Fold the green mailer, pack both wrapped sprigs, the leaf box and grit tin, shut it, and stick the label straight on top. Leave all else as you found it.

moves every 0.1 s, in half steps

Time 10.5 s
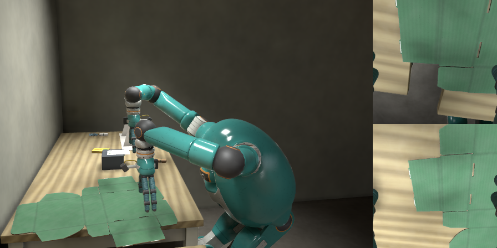C513 R442612628499600500533500405126t500425646i512574647m488574647e458564701 L469626517499600500468500595126t500575645i512426647m488426647e532580480

hold
R500496500 L500496500
R500486500e494502499 L500486500e496502498
R500474500e491496500 L500474500e495498497
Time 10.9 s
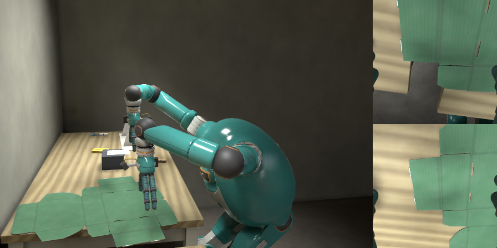C513 R442610628499600500533500405126t500425646i512574647m488574647e457564701 L469624517499600500468500595126t500575645i512426647m488426647e532581480

R500464500e492484498 L500464500e496486500
R502454501499500502500e495476497 L500454500499500502500e497478501
R502444501e497470496 L500444500e496472503
R500444500e498466495 L501444503e496468505
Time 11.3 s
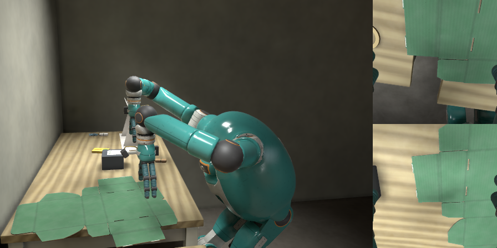C513 R443599628498600499533500405126t500425646i512574647m488574647e456559700 L469613517498600499467500595126t500575645i512426647m488426647e531576480

R500454500e500464496 L502452501e498466504
R500454500e504462497 L500454500e500462504
R500460500e504464497 L500460500e503466504
R502458501499500502500e503464499 L500460500e503466504
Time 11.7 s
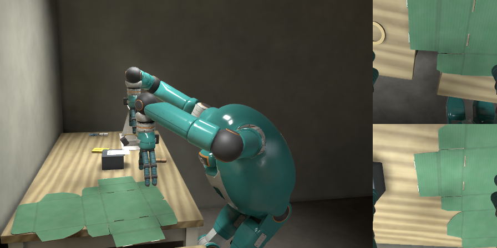C513 R443590628498600499532500405126t500425646i512574647m488574647e457551700 L469604518498600499468500595126t500575645i512426647m488426647e531568481

R502456501e504460500 L500456500499500502500e505462504
R502452501e508454497 L500450500e505456507
R502458501e508456497 L502456501e505458507
R500456500e510454498 L502456501e505456507
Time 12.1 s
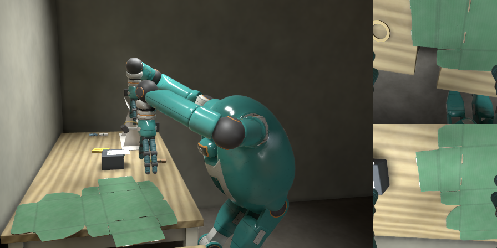C513 R443579628498600499533500405126t500425646i512574647m488574647e458542700 L469593518498600499468500595126t500575645i512426647m488426647e531560483

R500456500e513454497 L500458500e509456509
R500460500501500503500e513456497 L500460500e508458511
R500460500e515456496 L500458500e509458513
R500458500500500500500e520454496 L500458500e510456516
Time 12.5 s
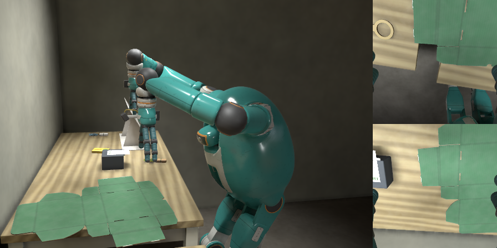C513 R443570628497600499533500405126t500425646i512574647m488574647e461532699 L469583518497600499467500595126t500575645i512426647m488426647e533550485

R498468499e520460496 L500470500e511462519
R498486499501500498500e519470494 L498486499501500498500e511472519
R496500498502500496500e510488494 L496500500501500498500e505488513
R494508499e498506495 L496510500502500496500e497504505
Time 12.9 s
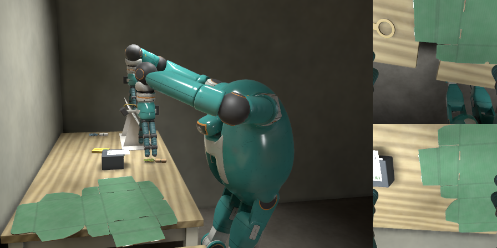C513 R443567628499600500533500405126t500425646i512574647m488574647e465525698 L469581518499600500468500595126t500575645i512426647m488426647e535544489

R496508498 L498510499
hold
hold
hold
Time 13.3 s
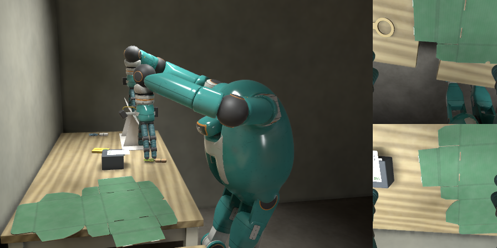C513 R442568628499600500532501405126t500425646i512574647m488574647e464527697 L469582517500600500468500595126t500575645i512426647m488426647e534545489

E495501
E482505
E471508
E471508
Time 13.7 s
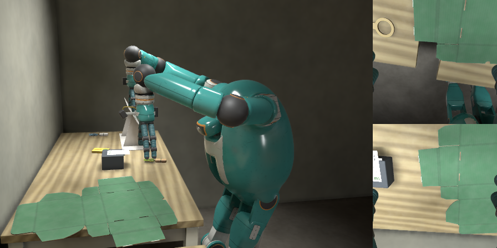C513 R442568628499600500532500405126t500425646i512574647m488574647e464527697 L469582517500600500468500595126t500575645i512426647m488426647e534545489

hold
hold
hold
hold
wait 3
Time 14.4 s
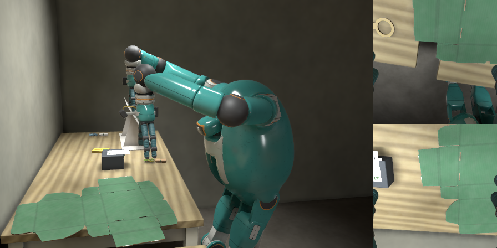C513 R442567628499600500532500405126t500425646i512574647m488574647e464527698 L469581517500600500468500595126t500575645i512426647m488426647e534545489

E490500
E466500
E432500
E400500
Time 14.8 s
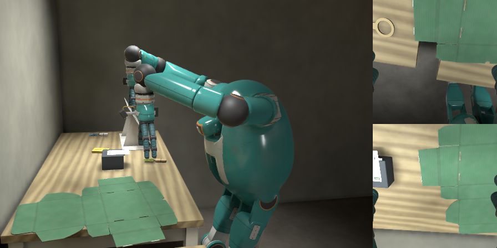C513 R442567628499600500532500405126t500425646i512574647m488574647e464527698 L469581517500600500468500595126t500575645i512426647m488426647e534545489

E378500
E374500
E387500
E416500
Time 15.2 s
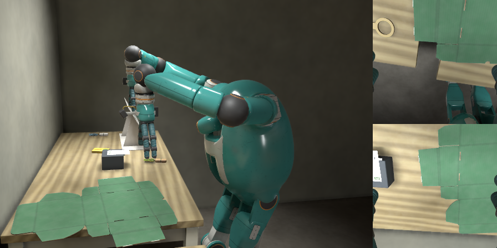C513 R442567628499600500532500405126t500425646i512574647m488574647e464527698 L469581517500600500468500595126t500575645i512426647m488426647e534545489

hold
hold
hold
hold
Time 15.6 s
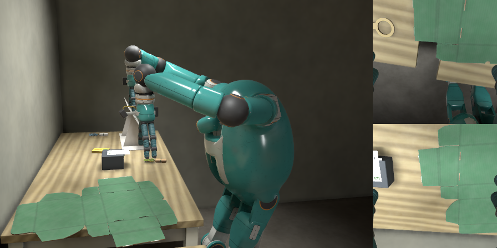C513 R442567628499600500532500405126t500425646i512574647m488574647e464527698 L469581517500600500468500595126t500575645i512426647m488426647e534545489

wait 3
E505500
E525500
E557500
E591500
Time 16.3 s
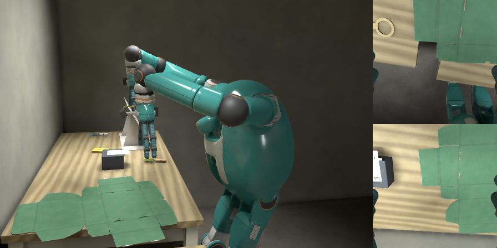C513 R442567628499600500532500405126t500425646i512574647m488574647e464527698 L469581517500600500468500595126t500575645i512426647m488426647e534545489

E617500
E626500
E619500
E595500
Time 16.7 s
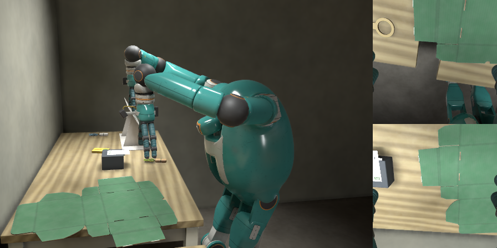C513 R442567628499600500532500405126t500425646i512574647m488574647e464527698 L469581517500600500468500595126t500575645i512426647m488426647e534545489

E559500
hold
hold
hold
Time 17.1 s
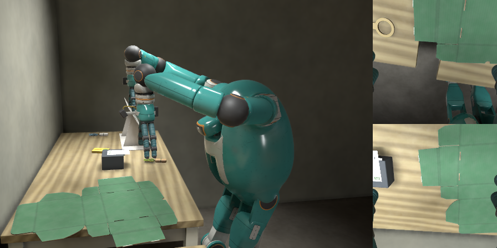C513 R442567628499600500532500405126t500425646i512574647m488574647e464527698 L469581517500600500468500595126t500575645i512426647m488426647e534545489

hold
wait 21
R500500500499498497500
R501500498497496497500
R501502496493496495500
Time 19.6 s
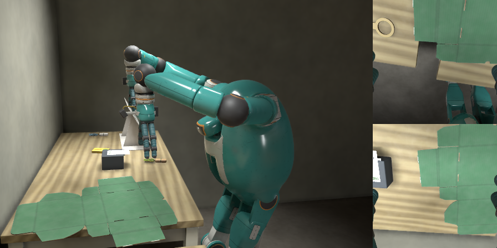C513 R443567628500600499534499406126t500425646i512574647m488574647e464527698 L469581517500600500468500595126t500575645i512426647m488426647e534545489

R503502492489492494500
R503502491486488491500
R505502487481486489500
R508502484477482486500e495528513
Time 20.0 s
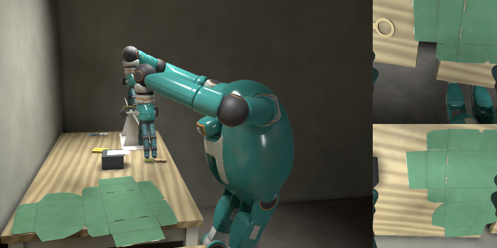C513 R443568625507599489541487409126t500425646i512574647m488574647e464529700 L469581517499600500468500595126t500575645i512426647m488426647e534545489

R512502479472478484500e495534513
R515504476468476483500
R519500469464474483500
R526504462460470480500
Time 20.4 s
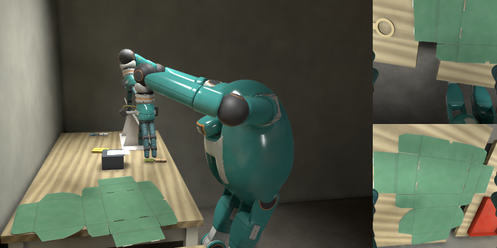C513 R446568621520594472551466421126t500425646i512574647m488574647e463537703 L469581517499600500468500595126t500575645i512426647m488426647e534544489

R532500456455468478500
R539498450450468474500e494540504
R542494445446470473500e493538502
R543488443442476472500e492544497
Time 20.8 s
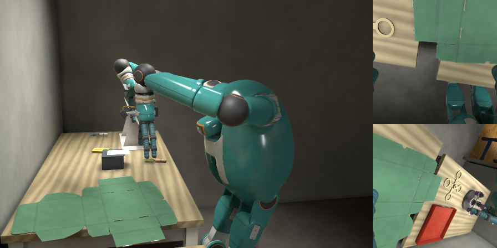C513 R456567608547571448557430457126t500425646i512574647m488574647e461545703 L469581517499600500468500595126t500575645i512426647m488426647e534545489

R539484442441480469500e493550495
R533476442438486470500e494548492
R522480442439496468500e495554490
R509476444440504466500e497556490
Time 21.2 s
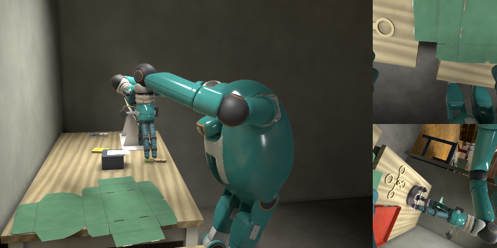C513 R463562595565530431541409499126t500425646i512574647m488574647e460556701 L469581517500600500468500595126t500575645i512426647m488426647e534544489

R492478449442512465500e497556490
R475484451446522466500e499560489
R459494454452532467500e503562491
R444506455459540467500e507560492
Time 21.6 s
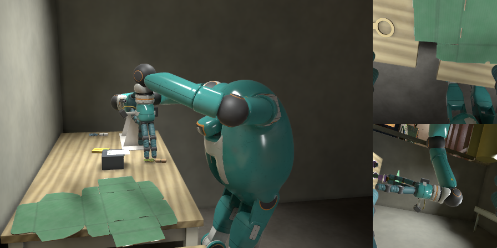C513 R458557585556484419521408533126t500425646i512574647m488574647e460568699 L469581517499600500468500595126t500575645i512426647m488426647e534544489

R428530458469548466500e508564490
R414550460481554468500e511562491
R405576463496558469500e514558490
R397600462511562474500e513552487
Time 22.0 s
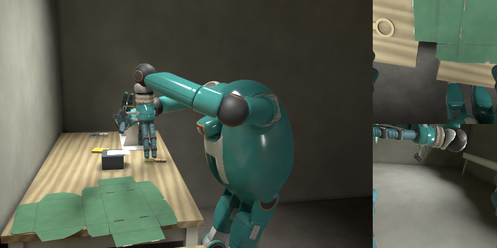C513 R439566575516462409513409540126t500425646i512574647m488574647e462581696 L469581517499600500468500595126t500575645i512426647m488426647e534544489

R394622465528562480500e510544484
R400632472544554488500e504530482
R409626481555544494500e500514481
R418612493559534499500e495500477
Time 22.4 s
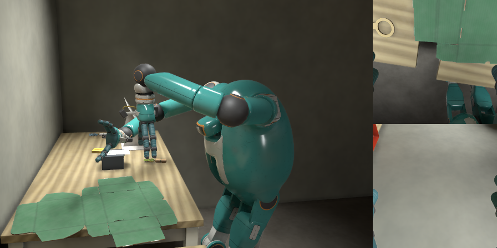C513 R417594569475489404514401507126t500425646i512574647m488574647e463587692 L469581517500600500468500595126t500575645i512426647m488426647e534545489

R427594502562526505500e491490476
R435582511562518505500e487484476
R442568520562512505500e487480476
R452556528560506504500e487478476
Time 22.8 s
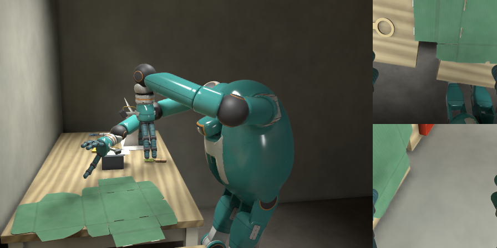C513 R402613571461530413514409462126t500425646i512574647m488574647e460584687 L469582517500600500468500595126t500575645i512426647m488426647e534545489

R460542535556502503500e487474476
R472540539556498498500e487472476
R480530540552496497500e487472476
R490524541549492494500e489472477
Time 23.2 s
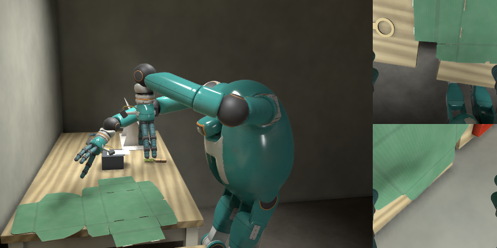C513 R396622579462562431515431429126t500425646i512574647m488574647e458578682 L469581517500600500468500595126t500575645i512426647m488426647e534545489

R498518542545490492500e490474480
R503508541539488490500e492474480
R508506539536486489500e494476481
R512500538534486488500e494476481
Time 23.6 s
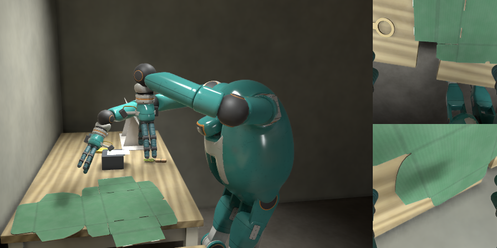C513 R396625588472582450519454413126t500425646i512574647m488574647e456573679 L469581517499600500468500595126t500575645i512426647m488426647e534544489

R515498535530486487500
R517494531525486488500
R515490529523486489500
R517490525520486490500
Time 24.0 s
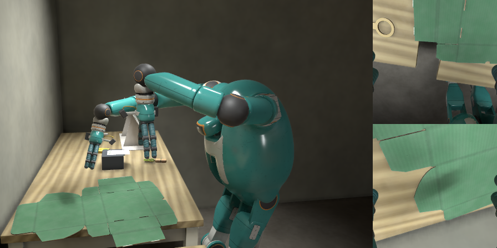C513 R400625596484592465525470408126t500425646i512574647m488574647e455568676 L469581517500600500468500595126t500575645i512426647m488426647e534545489

R516490522517488489500
R515490518512490489500
R512490515511490493500
R509492511508492494500
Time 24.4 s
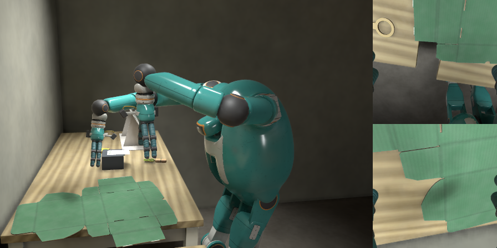C513 R403623599492596473530476408126t500425646i512574647m488574647e455565674 L469581517500600500468500595126t500575645i512426647m488426647e534545489

R506494508506496496500
R504496506503498497500
hold
hold
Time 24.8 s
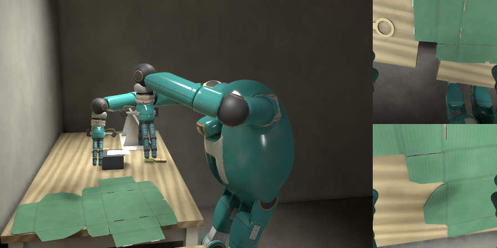C513 R405622601495597476533479408126t500425646i512574647m488574647e454565673 L469581517500600500468500595126t500575645i512426647m488426647e534545489

hold
R499534502t500507500i500494500m500494500 L491534490504514499500e503504497
R499562502t500512500i500488500m500488500 L481566481508528501500e504516495
R499552502t500511500i500489500m500489500 L476582477511534499500e499532496
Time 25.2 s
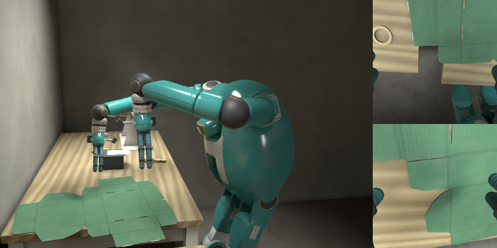C513 R405629602496597477533479408118t500432646i512567647m488567647e455568673 L467588516500600503477497597126t500575645i512426647m488426647e535546488

Rt500509499i500490499m500490499 L476576477510534501500
R500500500t500507500i500490500m500490500 L478580478511534499500
Rt500506500i500496500m500496500 L478580478511534499500
Rt500506500i500496500m500496500 L476580479511534499500
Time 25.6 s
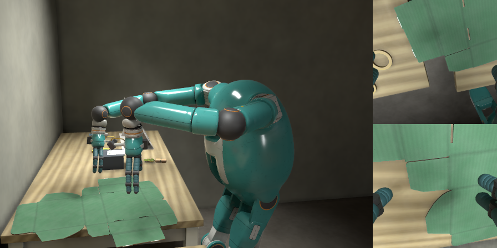C513 R405631602495597476533479408096t500443646i512556647m488556647e455569673 L461607510503599512506488599126t500575645i512426647m488426647e533555489

Rt500503501i500493500m500493500 L476580477508534501500
Rt500498500i500498500m500498500 L476580477508534501500
Rt500501500i500499500m500499500 L478578478510534501500
Rt500513500i500490500m500490500 L477578479511536499500
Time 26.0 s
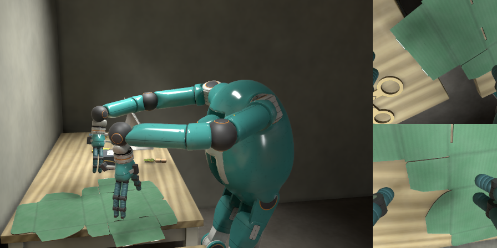C513 R405631602495597476533479408090t500445646i512552647m488552647e455569673 L456624505507598518530481593126t500575645i512426647m488426647e528564493

Rt500502500i500501500m500501500 L477572479509532499500
Rt500499499 L485546488504520499500
L495516496501508503500
hold
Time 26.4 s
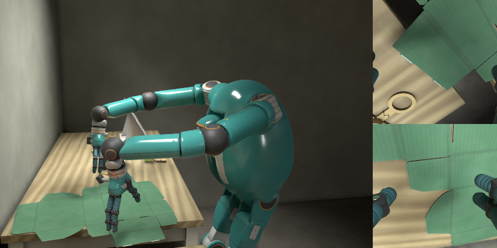C513 R404631602495597476533479408089t500447645i512552647m488552647e455569673 L454632503509597520542478588126t500575645i512426647m488426647e522569498

Rt500499500
R500506500 L500506500
R497530497 L499532497
R498556493 L499562496
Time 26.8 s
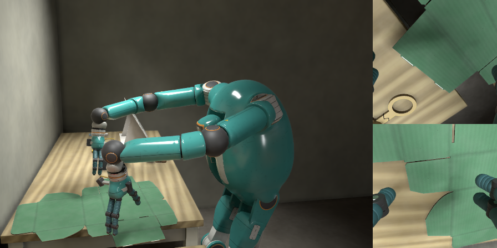C513 R404635601495597476533479408090t500446646i512553647m488553647e455570672 L454637503509598520542478588126t500575645i512426647m488426647e522570498

R500572494 L501578498
R499572497 L501574498
R499556502 L500554500
R502536501 L500536500
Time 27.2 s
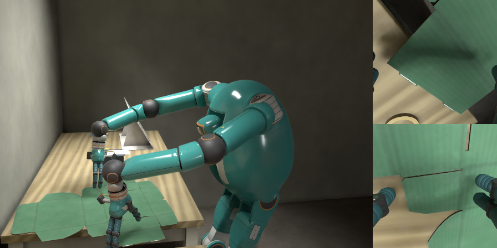C513 R404647601496597477533479408090t500446646i512553647m488553647e457578669 L454650503510597520542477588126t500575645i512426647m488426647e521578501

R500526500 L500526500
R503526499 L501526503
R508516501 L504516514
R520516505 L507506523
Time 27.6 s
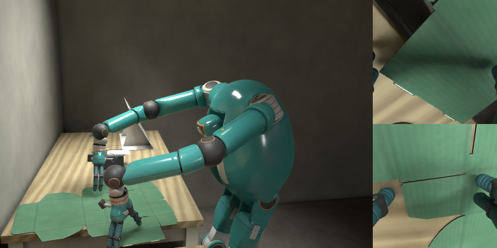C513 R405650600494597477533480408090t500445645i512553647m488553647e457579668 L455655505509597520542478588126t500575645i512426647m488426647e520580503

R537514515 L516500527
R550514526498502495500 L529498525500502500500
R556514534498504495500 L538498526500504500500
R555514536498506495500 L535498527
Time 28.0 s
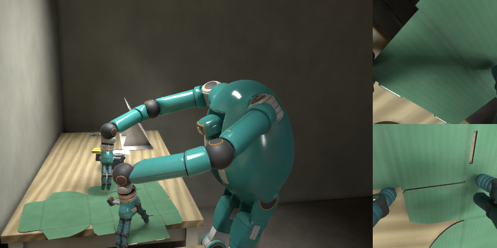C513 R414650605494597478532481407089t500447645i512553647m488553647e458580678 L461655510510598519543478587126t500575645i512426646m488426647e527580497

R555512536 L535498527501504498500
R555512536498506495500 L536498525
R555512536 L536498525502504501500
R553512535497506497500t500498501e513498555 L536498525
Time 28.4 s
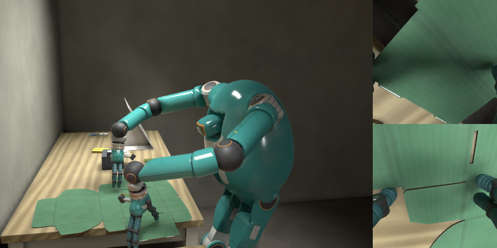C513 R423650611493597478530481407088t500447645i512553647m488553647e459579690 L468655515510598520545478586126t500575645i512426646m488426647e533580492

R554512534e514496551 L534498524500502500500
R556512534498504495500t500497501 L536498525501504498500
R555512536498506495500t500497500 L535498527
R555512536t500497500 L536500525500502500500
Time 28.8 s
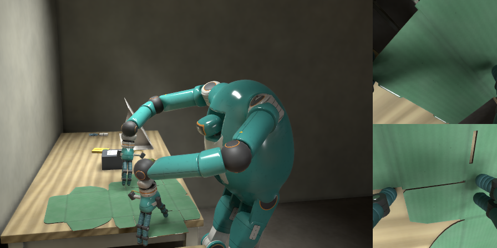C513 R434650618492597478528481406089t500447646i512553647m488553647e462578699 L477655521511597519547478585126t500575645i512426646m488426647e538579489

R555512536498506495500 L536500525500504500500
R555512536t500497500 L536498525
R555512536498506495500 L536498525500504500500
R556512534 L536500525
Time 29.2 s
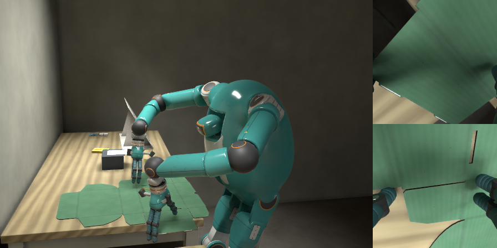C513 R444650624492597478525481405089t500447646i512553647m488553647e465577707 L485655526511598519550478584126t500575645i512426646m488426647e543578487

R556512534498504495500 L535500527500504500500
R555512536498506495500t500497500 L536500525
R555512536 L536500525501502498500
R556510534497506497500t500496500 L537500528501502498500
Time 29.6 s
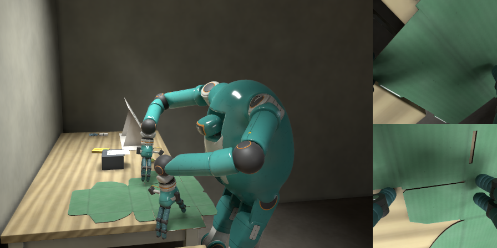C513 R454651631492597478523481405089t500446646i512553647m488553647e469576715 L492655532512598519551478583126t500575645i512426646m488426647e547578485

R556510534 L537500528500504500500
R556510534497506497500 L536500525500504500500
R556510534 L536500525
R550510532498504495500 L534500524500502500500
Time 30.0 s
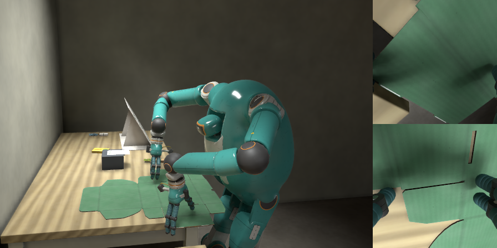C513 R463651636491597478521481404090t500446646i512553647m488553647e474575721 L499655537512598518553478582126t500575645i512426646m488426647e550578484

R535510523498504495500 L522498516
hold
hold
R505510504
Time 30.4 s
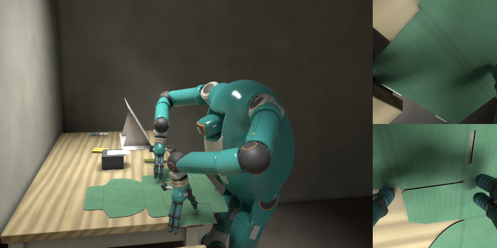C513 R467651639491597479520481404091t500445645i512553647m488553647e476574724 L502655539512598518553478582126t500575645i512426646m488426647e551578484

R503506503t500502500i500497500m500497500 L498496499
R496478501495506496500t500512497i500489497m500489497 L491464497500498500500
R487444495493510495500t500513496i500489496m500489496e497458508 L479430493500494500500
R479440486489518494500t500510496i500489492m500489492 L461434497496484501500
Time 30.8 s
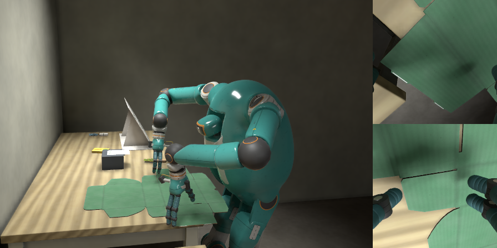C513 R466645639492597477516478404072t500454643i512544645m488544645e475570724 L500647538511598518552479583126t500575645i512426646m488426647e551574483

R479464482488526492500t500506495 L447462505494472500500
R475480481487530489500t500505498i500499501m500499501 L439478511494466500500
R476480479485532488500t500509496i500497502m500497502 L437480510493464502500
R477482480486532491500t500501499i500499499m500499499 L439482511491464501500
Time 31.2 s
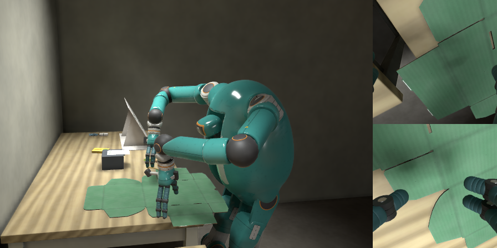C513 R460638634494595468491467406057t500464638i512538642m488538642e475568725 L486640540506599515528484595126t500575645i512426646m488426647e542573486

R477482480486530491500t500503501i500495497m500495497 L439480513491464501500
R477482479487530489500t500506501i500492497m500492497 L439480513491464501500e454492524
R477482479487530489500t500510499i500492497m500492497 L437480510493464502500e454490524
R477482479486530491500t500495498i500504500m500504500 L437482510493464502500
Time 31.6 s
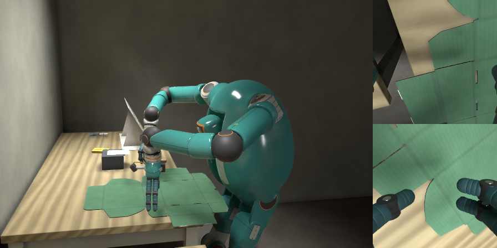C513 R456634629493592461471461413044t500469639i512531638m488531638e475568725 L474635542502599511505489599126t500575645i512426646m488426647e532572491

R477484479486532491500 L439482511491464501500
R477480479486532491500i500507501m500507501 L439478513490466503500
R479482482486530491500 L441480511492466504500
R486490487492518493500t500499500 L461490508496478501500
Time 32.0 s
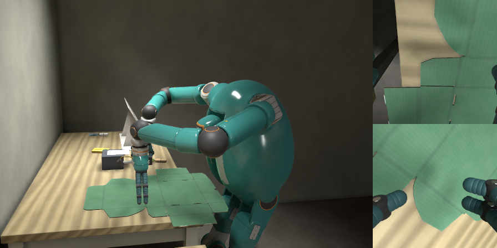C513 R451629625489588453447455428059t500461637i512537639m488537639e475569724 L460631544498600505477495597126t500575645i512426646m488426647e522571498

R496496494
R501500498500502500500
hold
hold
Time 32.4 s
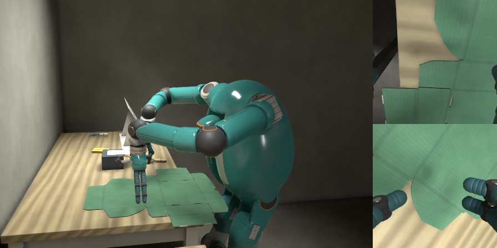C513 R451629624489588453446455429059t500461638i512538639m488538639e475569724 L459631544499600505476495597126t500575645i512426646m488426647e521571499

L500500500
hold
B497500499
B488502496
B475505491
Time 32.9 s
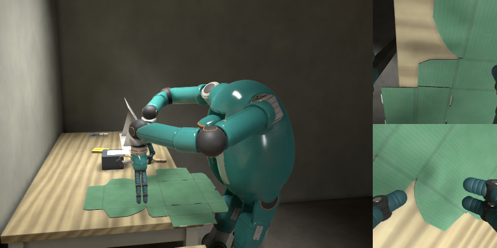C513 R453630626489588453445455429059t500461638i512538639m488538639e477569725 L461631546499600505477495597126t500575645i512426646m488426647e522571500

L506498502499500502500 B461507486
B450509482
B443510479
B440511478
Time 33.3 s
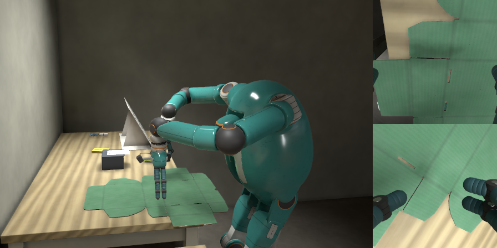C513 R473629634486588454442455432059t500461638i512538639m488538639e502569732 L477631553498600505481495598126t500575645i512426646m488426647e536571505

B441511478
B446510481
B454509483
B466506487
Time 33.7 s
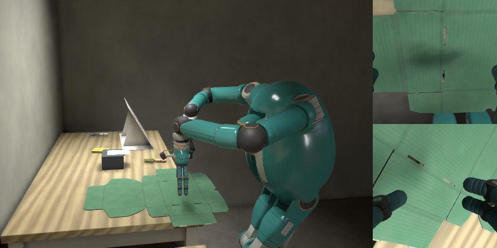C513 R500629643483588455438455436059t500461638i512538639m488538639e533569739 L499631563498600505488495599126t500575645i512426646m488426647e553571510

L496502499 B480504492
hold
hold
hold
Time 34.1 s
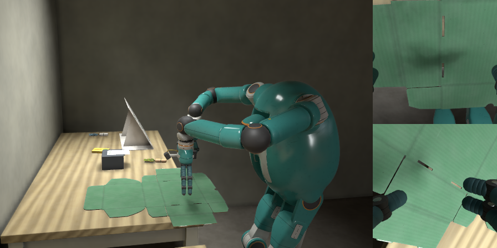C513 R503630644483588455437455436059t500461638i512538639m488538639e540569740 L501631563499600505488495599126t500575645i512426646m488426647e557571511

hold
hold
hold
hold
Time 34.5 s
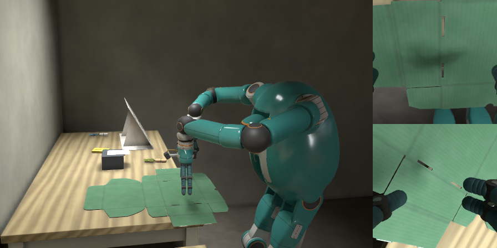C513 R503629644483588455437455436059t500461638i512538639m488538639e540569740 L501631563499600505488495599126t500575645i512426646m488426647e557571511

R523516480501516496500t500501499i500499498m500499498 L492526531496498499500
R549528461501530494500t500505494i500496493m500496493 L485548564494494499500
R559534453499538494500t500505493i500496493m500496493 L484560578492494498500
R557530453499538494500i500496494m500496494 L482556576492494498500
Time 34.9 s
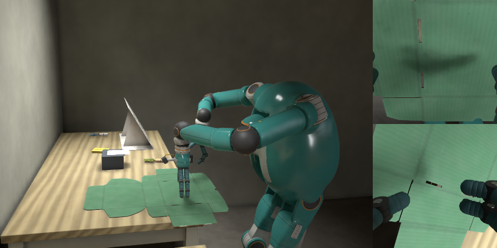C513 R511634637478588459426458448051t500465633i512534633m488534633e537577735 L499639574500600501485499599126t500575645i512426646m488426647e550575520

R557532451499538494500i500497497m500497497 L482558576492492498500
R557534451499538494500t500501499i500498499m500498499 L483556572494492499500
R557534453499538494500t500502499 L489546545
R559534453499538494500t500501503i500497500m500497500 L497536516
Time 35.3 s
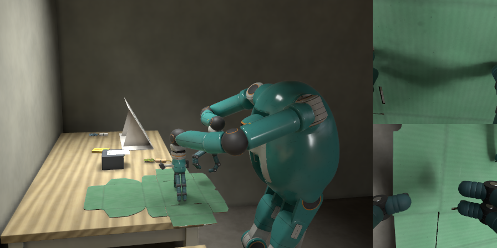C513 R523642627473589465412462471047t500467630i512531631m488531631e534594722 L495651588501600497481503598126t500575645i512426646m488426647e544581536

R554540456498536500500t500500501i500499500m500499500 L500534498500500502500
R547552463499532506500t500500499i500501500m500501500 L500530498
R528570481496524518500i500501500m500501500e540568465 L502528498
R507574495492514527500e546552495 Lt500498501
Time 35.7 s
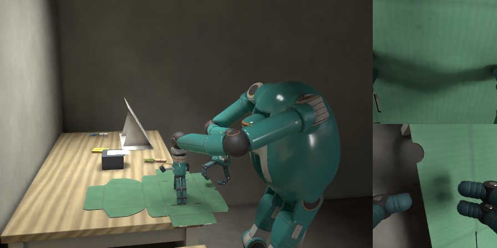C513 R533655620458586471411455494046t500468630i512531631m488531631e540611710 L495654588499600499481501598126t500576645i512425646m488425646e546583536

R482548498494504521500 L502524500
R462516494498500510500 Lt500498501
R449498491 Lt500498501i500502501
R453492492 Lm500502501
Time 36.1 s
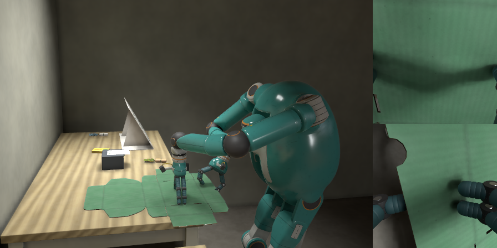C513 R527659619452582470414449496046t500468629i512531631m488531630e542613710 L495654588499600500481500598126t500576645i512425646m488425646e546583535

R468470495501498494500
R480448496502498488500e462464494 Lt500498501i500503501
R477438495503496486500 Lm500503501
R467440493503496484500t500502499 Lt500497501
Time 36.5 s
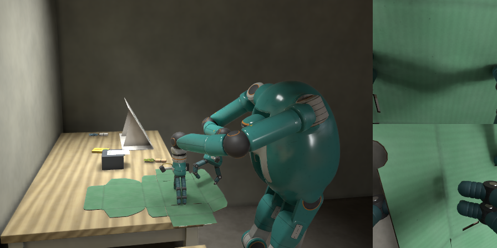C513 R522651618458586470411455494049t500464631i512531631m488531630e535607709 L495654588499600500481500598126t500576645i512425646m488425646e545583535

R453448490503496484500t500505499 Li500503502
R441458488501496484500t500506498 Lt500497502i500504502m500503502
R435470487500498488500t500507498 Lm500504502
R431484486t500508498
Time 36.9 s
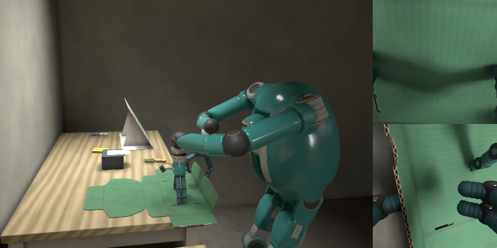C513 R511642616469591471407465490049t500465630i512531631m488531630e529599707 L495653588499600499481501598126t500576645i512425646m488425646e545583535

R430498485500502502500
R437502489499502506500t500508498
R472470498500496502500e485474501 Lt500496501i500504501
R510442512503490496500t500507498e481458512 Lm500504501
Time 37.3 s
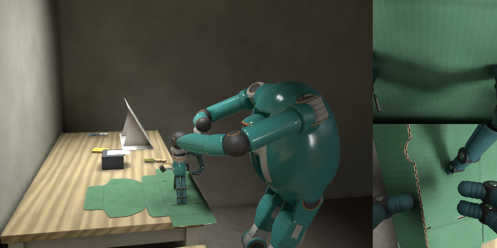C513 R503640614468590471407464490044t500469629i512531631m488531630e526595706 L495654588499600499481501598126t500576645i512425646m488425646e545583535

R529456528505480495500t500504499 Li500505502
R530490541508470493500t500501500 Li500505502
R529506545509464494500t500497501 Lt500495502m500505502
R529508545509462496500t500495501 Lt500495503
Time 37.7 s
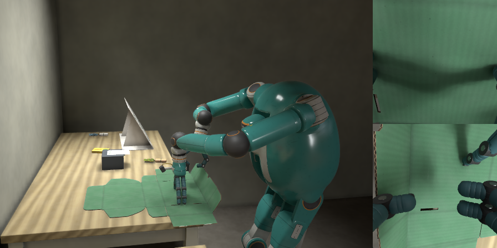C513 R511635623478593470411469466042t500471629i512531631m488531630e526589713 L495654588499600499481501598126t500576645i512425646m488425646e545583535

R530508543507464495500t500496501
R528508543508464493500 Lt500494503
R528508543509464494500
R528508545509464496500 Li500506502
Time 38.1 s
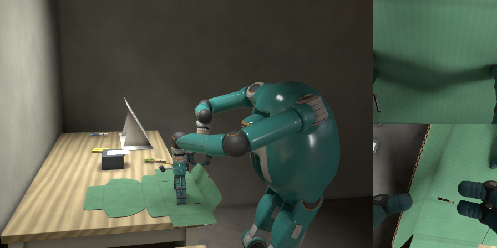C513 R518637632489595472423474442045t500468629i512531631m488531630e529584722 L495654588499600499481500598126t500576646i512425646m488425646e545583535

R529508545507464495500
R530508543508464493500
R528510543509464494500 Lt500494502m500506503
R524512540509466496500 Li500506503
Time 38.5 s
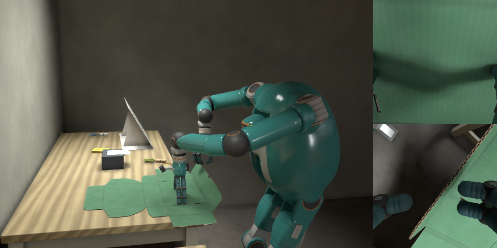C513 R525639641499597476440480422045t500468629i512531631m488531630e533580729 L495654588499600499481500598126t500576645i512425646m488425646e545583535

R508528530507470495500
R486548520505478497500
R462568506503488496500
R439576500504496499500 Lt500493502
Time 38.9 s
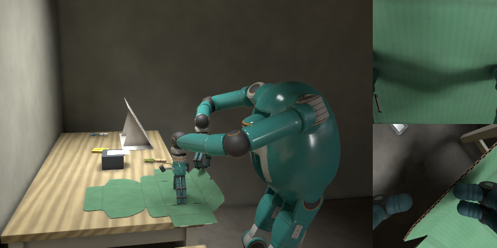C513 R521649644504598479452483414044t500468629i512528628m488531630e534581730 L495653588499600499480501598126t500576645i512426647m488426647e545583536

R423550498502498500500i500506505 Li500506502m500506502
R427496495498492502500i500503502
R435472489491482504500i500501501 Lt500493503m500506502
R448476483489474504500 Li500507502
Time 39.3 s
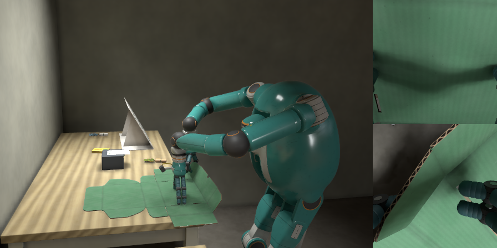C513 R509649643505597477458481411046t500468629i512531631m488531630e531583726 L495654588499600499480501598126t500576645i512426647m488426647e545583536

R468486487493482503500 Lt500492504
R485496495498494502500
hold
Lt500491503
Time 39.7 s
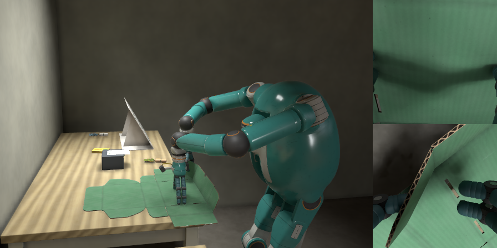C513 R505647641505596474466477409046t500468629i512531631m488531630e530582725 L495653588499600499480501598126t500576645i512426647m488426647e545583535

R496500499498498500500 Lm500506501
R486496487493486503500
R475490472489474506500
R476486460486468507500 Lt500491504m500506502
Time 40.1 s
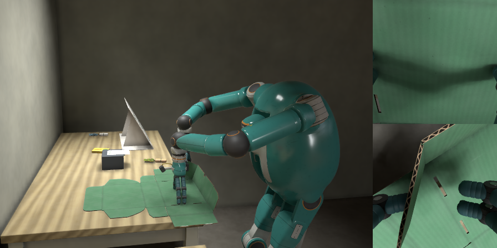C513 R502646637506595469478471407046t500468630i512531631m488531630e529582724 L495654588499600499480501598126t500576645i512426646m488426646e545583535

R483486456486468507500
R493490454486468507500 Lt500490504
R500492449486468509500e486504477 Lm500506503
R511494449485468511500
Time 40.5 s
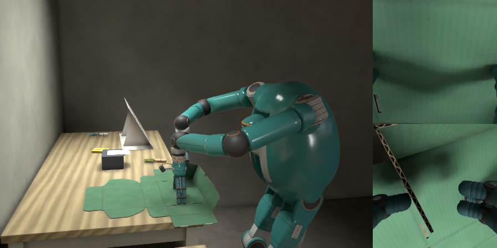C513 R501643628507592463500462407047t500467630i512531631m488531630e527583718 L495654588499600499480500598126t500576645i512426646m488426646e545583535

R522498452485468511500
R536502456489468512500
R545506460493468513500
R554510466495468513500t500502500 Li500507503
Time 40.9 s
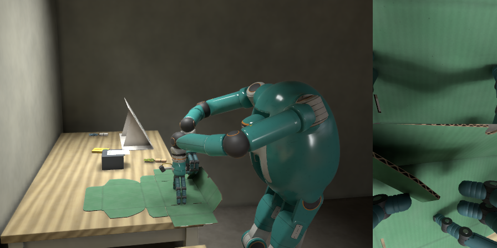C513 R510643617508590457529457414046t500467629i512531631m488531630e526586715 L495653588499600499480500598126t500576645i512426646m488426646e545583535

R560516476495468513500 Lt500490504
R564522489497468514500
R560524498497470514500
R537518500498482508500
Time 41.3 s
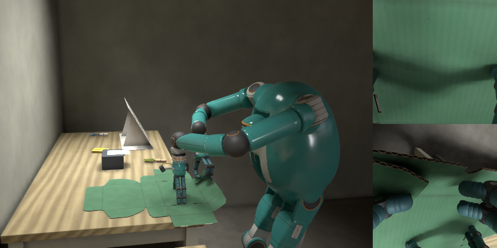C513 R522647615508590457550459423045t500469629i512531631m488531630e527589714 L495653588499600499480501598126t500575646i512426647m488426646e545583535

R508506502 Lt500490503m500507503
R475480501499512494500t500499500 Li500508503
R450454504502526488500
R445434509503530486500
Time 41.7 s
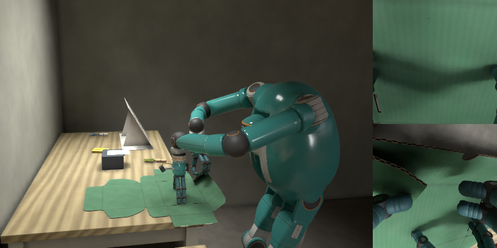C513 R519643616508590457543458420045t500469629i512531631m488531630e526587715 L495653588499600499480501598126t500576645i512426647m488426647e545583535

R448426516503530486500 Lt500489504
R455422521503528486500
R454424525504524489500
R439466530509514494500
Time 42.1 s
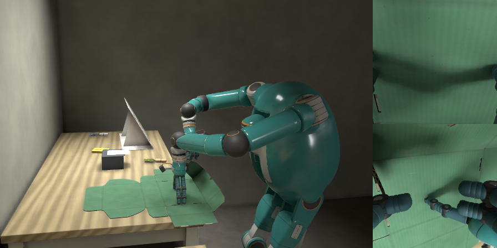C513 R509626620508590457522457413046t500468629i512531631m488531630e524578717 L495653588499600499480501598126t500576645i512426647m488426647e545583535

R419514536515506499500 Li500508502
R408538538516502501500
R406538538518500504500e487492475
R406538540518500504500e484492470
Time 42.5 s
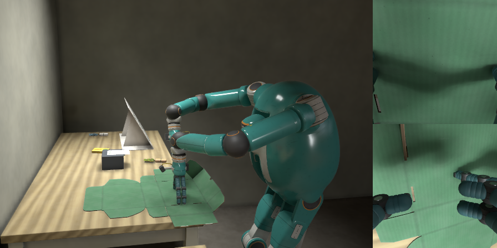C513 R488632629506595469520469407046t500468629i512531631m488531630e521576713 L495653588499600499480501598126t500576645i512426646m488426647e545583535

R408538540518502504500e485496466 Lm500508502
R408542538518502504500 Lt500488504
R406538538518502504500
R408540540520502504500 Li500507503
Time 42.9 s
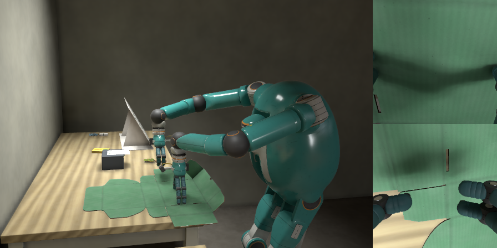C513 R471639637505598480519479404046t500468629i512531631m488531630e518576704 L495654588499600499480501598126t500576645i512426646m488426646e545583535

R415536537517502506500
R446524524511500504500
R478510508 Li500508503
hold
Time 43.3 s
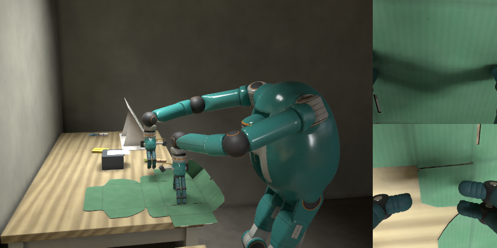C513 R460644642503599488520488403046t500468629i512531631m488531630e516576695 L495653588499600499480500598126t500575645i512426646m488426646e545583535

hold
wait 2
R496504501
R494504501 Lm500507503
R496504499 Lt500487504
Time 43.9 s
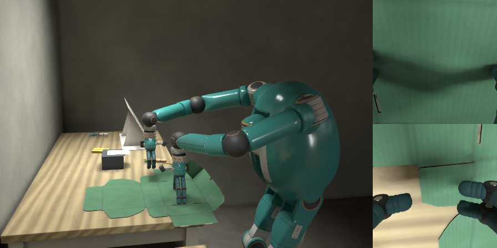C513 R459644642502599488519488403046t500468629i512531631m488531630e516576695 L495653588499600499480500598126t500575645i512426646m488426646e545583535

hold
Lt500487504m500508503
Lt500487505
R494518499
R487554495500496500500
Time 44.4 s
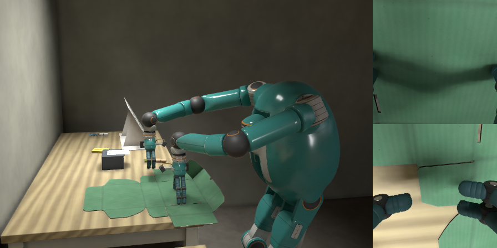C513 R459644642502599488519488403046t500468629i512531631m488531630e516577695 L495653588499600499480500598126t500575645i512426646m488426646e545583535

R487572493
R491560496 Li500509503m500508503
R494534499500498500500
R498516502
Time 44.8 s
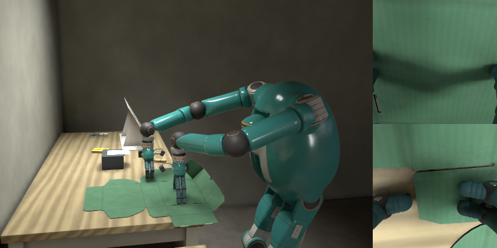C513 R457657641503599488521488403045t500468629i512531631m488531630e516582688 L495653588499600499480500598126t500575646i512426646m488426647e545583535

hold
hold
R502508492t500499502
R503506484t500498502
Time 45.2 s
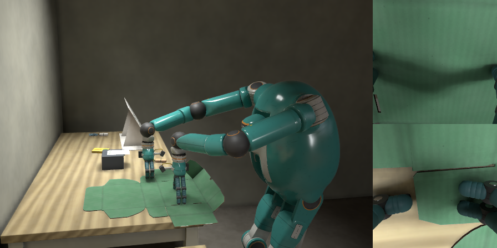C513 R457657641502599489522489403046t500468628i512531631m488531630e516582688 L495653588499600499480501598126t500575646i512426647m488426647e545583536

R504506478t500499502
R504502478t500499502
R504480480492500498500t500500502
R504456478489500496500t500502502
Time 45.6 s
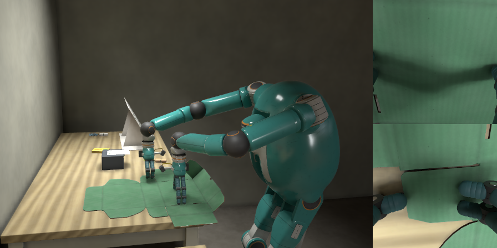C513 R458655638502599488522488403051t500463631i512531631m488531630e516582687 L495653588499600499480500598126t500575646i512426647m488426647e545583535

R503442474487500495500t500506500e494472517
R505440464486500497500t500508499
R510448453484500497500t500510497 Lt500488504i500508504
R512454443484498497500t500512496
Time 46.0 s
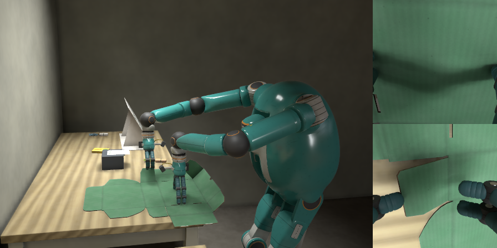C513 R459641633504598479520478404054t500460632i512531631m488531630e515577691 L494653588499600499480500598126t500575646i512426647m488426647e545583535

R514466433482498496500t500515496
R515480426481498494500t500514497 Li500509503m500509503
R515498428481498494500t500509500 Lt500489504
R511508435479498494500t500502503
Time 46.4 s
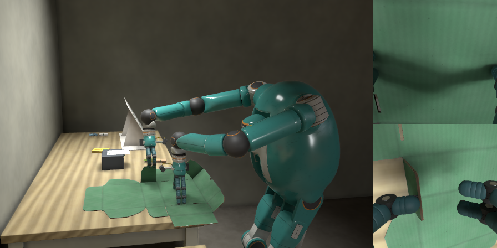C513 R462636618507594467521467408037t500477625i512531631m488531630e514577687 L495653588499600499480501598126t500575646i512426647m488426647e545583536

R509522445478500496500t500498504 Li500508502
R511532447477500495500t500496503 Lm500508503
R510542453480500496500t500495502
R508550461484500497500t500495502 Lt500489504
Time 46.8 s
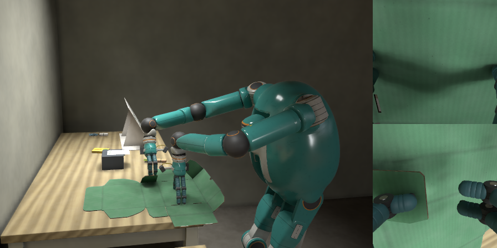C513 R464642609510589455519454413041t500473629i512531631m488531630e516583682 L495653588499600499480501598126t500575646i512427647m488426647e545583535

R507556469490500498500t500495501
R503556478t500496501
R500536490t500496500
R501516496t500495503i500503502m500504503 Li500507502
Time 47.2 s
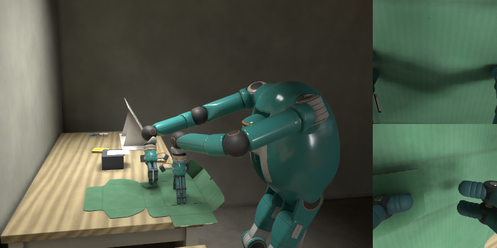C513 R465650604510587452519451415045t500469629i512531631m488531630e518587677 L495653588499600499480501598126t500575646i512427647m488427647e545583536

R500480498500498498500t500490512i500511514m500512514e494486511 Lm500507503
R500440502502498498500t500474519i500514514m500515515e487466524
R494406509504500501500t500465513i500524511m500524511e484450527
R495406513508500502500t500464502i500522504m500521504e486448519 Li500506502
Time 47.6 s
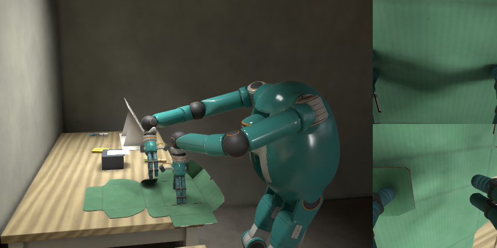C513 R465639605510589455520453414086t500445647i512548645m488548646e515581681 L495653588499600499480501598126t500575646i512427647m488426647e545583535

R496444509t500475497i500522502m500522502 Lm500507502
R497484504502500498500t500490499
Rt500500501i500511499m500511499
R496502499500500500500t500504501m500505499 Lt500490503
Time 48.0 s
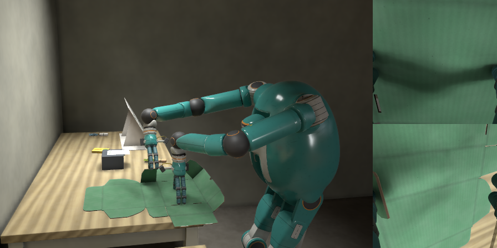C513 R465631606510590457520456412126t500423646i512572647m488572647e514577682 L495653588499600499480501598126t500575646i512427646m488426647e545583536

hold
Ri500501500
R498498500 Li500505503
R498476502
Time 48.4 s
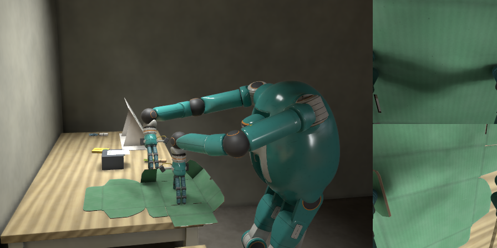C513 R465630606510590457520456412126t500425645i512574646m488574646e514577682 L494653588499600499480501598126t500575645i512426647m488426647e545583536

R497452505502500500500 L504522499t500491502i500506501m500507501
R505464507508498502500 L505498497t500491503i500506502m500506502
R519494506518494504500 L507470495t500483505i500512503m500512504
R526508503521492506500 L523444478t500471506i500521505m500521505
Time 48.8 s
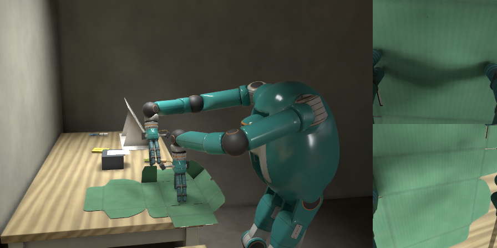C513 R467625607508593465523464410126t500425645i512574647m488574646e513573683 L495649587500600497480503598112t500564649i512435649m488435649e545582535

R528506502521492506500 L543428458498500500500t500470503i500523504m500522504
R530512502523492505500 L556430446498498498500t500473500i500522502m500521502
R530514502523490505500 L556432446t500517495i500489495m500488495
R528514504521490506500 L554434446500498498500t500524495i500484495m500484495
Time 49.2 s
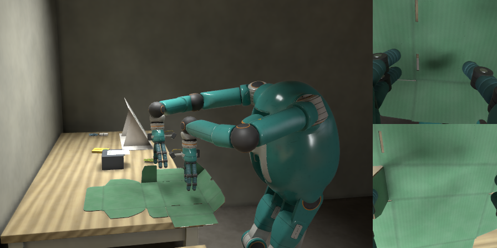C513 R473626608505598481531480407126t500425645i512574647m488574646e513570681 L507633576500600497479503598086t500550650i512448650m488447650e550573521

R528514502521492506500 L556436448500496498500t500515496i500487496m500488496
R530514502521492506500 L561464464505486497500t500489498i500506499m500507499
R531516500522492504500 L563498482509476496500t500498499i500499499m500499499
R531532500520494504500 L562522497511468496500i500501499m500501499
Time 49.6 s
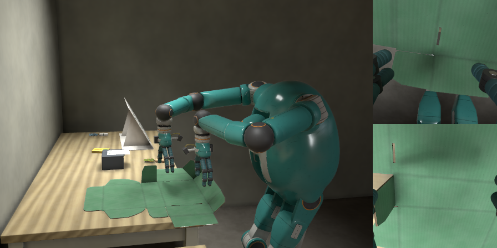C513 R479629609501600497536497407126t500425645i512574647m488574646e513569678 L520627570501600501467499594093t500553646i512443648m488443648e559569508

R531546496516494503500e502510482 L561530502511466498500t500504499i500499499m500499499
R528560494510496502500 L560534506511466498500i500502499m500502499
R522564492 L560534506513466499500t500496499i500503499m500503499
R520568492 L558536504513466499500t500497500i500504500m500504500
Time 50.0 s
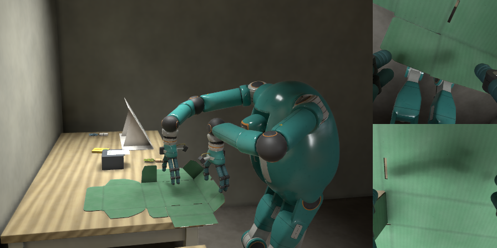C513 R485641608499600503538503408126t500425645i512574647m488574646e513573675 L533634571500600510444492582092t500554645i512445647m488445647e567574501

R520566492 L558536504513466499500t500497500i500505500m500505500
R513556495 L560534506511466498500i500505500m500505500
R506544499 L556534506511466498500i500505500m500505500
R500538502 L533544501511472498500t500498500i500505500m500505500
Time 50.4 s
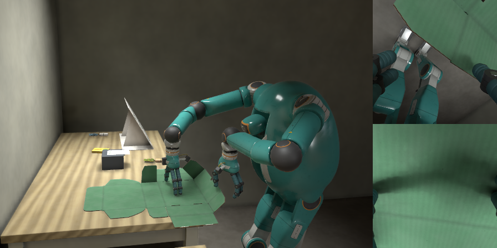C513 R487651607500600503538503408126t500425645i512574647m488574646e515580674 L544640572497599517427486567085t500552646i512450647m488450647e577580496

R500534500 L501558496508478500500t500495500i500505500m500505500
R502530500 L465570491504488499500t500497500i500505500m500505500
L440570483t500499500i500502500m500502500
Rm500499501 L430530475502504500500t500496500i500505500m500505500
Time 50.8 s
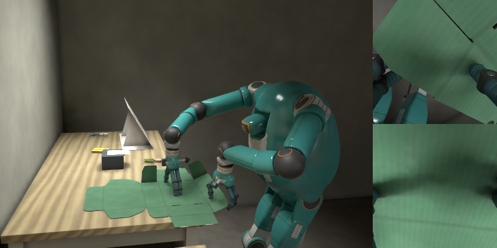C513 R487653607500600499539499408126t500424645i512575646m488575646e516581675 L537654571496598521421484559076t500548645i512455647m488455647e581587497

L432486472502508502500t500494500i500506500m500506500
L429466477505518507500t500493500i500508500m500506500
Ri500498501 L427464487508528512500t500495500i500510500m500505500
Rm500498501 L436474501509534514500t500496500i500511501m500504500
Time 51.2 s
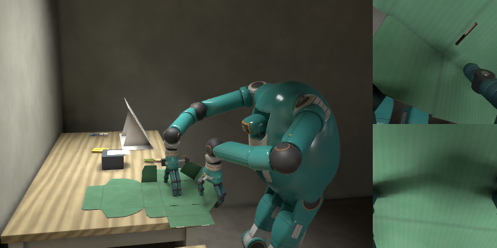C513 R486653607499600499536499407126t500424645i512575646m488575646e516581674 L526648567495597524428480567067t500541645i512454645m488461647e577583497

Rt500502501 L447486511512536513500t500493500i500513498m500506497
Rm500498502 L455484521514536513500t500493499i500510497m500506496
L457484530513536515500t500494499
Ri500497501 L460486537511534517500t500495499i500507497m500503497
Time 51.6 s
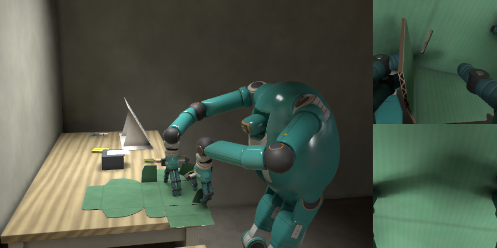C513 R486653607500600499536499407126t500424645i512575646m488575647e516581675 L516645572493594534452467582051t500534645i512465643m488466643e573583500

Ri500497502 L461488539509532516500t500495499i500506497m500504497
Rt500502501m500497501 L469490543509532516500t500496499
L476492546508532518500t500497499i500503498m500508497
Rt500503501 L497498553507532518500t500500499i500501499m500505498
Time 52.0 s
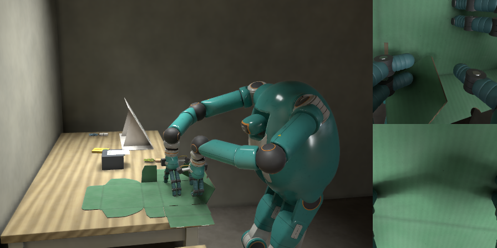C513 R486653607500600499537499407126t500424645i512574647m488575647e516581675 L510643582491591541478458588043t500529643i512471640m488469640e568585505

L515502556503532515500t500505500i500497499m500499499
Ri500497501m500497501 L531508556499532514500t500507500i500495499m500497499
L543512550497532516500t500504500i500497499m500498499
Rt500503502 L553518540499532516500t500501499m500500499
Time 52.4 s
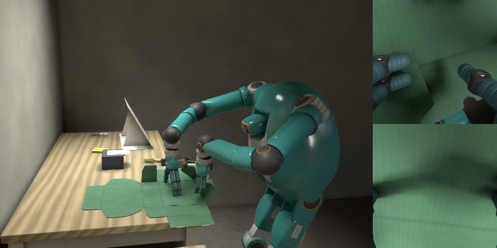C513 R486653607500600499537499407126t500424645i512575647m488575646e516581675 L518645593490590542505458591051t500535643i512467639m488467639e566588508

L555522530499530514500t500498499i500501499m500502499
Rt500504502m500496501 L539518518498520508500t500497498i500502498m500503499
L515508507500506502500t500496498i500503498m500504499
Ri500497501 L484484490501488494500t500496498i500503498m500503499
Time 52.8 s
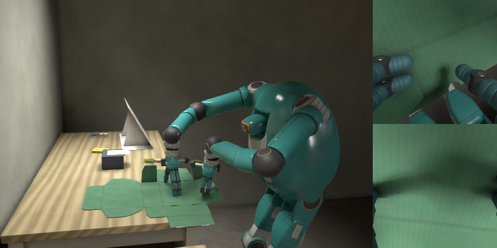C513 R486653607500600499537499407126t500424646i512575646m488575646e516581675 L524647596490590542517459590044t500531641i512470637m488469637e567590508

Ri500496501 L458460475502474488500t500497497i500503498m500503498
L452438466503470484500t500497497i500503497m500503497
Rt500504501 L461432463503472484500t500497497i500503497m500503497
Rm500496502 L474452476502482492500t500497497i500503497m500503497
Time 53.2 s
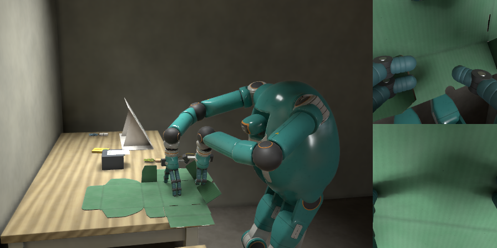C513 R486653606500600499537499407126t500424645i512575646m488575646e516581674 L516634590490590542494457590036t500527637i512474634m488473634e566584506

Lt500497497i500503497m500503497
Rt500505502 Lt500508496i500495497m500495497
Ri500495502m500495502 L498502498t500507494
L498500498502500498500m500494499
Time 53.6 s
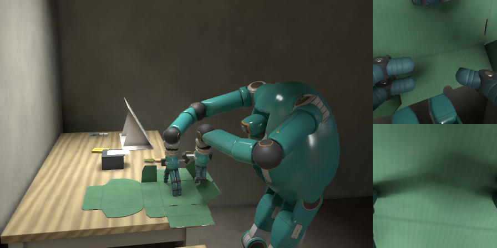C513 R486653607500600499537499407126t500424645i512575646m488575646e516581675 L515633590490590542493457590042t500531632i512472631m488472630e566582505

L491476486501492496500m500495500
Ri500495503 L482444470502482492500
Rm500495503 L465456452498484491500m500499500
Rm500494503 L449500438489492492500
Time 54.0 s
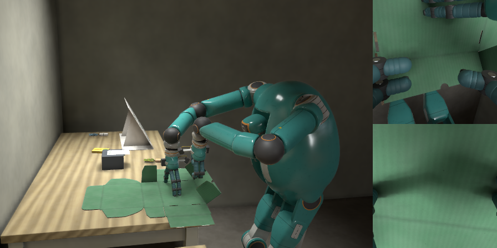C513 R486653607500600499537499407126t500425645i512575647m488575646e516581675 L510626582491591540482459589047t500532629i512469630m488468630e566578503

Rt500505502i500494502 L441532432485498495500m500501500
L439538432482500496500
L439538430482498496500
L439536432484498497500
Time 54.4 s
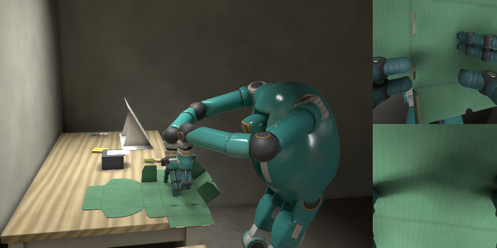C513 R486653607500600499537499407126t500425645i512574647m488574647e516581675 L499633569494595530480469593046t500532629i512469630m488469630e562577506

L439536432482498496500
L439538432482500496500
L439538430482500496500
Rm500494502 L441540432482498496500
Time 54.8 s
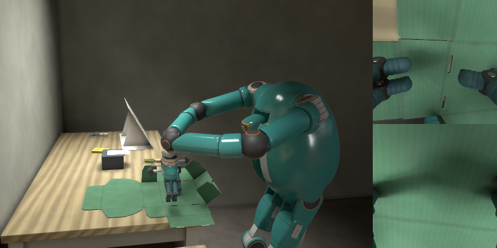C513 R486653607500600499537499407126t500425645i512574647m488574647e516581675 L485641552497598517479483596046t500532629i512469630m488469630e556577513

Ri500494502 L454556447486498499500
L472578468492498500500
L487576485
L493554494
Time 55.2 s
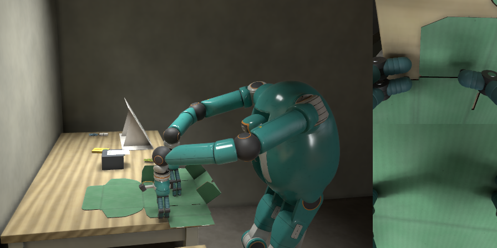C513 R486653606500600499537499407126t500424645i512574646m488574646e516581675 L480654546498599512478487597046t500532629i512469630m488469630e552581521

Rt500506502 L498528498
Rt500506503 L500512500
hold
Li500499501
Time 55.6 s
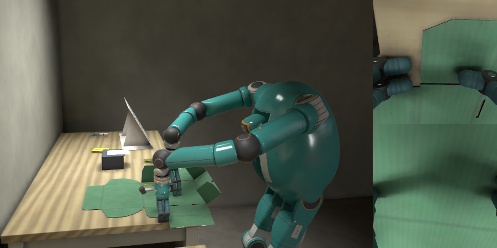C513 R486653606500600499537499407126t500424646i512574646m488574647e516581675 L480657546497599512478488597046t500532629i512470630m488470630e552583522

Lm500499501
Rt500507502 L495506505500502500500m500499502
L490504510500504500500i500498502
Ri500494503m500494502 L483504515502506500500
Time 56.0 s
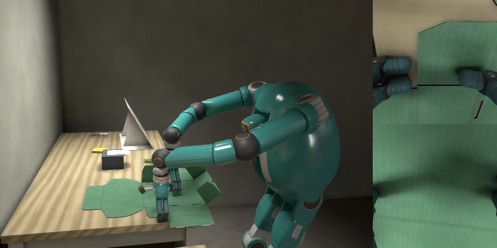C513 R486653606500600499537499407126t500425645i512574646m488574646e516581675 L479657547497599511480489597046t500532629i512469630m488469630e551582524

L482502517502506498500
L487486516506506499500
L491460512510502502500
L492442517512500502500
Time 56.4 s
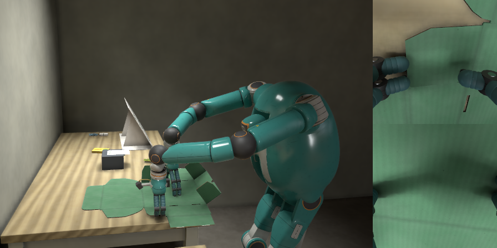C513 R486653606500600499537499407126t500425645i512574647m488574646e515581675 L476651549497599515482485597049t500532629i512467632m488467632e549581525

L492440527514500503500i500502500
L493448533514500501500i500502499m500502499
L492454539512500500500
Ri500493502 L490462547514500503500
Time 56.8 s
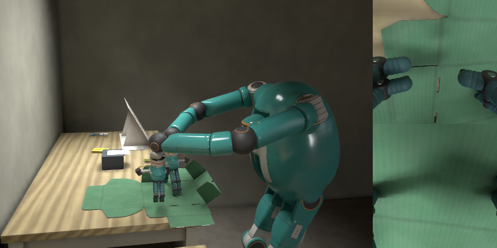C513 R486653607500600499537499407126t500425645i512574647m488574646e516581675 L475641556496597523483477596046t500532630i512469631m488469631e549577524

L489470553516500503500
Rm500493503 L489484555516500501500
L488494557518500502500
L489512555520500502500
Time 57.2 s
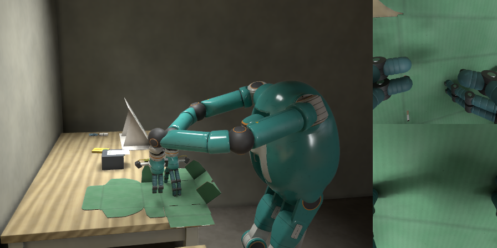C513 R486653607500600499537499407126t500425645i512574646m488574646e516581675 L473636568494594535483465592046t500532630i512469631m488469631e547577527

L490530549520500504500
L490542547520500504500
L491548541518500504500
L493554533512500502500
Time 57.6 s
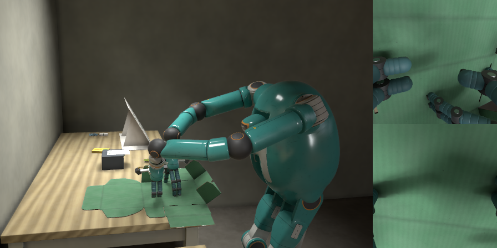C513 R486653606500600499537499407126t500425645i512574646m488574647e516581675 L471645580492587548485451586046t500532630i512469631m488469631e547584532

L495558523
L498544512
L497520504i500502500m500502500
L498484491t500500501i500501500m500501500
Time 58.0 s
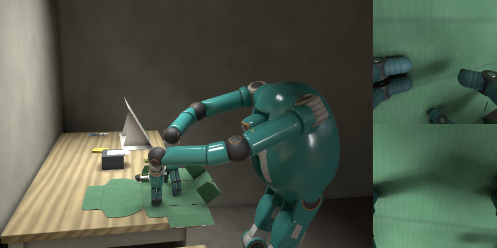C513 R486653606500600499537499407126t500425645i512574646m488574647e516581675 L471652582491587549485450585046t500532630i512470631m488470631e547588537

L502452480496500499500t500497500i500504499m500504499
L503438464490500498500t500493498i500507498m500507498
L506448452482500496500t500499500i500501500m500501500
L505472454477500495500t500495500i500504501m500504501
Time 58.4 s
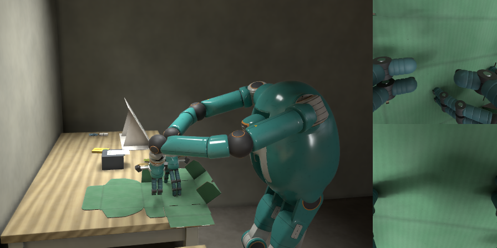C513 R486653606500600499537499407126t500425645i512574646m488574647e516581675 L472640574492591540484459590038t500528629i512474630m488474630e547581530

L503494464475500495500i500504501m500504501
Ri500493503 L502508472473500494500
Rt500507503 L502510472473500494500t500497500i500505500m500505500
L502510472473500494500t500497500i500505500m500505500
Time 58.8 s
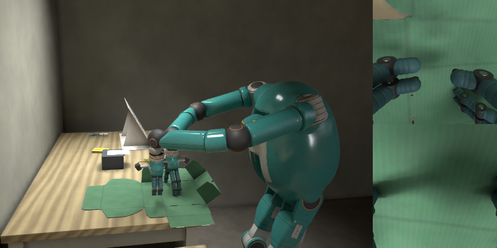C513 R486653607500600499537499407126t500425645i512574647m488574647e516581675 L473641567496598521483478596028t500524630i512479631m488479631e545577531

L502510472473500494500t500495500i500505500m500505500
L499510473473500494500t500497500i500505500m500505500
L499510473473500494500t500497500
L500508482480500496500t500497500
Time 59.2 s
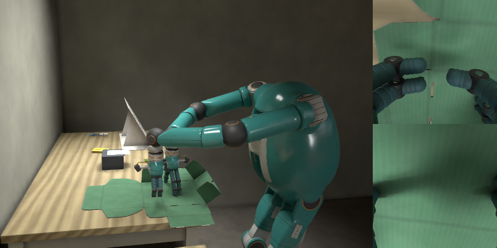C513 R486653606500600499537499407126t500425646i512574647m488574647e516581675 L473643561500600502482498598019t500520630i512484631m488484631e543574535

L500504490t500496500
Lt500499499i500502499m500502499
Li500501500m500501500
Lt500496500i500505500m500505500
Ri500493502
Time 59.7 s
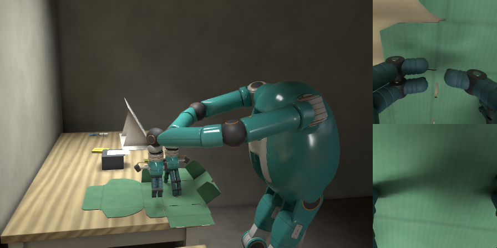C513 R486653606500600499537499407126t500425646i512574647m488574647e516581675 L474643561500600500482500598016t500518629i512485630m488486630e542574536

Lt500495500i500505500m500505500
Lt500496500i500505500m500505500
Lt500496500i500505500m500505500
Lt500496500i500505500m500505500
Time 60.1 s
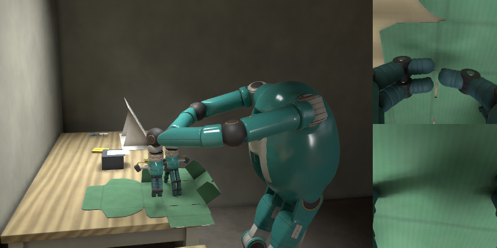C513 R486653606500600499537499407126t500425646i512574646m488574647e516581675 L474643561500600500482500598003t500512630i512492631m488492631e542574536

Lt500496500i500504500
Lt500496500
Lt500498500i500501500
Lt500496497i500504498m500504498
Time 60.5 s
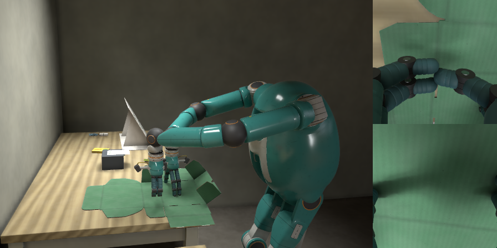C513 R486653606499600499537499407126t500425646i512574646m488574647e516581675 L474643561500600500482500598000t500508630i512496631m488495631e543574536

Rt500507502 Lt500492495i500507496m500508496
Lt500489492i500510494m500510494
Rt500506502 Lt500492495i500507496m500507496
Lt500498499i500501499m500501499
Ri500494503 Lt500501501i500499501m500499501
Lt500502501i500498501m500498501
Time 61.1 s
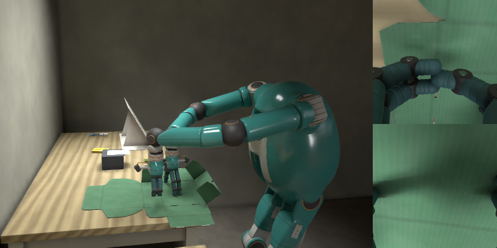C513 R486653606500600499537499407126t500425645i512574646m488574647e516581675 L474643561500600500482500598000t500505628i512498629m488498629e542574536

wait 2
Lt500499500i500501500m500501500
hold
L498504500
L496506499
hold
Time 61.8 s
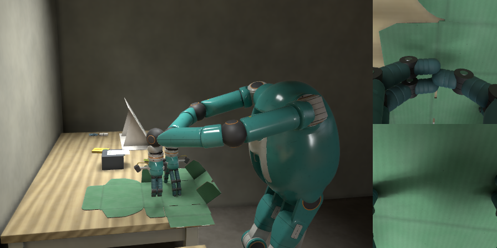C513 R486653606500600499537499407126t500425645i512574647m488574647e516581675 L473644561500600500482500598000t500506629i512497630m488497631e542574536

hold
Rt500507503
hold
Ri500493502 L500502498499500504500
L508498500497500516500
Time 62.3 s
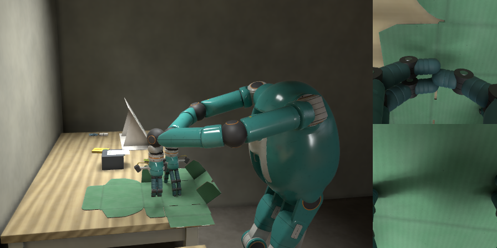C513 R486653606500600499537499407126t500425646i512574647m488574647e516581675 L473644561497600500482500598000t500506629i512497630m488497631e543574535

L518496502494500527500
L524496501493500533500
L526498503495500536500
Rt500506502 L525502505495500536500
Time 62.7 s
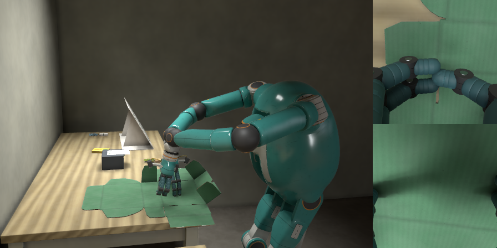C513 R486653606500600499537499407126t500425646i512574646m488574647e516581675 L478642561472596494482501598000t500506629i512497630m488497631e550573520

L525506505495500534500
L527508506497502526500
L529510506499502516500
Rm500493502 L529510506
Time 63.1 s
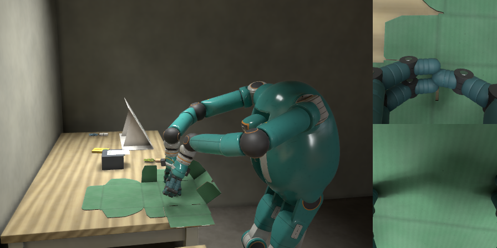C513 R486653606500600499537499407126t500425645i512574646m488574647e516581675 L484643563456590492483500598000t500506629i512497630m488497631e556575512

L530516504500500498500
L530518504
R507518504t500505502i500496502m500495502 L530520504501500494500
R510488502t500509503i500493502m500493502 L526522503502500492500
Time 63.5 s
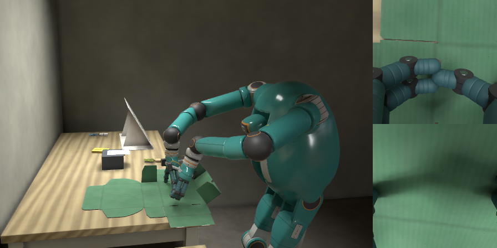C513 R487653607500600499537499407126t500425646i512574647m488574646e516581675 L491647564459591493483500599000t500506629i512497630m488497631e559577510

R512452500508500500500t500516505i500487504m500487504 L522520503502500492500
R509420498506502501500t500523505i500482505m500482505e487450501 L522520504500500490500
R507410495t500517503i500487503m500487503 L522524504500500490500
R509416496502502500500t500490496i500506497m500506497 L520530504502500490500
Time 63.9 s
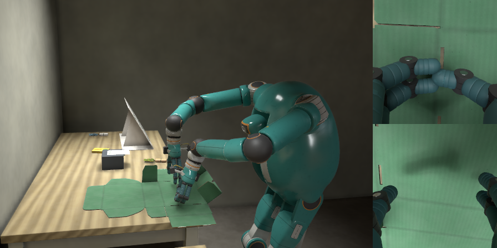C513 R489636606499600502536502407092t500447651i512557651m488557651e513573675 L495652564465593493483500598000t500506629i512497630m488497631e559579511

R509424498502504500500t500492495i500503496m500502496 L516530503502500490500
R506454499t500497495i500501496m500500496 L510520502
R502486500500502498500t500508498i500495498m500494498
R500502500t500511499i500492499m500491499
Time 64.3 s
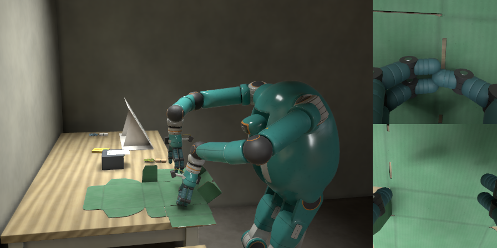C513 R490628606499600503534503406097t500443646i512558647m488557647e512568676 L497655565468595494483500598000t500506629i512497630m488497631e559580511

Rt500510499i500490499m500489499
Ri500489500m500488500
Rt500504500i500488497m500488494 L500502500
R502504500t500504500i500488492m500487489
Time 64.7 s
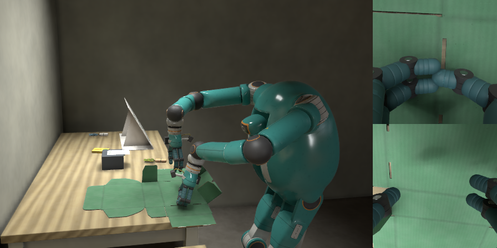C513 R490628606499600503534503406074t500452645i512544645m488541644e512568676 L497654565468595494483500599000t500506629i512497630m488497631e559580511

Rt500506497i500487486m500487485 L502502500
R502504500t500507494i500490487m500496493
Rt500508490i500496493m500497494
Rt500510488i500498497
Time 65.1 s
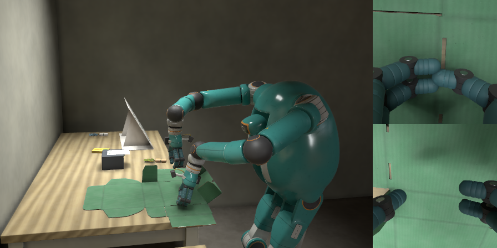C513 R490628606499600503534503406054t500461638i512532632m488532632e512568676 L497654565468595494483500599000t500506629i512497630m488497631e559580511

Rt500511494i500498500m500497499
Rt500509501i500493497m500493497
Rt500497502i500500499m500500499
Rt500498496m500501500
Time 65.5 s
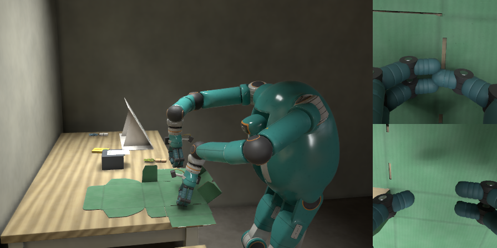C513 R490628606500600503534503406041t500469635i512528630m488528629e512568676 L497654565468595494483500598000t500506629i512497630m488497631e559580511

Rt500500497i500499499m500499500
Rt500500497i500501501m500502501
Rt500500498
Ri500502501
Ri500501500m500501500
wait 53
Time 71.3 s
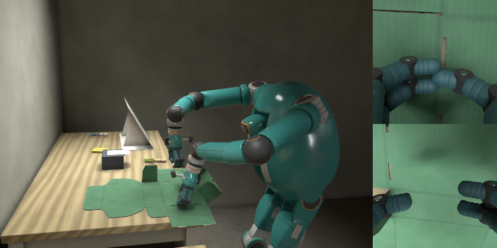C513 R490628606500600503534503406046t500468630i512531631m488531631e512568676 L497655565468595494483500599000t500506629i512497630m488497631e559580511

R500514500t500496505i500508510m500508510 L483482492t500502500i500498500m500498500
R498526500t500489513i500515515m500515515 L465466481t500510502i500488501m500488501
R498534502t500480514i500521513m500521513 L457462473503498496500t500520501i500482500m500482500
R496534501t500473510i500525507m500525507 L459470469506500493500t500523501i500479500m500479500
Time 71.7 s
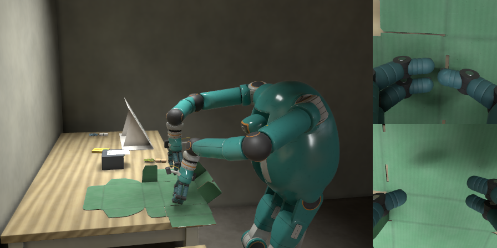C513 R490633606500600503534503406072t500457641i512546644m488546644e513570676 L491649561469595495482500598010t500515630i512488631m488488631e558577511

R496532499500498500500t500471504i500527502m500527502 L464478468507500487500t500517500i500481500m500481500
R498532500t500480501i500516501m500516501 L468488465510500484500
R498532500t500489500i500511500m500511500 L472494468510500482500
R496532501t500495500i500504500 L476496468510500482500
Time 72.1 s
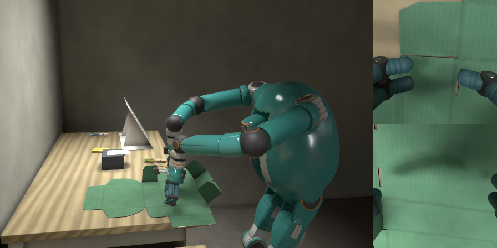C513 R489640606500600503535503406126t500428646i512571647m488571647e514574675 L485646554480598501482495598045t500532630i512470631m488470631e556574512

R496532501 L476496468510502482500
R498534500 L476500468510502482500t500500499
R500532500 L476506468510500484500
R500532500 L477516471509500486500
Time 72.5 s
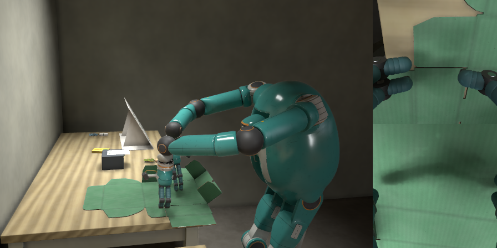C513 R488646606500600503535503406126t500425646i512574647m488574647e515578674 L480646549492599508482491598046t500532630i512469631m488469631e552575517

R500534500 L486536481506500491500
R500534500 L495552493503500496500
R500532500e503510495 L500552498
R500530500 L500536500
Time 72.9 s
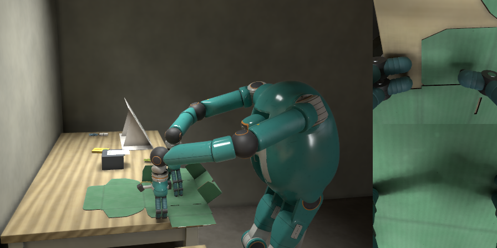C513 R488652606500600502535502406126t500425646i512574647m488574647e515581673 L478655545498599512482488598046t500532629i512469631m488469631e550580523

R502532500 L500522500
hold
Rm500498500
Rt500501500
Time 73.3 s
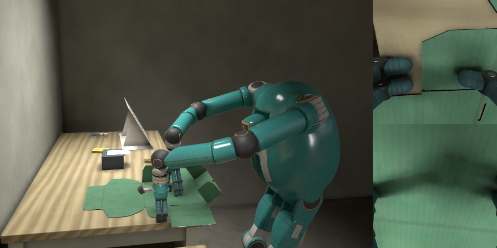C513 R488653606500600499536499407126t500424645i512574647m488574646e516581674 L479657545498599511482488598045t500532629i512470629m488470630e550581524

L496508501m500498501
R502526500 L497506505i500498502m500498502
L495506513i500497502m500497502
Rt500502501 L494504517
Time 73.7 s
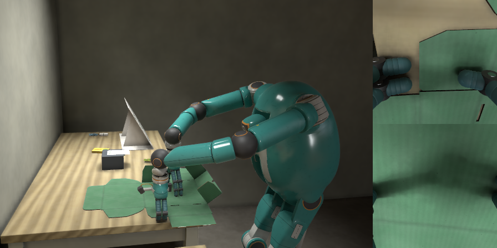C513 R488653606501600499536499407126t500424645i512574646m488574646e515581674 L478657546498599511481489598047t500532629i512469630m488469630e550581524

Rm500498501 L494504521i500498502
Rt500503501 L495506515m500499502
L496504509i500500502
L497498505m500500502
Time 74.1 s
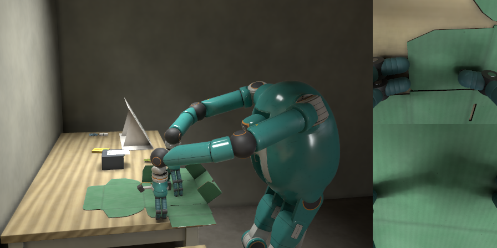C513 R488653606501600499536499407126t500424645i512574646m488575646e515581674 L478657549498599511481489598048t500532629i512467631m488467631e549581526

Rt500503502m500498502 L497490505506500499500i500501502m500501502
L496474507508500500500
R502526500t500504502 L496460509510500502500i500503500m500503500
L492450517512500502500m500504499
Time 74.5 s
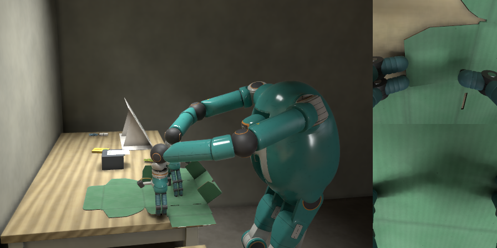C513 R488653606500600499536499407126t500424645i512574647m488575647e515581675 L478651550497599516482484597050t500532629i512466633m488465633e549579523

L491450523512500502500i500505499m500505499
Rm500497501 L494468521m500506498
Li500507498m500507498
Rt500504501 Li500507498m500507498
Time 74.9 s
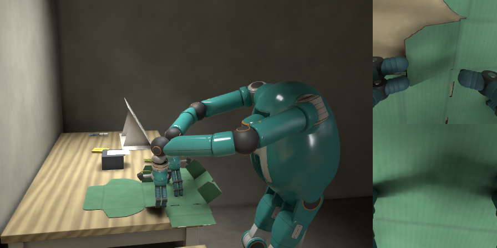C513 R488653606500600499536499407126t500424645i512574647m488575647e515581675 L477645552496598519481481596049t500532629i512466632m488466632e550576522

Li500507498m500507498
Li500507498m500507498
L492494517506502501500i500507498m500508498
Rt500505502 L491478533510502502500
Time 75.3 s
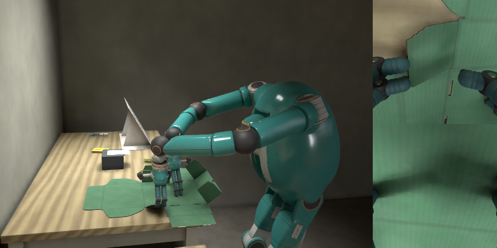C513 R488653606500600499536499407126t500424645i512574647m488575646e515581675 L477644553496598520482479596048t500532629i512468630m488468630e550576522

Rm500496501 L488468547512500502500i500507499
L486474556514500503500m500507499
L485484560516502501500
Rt500505503i500499501m500496502 L486492558518502502500i500502502m500502502
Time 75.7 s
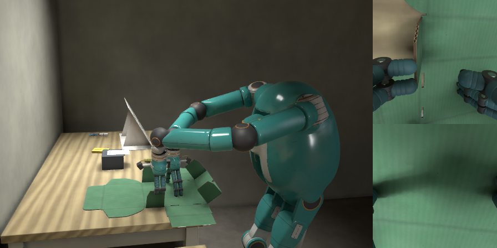C513 R488653606500600499535499407126t500424645i512575646m488575646e516581674 L475637562495596528482472594041t500532629i512475627m488475627e548574523

Ri500498501 L487504554518500502500i500498503m500499503
L487516551518500504500i500496504m500496503
Rt500505502m500495502 L488528547518500504500i500493504m500494504
L489536543520500502500m500494503
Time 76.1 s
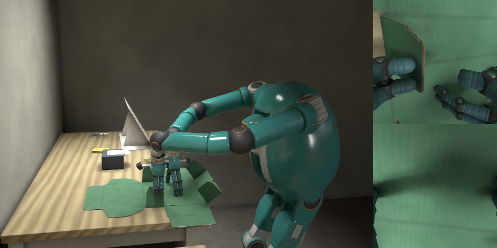C513 R488653606500600499536499407126t500425646i512574647m488575646e515581674 L473640575492591541483459589043t500532629i512472631m488472631e547578527

L490538539520500504500i500496501m500496501
L493544533514500503500i500498500m500497500
L494548527508500502500i500498500m500497500
L494552519m500499499
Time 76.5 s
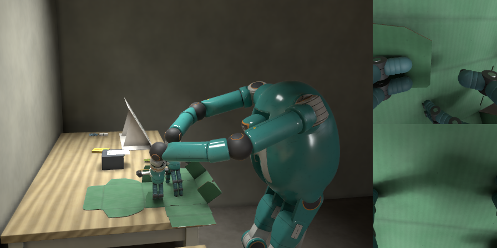C513 R488653606500600499536499407126t500425646i512574647m488575646e515581674 L472648582491587549484451586046t500532629i512469631m488469631e547584532

Ri500498501m500495503 L496544511502500500500
L497524504
Rt500505501m500494502 L499498496500500498500t500497500i500500501m500500501
L501468484498500498500t500494499i500503500m500503500
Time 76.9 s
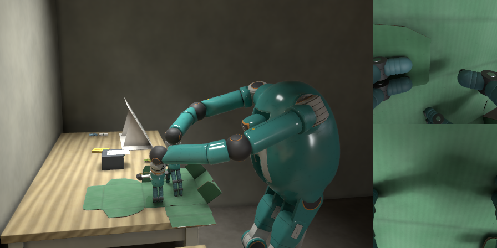C513 R488653606500600499536499407126t500425645i512574647m488575647e515581674 L472650582491587548484451586044t500531629i512470631m488469630e547586534

L501444467492500498500t500491498i500506499m500506499
L504440452484500497500t500488496i500509497m500509497
L505464454478500496500t500491497i500508497m500508497
Ri500497501 L504490462475500495500t500492498i500508498m500508498
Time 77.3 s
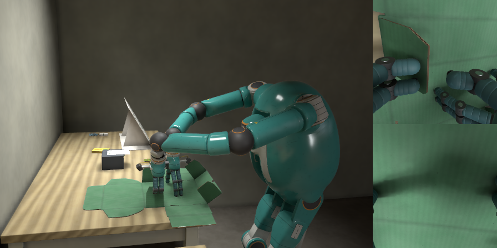C513 R488653606500600499536499407126t500425645i512574647m488575646e515581674 L473640573492593537483463591024t500519626i512479628m488478628e547578528

L503506468473500494500t500496500i500504500m500504500
Rt500506503 L502510472473500494500t500503504i500500503m500501503
Rm500493503 L500512471473500494500t500502504i500502503m500501503
L500512471473502494500t500504503i500498502m500498502
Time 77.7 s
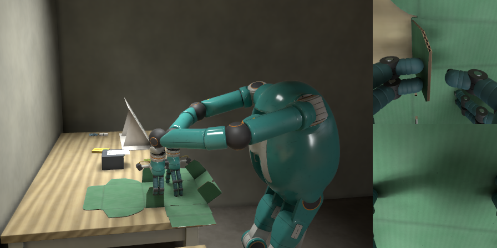C513 R488653606500600499536499407126t500424645i512574646m488574646e515581674 L474642566496598517482483597021t500519629i512481630m488481630e545574530

L502512472473500494500t500497499i500503499m500503499
L502512472473500494500t500497500i500503500m500503500
L501510478478500496500t500497499i500502500m500502500
L499506487t500494497i500505498m500505498
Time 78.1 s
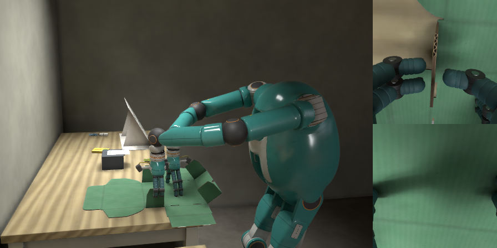C513 R488653606500600499536499407126t500425645i512574646m488574646e515581674 L475643561500600500481500598016t500516629i512483630m488483630e543572534

Lt500501500i500501500m500500501
Lt500497499i500504499m500504499
Rm500493503 Lt500500502i500501501m500501501
Rt500507502 Lt500497502i500504501m500504501
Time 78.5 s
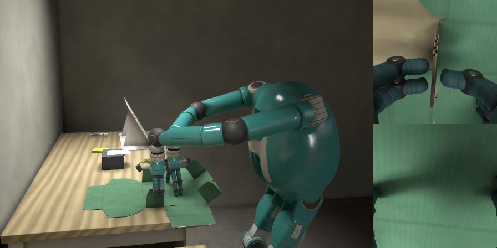C513 R488653606500600499536499407126t500425645i512574646m488574647e515581674 L475643561500600500481500598011t500514628i512486630m488486630e543572534

Lm500503501
Lt500496501i500504501m500504501
Rm500492503 Lt500496500i500505500m500505500
Lt500496500i500505500m500505500
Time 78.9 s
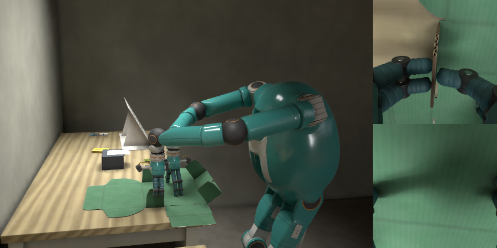C513 R488653606500600499536499407126t500425645i512574646m488575647e515581675 L475643561500600500481500598002t500510630i512491631m488490631e543572534

Lt500496500i500505500m500505500
Lt500500499i500501500m500503500
Lt500496496i500504497m500503497
Rt500506503 Lt500491493i500507495m500507495
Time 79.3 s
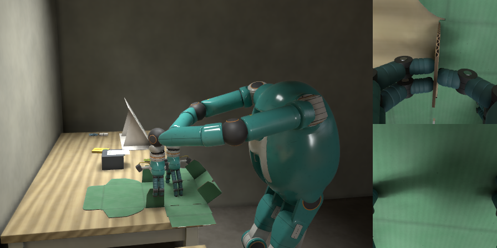C513 R488653606500600499536499407126t500425645i512574646m488575647e515581675 L475643561500600500481500598000t500510630i512493631m488493631e543572534

Lt500488492i500509494m500509494
Rt500507503 Lm500508495
Rm500492503 Lt500489493i500510495m500509495
hold
Ri500497502
Rm500491503
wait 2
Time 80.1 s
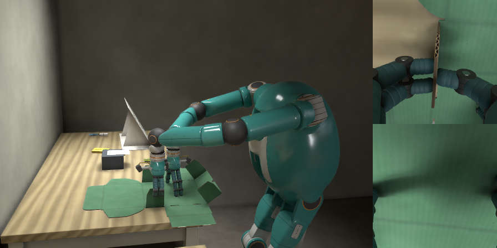C513 R488653606500600499536499407126t500425646i512574647m488574647e515581674 L475643561500600500481500598000t500508629i512493630m488493630e543572534

Ri500497501
hold
L495504497
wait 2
L504500499497500514500
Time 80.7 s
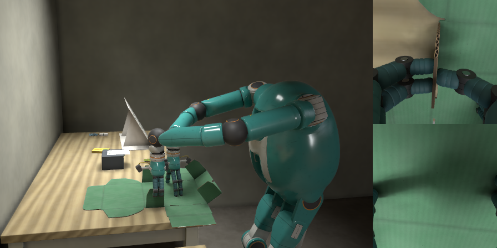C513 R488653606500600499536499407126t500425646i512574647m488574647e515581674 L475643561500600500482500598000t500508629i512493630m488493630e543572534

L515496499494500529500
Ri500497501 L524496501493500535500
L528500504493500535500
L528504504493500535500
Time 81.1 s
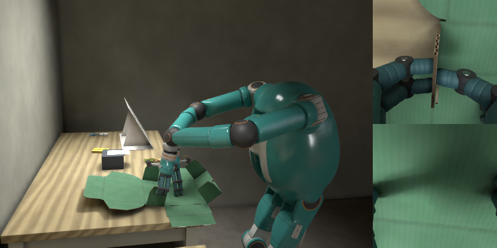C513 R488653606500600499536499407126t500425646i512574647m488574647e515581674 L477642561479598495482501598000t500508629i512493631m488493630e549570520

L530508504495500534500
L534512505497500524500
L538516506497500514500
L538522506
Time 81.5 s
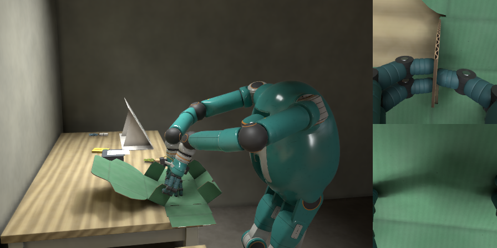C513 R488653606500600499536499407126t500425646i512574647m488574647e515581674 L483641563456589492481500598000t500508629i512494630m488493630e555571512

L538528506501500496500
L538532504502500492500
R502522500t500507501i500496500m500493501 L538536504500500490500
R506490501t500509503i500493502m500492502 L534538503500500488500
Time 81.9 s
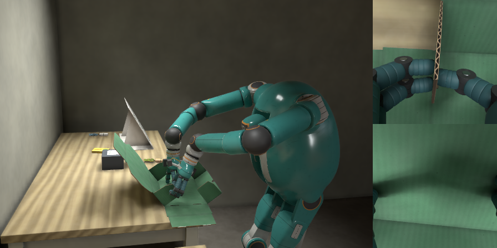C513 R488653606500600499536499407126t500425645i512574647m488574646e515581674 L489644564456589492482499598000t500508629i512493628m488493632e557573510

R508454502t500518505i500486504m500486504 L530538502501500486500i500509497m500510492
R506420501t500525505i500480505m500480505 L527538499501500486500
R506408501t500517503i500486503m500487503 L526540501501500486500m500511491
R508412502t500489496i500506497m500506497 L526542501501498486500
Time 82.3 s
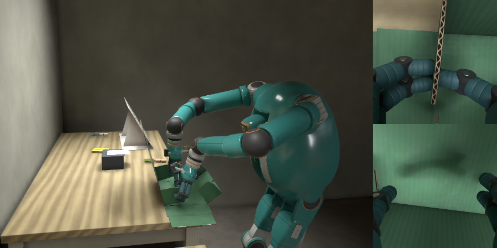C513 R490639606499600502535502406091t500448651i512556651m488556651e513574676 L495649565462592494482500598000t500508628i512493628m488492632e558575510

R506422501t500491495i500503496m500503496e493452505 L522542501501498486500
R504450499t500497495i500500496m500500496 L516534499t500490495i500509498m500512490
Rt500508497i500494498m500494498
Rt500512499i500490499m500490499
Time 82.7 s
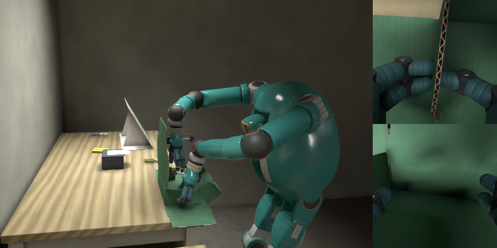C513 R491627606499600502535503406100t500441646i512558647m488558647e512567677 L497653565466594494482500598000t500508628i512493628m488492632e558576511

Rt500511500i500489500m500489500
Rt500507500i500488498m500488498 Lm500513489
Rt500504500i500488493m500488493
Rt500504498i500487487m500487487
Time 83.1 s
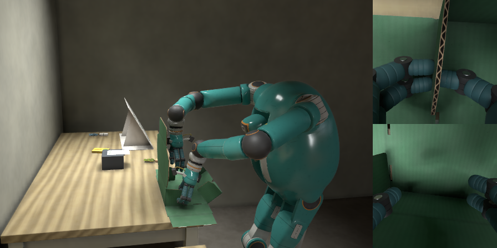C513 R491628606500600503535503406072t500453646i512542644m488542644e512567677 L497653565466594494482500598000t500508628i512493628m488492632e558576511

Rt500505495i500489486m500489486
Rt500507492i500496493m500496493 Li500508499m500513488
Rt500509489i500497496m500497496
Rt500512491i500499500m500499500
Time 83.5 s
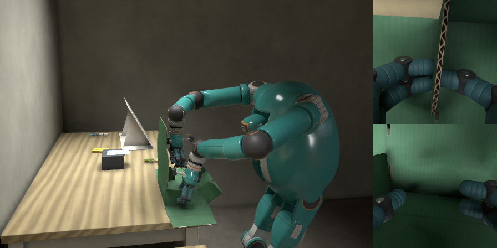C513 R491628606500600503535503406054t500462638i512532632m488532632e512567677 L497653565466594494482500598000t500508628i512493629m488492632e558576511

Rt500511499i500494498m500494498
Rt500499500i500499499m500499499 Lm500514487
Rt500498496
R500500500t500499495 Lt500489495i500509498m500515486
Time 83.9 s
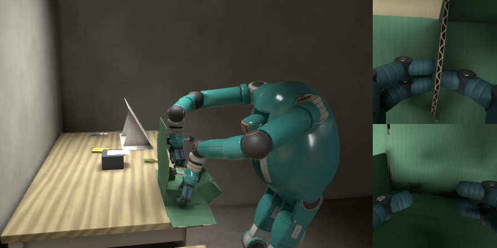C513 R491628606500600503535503406045t500467633i512530631m488530631e512567677 L497653565466594494482500598000t500508628i512493629m488492632e558576511

R507492508498508500500t500502500i500497499m500497499 Lt500484490i500513495m500519481
R513482517498518500500t500498502i500501500m500501500 Lt500483490i500514495
R519480528498522500500t500500499 Lm500520481
R524482534498520500500 L507516497
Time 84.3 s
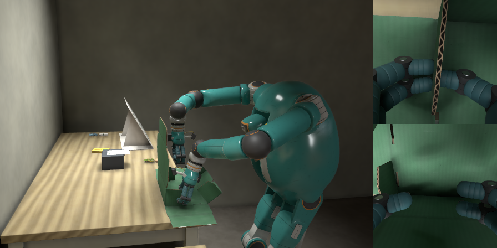C513 R493625609500600501527501404045t500467632i512529630m488529630e512566682 L497653566466594494482500598000t500508628i512493629m488493632e558576511

R526492544502514500500
R527500555506506501500t500500499
R529506559506502499500
R529508559506500499500
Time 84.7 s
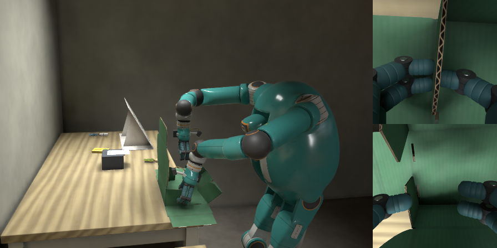C513 R499624621499600503519504402046t500468630i512531631m488531631e513566692 L497653566466594494482500598000t500508628i512493629m488493632e558576511

R527506559506500499500 Lm500520480
R526506561508500502500
R529506559508500502500
R529508559508500500500
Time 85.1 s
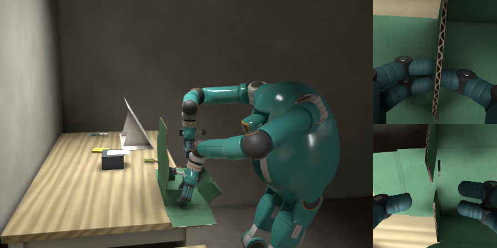C513 R505625634498600508519509402046t500468630i512531631m488531631e516566703 L497653566466594494482500598000t500508628i512493629m488493632e558576511

R527508559506500499500
R527510559506500499500 Li500513495m500520478
R521526545506500499500
R513544527
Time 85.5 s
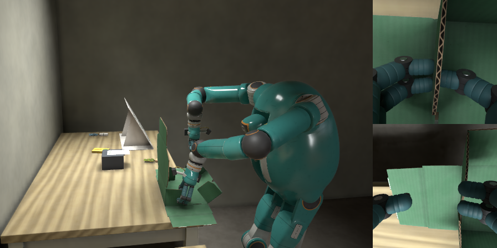C513 R511628646498599513519513403046t500468630i512531631m488531631e519566713 L497653566466594494482500598000t500508628i512493629m488493631e558576511

R496540509502500500500
R480526500
R467514493
R461514492
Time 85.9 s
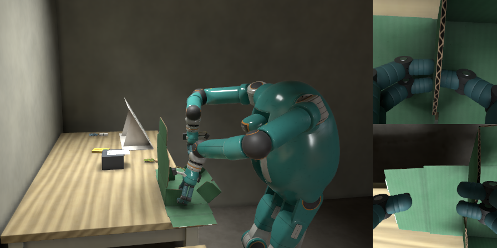C513 R508633647497599513519513403044t500468630i512529629m488530630e520568713 L497653566466594494482500598000t500508628i512493629m488493631e558576511

R457514493
R457516493i500503503 Lt500484491i500513496m500520478
R459520491i500504504e490502478
R461522492i500505504
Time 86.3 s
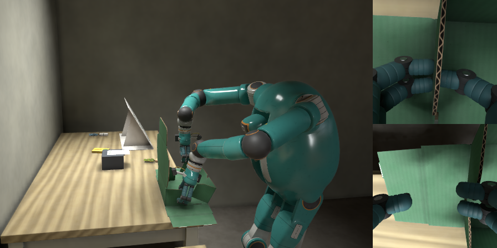C513 R498635645498599512518513403044t500468630i512528629m488531631e518569709 L497653566466594494482500598000t500508628i512493629m488493631e558576511

R463526492
R465530493i500505503
R469534493
R475536493 Lm500521477
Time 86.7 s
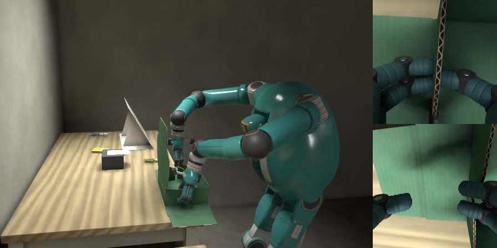C513 R490640643498599513518513402046t500468630i512532631m488531631e517571705 L497653566466594494482500598000t500508628i512493629m488493631e558576511

R484528497
R496518499
Ri500504503
hold
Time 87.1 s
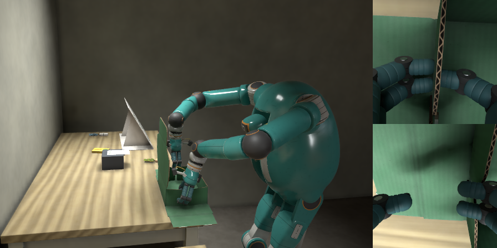C513 R489641643498599511519512403045t500468630i512530630m488530630e517572705 L497653566466594494482500598000t500508628i512493629m488493631e558576511

Lt500487493i500510497m500518481
Rm500502502 Lt500495498i500504499m500508494
Ri500505503 Lt500501500i500500501m500499500
Rm500503502 Lt500502500i500498500m500498500
Lt500503501i500496501m500497500
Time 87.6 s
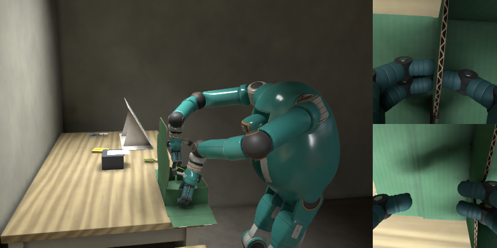C513 R489641643498599511519511403045t500468630i512530630m488530630e517572705 L498653565467594494481500598001t500510628i512492629m488492631e558576511

Lt500504501i500495501m500496500
Lt500513501i500488501m500487499
Rm500503502 Lt500514501i500486501m500486499
Ri500505503m500503502 Lt500510501
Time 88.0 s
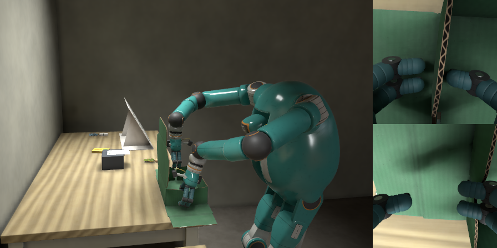C513 R489641643497599511519511403045t500468630i512531631m488530630e517572705 L498654565468594494481500598025t500522629i512480630m488480631e558577511

Rm500503502
Ri500505503m500503502
Rm500503502
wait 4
L500498500t500503500i500497500m500497500
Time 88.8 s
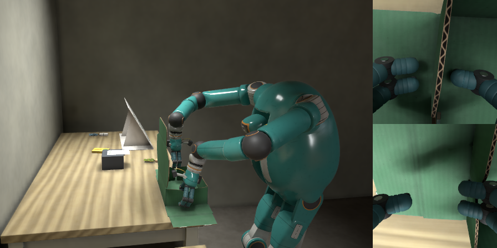C513 R489641643497599511519511403046t500468630i512531631m488531631e517572705 L498654565468594494481500598032t500525630i512476630m488476631e558577511

R499518496 L510466502t500508500i500493500m500493500
R500518490 L522428503t500507500
R501518486i500505502 L529410500503500496500
R501520486m500502502 L532414492508500493500
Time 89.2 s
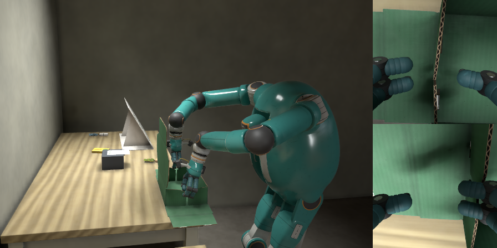C513 R489641641497599511519511403046t500468630i512531631m488532631e517572704 L502644566468594494481500598044t500531629i512470631m488470631e559570508

R501520486 L531440478517502489500
R500520488 L532474464524504483500
R499520494i500501500 L530492455529504479500
R500522500i500499499 L528494455531504480500
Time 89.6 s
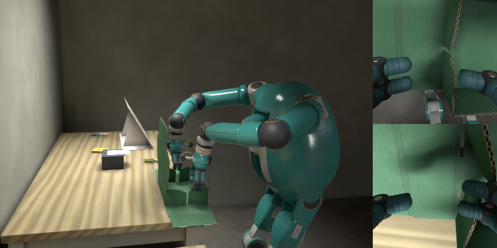C513 R489642638497599511519511403048t500468630i512535633m488531630e516573701 L509633560477597507483489598046t500532629i512469630m488469631e570564498

R499524504i500498499m500502503 L528492455531504480500
R501520504i500496499m500500502 L530494453531504480500
R501520506i500496500m500498502 L536508446533502487500
Ri500496499 L540522435534502495500
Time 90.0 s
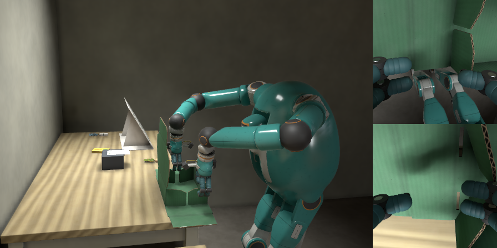C513 R489643638497599510519511402049t500468630i512534631m488534632e516573701 L517632549491594533482466592046t500532629i512469630m488469631e583563490

Ri500496499m500496501 L543534423535502501500
Ri500496499 L545544422534500503500
Rm500495500 L536562436528500504500e556520485
Ri500497500m500495500 L526578454520500504500
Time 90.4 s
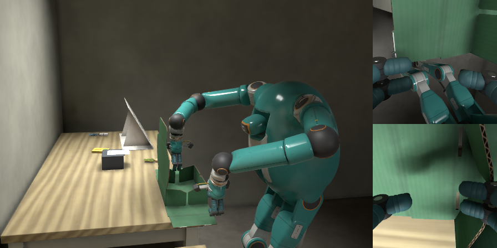C513 R489642637497599510519510402047t500468630i512531630m488534632e516573701 L526639536490585552483447583046t500532629i512469630m488469631e599566484

Rm500495499 L513592476
Rm500495500 L504594493
Rm500495500 L500566502500500500500
Rm500495500
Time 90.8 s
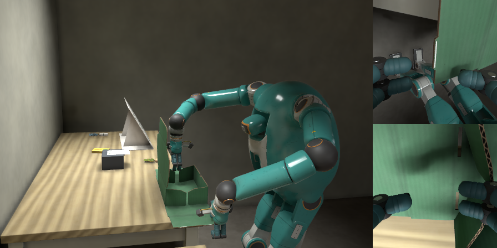C513 R489643637497599510519510402047t500468630i512531630m488532631e516573701 L529659531489581558484441579046t500532629i512469630m488469631e599576486

Rm500495500 L498502502
Rm500495500
Ri500497501m500495500
hold
L500500502
L499498504
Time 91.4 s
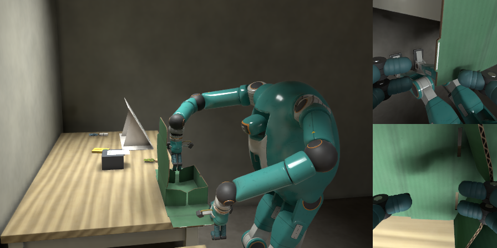C513 R489642637497599510519510402046t500468630i512531631m488531631e516573701 L529659531489581558484441579046t500532629i512469630m488469631e599576486

hold
hold
hold
L494500521
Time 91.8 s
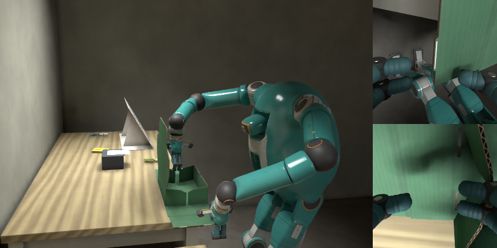C513 R489642637497599510519510402046t500468630i512531631m488531630e516573701 L529659532489581558484441579046t500532629i512469630m488469631e599576486

L491500543
L491500553
Rm500496501 L492496549
L494464529506500501500
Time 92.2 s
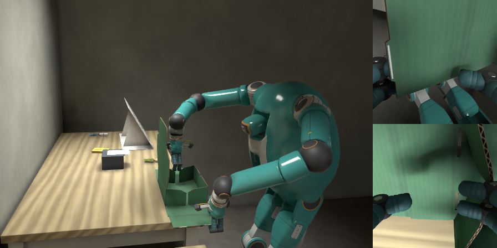C513 R489642637497599510519510402046t500468630i512531631m488530631e516573701 L527658541489581558484441579046t500532629i512469630m488469631e596577487

L494432511510500502500
Ri500497500 L493422505512500502500
L487424512514500503500
L484428519516500501500e503474496
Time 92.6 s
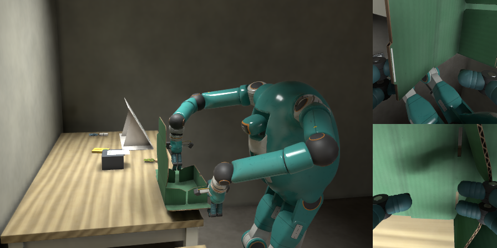C513 R489642637497599510519510402045t500468630i512530631m488529631e516573701 L526641545487575565485434573047t500532629i512469631m488469631e598571485

Rm500498501 L483430525518500502500
L479434530520500504500
L480442537522500504500
Ri500499500m500500501 L478446545522500504500
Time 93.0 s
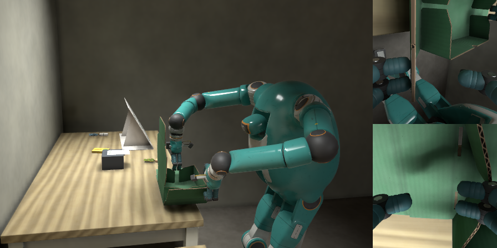C513 R489642637497599510519510402044t500468630i512530631m488529631e517573701 L522627552485564575487423563047t500532629i512469631m488468631e598569485

L479452551520500504500
Rm500500501 L478456557520500504500m500502499
Ri500499500m500500501 L477464561520500502500
L477474563520500502500
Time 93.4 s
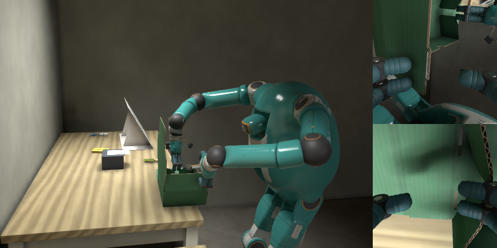C513 R489642637497599510519510402046t500468630i512531631m488531631e517573701 L517618564484552584489415551047t500532629i512469631m488468630e595572486

L476484565520500504500t500497500i500504500m500501500
L480500557i500505500m500500501
L484516546t500494500i500505500
L489530534t500495500i500505500m500499500
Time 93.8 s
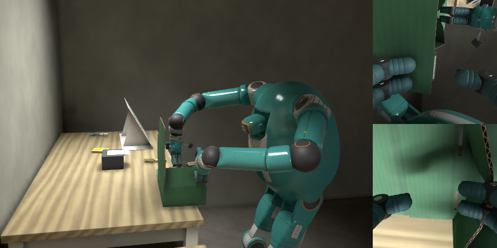C513 R489643637497599510519510402046t500468630i512531630m488531631e517573701 L514618574483546587491411545041t500529629i512473630m488469630e589578490

L493540523t500498500i500501500m500502500e485520511
Rm500498501 L499544504t500493497i500506498m500507499e499520506
L503542484t500490495i500508497m500509498e508518500
L507542469492500498500t500494497i500504499m500504500
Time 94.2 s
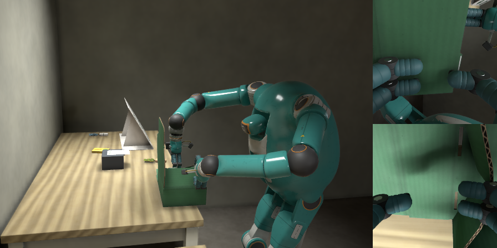C513 R489643637497599510519510402046t500468630i512531630m488531631e516573701 L514627574483546587491411546022t500520626i512482627m488480627e588582491

L507540467480500496500t500504501i500495501m500496502
L503540478471500494500t500511504i500489504m500491504
Rm500497501 L500542492467500493500t500511504
L500536502464498495500t500509502
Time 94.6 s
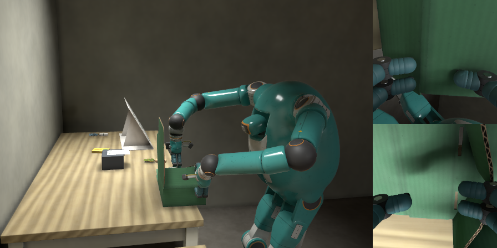C513 R489642637497599510519510402046t500468630i512531630m488531631e516573701 L515635570485564575487423563039t500529629i512473631m488472630e586577491

L498528508466496497500t500506502i500497500
L498526510465494499500
L498526510465494499500
L498522508467496499500t500499502
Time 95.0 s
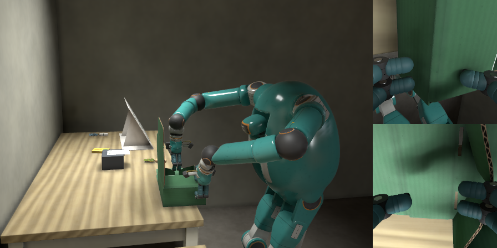C513 R489642637497599510519510402046t500468630i512531630m488531631e516573701 L514640572482580557484440578046t500534629i512471631m488472631e579570492

L499520506467496499500t500498501
L499520506465496499500t500497501
L499522506465498499500t500501501i500504500m500504500
L499524504467498499500t500501501i500505500m500505500
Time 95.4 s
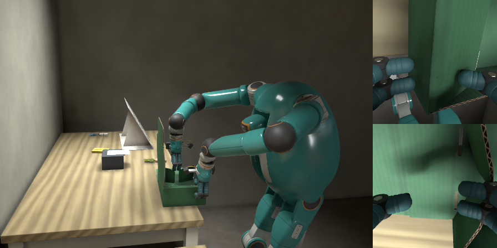C513 R489642637497599510519510402046t500468630i512531630m488531631e516573701 L514643572481590540483457589044t500532629i512471631m488472631e571566496

Ri500498501 L500524502469498500500i500505500m500505500
L498522500471498500500i500505500m500505500e463496529
L498522500471498500500i500505500m500505500e463496531
L498522498471498500500i500505500m500505500
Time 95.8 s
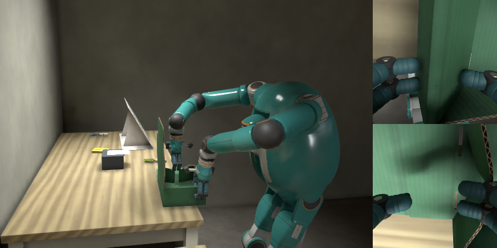C513 R489642637497599510519510402046t500468630i512531631m488531631e516573701 L514647572480596518481478596039t500535630i512478631m488479630e564565502

L500526500469498500500i500505500m500499500
Rm500498500 L500534500468498497500i500505500
L500544498466500495500i500499500m500500501
L500540498475500495500t500490497i500505498m500507498
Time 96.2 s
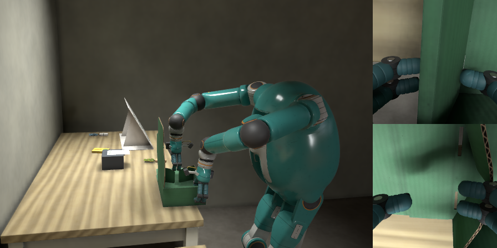C513 R489642637497599510519510402046t500468630i512531631m488530630e516573701 L514653571481598499481497598037t500534630i512482630m488478630e556567511

L500528498486500497500t500482493i500510495m500514494
L501514496t500478490i500516492m500517491
Ri500498500 Lt500484494i500513495m500513494
Lt500488496i500515496m500515495
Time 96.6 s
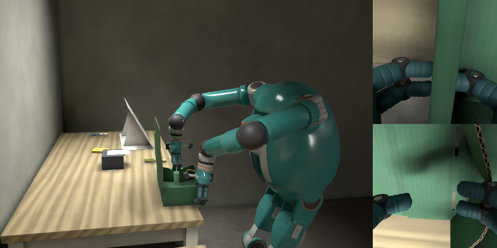C513 R489643638497599510519511402045t500468630i512530631m488530630e516574701 L514656570482598493480504598007t500515623i512492624m488491625e554569513

Rm500500501 L497500504t500491499i500512499m500512498
Ri500501500m500502500 Lt500490497i500514497m500513496
Lt500488495i500516495m500515494
Lt500485493i500517493m500516492
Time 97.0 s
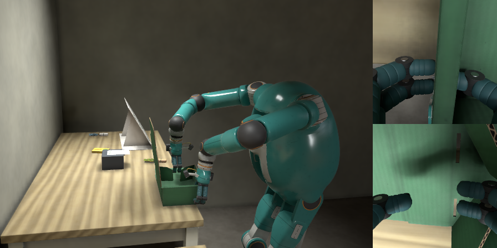C513 R489645638497599513519514403045t500468630i512530631m488530631e516574700 L514655571481598493481503598005t500516627i512494628m488494629e554568513

Ri500501500 Lt500484492i500517492m500517491
Lt500484491i500517491
R498502500 Lm500516489
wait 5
L500510498
hold
L498510498498498498500
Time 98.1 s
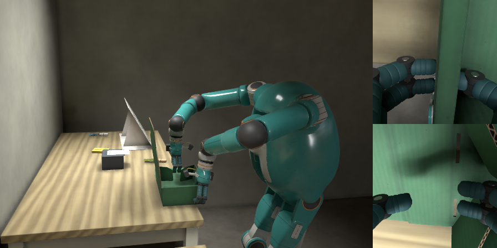C513 R489645638497599514519514403046t500468630i512530631m488531631e516574700 L514655571481598493481503598004t500516628i512495629m488495630e554568513

L499510496
hold
L499508494
L499508494498500498500m500517488
R498496500
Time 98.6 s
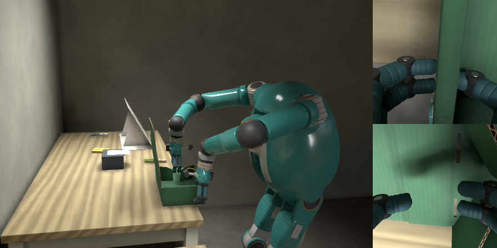C513 R489645639497599514519514403046t500468630i512530631m488531631e516574700 L514655570482598492481504598004t500516628i512495629m488495630e554568513

R498468500 L502508492
R499440494498500500500t500497503i500505505m500505505
R503446474490500498500t500494510i500514516m500514516 L502508492
R510468453483500494500t500482515i500521515m500521515 L502508492
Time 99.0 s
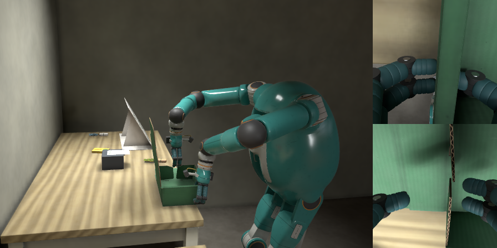C513 R489635636497599510519511402055t500465633i512537638m488537638e515570700 L514655570482598492481504598004t500516628i512496629m488495630e554568513

R512480441479500494500t500478512i500517509m500517509
R511482439478500496500t500482506i500513502m500513502 L502506490
R511484439477500495500e497502487
R511486439477500495500t500496500
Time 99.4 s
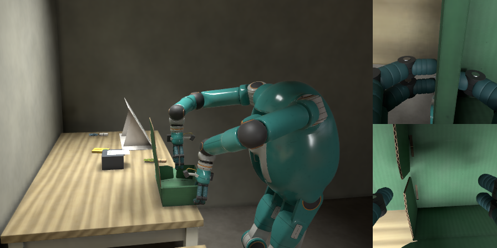C513 R492631623501600494519494402096t500443646i512556647m488556647e515571698 L514655569482598492481504598004t500516628i512496629m488496630e554568512

R507490438476502497500i500502500 L503506495
R505498436476504497500t500499500 L504506493
R499506436478506497500 L504506493498498498500m500516486
R495512438478508497500
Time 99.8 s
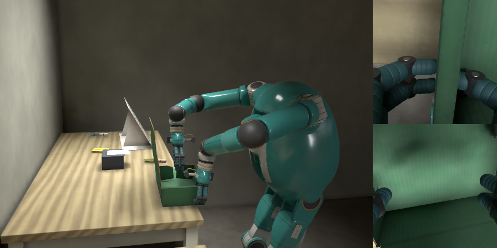C513 R493630607503597476516475404099t500441646i512558647m488558646e515574694 L514655569482598492481505598004t500516628i512496630m488496630e554568512

R495518438478508497500
R494522440480508498500
R493520437480510498500
R493518437478510497500
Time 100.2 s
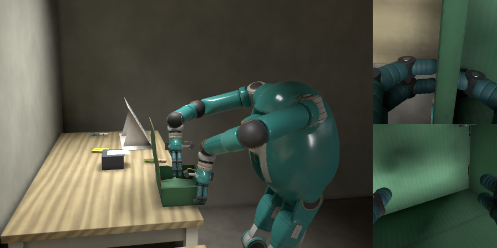C513 R491634594503592461508461408099t500441646i512558647m488558646e515581688 L514655569482598492481505598004t500517628i512496630m488496630e554568512

R493520437478510497500
R494520442480508498500
R497512465488506500500
R499504487
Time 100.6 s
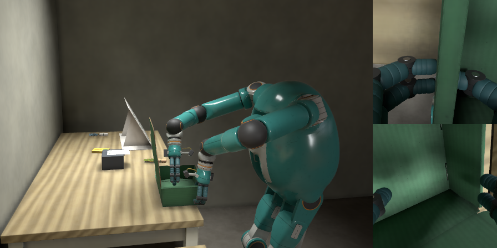C513 R490636584502587450503450413099t500441646i512558647m488558646e517586683 L514655569482598492481505598004t500517628i512496630m488496630e554568512

hold
hold
Lt500483491i500516489m500517485
hold
R500500500
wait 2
R494504491
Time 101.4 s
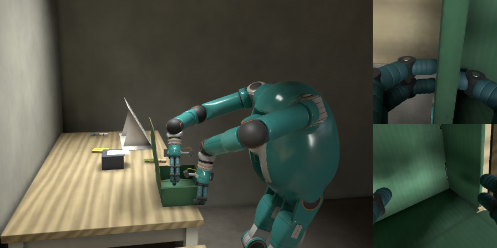C513 R490636584502587450503450413099t500441646i512558647m488558646e517586683 L514655569482598492481505598004t500517628i512496630m488496630e554568512

R488508481500502500500
R486510477
R486512479500502500500
R491518486 L503510496
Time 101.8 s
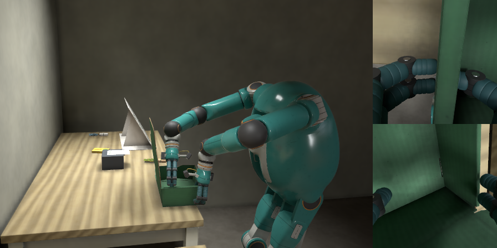C513 R488639579502587450502450413099t500441646i512558647m488558646e517587677 L514655569482598492481505598004t500517628i512496629m488496630e554568512

R497526495 L503514496
R500530498 L503518496
R500532500 L503522496t500487494i500512492m500514489
R500530500 Lt500496499i500505498m500505497
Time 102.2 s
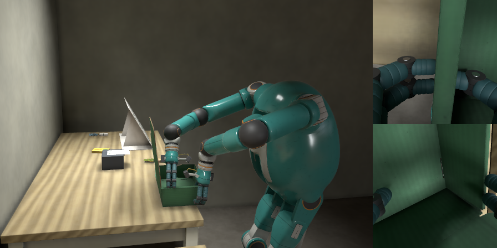C513 R487642579501585448502448415105t500441646i512563645m488564645e518589677 L514655569481598492481505598004t500517628i512496629m488495629e555568512

Ri500496501m500494502 L503522496t500501500i500500501m500500501
Ri500493502m500491503 Lt500502501i500498501m500498501
Ri500490503m500489504 L503518496498500498500t500503501i500497501m500497501
Ri500489503m500487504 Lt500505501i500495501m500495501
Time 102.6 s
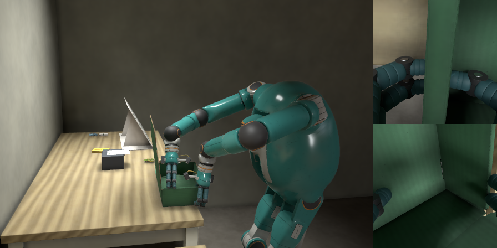C513 R487642579501585447502447415108t500441646i512565645m488566645e519590677 L515657568482598492481505598008t500518626i512493629m488493629e555569512

Rt500503500i500489503m500488503 L498506498t500512503i500483501m500483501
Rt500504501 Lt500513504i500485501m500485501
Ri500491502m500490502 Lt500513504i500489501
Lt500511505
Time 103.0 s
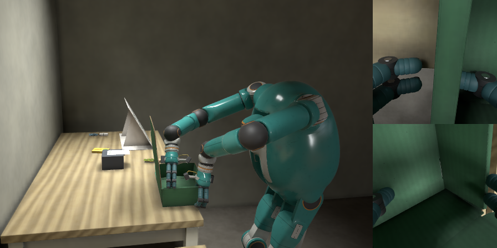C513 R487642579501585447503447416102t500444647i512563645m488564645e519590677 L515657568482598492480505598031t500526627i512479630m488479631e555569512

Rt500501500 Lt500510505m500499500
Lt500509505
Lt500508505
Lt500506504
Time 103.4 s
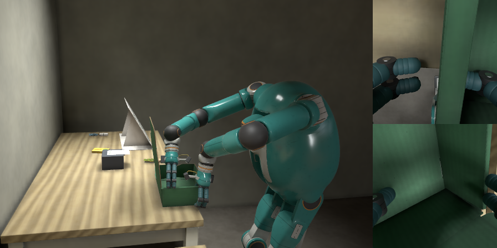C513 R487642579501585447503447416100t500445646i512562645m488563645e519590678 L515657568482598492480505598034t500529628i512478630m488478631e555569512

L500510500t500505504
Lt500504504
hold
Rt500495499i500495502m500495502 Lt500504504
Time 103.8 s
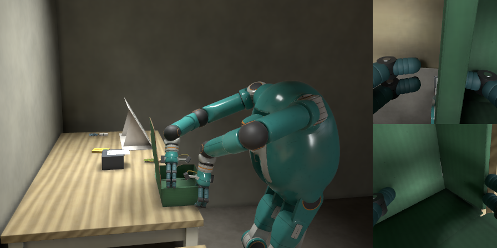C513 R487642579501585447503447416100t500445646i512562645m488563645e519590678 L515657568482598492481504598033t500528628i512478630m488478631e555569512

R502516500m500494502e496490489 L498512498
R502496500i500494502m500493502e493480492 Lt500503503
R501472506t500499500i500492502m500491503 L498504498
R506460540i500493501m500492502 L490466498500500500500
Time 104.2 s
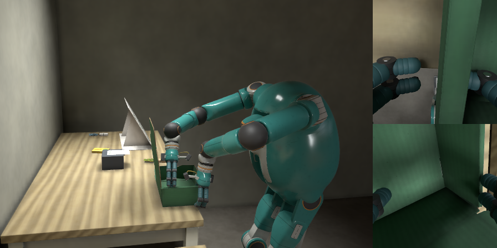C513 R488640580501586449502449414101t500441646i512559647m488559647e517587678 L514657568482598492481504598033t500528629i512478630m488478631e555569512

R510458578t500503500i500495500m500493500 L482424500504502501500
R509466594506494499500t500510500i500490500m500490500 L479396504506502501500t500498500
R506474587510488500500i500489500m500490500 L478402506506502499500t500494498e506438491
R502476580512486500500t500509500i500489496m500489495 L465440513510500502500t500493498
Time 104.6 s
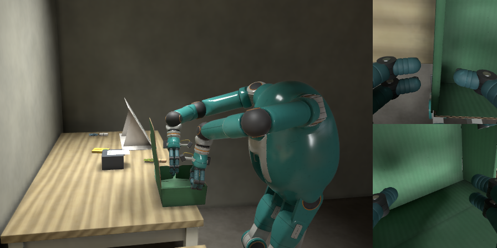C513 R489631597502588453506453412083t500448646i512548647m488548647e517583694 L510638569481598496482500598033t500528631i512478630m488478631e556558509

R500476580515486499500t500506500i500489491m500489491 L452480523515500507500
R502476580515486499500t500506497i500487484m500487484 L449502530516500510500
R502476578512486500500t500507495i500490488m500491488 L451504529516500510500
R503490574t500508491i500497493m500497493 L470514518511500506500
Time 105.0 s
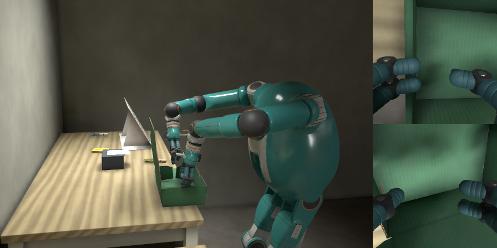C513 R489625616506592462516462409056t500458642i512531632m488531632e518576704 L499635575475596508483487598028t500523629i512478630m488478631e554559511

R504506568t500510488i500499498m500499498e517490555 L489524506
R505514562t500510492i500499499 L500530502
R505516564498500498500t500512499i500492497m500492497 L502536500
R503514564t500498501i500499499m500500499 Lm500498504
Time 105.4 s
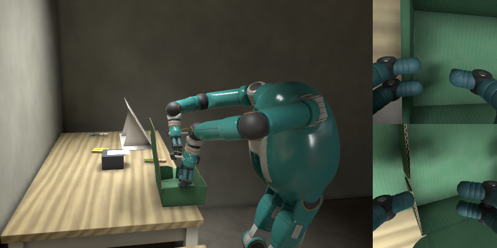C513 R491627630506592462516461409040t500471634i512528630m488528630e523575716 L498637575473596508483487598027t500523629i512478630m488481625e554561512

R501514564t500499497m500501500 L504526503m500496506
R501512564498500498500t500503496i500497499m500497499 L504502503m500495508
R501512564t500500496i500502501m500502501 L504480503503500496500t500505500i500494501m500489509
R503510564 L511472506499500487500m500488507
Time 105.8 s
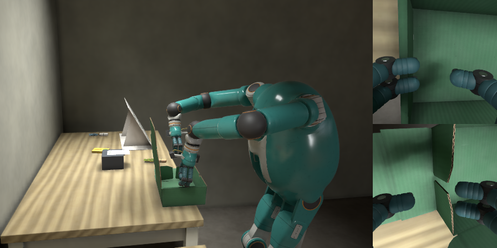C513 R491630643507592461516461409040t500471631i512528629m488528630e529575727 L498636576476597508482488598030t500524629i512477630m488477631e553560512

R505508562498498500500 L518472512492500478500i500496500m500492503
R507512563496498499500 L521480517490502471500m500500498
R507518565494500499500 L518486522490502469500m500503497
R514522562490502498500 L509498547493502476500m500503497
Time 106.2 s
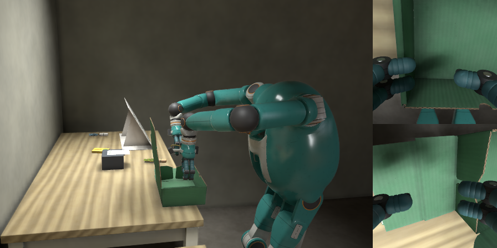C513 R493633658507590458516457411045t500468629i512531631m488531631e537573737 L503631580497600501482498598039t500528629i512473630m488472632e548557519

R521526557484500497500 L498514569497500487500e461508571
R525528554480500496500 L494548558
R526532552480500496500 L496578530498500500500
R524542542482500496500e537506526 L500598510
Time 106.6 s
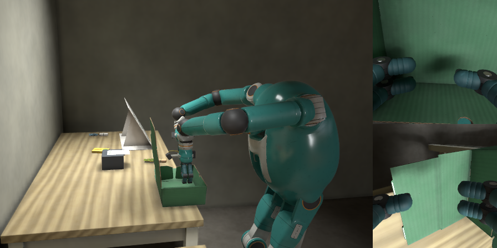C513 R498639669510584446515445418045t500468629i512531631m488531631e548573746 L502643590501600499482501598038t500528629i512473630m488473631e542562531

R516550530486500497500 L500594502
R510560519 L500572500
R505564507498500500500 L500544500
R502566502 L500532500
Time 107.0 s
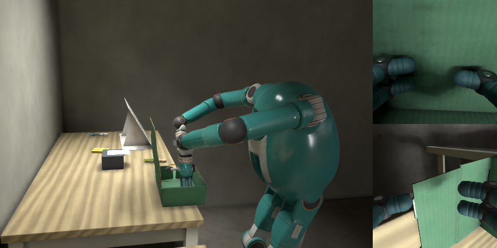C513 R499652673510581442515441420045t500468629i512531631m488531631e552578747 L502656590500600500482501598038t500528629i512473630m488473631e542571534

R500564500 L502530500
R500540498 L502518500
L502516500i500500501
Lm500500501
Lt500499501i500501501m500501501
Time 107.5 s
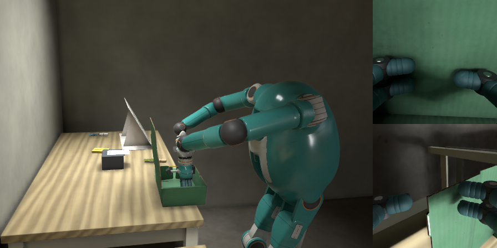C513 R500658672510581442515441420045t500468629i512531631m488531631e551584745 L502657590500600499482500598038t500528628i512473629m488472629e542572535

Lt500497500i500503500m500503500
R498500500 Lt500495499i500504500m500504500
hold
R496498499 Lt500497500
Lt500499501
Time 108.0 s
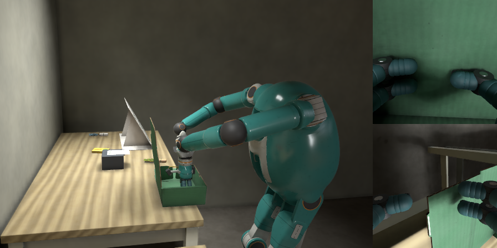C513 R500659672510581442515441420045t500468629i512531631m488531631e551584745 L502658590500600499482501598032t500524627i512475628m488475628e542573535

Lt500501502i500500502m500501502
Lt500502502m500500502
Li500499502
R500500490 Lt500503502m500499502
R503500468 Li500498502
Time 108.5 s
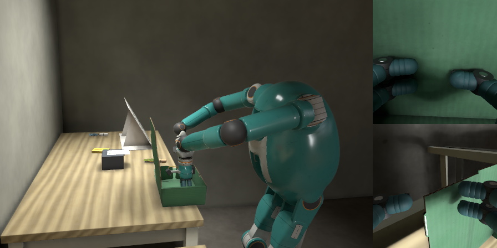C513 R500658672510581442515441420045t500468629i512531631m488531631e551584745 L502658590500600499482501598031t500524627i512476628m488475628e542572535

R504500452
R505500448e481508482 Lt500504502
R502482460496500499500e486494491
R498446481492500498500 Lm500498502
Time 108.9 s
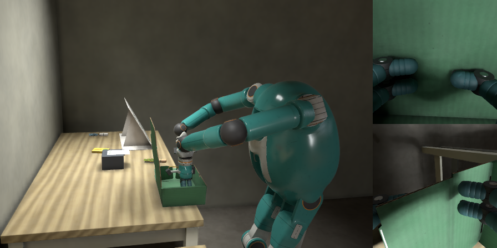C513 R501655661511580441514440421046t500468629i512531631m488531631e548585742 L502658590500600499482501598032t500524627i512476628m488475628e543572535

R497424493490500498500
R494420489488500498500
R492426480484500497500
R493430476482500496500
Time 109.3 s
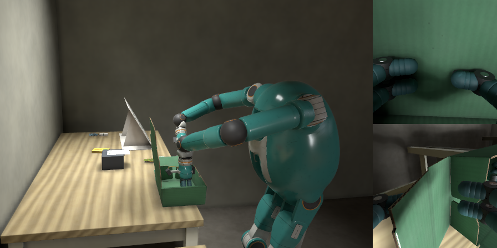C513 R500639658512574433513432428046t500467630i512531631m488531631e548579744 L501657590500600499482501598033t500525627i512476628m488475628e542572535

R494434468480500496500
R494436460480500496500
R495440454480498496500
R498446449478498496500
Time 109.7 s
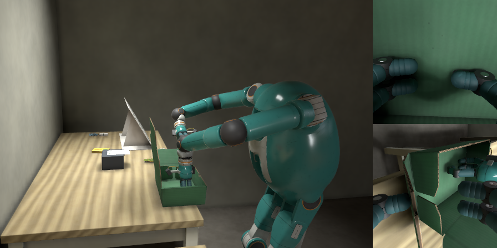C513 R500625649514563424511422438047t500467630i512531631m488531631e547579743 L501657590500600499482501598033t500525627i512475628m488475628e542572535

R499456445478500496500e486510487
R500462439480500496500t500502499
R501470435480500496500
R502478433480500498500
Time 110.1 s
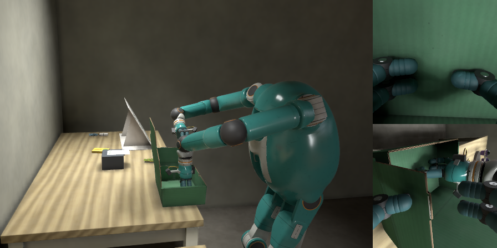C513 R500617636516550415509414450046t500468629i512531631m488531631e544583739 L501657590500600499482501598033t500525627i512475628m488475628e542572535

R501492437484500499500t500499501i500495500m500495500
R499506445
R500524459t500498501i500495500m500495500
R502536470t500503500i500499500m500499500
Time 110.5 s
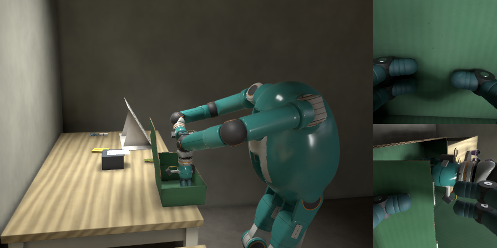C513 R500619625516546413509411455041t500468629i512526631m488526631e540589733 L501657590500600499482501598033t500525627i512475628m488475628e542572535

R500542488t500508498i500496498m500496498
R498542508t500514495i500491496m500491496e508516500
R495544525504502499500t500509497i500493497m500492497e511504508
R495546536512500500500t500499501i500499500m500499500
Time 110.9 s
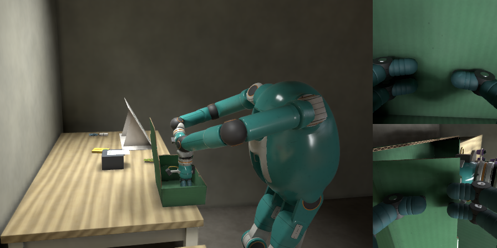C513 R500627628516548414509412453019t500483624i512519627m488519628e541591732 L501657590500600499482501598033t500525627i512475628m488475628e542572535

R496544530524500503500t500489505i500508502m500508502
R497542516531500507500t500488505i500510503m500510503
R497538504535500507500i500509503m500509503
R499534496533502507500t500493503i500506502m500506502
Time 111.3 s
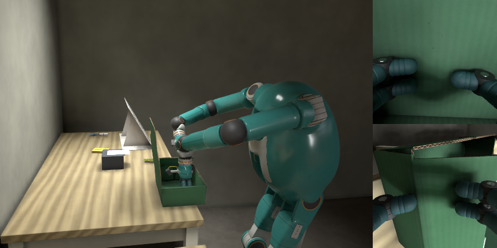C513 R499634631514564425512423437038t500473628i512528630m488528630e538587732 L501657590500600499482501598033t500525627i512475628m488475628e542572535

R498530489531502508500
R498524491531502508500t500499500
R497520493533504509500t500500501i500497499m500497499
R499520494532504511500i500496499m500496499e469474473
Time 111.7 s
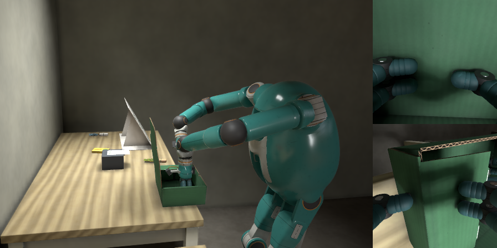C513 R499639630508580441515440421045t500469630i512531630m488531631e532582728 L501657590500600499482501598033t500525627i512475628m488475628e542572535

R499518494531502510500t500501499i500498500m500498500
R499518496531502508500i500498501
R499520496533502509500
R498524498534502511500
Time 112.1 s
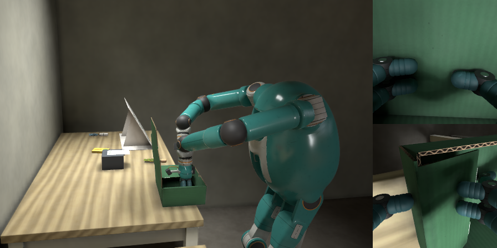C513 R499644629500593463517464408042t500470629i512529630m488529631e526578721 L501657590500600499482501598033t500525627i512475628m488475628e542572535

R498528498536500512500
R498530500538500512500
R498534500538502512500i500499501
R500542502539500510500
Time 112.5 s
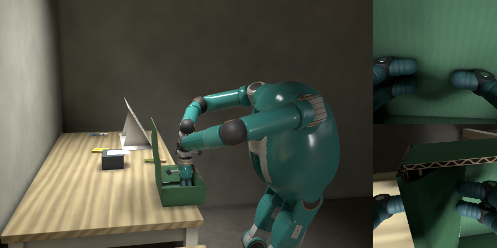C513 R499650629491599490518491402043t500470629i512530631m488529631e520579709 L501657590500600499482501598033t500525627i512475628m488475628e542572535

R499540504531500507500
R497530504518500504500
R497518504i500498501
R499508504502500500500
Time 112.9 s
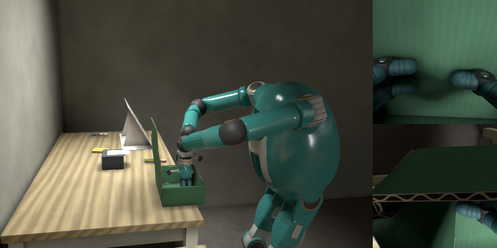C513 R499655630489599501518503402042t500470629i512528631m488529631e518581701 L501657590500600499482501598033t500525627i512475628m488475628e542572535

Ri500499501
R500502500
R500502502i500501501
hold
R500502500i500501500
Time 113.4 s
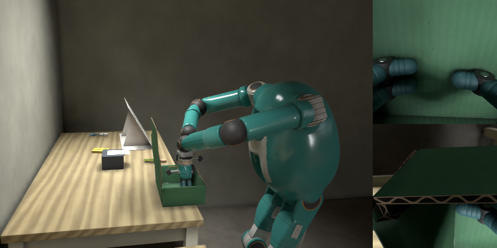C513 R499656631489599502518504402042t500470629i512528631m488529631e518581701 L501657590500600499482501598033t500525627i512475628m488475628e542572535

Ri500501500
hold
hold
hold
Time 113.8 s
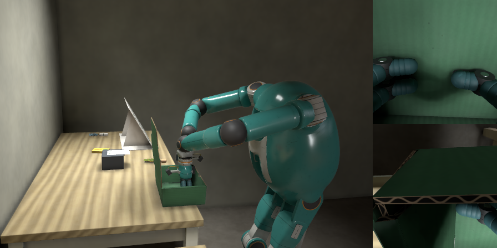C513 R499656630489599502518504402042t500470629i512529630m488529631e518581701 L501657590500600499482501598033t500525627i512475628m488475628e542572535

R500502502
R499502504
hold
R497500504502500500500
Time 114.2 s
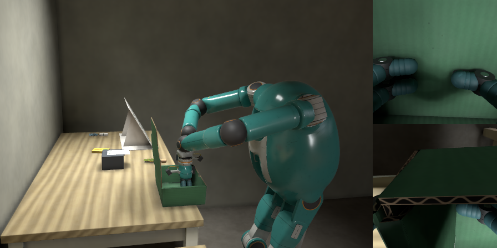C513 R499655631489599502518504402042t500470629i512529631m488529631e518581702 L501657590500600499482501598033t500525627i512475628m488475628e542572535

L502504500
L502480498
R499500504 L500454498
L498438500i500499501
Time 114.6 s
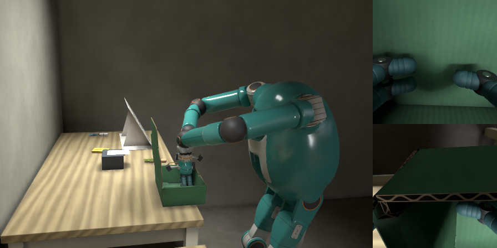C513 R498655631489599502518504402043t500470629i512530631m488530631e518581702 L501651590500600500482500598037t500527629i512474630m488474630e542570533

L497446505504496501500t500506501i500494501m500494501
R500502502 L490466516511490506500t500509507i500485512m500486512
R499502504 L484482527516486511500t500518515i500482515m500482515
L483488531518484512500t500523514i500479512m500479512
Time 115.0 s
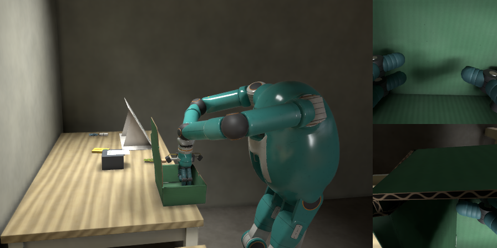C513 R498655632489599502518504402042t500470629i512529631m488530631e518580702 L499644594494600508475491596067t500541640i512457643m488457643e543566531

R502502502m500499499 L483488533518484512500t500521508i500486505m500486505
R502502502i500499500 L483488531520482514500t500512503i500488502m500488502
R499502504502500500500 L483488531520482514500t500505500
L483488531520484512500t500502500
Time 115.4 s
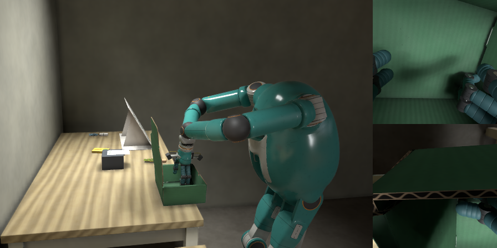C513 R498655632489599503518505402042t500470629i512529631m488529630e518580703 L495640601482596520464475590098t500558646i512443647m488443647e544567529

R500502502m500499500 L483488533518484512500
L483490533518484514500
L483488533520484514500
R502502502 L483488531520484512500
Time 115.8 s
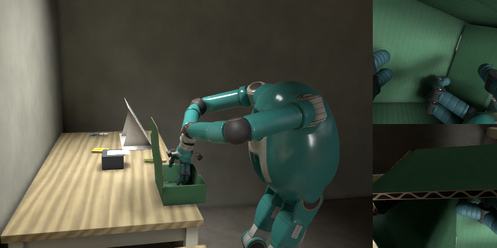C513 R498655633489599503518505402042t500470629i512529631m488529630e518580703 L491638608471591529458461582099t500559646i512443647m488443647e545570528

L485490525516486511500
L492496517509492506500
Le500496502
hold
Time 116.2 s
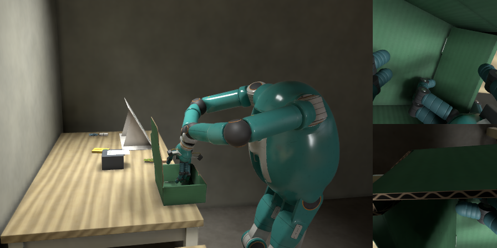C513 R498655633489599503518505402042t500470629i512529631m488529630e519580703 L489636612465587534455453576099t500559646i512442647m488442647e545571528

Rm500500501
R500502500
hold
L502502498
hold
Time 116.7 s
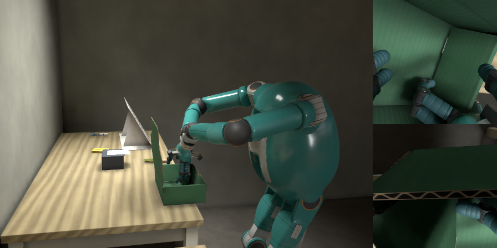C513 R498655633489599503518505402042t500470629i512529630m488529631e519580703 L489636611465587534455453576099t500559646i512442647m488442647e545571528

L500504498
Rm500500499
Ri500501500
hold
hold
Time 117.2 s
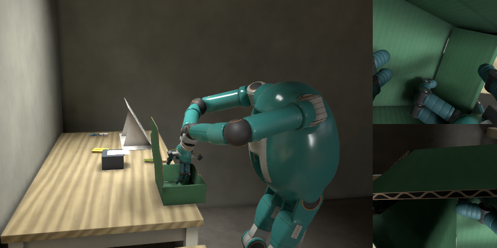C513 R498655633489599503518505402042t500470629i512529630m488529630e519580703 L489637611465587533455453576099t500559646i512442647m488442647e545571528

R500500502
R500498502i500500501
hold
R500498500
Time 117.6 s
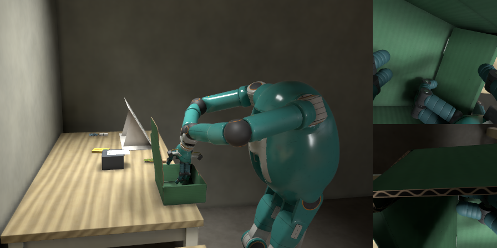C513 R498654633489599503518505402043t500470629i512530631m488530630e519580703 L489637611465587533455453576099t500559646i512442647m488442647e545571528

Rm500499500
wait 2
Ri500499500
Rt500501501
R502500500
hold
R502502500
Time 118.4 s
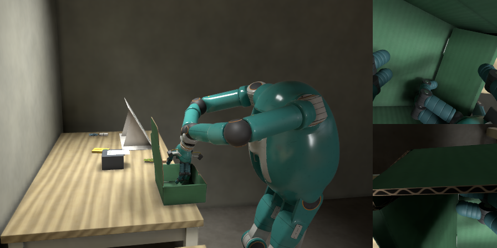C513 R498654633489599503518505402043t500470630i512530631m488529630e519579703 L489637611465587533455453576099t500559646i512442647m488442647e545571528

Ri500499499
Rt500501499
Rm500499501
R500500502i500498499
hold
R500498502m500498500
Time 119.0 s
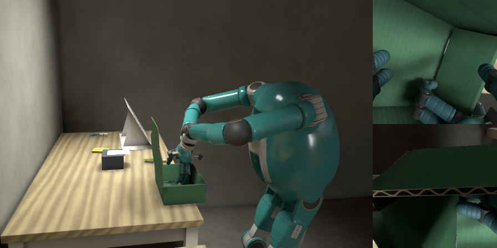C513 R498654633489599503518505402042t500470630i512529631m488529631e519580703 L489637611465587533455453576099t500559646i512442647m488442647e545571528

R500496500
hold
hold
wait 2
R500498502
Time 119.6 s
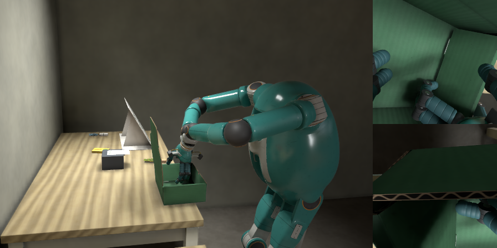C513 R498654633489599503518505402042t500470630i512529631m488529631e519579703 L489637611465587533455453576099t500559646i512442647m488442647e545571528

hold
R500498502m500499499
R500498500
hold
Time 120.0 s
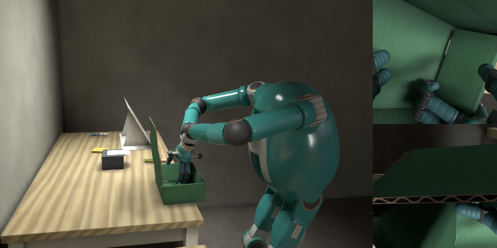C513 R498653634489599503518505402042t500470630i512529631m488529631e519579704 L489637611465587533455453576099t500559646i512442647m488442647e545571528

hold
hold
R500504502492496498500
R497506504486494497500
R499508506488496498500
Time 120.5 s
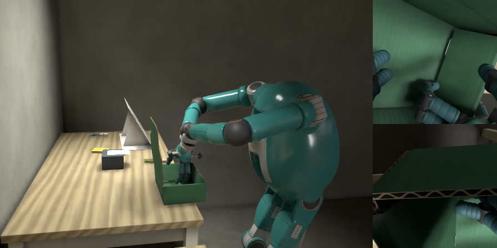C513 R498654634490599498520500402042t500470629i512529631m488529630e520579707 L489637611465587534455453576099t500559646i512442647m488442647e545571528

R499508504492498498500
R499508504
R499506504502500498500t500501500 L500500500
hold
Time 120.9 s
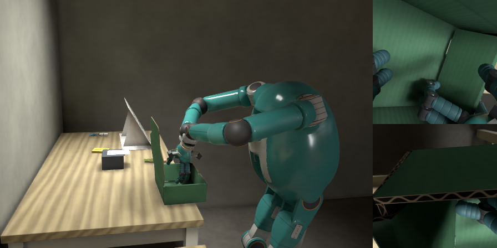C513 R498655635490599495521497402041t500470629i512528630m488528630e521580708 L489637611465587533455453576099t500559646i512442647m488442647e545571528

R500502502504500501500
R501502504t500499500
R501502504502500500500
R500502502502500500500m500500501
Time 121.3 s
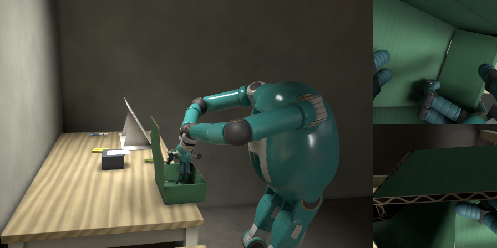C513 R498655635490599497521499402041t500470629i512528630m488528630e520580708 L489637611465587534455453576099t500559646i512443647m488442647e545571528

Ri500500501
hold
R500502502
Rm500501500
hold
Ri500501501
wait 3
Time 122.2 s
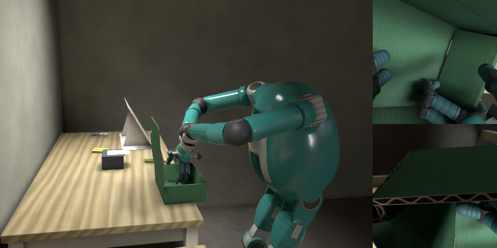C513 R498655635490599498521500402042t500470629i512528630m488529631e520580708 L489637611465587534455453576099t500559646i512442647m488442647e545571528

hold
Ri500501501
hold
hold
Ri500501501
hold
hold
Ri500501501
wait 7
R503494496496498499500t500498500i500503500m500502500
R503486495492496498500i500504500
R503482495490496498500
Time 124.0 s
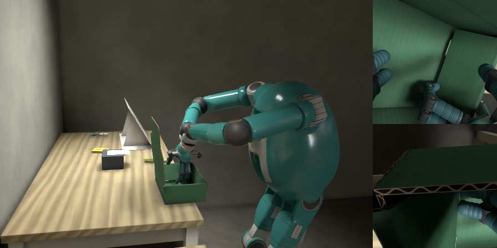C513 R498654634491599494523496403047t500468629i512532631m488531631e521579709 L489637611465587534455453576099t500559646i512442647m488442647e545571528

R501480496488498498500t500502500i500501500
R500488500t500511498i500492498m500492498
R500500502502500500500t500519493i500484495m500485495
R500512502510500502500t500522489i500479491m500481492
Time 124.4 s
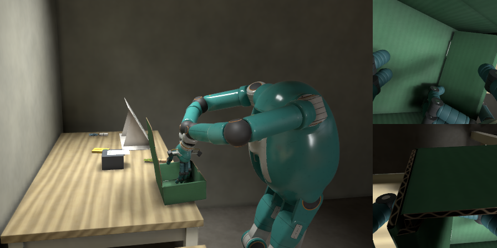C513 R498652635491599492523494403028t500479626i512525629m488523628e521579711 L489637611465587533455453576099t500559646i512442647m488442647e545571528

R498516502516500503500t500516492i500484493m500486494
R499516504516500503500t500514495i500485494m500487496e489498475
R499512504510500502500i500485494
R499508504506498501500t500515493i500485494m500487496
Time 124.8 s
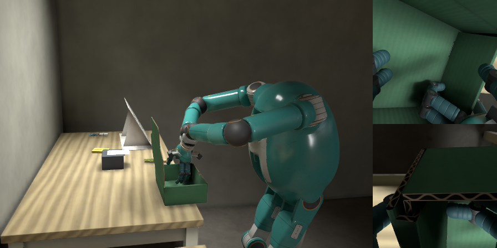C513 R498655635490599500523503403017t500484626i512519628m488518627e519579706 L489637611465587533455453576099t500559646i512442647m488442647e545571528

Rt500515492i500486494m500487496
R500502502t500515492i500487494m500487496
R500502502t500514493i500487495m500488496
Rt500512495i500488496m500489497
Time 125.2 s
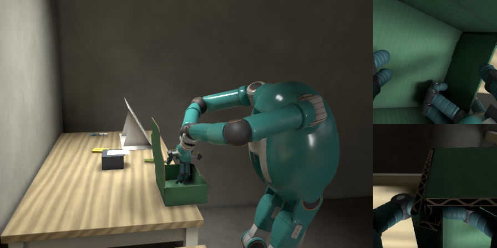C513 R498656636489599501523503403006t500490625i512513627m488513627e519579706 L489637611465587533455453576099t500559646i512442647m488442647e545571528

R500500502t500512494i500487495m500488496
Rt500513493i500486493m500486495
Rt500515492i500485492m500485493
Rt500515491i500484491 L500500500
R499504504
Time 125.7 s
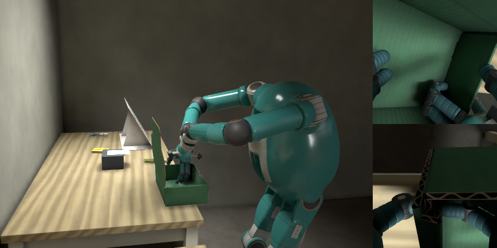C513 R498655636489599501523503403004t500491627i512512630m488512629e519579706 L489637611465587534455453576099t500559646i512442647m488442647e545571528

B502500500
B510500500
B524501500
B535501500
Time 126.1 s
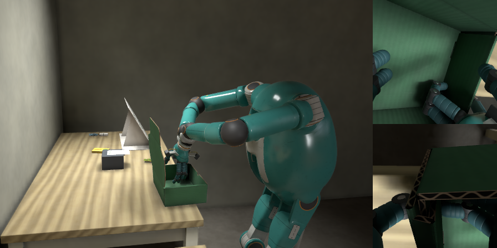C513 R495655635489599501524503403004t500490627i512512630m488512629e515579706 L486636610464587533455453576099t500559646i512442647m488442647e541571527

B536501500
B526501500
hold
R507504504
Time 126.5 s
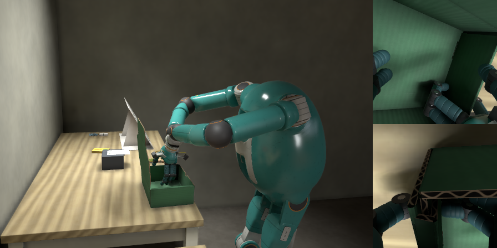C513 R482655632489599501524503403004t500490627i512512630m488512629e504578703 L473637607465588534455453576099t500559646i512442647m488442647e530571524

hold
hold
hold
hold
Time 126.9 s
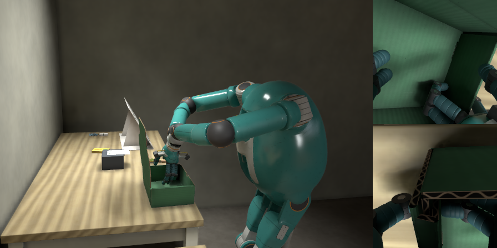C513 R483655633489599501523503403004t500490627i512512630m488512629e505579703 L475637608465587534455453576099t500559646i512442647m488442647e531571524

hold
R500500500 L499504514500496500500
L496508528500494500500
L497508534500492500500
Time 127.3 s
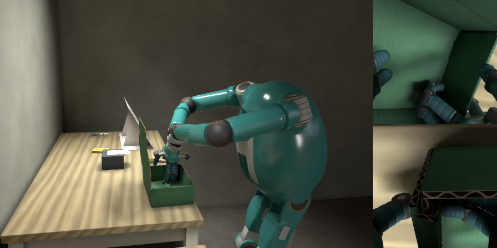C513 R483655633489599501523503403004t500490627i512512630m488512629e505579703 L474638611464587533453453575099t500559646i512442647m488442647e529572527

L499508533500492502500
R500504500 L500516520
R500510500 L501526506
R500514500 L500530500
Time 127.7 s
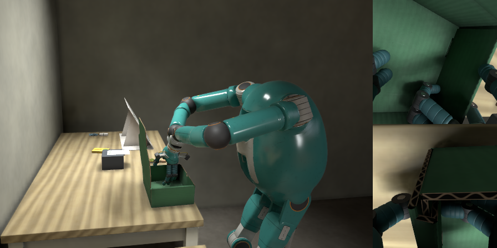C513 R483655633489599501523503403004t500490627i512512630m488512629e505579703 L474641615462587532451452573100t500560645i512442647m488442647e528575531

R500516500t500512493i500488493m500488494 L500528500
R500518500t500504498i500496498m500496498 L500526500
Rt500499500i500501500m500501500
Rt500499500i500503501m500503501 Lt500493501
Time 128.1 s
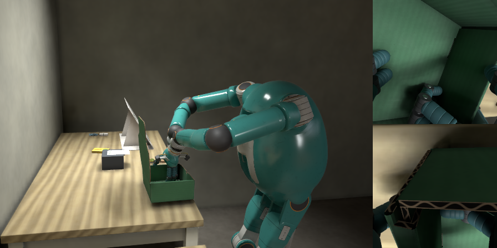C513 R483656633489599500523503403006t500488626i512512629m488512628e505579703 L474643615461586534452450572106t500566644i512442647m488443647e529577531

Rt500498501i500504501m500504501 Lt500491502
Rt500496502i500505501m500505501 Lt500489502
R500508500500500500500t500489503i500511502m500509501 Lt500488502
Rt500487504i500513504 Lt500487503m500499500
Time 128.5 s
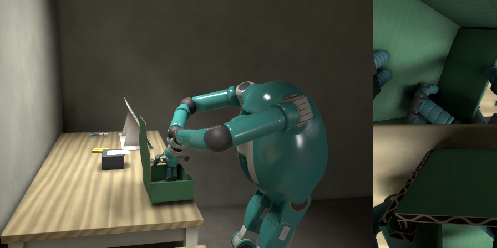C513 R483657633489599501523503403017t500481628i512515627m488517629e505580703 L474643615461585534453450572106t500565644i512442647m488442647e529577531

Rt500492502i500515505m500508502 L498512498493498494500t500486503
Rt500498501i500514505m500506502 Lt500485503
Ri500514506m500505503 Lt500485503
Ri500513506 Lt500485502
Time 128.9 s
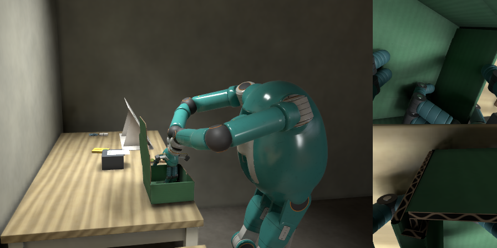C513 R483656633489599500523503403028t500477629i512521628m488522630e505579703 L474642615461585534452449572103t500562645i512442647m488442647e529577531

R500508498i500512506 Lt500485502
Lt500485502
R500510498i500511506 Lt500485502
hold
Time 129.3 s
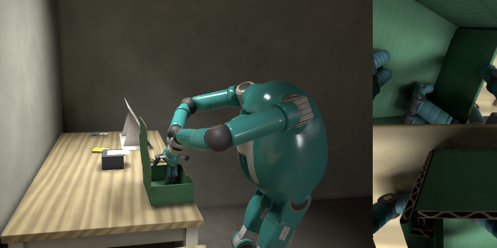C513 R483656633489599500523503403028t500477629i512522629m488523630e505579703 L474642615460585534452449572101t500560645i512442647m488442647e529577530

R500512498i500511507 Lt500485502
hold
L500516498
Rm500502502 L500494498
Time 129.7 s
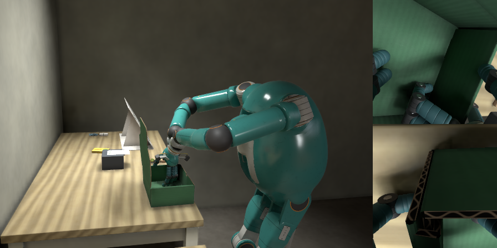C513 R483657633489599500523503403028t500477629i512522629m488523631e505579703 L474642615460585534452449571099t500558646i512442647m488442647e529577530

R500506498i500512508 L502472492
R497468495500500500500 L508460461
R493424492498500500500i500512508m500501501 L517460426t500501500i500504500m500504500
R490394490498500502500i500501501m500499499 L525468417496506499500t500509499i500512500m500512500e531460429
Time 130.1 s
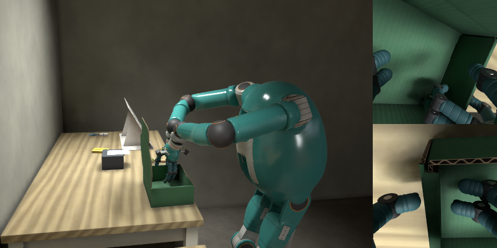C513 R482646632490599499524501403034t500477629i512533637m488524632e504576704 L477634604462587531451453573088t500549647i512444647m488444647e531571523

R490398488496500499500i500492495m500498498 L532478427495510497500t500511498i500512500m500512500
R488440477492500490500i500490494 L532480435495512495500i500512496m500512497
R483482466487498483500 L530482435495512495500t500504499i500512490m500512491
R482502458486498481500i500496498 L530482435495512495500i500513485m500514485
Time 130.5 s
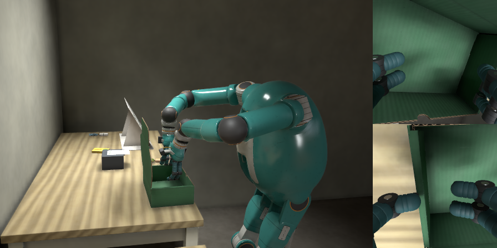C513 R479635626497600491524492403029t500477630i512523631m488523630e503570703 L483629590467589531457457579079t500558645i512462640m488461641e538564510

R484506458487500483500 L529482439493512496500i500511488m500512487
R491514474492500490500 L518490451488512498500i500511493m500510492
R498526491 L507502465482514498500i500510498m500510498
R500532500 L501508476478514497500t500488500i500500499m500500499
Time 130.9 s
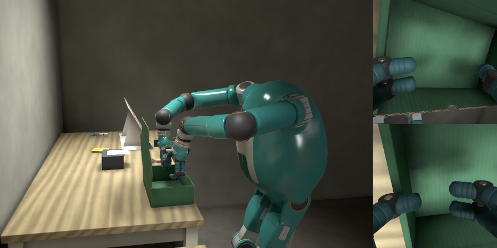C513 R478637621503599487524486404027t500478629i512522631m488522630e502573699 L487627581470592526463464586068t500558645i512474631m488473631e543559504

R500534502 L495510483476514499500t500475499i500503498m500504498
R500532502t500498502 L493514484478514499500t500490500i500504500m500504500
Rt500497504 L493516484478514499500t500497498
R500528500 L493526482482510500500t500505500
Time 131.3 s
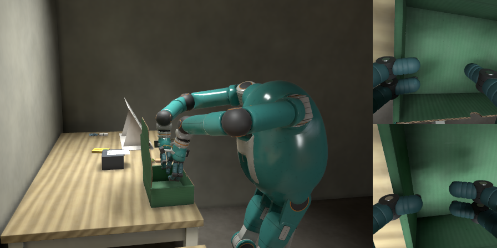C513 R478638621502599488524488404026t500479626i512522631m488522630e502573698 L487630576473595512474481595048t500543645i512478631m488478631e540557508

Rt500496506 L496538481486508499500t500504500
Rt500496506 L499538485492504500500t500507501m500501500e495508505
R500522502t500495507 L497532495496502499500t500511502
R500502502 L496526501t500503503i500507497m500507497
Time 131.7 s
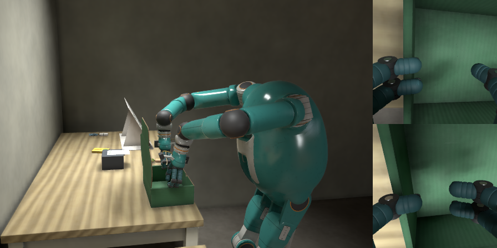C513 R478637621502599489524489404027t500478628i512522631m488522630e502573698 L487637574473596507476487596056t500553646i512479631m488481627e539559509

R500480502t500495507 L498532500t500484502i500513493m500511496
R500480502 L498530502502500500500t500470499i500516491m500513497
R498486502t500499500 Li500511494
Rt500502497 Li500505499m500506503
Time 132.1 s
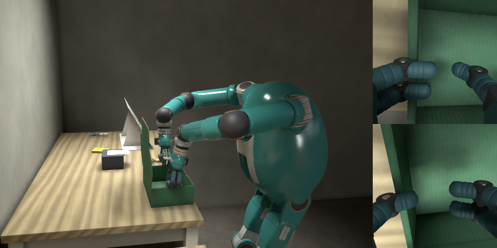C513 R478634621503599487524487404031t500474633i512522631m488522630e502572699 L486638573474596506476488596017t500526646i512494622m488490621e538560509

Rt500503496 L500516510
L500494510t500499500
L500474510m500504502
L497472504t500523500i500495507m500498508
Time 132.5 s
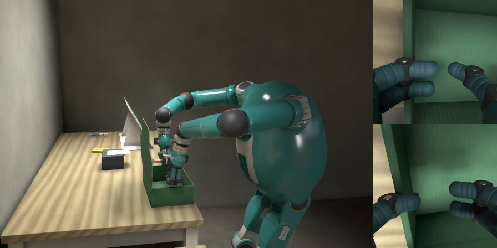C513 R478634621503599487524486404028t500477630i512522631m488522630e502572699 L486635574474596507477487596014t500525646i512495624m488493624e538559509

Lt500498487i500486507m500488507
L502500500t500496485i500485505m500486505
Lm500490501
Lt500496493
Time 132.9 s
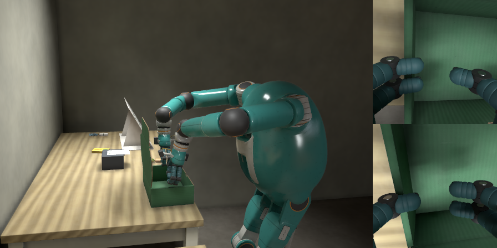C513 R478634621503599487524486404028t500477630i512522631m488522630e502571699 L486634574473596507476486596026t500524633i512481630m488481631e539557509

R500504500
L502502500
R502506500
Lt500500499
hold
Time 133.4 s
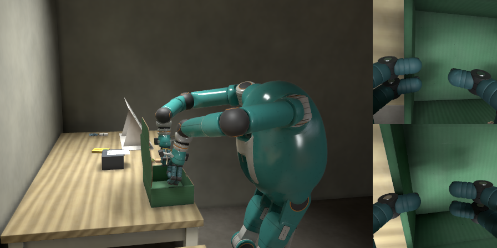C513 R478635621503599487524486404028t500477630i512522631m488522630e502572699 L486634574473596507476486596026t500522630i512479630m488479631e539557509

hold
hold
R526492481t500495500i500505500m500505500e495490493 L523494480513502495500
R550482464 L543486458525504489500
R559478451504500501500m500504500 L553480444530504486500
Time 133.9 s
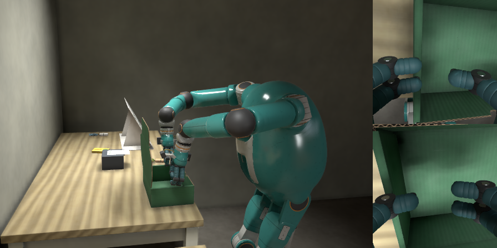C513 R483633618503599486524486404035t500474630i512525631m488526630e501570698 L491632570477596516477479595026t500522629i512479630m488479631e545557502

R550484447510500502500 L549484443531504486500
R531498441516500503500 L522494433531502486500
R510516441522500504500 L492506419529500490500
R500550463516500503500 L474514411526496491500
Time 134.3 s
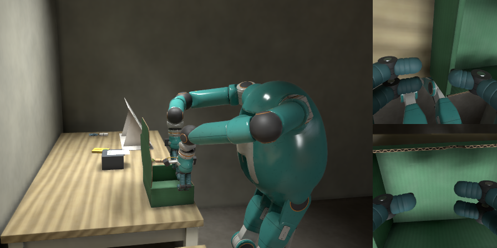C513 R490632606501600497524497403038t500472630i512527631m488527631e498570682 L496630556486592537476460589026t500522629i512479630m488479631e561557490

R500580488 L466516409524494491500
R502596500 L465516413524494493500
R500590502 L462514419522496494500
R500570500 L443514439513498497500
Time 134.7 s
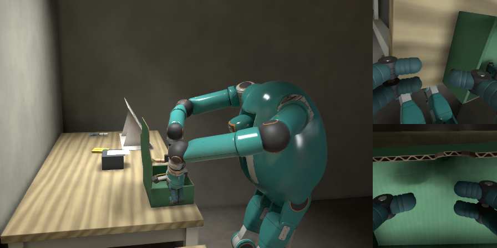C513 R490650604500600500524500403038t500472630i512527631m488527631e500579677 L489633537489585552469447579026t500522629i512479630m488479631e564564488

R500550500 L423512466
R500540502 L414508480500500500500e428520552
R502536502 L419506487e429514559
R502528502 L446506515
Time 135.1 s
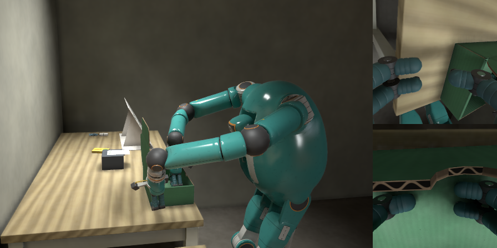C513 R490657604500600499524499403038t500472629i512527629m488527629e502583677 L474634532490583555469445578026t500522629i512479630m488479631e551569498

Rm500501502 L474508546
R501526504i500501503 L483502560
Rm500501503 L488498559
Rt500502503i500502504m500502504 L508498540
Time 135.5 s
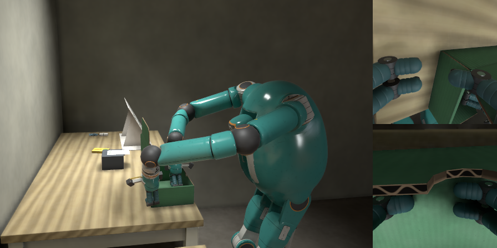C513 R490657604499600499524499403038t500471628i512526628m488526628e502583676 L469635542490583554469445578026t500522629i512479630m488479631e546570503

L527498518500498500500
Rt500502504m500502505 L538500506500494502500
Rt500502504i500503505 L539502508499490504500
Rm500503505 L538500512497488504500
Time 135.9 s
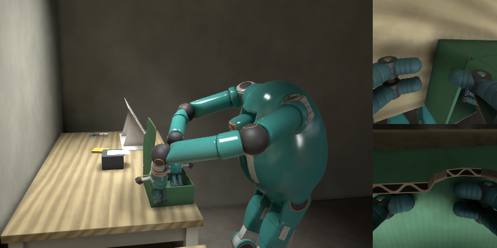C513 R490657604499600499524499403038t500471629i512526629m488526629e502583677 L475636546487584553467446577027t500523629i512479630m488479631e553568496

Rt500503503 L535498518497486504500t500499500
Ri500504504 L532492525499486506500
Rm500504504 L526486530499486506500
Ri500504504 L518480541497484505500
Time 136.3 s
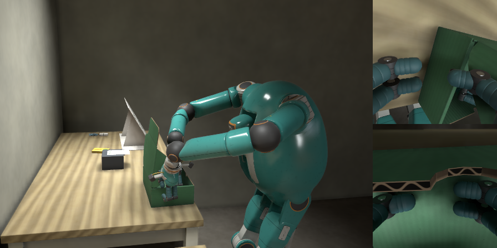C513 R490657604499600499524499403037t500472629i512526630m488526630e501583677 L483635551478584549460446574025t500521629i512479630m488479631e559563491

Rt500502503 L508480551496482507500
L494482558496480507500
Rt500502503i500505504m500504504 L482488558496480507500t500502501e469476520
L469492551496480507500
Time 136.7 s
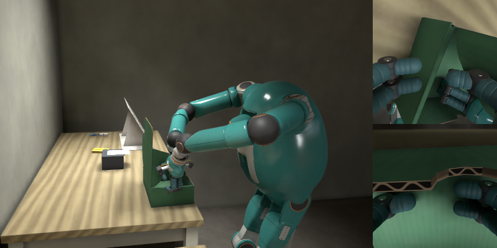C513 R490657604499600499524499403037t500472630i512526630m488526630e502583677 L483632561468584544453446569024t500520629i512479630m488479631e556558493

Ri500505504m500504504 L456494544494480507500t500503501
Rm500504504 L446498534494482507500
L440500522495484505500t500503501
L437502507497488504500
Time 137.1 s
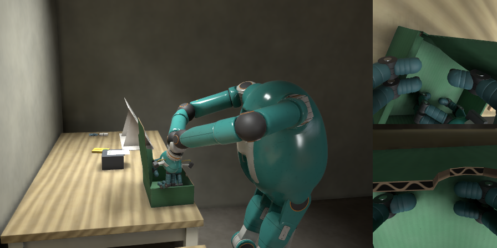C513 R490657604499600499524499403037t500472630i512527630m488527630e502583677 L475631569458583536446445564025t500521629i512479630m488479631e548559499

Rm500505504 L442502496
Rt500501502 L460500494t500502501
Ri500505504 L486498497
L527498506500504498500t500503501
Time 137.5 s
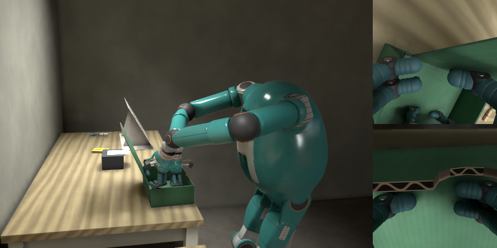C513 R490657604499600499524499403037t500472630i512527630m488527630e502583677 L466631569456583534445445562026t500522629i512479630m488479631e545560502

L567500514501510496500
L587502516503514495500e533484468
Rt500500502 L591502513503514495500
L590502509503516495500
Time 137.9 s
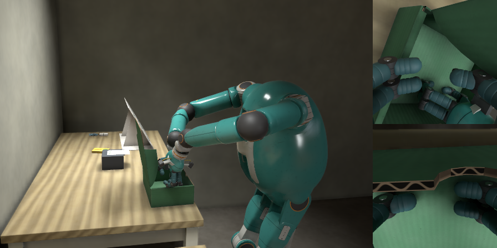C513 R490657604499600499524499403037t500472630i512527630m488527630e501583677 L483631572461583539449445566028t500524630i512479630m488479631e551557496

L585504505503514495500t500499499
L553502503503508496500t500498499
L518502502
Ri500506505 L498502500500502498500
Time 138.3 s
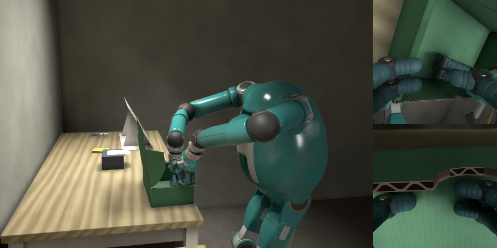C513 R490657604499600499524499403037t500472630i512527630m488527630e501583677 L495631573465583543452445568027t500523629i512479630m488479631e557557492

hold
L496502499
Rm500506504
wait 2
Rt500499501 L493502496
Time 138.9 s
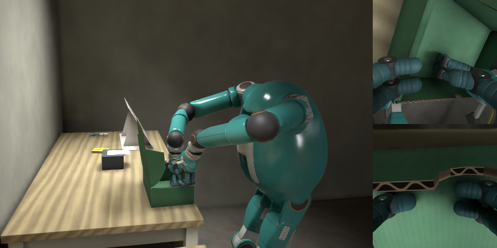C513 R490657604499600499524499403037t500472630i512527630m488527630e501583677 L495631573466584543452445569026t500522629i512479630m488479631e557557492

Ri500507504
hold
L498500500
Rt500500502m500507505
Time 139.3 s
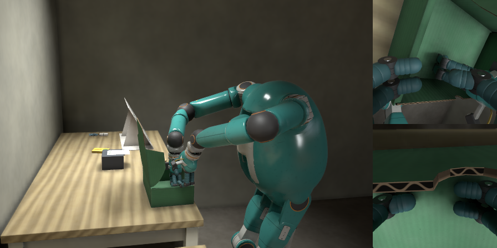C513 R490657604500600498524498403037t500472629i512526630m488526630e501583677 L495631573466584543452445569026t500522629i512479630m488479631e557557492

L500504482500502498500
Ri500508505 L505508448501506496500
L508510420503510496500
Rm500507505 L510512410505510497500
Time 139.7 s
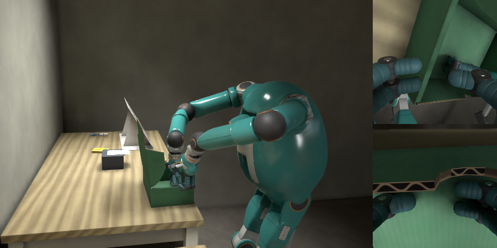C513 R490657604499600498524498403037t500472629i512527630m488527630e501583677 L496631566468584544454446570026t500522629i512479630m488479631e563555489

L497512418503510496500
Ri500508505 L470510437501510496500
Rm500508505 L443506458503510496500e477514512
L423506478503510496500
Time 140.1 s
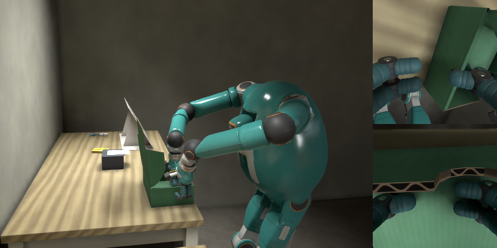C513 R490657604499600498524498403037t500472629i512527630m488527630e502583677 L492633550475584548458445572026t500522629i512479630m488479631e566557487

Ri500509505 L427504497
Rt500499502 L462506517
L491500533498496502500
L505490546495488505500
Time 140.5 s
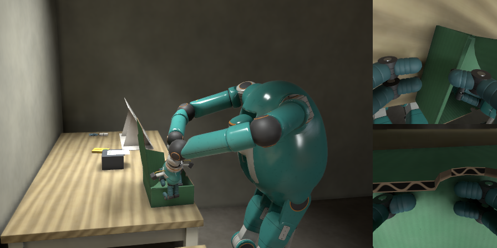C513 R490657604499600498524498403037t500472629i512527630m488527630e502583677 L483634552476584549459445573026t500522629i512479630m488479631e559560491

L501486553494482507500
L489488555496478507500
Rm500508505 L475496552497478505500
Rt500499503 L462498545497478505500
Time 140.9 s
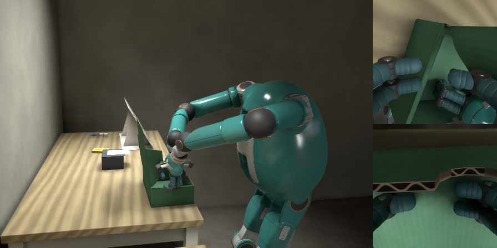C513 R490657604499600498524498403037t500472629i512527630m488527630e502583677 L481631564465584542451445568026t500522629i512479630m488479631e554555495

L452500535495478505500
Rm500509506 L444502523495480505500
Rt500498503i500509506 L439504510497486504500t500501501
Rm500509505 L437504497
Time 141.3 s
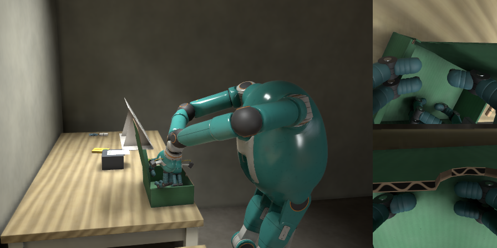C513 R490657604499600498524499403037t500473630i512527630m488527631e502583677 L470631569456583534445445563025t500521629i512479630m488479631e546556501

L447502491
Ri500510505 L471502492t500502501
L487504493500498500500
L493504494t500503502
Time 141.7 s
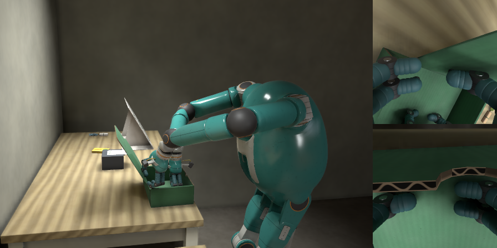C513 R490657604499600498524498403037t500473630i512527631m488527631e502583677 L464631568456583534445445563024t500520629i512479630m488479631e543557504

Rt500497502 Lt500504502
hold
L512504500500502498500e503490495
L549502508501508496500t500505502
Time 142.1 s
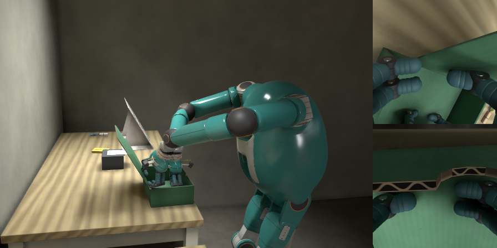C513 R490657604499600498524498403037t500472630i512527630m488527631e501583677 L465630568456583534445445563026t500521629i512479630m488479631e544556504

Rt500497502 L581502515503512495500
L595502514503514495500
L598504512503514495500
L596506510504514493500t500499500e539488469
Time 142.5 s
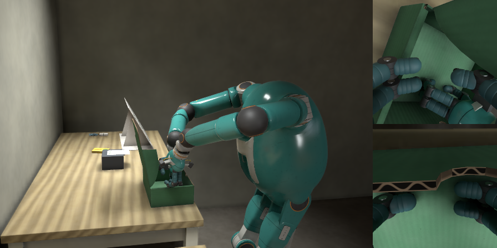C513 R490657604499600498524498403037t500472629i512527630m488527630e501583677 L484630572461583539449445567029t500525631i512479630m488479631e551554496

L576504506503512495500t500497499
Rt500496502 L540502502
hold
L496504501500502498500
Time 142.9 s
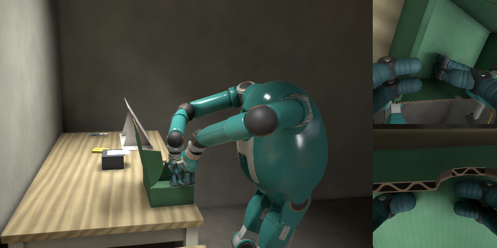C513 R490657604500600498524498403038t500472629i512527630m488527630e501583677 L495631573465584542452445568027t500523630i512479630m488479631e556553493

Rm500510505
Ri500511505 L496502499
hold
R501510506t500503501i500498502m500498502
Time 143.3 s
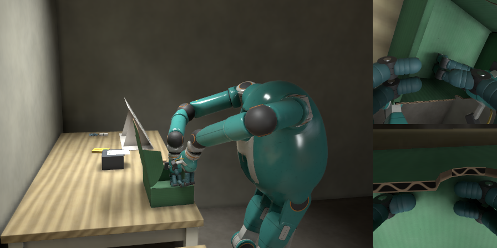C513 R490657604500600498524498403038t500472629i512527630m488527631e501583677 L495631573466584543452446569027t500522630i512479630m488479631e555553493

R499470516t500504501i500496501m500496501e492474511
R496430522t500505500i500495500m500494500 L501500506496504499500t500506500i500494500m500494500
R494400521t500504500i500495499m500495499 L509494524485510501500
R494408529498500500500t500505497i500494497m500494497 L515496538477516501500
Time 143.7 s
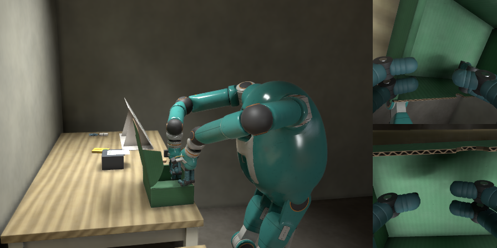C513 R489641608499600499524499403028t500477630i512522631m488522631e499575682 L496630576467586538456450575036t500527630i512474630m488474631e553552495

R489424545492500498500t500499499i500498499m500498499 L514498542475518503500
R480446565482500496500t500501499i500496499m500496499 L512496539475518503500
R474470585472502496500t500506497i500493498m500493498 L514496540475518503500
R472490594466502497500t500501501i500501501m500501501 L516496542475518501500
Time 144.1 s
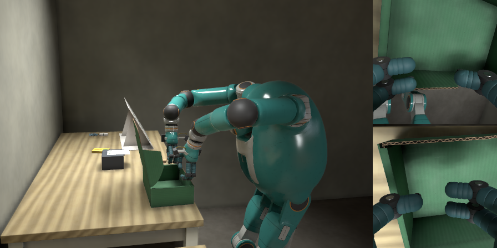C513 R484630623500599483523484404018t500481627i512517629m488516629e502569701 L499629584469592526468464588038t500528630i512473630m488473631e544549503

R471496598464502497500t500499501 L516496542475518501500e451480559
R462500592467502493500 L506500538476516497500
R444508582472504488500e545498569 L490508531479512485500
R426514570479504485500 L477512524483506476500
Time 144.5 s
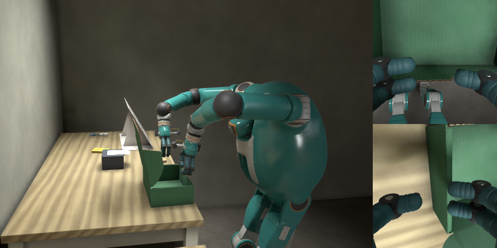C513 R474630642505592461519461410025t500478629i512521631m488520631e514569724 L499629592478597513476482595039t500528630i512473630m488473631e534546516

R417518564481506484500 L471514523483504474500
R420522561481506482500 L471516523483502474500
R418520561481506482500 L471514523483502474500
R417518546485504485500 L478528518488502477500
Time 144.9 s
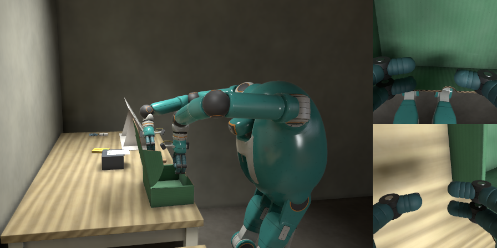C513 R459633653514585450511448415025t500478629i512521631m488520631e514574722 L493631596495600502475496597039t500528630i512473630m488473631e526547531

R416514513 L490562510
R420510490 L498582502
R436506483 L500574498
R448506487 L502558500
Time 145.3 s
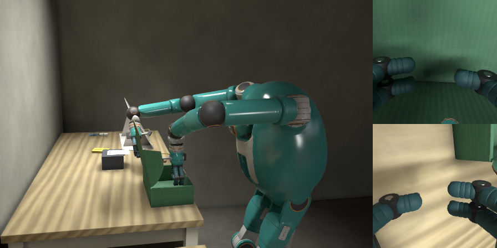C513 R443635653517583447509445417025t500478629i512521631m488520631e505577705 L492645597500600500476500597039t500528630i512473630m488473631e524557537

R453506488 L502554500
R475506472 L500550500
R502504451 L500542500
R518504442 L500538500
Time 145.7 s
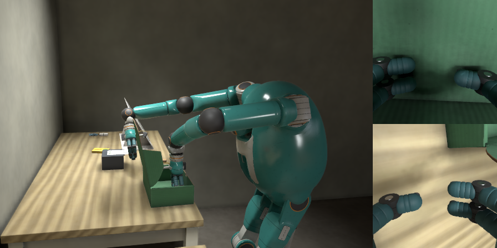C513 R439636645517583447509445417025t500478629i512521631m488520631e501576692 L492656597500600500476499597039t500528630i512473630m488473631e524563538

R522502443e505502513 L502536500
R524502462 L502526500
R529504488 L502526498
R531506508500504500500 Li500501502
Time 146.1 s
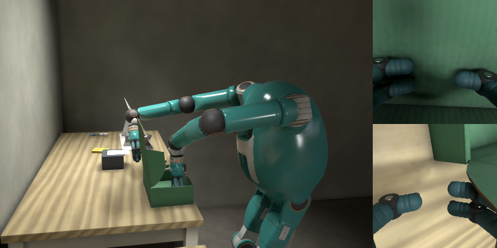C513 R445636639516584447508446416025t500478629i512521631m488520631e503577697 L492657597499600501476499597039t500528628i512472628m488473628e524565539

R530500514500506502500 Li500501503m500500503
R530500512499508504500 Lt500498501i500499502m500499502
R533500509499510504500 Lt500496501i500501502m500501502
R534498503499510504500i500499499 Lt500494500i500503501m500503501
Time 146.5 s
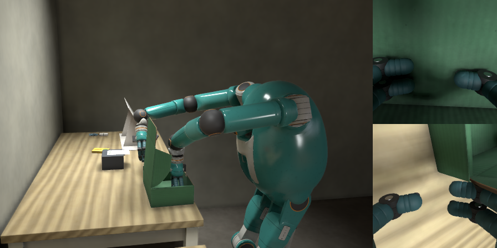C513 R452636641510584447503446416026t500478629i512522631m488520631e508578710 L492658597499600500476499597038t500527628i512472628m488472628e524565539

R535496499499510506500 Lt500491499i500506500m500506500
R534492495499510506500i500499499
R535488491499510506500 Lt500496500
R537484477499512506500 Lt500501502i500501502m500501502
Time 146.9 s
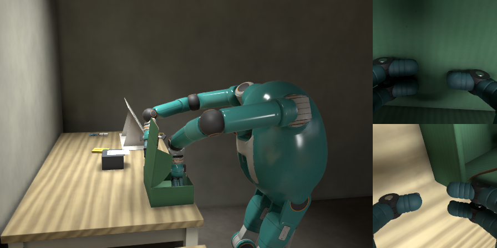C513 R459635640502584446498446416025t500478629i512519630m488520631e513576720 L492658597499600500476500597027t500520625i512476627m488477627e524565539

R542482466499516506500e513478527 Lt500503503i500499503m500500503
R536484452500522508500 Lt500504503m500499503
R526490444502524511500i500502501 Lt500505503
R511494439502524511500i500503501 Lt500506503m500498503
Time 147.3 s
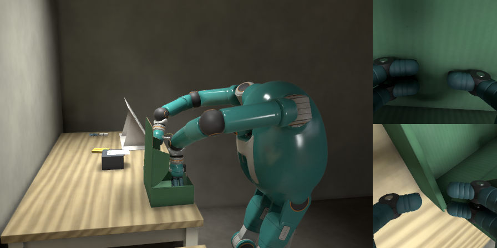C513 R466632630488584447488446417024t500478629i512520630m488519630e514573723 L492658597499600500476500597027t500521625i512477627m488477627e524565539

R497496436500522508500 Lt500506504i500497504m500497504
R478498438500518508500i500501500m500503500
R462500445503514507500m500504501
R449502461501510504500 Lt500506504
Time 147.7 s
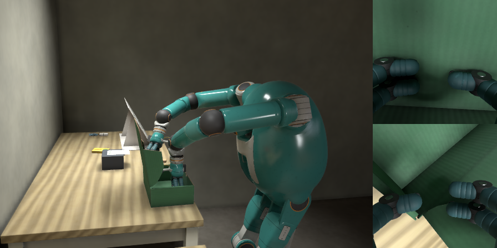C513 R461631618478583449480445419025t500478629i512521630m488519630e509574715 L492658597499600500476500597027t500522626i512477627m488477627e524565539

R442502474m500504501
R457502489m500504501
R477500495m500505502 Lm500496503
hold
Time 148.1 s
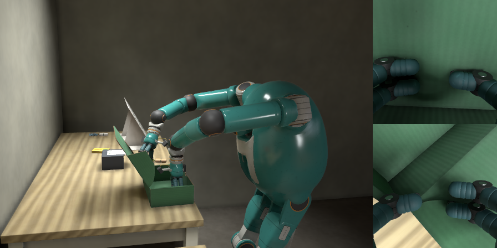C513 R455631616477583449480445419025t500478629i512521630m488518629e507576709 L492658597499600500476500597028t500523626i512477627m488478627e524565539

Rm500506503
Rm500507504
hold
R496502501m500508504
R520500512500496498500m500508504
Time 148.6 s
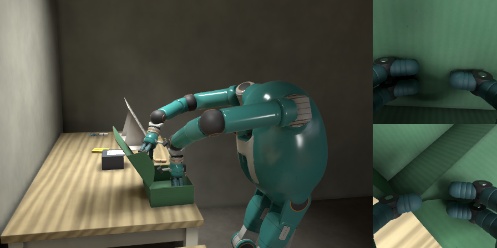C513 R455631616477583449480445419025t500478629i512521630m488519629e507576709 L492658597499600500475500597028t500523626i512477627m488478627e524565539

R555498528501492496500m500508504
R578500539501488494500e527484557
R584502540500486492500e531482558
R584504538500484492500m500500501
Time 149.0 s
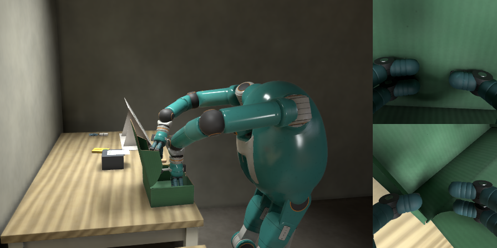C513 R469631623483584448485445418029t500478629i512521630m488527633e512573720 L492658597499600500476500597028t500523626i512477627m488478627e524565539

R582502538500484492500m500497499 L504518499
R561490533506482493500m500495497 L510486492
R529474528511484494500 L514444482e503452474
R511460525515484495500m500497498 L509408477500500500500m500498502
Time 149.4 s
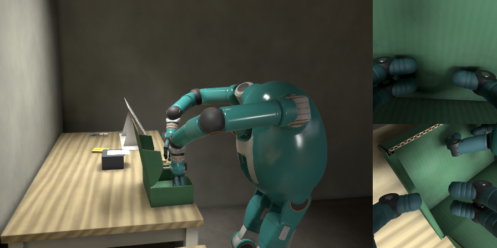C513 R482629630493586449492449414027t500478629i512521630m488523631e516569727 L493653595500600500476500597035t500527629i512475630m488474630e524561536

R509460524517484495500 L511396478t500501500i500498500m500499501
R511466525517484495500m500499500 L514400480t500501500
R510466522517484495500 L512404480i500499500
R507476516513488497500 L507434485
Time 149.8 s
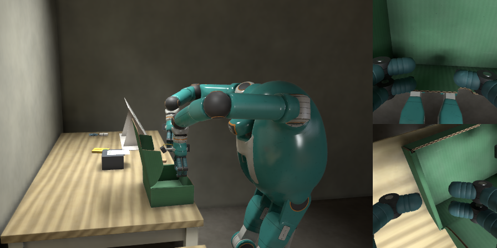C513 R485620635500592460502460408026t500478629i512521630m488521630e515562727 L496631591499600500476499597038t500528629i512473630m488473631e528546528

L503476495
R500504502
hold
hold
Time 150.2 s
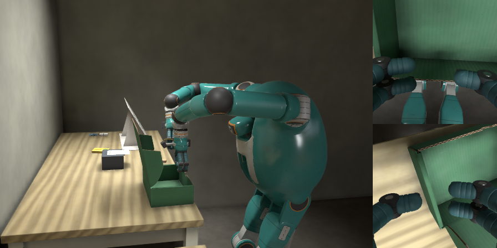C513 R485619636501593463503463407026t500478629i512521630m488521630e515561726 L496627590500600500476500597038t500528629i512473630m488473631e528544528

hold
L502502498
L504504501
hold
hold
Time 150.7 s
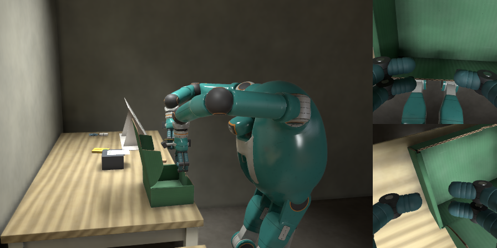C513 R485619636501593463503463407026t500478629i512521630m488521630e515561726 L496627590500600500476500597038t500528629i512473630m488473631e528544528

hold
Lt500501501i500499501m500499501
Lt500508509i500491509m500491509
Lt500523516i500475516m500474516
Lt500537515i500462515m500462515
Lt500534508i500468508m500468508
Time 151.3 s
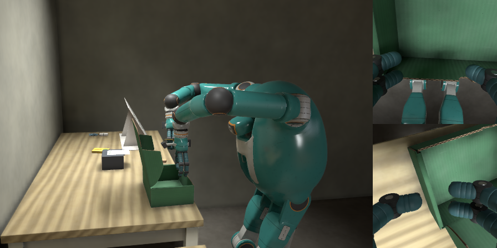C513 R485619636501593463503462407026t500478629i512521630m488521630e515561726 L496628590500600500476500597085t500550645i512448646m488448646e528544528

Lt500523500m500482501
Lt500512498i500490498m500490498
hold
Li500496499
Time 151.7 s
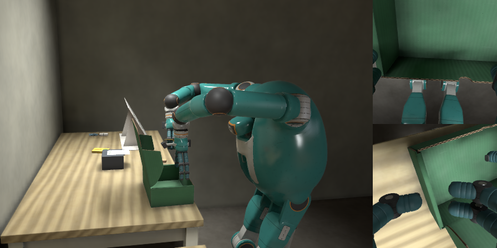C513 R485619636501593463503463407026t500478629i512521630m488521630e515561726 L496628590500600500476500597126t500574646i512429647m488429647e528544528

Rt500499501i500500501m500501501 Lm500498500
Rt500491508i500508508m500508508
Rt500475516i500526516m500526516
Rt500459516i500540516m500540516
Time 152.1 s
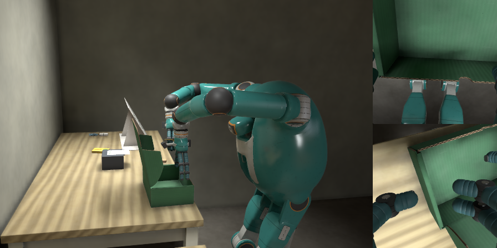C513 R485619636501593463503463407036t500473634i512526636m488526636e515561726 L497628590500600500476500597126t500575645i512426646m488426647e528545528

Rt500460509i500542508m500542508
Rm500528500
Rt500485498i500514498m500513498
hold
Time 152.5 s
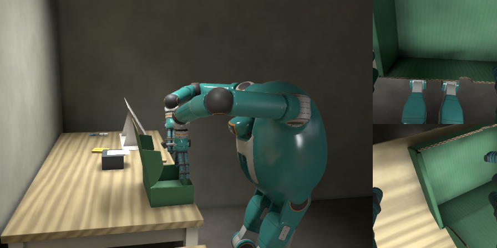C513 R485619636502593463503463407124t500430647i512571648m488571647e515561726 L497628590500600500476500597126t500575645i512426646m488426647e528545528

hold
R496512540506500499500t500505500i500495500m500495500
R490522580514500501500t500512500i500488500m500489500
R488526598518500502500m500489499 L500500500
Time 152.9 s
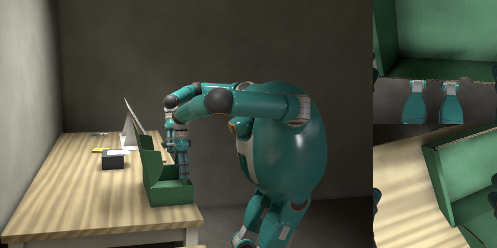C513 R484622644501594467503467406120t500431647i512568647m488568647e518560730 L496628590500600500476500597126t500575645i512426646m488426647e528545528

R491526594518500500500t500509499i500490499m500490499e530480533
R491526594516500499500t500507499i500490499m500489499e530480531
R489526594516500499500t500506499i500489499m500488500e529484526
R489526594518500500500t500506500i500488500m500487500
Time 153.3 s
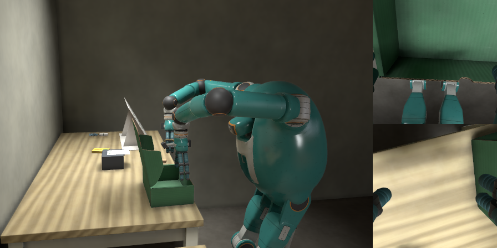C513 R482627663501597478503478403098t500441646i512556647m488555646e524556737 L496628590500600500476500597126t500575645i512426646m488426647e528545527

R489526594518500502500t500507500i500487500m500487500
R491528594518500502500t500508500i500487500m500487500
R491526594518502500500t500508500i500488500m500488500
R489526594518502500500t500508500i500489500m500494500
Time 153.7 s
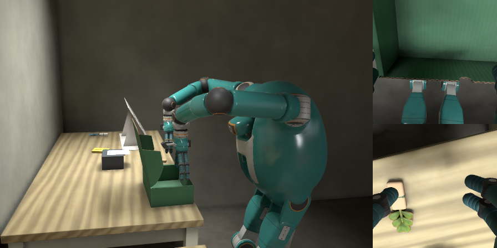C513 R479633686500600492503492400071t500450646i512539646m488538646e530555741 L497628590500600500476500597126t500575645i512426646m488426647e528545528

R490526588516500501500t500509500i500495500m500495500
R494516556510500500500t500509500i500496500m500496500
Rt500510500
Rt500503500i500496500m500497500
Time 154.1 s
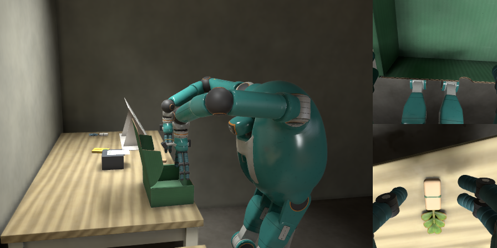C513 R478637698501600500502500400055t500461646i512533646m488533646e533554743 L497628590500600500476500597126t500575645i512426646m488426647e528544528

Rt500514498i500487498m500487498
Rt500502500i500499500m500499500
Rt500512498i500494499m500493499
Rt500498501i500506501m500506501
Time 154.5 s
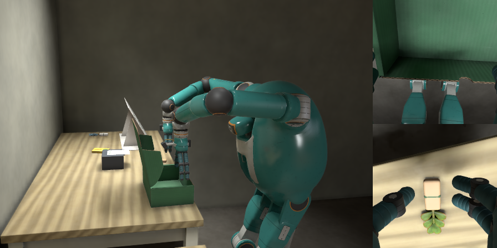C513 R478637698500600500502500400041t500469645i512527646m488527646e533554743 L496628590500600500476500597126t500575645i512426646m488426647e528544528

hold
hold
Rt500498500
hold
hold
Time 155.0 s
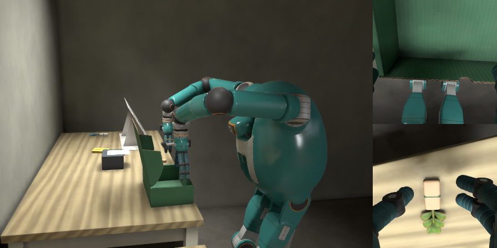C513 R478637698500600500502500400048t500467646i512532647m488532647e533554743 L496628590500600500476500597126t500575645i512426646m488426647e528545528

hold
hold
hold
R500498500
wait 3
R479520504t500502500i500498500m500498500
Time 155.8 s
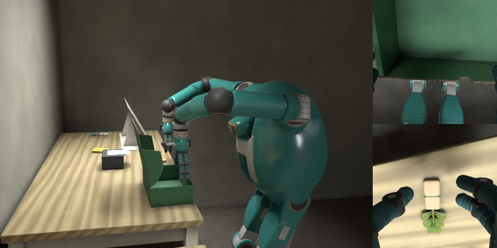C513 R478636698500600500502500400048t500467646i512532647m488532647e533554743 L496628590500600500476500597126t500575645i512426646m488426647e528545528

R456542505t500507499i500495499m500495499
R448554505t500503500i500498500m500498500
R452554504t500499500
R473550503t500498500
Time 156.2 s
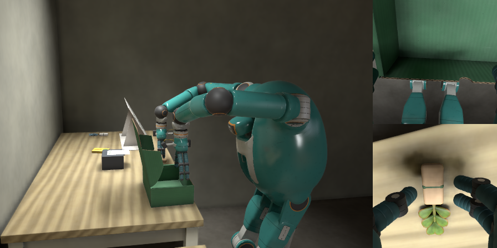C513 R468646699501600500502500400042t500470645i512529646m488529646e526562738 L496628590500600500476500597126t500575645i512426646m488426647e528545528

R492546500i500501500e488518489
R500534502
R500522500
R500512500
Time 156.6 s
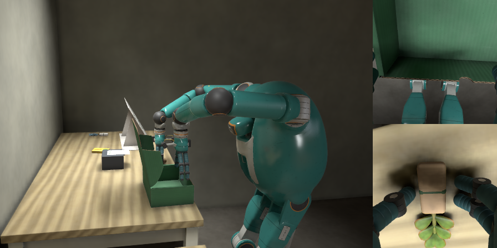C513 R467653699500600500502500400043t500469645i512529646m488529646e524565736 L497628590500600500476500597126t500575645i512426646m488426647e528545527

Rm500501501
Ri500501501m500502501
hold
R502510502t500500501
R502506502i500502501m500503502
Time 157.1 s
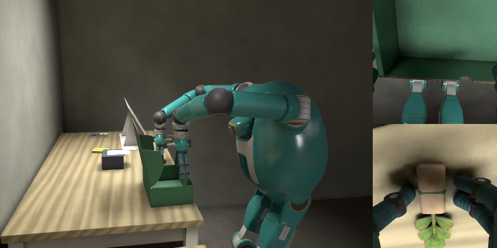C513 R467653699500600499502499400042t500469645i512529646m488529646e524565736 L497628590500600500476500597126t500575645i512426646m488426647e528545527

R500500502t500503501i500497501m500498502
Rt500505500i500496500m500496501
Rt500506500i500495500m500495500
Rt500506500i500494500m500494500
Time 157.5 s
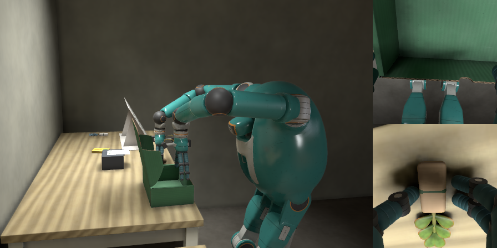C513 R466653699500600499503499400036t500474646i512526647m488527647e524565736 L497628590500600500476500597126t500575645i512426646m488426647e528545527

R502502502t500506500i500495500m500494500
Rt500506500i500495500m500494500
Rt500503500i500498500m500494500
Rt500500499i500499500m500494500
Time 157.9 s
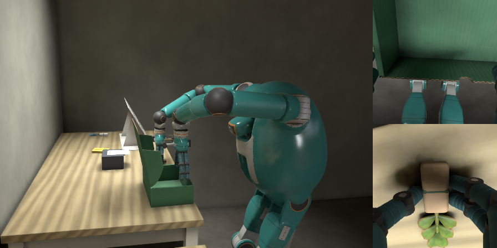C513 R466653699500600500502500400027t500478646i512523647m488522647e524565736 L497628590500600500476500597126t500575645i512426646m488426647e528545527

Rt500504498i500497499m500498499
Rt500508497i500494498m500496498
Rt500510497i500493498m500495498
hold
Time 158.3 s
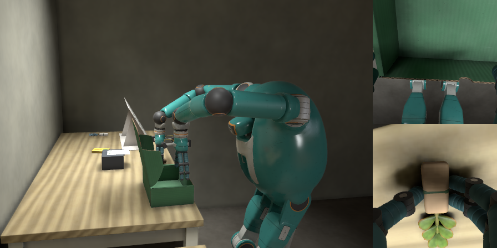C513 R467653699500600500502500400024t500480645i512522647m488522646e524565736 L496628590500600500476500597126t500575645i512426646m488426647e528545527

Rt500507498
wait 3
R500500500
R500492500
R500480500
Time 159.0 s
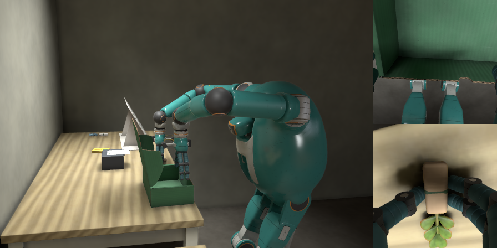C513 R467653699501600500502500400022t500481645i512521646m488521646e525565736 L496628590500600500476500597126t500575645i512426646m488426647e528545527

R498450500
R498430500
R500448498
hold
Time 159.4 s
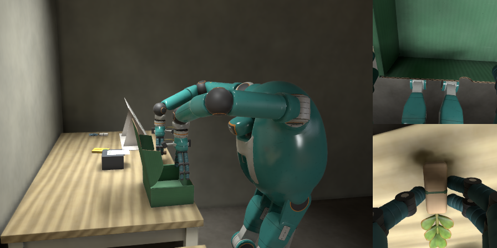C513 R467641699500600500502500400021t500482645i512520646m488520646e526560738 L497628590500600500476500597126t500575645i512426646m488426647e528545527

R500500500
hold
R502498492500496500500 L502498498500498500500t500495500i500504500m500504500
R515488458500484500500 L515498495498486502500t500488500i500512500m500512500
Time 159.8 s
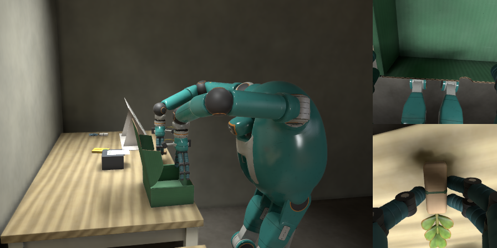C513 R467641698500600500505500400021t500482645i512520646m488520646e526560738 L497627590500600500474500597126t500572646i512429647m488429647e528545527

R527476420500470500500 L526498491498474502500t500488500i500512500
R535470401500462500500 L533498490497466504500t500490500i500511500m500510500
R535472399500462500500e473496474 L533498488497464504500t500493500i500511500m500510500
R537472401500462500500 L533498488497466504500t500494500i500511500m500511500
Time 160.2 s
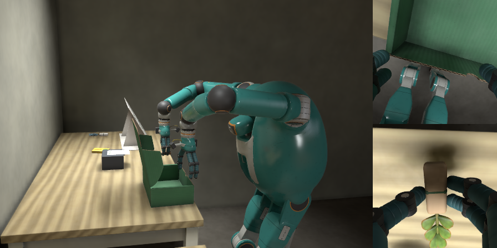C513 R474636680500600500528500404021t500482645i512520646m488520646e522559734 L503627588498600498454501589102t500560646i512442647m488441647e530542525

R537472399498462500500 L533496490498466502500t500495500i500510500m500510500
R538474398498462498500 L533498490498466502500t500494500i500504500m500503500e507484495
R533476399500462498500 L533496490497466504500t500493500i500503500m500504500
R530478396500462500500 L533496490497466504500t500500501i500503500
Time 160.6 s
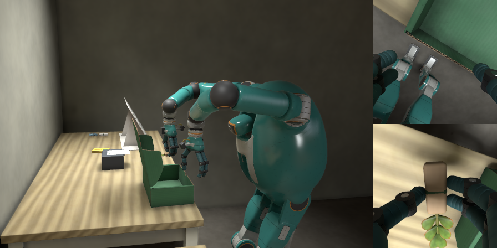C513 R481630658500600500554500416021t500482645i512520646m488520646e513560724 L510626586496600496433501574086t500553646i512450647m488449647e532539523

R524482395498462500500 L533498488498466502500t500488500i500514499m500514499
R514482393498462500500 L533496488498464502500t500497500i500501500m500501500
R506486393498462500500e456504409 L533496490495466503500t500494499i500503500m500503500
R496492391500462500500 L533498490495466503500t500502499i500494500m500495500
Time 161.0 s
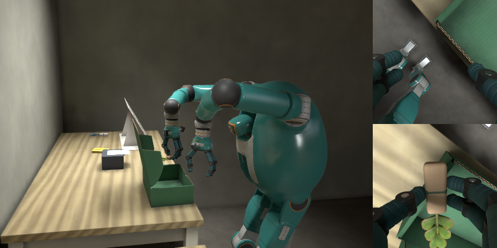C513 R485626632500600500578500437021t500482645i512520646m488520646e504563707 L518625583495600492415500552074t500547646i512456647m488455647e533537521

R486498391500464500500 L530498492497468504500
R476502391500464500500 L520498494500480502500
R469504393498464500500 L507498497500492500500
R464508397498464500500t500505499i500494498m500495499
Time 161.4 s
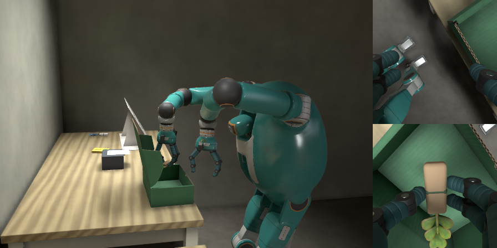C513 R480626608501600500592499461021t500482645i512520646m488520646e498564684 L521625582495599491409499541079t500549645i512453647m488453647e533536521

R465516405498466502500
R478548440500480502500
R492584478
R500604502e508550491
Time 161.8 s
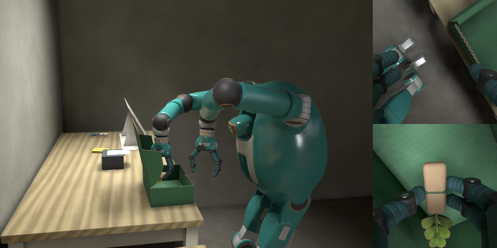C513 R476636598501600501596499472020t500482645i512519646m488519646e498570668 L521625582495599491409500541079t500549645i512453646m488453647e533536521

R501598504498500502500e509544494
R500566502e507532495 L500500500
R500532500
R502518500
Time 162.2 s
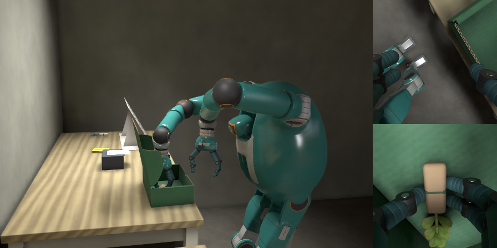C513 R476651598500600500596500472020t500482645i512519646m488519646e500577667 L521625582495599491409500541079t500549645i512453646m488453647e533536521

R500516500
hold
Rt500504499i500496499m500497499
Rt500501500i500499500m500499500
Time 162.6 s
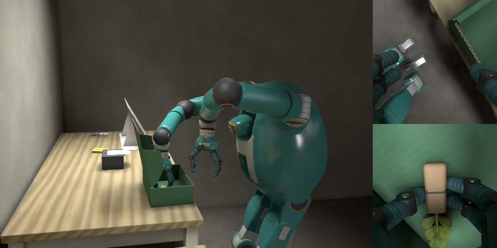C513 R476652598500600499596500472020t500482645i512519646m488519646e500578667 L521625582495599491409500541079t500549645i512453646m488453647e533536521

Rt500499500i500501500m500501500
Rt500497500i500502500m500502500
Rt500496500i500503500m500504500
Rt500494500i500504500m500505500
R500504502t500490501i500507501m500508501
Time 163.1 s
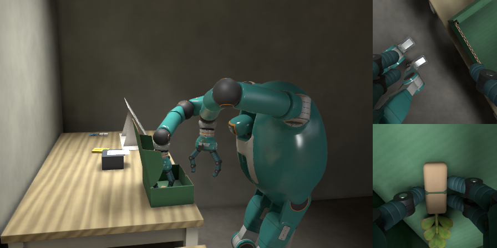C513 R476652598500600499596500472024t500480644i512522646m488521646e500578667 L521625582495599491409500541079t500549645i512453646m488453647e533536521

Rt500490501i500508501m500508501
Rt500491501i500509501m500508501
Rt500493501i500508501m500507501
Ri500507501m500506501
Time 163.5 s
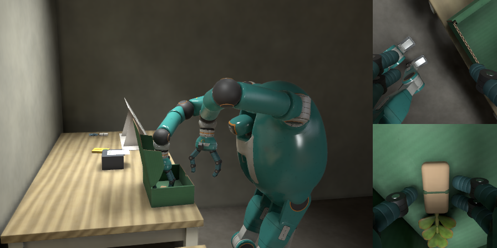C513 R476652598500600499596500472039t500471645i512528646m488527646e500578667 L521625582495599491409500541079t500549645i512453646m488453647e533536521

Rt500500501i500500501m500501500
R502500502t500505499i500495500m500496500
R500480502t500508498i500493499m500494499
R498454502
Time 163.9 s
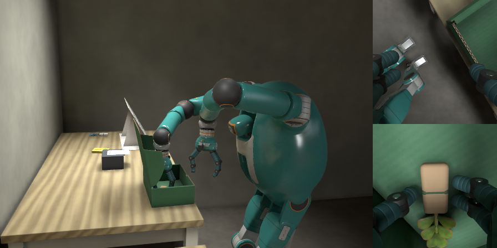C513 R476651598500600500596500472034t500474645i512526646m488525646e500577668 L521625582496599491409500541079t500549645i512453646m488453647e533537521

R498428500t500498501i500501500m500501501
R502418500
R500410500
R500416500m500501500
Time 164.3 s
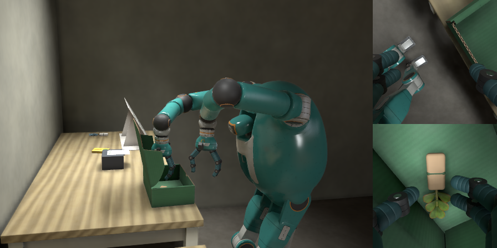C513 R476634598500600499596500472035t500473645i512526646m488526647e498569670 L521625582495599491409500541079t500549645i512453646m488453647e533536521

R498448500
hold
hold
hold
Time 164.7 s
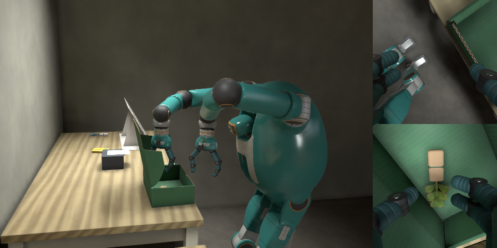C513 R476627598500600499596500472036t500473645i512526646m488526647e498566670 L521625582495599491409500541079t500549645i512453646m488453647e533536521

hold
hold
hold
L500498500
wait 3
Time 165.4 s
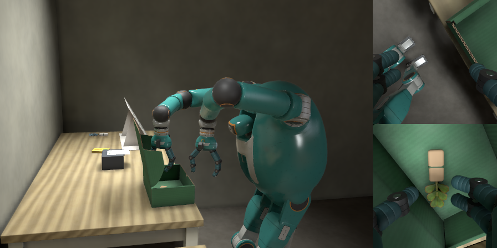C513 R476627598500600500596500472036t500473645i512526646m488526647e498566670 L521625582495599491409500541079t500549645i512453646m488453647e533536521

R517484538502510498500t500494500i500506500m500506500e496486540
R533468576503518496500e498476579
R537464596503524496500
R531466596503526496500
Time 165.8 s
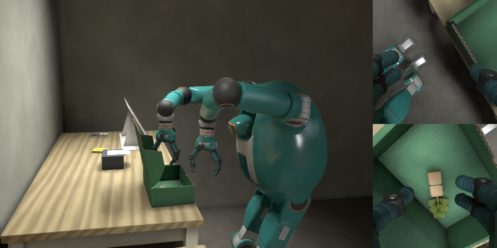C513 R480623608501600501593499464046t500468645i512531646m488531647e498562683 L521625582495599491409500541079t500549645i512453646m488453647e534536521

R507464593503528496500
R480454588502528498500
R464448586502528500500
R458448583500528500500
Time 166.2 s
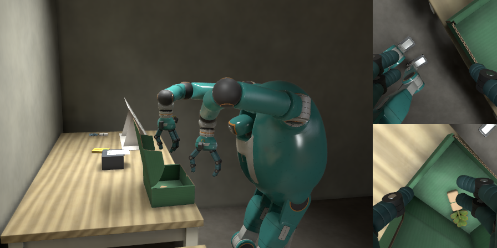C513 R479613630502600501583499444048t500467645i512532646m488532647e501557700 L521625582495599491409500541079t500549645i512453646m488453647e534536521

R456446583500528498500
R457446581502528498500
R457446579502528498500e520464539
R457446581502528498500
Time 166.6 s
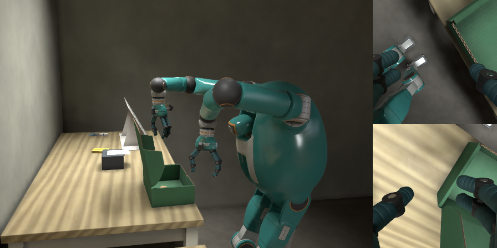C513 R470601648504600501569498428048t500467645i512532646m488532647e505550711 L521625582495599491409500541079t500549645i512453646m488453647e534536521

R457448581503530496500
R457450581503532496500
R457448581504532499500
R459446581504532499500
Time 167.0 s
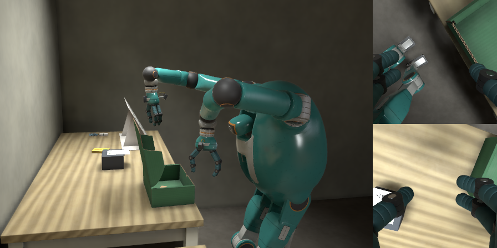C513 R460590665506600502551498414048t500467645i512532646m488532647e509545716 L521625582495599491409500541079t500549645i512453646m488453647e534536521

R458446583503532496500
R459448581503532496500e504470499
R459450581505532497500e502460490
R464452576505530497500e499464484
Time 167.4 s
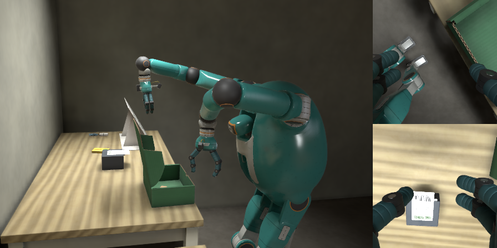C513 R451579683510600502528499404048t500467645i512532646m488532647e510538716 L521625582496599491409500541079t500549645i512453646m488453647e533536521

R478468548502520498500
R492490519
hold
R500500498502500500500
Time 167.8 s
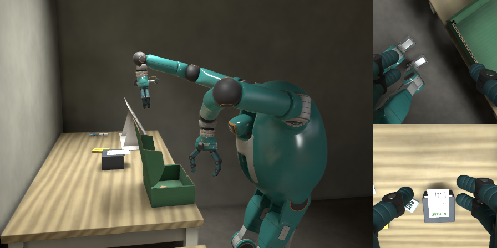C513 R449575690511599501520499402048t500467645i512532646m488532647e510536715 L521625582495599491409500541079t500549645i512453646m488453647e534536521

hold
hold
R498500500e502488498
Re506476499
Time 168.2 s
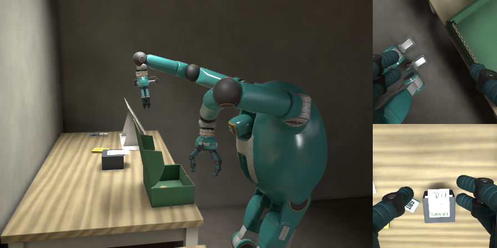C513 R449575690511599502520500402048t500467645i512532646m488532647e510535714 L521625582495599491409500541079t500549645i512453646m488453647e534536521

Re509470498
Re509470496
Re509468494
Re508472493
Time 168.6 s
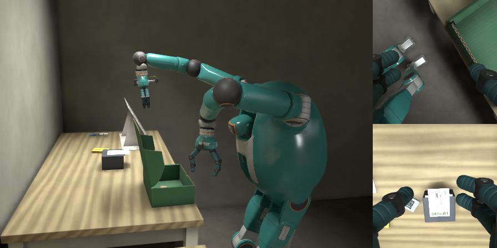C513 R448574690510599502520500402048t500467645i512532646m488532647e512528713 L521625582495599491409499541079t500549645i512453646m488453647e534536521

R500502500e508472493
Re508472491
Re507470487
Re507470485
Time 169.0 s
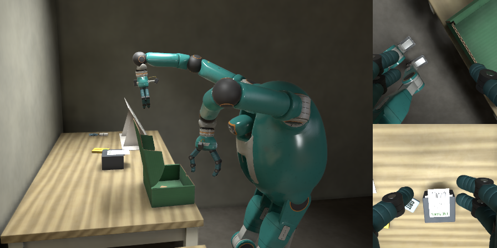C513 R448574689510599502520500402048t500467645i512532646m488532647e513522711 L521625582495599491409499541079t500549645i512453646m488453647e533536521

Re505476487
Re505474485
Re506472481
hold
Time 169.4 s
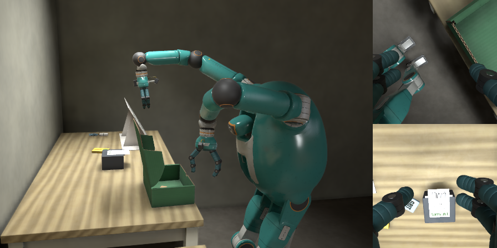C513 R448575689511599502520500402048t500467645i512532646m488532647e514517708 L521625582496599491409500541079t500549645i512453646m488453647e533536521

hold
hold
hold
hold
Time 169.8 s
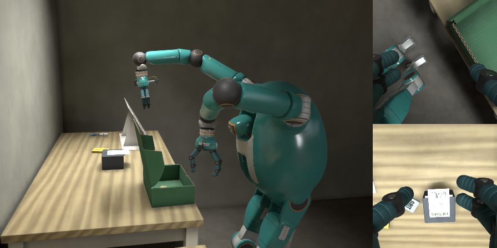C513 R448575689510599502520500402048t500467645i512532646m488532647e514516707 L521625582495599491409500541079t500549645i512453646m488453647e533536521

hold
hold
B500498500
B501496500
B503493500
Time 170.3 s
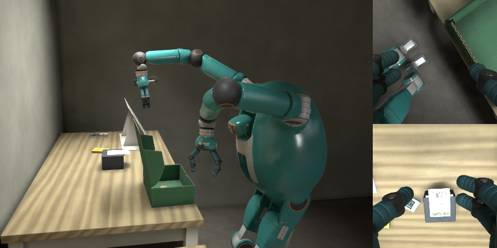C513 R448575690510599502520500402048t500467645i512532646m488532647e514516708 L521625583495599491409500541079t500549645i512453646m488453647e533536521

B504491500
B504489500
B505487500
B506484499
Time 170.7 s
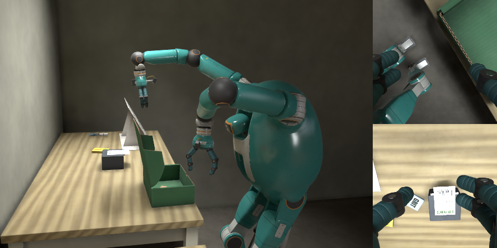C513 R445575695510599502520500402048t500467645i512532646m488532647e511516712 L518625588495599491409500541079t500549645i512452646m488453647e530536526

R500500502 B507482499
B507480500
B508479500
B509477500
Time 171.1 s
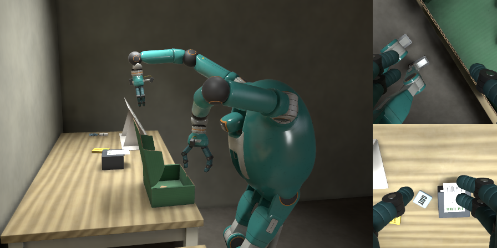C513 R440575703510599502520500402048t500467645i512532646m488532647e507516720 L513625596495599491409500541079t500549645i512452646m488453647e526536533

B510475499
B510473499
B511471499
B512469500
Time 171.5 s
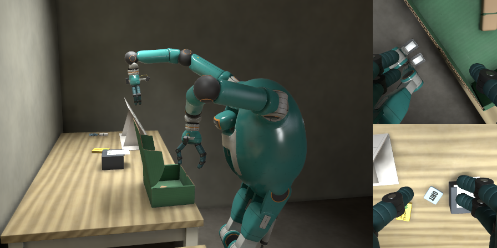C513 R433575714510599502519500402048t500467645i512532646m488532647e500516731 L506625607495599491409500541079t500549645i512452646m488453647e519536544

B512468500
B512467499
B513466499
B514465499
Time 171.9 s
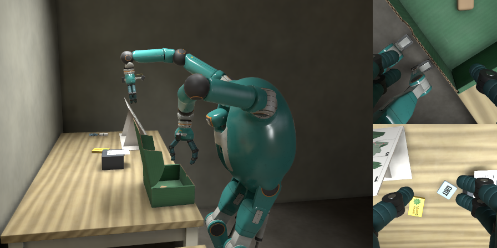C513 R425575728510599502519500402048t500467645i512532646m488532647e493516744 L498625620495599491409500542079t500549645i512452646m488453647e510536557

B514463500
B514462500
B515461499
B515461499
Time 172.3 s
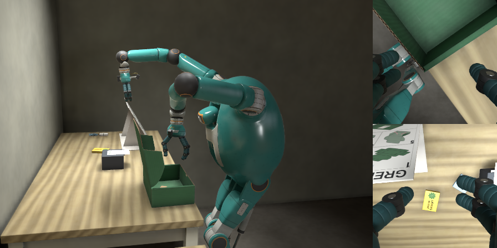C513 R416575743510599502519500402048t500467645i512532646m488532647e483516758 L488625635495599491409500542079t500549645i512452646m488453647e501536571

B515460499
B515460499
B516460499
B516459500
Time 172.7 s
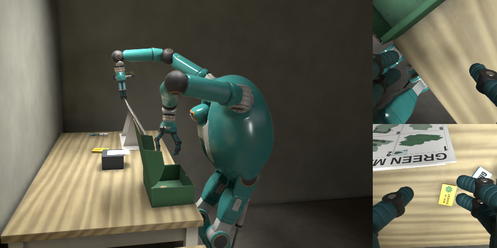C513 R408575757510599502519500402048t500467645i512532646m488532647e474516774 L479625649495599491409500542079t500549645i512452646m488453647e491536587

B516458500
B515459499
B515460499
B515460499
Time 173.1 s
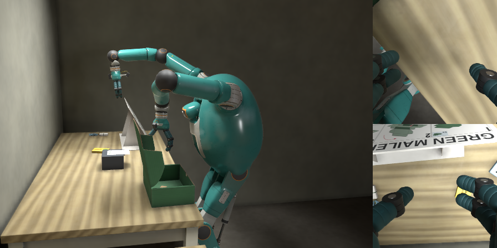C513 R396575775510599502519500402048t500467645i512532646m488532647e464516790 L468625667495599491409500542079t500549645i512452646m488453647e481536603

B516460499
B516460499
B515461500
B514462500
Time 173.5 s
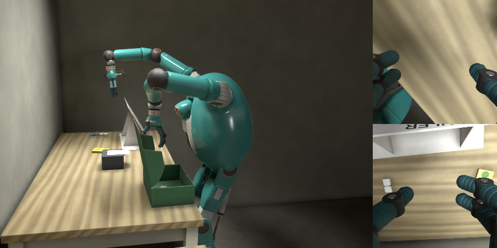C513 R386575791511599502519500402048t500467645i512532646m488532647e454516806 L458625683495599491409500542079t500549645i512452646m488453647e471536619

B514463499
B514464499
B513465499
B513466500
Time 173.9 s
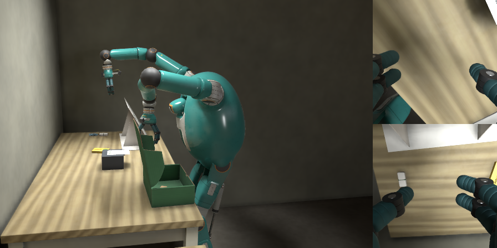C513 R378575805511599502518500402048t500467645i512532646m488532647e446516821 L449625697495599491410500543079t500549645i512452646m488453647e462536634

B512467500
B512468499
B511471499
B511473499
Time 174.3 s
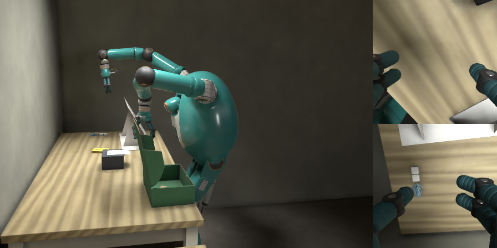C513 R371575818510599502518500402048t500467645i512532646m488532647e438516833 L442625709495599491410500543079t500549645i512452646m488453647e454536646

B510474500
B509475500
B508477500
B508480499
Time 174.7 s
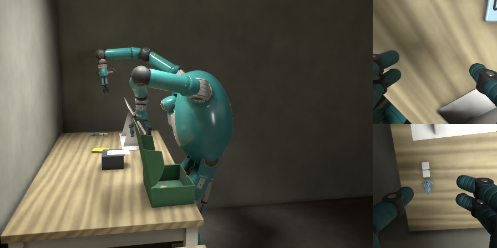C513 R365575827510599502518500402048t500467645i512532646m488532647e432516843 L436625719495599491410500543079t500549645i512452646m488453647e448536656

B507482499
B506484500
B506485500
B505488500
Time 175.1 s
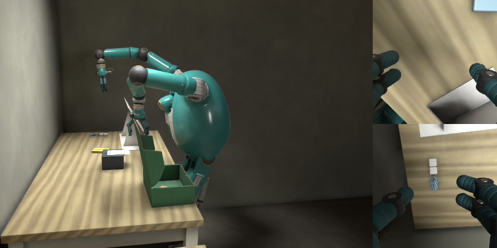C513 R361575834510599502518500402048t500467645i512532646m488532647e428516850 L432625725495599491410500543079t500549645i512452646m488453647e444536663

B504490500
B503492500
B502494500
hold
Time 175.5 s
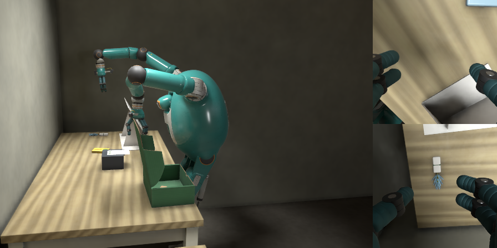C513 R360575836510599502518500402048t500467645i512532646m488532647e426516853 L430625728495599491410500543079t500549645i512452646m488453647e442536666

hold
hold
hold
hold
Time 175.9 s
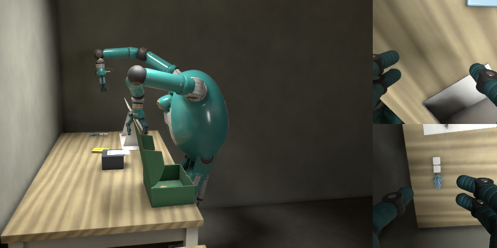C513 R360575836510599502518500402048t500467645i512532646m488532647e426516853 L431625728495599491410500543079t500549645i512452646m488453647e442536666

hold
L461514478
L425530457
L408538446
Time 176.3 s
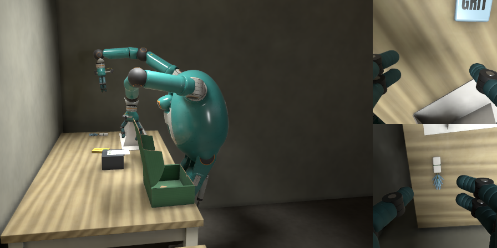C513 R360575836510599502518500402048t500467645i512532646m488532647e426516853 L420629722496599491410500543079t500549645i512452646m488453647e442539663

L408536448
L408534450e499524496
L415532454
L447520470
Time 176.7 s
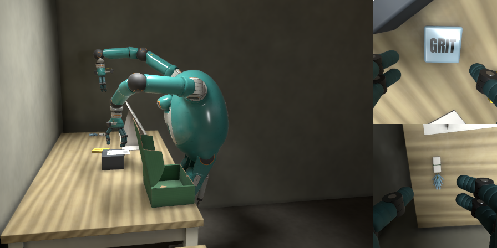C513 R360575836510599502518500402048t500467645i512532646m488532647e426516853 L403635712496599491410500543079t500549645i512452646m488453647e442545662

hold
hold
hold
L496544501504498499500t500499500i500501500
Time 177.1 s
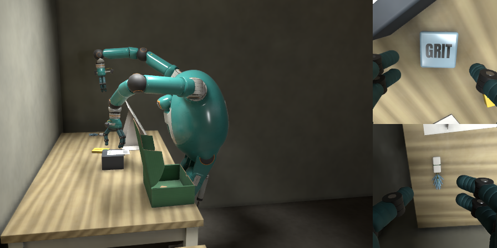C513 R360575836510599502518500402048t500467645i512532646m488532647e426516853 L401636711495599491410500543079t500549645i512452646m488453647e442546662

L490584500509498496500t500495500i500503500m500503500
L494586499507500495500t500498500i500502500m500502500
L496556501t500495500i500504500m500504500
L500534502t500502500i500501500m500501500
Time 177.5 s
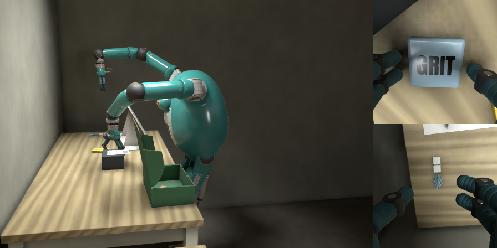C513 R360575836510599502518500402048t500467645i512532646m488532647e426516853 L400653711498600495409501542072t500545645i512455646m488455647e440557663

L502522502t500501500
L500512500i500499500
hold
L502510498m500500501
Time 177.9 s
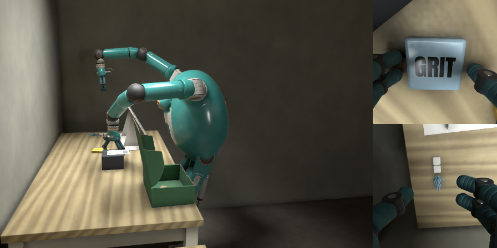C513 R360575836511599502518500402048t500467645i512532646m488532647e426516853 L400653711498600495409500542074t500546645i512455646m488454646e440558664

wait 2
L502504498t500501500
L502500498t500496500i500504500m500505501
Lt500495500i500505500m500506500
L500498500t500495500i500505500m500505500
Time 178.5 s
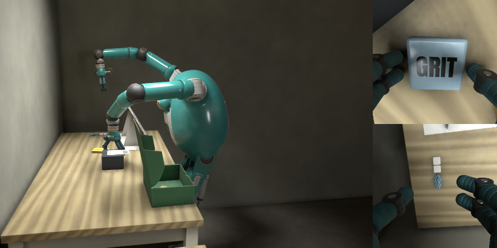C513 R360575836511599502518500402048t500467645i512532646m488532647e426516853 L400653711499600495409501542070t500544645i512458646m488456646e440558664

Lt500495500i500505500m500505500
Lt500495500i500505500m500505500
Lt500495500i500505500m500505500
Lt500500501i500501500m500505500
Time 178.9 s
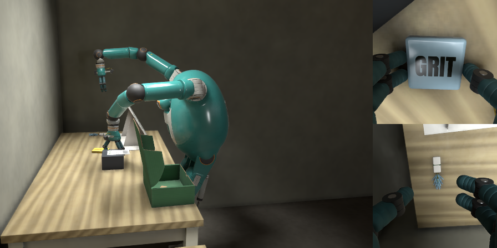C513 R360575836510599502518500402048t500467645i512532646m488532647e426516853 L400653711498600495409500542061t500540645i512461647m488461646e440558663

L500500500t500499500i500501500m500501500
Lt500494499i500504500m500503500
Lt500489498i500507499m500505499
Lt500488498i500508499m500507499
Li500509499m500508499
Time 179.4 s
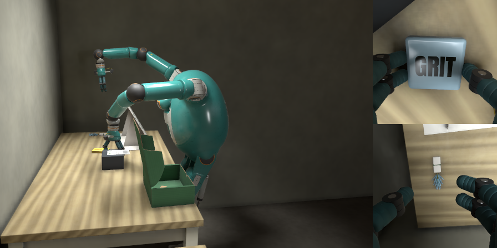C513 R360575836510599502518500402048t500467645i512532646m488532647e426516853 L400653711498600495409500542059t500538645i512463647m488463646e440558663

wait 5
L500492500
L500478500
L500450500
L500432500e506454489
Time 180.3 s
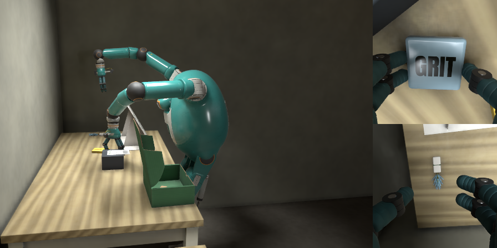C513 R360575836510599502518500402048t500467645i512532646m488532647e426516853 L400650711498600495409500542059t500538645i512463647m488463646e441555662

L500450500e505464493
L502484500e502488498
Le500498500
hold
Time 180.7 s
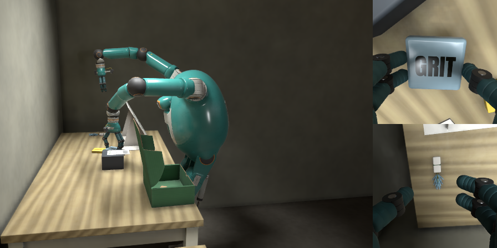C513 R360575836510599502518500402048t500467645i512532646m488532647e426516853 L400641711498600495409500542059t500538645i512463647m488463646e442550662

hold
L518456491500488500500
L540420481500478498500
L561424467503474496500
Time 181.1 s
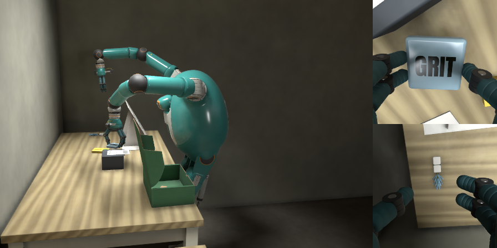C513 R360575836510599502518500402048t500467645i512532646m488532647e426516853 L404633710498600495406500535059t500538645i512463647m488463646e445544658

L578452454505472493500
L584474441508472491500
L586488435508472491500
L587496435508474489500e586486435
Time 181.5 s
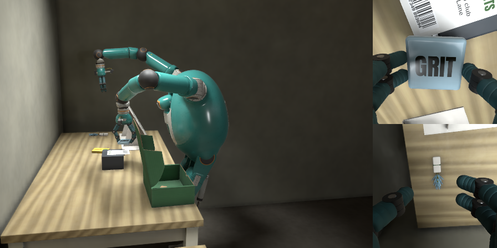C513 R360575836511599502518500402048t500467645i512532646m488532647e426516853 L422626698504600500401504515059t500538645i512463647m488463646e460539643

L589496435508474489500e593486440
L589494435508474489500e602488444
L590498433508474489500
L586496435508476491500
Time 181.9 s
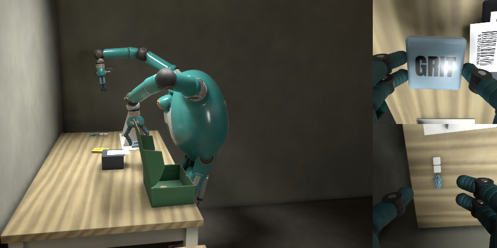C513 R360575836510599502518500402048t500467645i512532646m488532647e426516853 L441625684510599508401510496059t500538645i512463647m488463646e482536630

L587500435505476493500
L590500433501476494500
L588500433497476493500
L586500433497474495500
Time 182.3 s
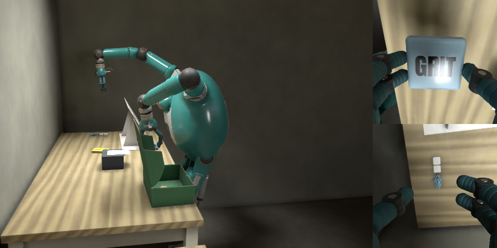C513 R360575836510599502518500402048t500467645i512532646m488532647e426516853 L458625672512599512403514481059t500538645i512463647m488463646e508535625

L586502433497474495500
L588502433497476495500
L586502433495476495500e619494528
L583502428494474497500
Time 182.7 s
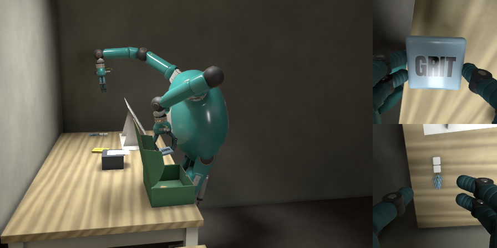C513 R360575836510599502518500402048t500467645i512532646m488532647e426516853 L479626655513598512410516460059t500538645i512463647m488463646e535533629

L575502425494474497500
L565502414492474499500
L550504406487474502500e555494533
L536504397485474503500e536500523
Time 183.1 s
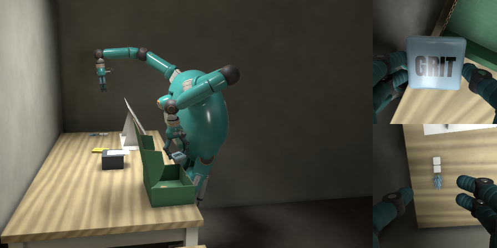C513 R360575836510599502518500402048t500467645i512532646m488532647e426516853 L493626637511599508420514442059t500538645i512463647m488463646e551532638

L520504394487476504500e517502509
L508502392487476504500e496502497
L498502390489474504500e482504486
L490502390491474502500e470506478
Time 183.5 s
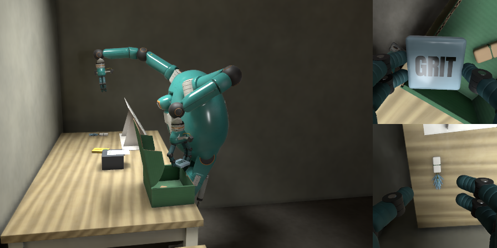C513 R360575836510599502518500402048t500467645i512532646m488532647e426516853 L496627614507600502432506427059t500538645i512463647m488463646e552532638

L482502391491474502500e458508474
L481502393491474502500
L482502399493476503500
L490500435495486503500
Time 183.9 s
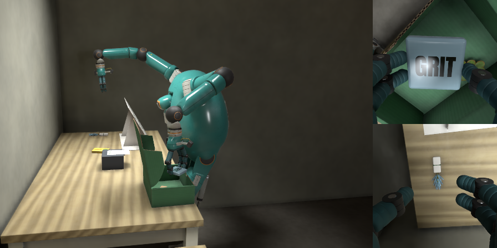C513 R360575836511599502518500402048t500467645i512532646m488532647e426516853 L493627593505600499445502417059t500538645i512463647m488463646e541534632

L496500477496496501500
hold
hold
L499542496
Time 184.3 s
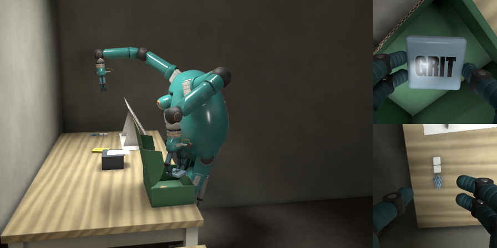C513 R360575836510599502518500402048t500467645i512532646m488532647e426516853 L492627588504600497448500414059t500538645i512463647m488463646e540534631

L496584489
L494602487
L496596489
L499566494
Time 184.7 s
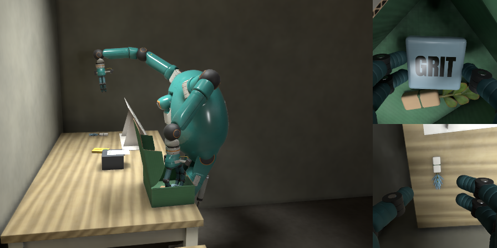C513 R360575836510599502518500402048t500467645i512532646m488532647e426516853 L491647585504600497448500414059t500538645i512463647m488463646e525537626

L500534498
L500516500
L500514502
L500508502
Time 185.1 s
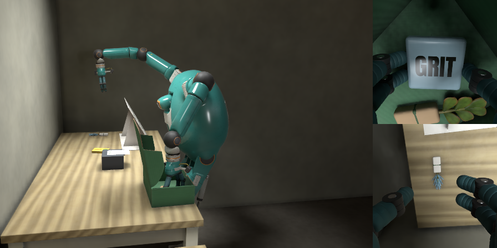C513 R360575836510599502518500402048t500467645i512532646m488532647e426516853 L491653585504600497448500414059t500538645i512463647m488463646e520539625

Lt500492499i500507499m500506499
Lt500497500i500502500m500502500
Lt500501500i500499500m500499500
Lt500502500i500498500m500498500
Lt500503500i500496500m500496500
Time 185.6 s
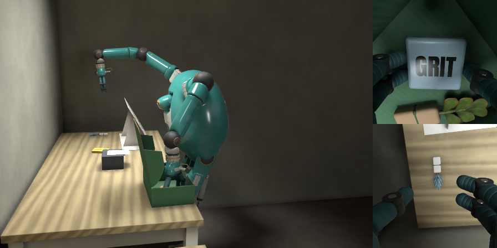C513 R360575836510599502518500402048t500467645i512532646m488532647e426516853 L491653585504600497448500415061t500540645i512462647m488462646e520539625

Lt500504500i500495500m500495500
Li500496500m500495501
Li500498500m500495501
Lm500494501
hold
L502498500m500494500
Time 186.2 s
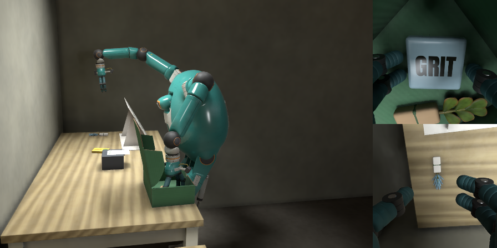C513 R360575836510599502518500402048t500467645i512532646m488532647e426516853 L491653585504600497448500414069t500544645i512457647m488459646e520539625

L502480500
L500452500m500498500
L501422504m500501500e554472516
L505406515m500502500
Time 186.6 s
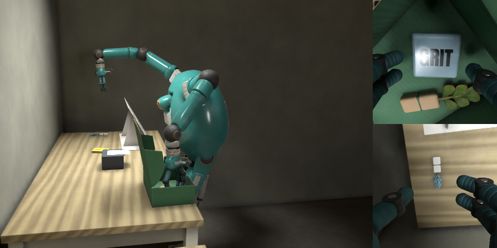C513 R360575836510599502518500402048t500467645i512532646m488532647e426516853 L491643586504600497448499415071t500544645i512457647m488455646e528535627

L511412539502504498500m500502500
L511432563504508499500
L514460586507512497500
L516484599509516498500e548484527
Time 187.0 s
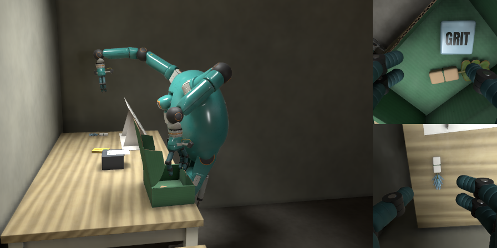C513 R360575836510599502518500402048t500467645i512532646m488532647e426516853 L494628598505600499444502417070t500544645i512457647m488456646e541528634

L517496605509516498500e542488526
L513498606509516498500e532488522
L504498607511516496500e517490515
L494496607511516494500e507496505
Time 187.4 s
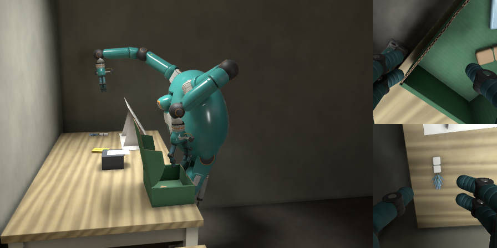C513 R360575836510599502518500402048t500467645i512532646m488532647e426516853 L496627621507600504434508425070t500544645i512457647m488456646e549526639

L484496605513516494500
L473496601515516495500
L460498596515516495500
L443498589511516498500
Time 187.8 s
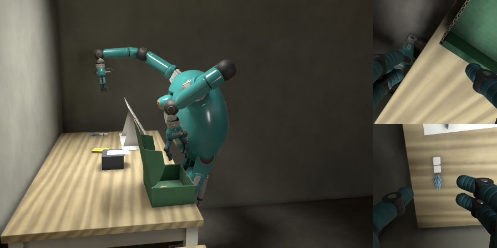C513 R360575836510599502518500402048t500467645i512532646m488532647e426516853 L492627641512599511427516434070t500544645i512457647m488456646e544526636

L428496578508516500500
L420498570506516501500
L416498568504516503500
L414498565504516503500
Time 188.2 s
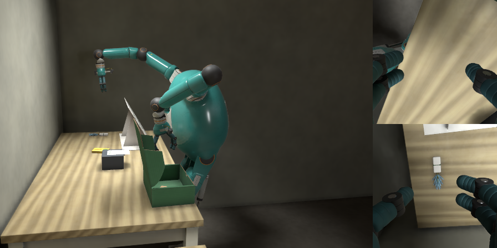C513 R360575836510599502518500402048t500467645i512532646m488532647e426516853 L474626659514598514419519445070t500544645i512457647m488456646e527532628

L415498563504516503500
L414498565503516505500
L414498565503516505500e393524496
L415500563503516505500e391518508
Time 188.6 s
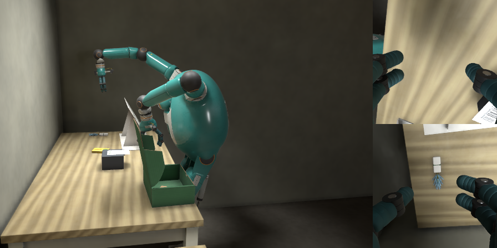C513 R360575836510599502518500402048t500467645i512532646m488532647e426516853 L458626671513598514413518454070t500544645i512457647m488456646e503539625

L413502565499516506500
R500506500t500501500m500499500 L415504563497516506500
R498536500t500504500i500497500m500497500e493522513 L415504563495516507500
R496564499t500501500i500500501m500499500 L413504563494516509500
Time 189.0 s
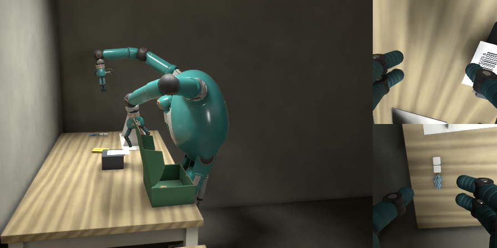C513 R360576836510599502518500402047t500467645i512532646m488532647e426517854 L439626685512599512407515465070t500544645i512457647m488456646e479543630

R496580499500498500500i500499500 L413506565492516509500
R496578497 L413502563492516509500t500504500i500496500m500497500
R496580497 L415504563494516509500t500513500i500487500m500488500e415508563
R496582497 L413504561494516509500t500519500i500481500m500481500
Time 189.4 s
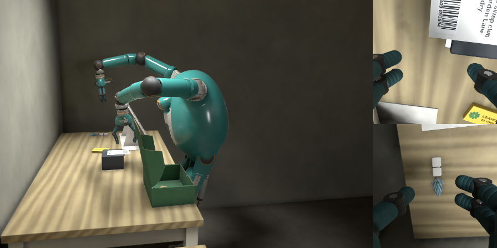C513 R359593836510599502519500402045t500468645i512531646m488531647e423525856 L421627699507600506403508476074t500546645i512455647m488455647e459547642

R496580497500498500500 L413504563494516509500i500484500
R496578499e485532495 L420506560495514507500
R498546500e491516496 L450502537495510505500
R500514500 L484500511
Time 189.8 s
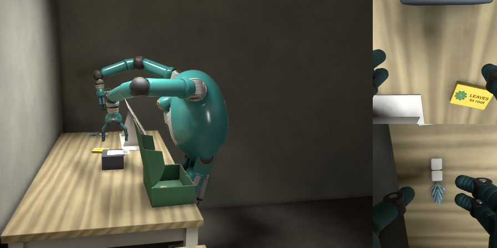C513 R358610836511599502520500402045t500468645i512531646m488531647e420531855 L402628712503600500401503487109t500563646i512437647m488438647e446549655

Lt500501500
hold
L500502500
hold
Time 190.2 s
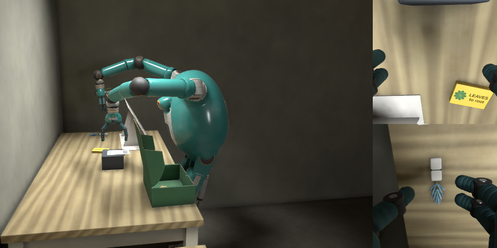C513 R358609835510599502520500402045t500468645i512531646m488531647e420531855 L402628712502600500401502487110t500564645i512437647m488437647e446549656

R500502500 L498502500
R500500500
hold
hold
hold
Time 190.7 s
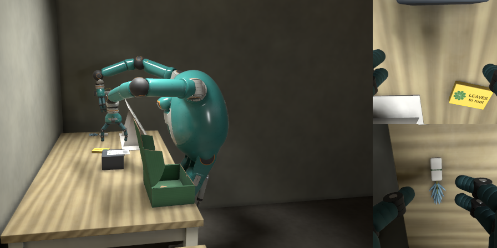C513 R358610835510599502520500402045t500468645i512531646m488531647e420531855 L402628711502600500401502487110t500564646i512437647m488437647e446549656

R498534500 L463508526500506502500
R496568497500498500500 L427516551499514504500
R494586499 L413526565500518502500
R492580499e484540487 L413526561500516502500
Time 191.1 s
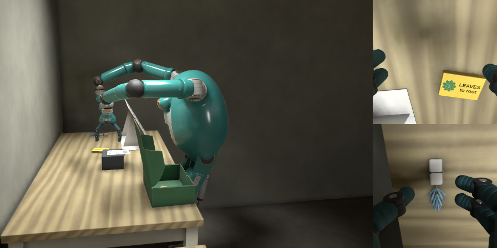C513 R357619835511599503521500402045t500468645i512531646m488531647e418537854 L392631718501600500400501494110t500564646i512437647m488437647e438554667

R496580497e485540483 L416528559500516502500
R498574498500498502500e486542485 L421528554500516502500
R498548500e491528492 L451520534
L481506513
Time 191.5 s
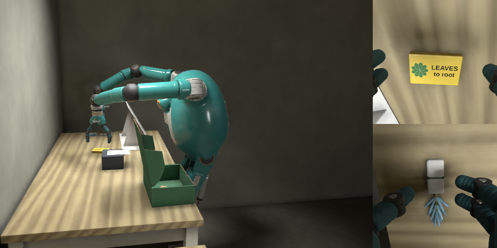C513 R356636835510599502521500402045t500468645i512531646m488531647e415545851 L375636731501600500400501505110t500564646i512437647m488437647e432561687

L498500500
R500496498500500500500
hold
hold
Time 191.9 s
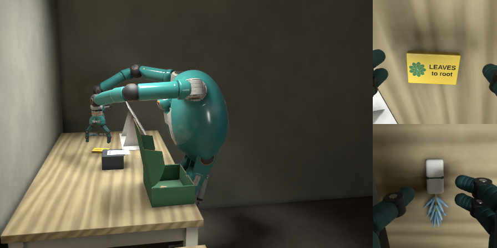C513 R356636835510599502521500402045t500468645i512531646m488531647e415545851 L374636731500600500400500505110t500564646i512437647m488437647e432561687

R500544500t500501500m500499500 L503522519t500498500i500502500m500502500
R502584498t500504499i500497499m500497499 L505544538t500496501m500503501
R504586501t500501500i500499500m500499500 L505558548t500498500m500502500
R500556502 L502550545t500497500i500502500m500503500
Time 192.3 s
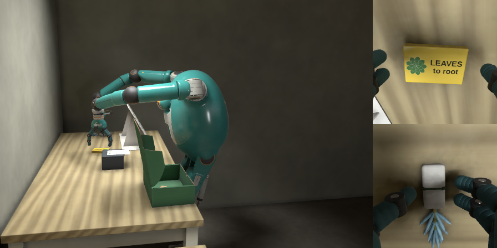C513 R357649835511599502521500402042t500470645i512529646m488529646e413554849 L375644737500600500400500505106t500562646i512439647m488439647e431566693

R500534500 L503548527t500500499i500501500m500500499
R500524498e496514489 L502546509t500498500i500503500m500502500
R500514500 L500536500t500501500i500499500m500499500
L498526502i500499500m500499500
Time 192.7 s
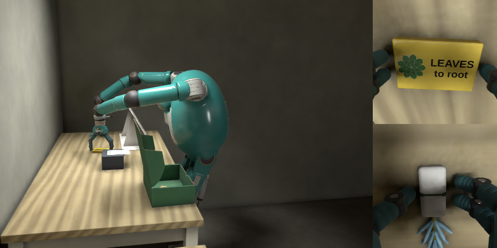C513 R356653834510599502521500402042t500469645i512530646m488528645e413557848 L376653741500600500400500505103t500560645i512441647m488441646e432572698

Rm500502502 L496512501
Rm500503502 Lt500502500
hold
Li500501500
R500510502m500504503 Lt500502500
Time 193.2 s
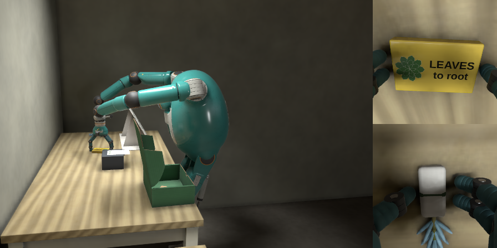C513 R357653834510600501521499402042t500469645i512530646m488528645e413557848 L375654741500600500400500505105t500561646i512439646m488439646e432572699

R500506502 L498506500
R500502502t500504500i500496500m500499502 L498502500t500497500i500505500m500505500
R500502502t500505500m500497501 L498500500t500496500i500506500m500506500
Rt500505500i500496500m500496500
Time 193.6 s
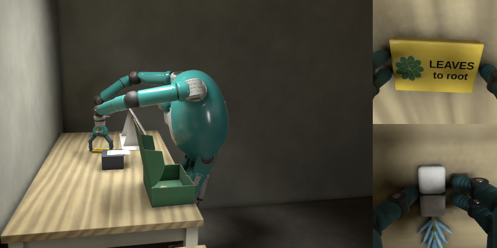C513 R356653834510599501521499402038t500472645i512527646m488527646e413557848 L375654741500600500400500505102t500560645i512442646m488442646e431572698

Rt500505500i500496500m500496500 Lt500496500i500506500m500507500
Rt500505500i500496500m500496500 Li500506500m500507500
Rt500505500i500496500m500496500 Lt500497500i500506500m500507500
Rt500505500i500496500m500496500 Lt500497500i500506500m500507500
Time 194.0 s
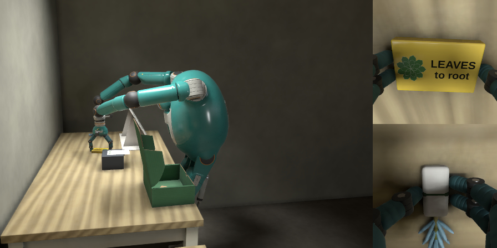C513 R356653834510599502521500402029t500478646i512523646m488525646e413556848 L375654741500600500400500505091t500557645i512448646m488449646e431572698

Rt500499500i500501500m500496500 Li500506501m500502501
Rt500499500i500501500m500496500 Lt500500501i500502501m500502501
Rm500496500 Lt500496501i500503501m500504501
Rm500496500 Lt500491501i500505500m500507500
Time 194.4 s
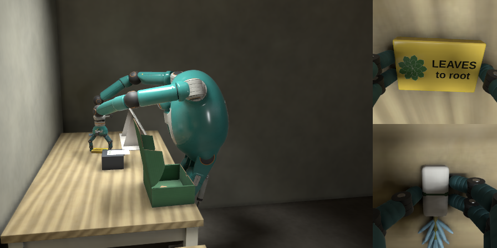C513 R356653834510599502521500402029t500477646i512524647m488522646e413556848 L375653741500600500400500505090t500557646i512450647m488451647e431571698

Rm500496500 Li500506500
Rt500503499i500498500m500499500 Lt500491500i500507500m500508500
Rt500507498i500495499m500497499
Rt500508498i500494499m500496499 Li500507500
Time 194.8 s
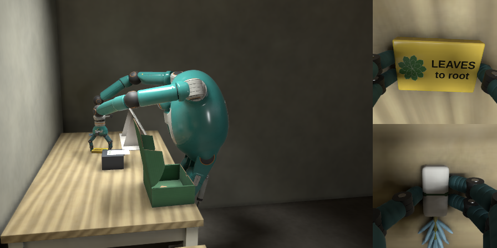C513 R356653834510599502521500402027t500478645i512523647m488522646e413556848 L375653741500600500400500505087t500555645i512451647m488451646e431571698

Rm500495499
Rm500494499
Rt500506498i500495498
Rm500494498
hold
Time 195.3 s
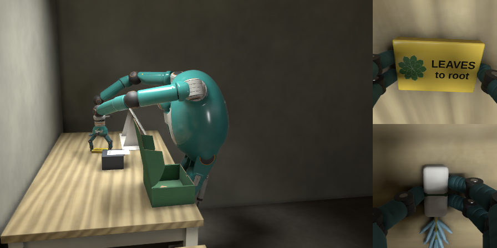C513 R356653834510599502521500402023t500480645i512521646m488520646e413556848 L375654741500600500400500505087t500555645i512451647m488451646e431572698

R502502502 L500500500
R502494502 L500492500
R500480502 L500480500
R498450500 L500452502
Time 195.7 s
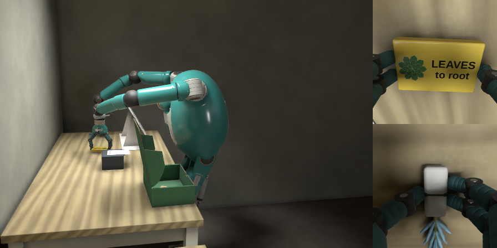C513 R356650835510599502521500402022t500481645i512521646m488520645e413555849 L375650741500600500400500505087t500555645i512451647m488451647e431570697

R500430498 L500432502
R500448498 L500450500
L502484500
R500502500
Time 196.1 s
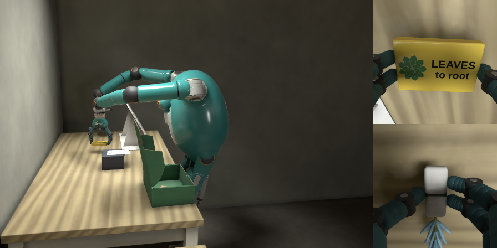C513 R357641834510599502521500402022t500481645i512521645m488519645e415549851 L375642741500600500400500505087t500555645i512451647m488451647e431564695

hold
hold
hold
L502500498
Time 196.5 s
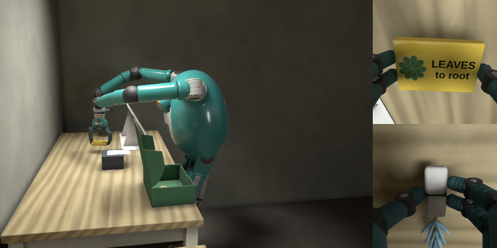C513 R357641834510599502521500402021t500481645i512521645m488519645e415549851 L375642741500600500400500505087t500555645i512451647m488452647e431564695

R502500500
hold
R500500500
hold
hold
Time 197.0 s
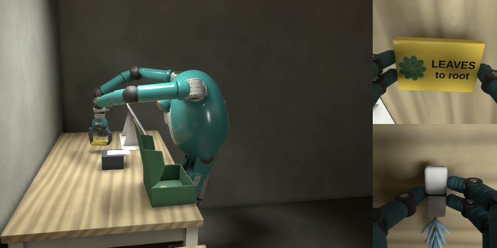C513 R357641834510599502521500402021t500482645i512521645m488519645e415549851 L375642740500600500400500505087t500555645i512451647m488452647e431564695

R503460486500484500500e504468499 L522476478500512500500
R505418472498468500500e508440500 L545452456500524500500
R507394465500462500500 L555438443502528500500
R509402465500462498500 L563448449500528498500
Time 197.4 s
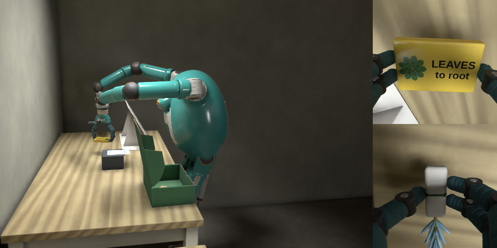C513 R358627830509599504539500408021t500482645i512521645m488519645e416539851 L383634733499600500402499519087t500555645i512451647m488452647e433557681

R506404467500464500500 L569456458500530498500
R508406467498464500500e515448497 L579466468500530498500
R515408464498462498500e514450492 L590480478500528498500
R520412459500462498500e516454493 L592490485500528498500
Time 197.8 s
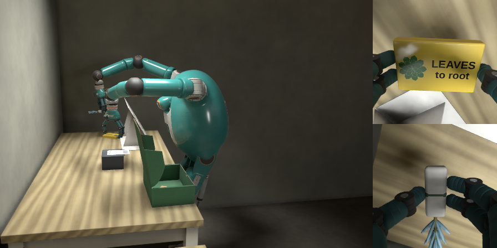C513 R360606822508600506563500422021t500482645i512520645m488519645e420528851 L399626726499600500408499539087t500555645i512451647m488452647e439550666

R527420456500462500500e515458497 L596498487500528498500
R531422455500464500500e517458497 L596498489500526498500e525482462
R533426455500464498500e517462495 L595498491500526498500
R535424454500462500500e517464495 L593496491500526498500
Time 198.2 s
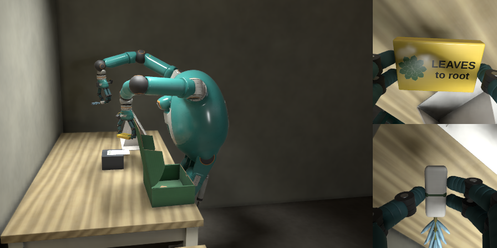C513 R366589813506599509582500443021t500482645i512520645m488519645e423519850 L420625724499600500418499557087t500555645i512451647m488452647e445547657

R537426452500462500500e516466493 L595498491500526498500
R533432455498466500500e514468490 L589498492500524500500
R522460471498478498500 L556500494498514498500
R508486491500492498500 L519498497498506498500
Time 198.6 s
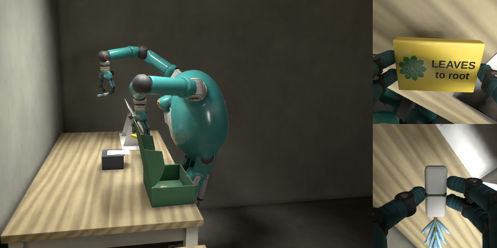C513 R373576805503600509593500463021t500482645i512520645m488519645e426513849 L437625722499600500428499569087t500555645i512451647m488452647e449545652

hold
hold
hold
hold
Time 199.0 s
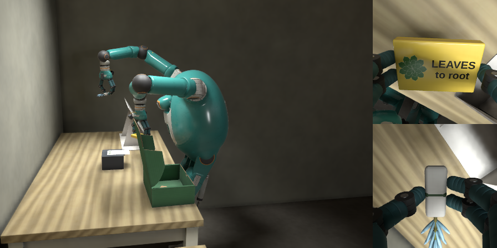C513 R373576804504599510593500464021t500482645i512520645m488519645e426513849 L437625722500600500429500570087t500555645i512451647m488452647e449545652

B500501500
B499502500
B498504500
B497507501
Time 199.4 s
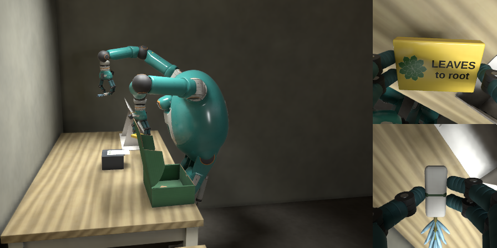C513 R373576804504599510593500464021t500482645i512520645m488519645e427513848 L438625722500600500429500570087t500555645i512451647m488452647e450545651

B496510501
B495512501
B495514500
B494516501
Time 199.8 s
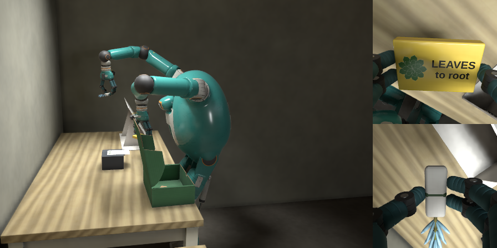C513 R376576800504599510593500464021t500482645i512520645m488519645e429513843 L440625717500600500428500570087t500555645i512451647m488452647e453545647

B493518501
B491521501
B491523501
B490525502
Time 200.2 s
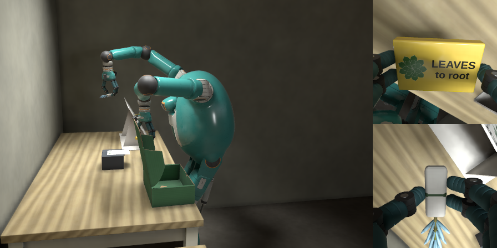C513 R381576791504599510593500464021t500482645i512520645m488519645e434513835 L446625709500600500428500570087t500555645i512451647m488452647e458545639

B489526502
B488528502
B488530501
B488532502
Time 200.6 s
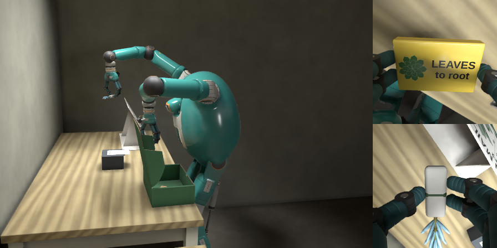C513 R388576779504599510594500465021t500482645i512520645m488519645e441513824 L453625697500600500428500569087t500555645i512451647m488452647e466545627

B487533502
B486534502
B486535502
B485536502
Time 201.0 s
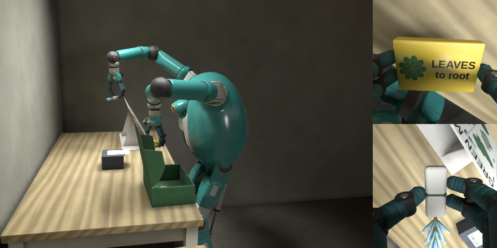C513 R397576765504599510594500465021t500482645i512520645m488519645e449513810 L462625684500600500427500569087t500555645i512451647m488452647e475545614

B485538502
B485539502
B484540503
B484540503
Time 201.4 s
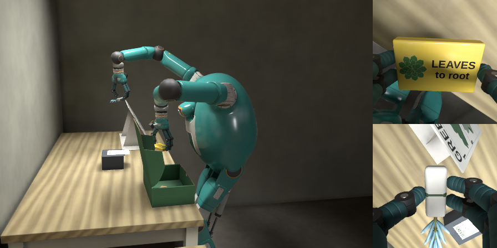C513 R406576749504599510594500466021t500482645i512520645m488519645e458513795 L472625668500600500427500568087t500555645i512451647m488452647e486545598

B484540502
R500500500 B483540502
B483541502
B484541503
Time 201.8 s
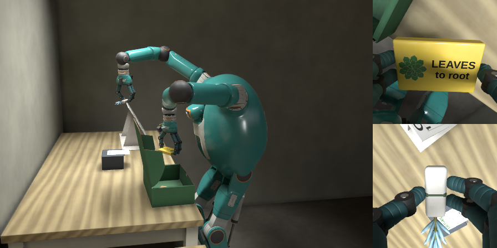C513 R416576733504599510594500467021t500482645i512520645m488519645e468513778 L483625652500600500426500568087t500555645i512451647m488452647e497545582

B484540503
B484540502
B484540502
L500500500 B484540502
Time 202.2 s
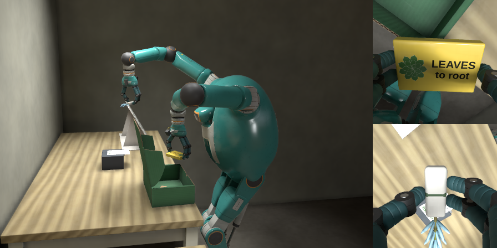C513 R427576716504599510595500467021t500482645i512520645m488519645e478513762 L494625636500600500426500567087t500555645i512451647m488452647e508545567

B484539503
B485538502
B485537502
B485536502
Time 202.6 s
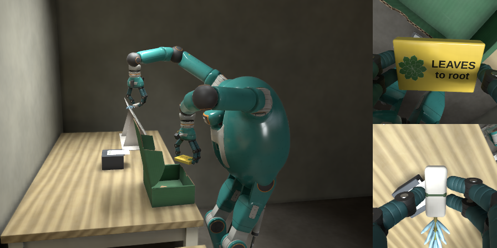C513 R437576700503599510595500468021t500482645i512520645m488519645e488513747 L505625621500600500426500567087t500555645i512451647m488452647e519545552

B486534502
B487533502
B487532502
B488530502
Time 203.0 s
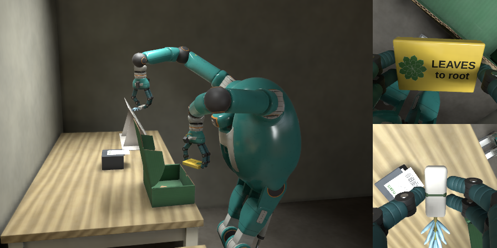C513 R446576687503599510595500469021t500482645i512520645m488519645e496513734 L514625608500600500425500566087t500555645i512451647m488452647e529545539

B489528502
B489527502
B490525501
B491523501
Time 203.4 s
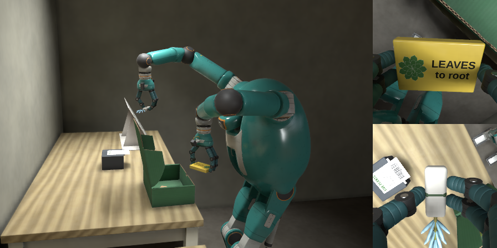C513 R453576676503599510595500469021t500482645i512520645m488519645e503513723 L521625597500600500425500566087t500555645i512451647m488452647e537545528

B492521501
B492519501
B493517501
B494514501
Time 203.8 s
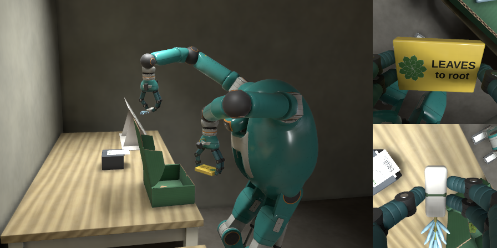C513 R458576668503599510595500469021t500482645i512520645m488519645e508513716 L527625590500600500425500566087t500555645i512451647m488452647e543545521

B495512501
B496510501
B497508500
B498505500
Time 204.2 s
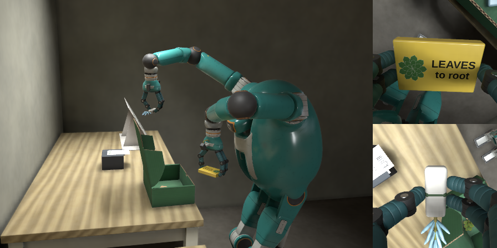C513 R461576664503599510595500470021t500482645i512520645m488519645e511513711 L530625586500600500424500566087t500555645i512451647m488452647e546545517

hold
hold
hold
R523530481
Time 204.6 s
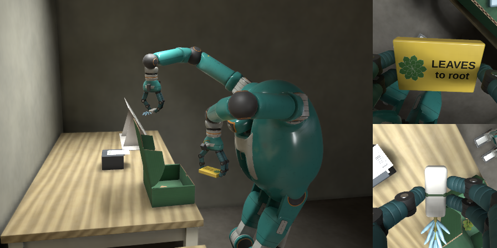C513 R461576664503599510595500470021t500482645i512520645m488519645e511513711 L530625585500600500424500566087t500555645i512451647m488452647e546545516

R548558458
R558570451
R556570450e490506483
R553570452e488506474
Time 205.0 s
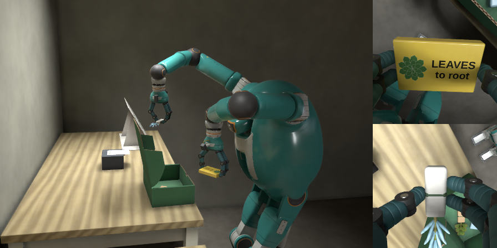C513 R470588655503599510595500470021t500482645i512520645m488519645e509514709 L530625585500600500424500566087t500555645i512451647m488452647e546545516

R554570450e485510469
R554570450e482514465
R552574449e480518458
R549572446
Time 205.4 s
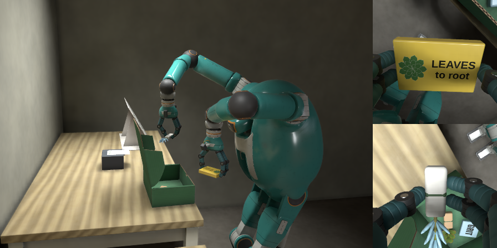C513 R483606643504599510595500470021t500482645i512520645m488519645e505517701 L530625585500600500424500565087t500555645i512451647m488452647e546545516

R543566443
R532568438500498500500
R511560433e479534427
R480544425e484536424
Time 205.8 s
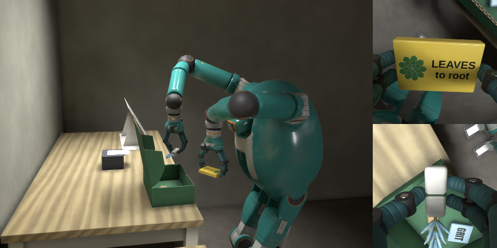C513 R490620630504599510596500470021t500482645i512520645m488519645e501524687 L530625585500600500424500566087t500555645i512451647m488452647e546545516

R455532425e488542427
R433526438e490548440
R427536461e489556454
R445562482e489560468
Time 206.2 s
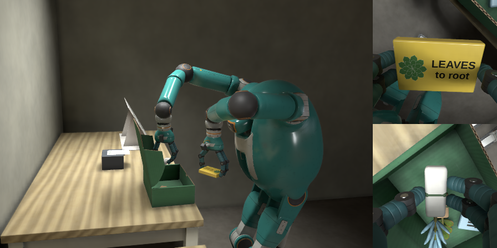C513 R479625617504599510595499470021t500482645i512520645m488519645e498535673 L530625585500600500424500565087t500555645i512451647m488452647e546545516

R472588497e491564479
R487600503e494566482
R491594502e498564483
R496566501
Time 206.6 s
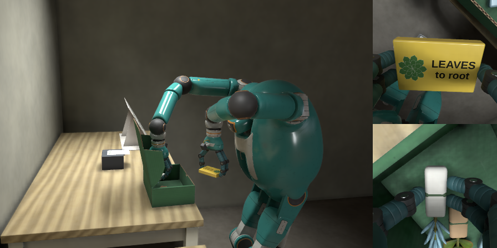C513 R473646616504599510595499470021t500482645i512520645m488519645e497549668 L530625585500600500424500565087t500555645i512451647m488452647e546545516

R498534501
R500516500
R500514500
R500510500
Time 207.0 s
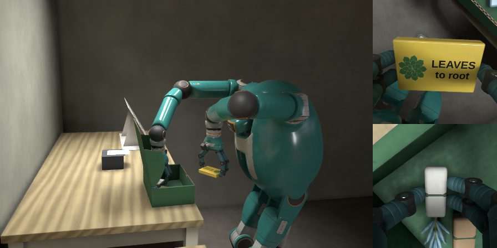C513 R473652616504599510595500470021t500482645i512520645m488519645e497553667 L530625585500600500424500566087t500555645i512451647m488452647e546545516

Rt500503499i500498500
Rt500501500i500499500m500499500
Rt500499500i500501500m500501500
Rt500498500i500502500m500503500
Rt500496500i500504500m500504501
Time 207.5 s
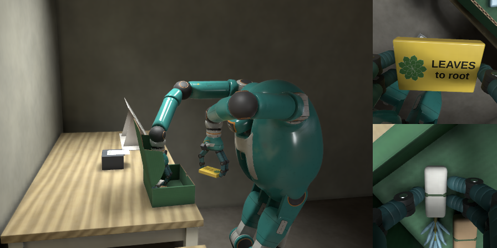C513 R473652616504599510595500470023t500481645i512521646m488519645e497554667 L530625585500600500424500566087t500555645i512451647m488452647e546545516

Rt500495500i500505500m500505501
Rt500491500m500508501
Rt500493501i500503501m500510502
Rt500496501m500510502
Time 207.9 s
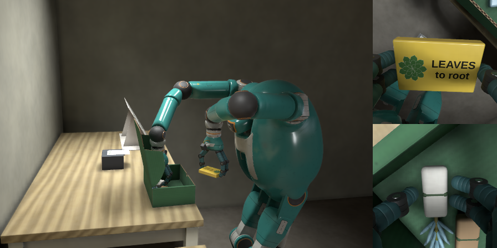C513 R473652616503599510595500470035t500473645i512526646m488524645e497554668 L530625585500600500424500566087t500555645i512451647m488452647e546545516

Rm500510502
Rm500509502
Rm500509502
R502498500
R502478499
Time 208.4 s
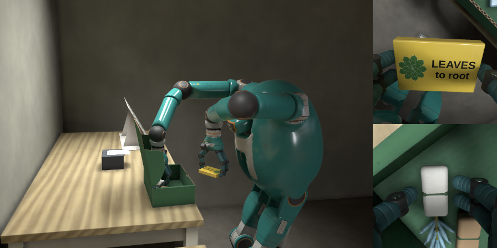C513 R473652616504599510595499470040t500472646i512527647m488530647e497553668 L530625585500600500424500566087t500555645i512451647m488452647e546545516

R500454498
R498430500m500497500e501448511
R500418500m500494499e503440513
R500410500m500494499e506440516
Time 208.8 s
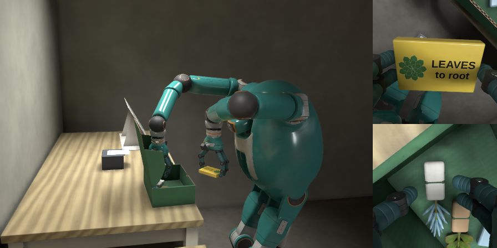C513 R473641616503599510595500470041t500472646i512527647m488533648e497544670 L530625585500600500424500566087t500555645i512451647m488452647e546545516

R506414501500502500500t500504500i500496500m500495499e508446518
R536436503500516498500m500495500e508448518
R566466508501530494500m500495500e507458520
R556480522500536494500m500499500e504466532
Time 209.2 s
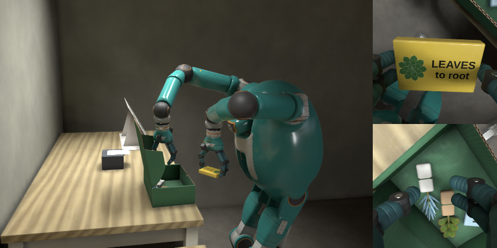C513 R480625617506599510592498460032t500475646i512524647m488526647e498533674 L530625585501600500424501565087t500555645i512451647m488452647e546546516

R528476538499538496500t500506498i500496499m500497499
R507486547500538494500t500501500i500499500m500498500
R493488544498536493500
R488492540498538493500
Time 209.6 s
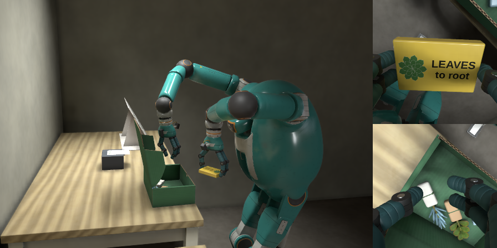C513 R483621626512599506577494436028t500477645i512522646m488523646e499528685 L530625585500600500424500566087t500555645i512451647m488452647e546545516

R488492540497538495500i500501500
R488492538499538496500t500499500e505492538
R489494536500536494500e506492533 L495500503500502500500
R490494531498536493500 L468502521500512500500
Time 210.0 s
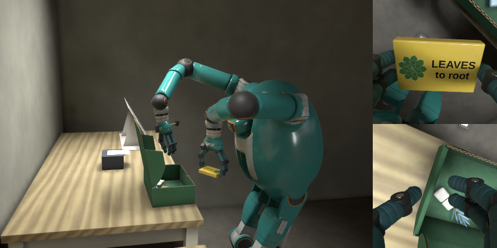C513 R481620633516599501559491419029t500476645i512523646m488523647e500527693 L530625585500600500425500566087t500555645i512451647m488452647e546545516

R492496525497534495500 L446504536500520500500
R494500517499522498500 L458504529500516500500
hold
R502498499
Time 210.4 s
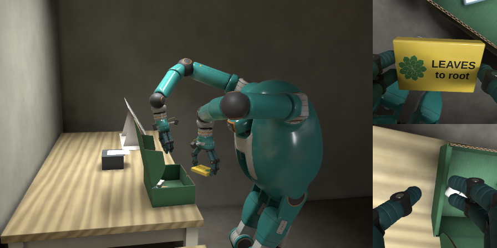C513 R479619638519598495541488410030t500476645i512523646m488523647e501527698 L522626591501600499432501573087t500555645i512451647m488452647e541547522

hold
L500500500
hold
L498500501
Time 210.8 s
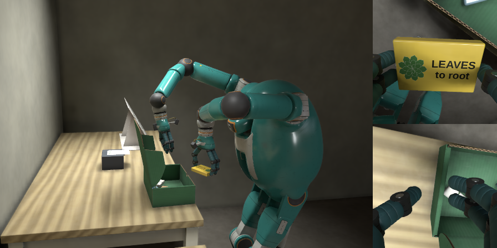C513 R480619637519598496541488410030t500476645i512523646m488523647e501527698 L522626590500600500432500573087t500555645i512451647m488452647e541547522

R498500500
hold
hold
hold
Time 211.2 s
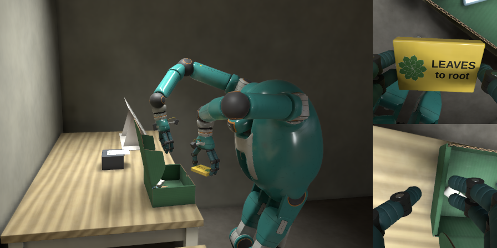C513 R479619637519598496541488410030t500476645i512523646m488523647e501527698 L522626591500600500432500573087t500555645i512451647m488452647e541547522

R498498510500516498500 L468502521500512500500
R495496521499532496500 L436504540500522500500
R493496527498538493500e507494529 L423506551500528500500
R494496525498536493500 L425506551500528500500
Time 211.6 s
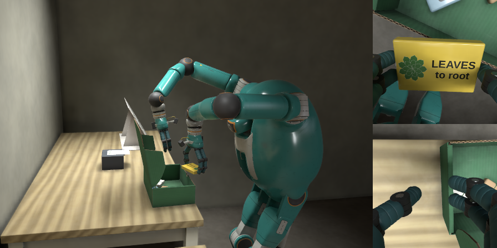C513 R478618641521597490521486403030t500476645i512523646m488523647e501527702 L509627599501600500444501583087t500555645i512451647m488452647e535549530

R495494519499536496500 L426506549500528500500
R495492519499538496500 L424504547501528502500
R495494521497538495500 L424504549501528502500
R495496521498538493500 L429512546501526502500
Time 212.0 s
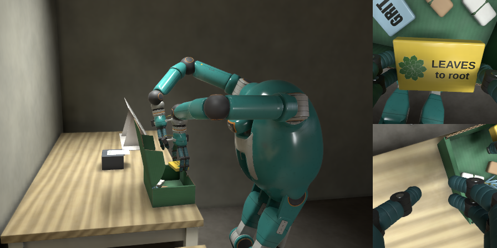C513 R477617645521596483492484402030t500476645i512523646m488523647e503526708 L493628609500600500463500593087t500555645i512451647m488452647e528552544

R495496519500536494500e511492521 L458546529500516500500
R496496517499536496500 L489582510500506500500
R498494516497538495500e512502534 L504600499
R497496520498538493500e511510538 L506598500
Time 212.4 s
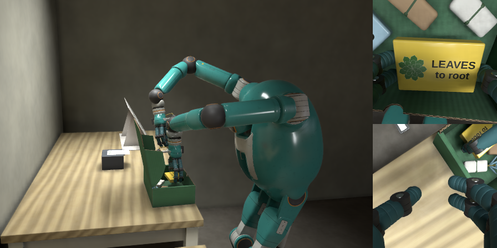C513 R476616649520595476465484408030t500476645i512523646m488523647e506525714 L490645611501600500467501594087t500555645i512451647m488452647e526562551

R497496520500536494500 L502566500
R496494517499536496500 L500532500
R498494516499538496500 L500516498
R498496516498538493500e514508533 L502516500
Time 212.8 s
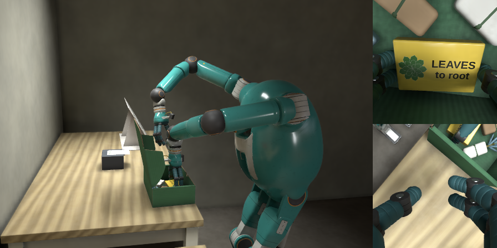C513 R476615653516594470443485419030t500476645i512523646m488523647e509525720 L490652611501600500467500594087t500555645i512451647m488452647e527568552

R498496518498536493500e514508533 L500510500
R498498518499536496500 Lt500493501i500505500m500505500
R498496516499536496500 Lt500498500i500502500m500502500
R494488509498534493500 Lt500501500i500499500m500499500
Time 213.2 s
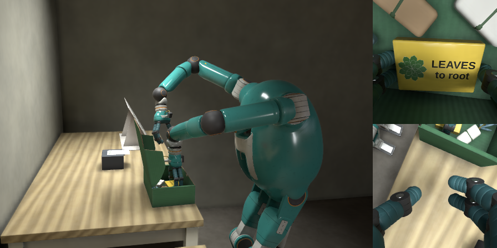C513 R475614657511593464421487441030t500476645i512523646m488523647e512525727 L490653612500600500467501594088t500556645i512451646m488451646e526568553

R488466481491522485500 Lt500502500i500498500m500498500
R482440448486510480500 L500500500t500503500i500496500m500496500
R483428428485504480500 L500480498t500504500i500495500m500495500
R485426422484504483500 L500454498t500503500i500493500m500493500
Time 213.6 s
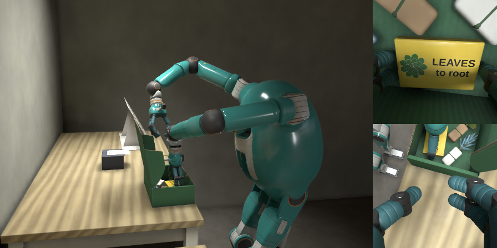C513 R472601645520587455415493448030t500476645i512523646m488523647e510526723 L490650611500600500467501594096t500560645i512447646m488447646e526568552

R483430421484506488500e479512468 L500428500t500499500i500496500m500496500e499450489
R481436419487508493500e475524469 L500414502
R479442418489508495500e474524463 L500412500
R476444414489508495500e474522456 L501414494502500500500t500502500i500497500m500497500
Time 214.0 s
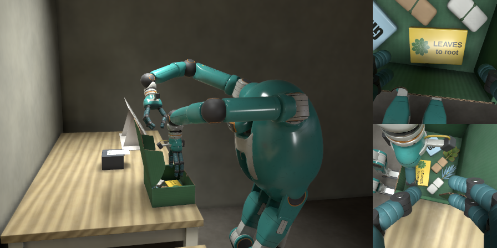C513 R468587627522581446412493454030t500476645i512523646m488523647e505529716 L490632612500600500467500594098t500558645i512444646m488444647e526557550

R474442413488510497500e475520450 L511426464512494503500t500510500i500489500m500488500
R474446413489510495500e477518445 L526446430524488504500t500513501i500487501m500487501
R475442411486510497500e478512439 L527460408531488508500i500487500m500487500
R475450411489510495500e480514431 L529480400533490508500t500506501i500492500m500492500
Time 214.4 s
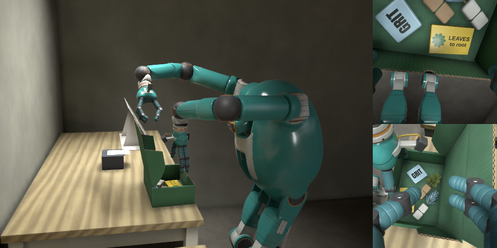C513 R463576611521576438409493460030t500476645i512523646m488523647e500533703 L494622599495599514462485591124t500571646i512430647m488430647e536550529

R473452411489510495500e484510424 L523492399531492508500t500504500
R472456408489510495500e487516414 L522500398531492510500t500503499
R469470403489512493500 L520510398531494510500
R467480403490512491500 L515512399531496510500
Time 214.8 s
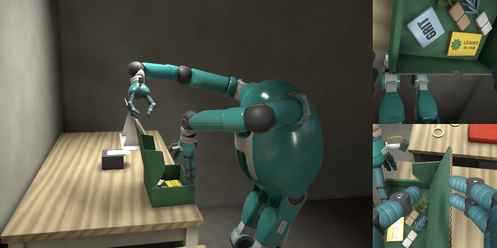C513 R457567591520570431406495467030t500476645i512523646m488523647e497536685 L499621578487592536459462583126t500574646i512426647m488426647e558553505

R470494414492510492500 L506512411529496509500
R472510429494510492500 L497510423525496508500
R475516444494510492500 L490508432523496508500
R484512467 L475508426527496509500
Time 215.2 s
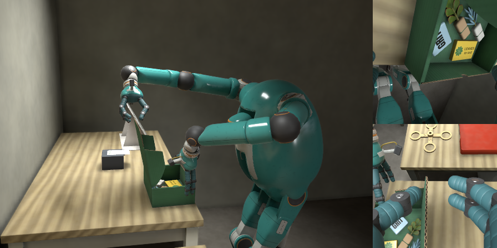C513 R451568574520564426403501474030t500476645i512523646m488523647e500541662 L498623559479581554460442571126t500575645i512426647m488426647e574558496

L456508419530494512500
R496500499 L436506426530494512500
L420504441528494511500
L411504451526494511500
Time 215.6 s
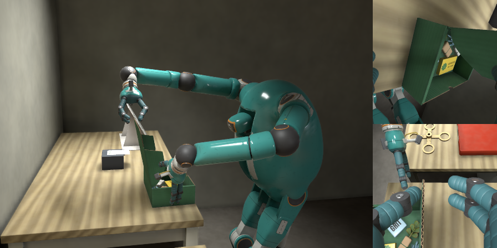C513 R451568573519564426403500475030t500476645i512523646m488523647e501542658 L484624544470565570463425555126t500575645i512426647m488426647e575568497

L410504457525494508500
L422506464521496505500
L437508472517496504500
L445512474517496504500
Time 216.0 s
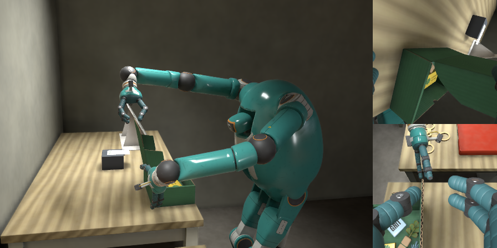C513 R451568573519564426403500475030t500476645i512523646m488523647e501542658 L468625538466552578465416541126t500575645i512426647m488426647e561578506

L461510482512496503500
L482504491
L495500495500498500500
hold
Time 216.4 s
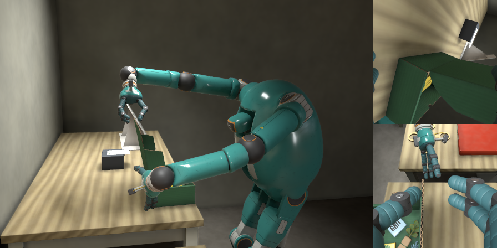C513 R451568573519564426403500475030t500476645i512523646m488523647e501542658 L464625536465549580465414537126t500575645i512426647m488426647e554580513

hold
hold
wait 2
L502500499
hold
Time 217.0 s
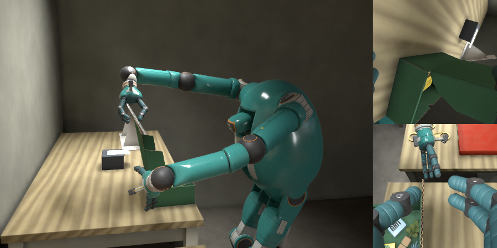C513 R451568573519564426403500475030t500476645i512523646m488523647e501542658 L465625536465549580465414537126t500575645i512426647m488426647e554581513

L500500498
hold
hold
hold
Re496506509
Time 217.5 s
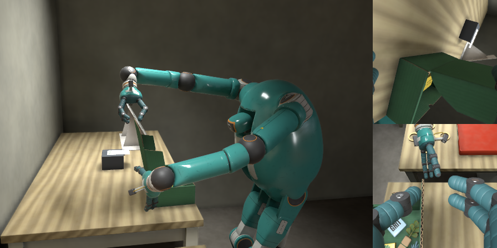C513 R451568573519564426403500475030t500476645i512523646m488523647e501542658 L465625535465549580465414537126t500575645i512426647m488426647e554581513

hold
Re497512503
hold
hold
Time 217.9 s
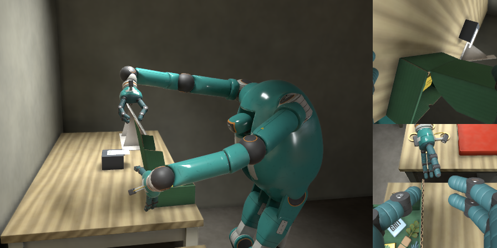C513 R451568573519564426403500475030t500476645i512523646m488523647e500544659 L465625535465549580465414537126t500575645i512426647m488426647e554581512

hold
R510516502t500503500i500497500m500497500 L495500521500506502500
R520532503500502498500t500504499m500497499 L489500543499512504500
R521542505t500502500m500497500 L484498554499514506500
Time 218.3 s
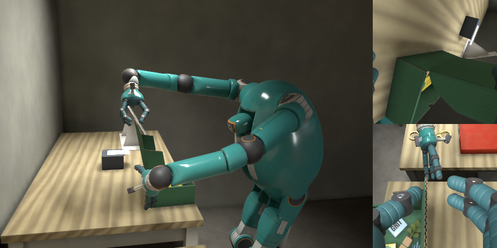C513 R452571573519564426403500475027t500477645i512522646m488522647e498546665 L464625538467548581467414538126t500575645i512426647m488426647e552581514

R519540505t500505499i500496499m500496499 L484496554499512506500
R518542502t500499500i500501500m500501500 L487498550499512506500
R514540501500498502500t500504499i500497499m500497499 L487500550497514505500
R506526501499500504500t500502501i500498501m500498501 L487498550497512503500
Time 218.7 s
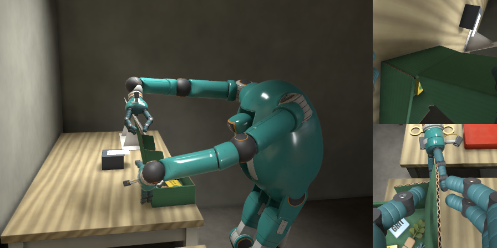C513 R456579574519564426403501476022t500480645i512519646m488520646e496551672 L461625550472548583474413542126t500575645i512426647m488426647e547581519

R501506502499500504500t500503501i500497501m500497501 L489498553500510500500
R502498500499500504500t500503501i500497501m500497501 L493500552501510496500
R502496499499500506500t500505500i500495500m500495500 L495502552501510494500
R502498500t500505500i500494500m500494500 L495502552502508492500
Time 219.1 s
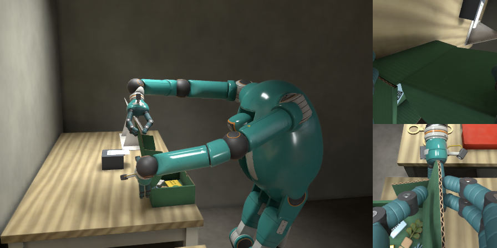C513 R457581574517564425403497476015t500484646i512516647m488516647e495552675 L459625561480549585477413544126t500575645i512426647m488426647e542581526

R501498502499500504500t500505500i500494500m500494500 L496502550502508492500
Rt500505500i500494500m500495500 L497500530
Rt500505500i500494500m500494500
Rt500505500i500494500m500494500 L500500498
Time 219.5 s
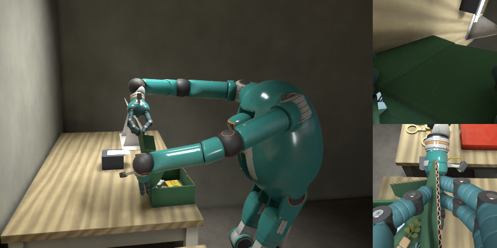C513 R457581575515564425403495476002t500490646i512510647m488509647e495552676 L458625569486549586476414545126t500575645i512426647m488426647e539581530

Rt500503499i500496499m500498499
Rt500509496i500491496m500495497 L500500500
Rt500515492i500487493m500491495
R510500502499500506500t500517490i500485492m500489494 L501500502500502502500
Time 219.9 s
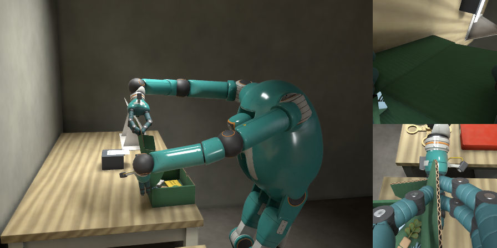C513 R457581574515564425403495476000t500492646i512509647m488506646e495552676 L458625569485549586476414544126t500575645i512426647m488426647e539581530

R531496508496500516500t500517491i500484493m500489495 L502498509499504506500
R546496514494500523500i500484493 L505498514498506508500e503494495
R552496515494500525500 L505498514500506508500
R550500513493500527500 L505498514500506508500
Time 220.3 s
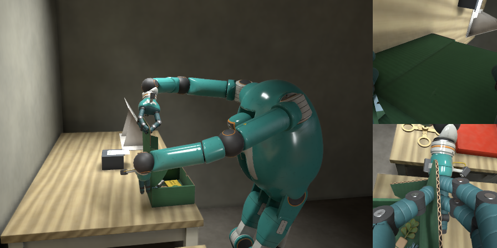C513 R465580577506563422405480477000t500492645i512509647m488506646e495550689 L459625571486549586482413546126t500575645i512426647m488426647e540580529

R543504511492498531500 L505502512499504506500
R535504509492498533500 L504500509499502504500
R531506508491500535500 L502500507500502502500
R527508507491500535500 L502500507500502502500
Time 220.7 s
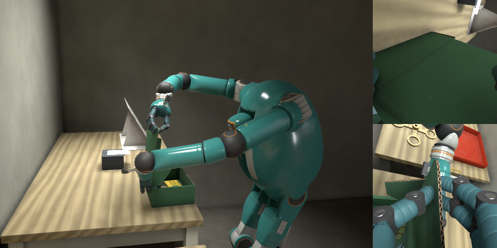C513 R473580579489556418414453479000t500492645i512509647m488505646e496546699 L460625574487549586486413547126t500575645i512426647m488426647e541581528

R525510508493498535500e506490524 L504500509499504504500
R525514506493498535500i500482491m500491496 L504500507
R523516506491500537500 L502500509500502502500
R521518505491500537500 L502500507499502504500
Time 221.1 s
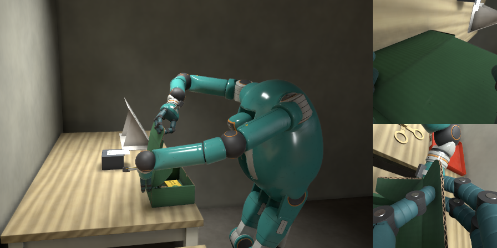C513 R479582580476546414430431483000t500493645i512511648m488505645e497547704 L461625576487549586489413548126t500575645i512426647m488426647e541581528

R517520504493500537500 L502500507
R514522503493500535500t500515493i500479490 L501498504501502504500
R512524503493500535500 L501500504501504504500m500501500
R510526501493502537500 L503500505
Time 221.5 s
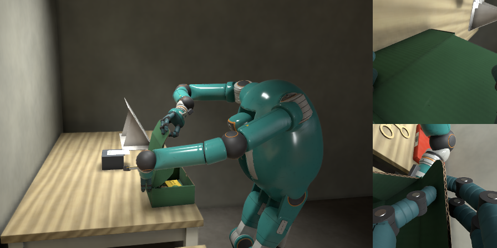C513 R483584581466532412450414488000t500494644i512513648m488505646e498562707 L462625576488549586493413548126t500575645i512426647m488425646e542581527

R508528500493502537500e510582502 L500500506500502502500m500502500
R506530501493502537500e514578503 L501500504499502504500
R506532501493502537500t500513494i500476489e520580503 L503500505501502504500m500503501
R504532501493502535500e524582502 L503498505501502504500
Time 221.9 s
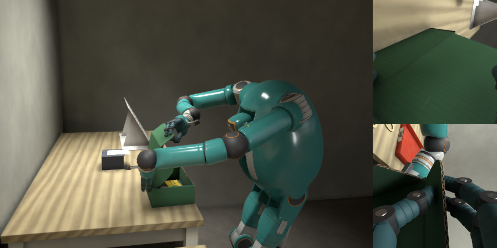C513 R486588582459516410475403494000t500494644i512512648m488506646e501578709 L462625577488549586496413549126t500575645i512426647m488424645e542581526

R502532499491502535500e529582501 L500498506m500504502
R502534499491502537500 L500500506501502502500
R502534499493502537500 L502500507501502504500m500505502
R500534500493502535500 L503500505501502504500m500505502
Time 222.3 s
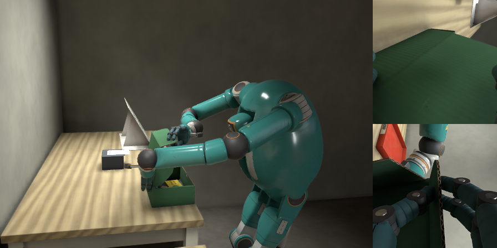C513 R488593582457498410501400501000t500494645i512510647m488507646e508595710 L463625578488550586499413550126t500575645i512426647m488425646e543582525

R496532499491502535500 L503498505501502504500
R494532499491502537500 L502500507m500505502
R494534499491502537500 L502500507500502502500
R494538499496502526500t500507497i500490496m500494498 L503500505499502506500
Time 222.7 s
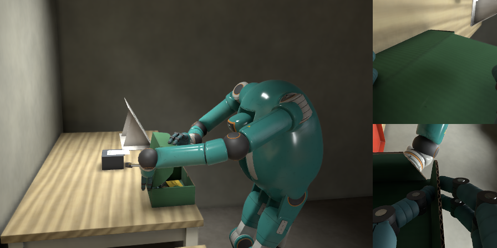C513 R488598582460481410527404508000t500494645i512509647m488507646e520613709 L463624579488550586502414551126t500575645i512426647m488425646e543582525

R494542499t500501500i500501500m500499500 L507500506499504510500
R500538500503502495500t500499500i500502500m500501500e519518499 L510502502499506512500m500505502
R509534504504502484500t500497500i500504500m500501499e493490511 L510502502497506512500
R515532506506502477500t500496500i500504500m500500499e478474515 L509504504497504512500
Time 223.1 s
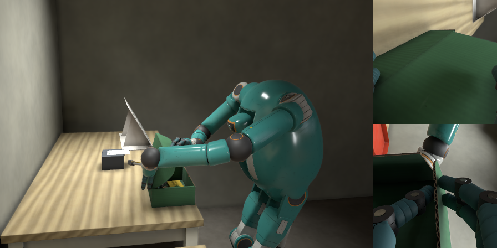C513 R490604583459484410523403507005t500492645i512513648m488516648e525618709 L465625580487551585512416552126t500575645i512426647m488427647e545582522

R519530507509502473500t500491500i500507499m500502498e478472513 L509504504497506514500
R521532507509502471500t500484500i500514499m500510498e481476512 L510506502494506515500
R521532507510502469500t500483500i500514499m500512497 L511506505494506515500m500502501
R521534507509502471500t500487500i500510500m500509497 L509506504495506513500m500501501
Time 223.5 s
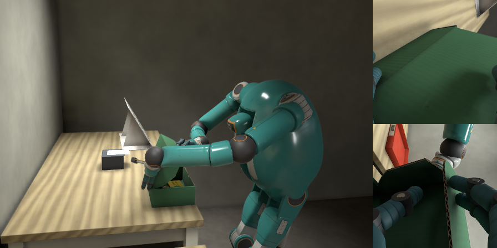C513 R496610584457497410503400502037t500475645i512526647m488533647e521612712 L467625580485553583524420555126t500575645i512426647m488429648e548582519

R519530507508500477500 L509506504495506511500
R515528508507500481500m500497498 L507508504496506509500m500500501
R513528507506502483500m500493499 L507506504496504509500m500499500
R513528507506504483500m500490499 L507508504496504509500
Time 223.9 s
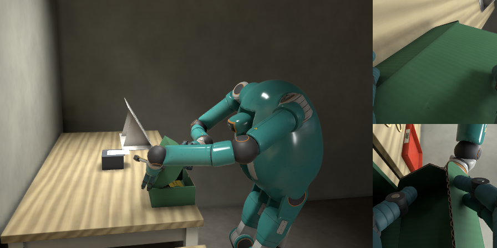C513 R501614585458506409490400498046t500471645i512528647m488539646e520611713 L468626581484556581533425558126t500575645i512426647m488427648e549582518

R513530507506504483500m500488499 L509508504496506509500m500500499
R507526506505502487500m500486499 L507508504496504507500
R499518506m500484499
Rm500483499
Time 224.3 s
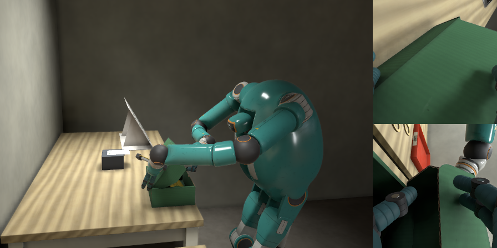C513 R504617586459510410484401497044t500471645i512528647m488536646e521611713 L469627582483557580538429559126t500575645i512426647m488428647e550582517

Rm500483498 Lm500499499
R489512501m500484498 Lm500498499
hold
Rm500486497 Lm500497499
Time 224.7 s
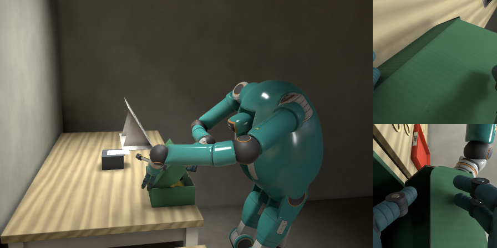C513 R504617586459510409485401496041t500471645i512528647m488529647e521611713 L469627582483557580538429559126t500575645i512426647m488428647e550582517

Lm500497499
Lm500497499
Lm500497499
hold
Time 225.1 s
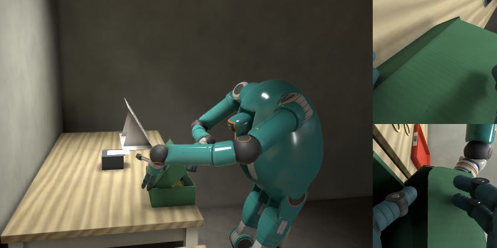C513 R504617586459510409484401496040t500471645i512528647m488527646e521611713 L469627582483557580538429559126t500575645i512426647m488426647e550582517

R491514502504504493500m500490498 L502506499500502500500
R499524506507504481500 L506510500496504507500
R504534507509502473500m500491498 L510514502491506510500
R507540506509502473500e492492500 L510514502491508512500m500497499
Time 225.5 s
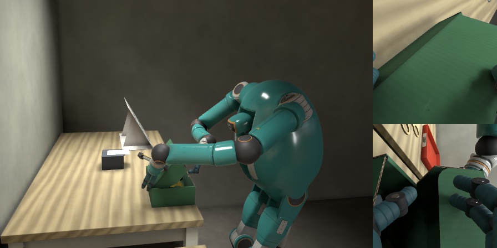C513 R506621587460518410472404493038t500471645i512528647m488523646e520610714 L471628582483560578545434561126t500575645i512426647m488426647e551582516

R507542506508504475500m500495499e494496499 L510514502491508512500
R507542506508504477500m500498500 L512516503491508512500
R505542505507502481500m500500501 L512514503490508514500
R503542503506502485500m500502501 L510516501492506516500m500499500
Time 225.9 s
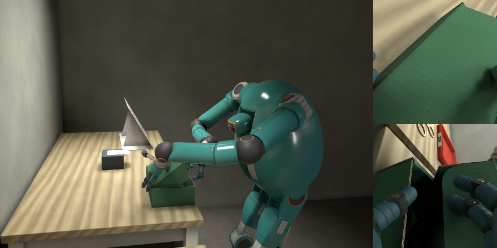C513 R509629587463526411459409490037t500471645i512528647m488522646e520611714 L473629583481564574556445562126t500575645i512426647m488424646e552581514

R501540502505502489500m500503501 L510516501493502521500t500500501
R501540502504502493500m500504501 L510516501494500523500m500501500
R500536502503502495500m500505501 L510518501493500527500t500499501
R500528502m500506501 L510520502492500531500
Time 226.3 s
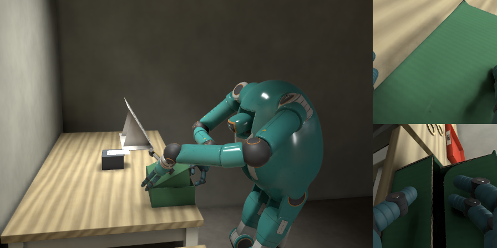C513 R511635588465529411455412489037t500471645i512528647m488522646e523613714 L474631583469563571565460564126t500576645i512426647m488426647e557582510

R507516504m500508501 L512522503491500535500
R520504509m500509501e511506505 L512524501491500537500t500498501
R536492513502502499500m500511501e509504506 L510526502489500536500t500497501
R552484515503502495500m500511502e511506507 L508526502489500536500e524508487
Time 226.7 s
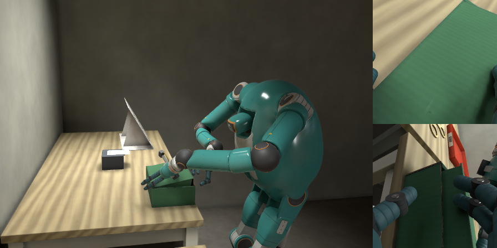C513 R518635590464530412454412488041t500471645i512528647m488530646e526615715 L475634583453557567573483566126t500576646i512426647m488425646e564585507

R552484513502502492500m500502501e511508505 L506522501492500533500
R527490507501500496500m500497500e506504501 L504518501493498527500
L502514499495498519500t500498500m500502501
L500512498t500498500
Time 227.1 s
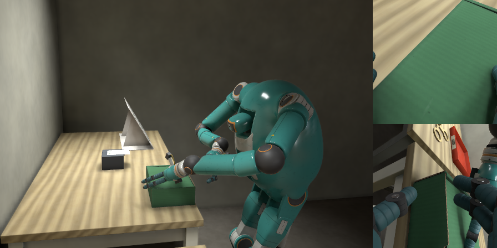C513 R524633591465532412452413488041t500471645i512528647m488529647e527616716 L476636584443551565575499566126t500576645i512426647m488425646e567586505

L499508498500500498500
L493500494501500486500m500502501
L490482489502500482500m500503502
L488458483501500488500t500500501
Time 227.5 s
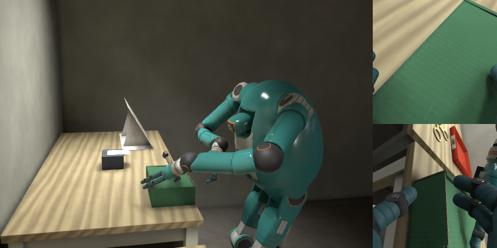C513 R523633591465532412452413488040t500471645i512528647m488528647e527616716 L475634582449555566575491566126t500574645i512426647m488426647e566585505

L490434473t500492500i500507500m500508500
R502500500 L498418468500498498500t500488500i500512500m500512500
L501430471i500511500m500509499
L501462486t500492499i500510499m500509499
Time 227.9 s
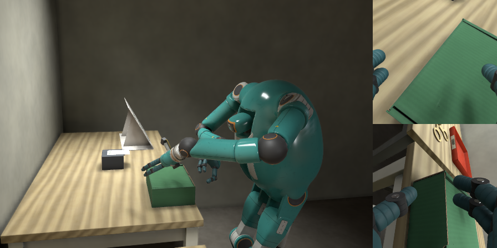C513 R523633591465532412452413488040t500471645i512528647m488528647e527616716 L474618576448555565574490567107t500562646i512438647m488438647e568576501

Lt500494499i500510499m500510499
Lt500494500i500511500m500510500
Lt500494500i500512500m500511500
R500500500 L500500500t500493500i500512500m500512500
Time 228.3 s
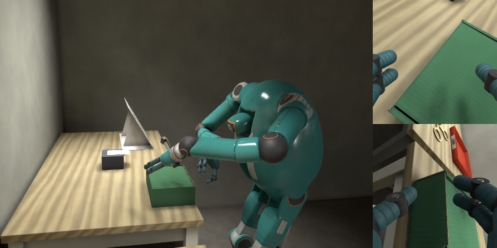C513 R523633591465532412452413488040t500471645i512528647m488528647e527616716 L474618576449555566574490567087t500555646i512452647m488451647e568576501

Lt500493500i500512500m500511500
R500500498 Lt500492500i500512500m500512500
Lt500492500i500512500m500512500
Lt500491500i500512500m500512500
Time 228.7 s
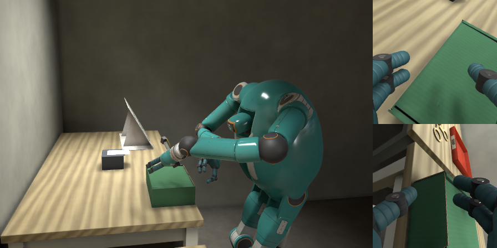C513 R523633591465532412452413488040t500471645i512528647m488528647e527616716 L474618576449555566574490567066t500547646i512464647m488463647e568576501

Lt500491500i500512500m500512500
Lt500489500i500512500m500512500
Lt500488500i500507500m500511500
Lt500488500i500505500m500506500
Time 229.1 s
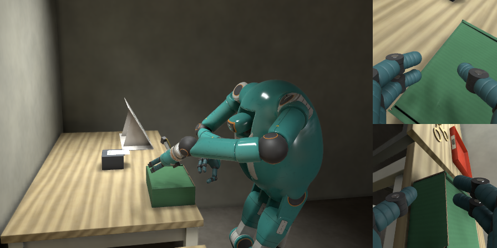C513 R523633591465532412452413488040t500471645i512528647m488528647e527616716 L474618576449555566574490567038t500533646i512478647m488478647e568576501

Lt500488500i500504500m500504500
Lt500499500i500502500
Lt500491497i500510497m500509497
Lt500495500i500501500m500501500
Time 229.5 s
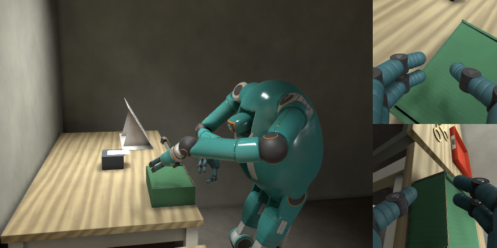C513 R523633591465532412452413488040t500471645i512528647m488528647e527616716 L474618576449555566574490567027t500526645i512482646m488482646e568576501

R481488510500502500500t500508500i500491500m500491500 L500500502497496495500t500496500
R448468528502504500500t500503499i500497499m500497499 L501498504493486486500t500498501
R422454546501506502500t500515496i500488497m500488497 L503494505489478479500t500498499i500502499m500502499
R417456558501508502500t500505500i500495500m500495500e469426556 L503494505488476474500t500499500i500499500m500499500
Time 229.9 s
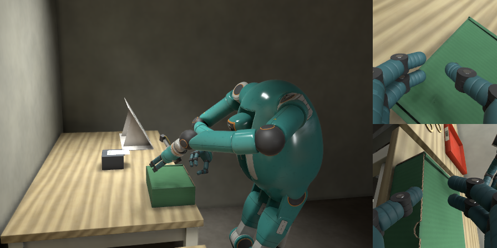C513 R512626598462532413452413489023t500480644i512520645m488520645e523609721 L475618577448564557565486575020t500520645i512483646m488483646e565569501

R421466567501510502500e482428562 L501496504488476474500i500499500m500499500
R426474572503512503500t500500502i500498501m500498501 L503496505488476474500t500500501
R428482581503514503500t500511496i500492497m500492497 L503494505488474474500
R433490586504516501500t500501500i500498500m500498500 L502492507488474474500e466468522
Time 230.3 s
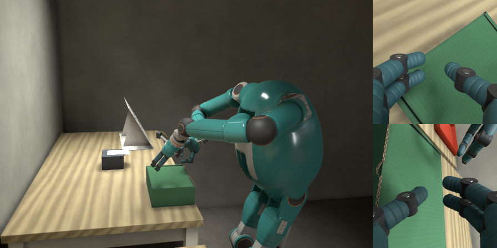C513 R497621612455533417453412491016t500483644i512517646m488517646e522594735 L475617577452576543549483585021t500520645i512482646m488482646e559562504

R437498587506518501500t500507498i500494499m500494499 L502494507487476476500
R437500585507520504500t500495503i500503502m500503502 L501492504487476476500
R435506585507522504500t500496502e526458544 L502494507490476475500
R433510584509522504500 L504492509489476477500
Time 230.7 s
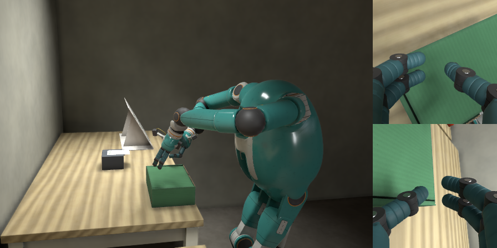C513 R483621631443536426453412493014t500484645i512516646m488516646e528584747 L476616579460587528529483594021t500520646i512481646m488482646e552557510

R433512584513524505500 L504492509487476476500
R436516583514526503500 L504492509488476474500
R432516582513526505500 L506490510488476474500
R432520580515526506500 L506490510487476476500
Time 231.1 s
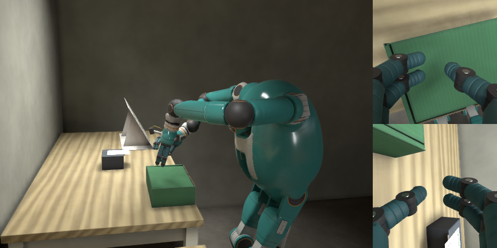C513 R467625652428540444455411493018t500482646i512517647m488517647e532579752 L477614580475596513507489599021t500520646i512481646m488482646e544553518

R432520580517528506500e501486504 L505488512487476476500
R434520580515528506500e498488501 L505488512487476476500
R434518582513526505500 L505486512487476476500
R433522584514526503500 L507488514488476474500
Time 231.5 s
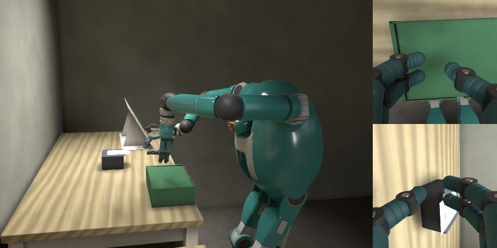C513 R452629670417542463457410492018t500482646i512517647m488517647e532576753 L479611582491600501487498599021t500520646i512481646m488482646e537549527

R433518584516526504500 L505488512490482481500
R436518583513526505500 L503496505496492491500
R451512564509520504500
R478506530506510501500 L500500498500500500500
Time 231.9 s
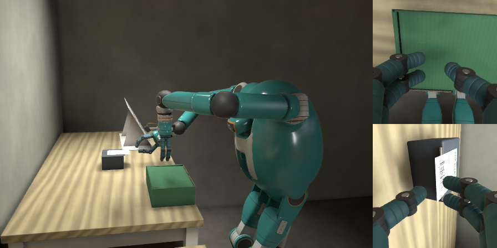C513 R440632685411542481459409492018t500482646i512517647m488517647e532577752 L480610584498600498481502598021t500520646i512481646m488482646e534548533

hold
hold
hold
hold
Re512520503
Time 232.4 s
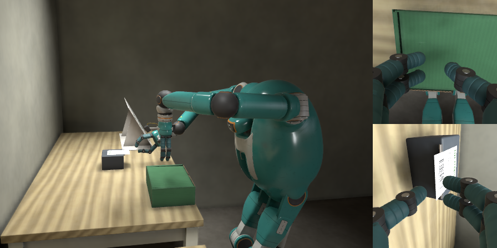C513 R440632685411542481459409491018t500482646i512517647m488517647e532578752 L480610583498600498481502598021t500520646i512481646m488482646e534548533

Re522538503
R500502500e527546501
Re527548499
Re528550497
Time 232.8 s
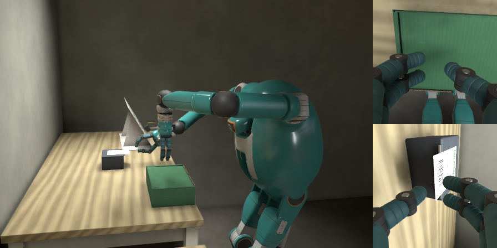C513 R440632685411542481459409491018t500482646i512517647m488517647e537586752 L480610583498600498481502598021t500520646i512481646m488482646e534548533

Re528552495
Re529552491
R500500498e528552486
Re519536490
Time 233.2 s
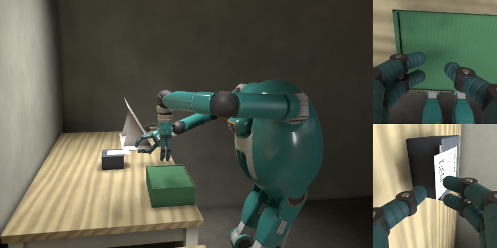C513 R440632685411542481458409491018t500482646i512517647m488517647e543597750 L480610583498600498481502598021t500520646i512481646m488482646e534548533

hold
hold
hold
hold
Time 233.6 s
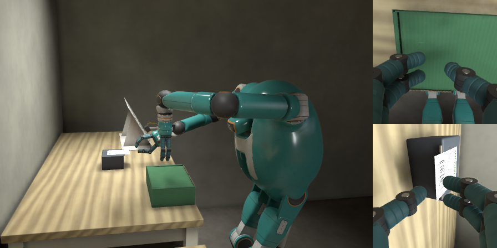C513 R440632685411542482459409491018t500482646i512517647m488517647e544599750 L480610583498600498481502598021t500520646i512481646m488482646e534548533

R476514498500498500500t500501500i500499500m500499500
R451528496
R446526495
R454516493
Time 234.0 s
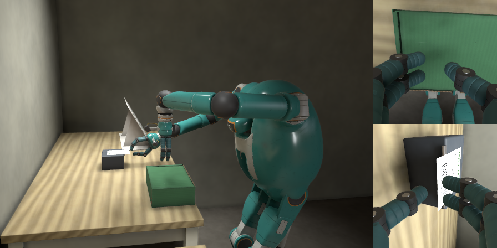C513 R433636685411542481459409491016t500483646i512516647m488516647e539601745 L480610583498600498481502598021t500520646i512481646m488482646e534548533

R460506494
R465504493
R479500495
hold
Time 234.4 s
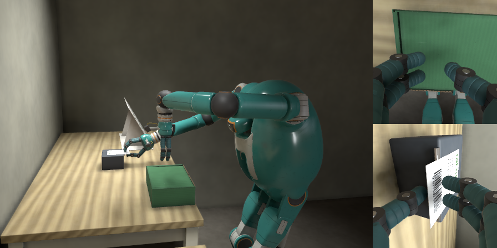C513 R425637683411542481459409491016t500483646i512516647m488516647e534602741 L480610583498600498481502598021t500520646i512481646m488482646e534548533

R500500500
Rt500505500i500495500m500495500
hold
Rt500505500i500494500m500494500
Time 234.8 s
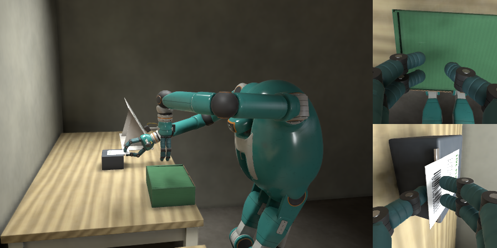C513 R425637683411542481459409491010t500486646i512513647m488513647e534602741 L480610583498600498481502598021t500520646i512481646m488482646e534548533

Rt500505500i500494500m500494500
Rt500505500i500494500m500494500
Rt500505500i500494500m500494500
Rt500502499i500498499m500498499
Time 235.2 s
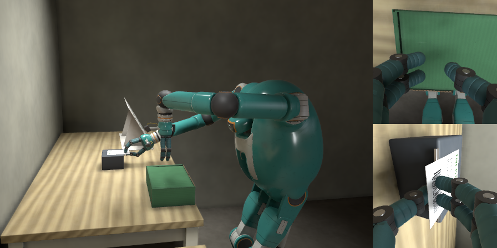C513 R425637683411542481459409491001t500490646i512508648m488508648e534602741 L480610583498600498481502598021t500520646i512481646m488482646e534548533

Rt500505497i500496497m500496497
Rt500508495i500494496m500494496
Rt500508496i500493497
Rm500493497
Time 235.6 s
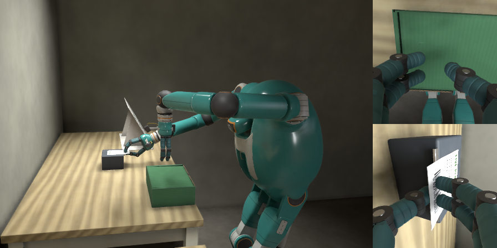C513 R425637683411542481459409491000t500492645i512508646m488508646e534602741 L480610583498600498481502598021t500520646i512481646m488482646e534548533

hold
R504500501
R517496504
R537488509i500493497
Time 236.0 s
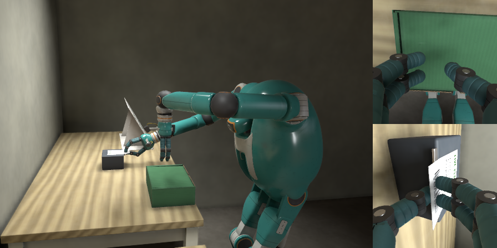C513 R426637683411542481459409491000t500493644i512509647m488509647e535602742 L479611583498600498481502598021t500520646i512481646m488482646e534548533

R563470514
R570448516t500504499i500490496m500491497
R564432514e530446551
R553420511
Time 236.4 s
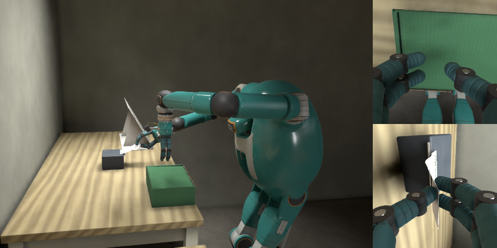C513 R441625687411542481459409491000t500494644i512507647m488507647e543595752 L480610584498600498481502598021t500520646i512481646m488482646e534548533

R531410508
R516412504
R504442501t500503499i500494497m500495497
R500480500t500501500i500495498
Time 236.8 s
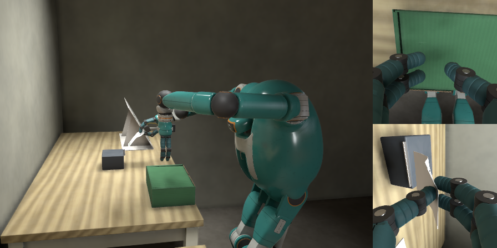C513 R444610687411542481459409491000t500494644i512507647m488507647e543583757 L480610583498600498481502598021t500520646i512481646m488482646e534548533

hold
hold
Ri500495497m500496498
hold
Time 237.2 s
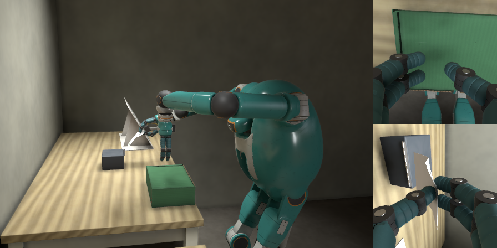C513 R444610688411542481459409491000t500494644i512507647m488507646e543583757 L480610583498600498481502598021t500520646i512481646m488482646e534548533

B496503498
B486510494
B474518489
L509496498 B466523485
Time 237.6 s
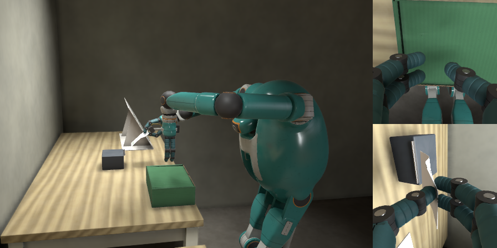C513 R450611688411543482458410492000t500494644i512507646m488507646e551583756 L484611583498600498483502598021t500520646i512481646m488482646e538548531

B466524484
B472519487
B485510493
hold
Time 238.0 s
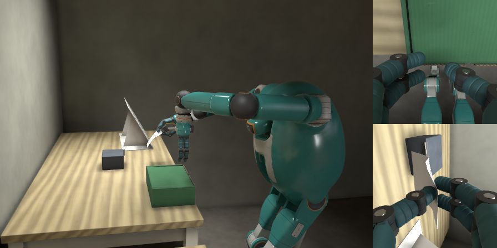C513 R468610688410542486459409493000t500494644i512507646m488507646e569583752 L498610582497600498487502599021t500520646i512481646m488482646e548548529

hold
hold
hold
hold
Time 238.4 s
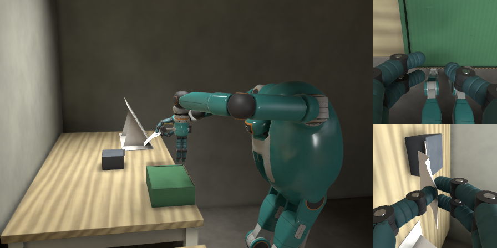C513 R466610688410542485458409493000t500494644i512507646m488507646e569583752 L496610583498600498486502599021t500520646i512481646m488482646e547548529

hold
hold
hold
hold
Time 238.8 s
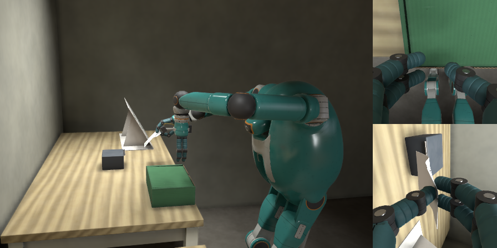C513 R466610688411542485458409493000t500494644i512507646m488507646e569583752 L496610583498600498486502599021t500520646i512481646m488482646e547548529

R512500460 L469500502500496500500
R522500419 L436500504500494500500
R524500399500498500500 L424500503500492500500
R524500399e452554444 L428500502500492502500
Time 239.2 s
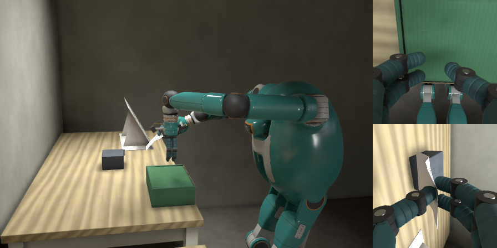C513 R470611672411542485458409493000t500494644i512507646m488507646e563592746 L484610583499600498482502598021t500520646i512481646m488482646e544549537

R528500399500498500500e451552437 L457500502
R528500399e453552430 L485498501500498502500
R528500399500498500500e454550424
R525498401e457544420
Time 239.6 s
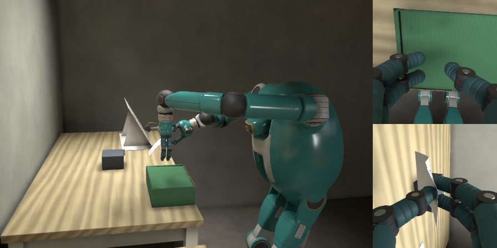C513 R476610653411542484459409493000t500494644i512507646m488507646e553603731 L480610583498600498480502598021t500520646i512481646m488482646e543550542

R527502401e460540413
R525500403500498500500e463534409
R525500403e467530408
R527504401e470526404
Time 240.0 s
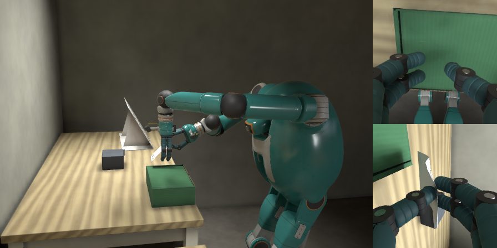C513 R481611632411542483458409492000t500494644i512507646m488507646e545611712 L480610583498600498480502598021t500520646i512481646m488482646e542550542

R527498401
R525500401500498500500
R525502401
R524500409i500494497m500495498e489502412
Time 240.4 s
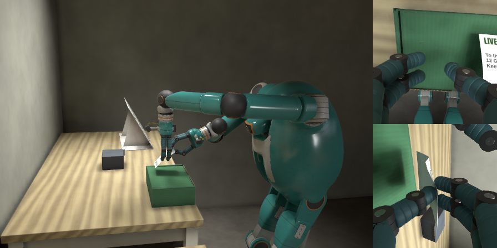C513 R488611608411542483458409492000t500494644i512507646m488507646e541614690 L480610583498600498480502598021t500520646i512481646m488482646e542550542

R517500444
R506500481
hold
L500500502
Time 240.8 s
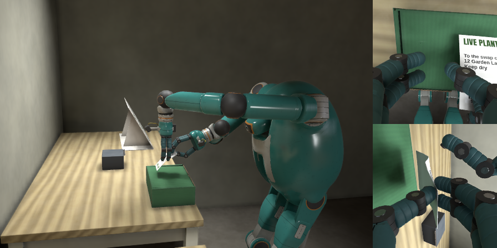C513 R489611603411542483458409492000t500494644i512507646m488507646e540614683 L480610583498600498480502598021t500520646i512481646m488482646e543550542

hold
hold
L498500502
R498500502
hold
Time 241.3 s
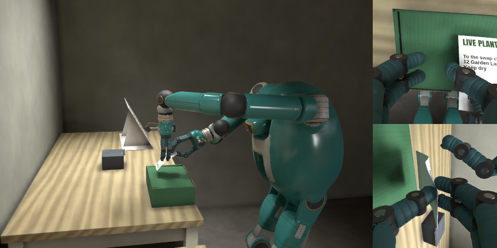C513 R489611603411542482458409492000t500494644i512507646m488507646e540614683 L480610583498600498480502598021t500520646i512481646m488482646e542550542

hold
hold
R502510502500498500500 L495510517500514500500
R503518505498498500500 L490522533500526500500
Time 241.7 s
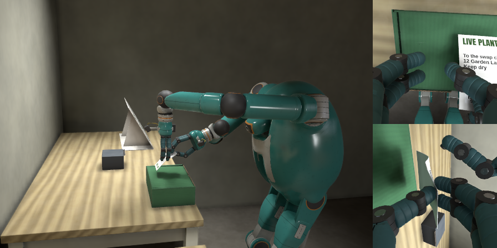C513 R489611603411542482458409492000t500494644i512507646m488507646e540614684 L480610584498600498481502598021t500520646i512481646m488482646e542550544

R503524505496498499500 L490528543498532500500
R501524504 L490526543498532500500
R501528504 L488526540500532500500
R502530502500500498500 L488526538500532500500
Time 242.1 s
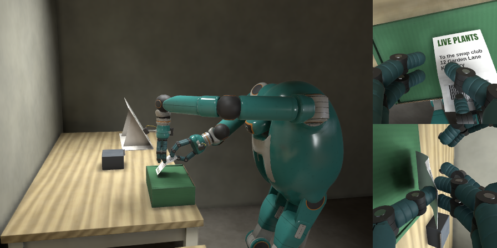C513 R489616604411542481458409493000t500494644i512507646m488507646e543617687 L477616593498600498505503600021t500520646i512481646m488482646e540554553

R508530502502498492500 L488526538500532500500
R516528503503498484500t500501500i500495498m500496498 L488532538500530502500
R518528503504500480500i500498499m500499499e500502498 L492554529500520502500
R516528503504500480500t500499500i500501500m500501500 L497570516500512500500
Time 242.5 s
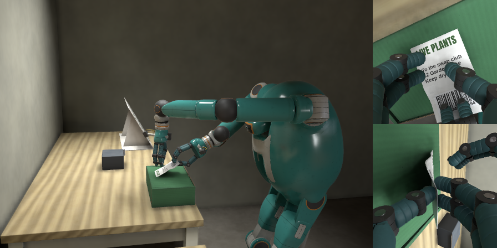C513 R492624605416551481450414491000t500493645i512507647m488507647e544618687 L475625601497600498528503596021t500520646i512481646m488482646e539559563

R512530502503500482500t500498500i500502500m500502500 L499560506
R508528502503500482500t500496500i500503500m500503500 L498534502
R506518501t500495500i500505500m500505500 L500518500
R502508500t500491501i500506500m500507500 L500514500
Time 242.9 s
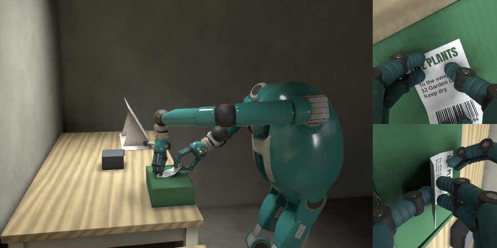C513 R494629605422560482441420489003t500490644i512510647m488510647e545619686 L475633602497600498530503595021t500519645i512481646m488482646e540564566

Rt500491501i500505500m500505500
Rt500492501
Rt500495500 L498512498498500500500
R498498500t500497500
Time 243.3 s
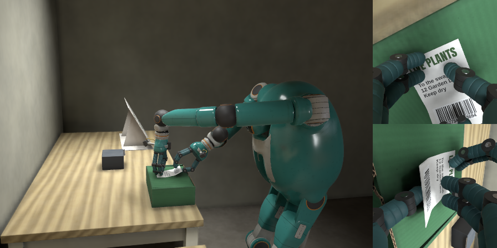C513 R494630605422560482441420489017t500481646i512515647m488515647e545619687 L475633602497600499530502595020t500519645i512481646m488481646e540564566

Rt500499500 Lt500502501
hold
Rt500501500
Rt500502500 Li500500501
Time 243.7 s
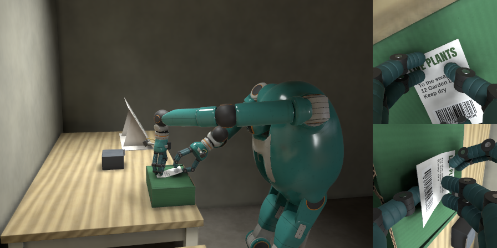C513 R494629605422560482441420489018t500480645i512515647m488515647e545619686 L475633602497600498530502595020t500519645i512481646m488481646e540564566

R500498500t500503500 Lt500502502
Rt500503500
hold
Rt500502500 Lt500503501
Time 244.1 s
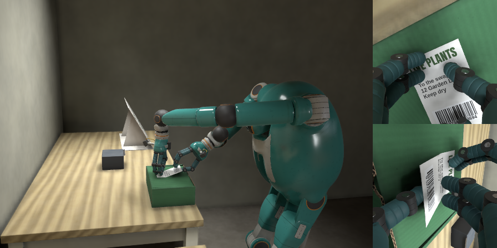C513 R494629605422560482441420489015t500483646i512515647m488515647e545619686 L475633602497600498530502595020t500519645i512482647m488481646e540564566

R500500500
hold
L500512498
R500500500 Lt500503502
hold
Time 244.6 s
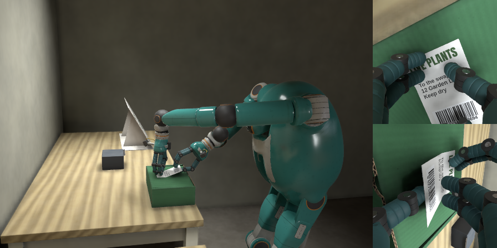C513 R495629605422560482441420489014t500484646i512515647m488515647e545619687 L475633602497600498530503595021t500519645i512482647m488481646e540564566

R502500500
Li500499500
R502500500500500498500
Lt500504502
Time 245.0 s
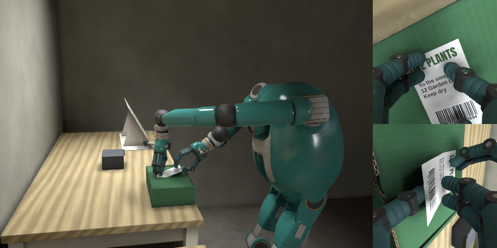C513 R495629606423561482440421489014t500484646i512515647m488515647e545619687 L475633602497600499530502595020t500519645i512482647m488481646e540564566

R504498501t500500499
R504498501
R506500501
R508500502
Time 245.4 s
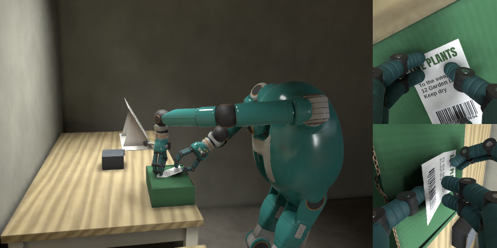C513 R495629606423561482440421489015t500483646i512515647m488515647e545619687 L475633602497600499530502595021t500519646i512481647m488481646e540564566

R510500502500500500500 Lt500505501
R512498502
R510498502
R512500502
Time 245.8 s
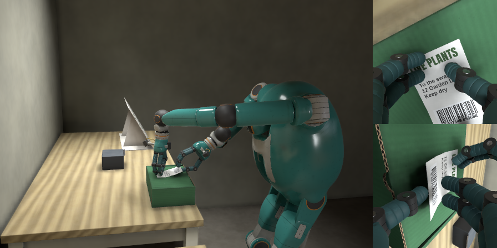C513 R498629606423561482440421489014t500484645i512515647m488515647e546620687 L475633602497600498530502595021t500520645i512482647m488481646e540564566

R514502503 Lt500504502
R510502502
hold
hold
hold
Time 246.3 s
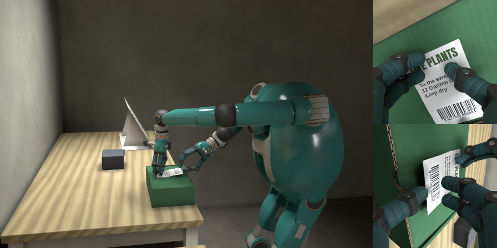C513 R500629606423561482440421489014t500484645i512515647m488515647e547621687 L475633602497600499530502595021t500520645i512481647m488481646e540564566

hold
hold
R496500499
hold
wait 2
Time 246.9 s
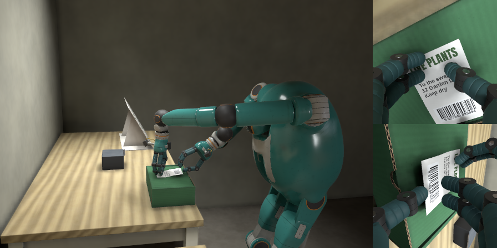C513 R499629606423561482440421489014t500484645i512515647m488515647e547621687 L475633602497600499530502595021t500520645i512481647m488481646e540564566

R517496505 L502486500
R534492513500500502500 L509464506
R530492534497500514500e513504539 L537464511t500501500
R517494558495500524500e520500575 L565490513t500497499
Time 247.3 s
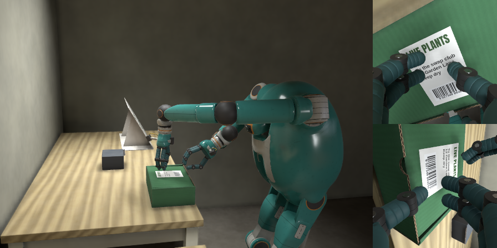C513 R504628610420557482444418489014t500484645i512515647m488515647e549622690 L478628604496600498530503595025t500523647i512481647m488481646e539560561

R507496579495500526500t500500501e527496599 L553524508
R499492587495500524500e530488606 L522544504
R490490594497500516500e524476607 L502540502
R482484594e520462604 L498520500
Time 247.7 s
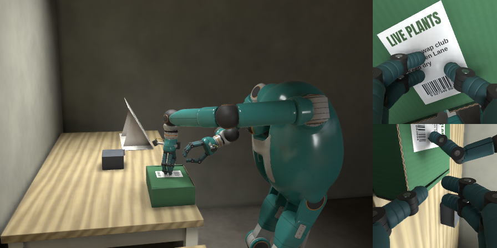C513 R504625628412543480458410492015t500484646i512515647m488515647e554619712 L485633605497600498530503595021t500519645i512481647m488481646e540563556

R478482591e520450598 L500496498
R476480591e522440596 L504478499
R476482591e526430595 L531474506
R480482590t500497500i500503500m500503500e529424589 L561486512
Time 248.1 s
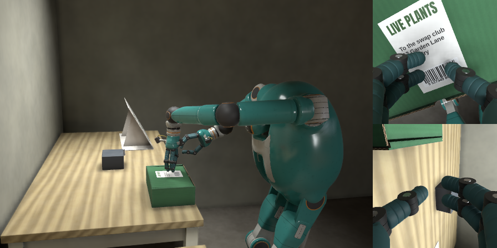C513 R498620650412542480459409492015t500484646i512515647m488515647e559606733 L489630606496600498530503595022t500520646i512481647m488481646e540560553

R489488557t500489500i500511500m500511500e522448555 L551512510
R496496520t500481500i500519500m500519500 L522534504
Rt500481500i500520500m500520500 L502530500
R498504500 L500520498
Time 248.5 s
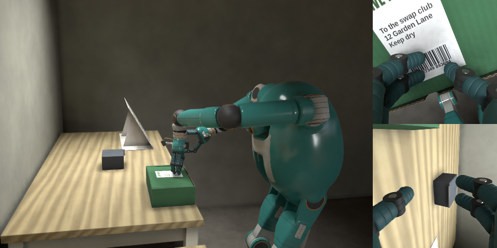C513 R498619655412542480458409492047t500467646i512531647m488531647e562599741 L494634607496600498530503595021t500519645i512481647m488481646e541562550

Ri500507500 L498512498
L498510498
Rm500501500 L499488496
L499464494498498500500t500505501i500497500m500497500
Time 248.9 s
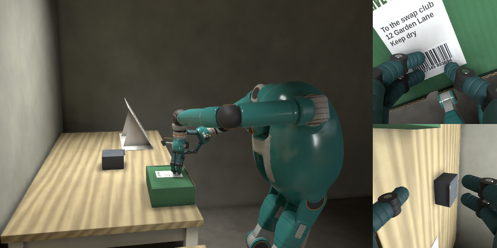C513 R498620655412542480458409492059t500461646i512538647m488538647e562600741 L494632606497600498530503595022t500520646i512481647m488481646e541562550

L498444481500488500500t500513500i500488500m500488500
L499446463500474500500t500513500i500487500m500487500
L498450449500466500500
L499454441502466498500
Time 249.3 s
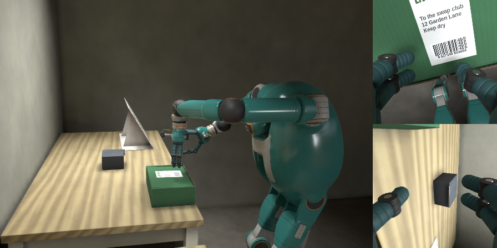C513 R498619655412542480459409492059t500461646i512538647m488538647e562599741 L494621598497600498511503599047t500533646i512469647m488469647e542555544

L502466425502468498500
L507478412500472500500
L509488404500476500500
L509492402500480500500
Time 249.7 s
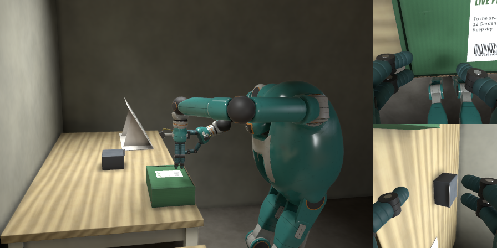C513 R498619655412542480459409492059t500461646i512538647m488538647e562599741 L495616579497600498491502600049t500533646i512468647m488468647e547551529

R500500500 L511494402500480498500
L510494406500480498500
L506496438500488500500
L502500478500496500500
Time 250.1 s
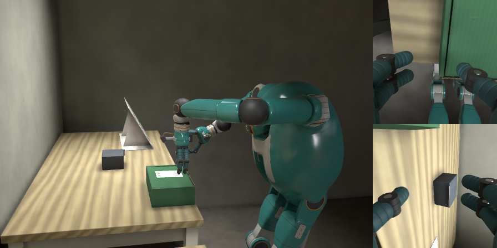C513 R498619655412542480459409492059t500461646i512538647m488538647e562599741 L497615563497600498480501598049t500533646i512468647m488468647e555550517

L500500498
hold
hold
hold
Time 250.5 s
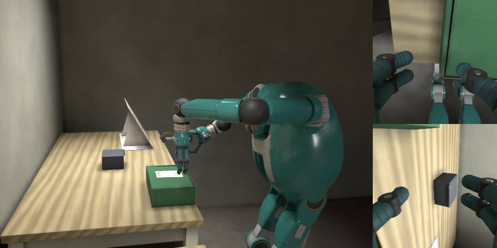C513 R498619655412542480458409492059t500461646i512538647m488538647e562599741 L497615563498600498480501598049t500533646i512468647m488468647e555550516

hold
hold
hold
hold
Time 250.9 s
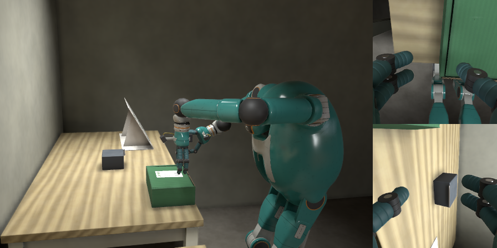C513 R498619655412542480458409492059t500461646i512538647m488538647e562599741 L497615563498600498480501598049t500533646i512468647m488468647e555550516

done
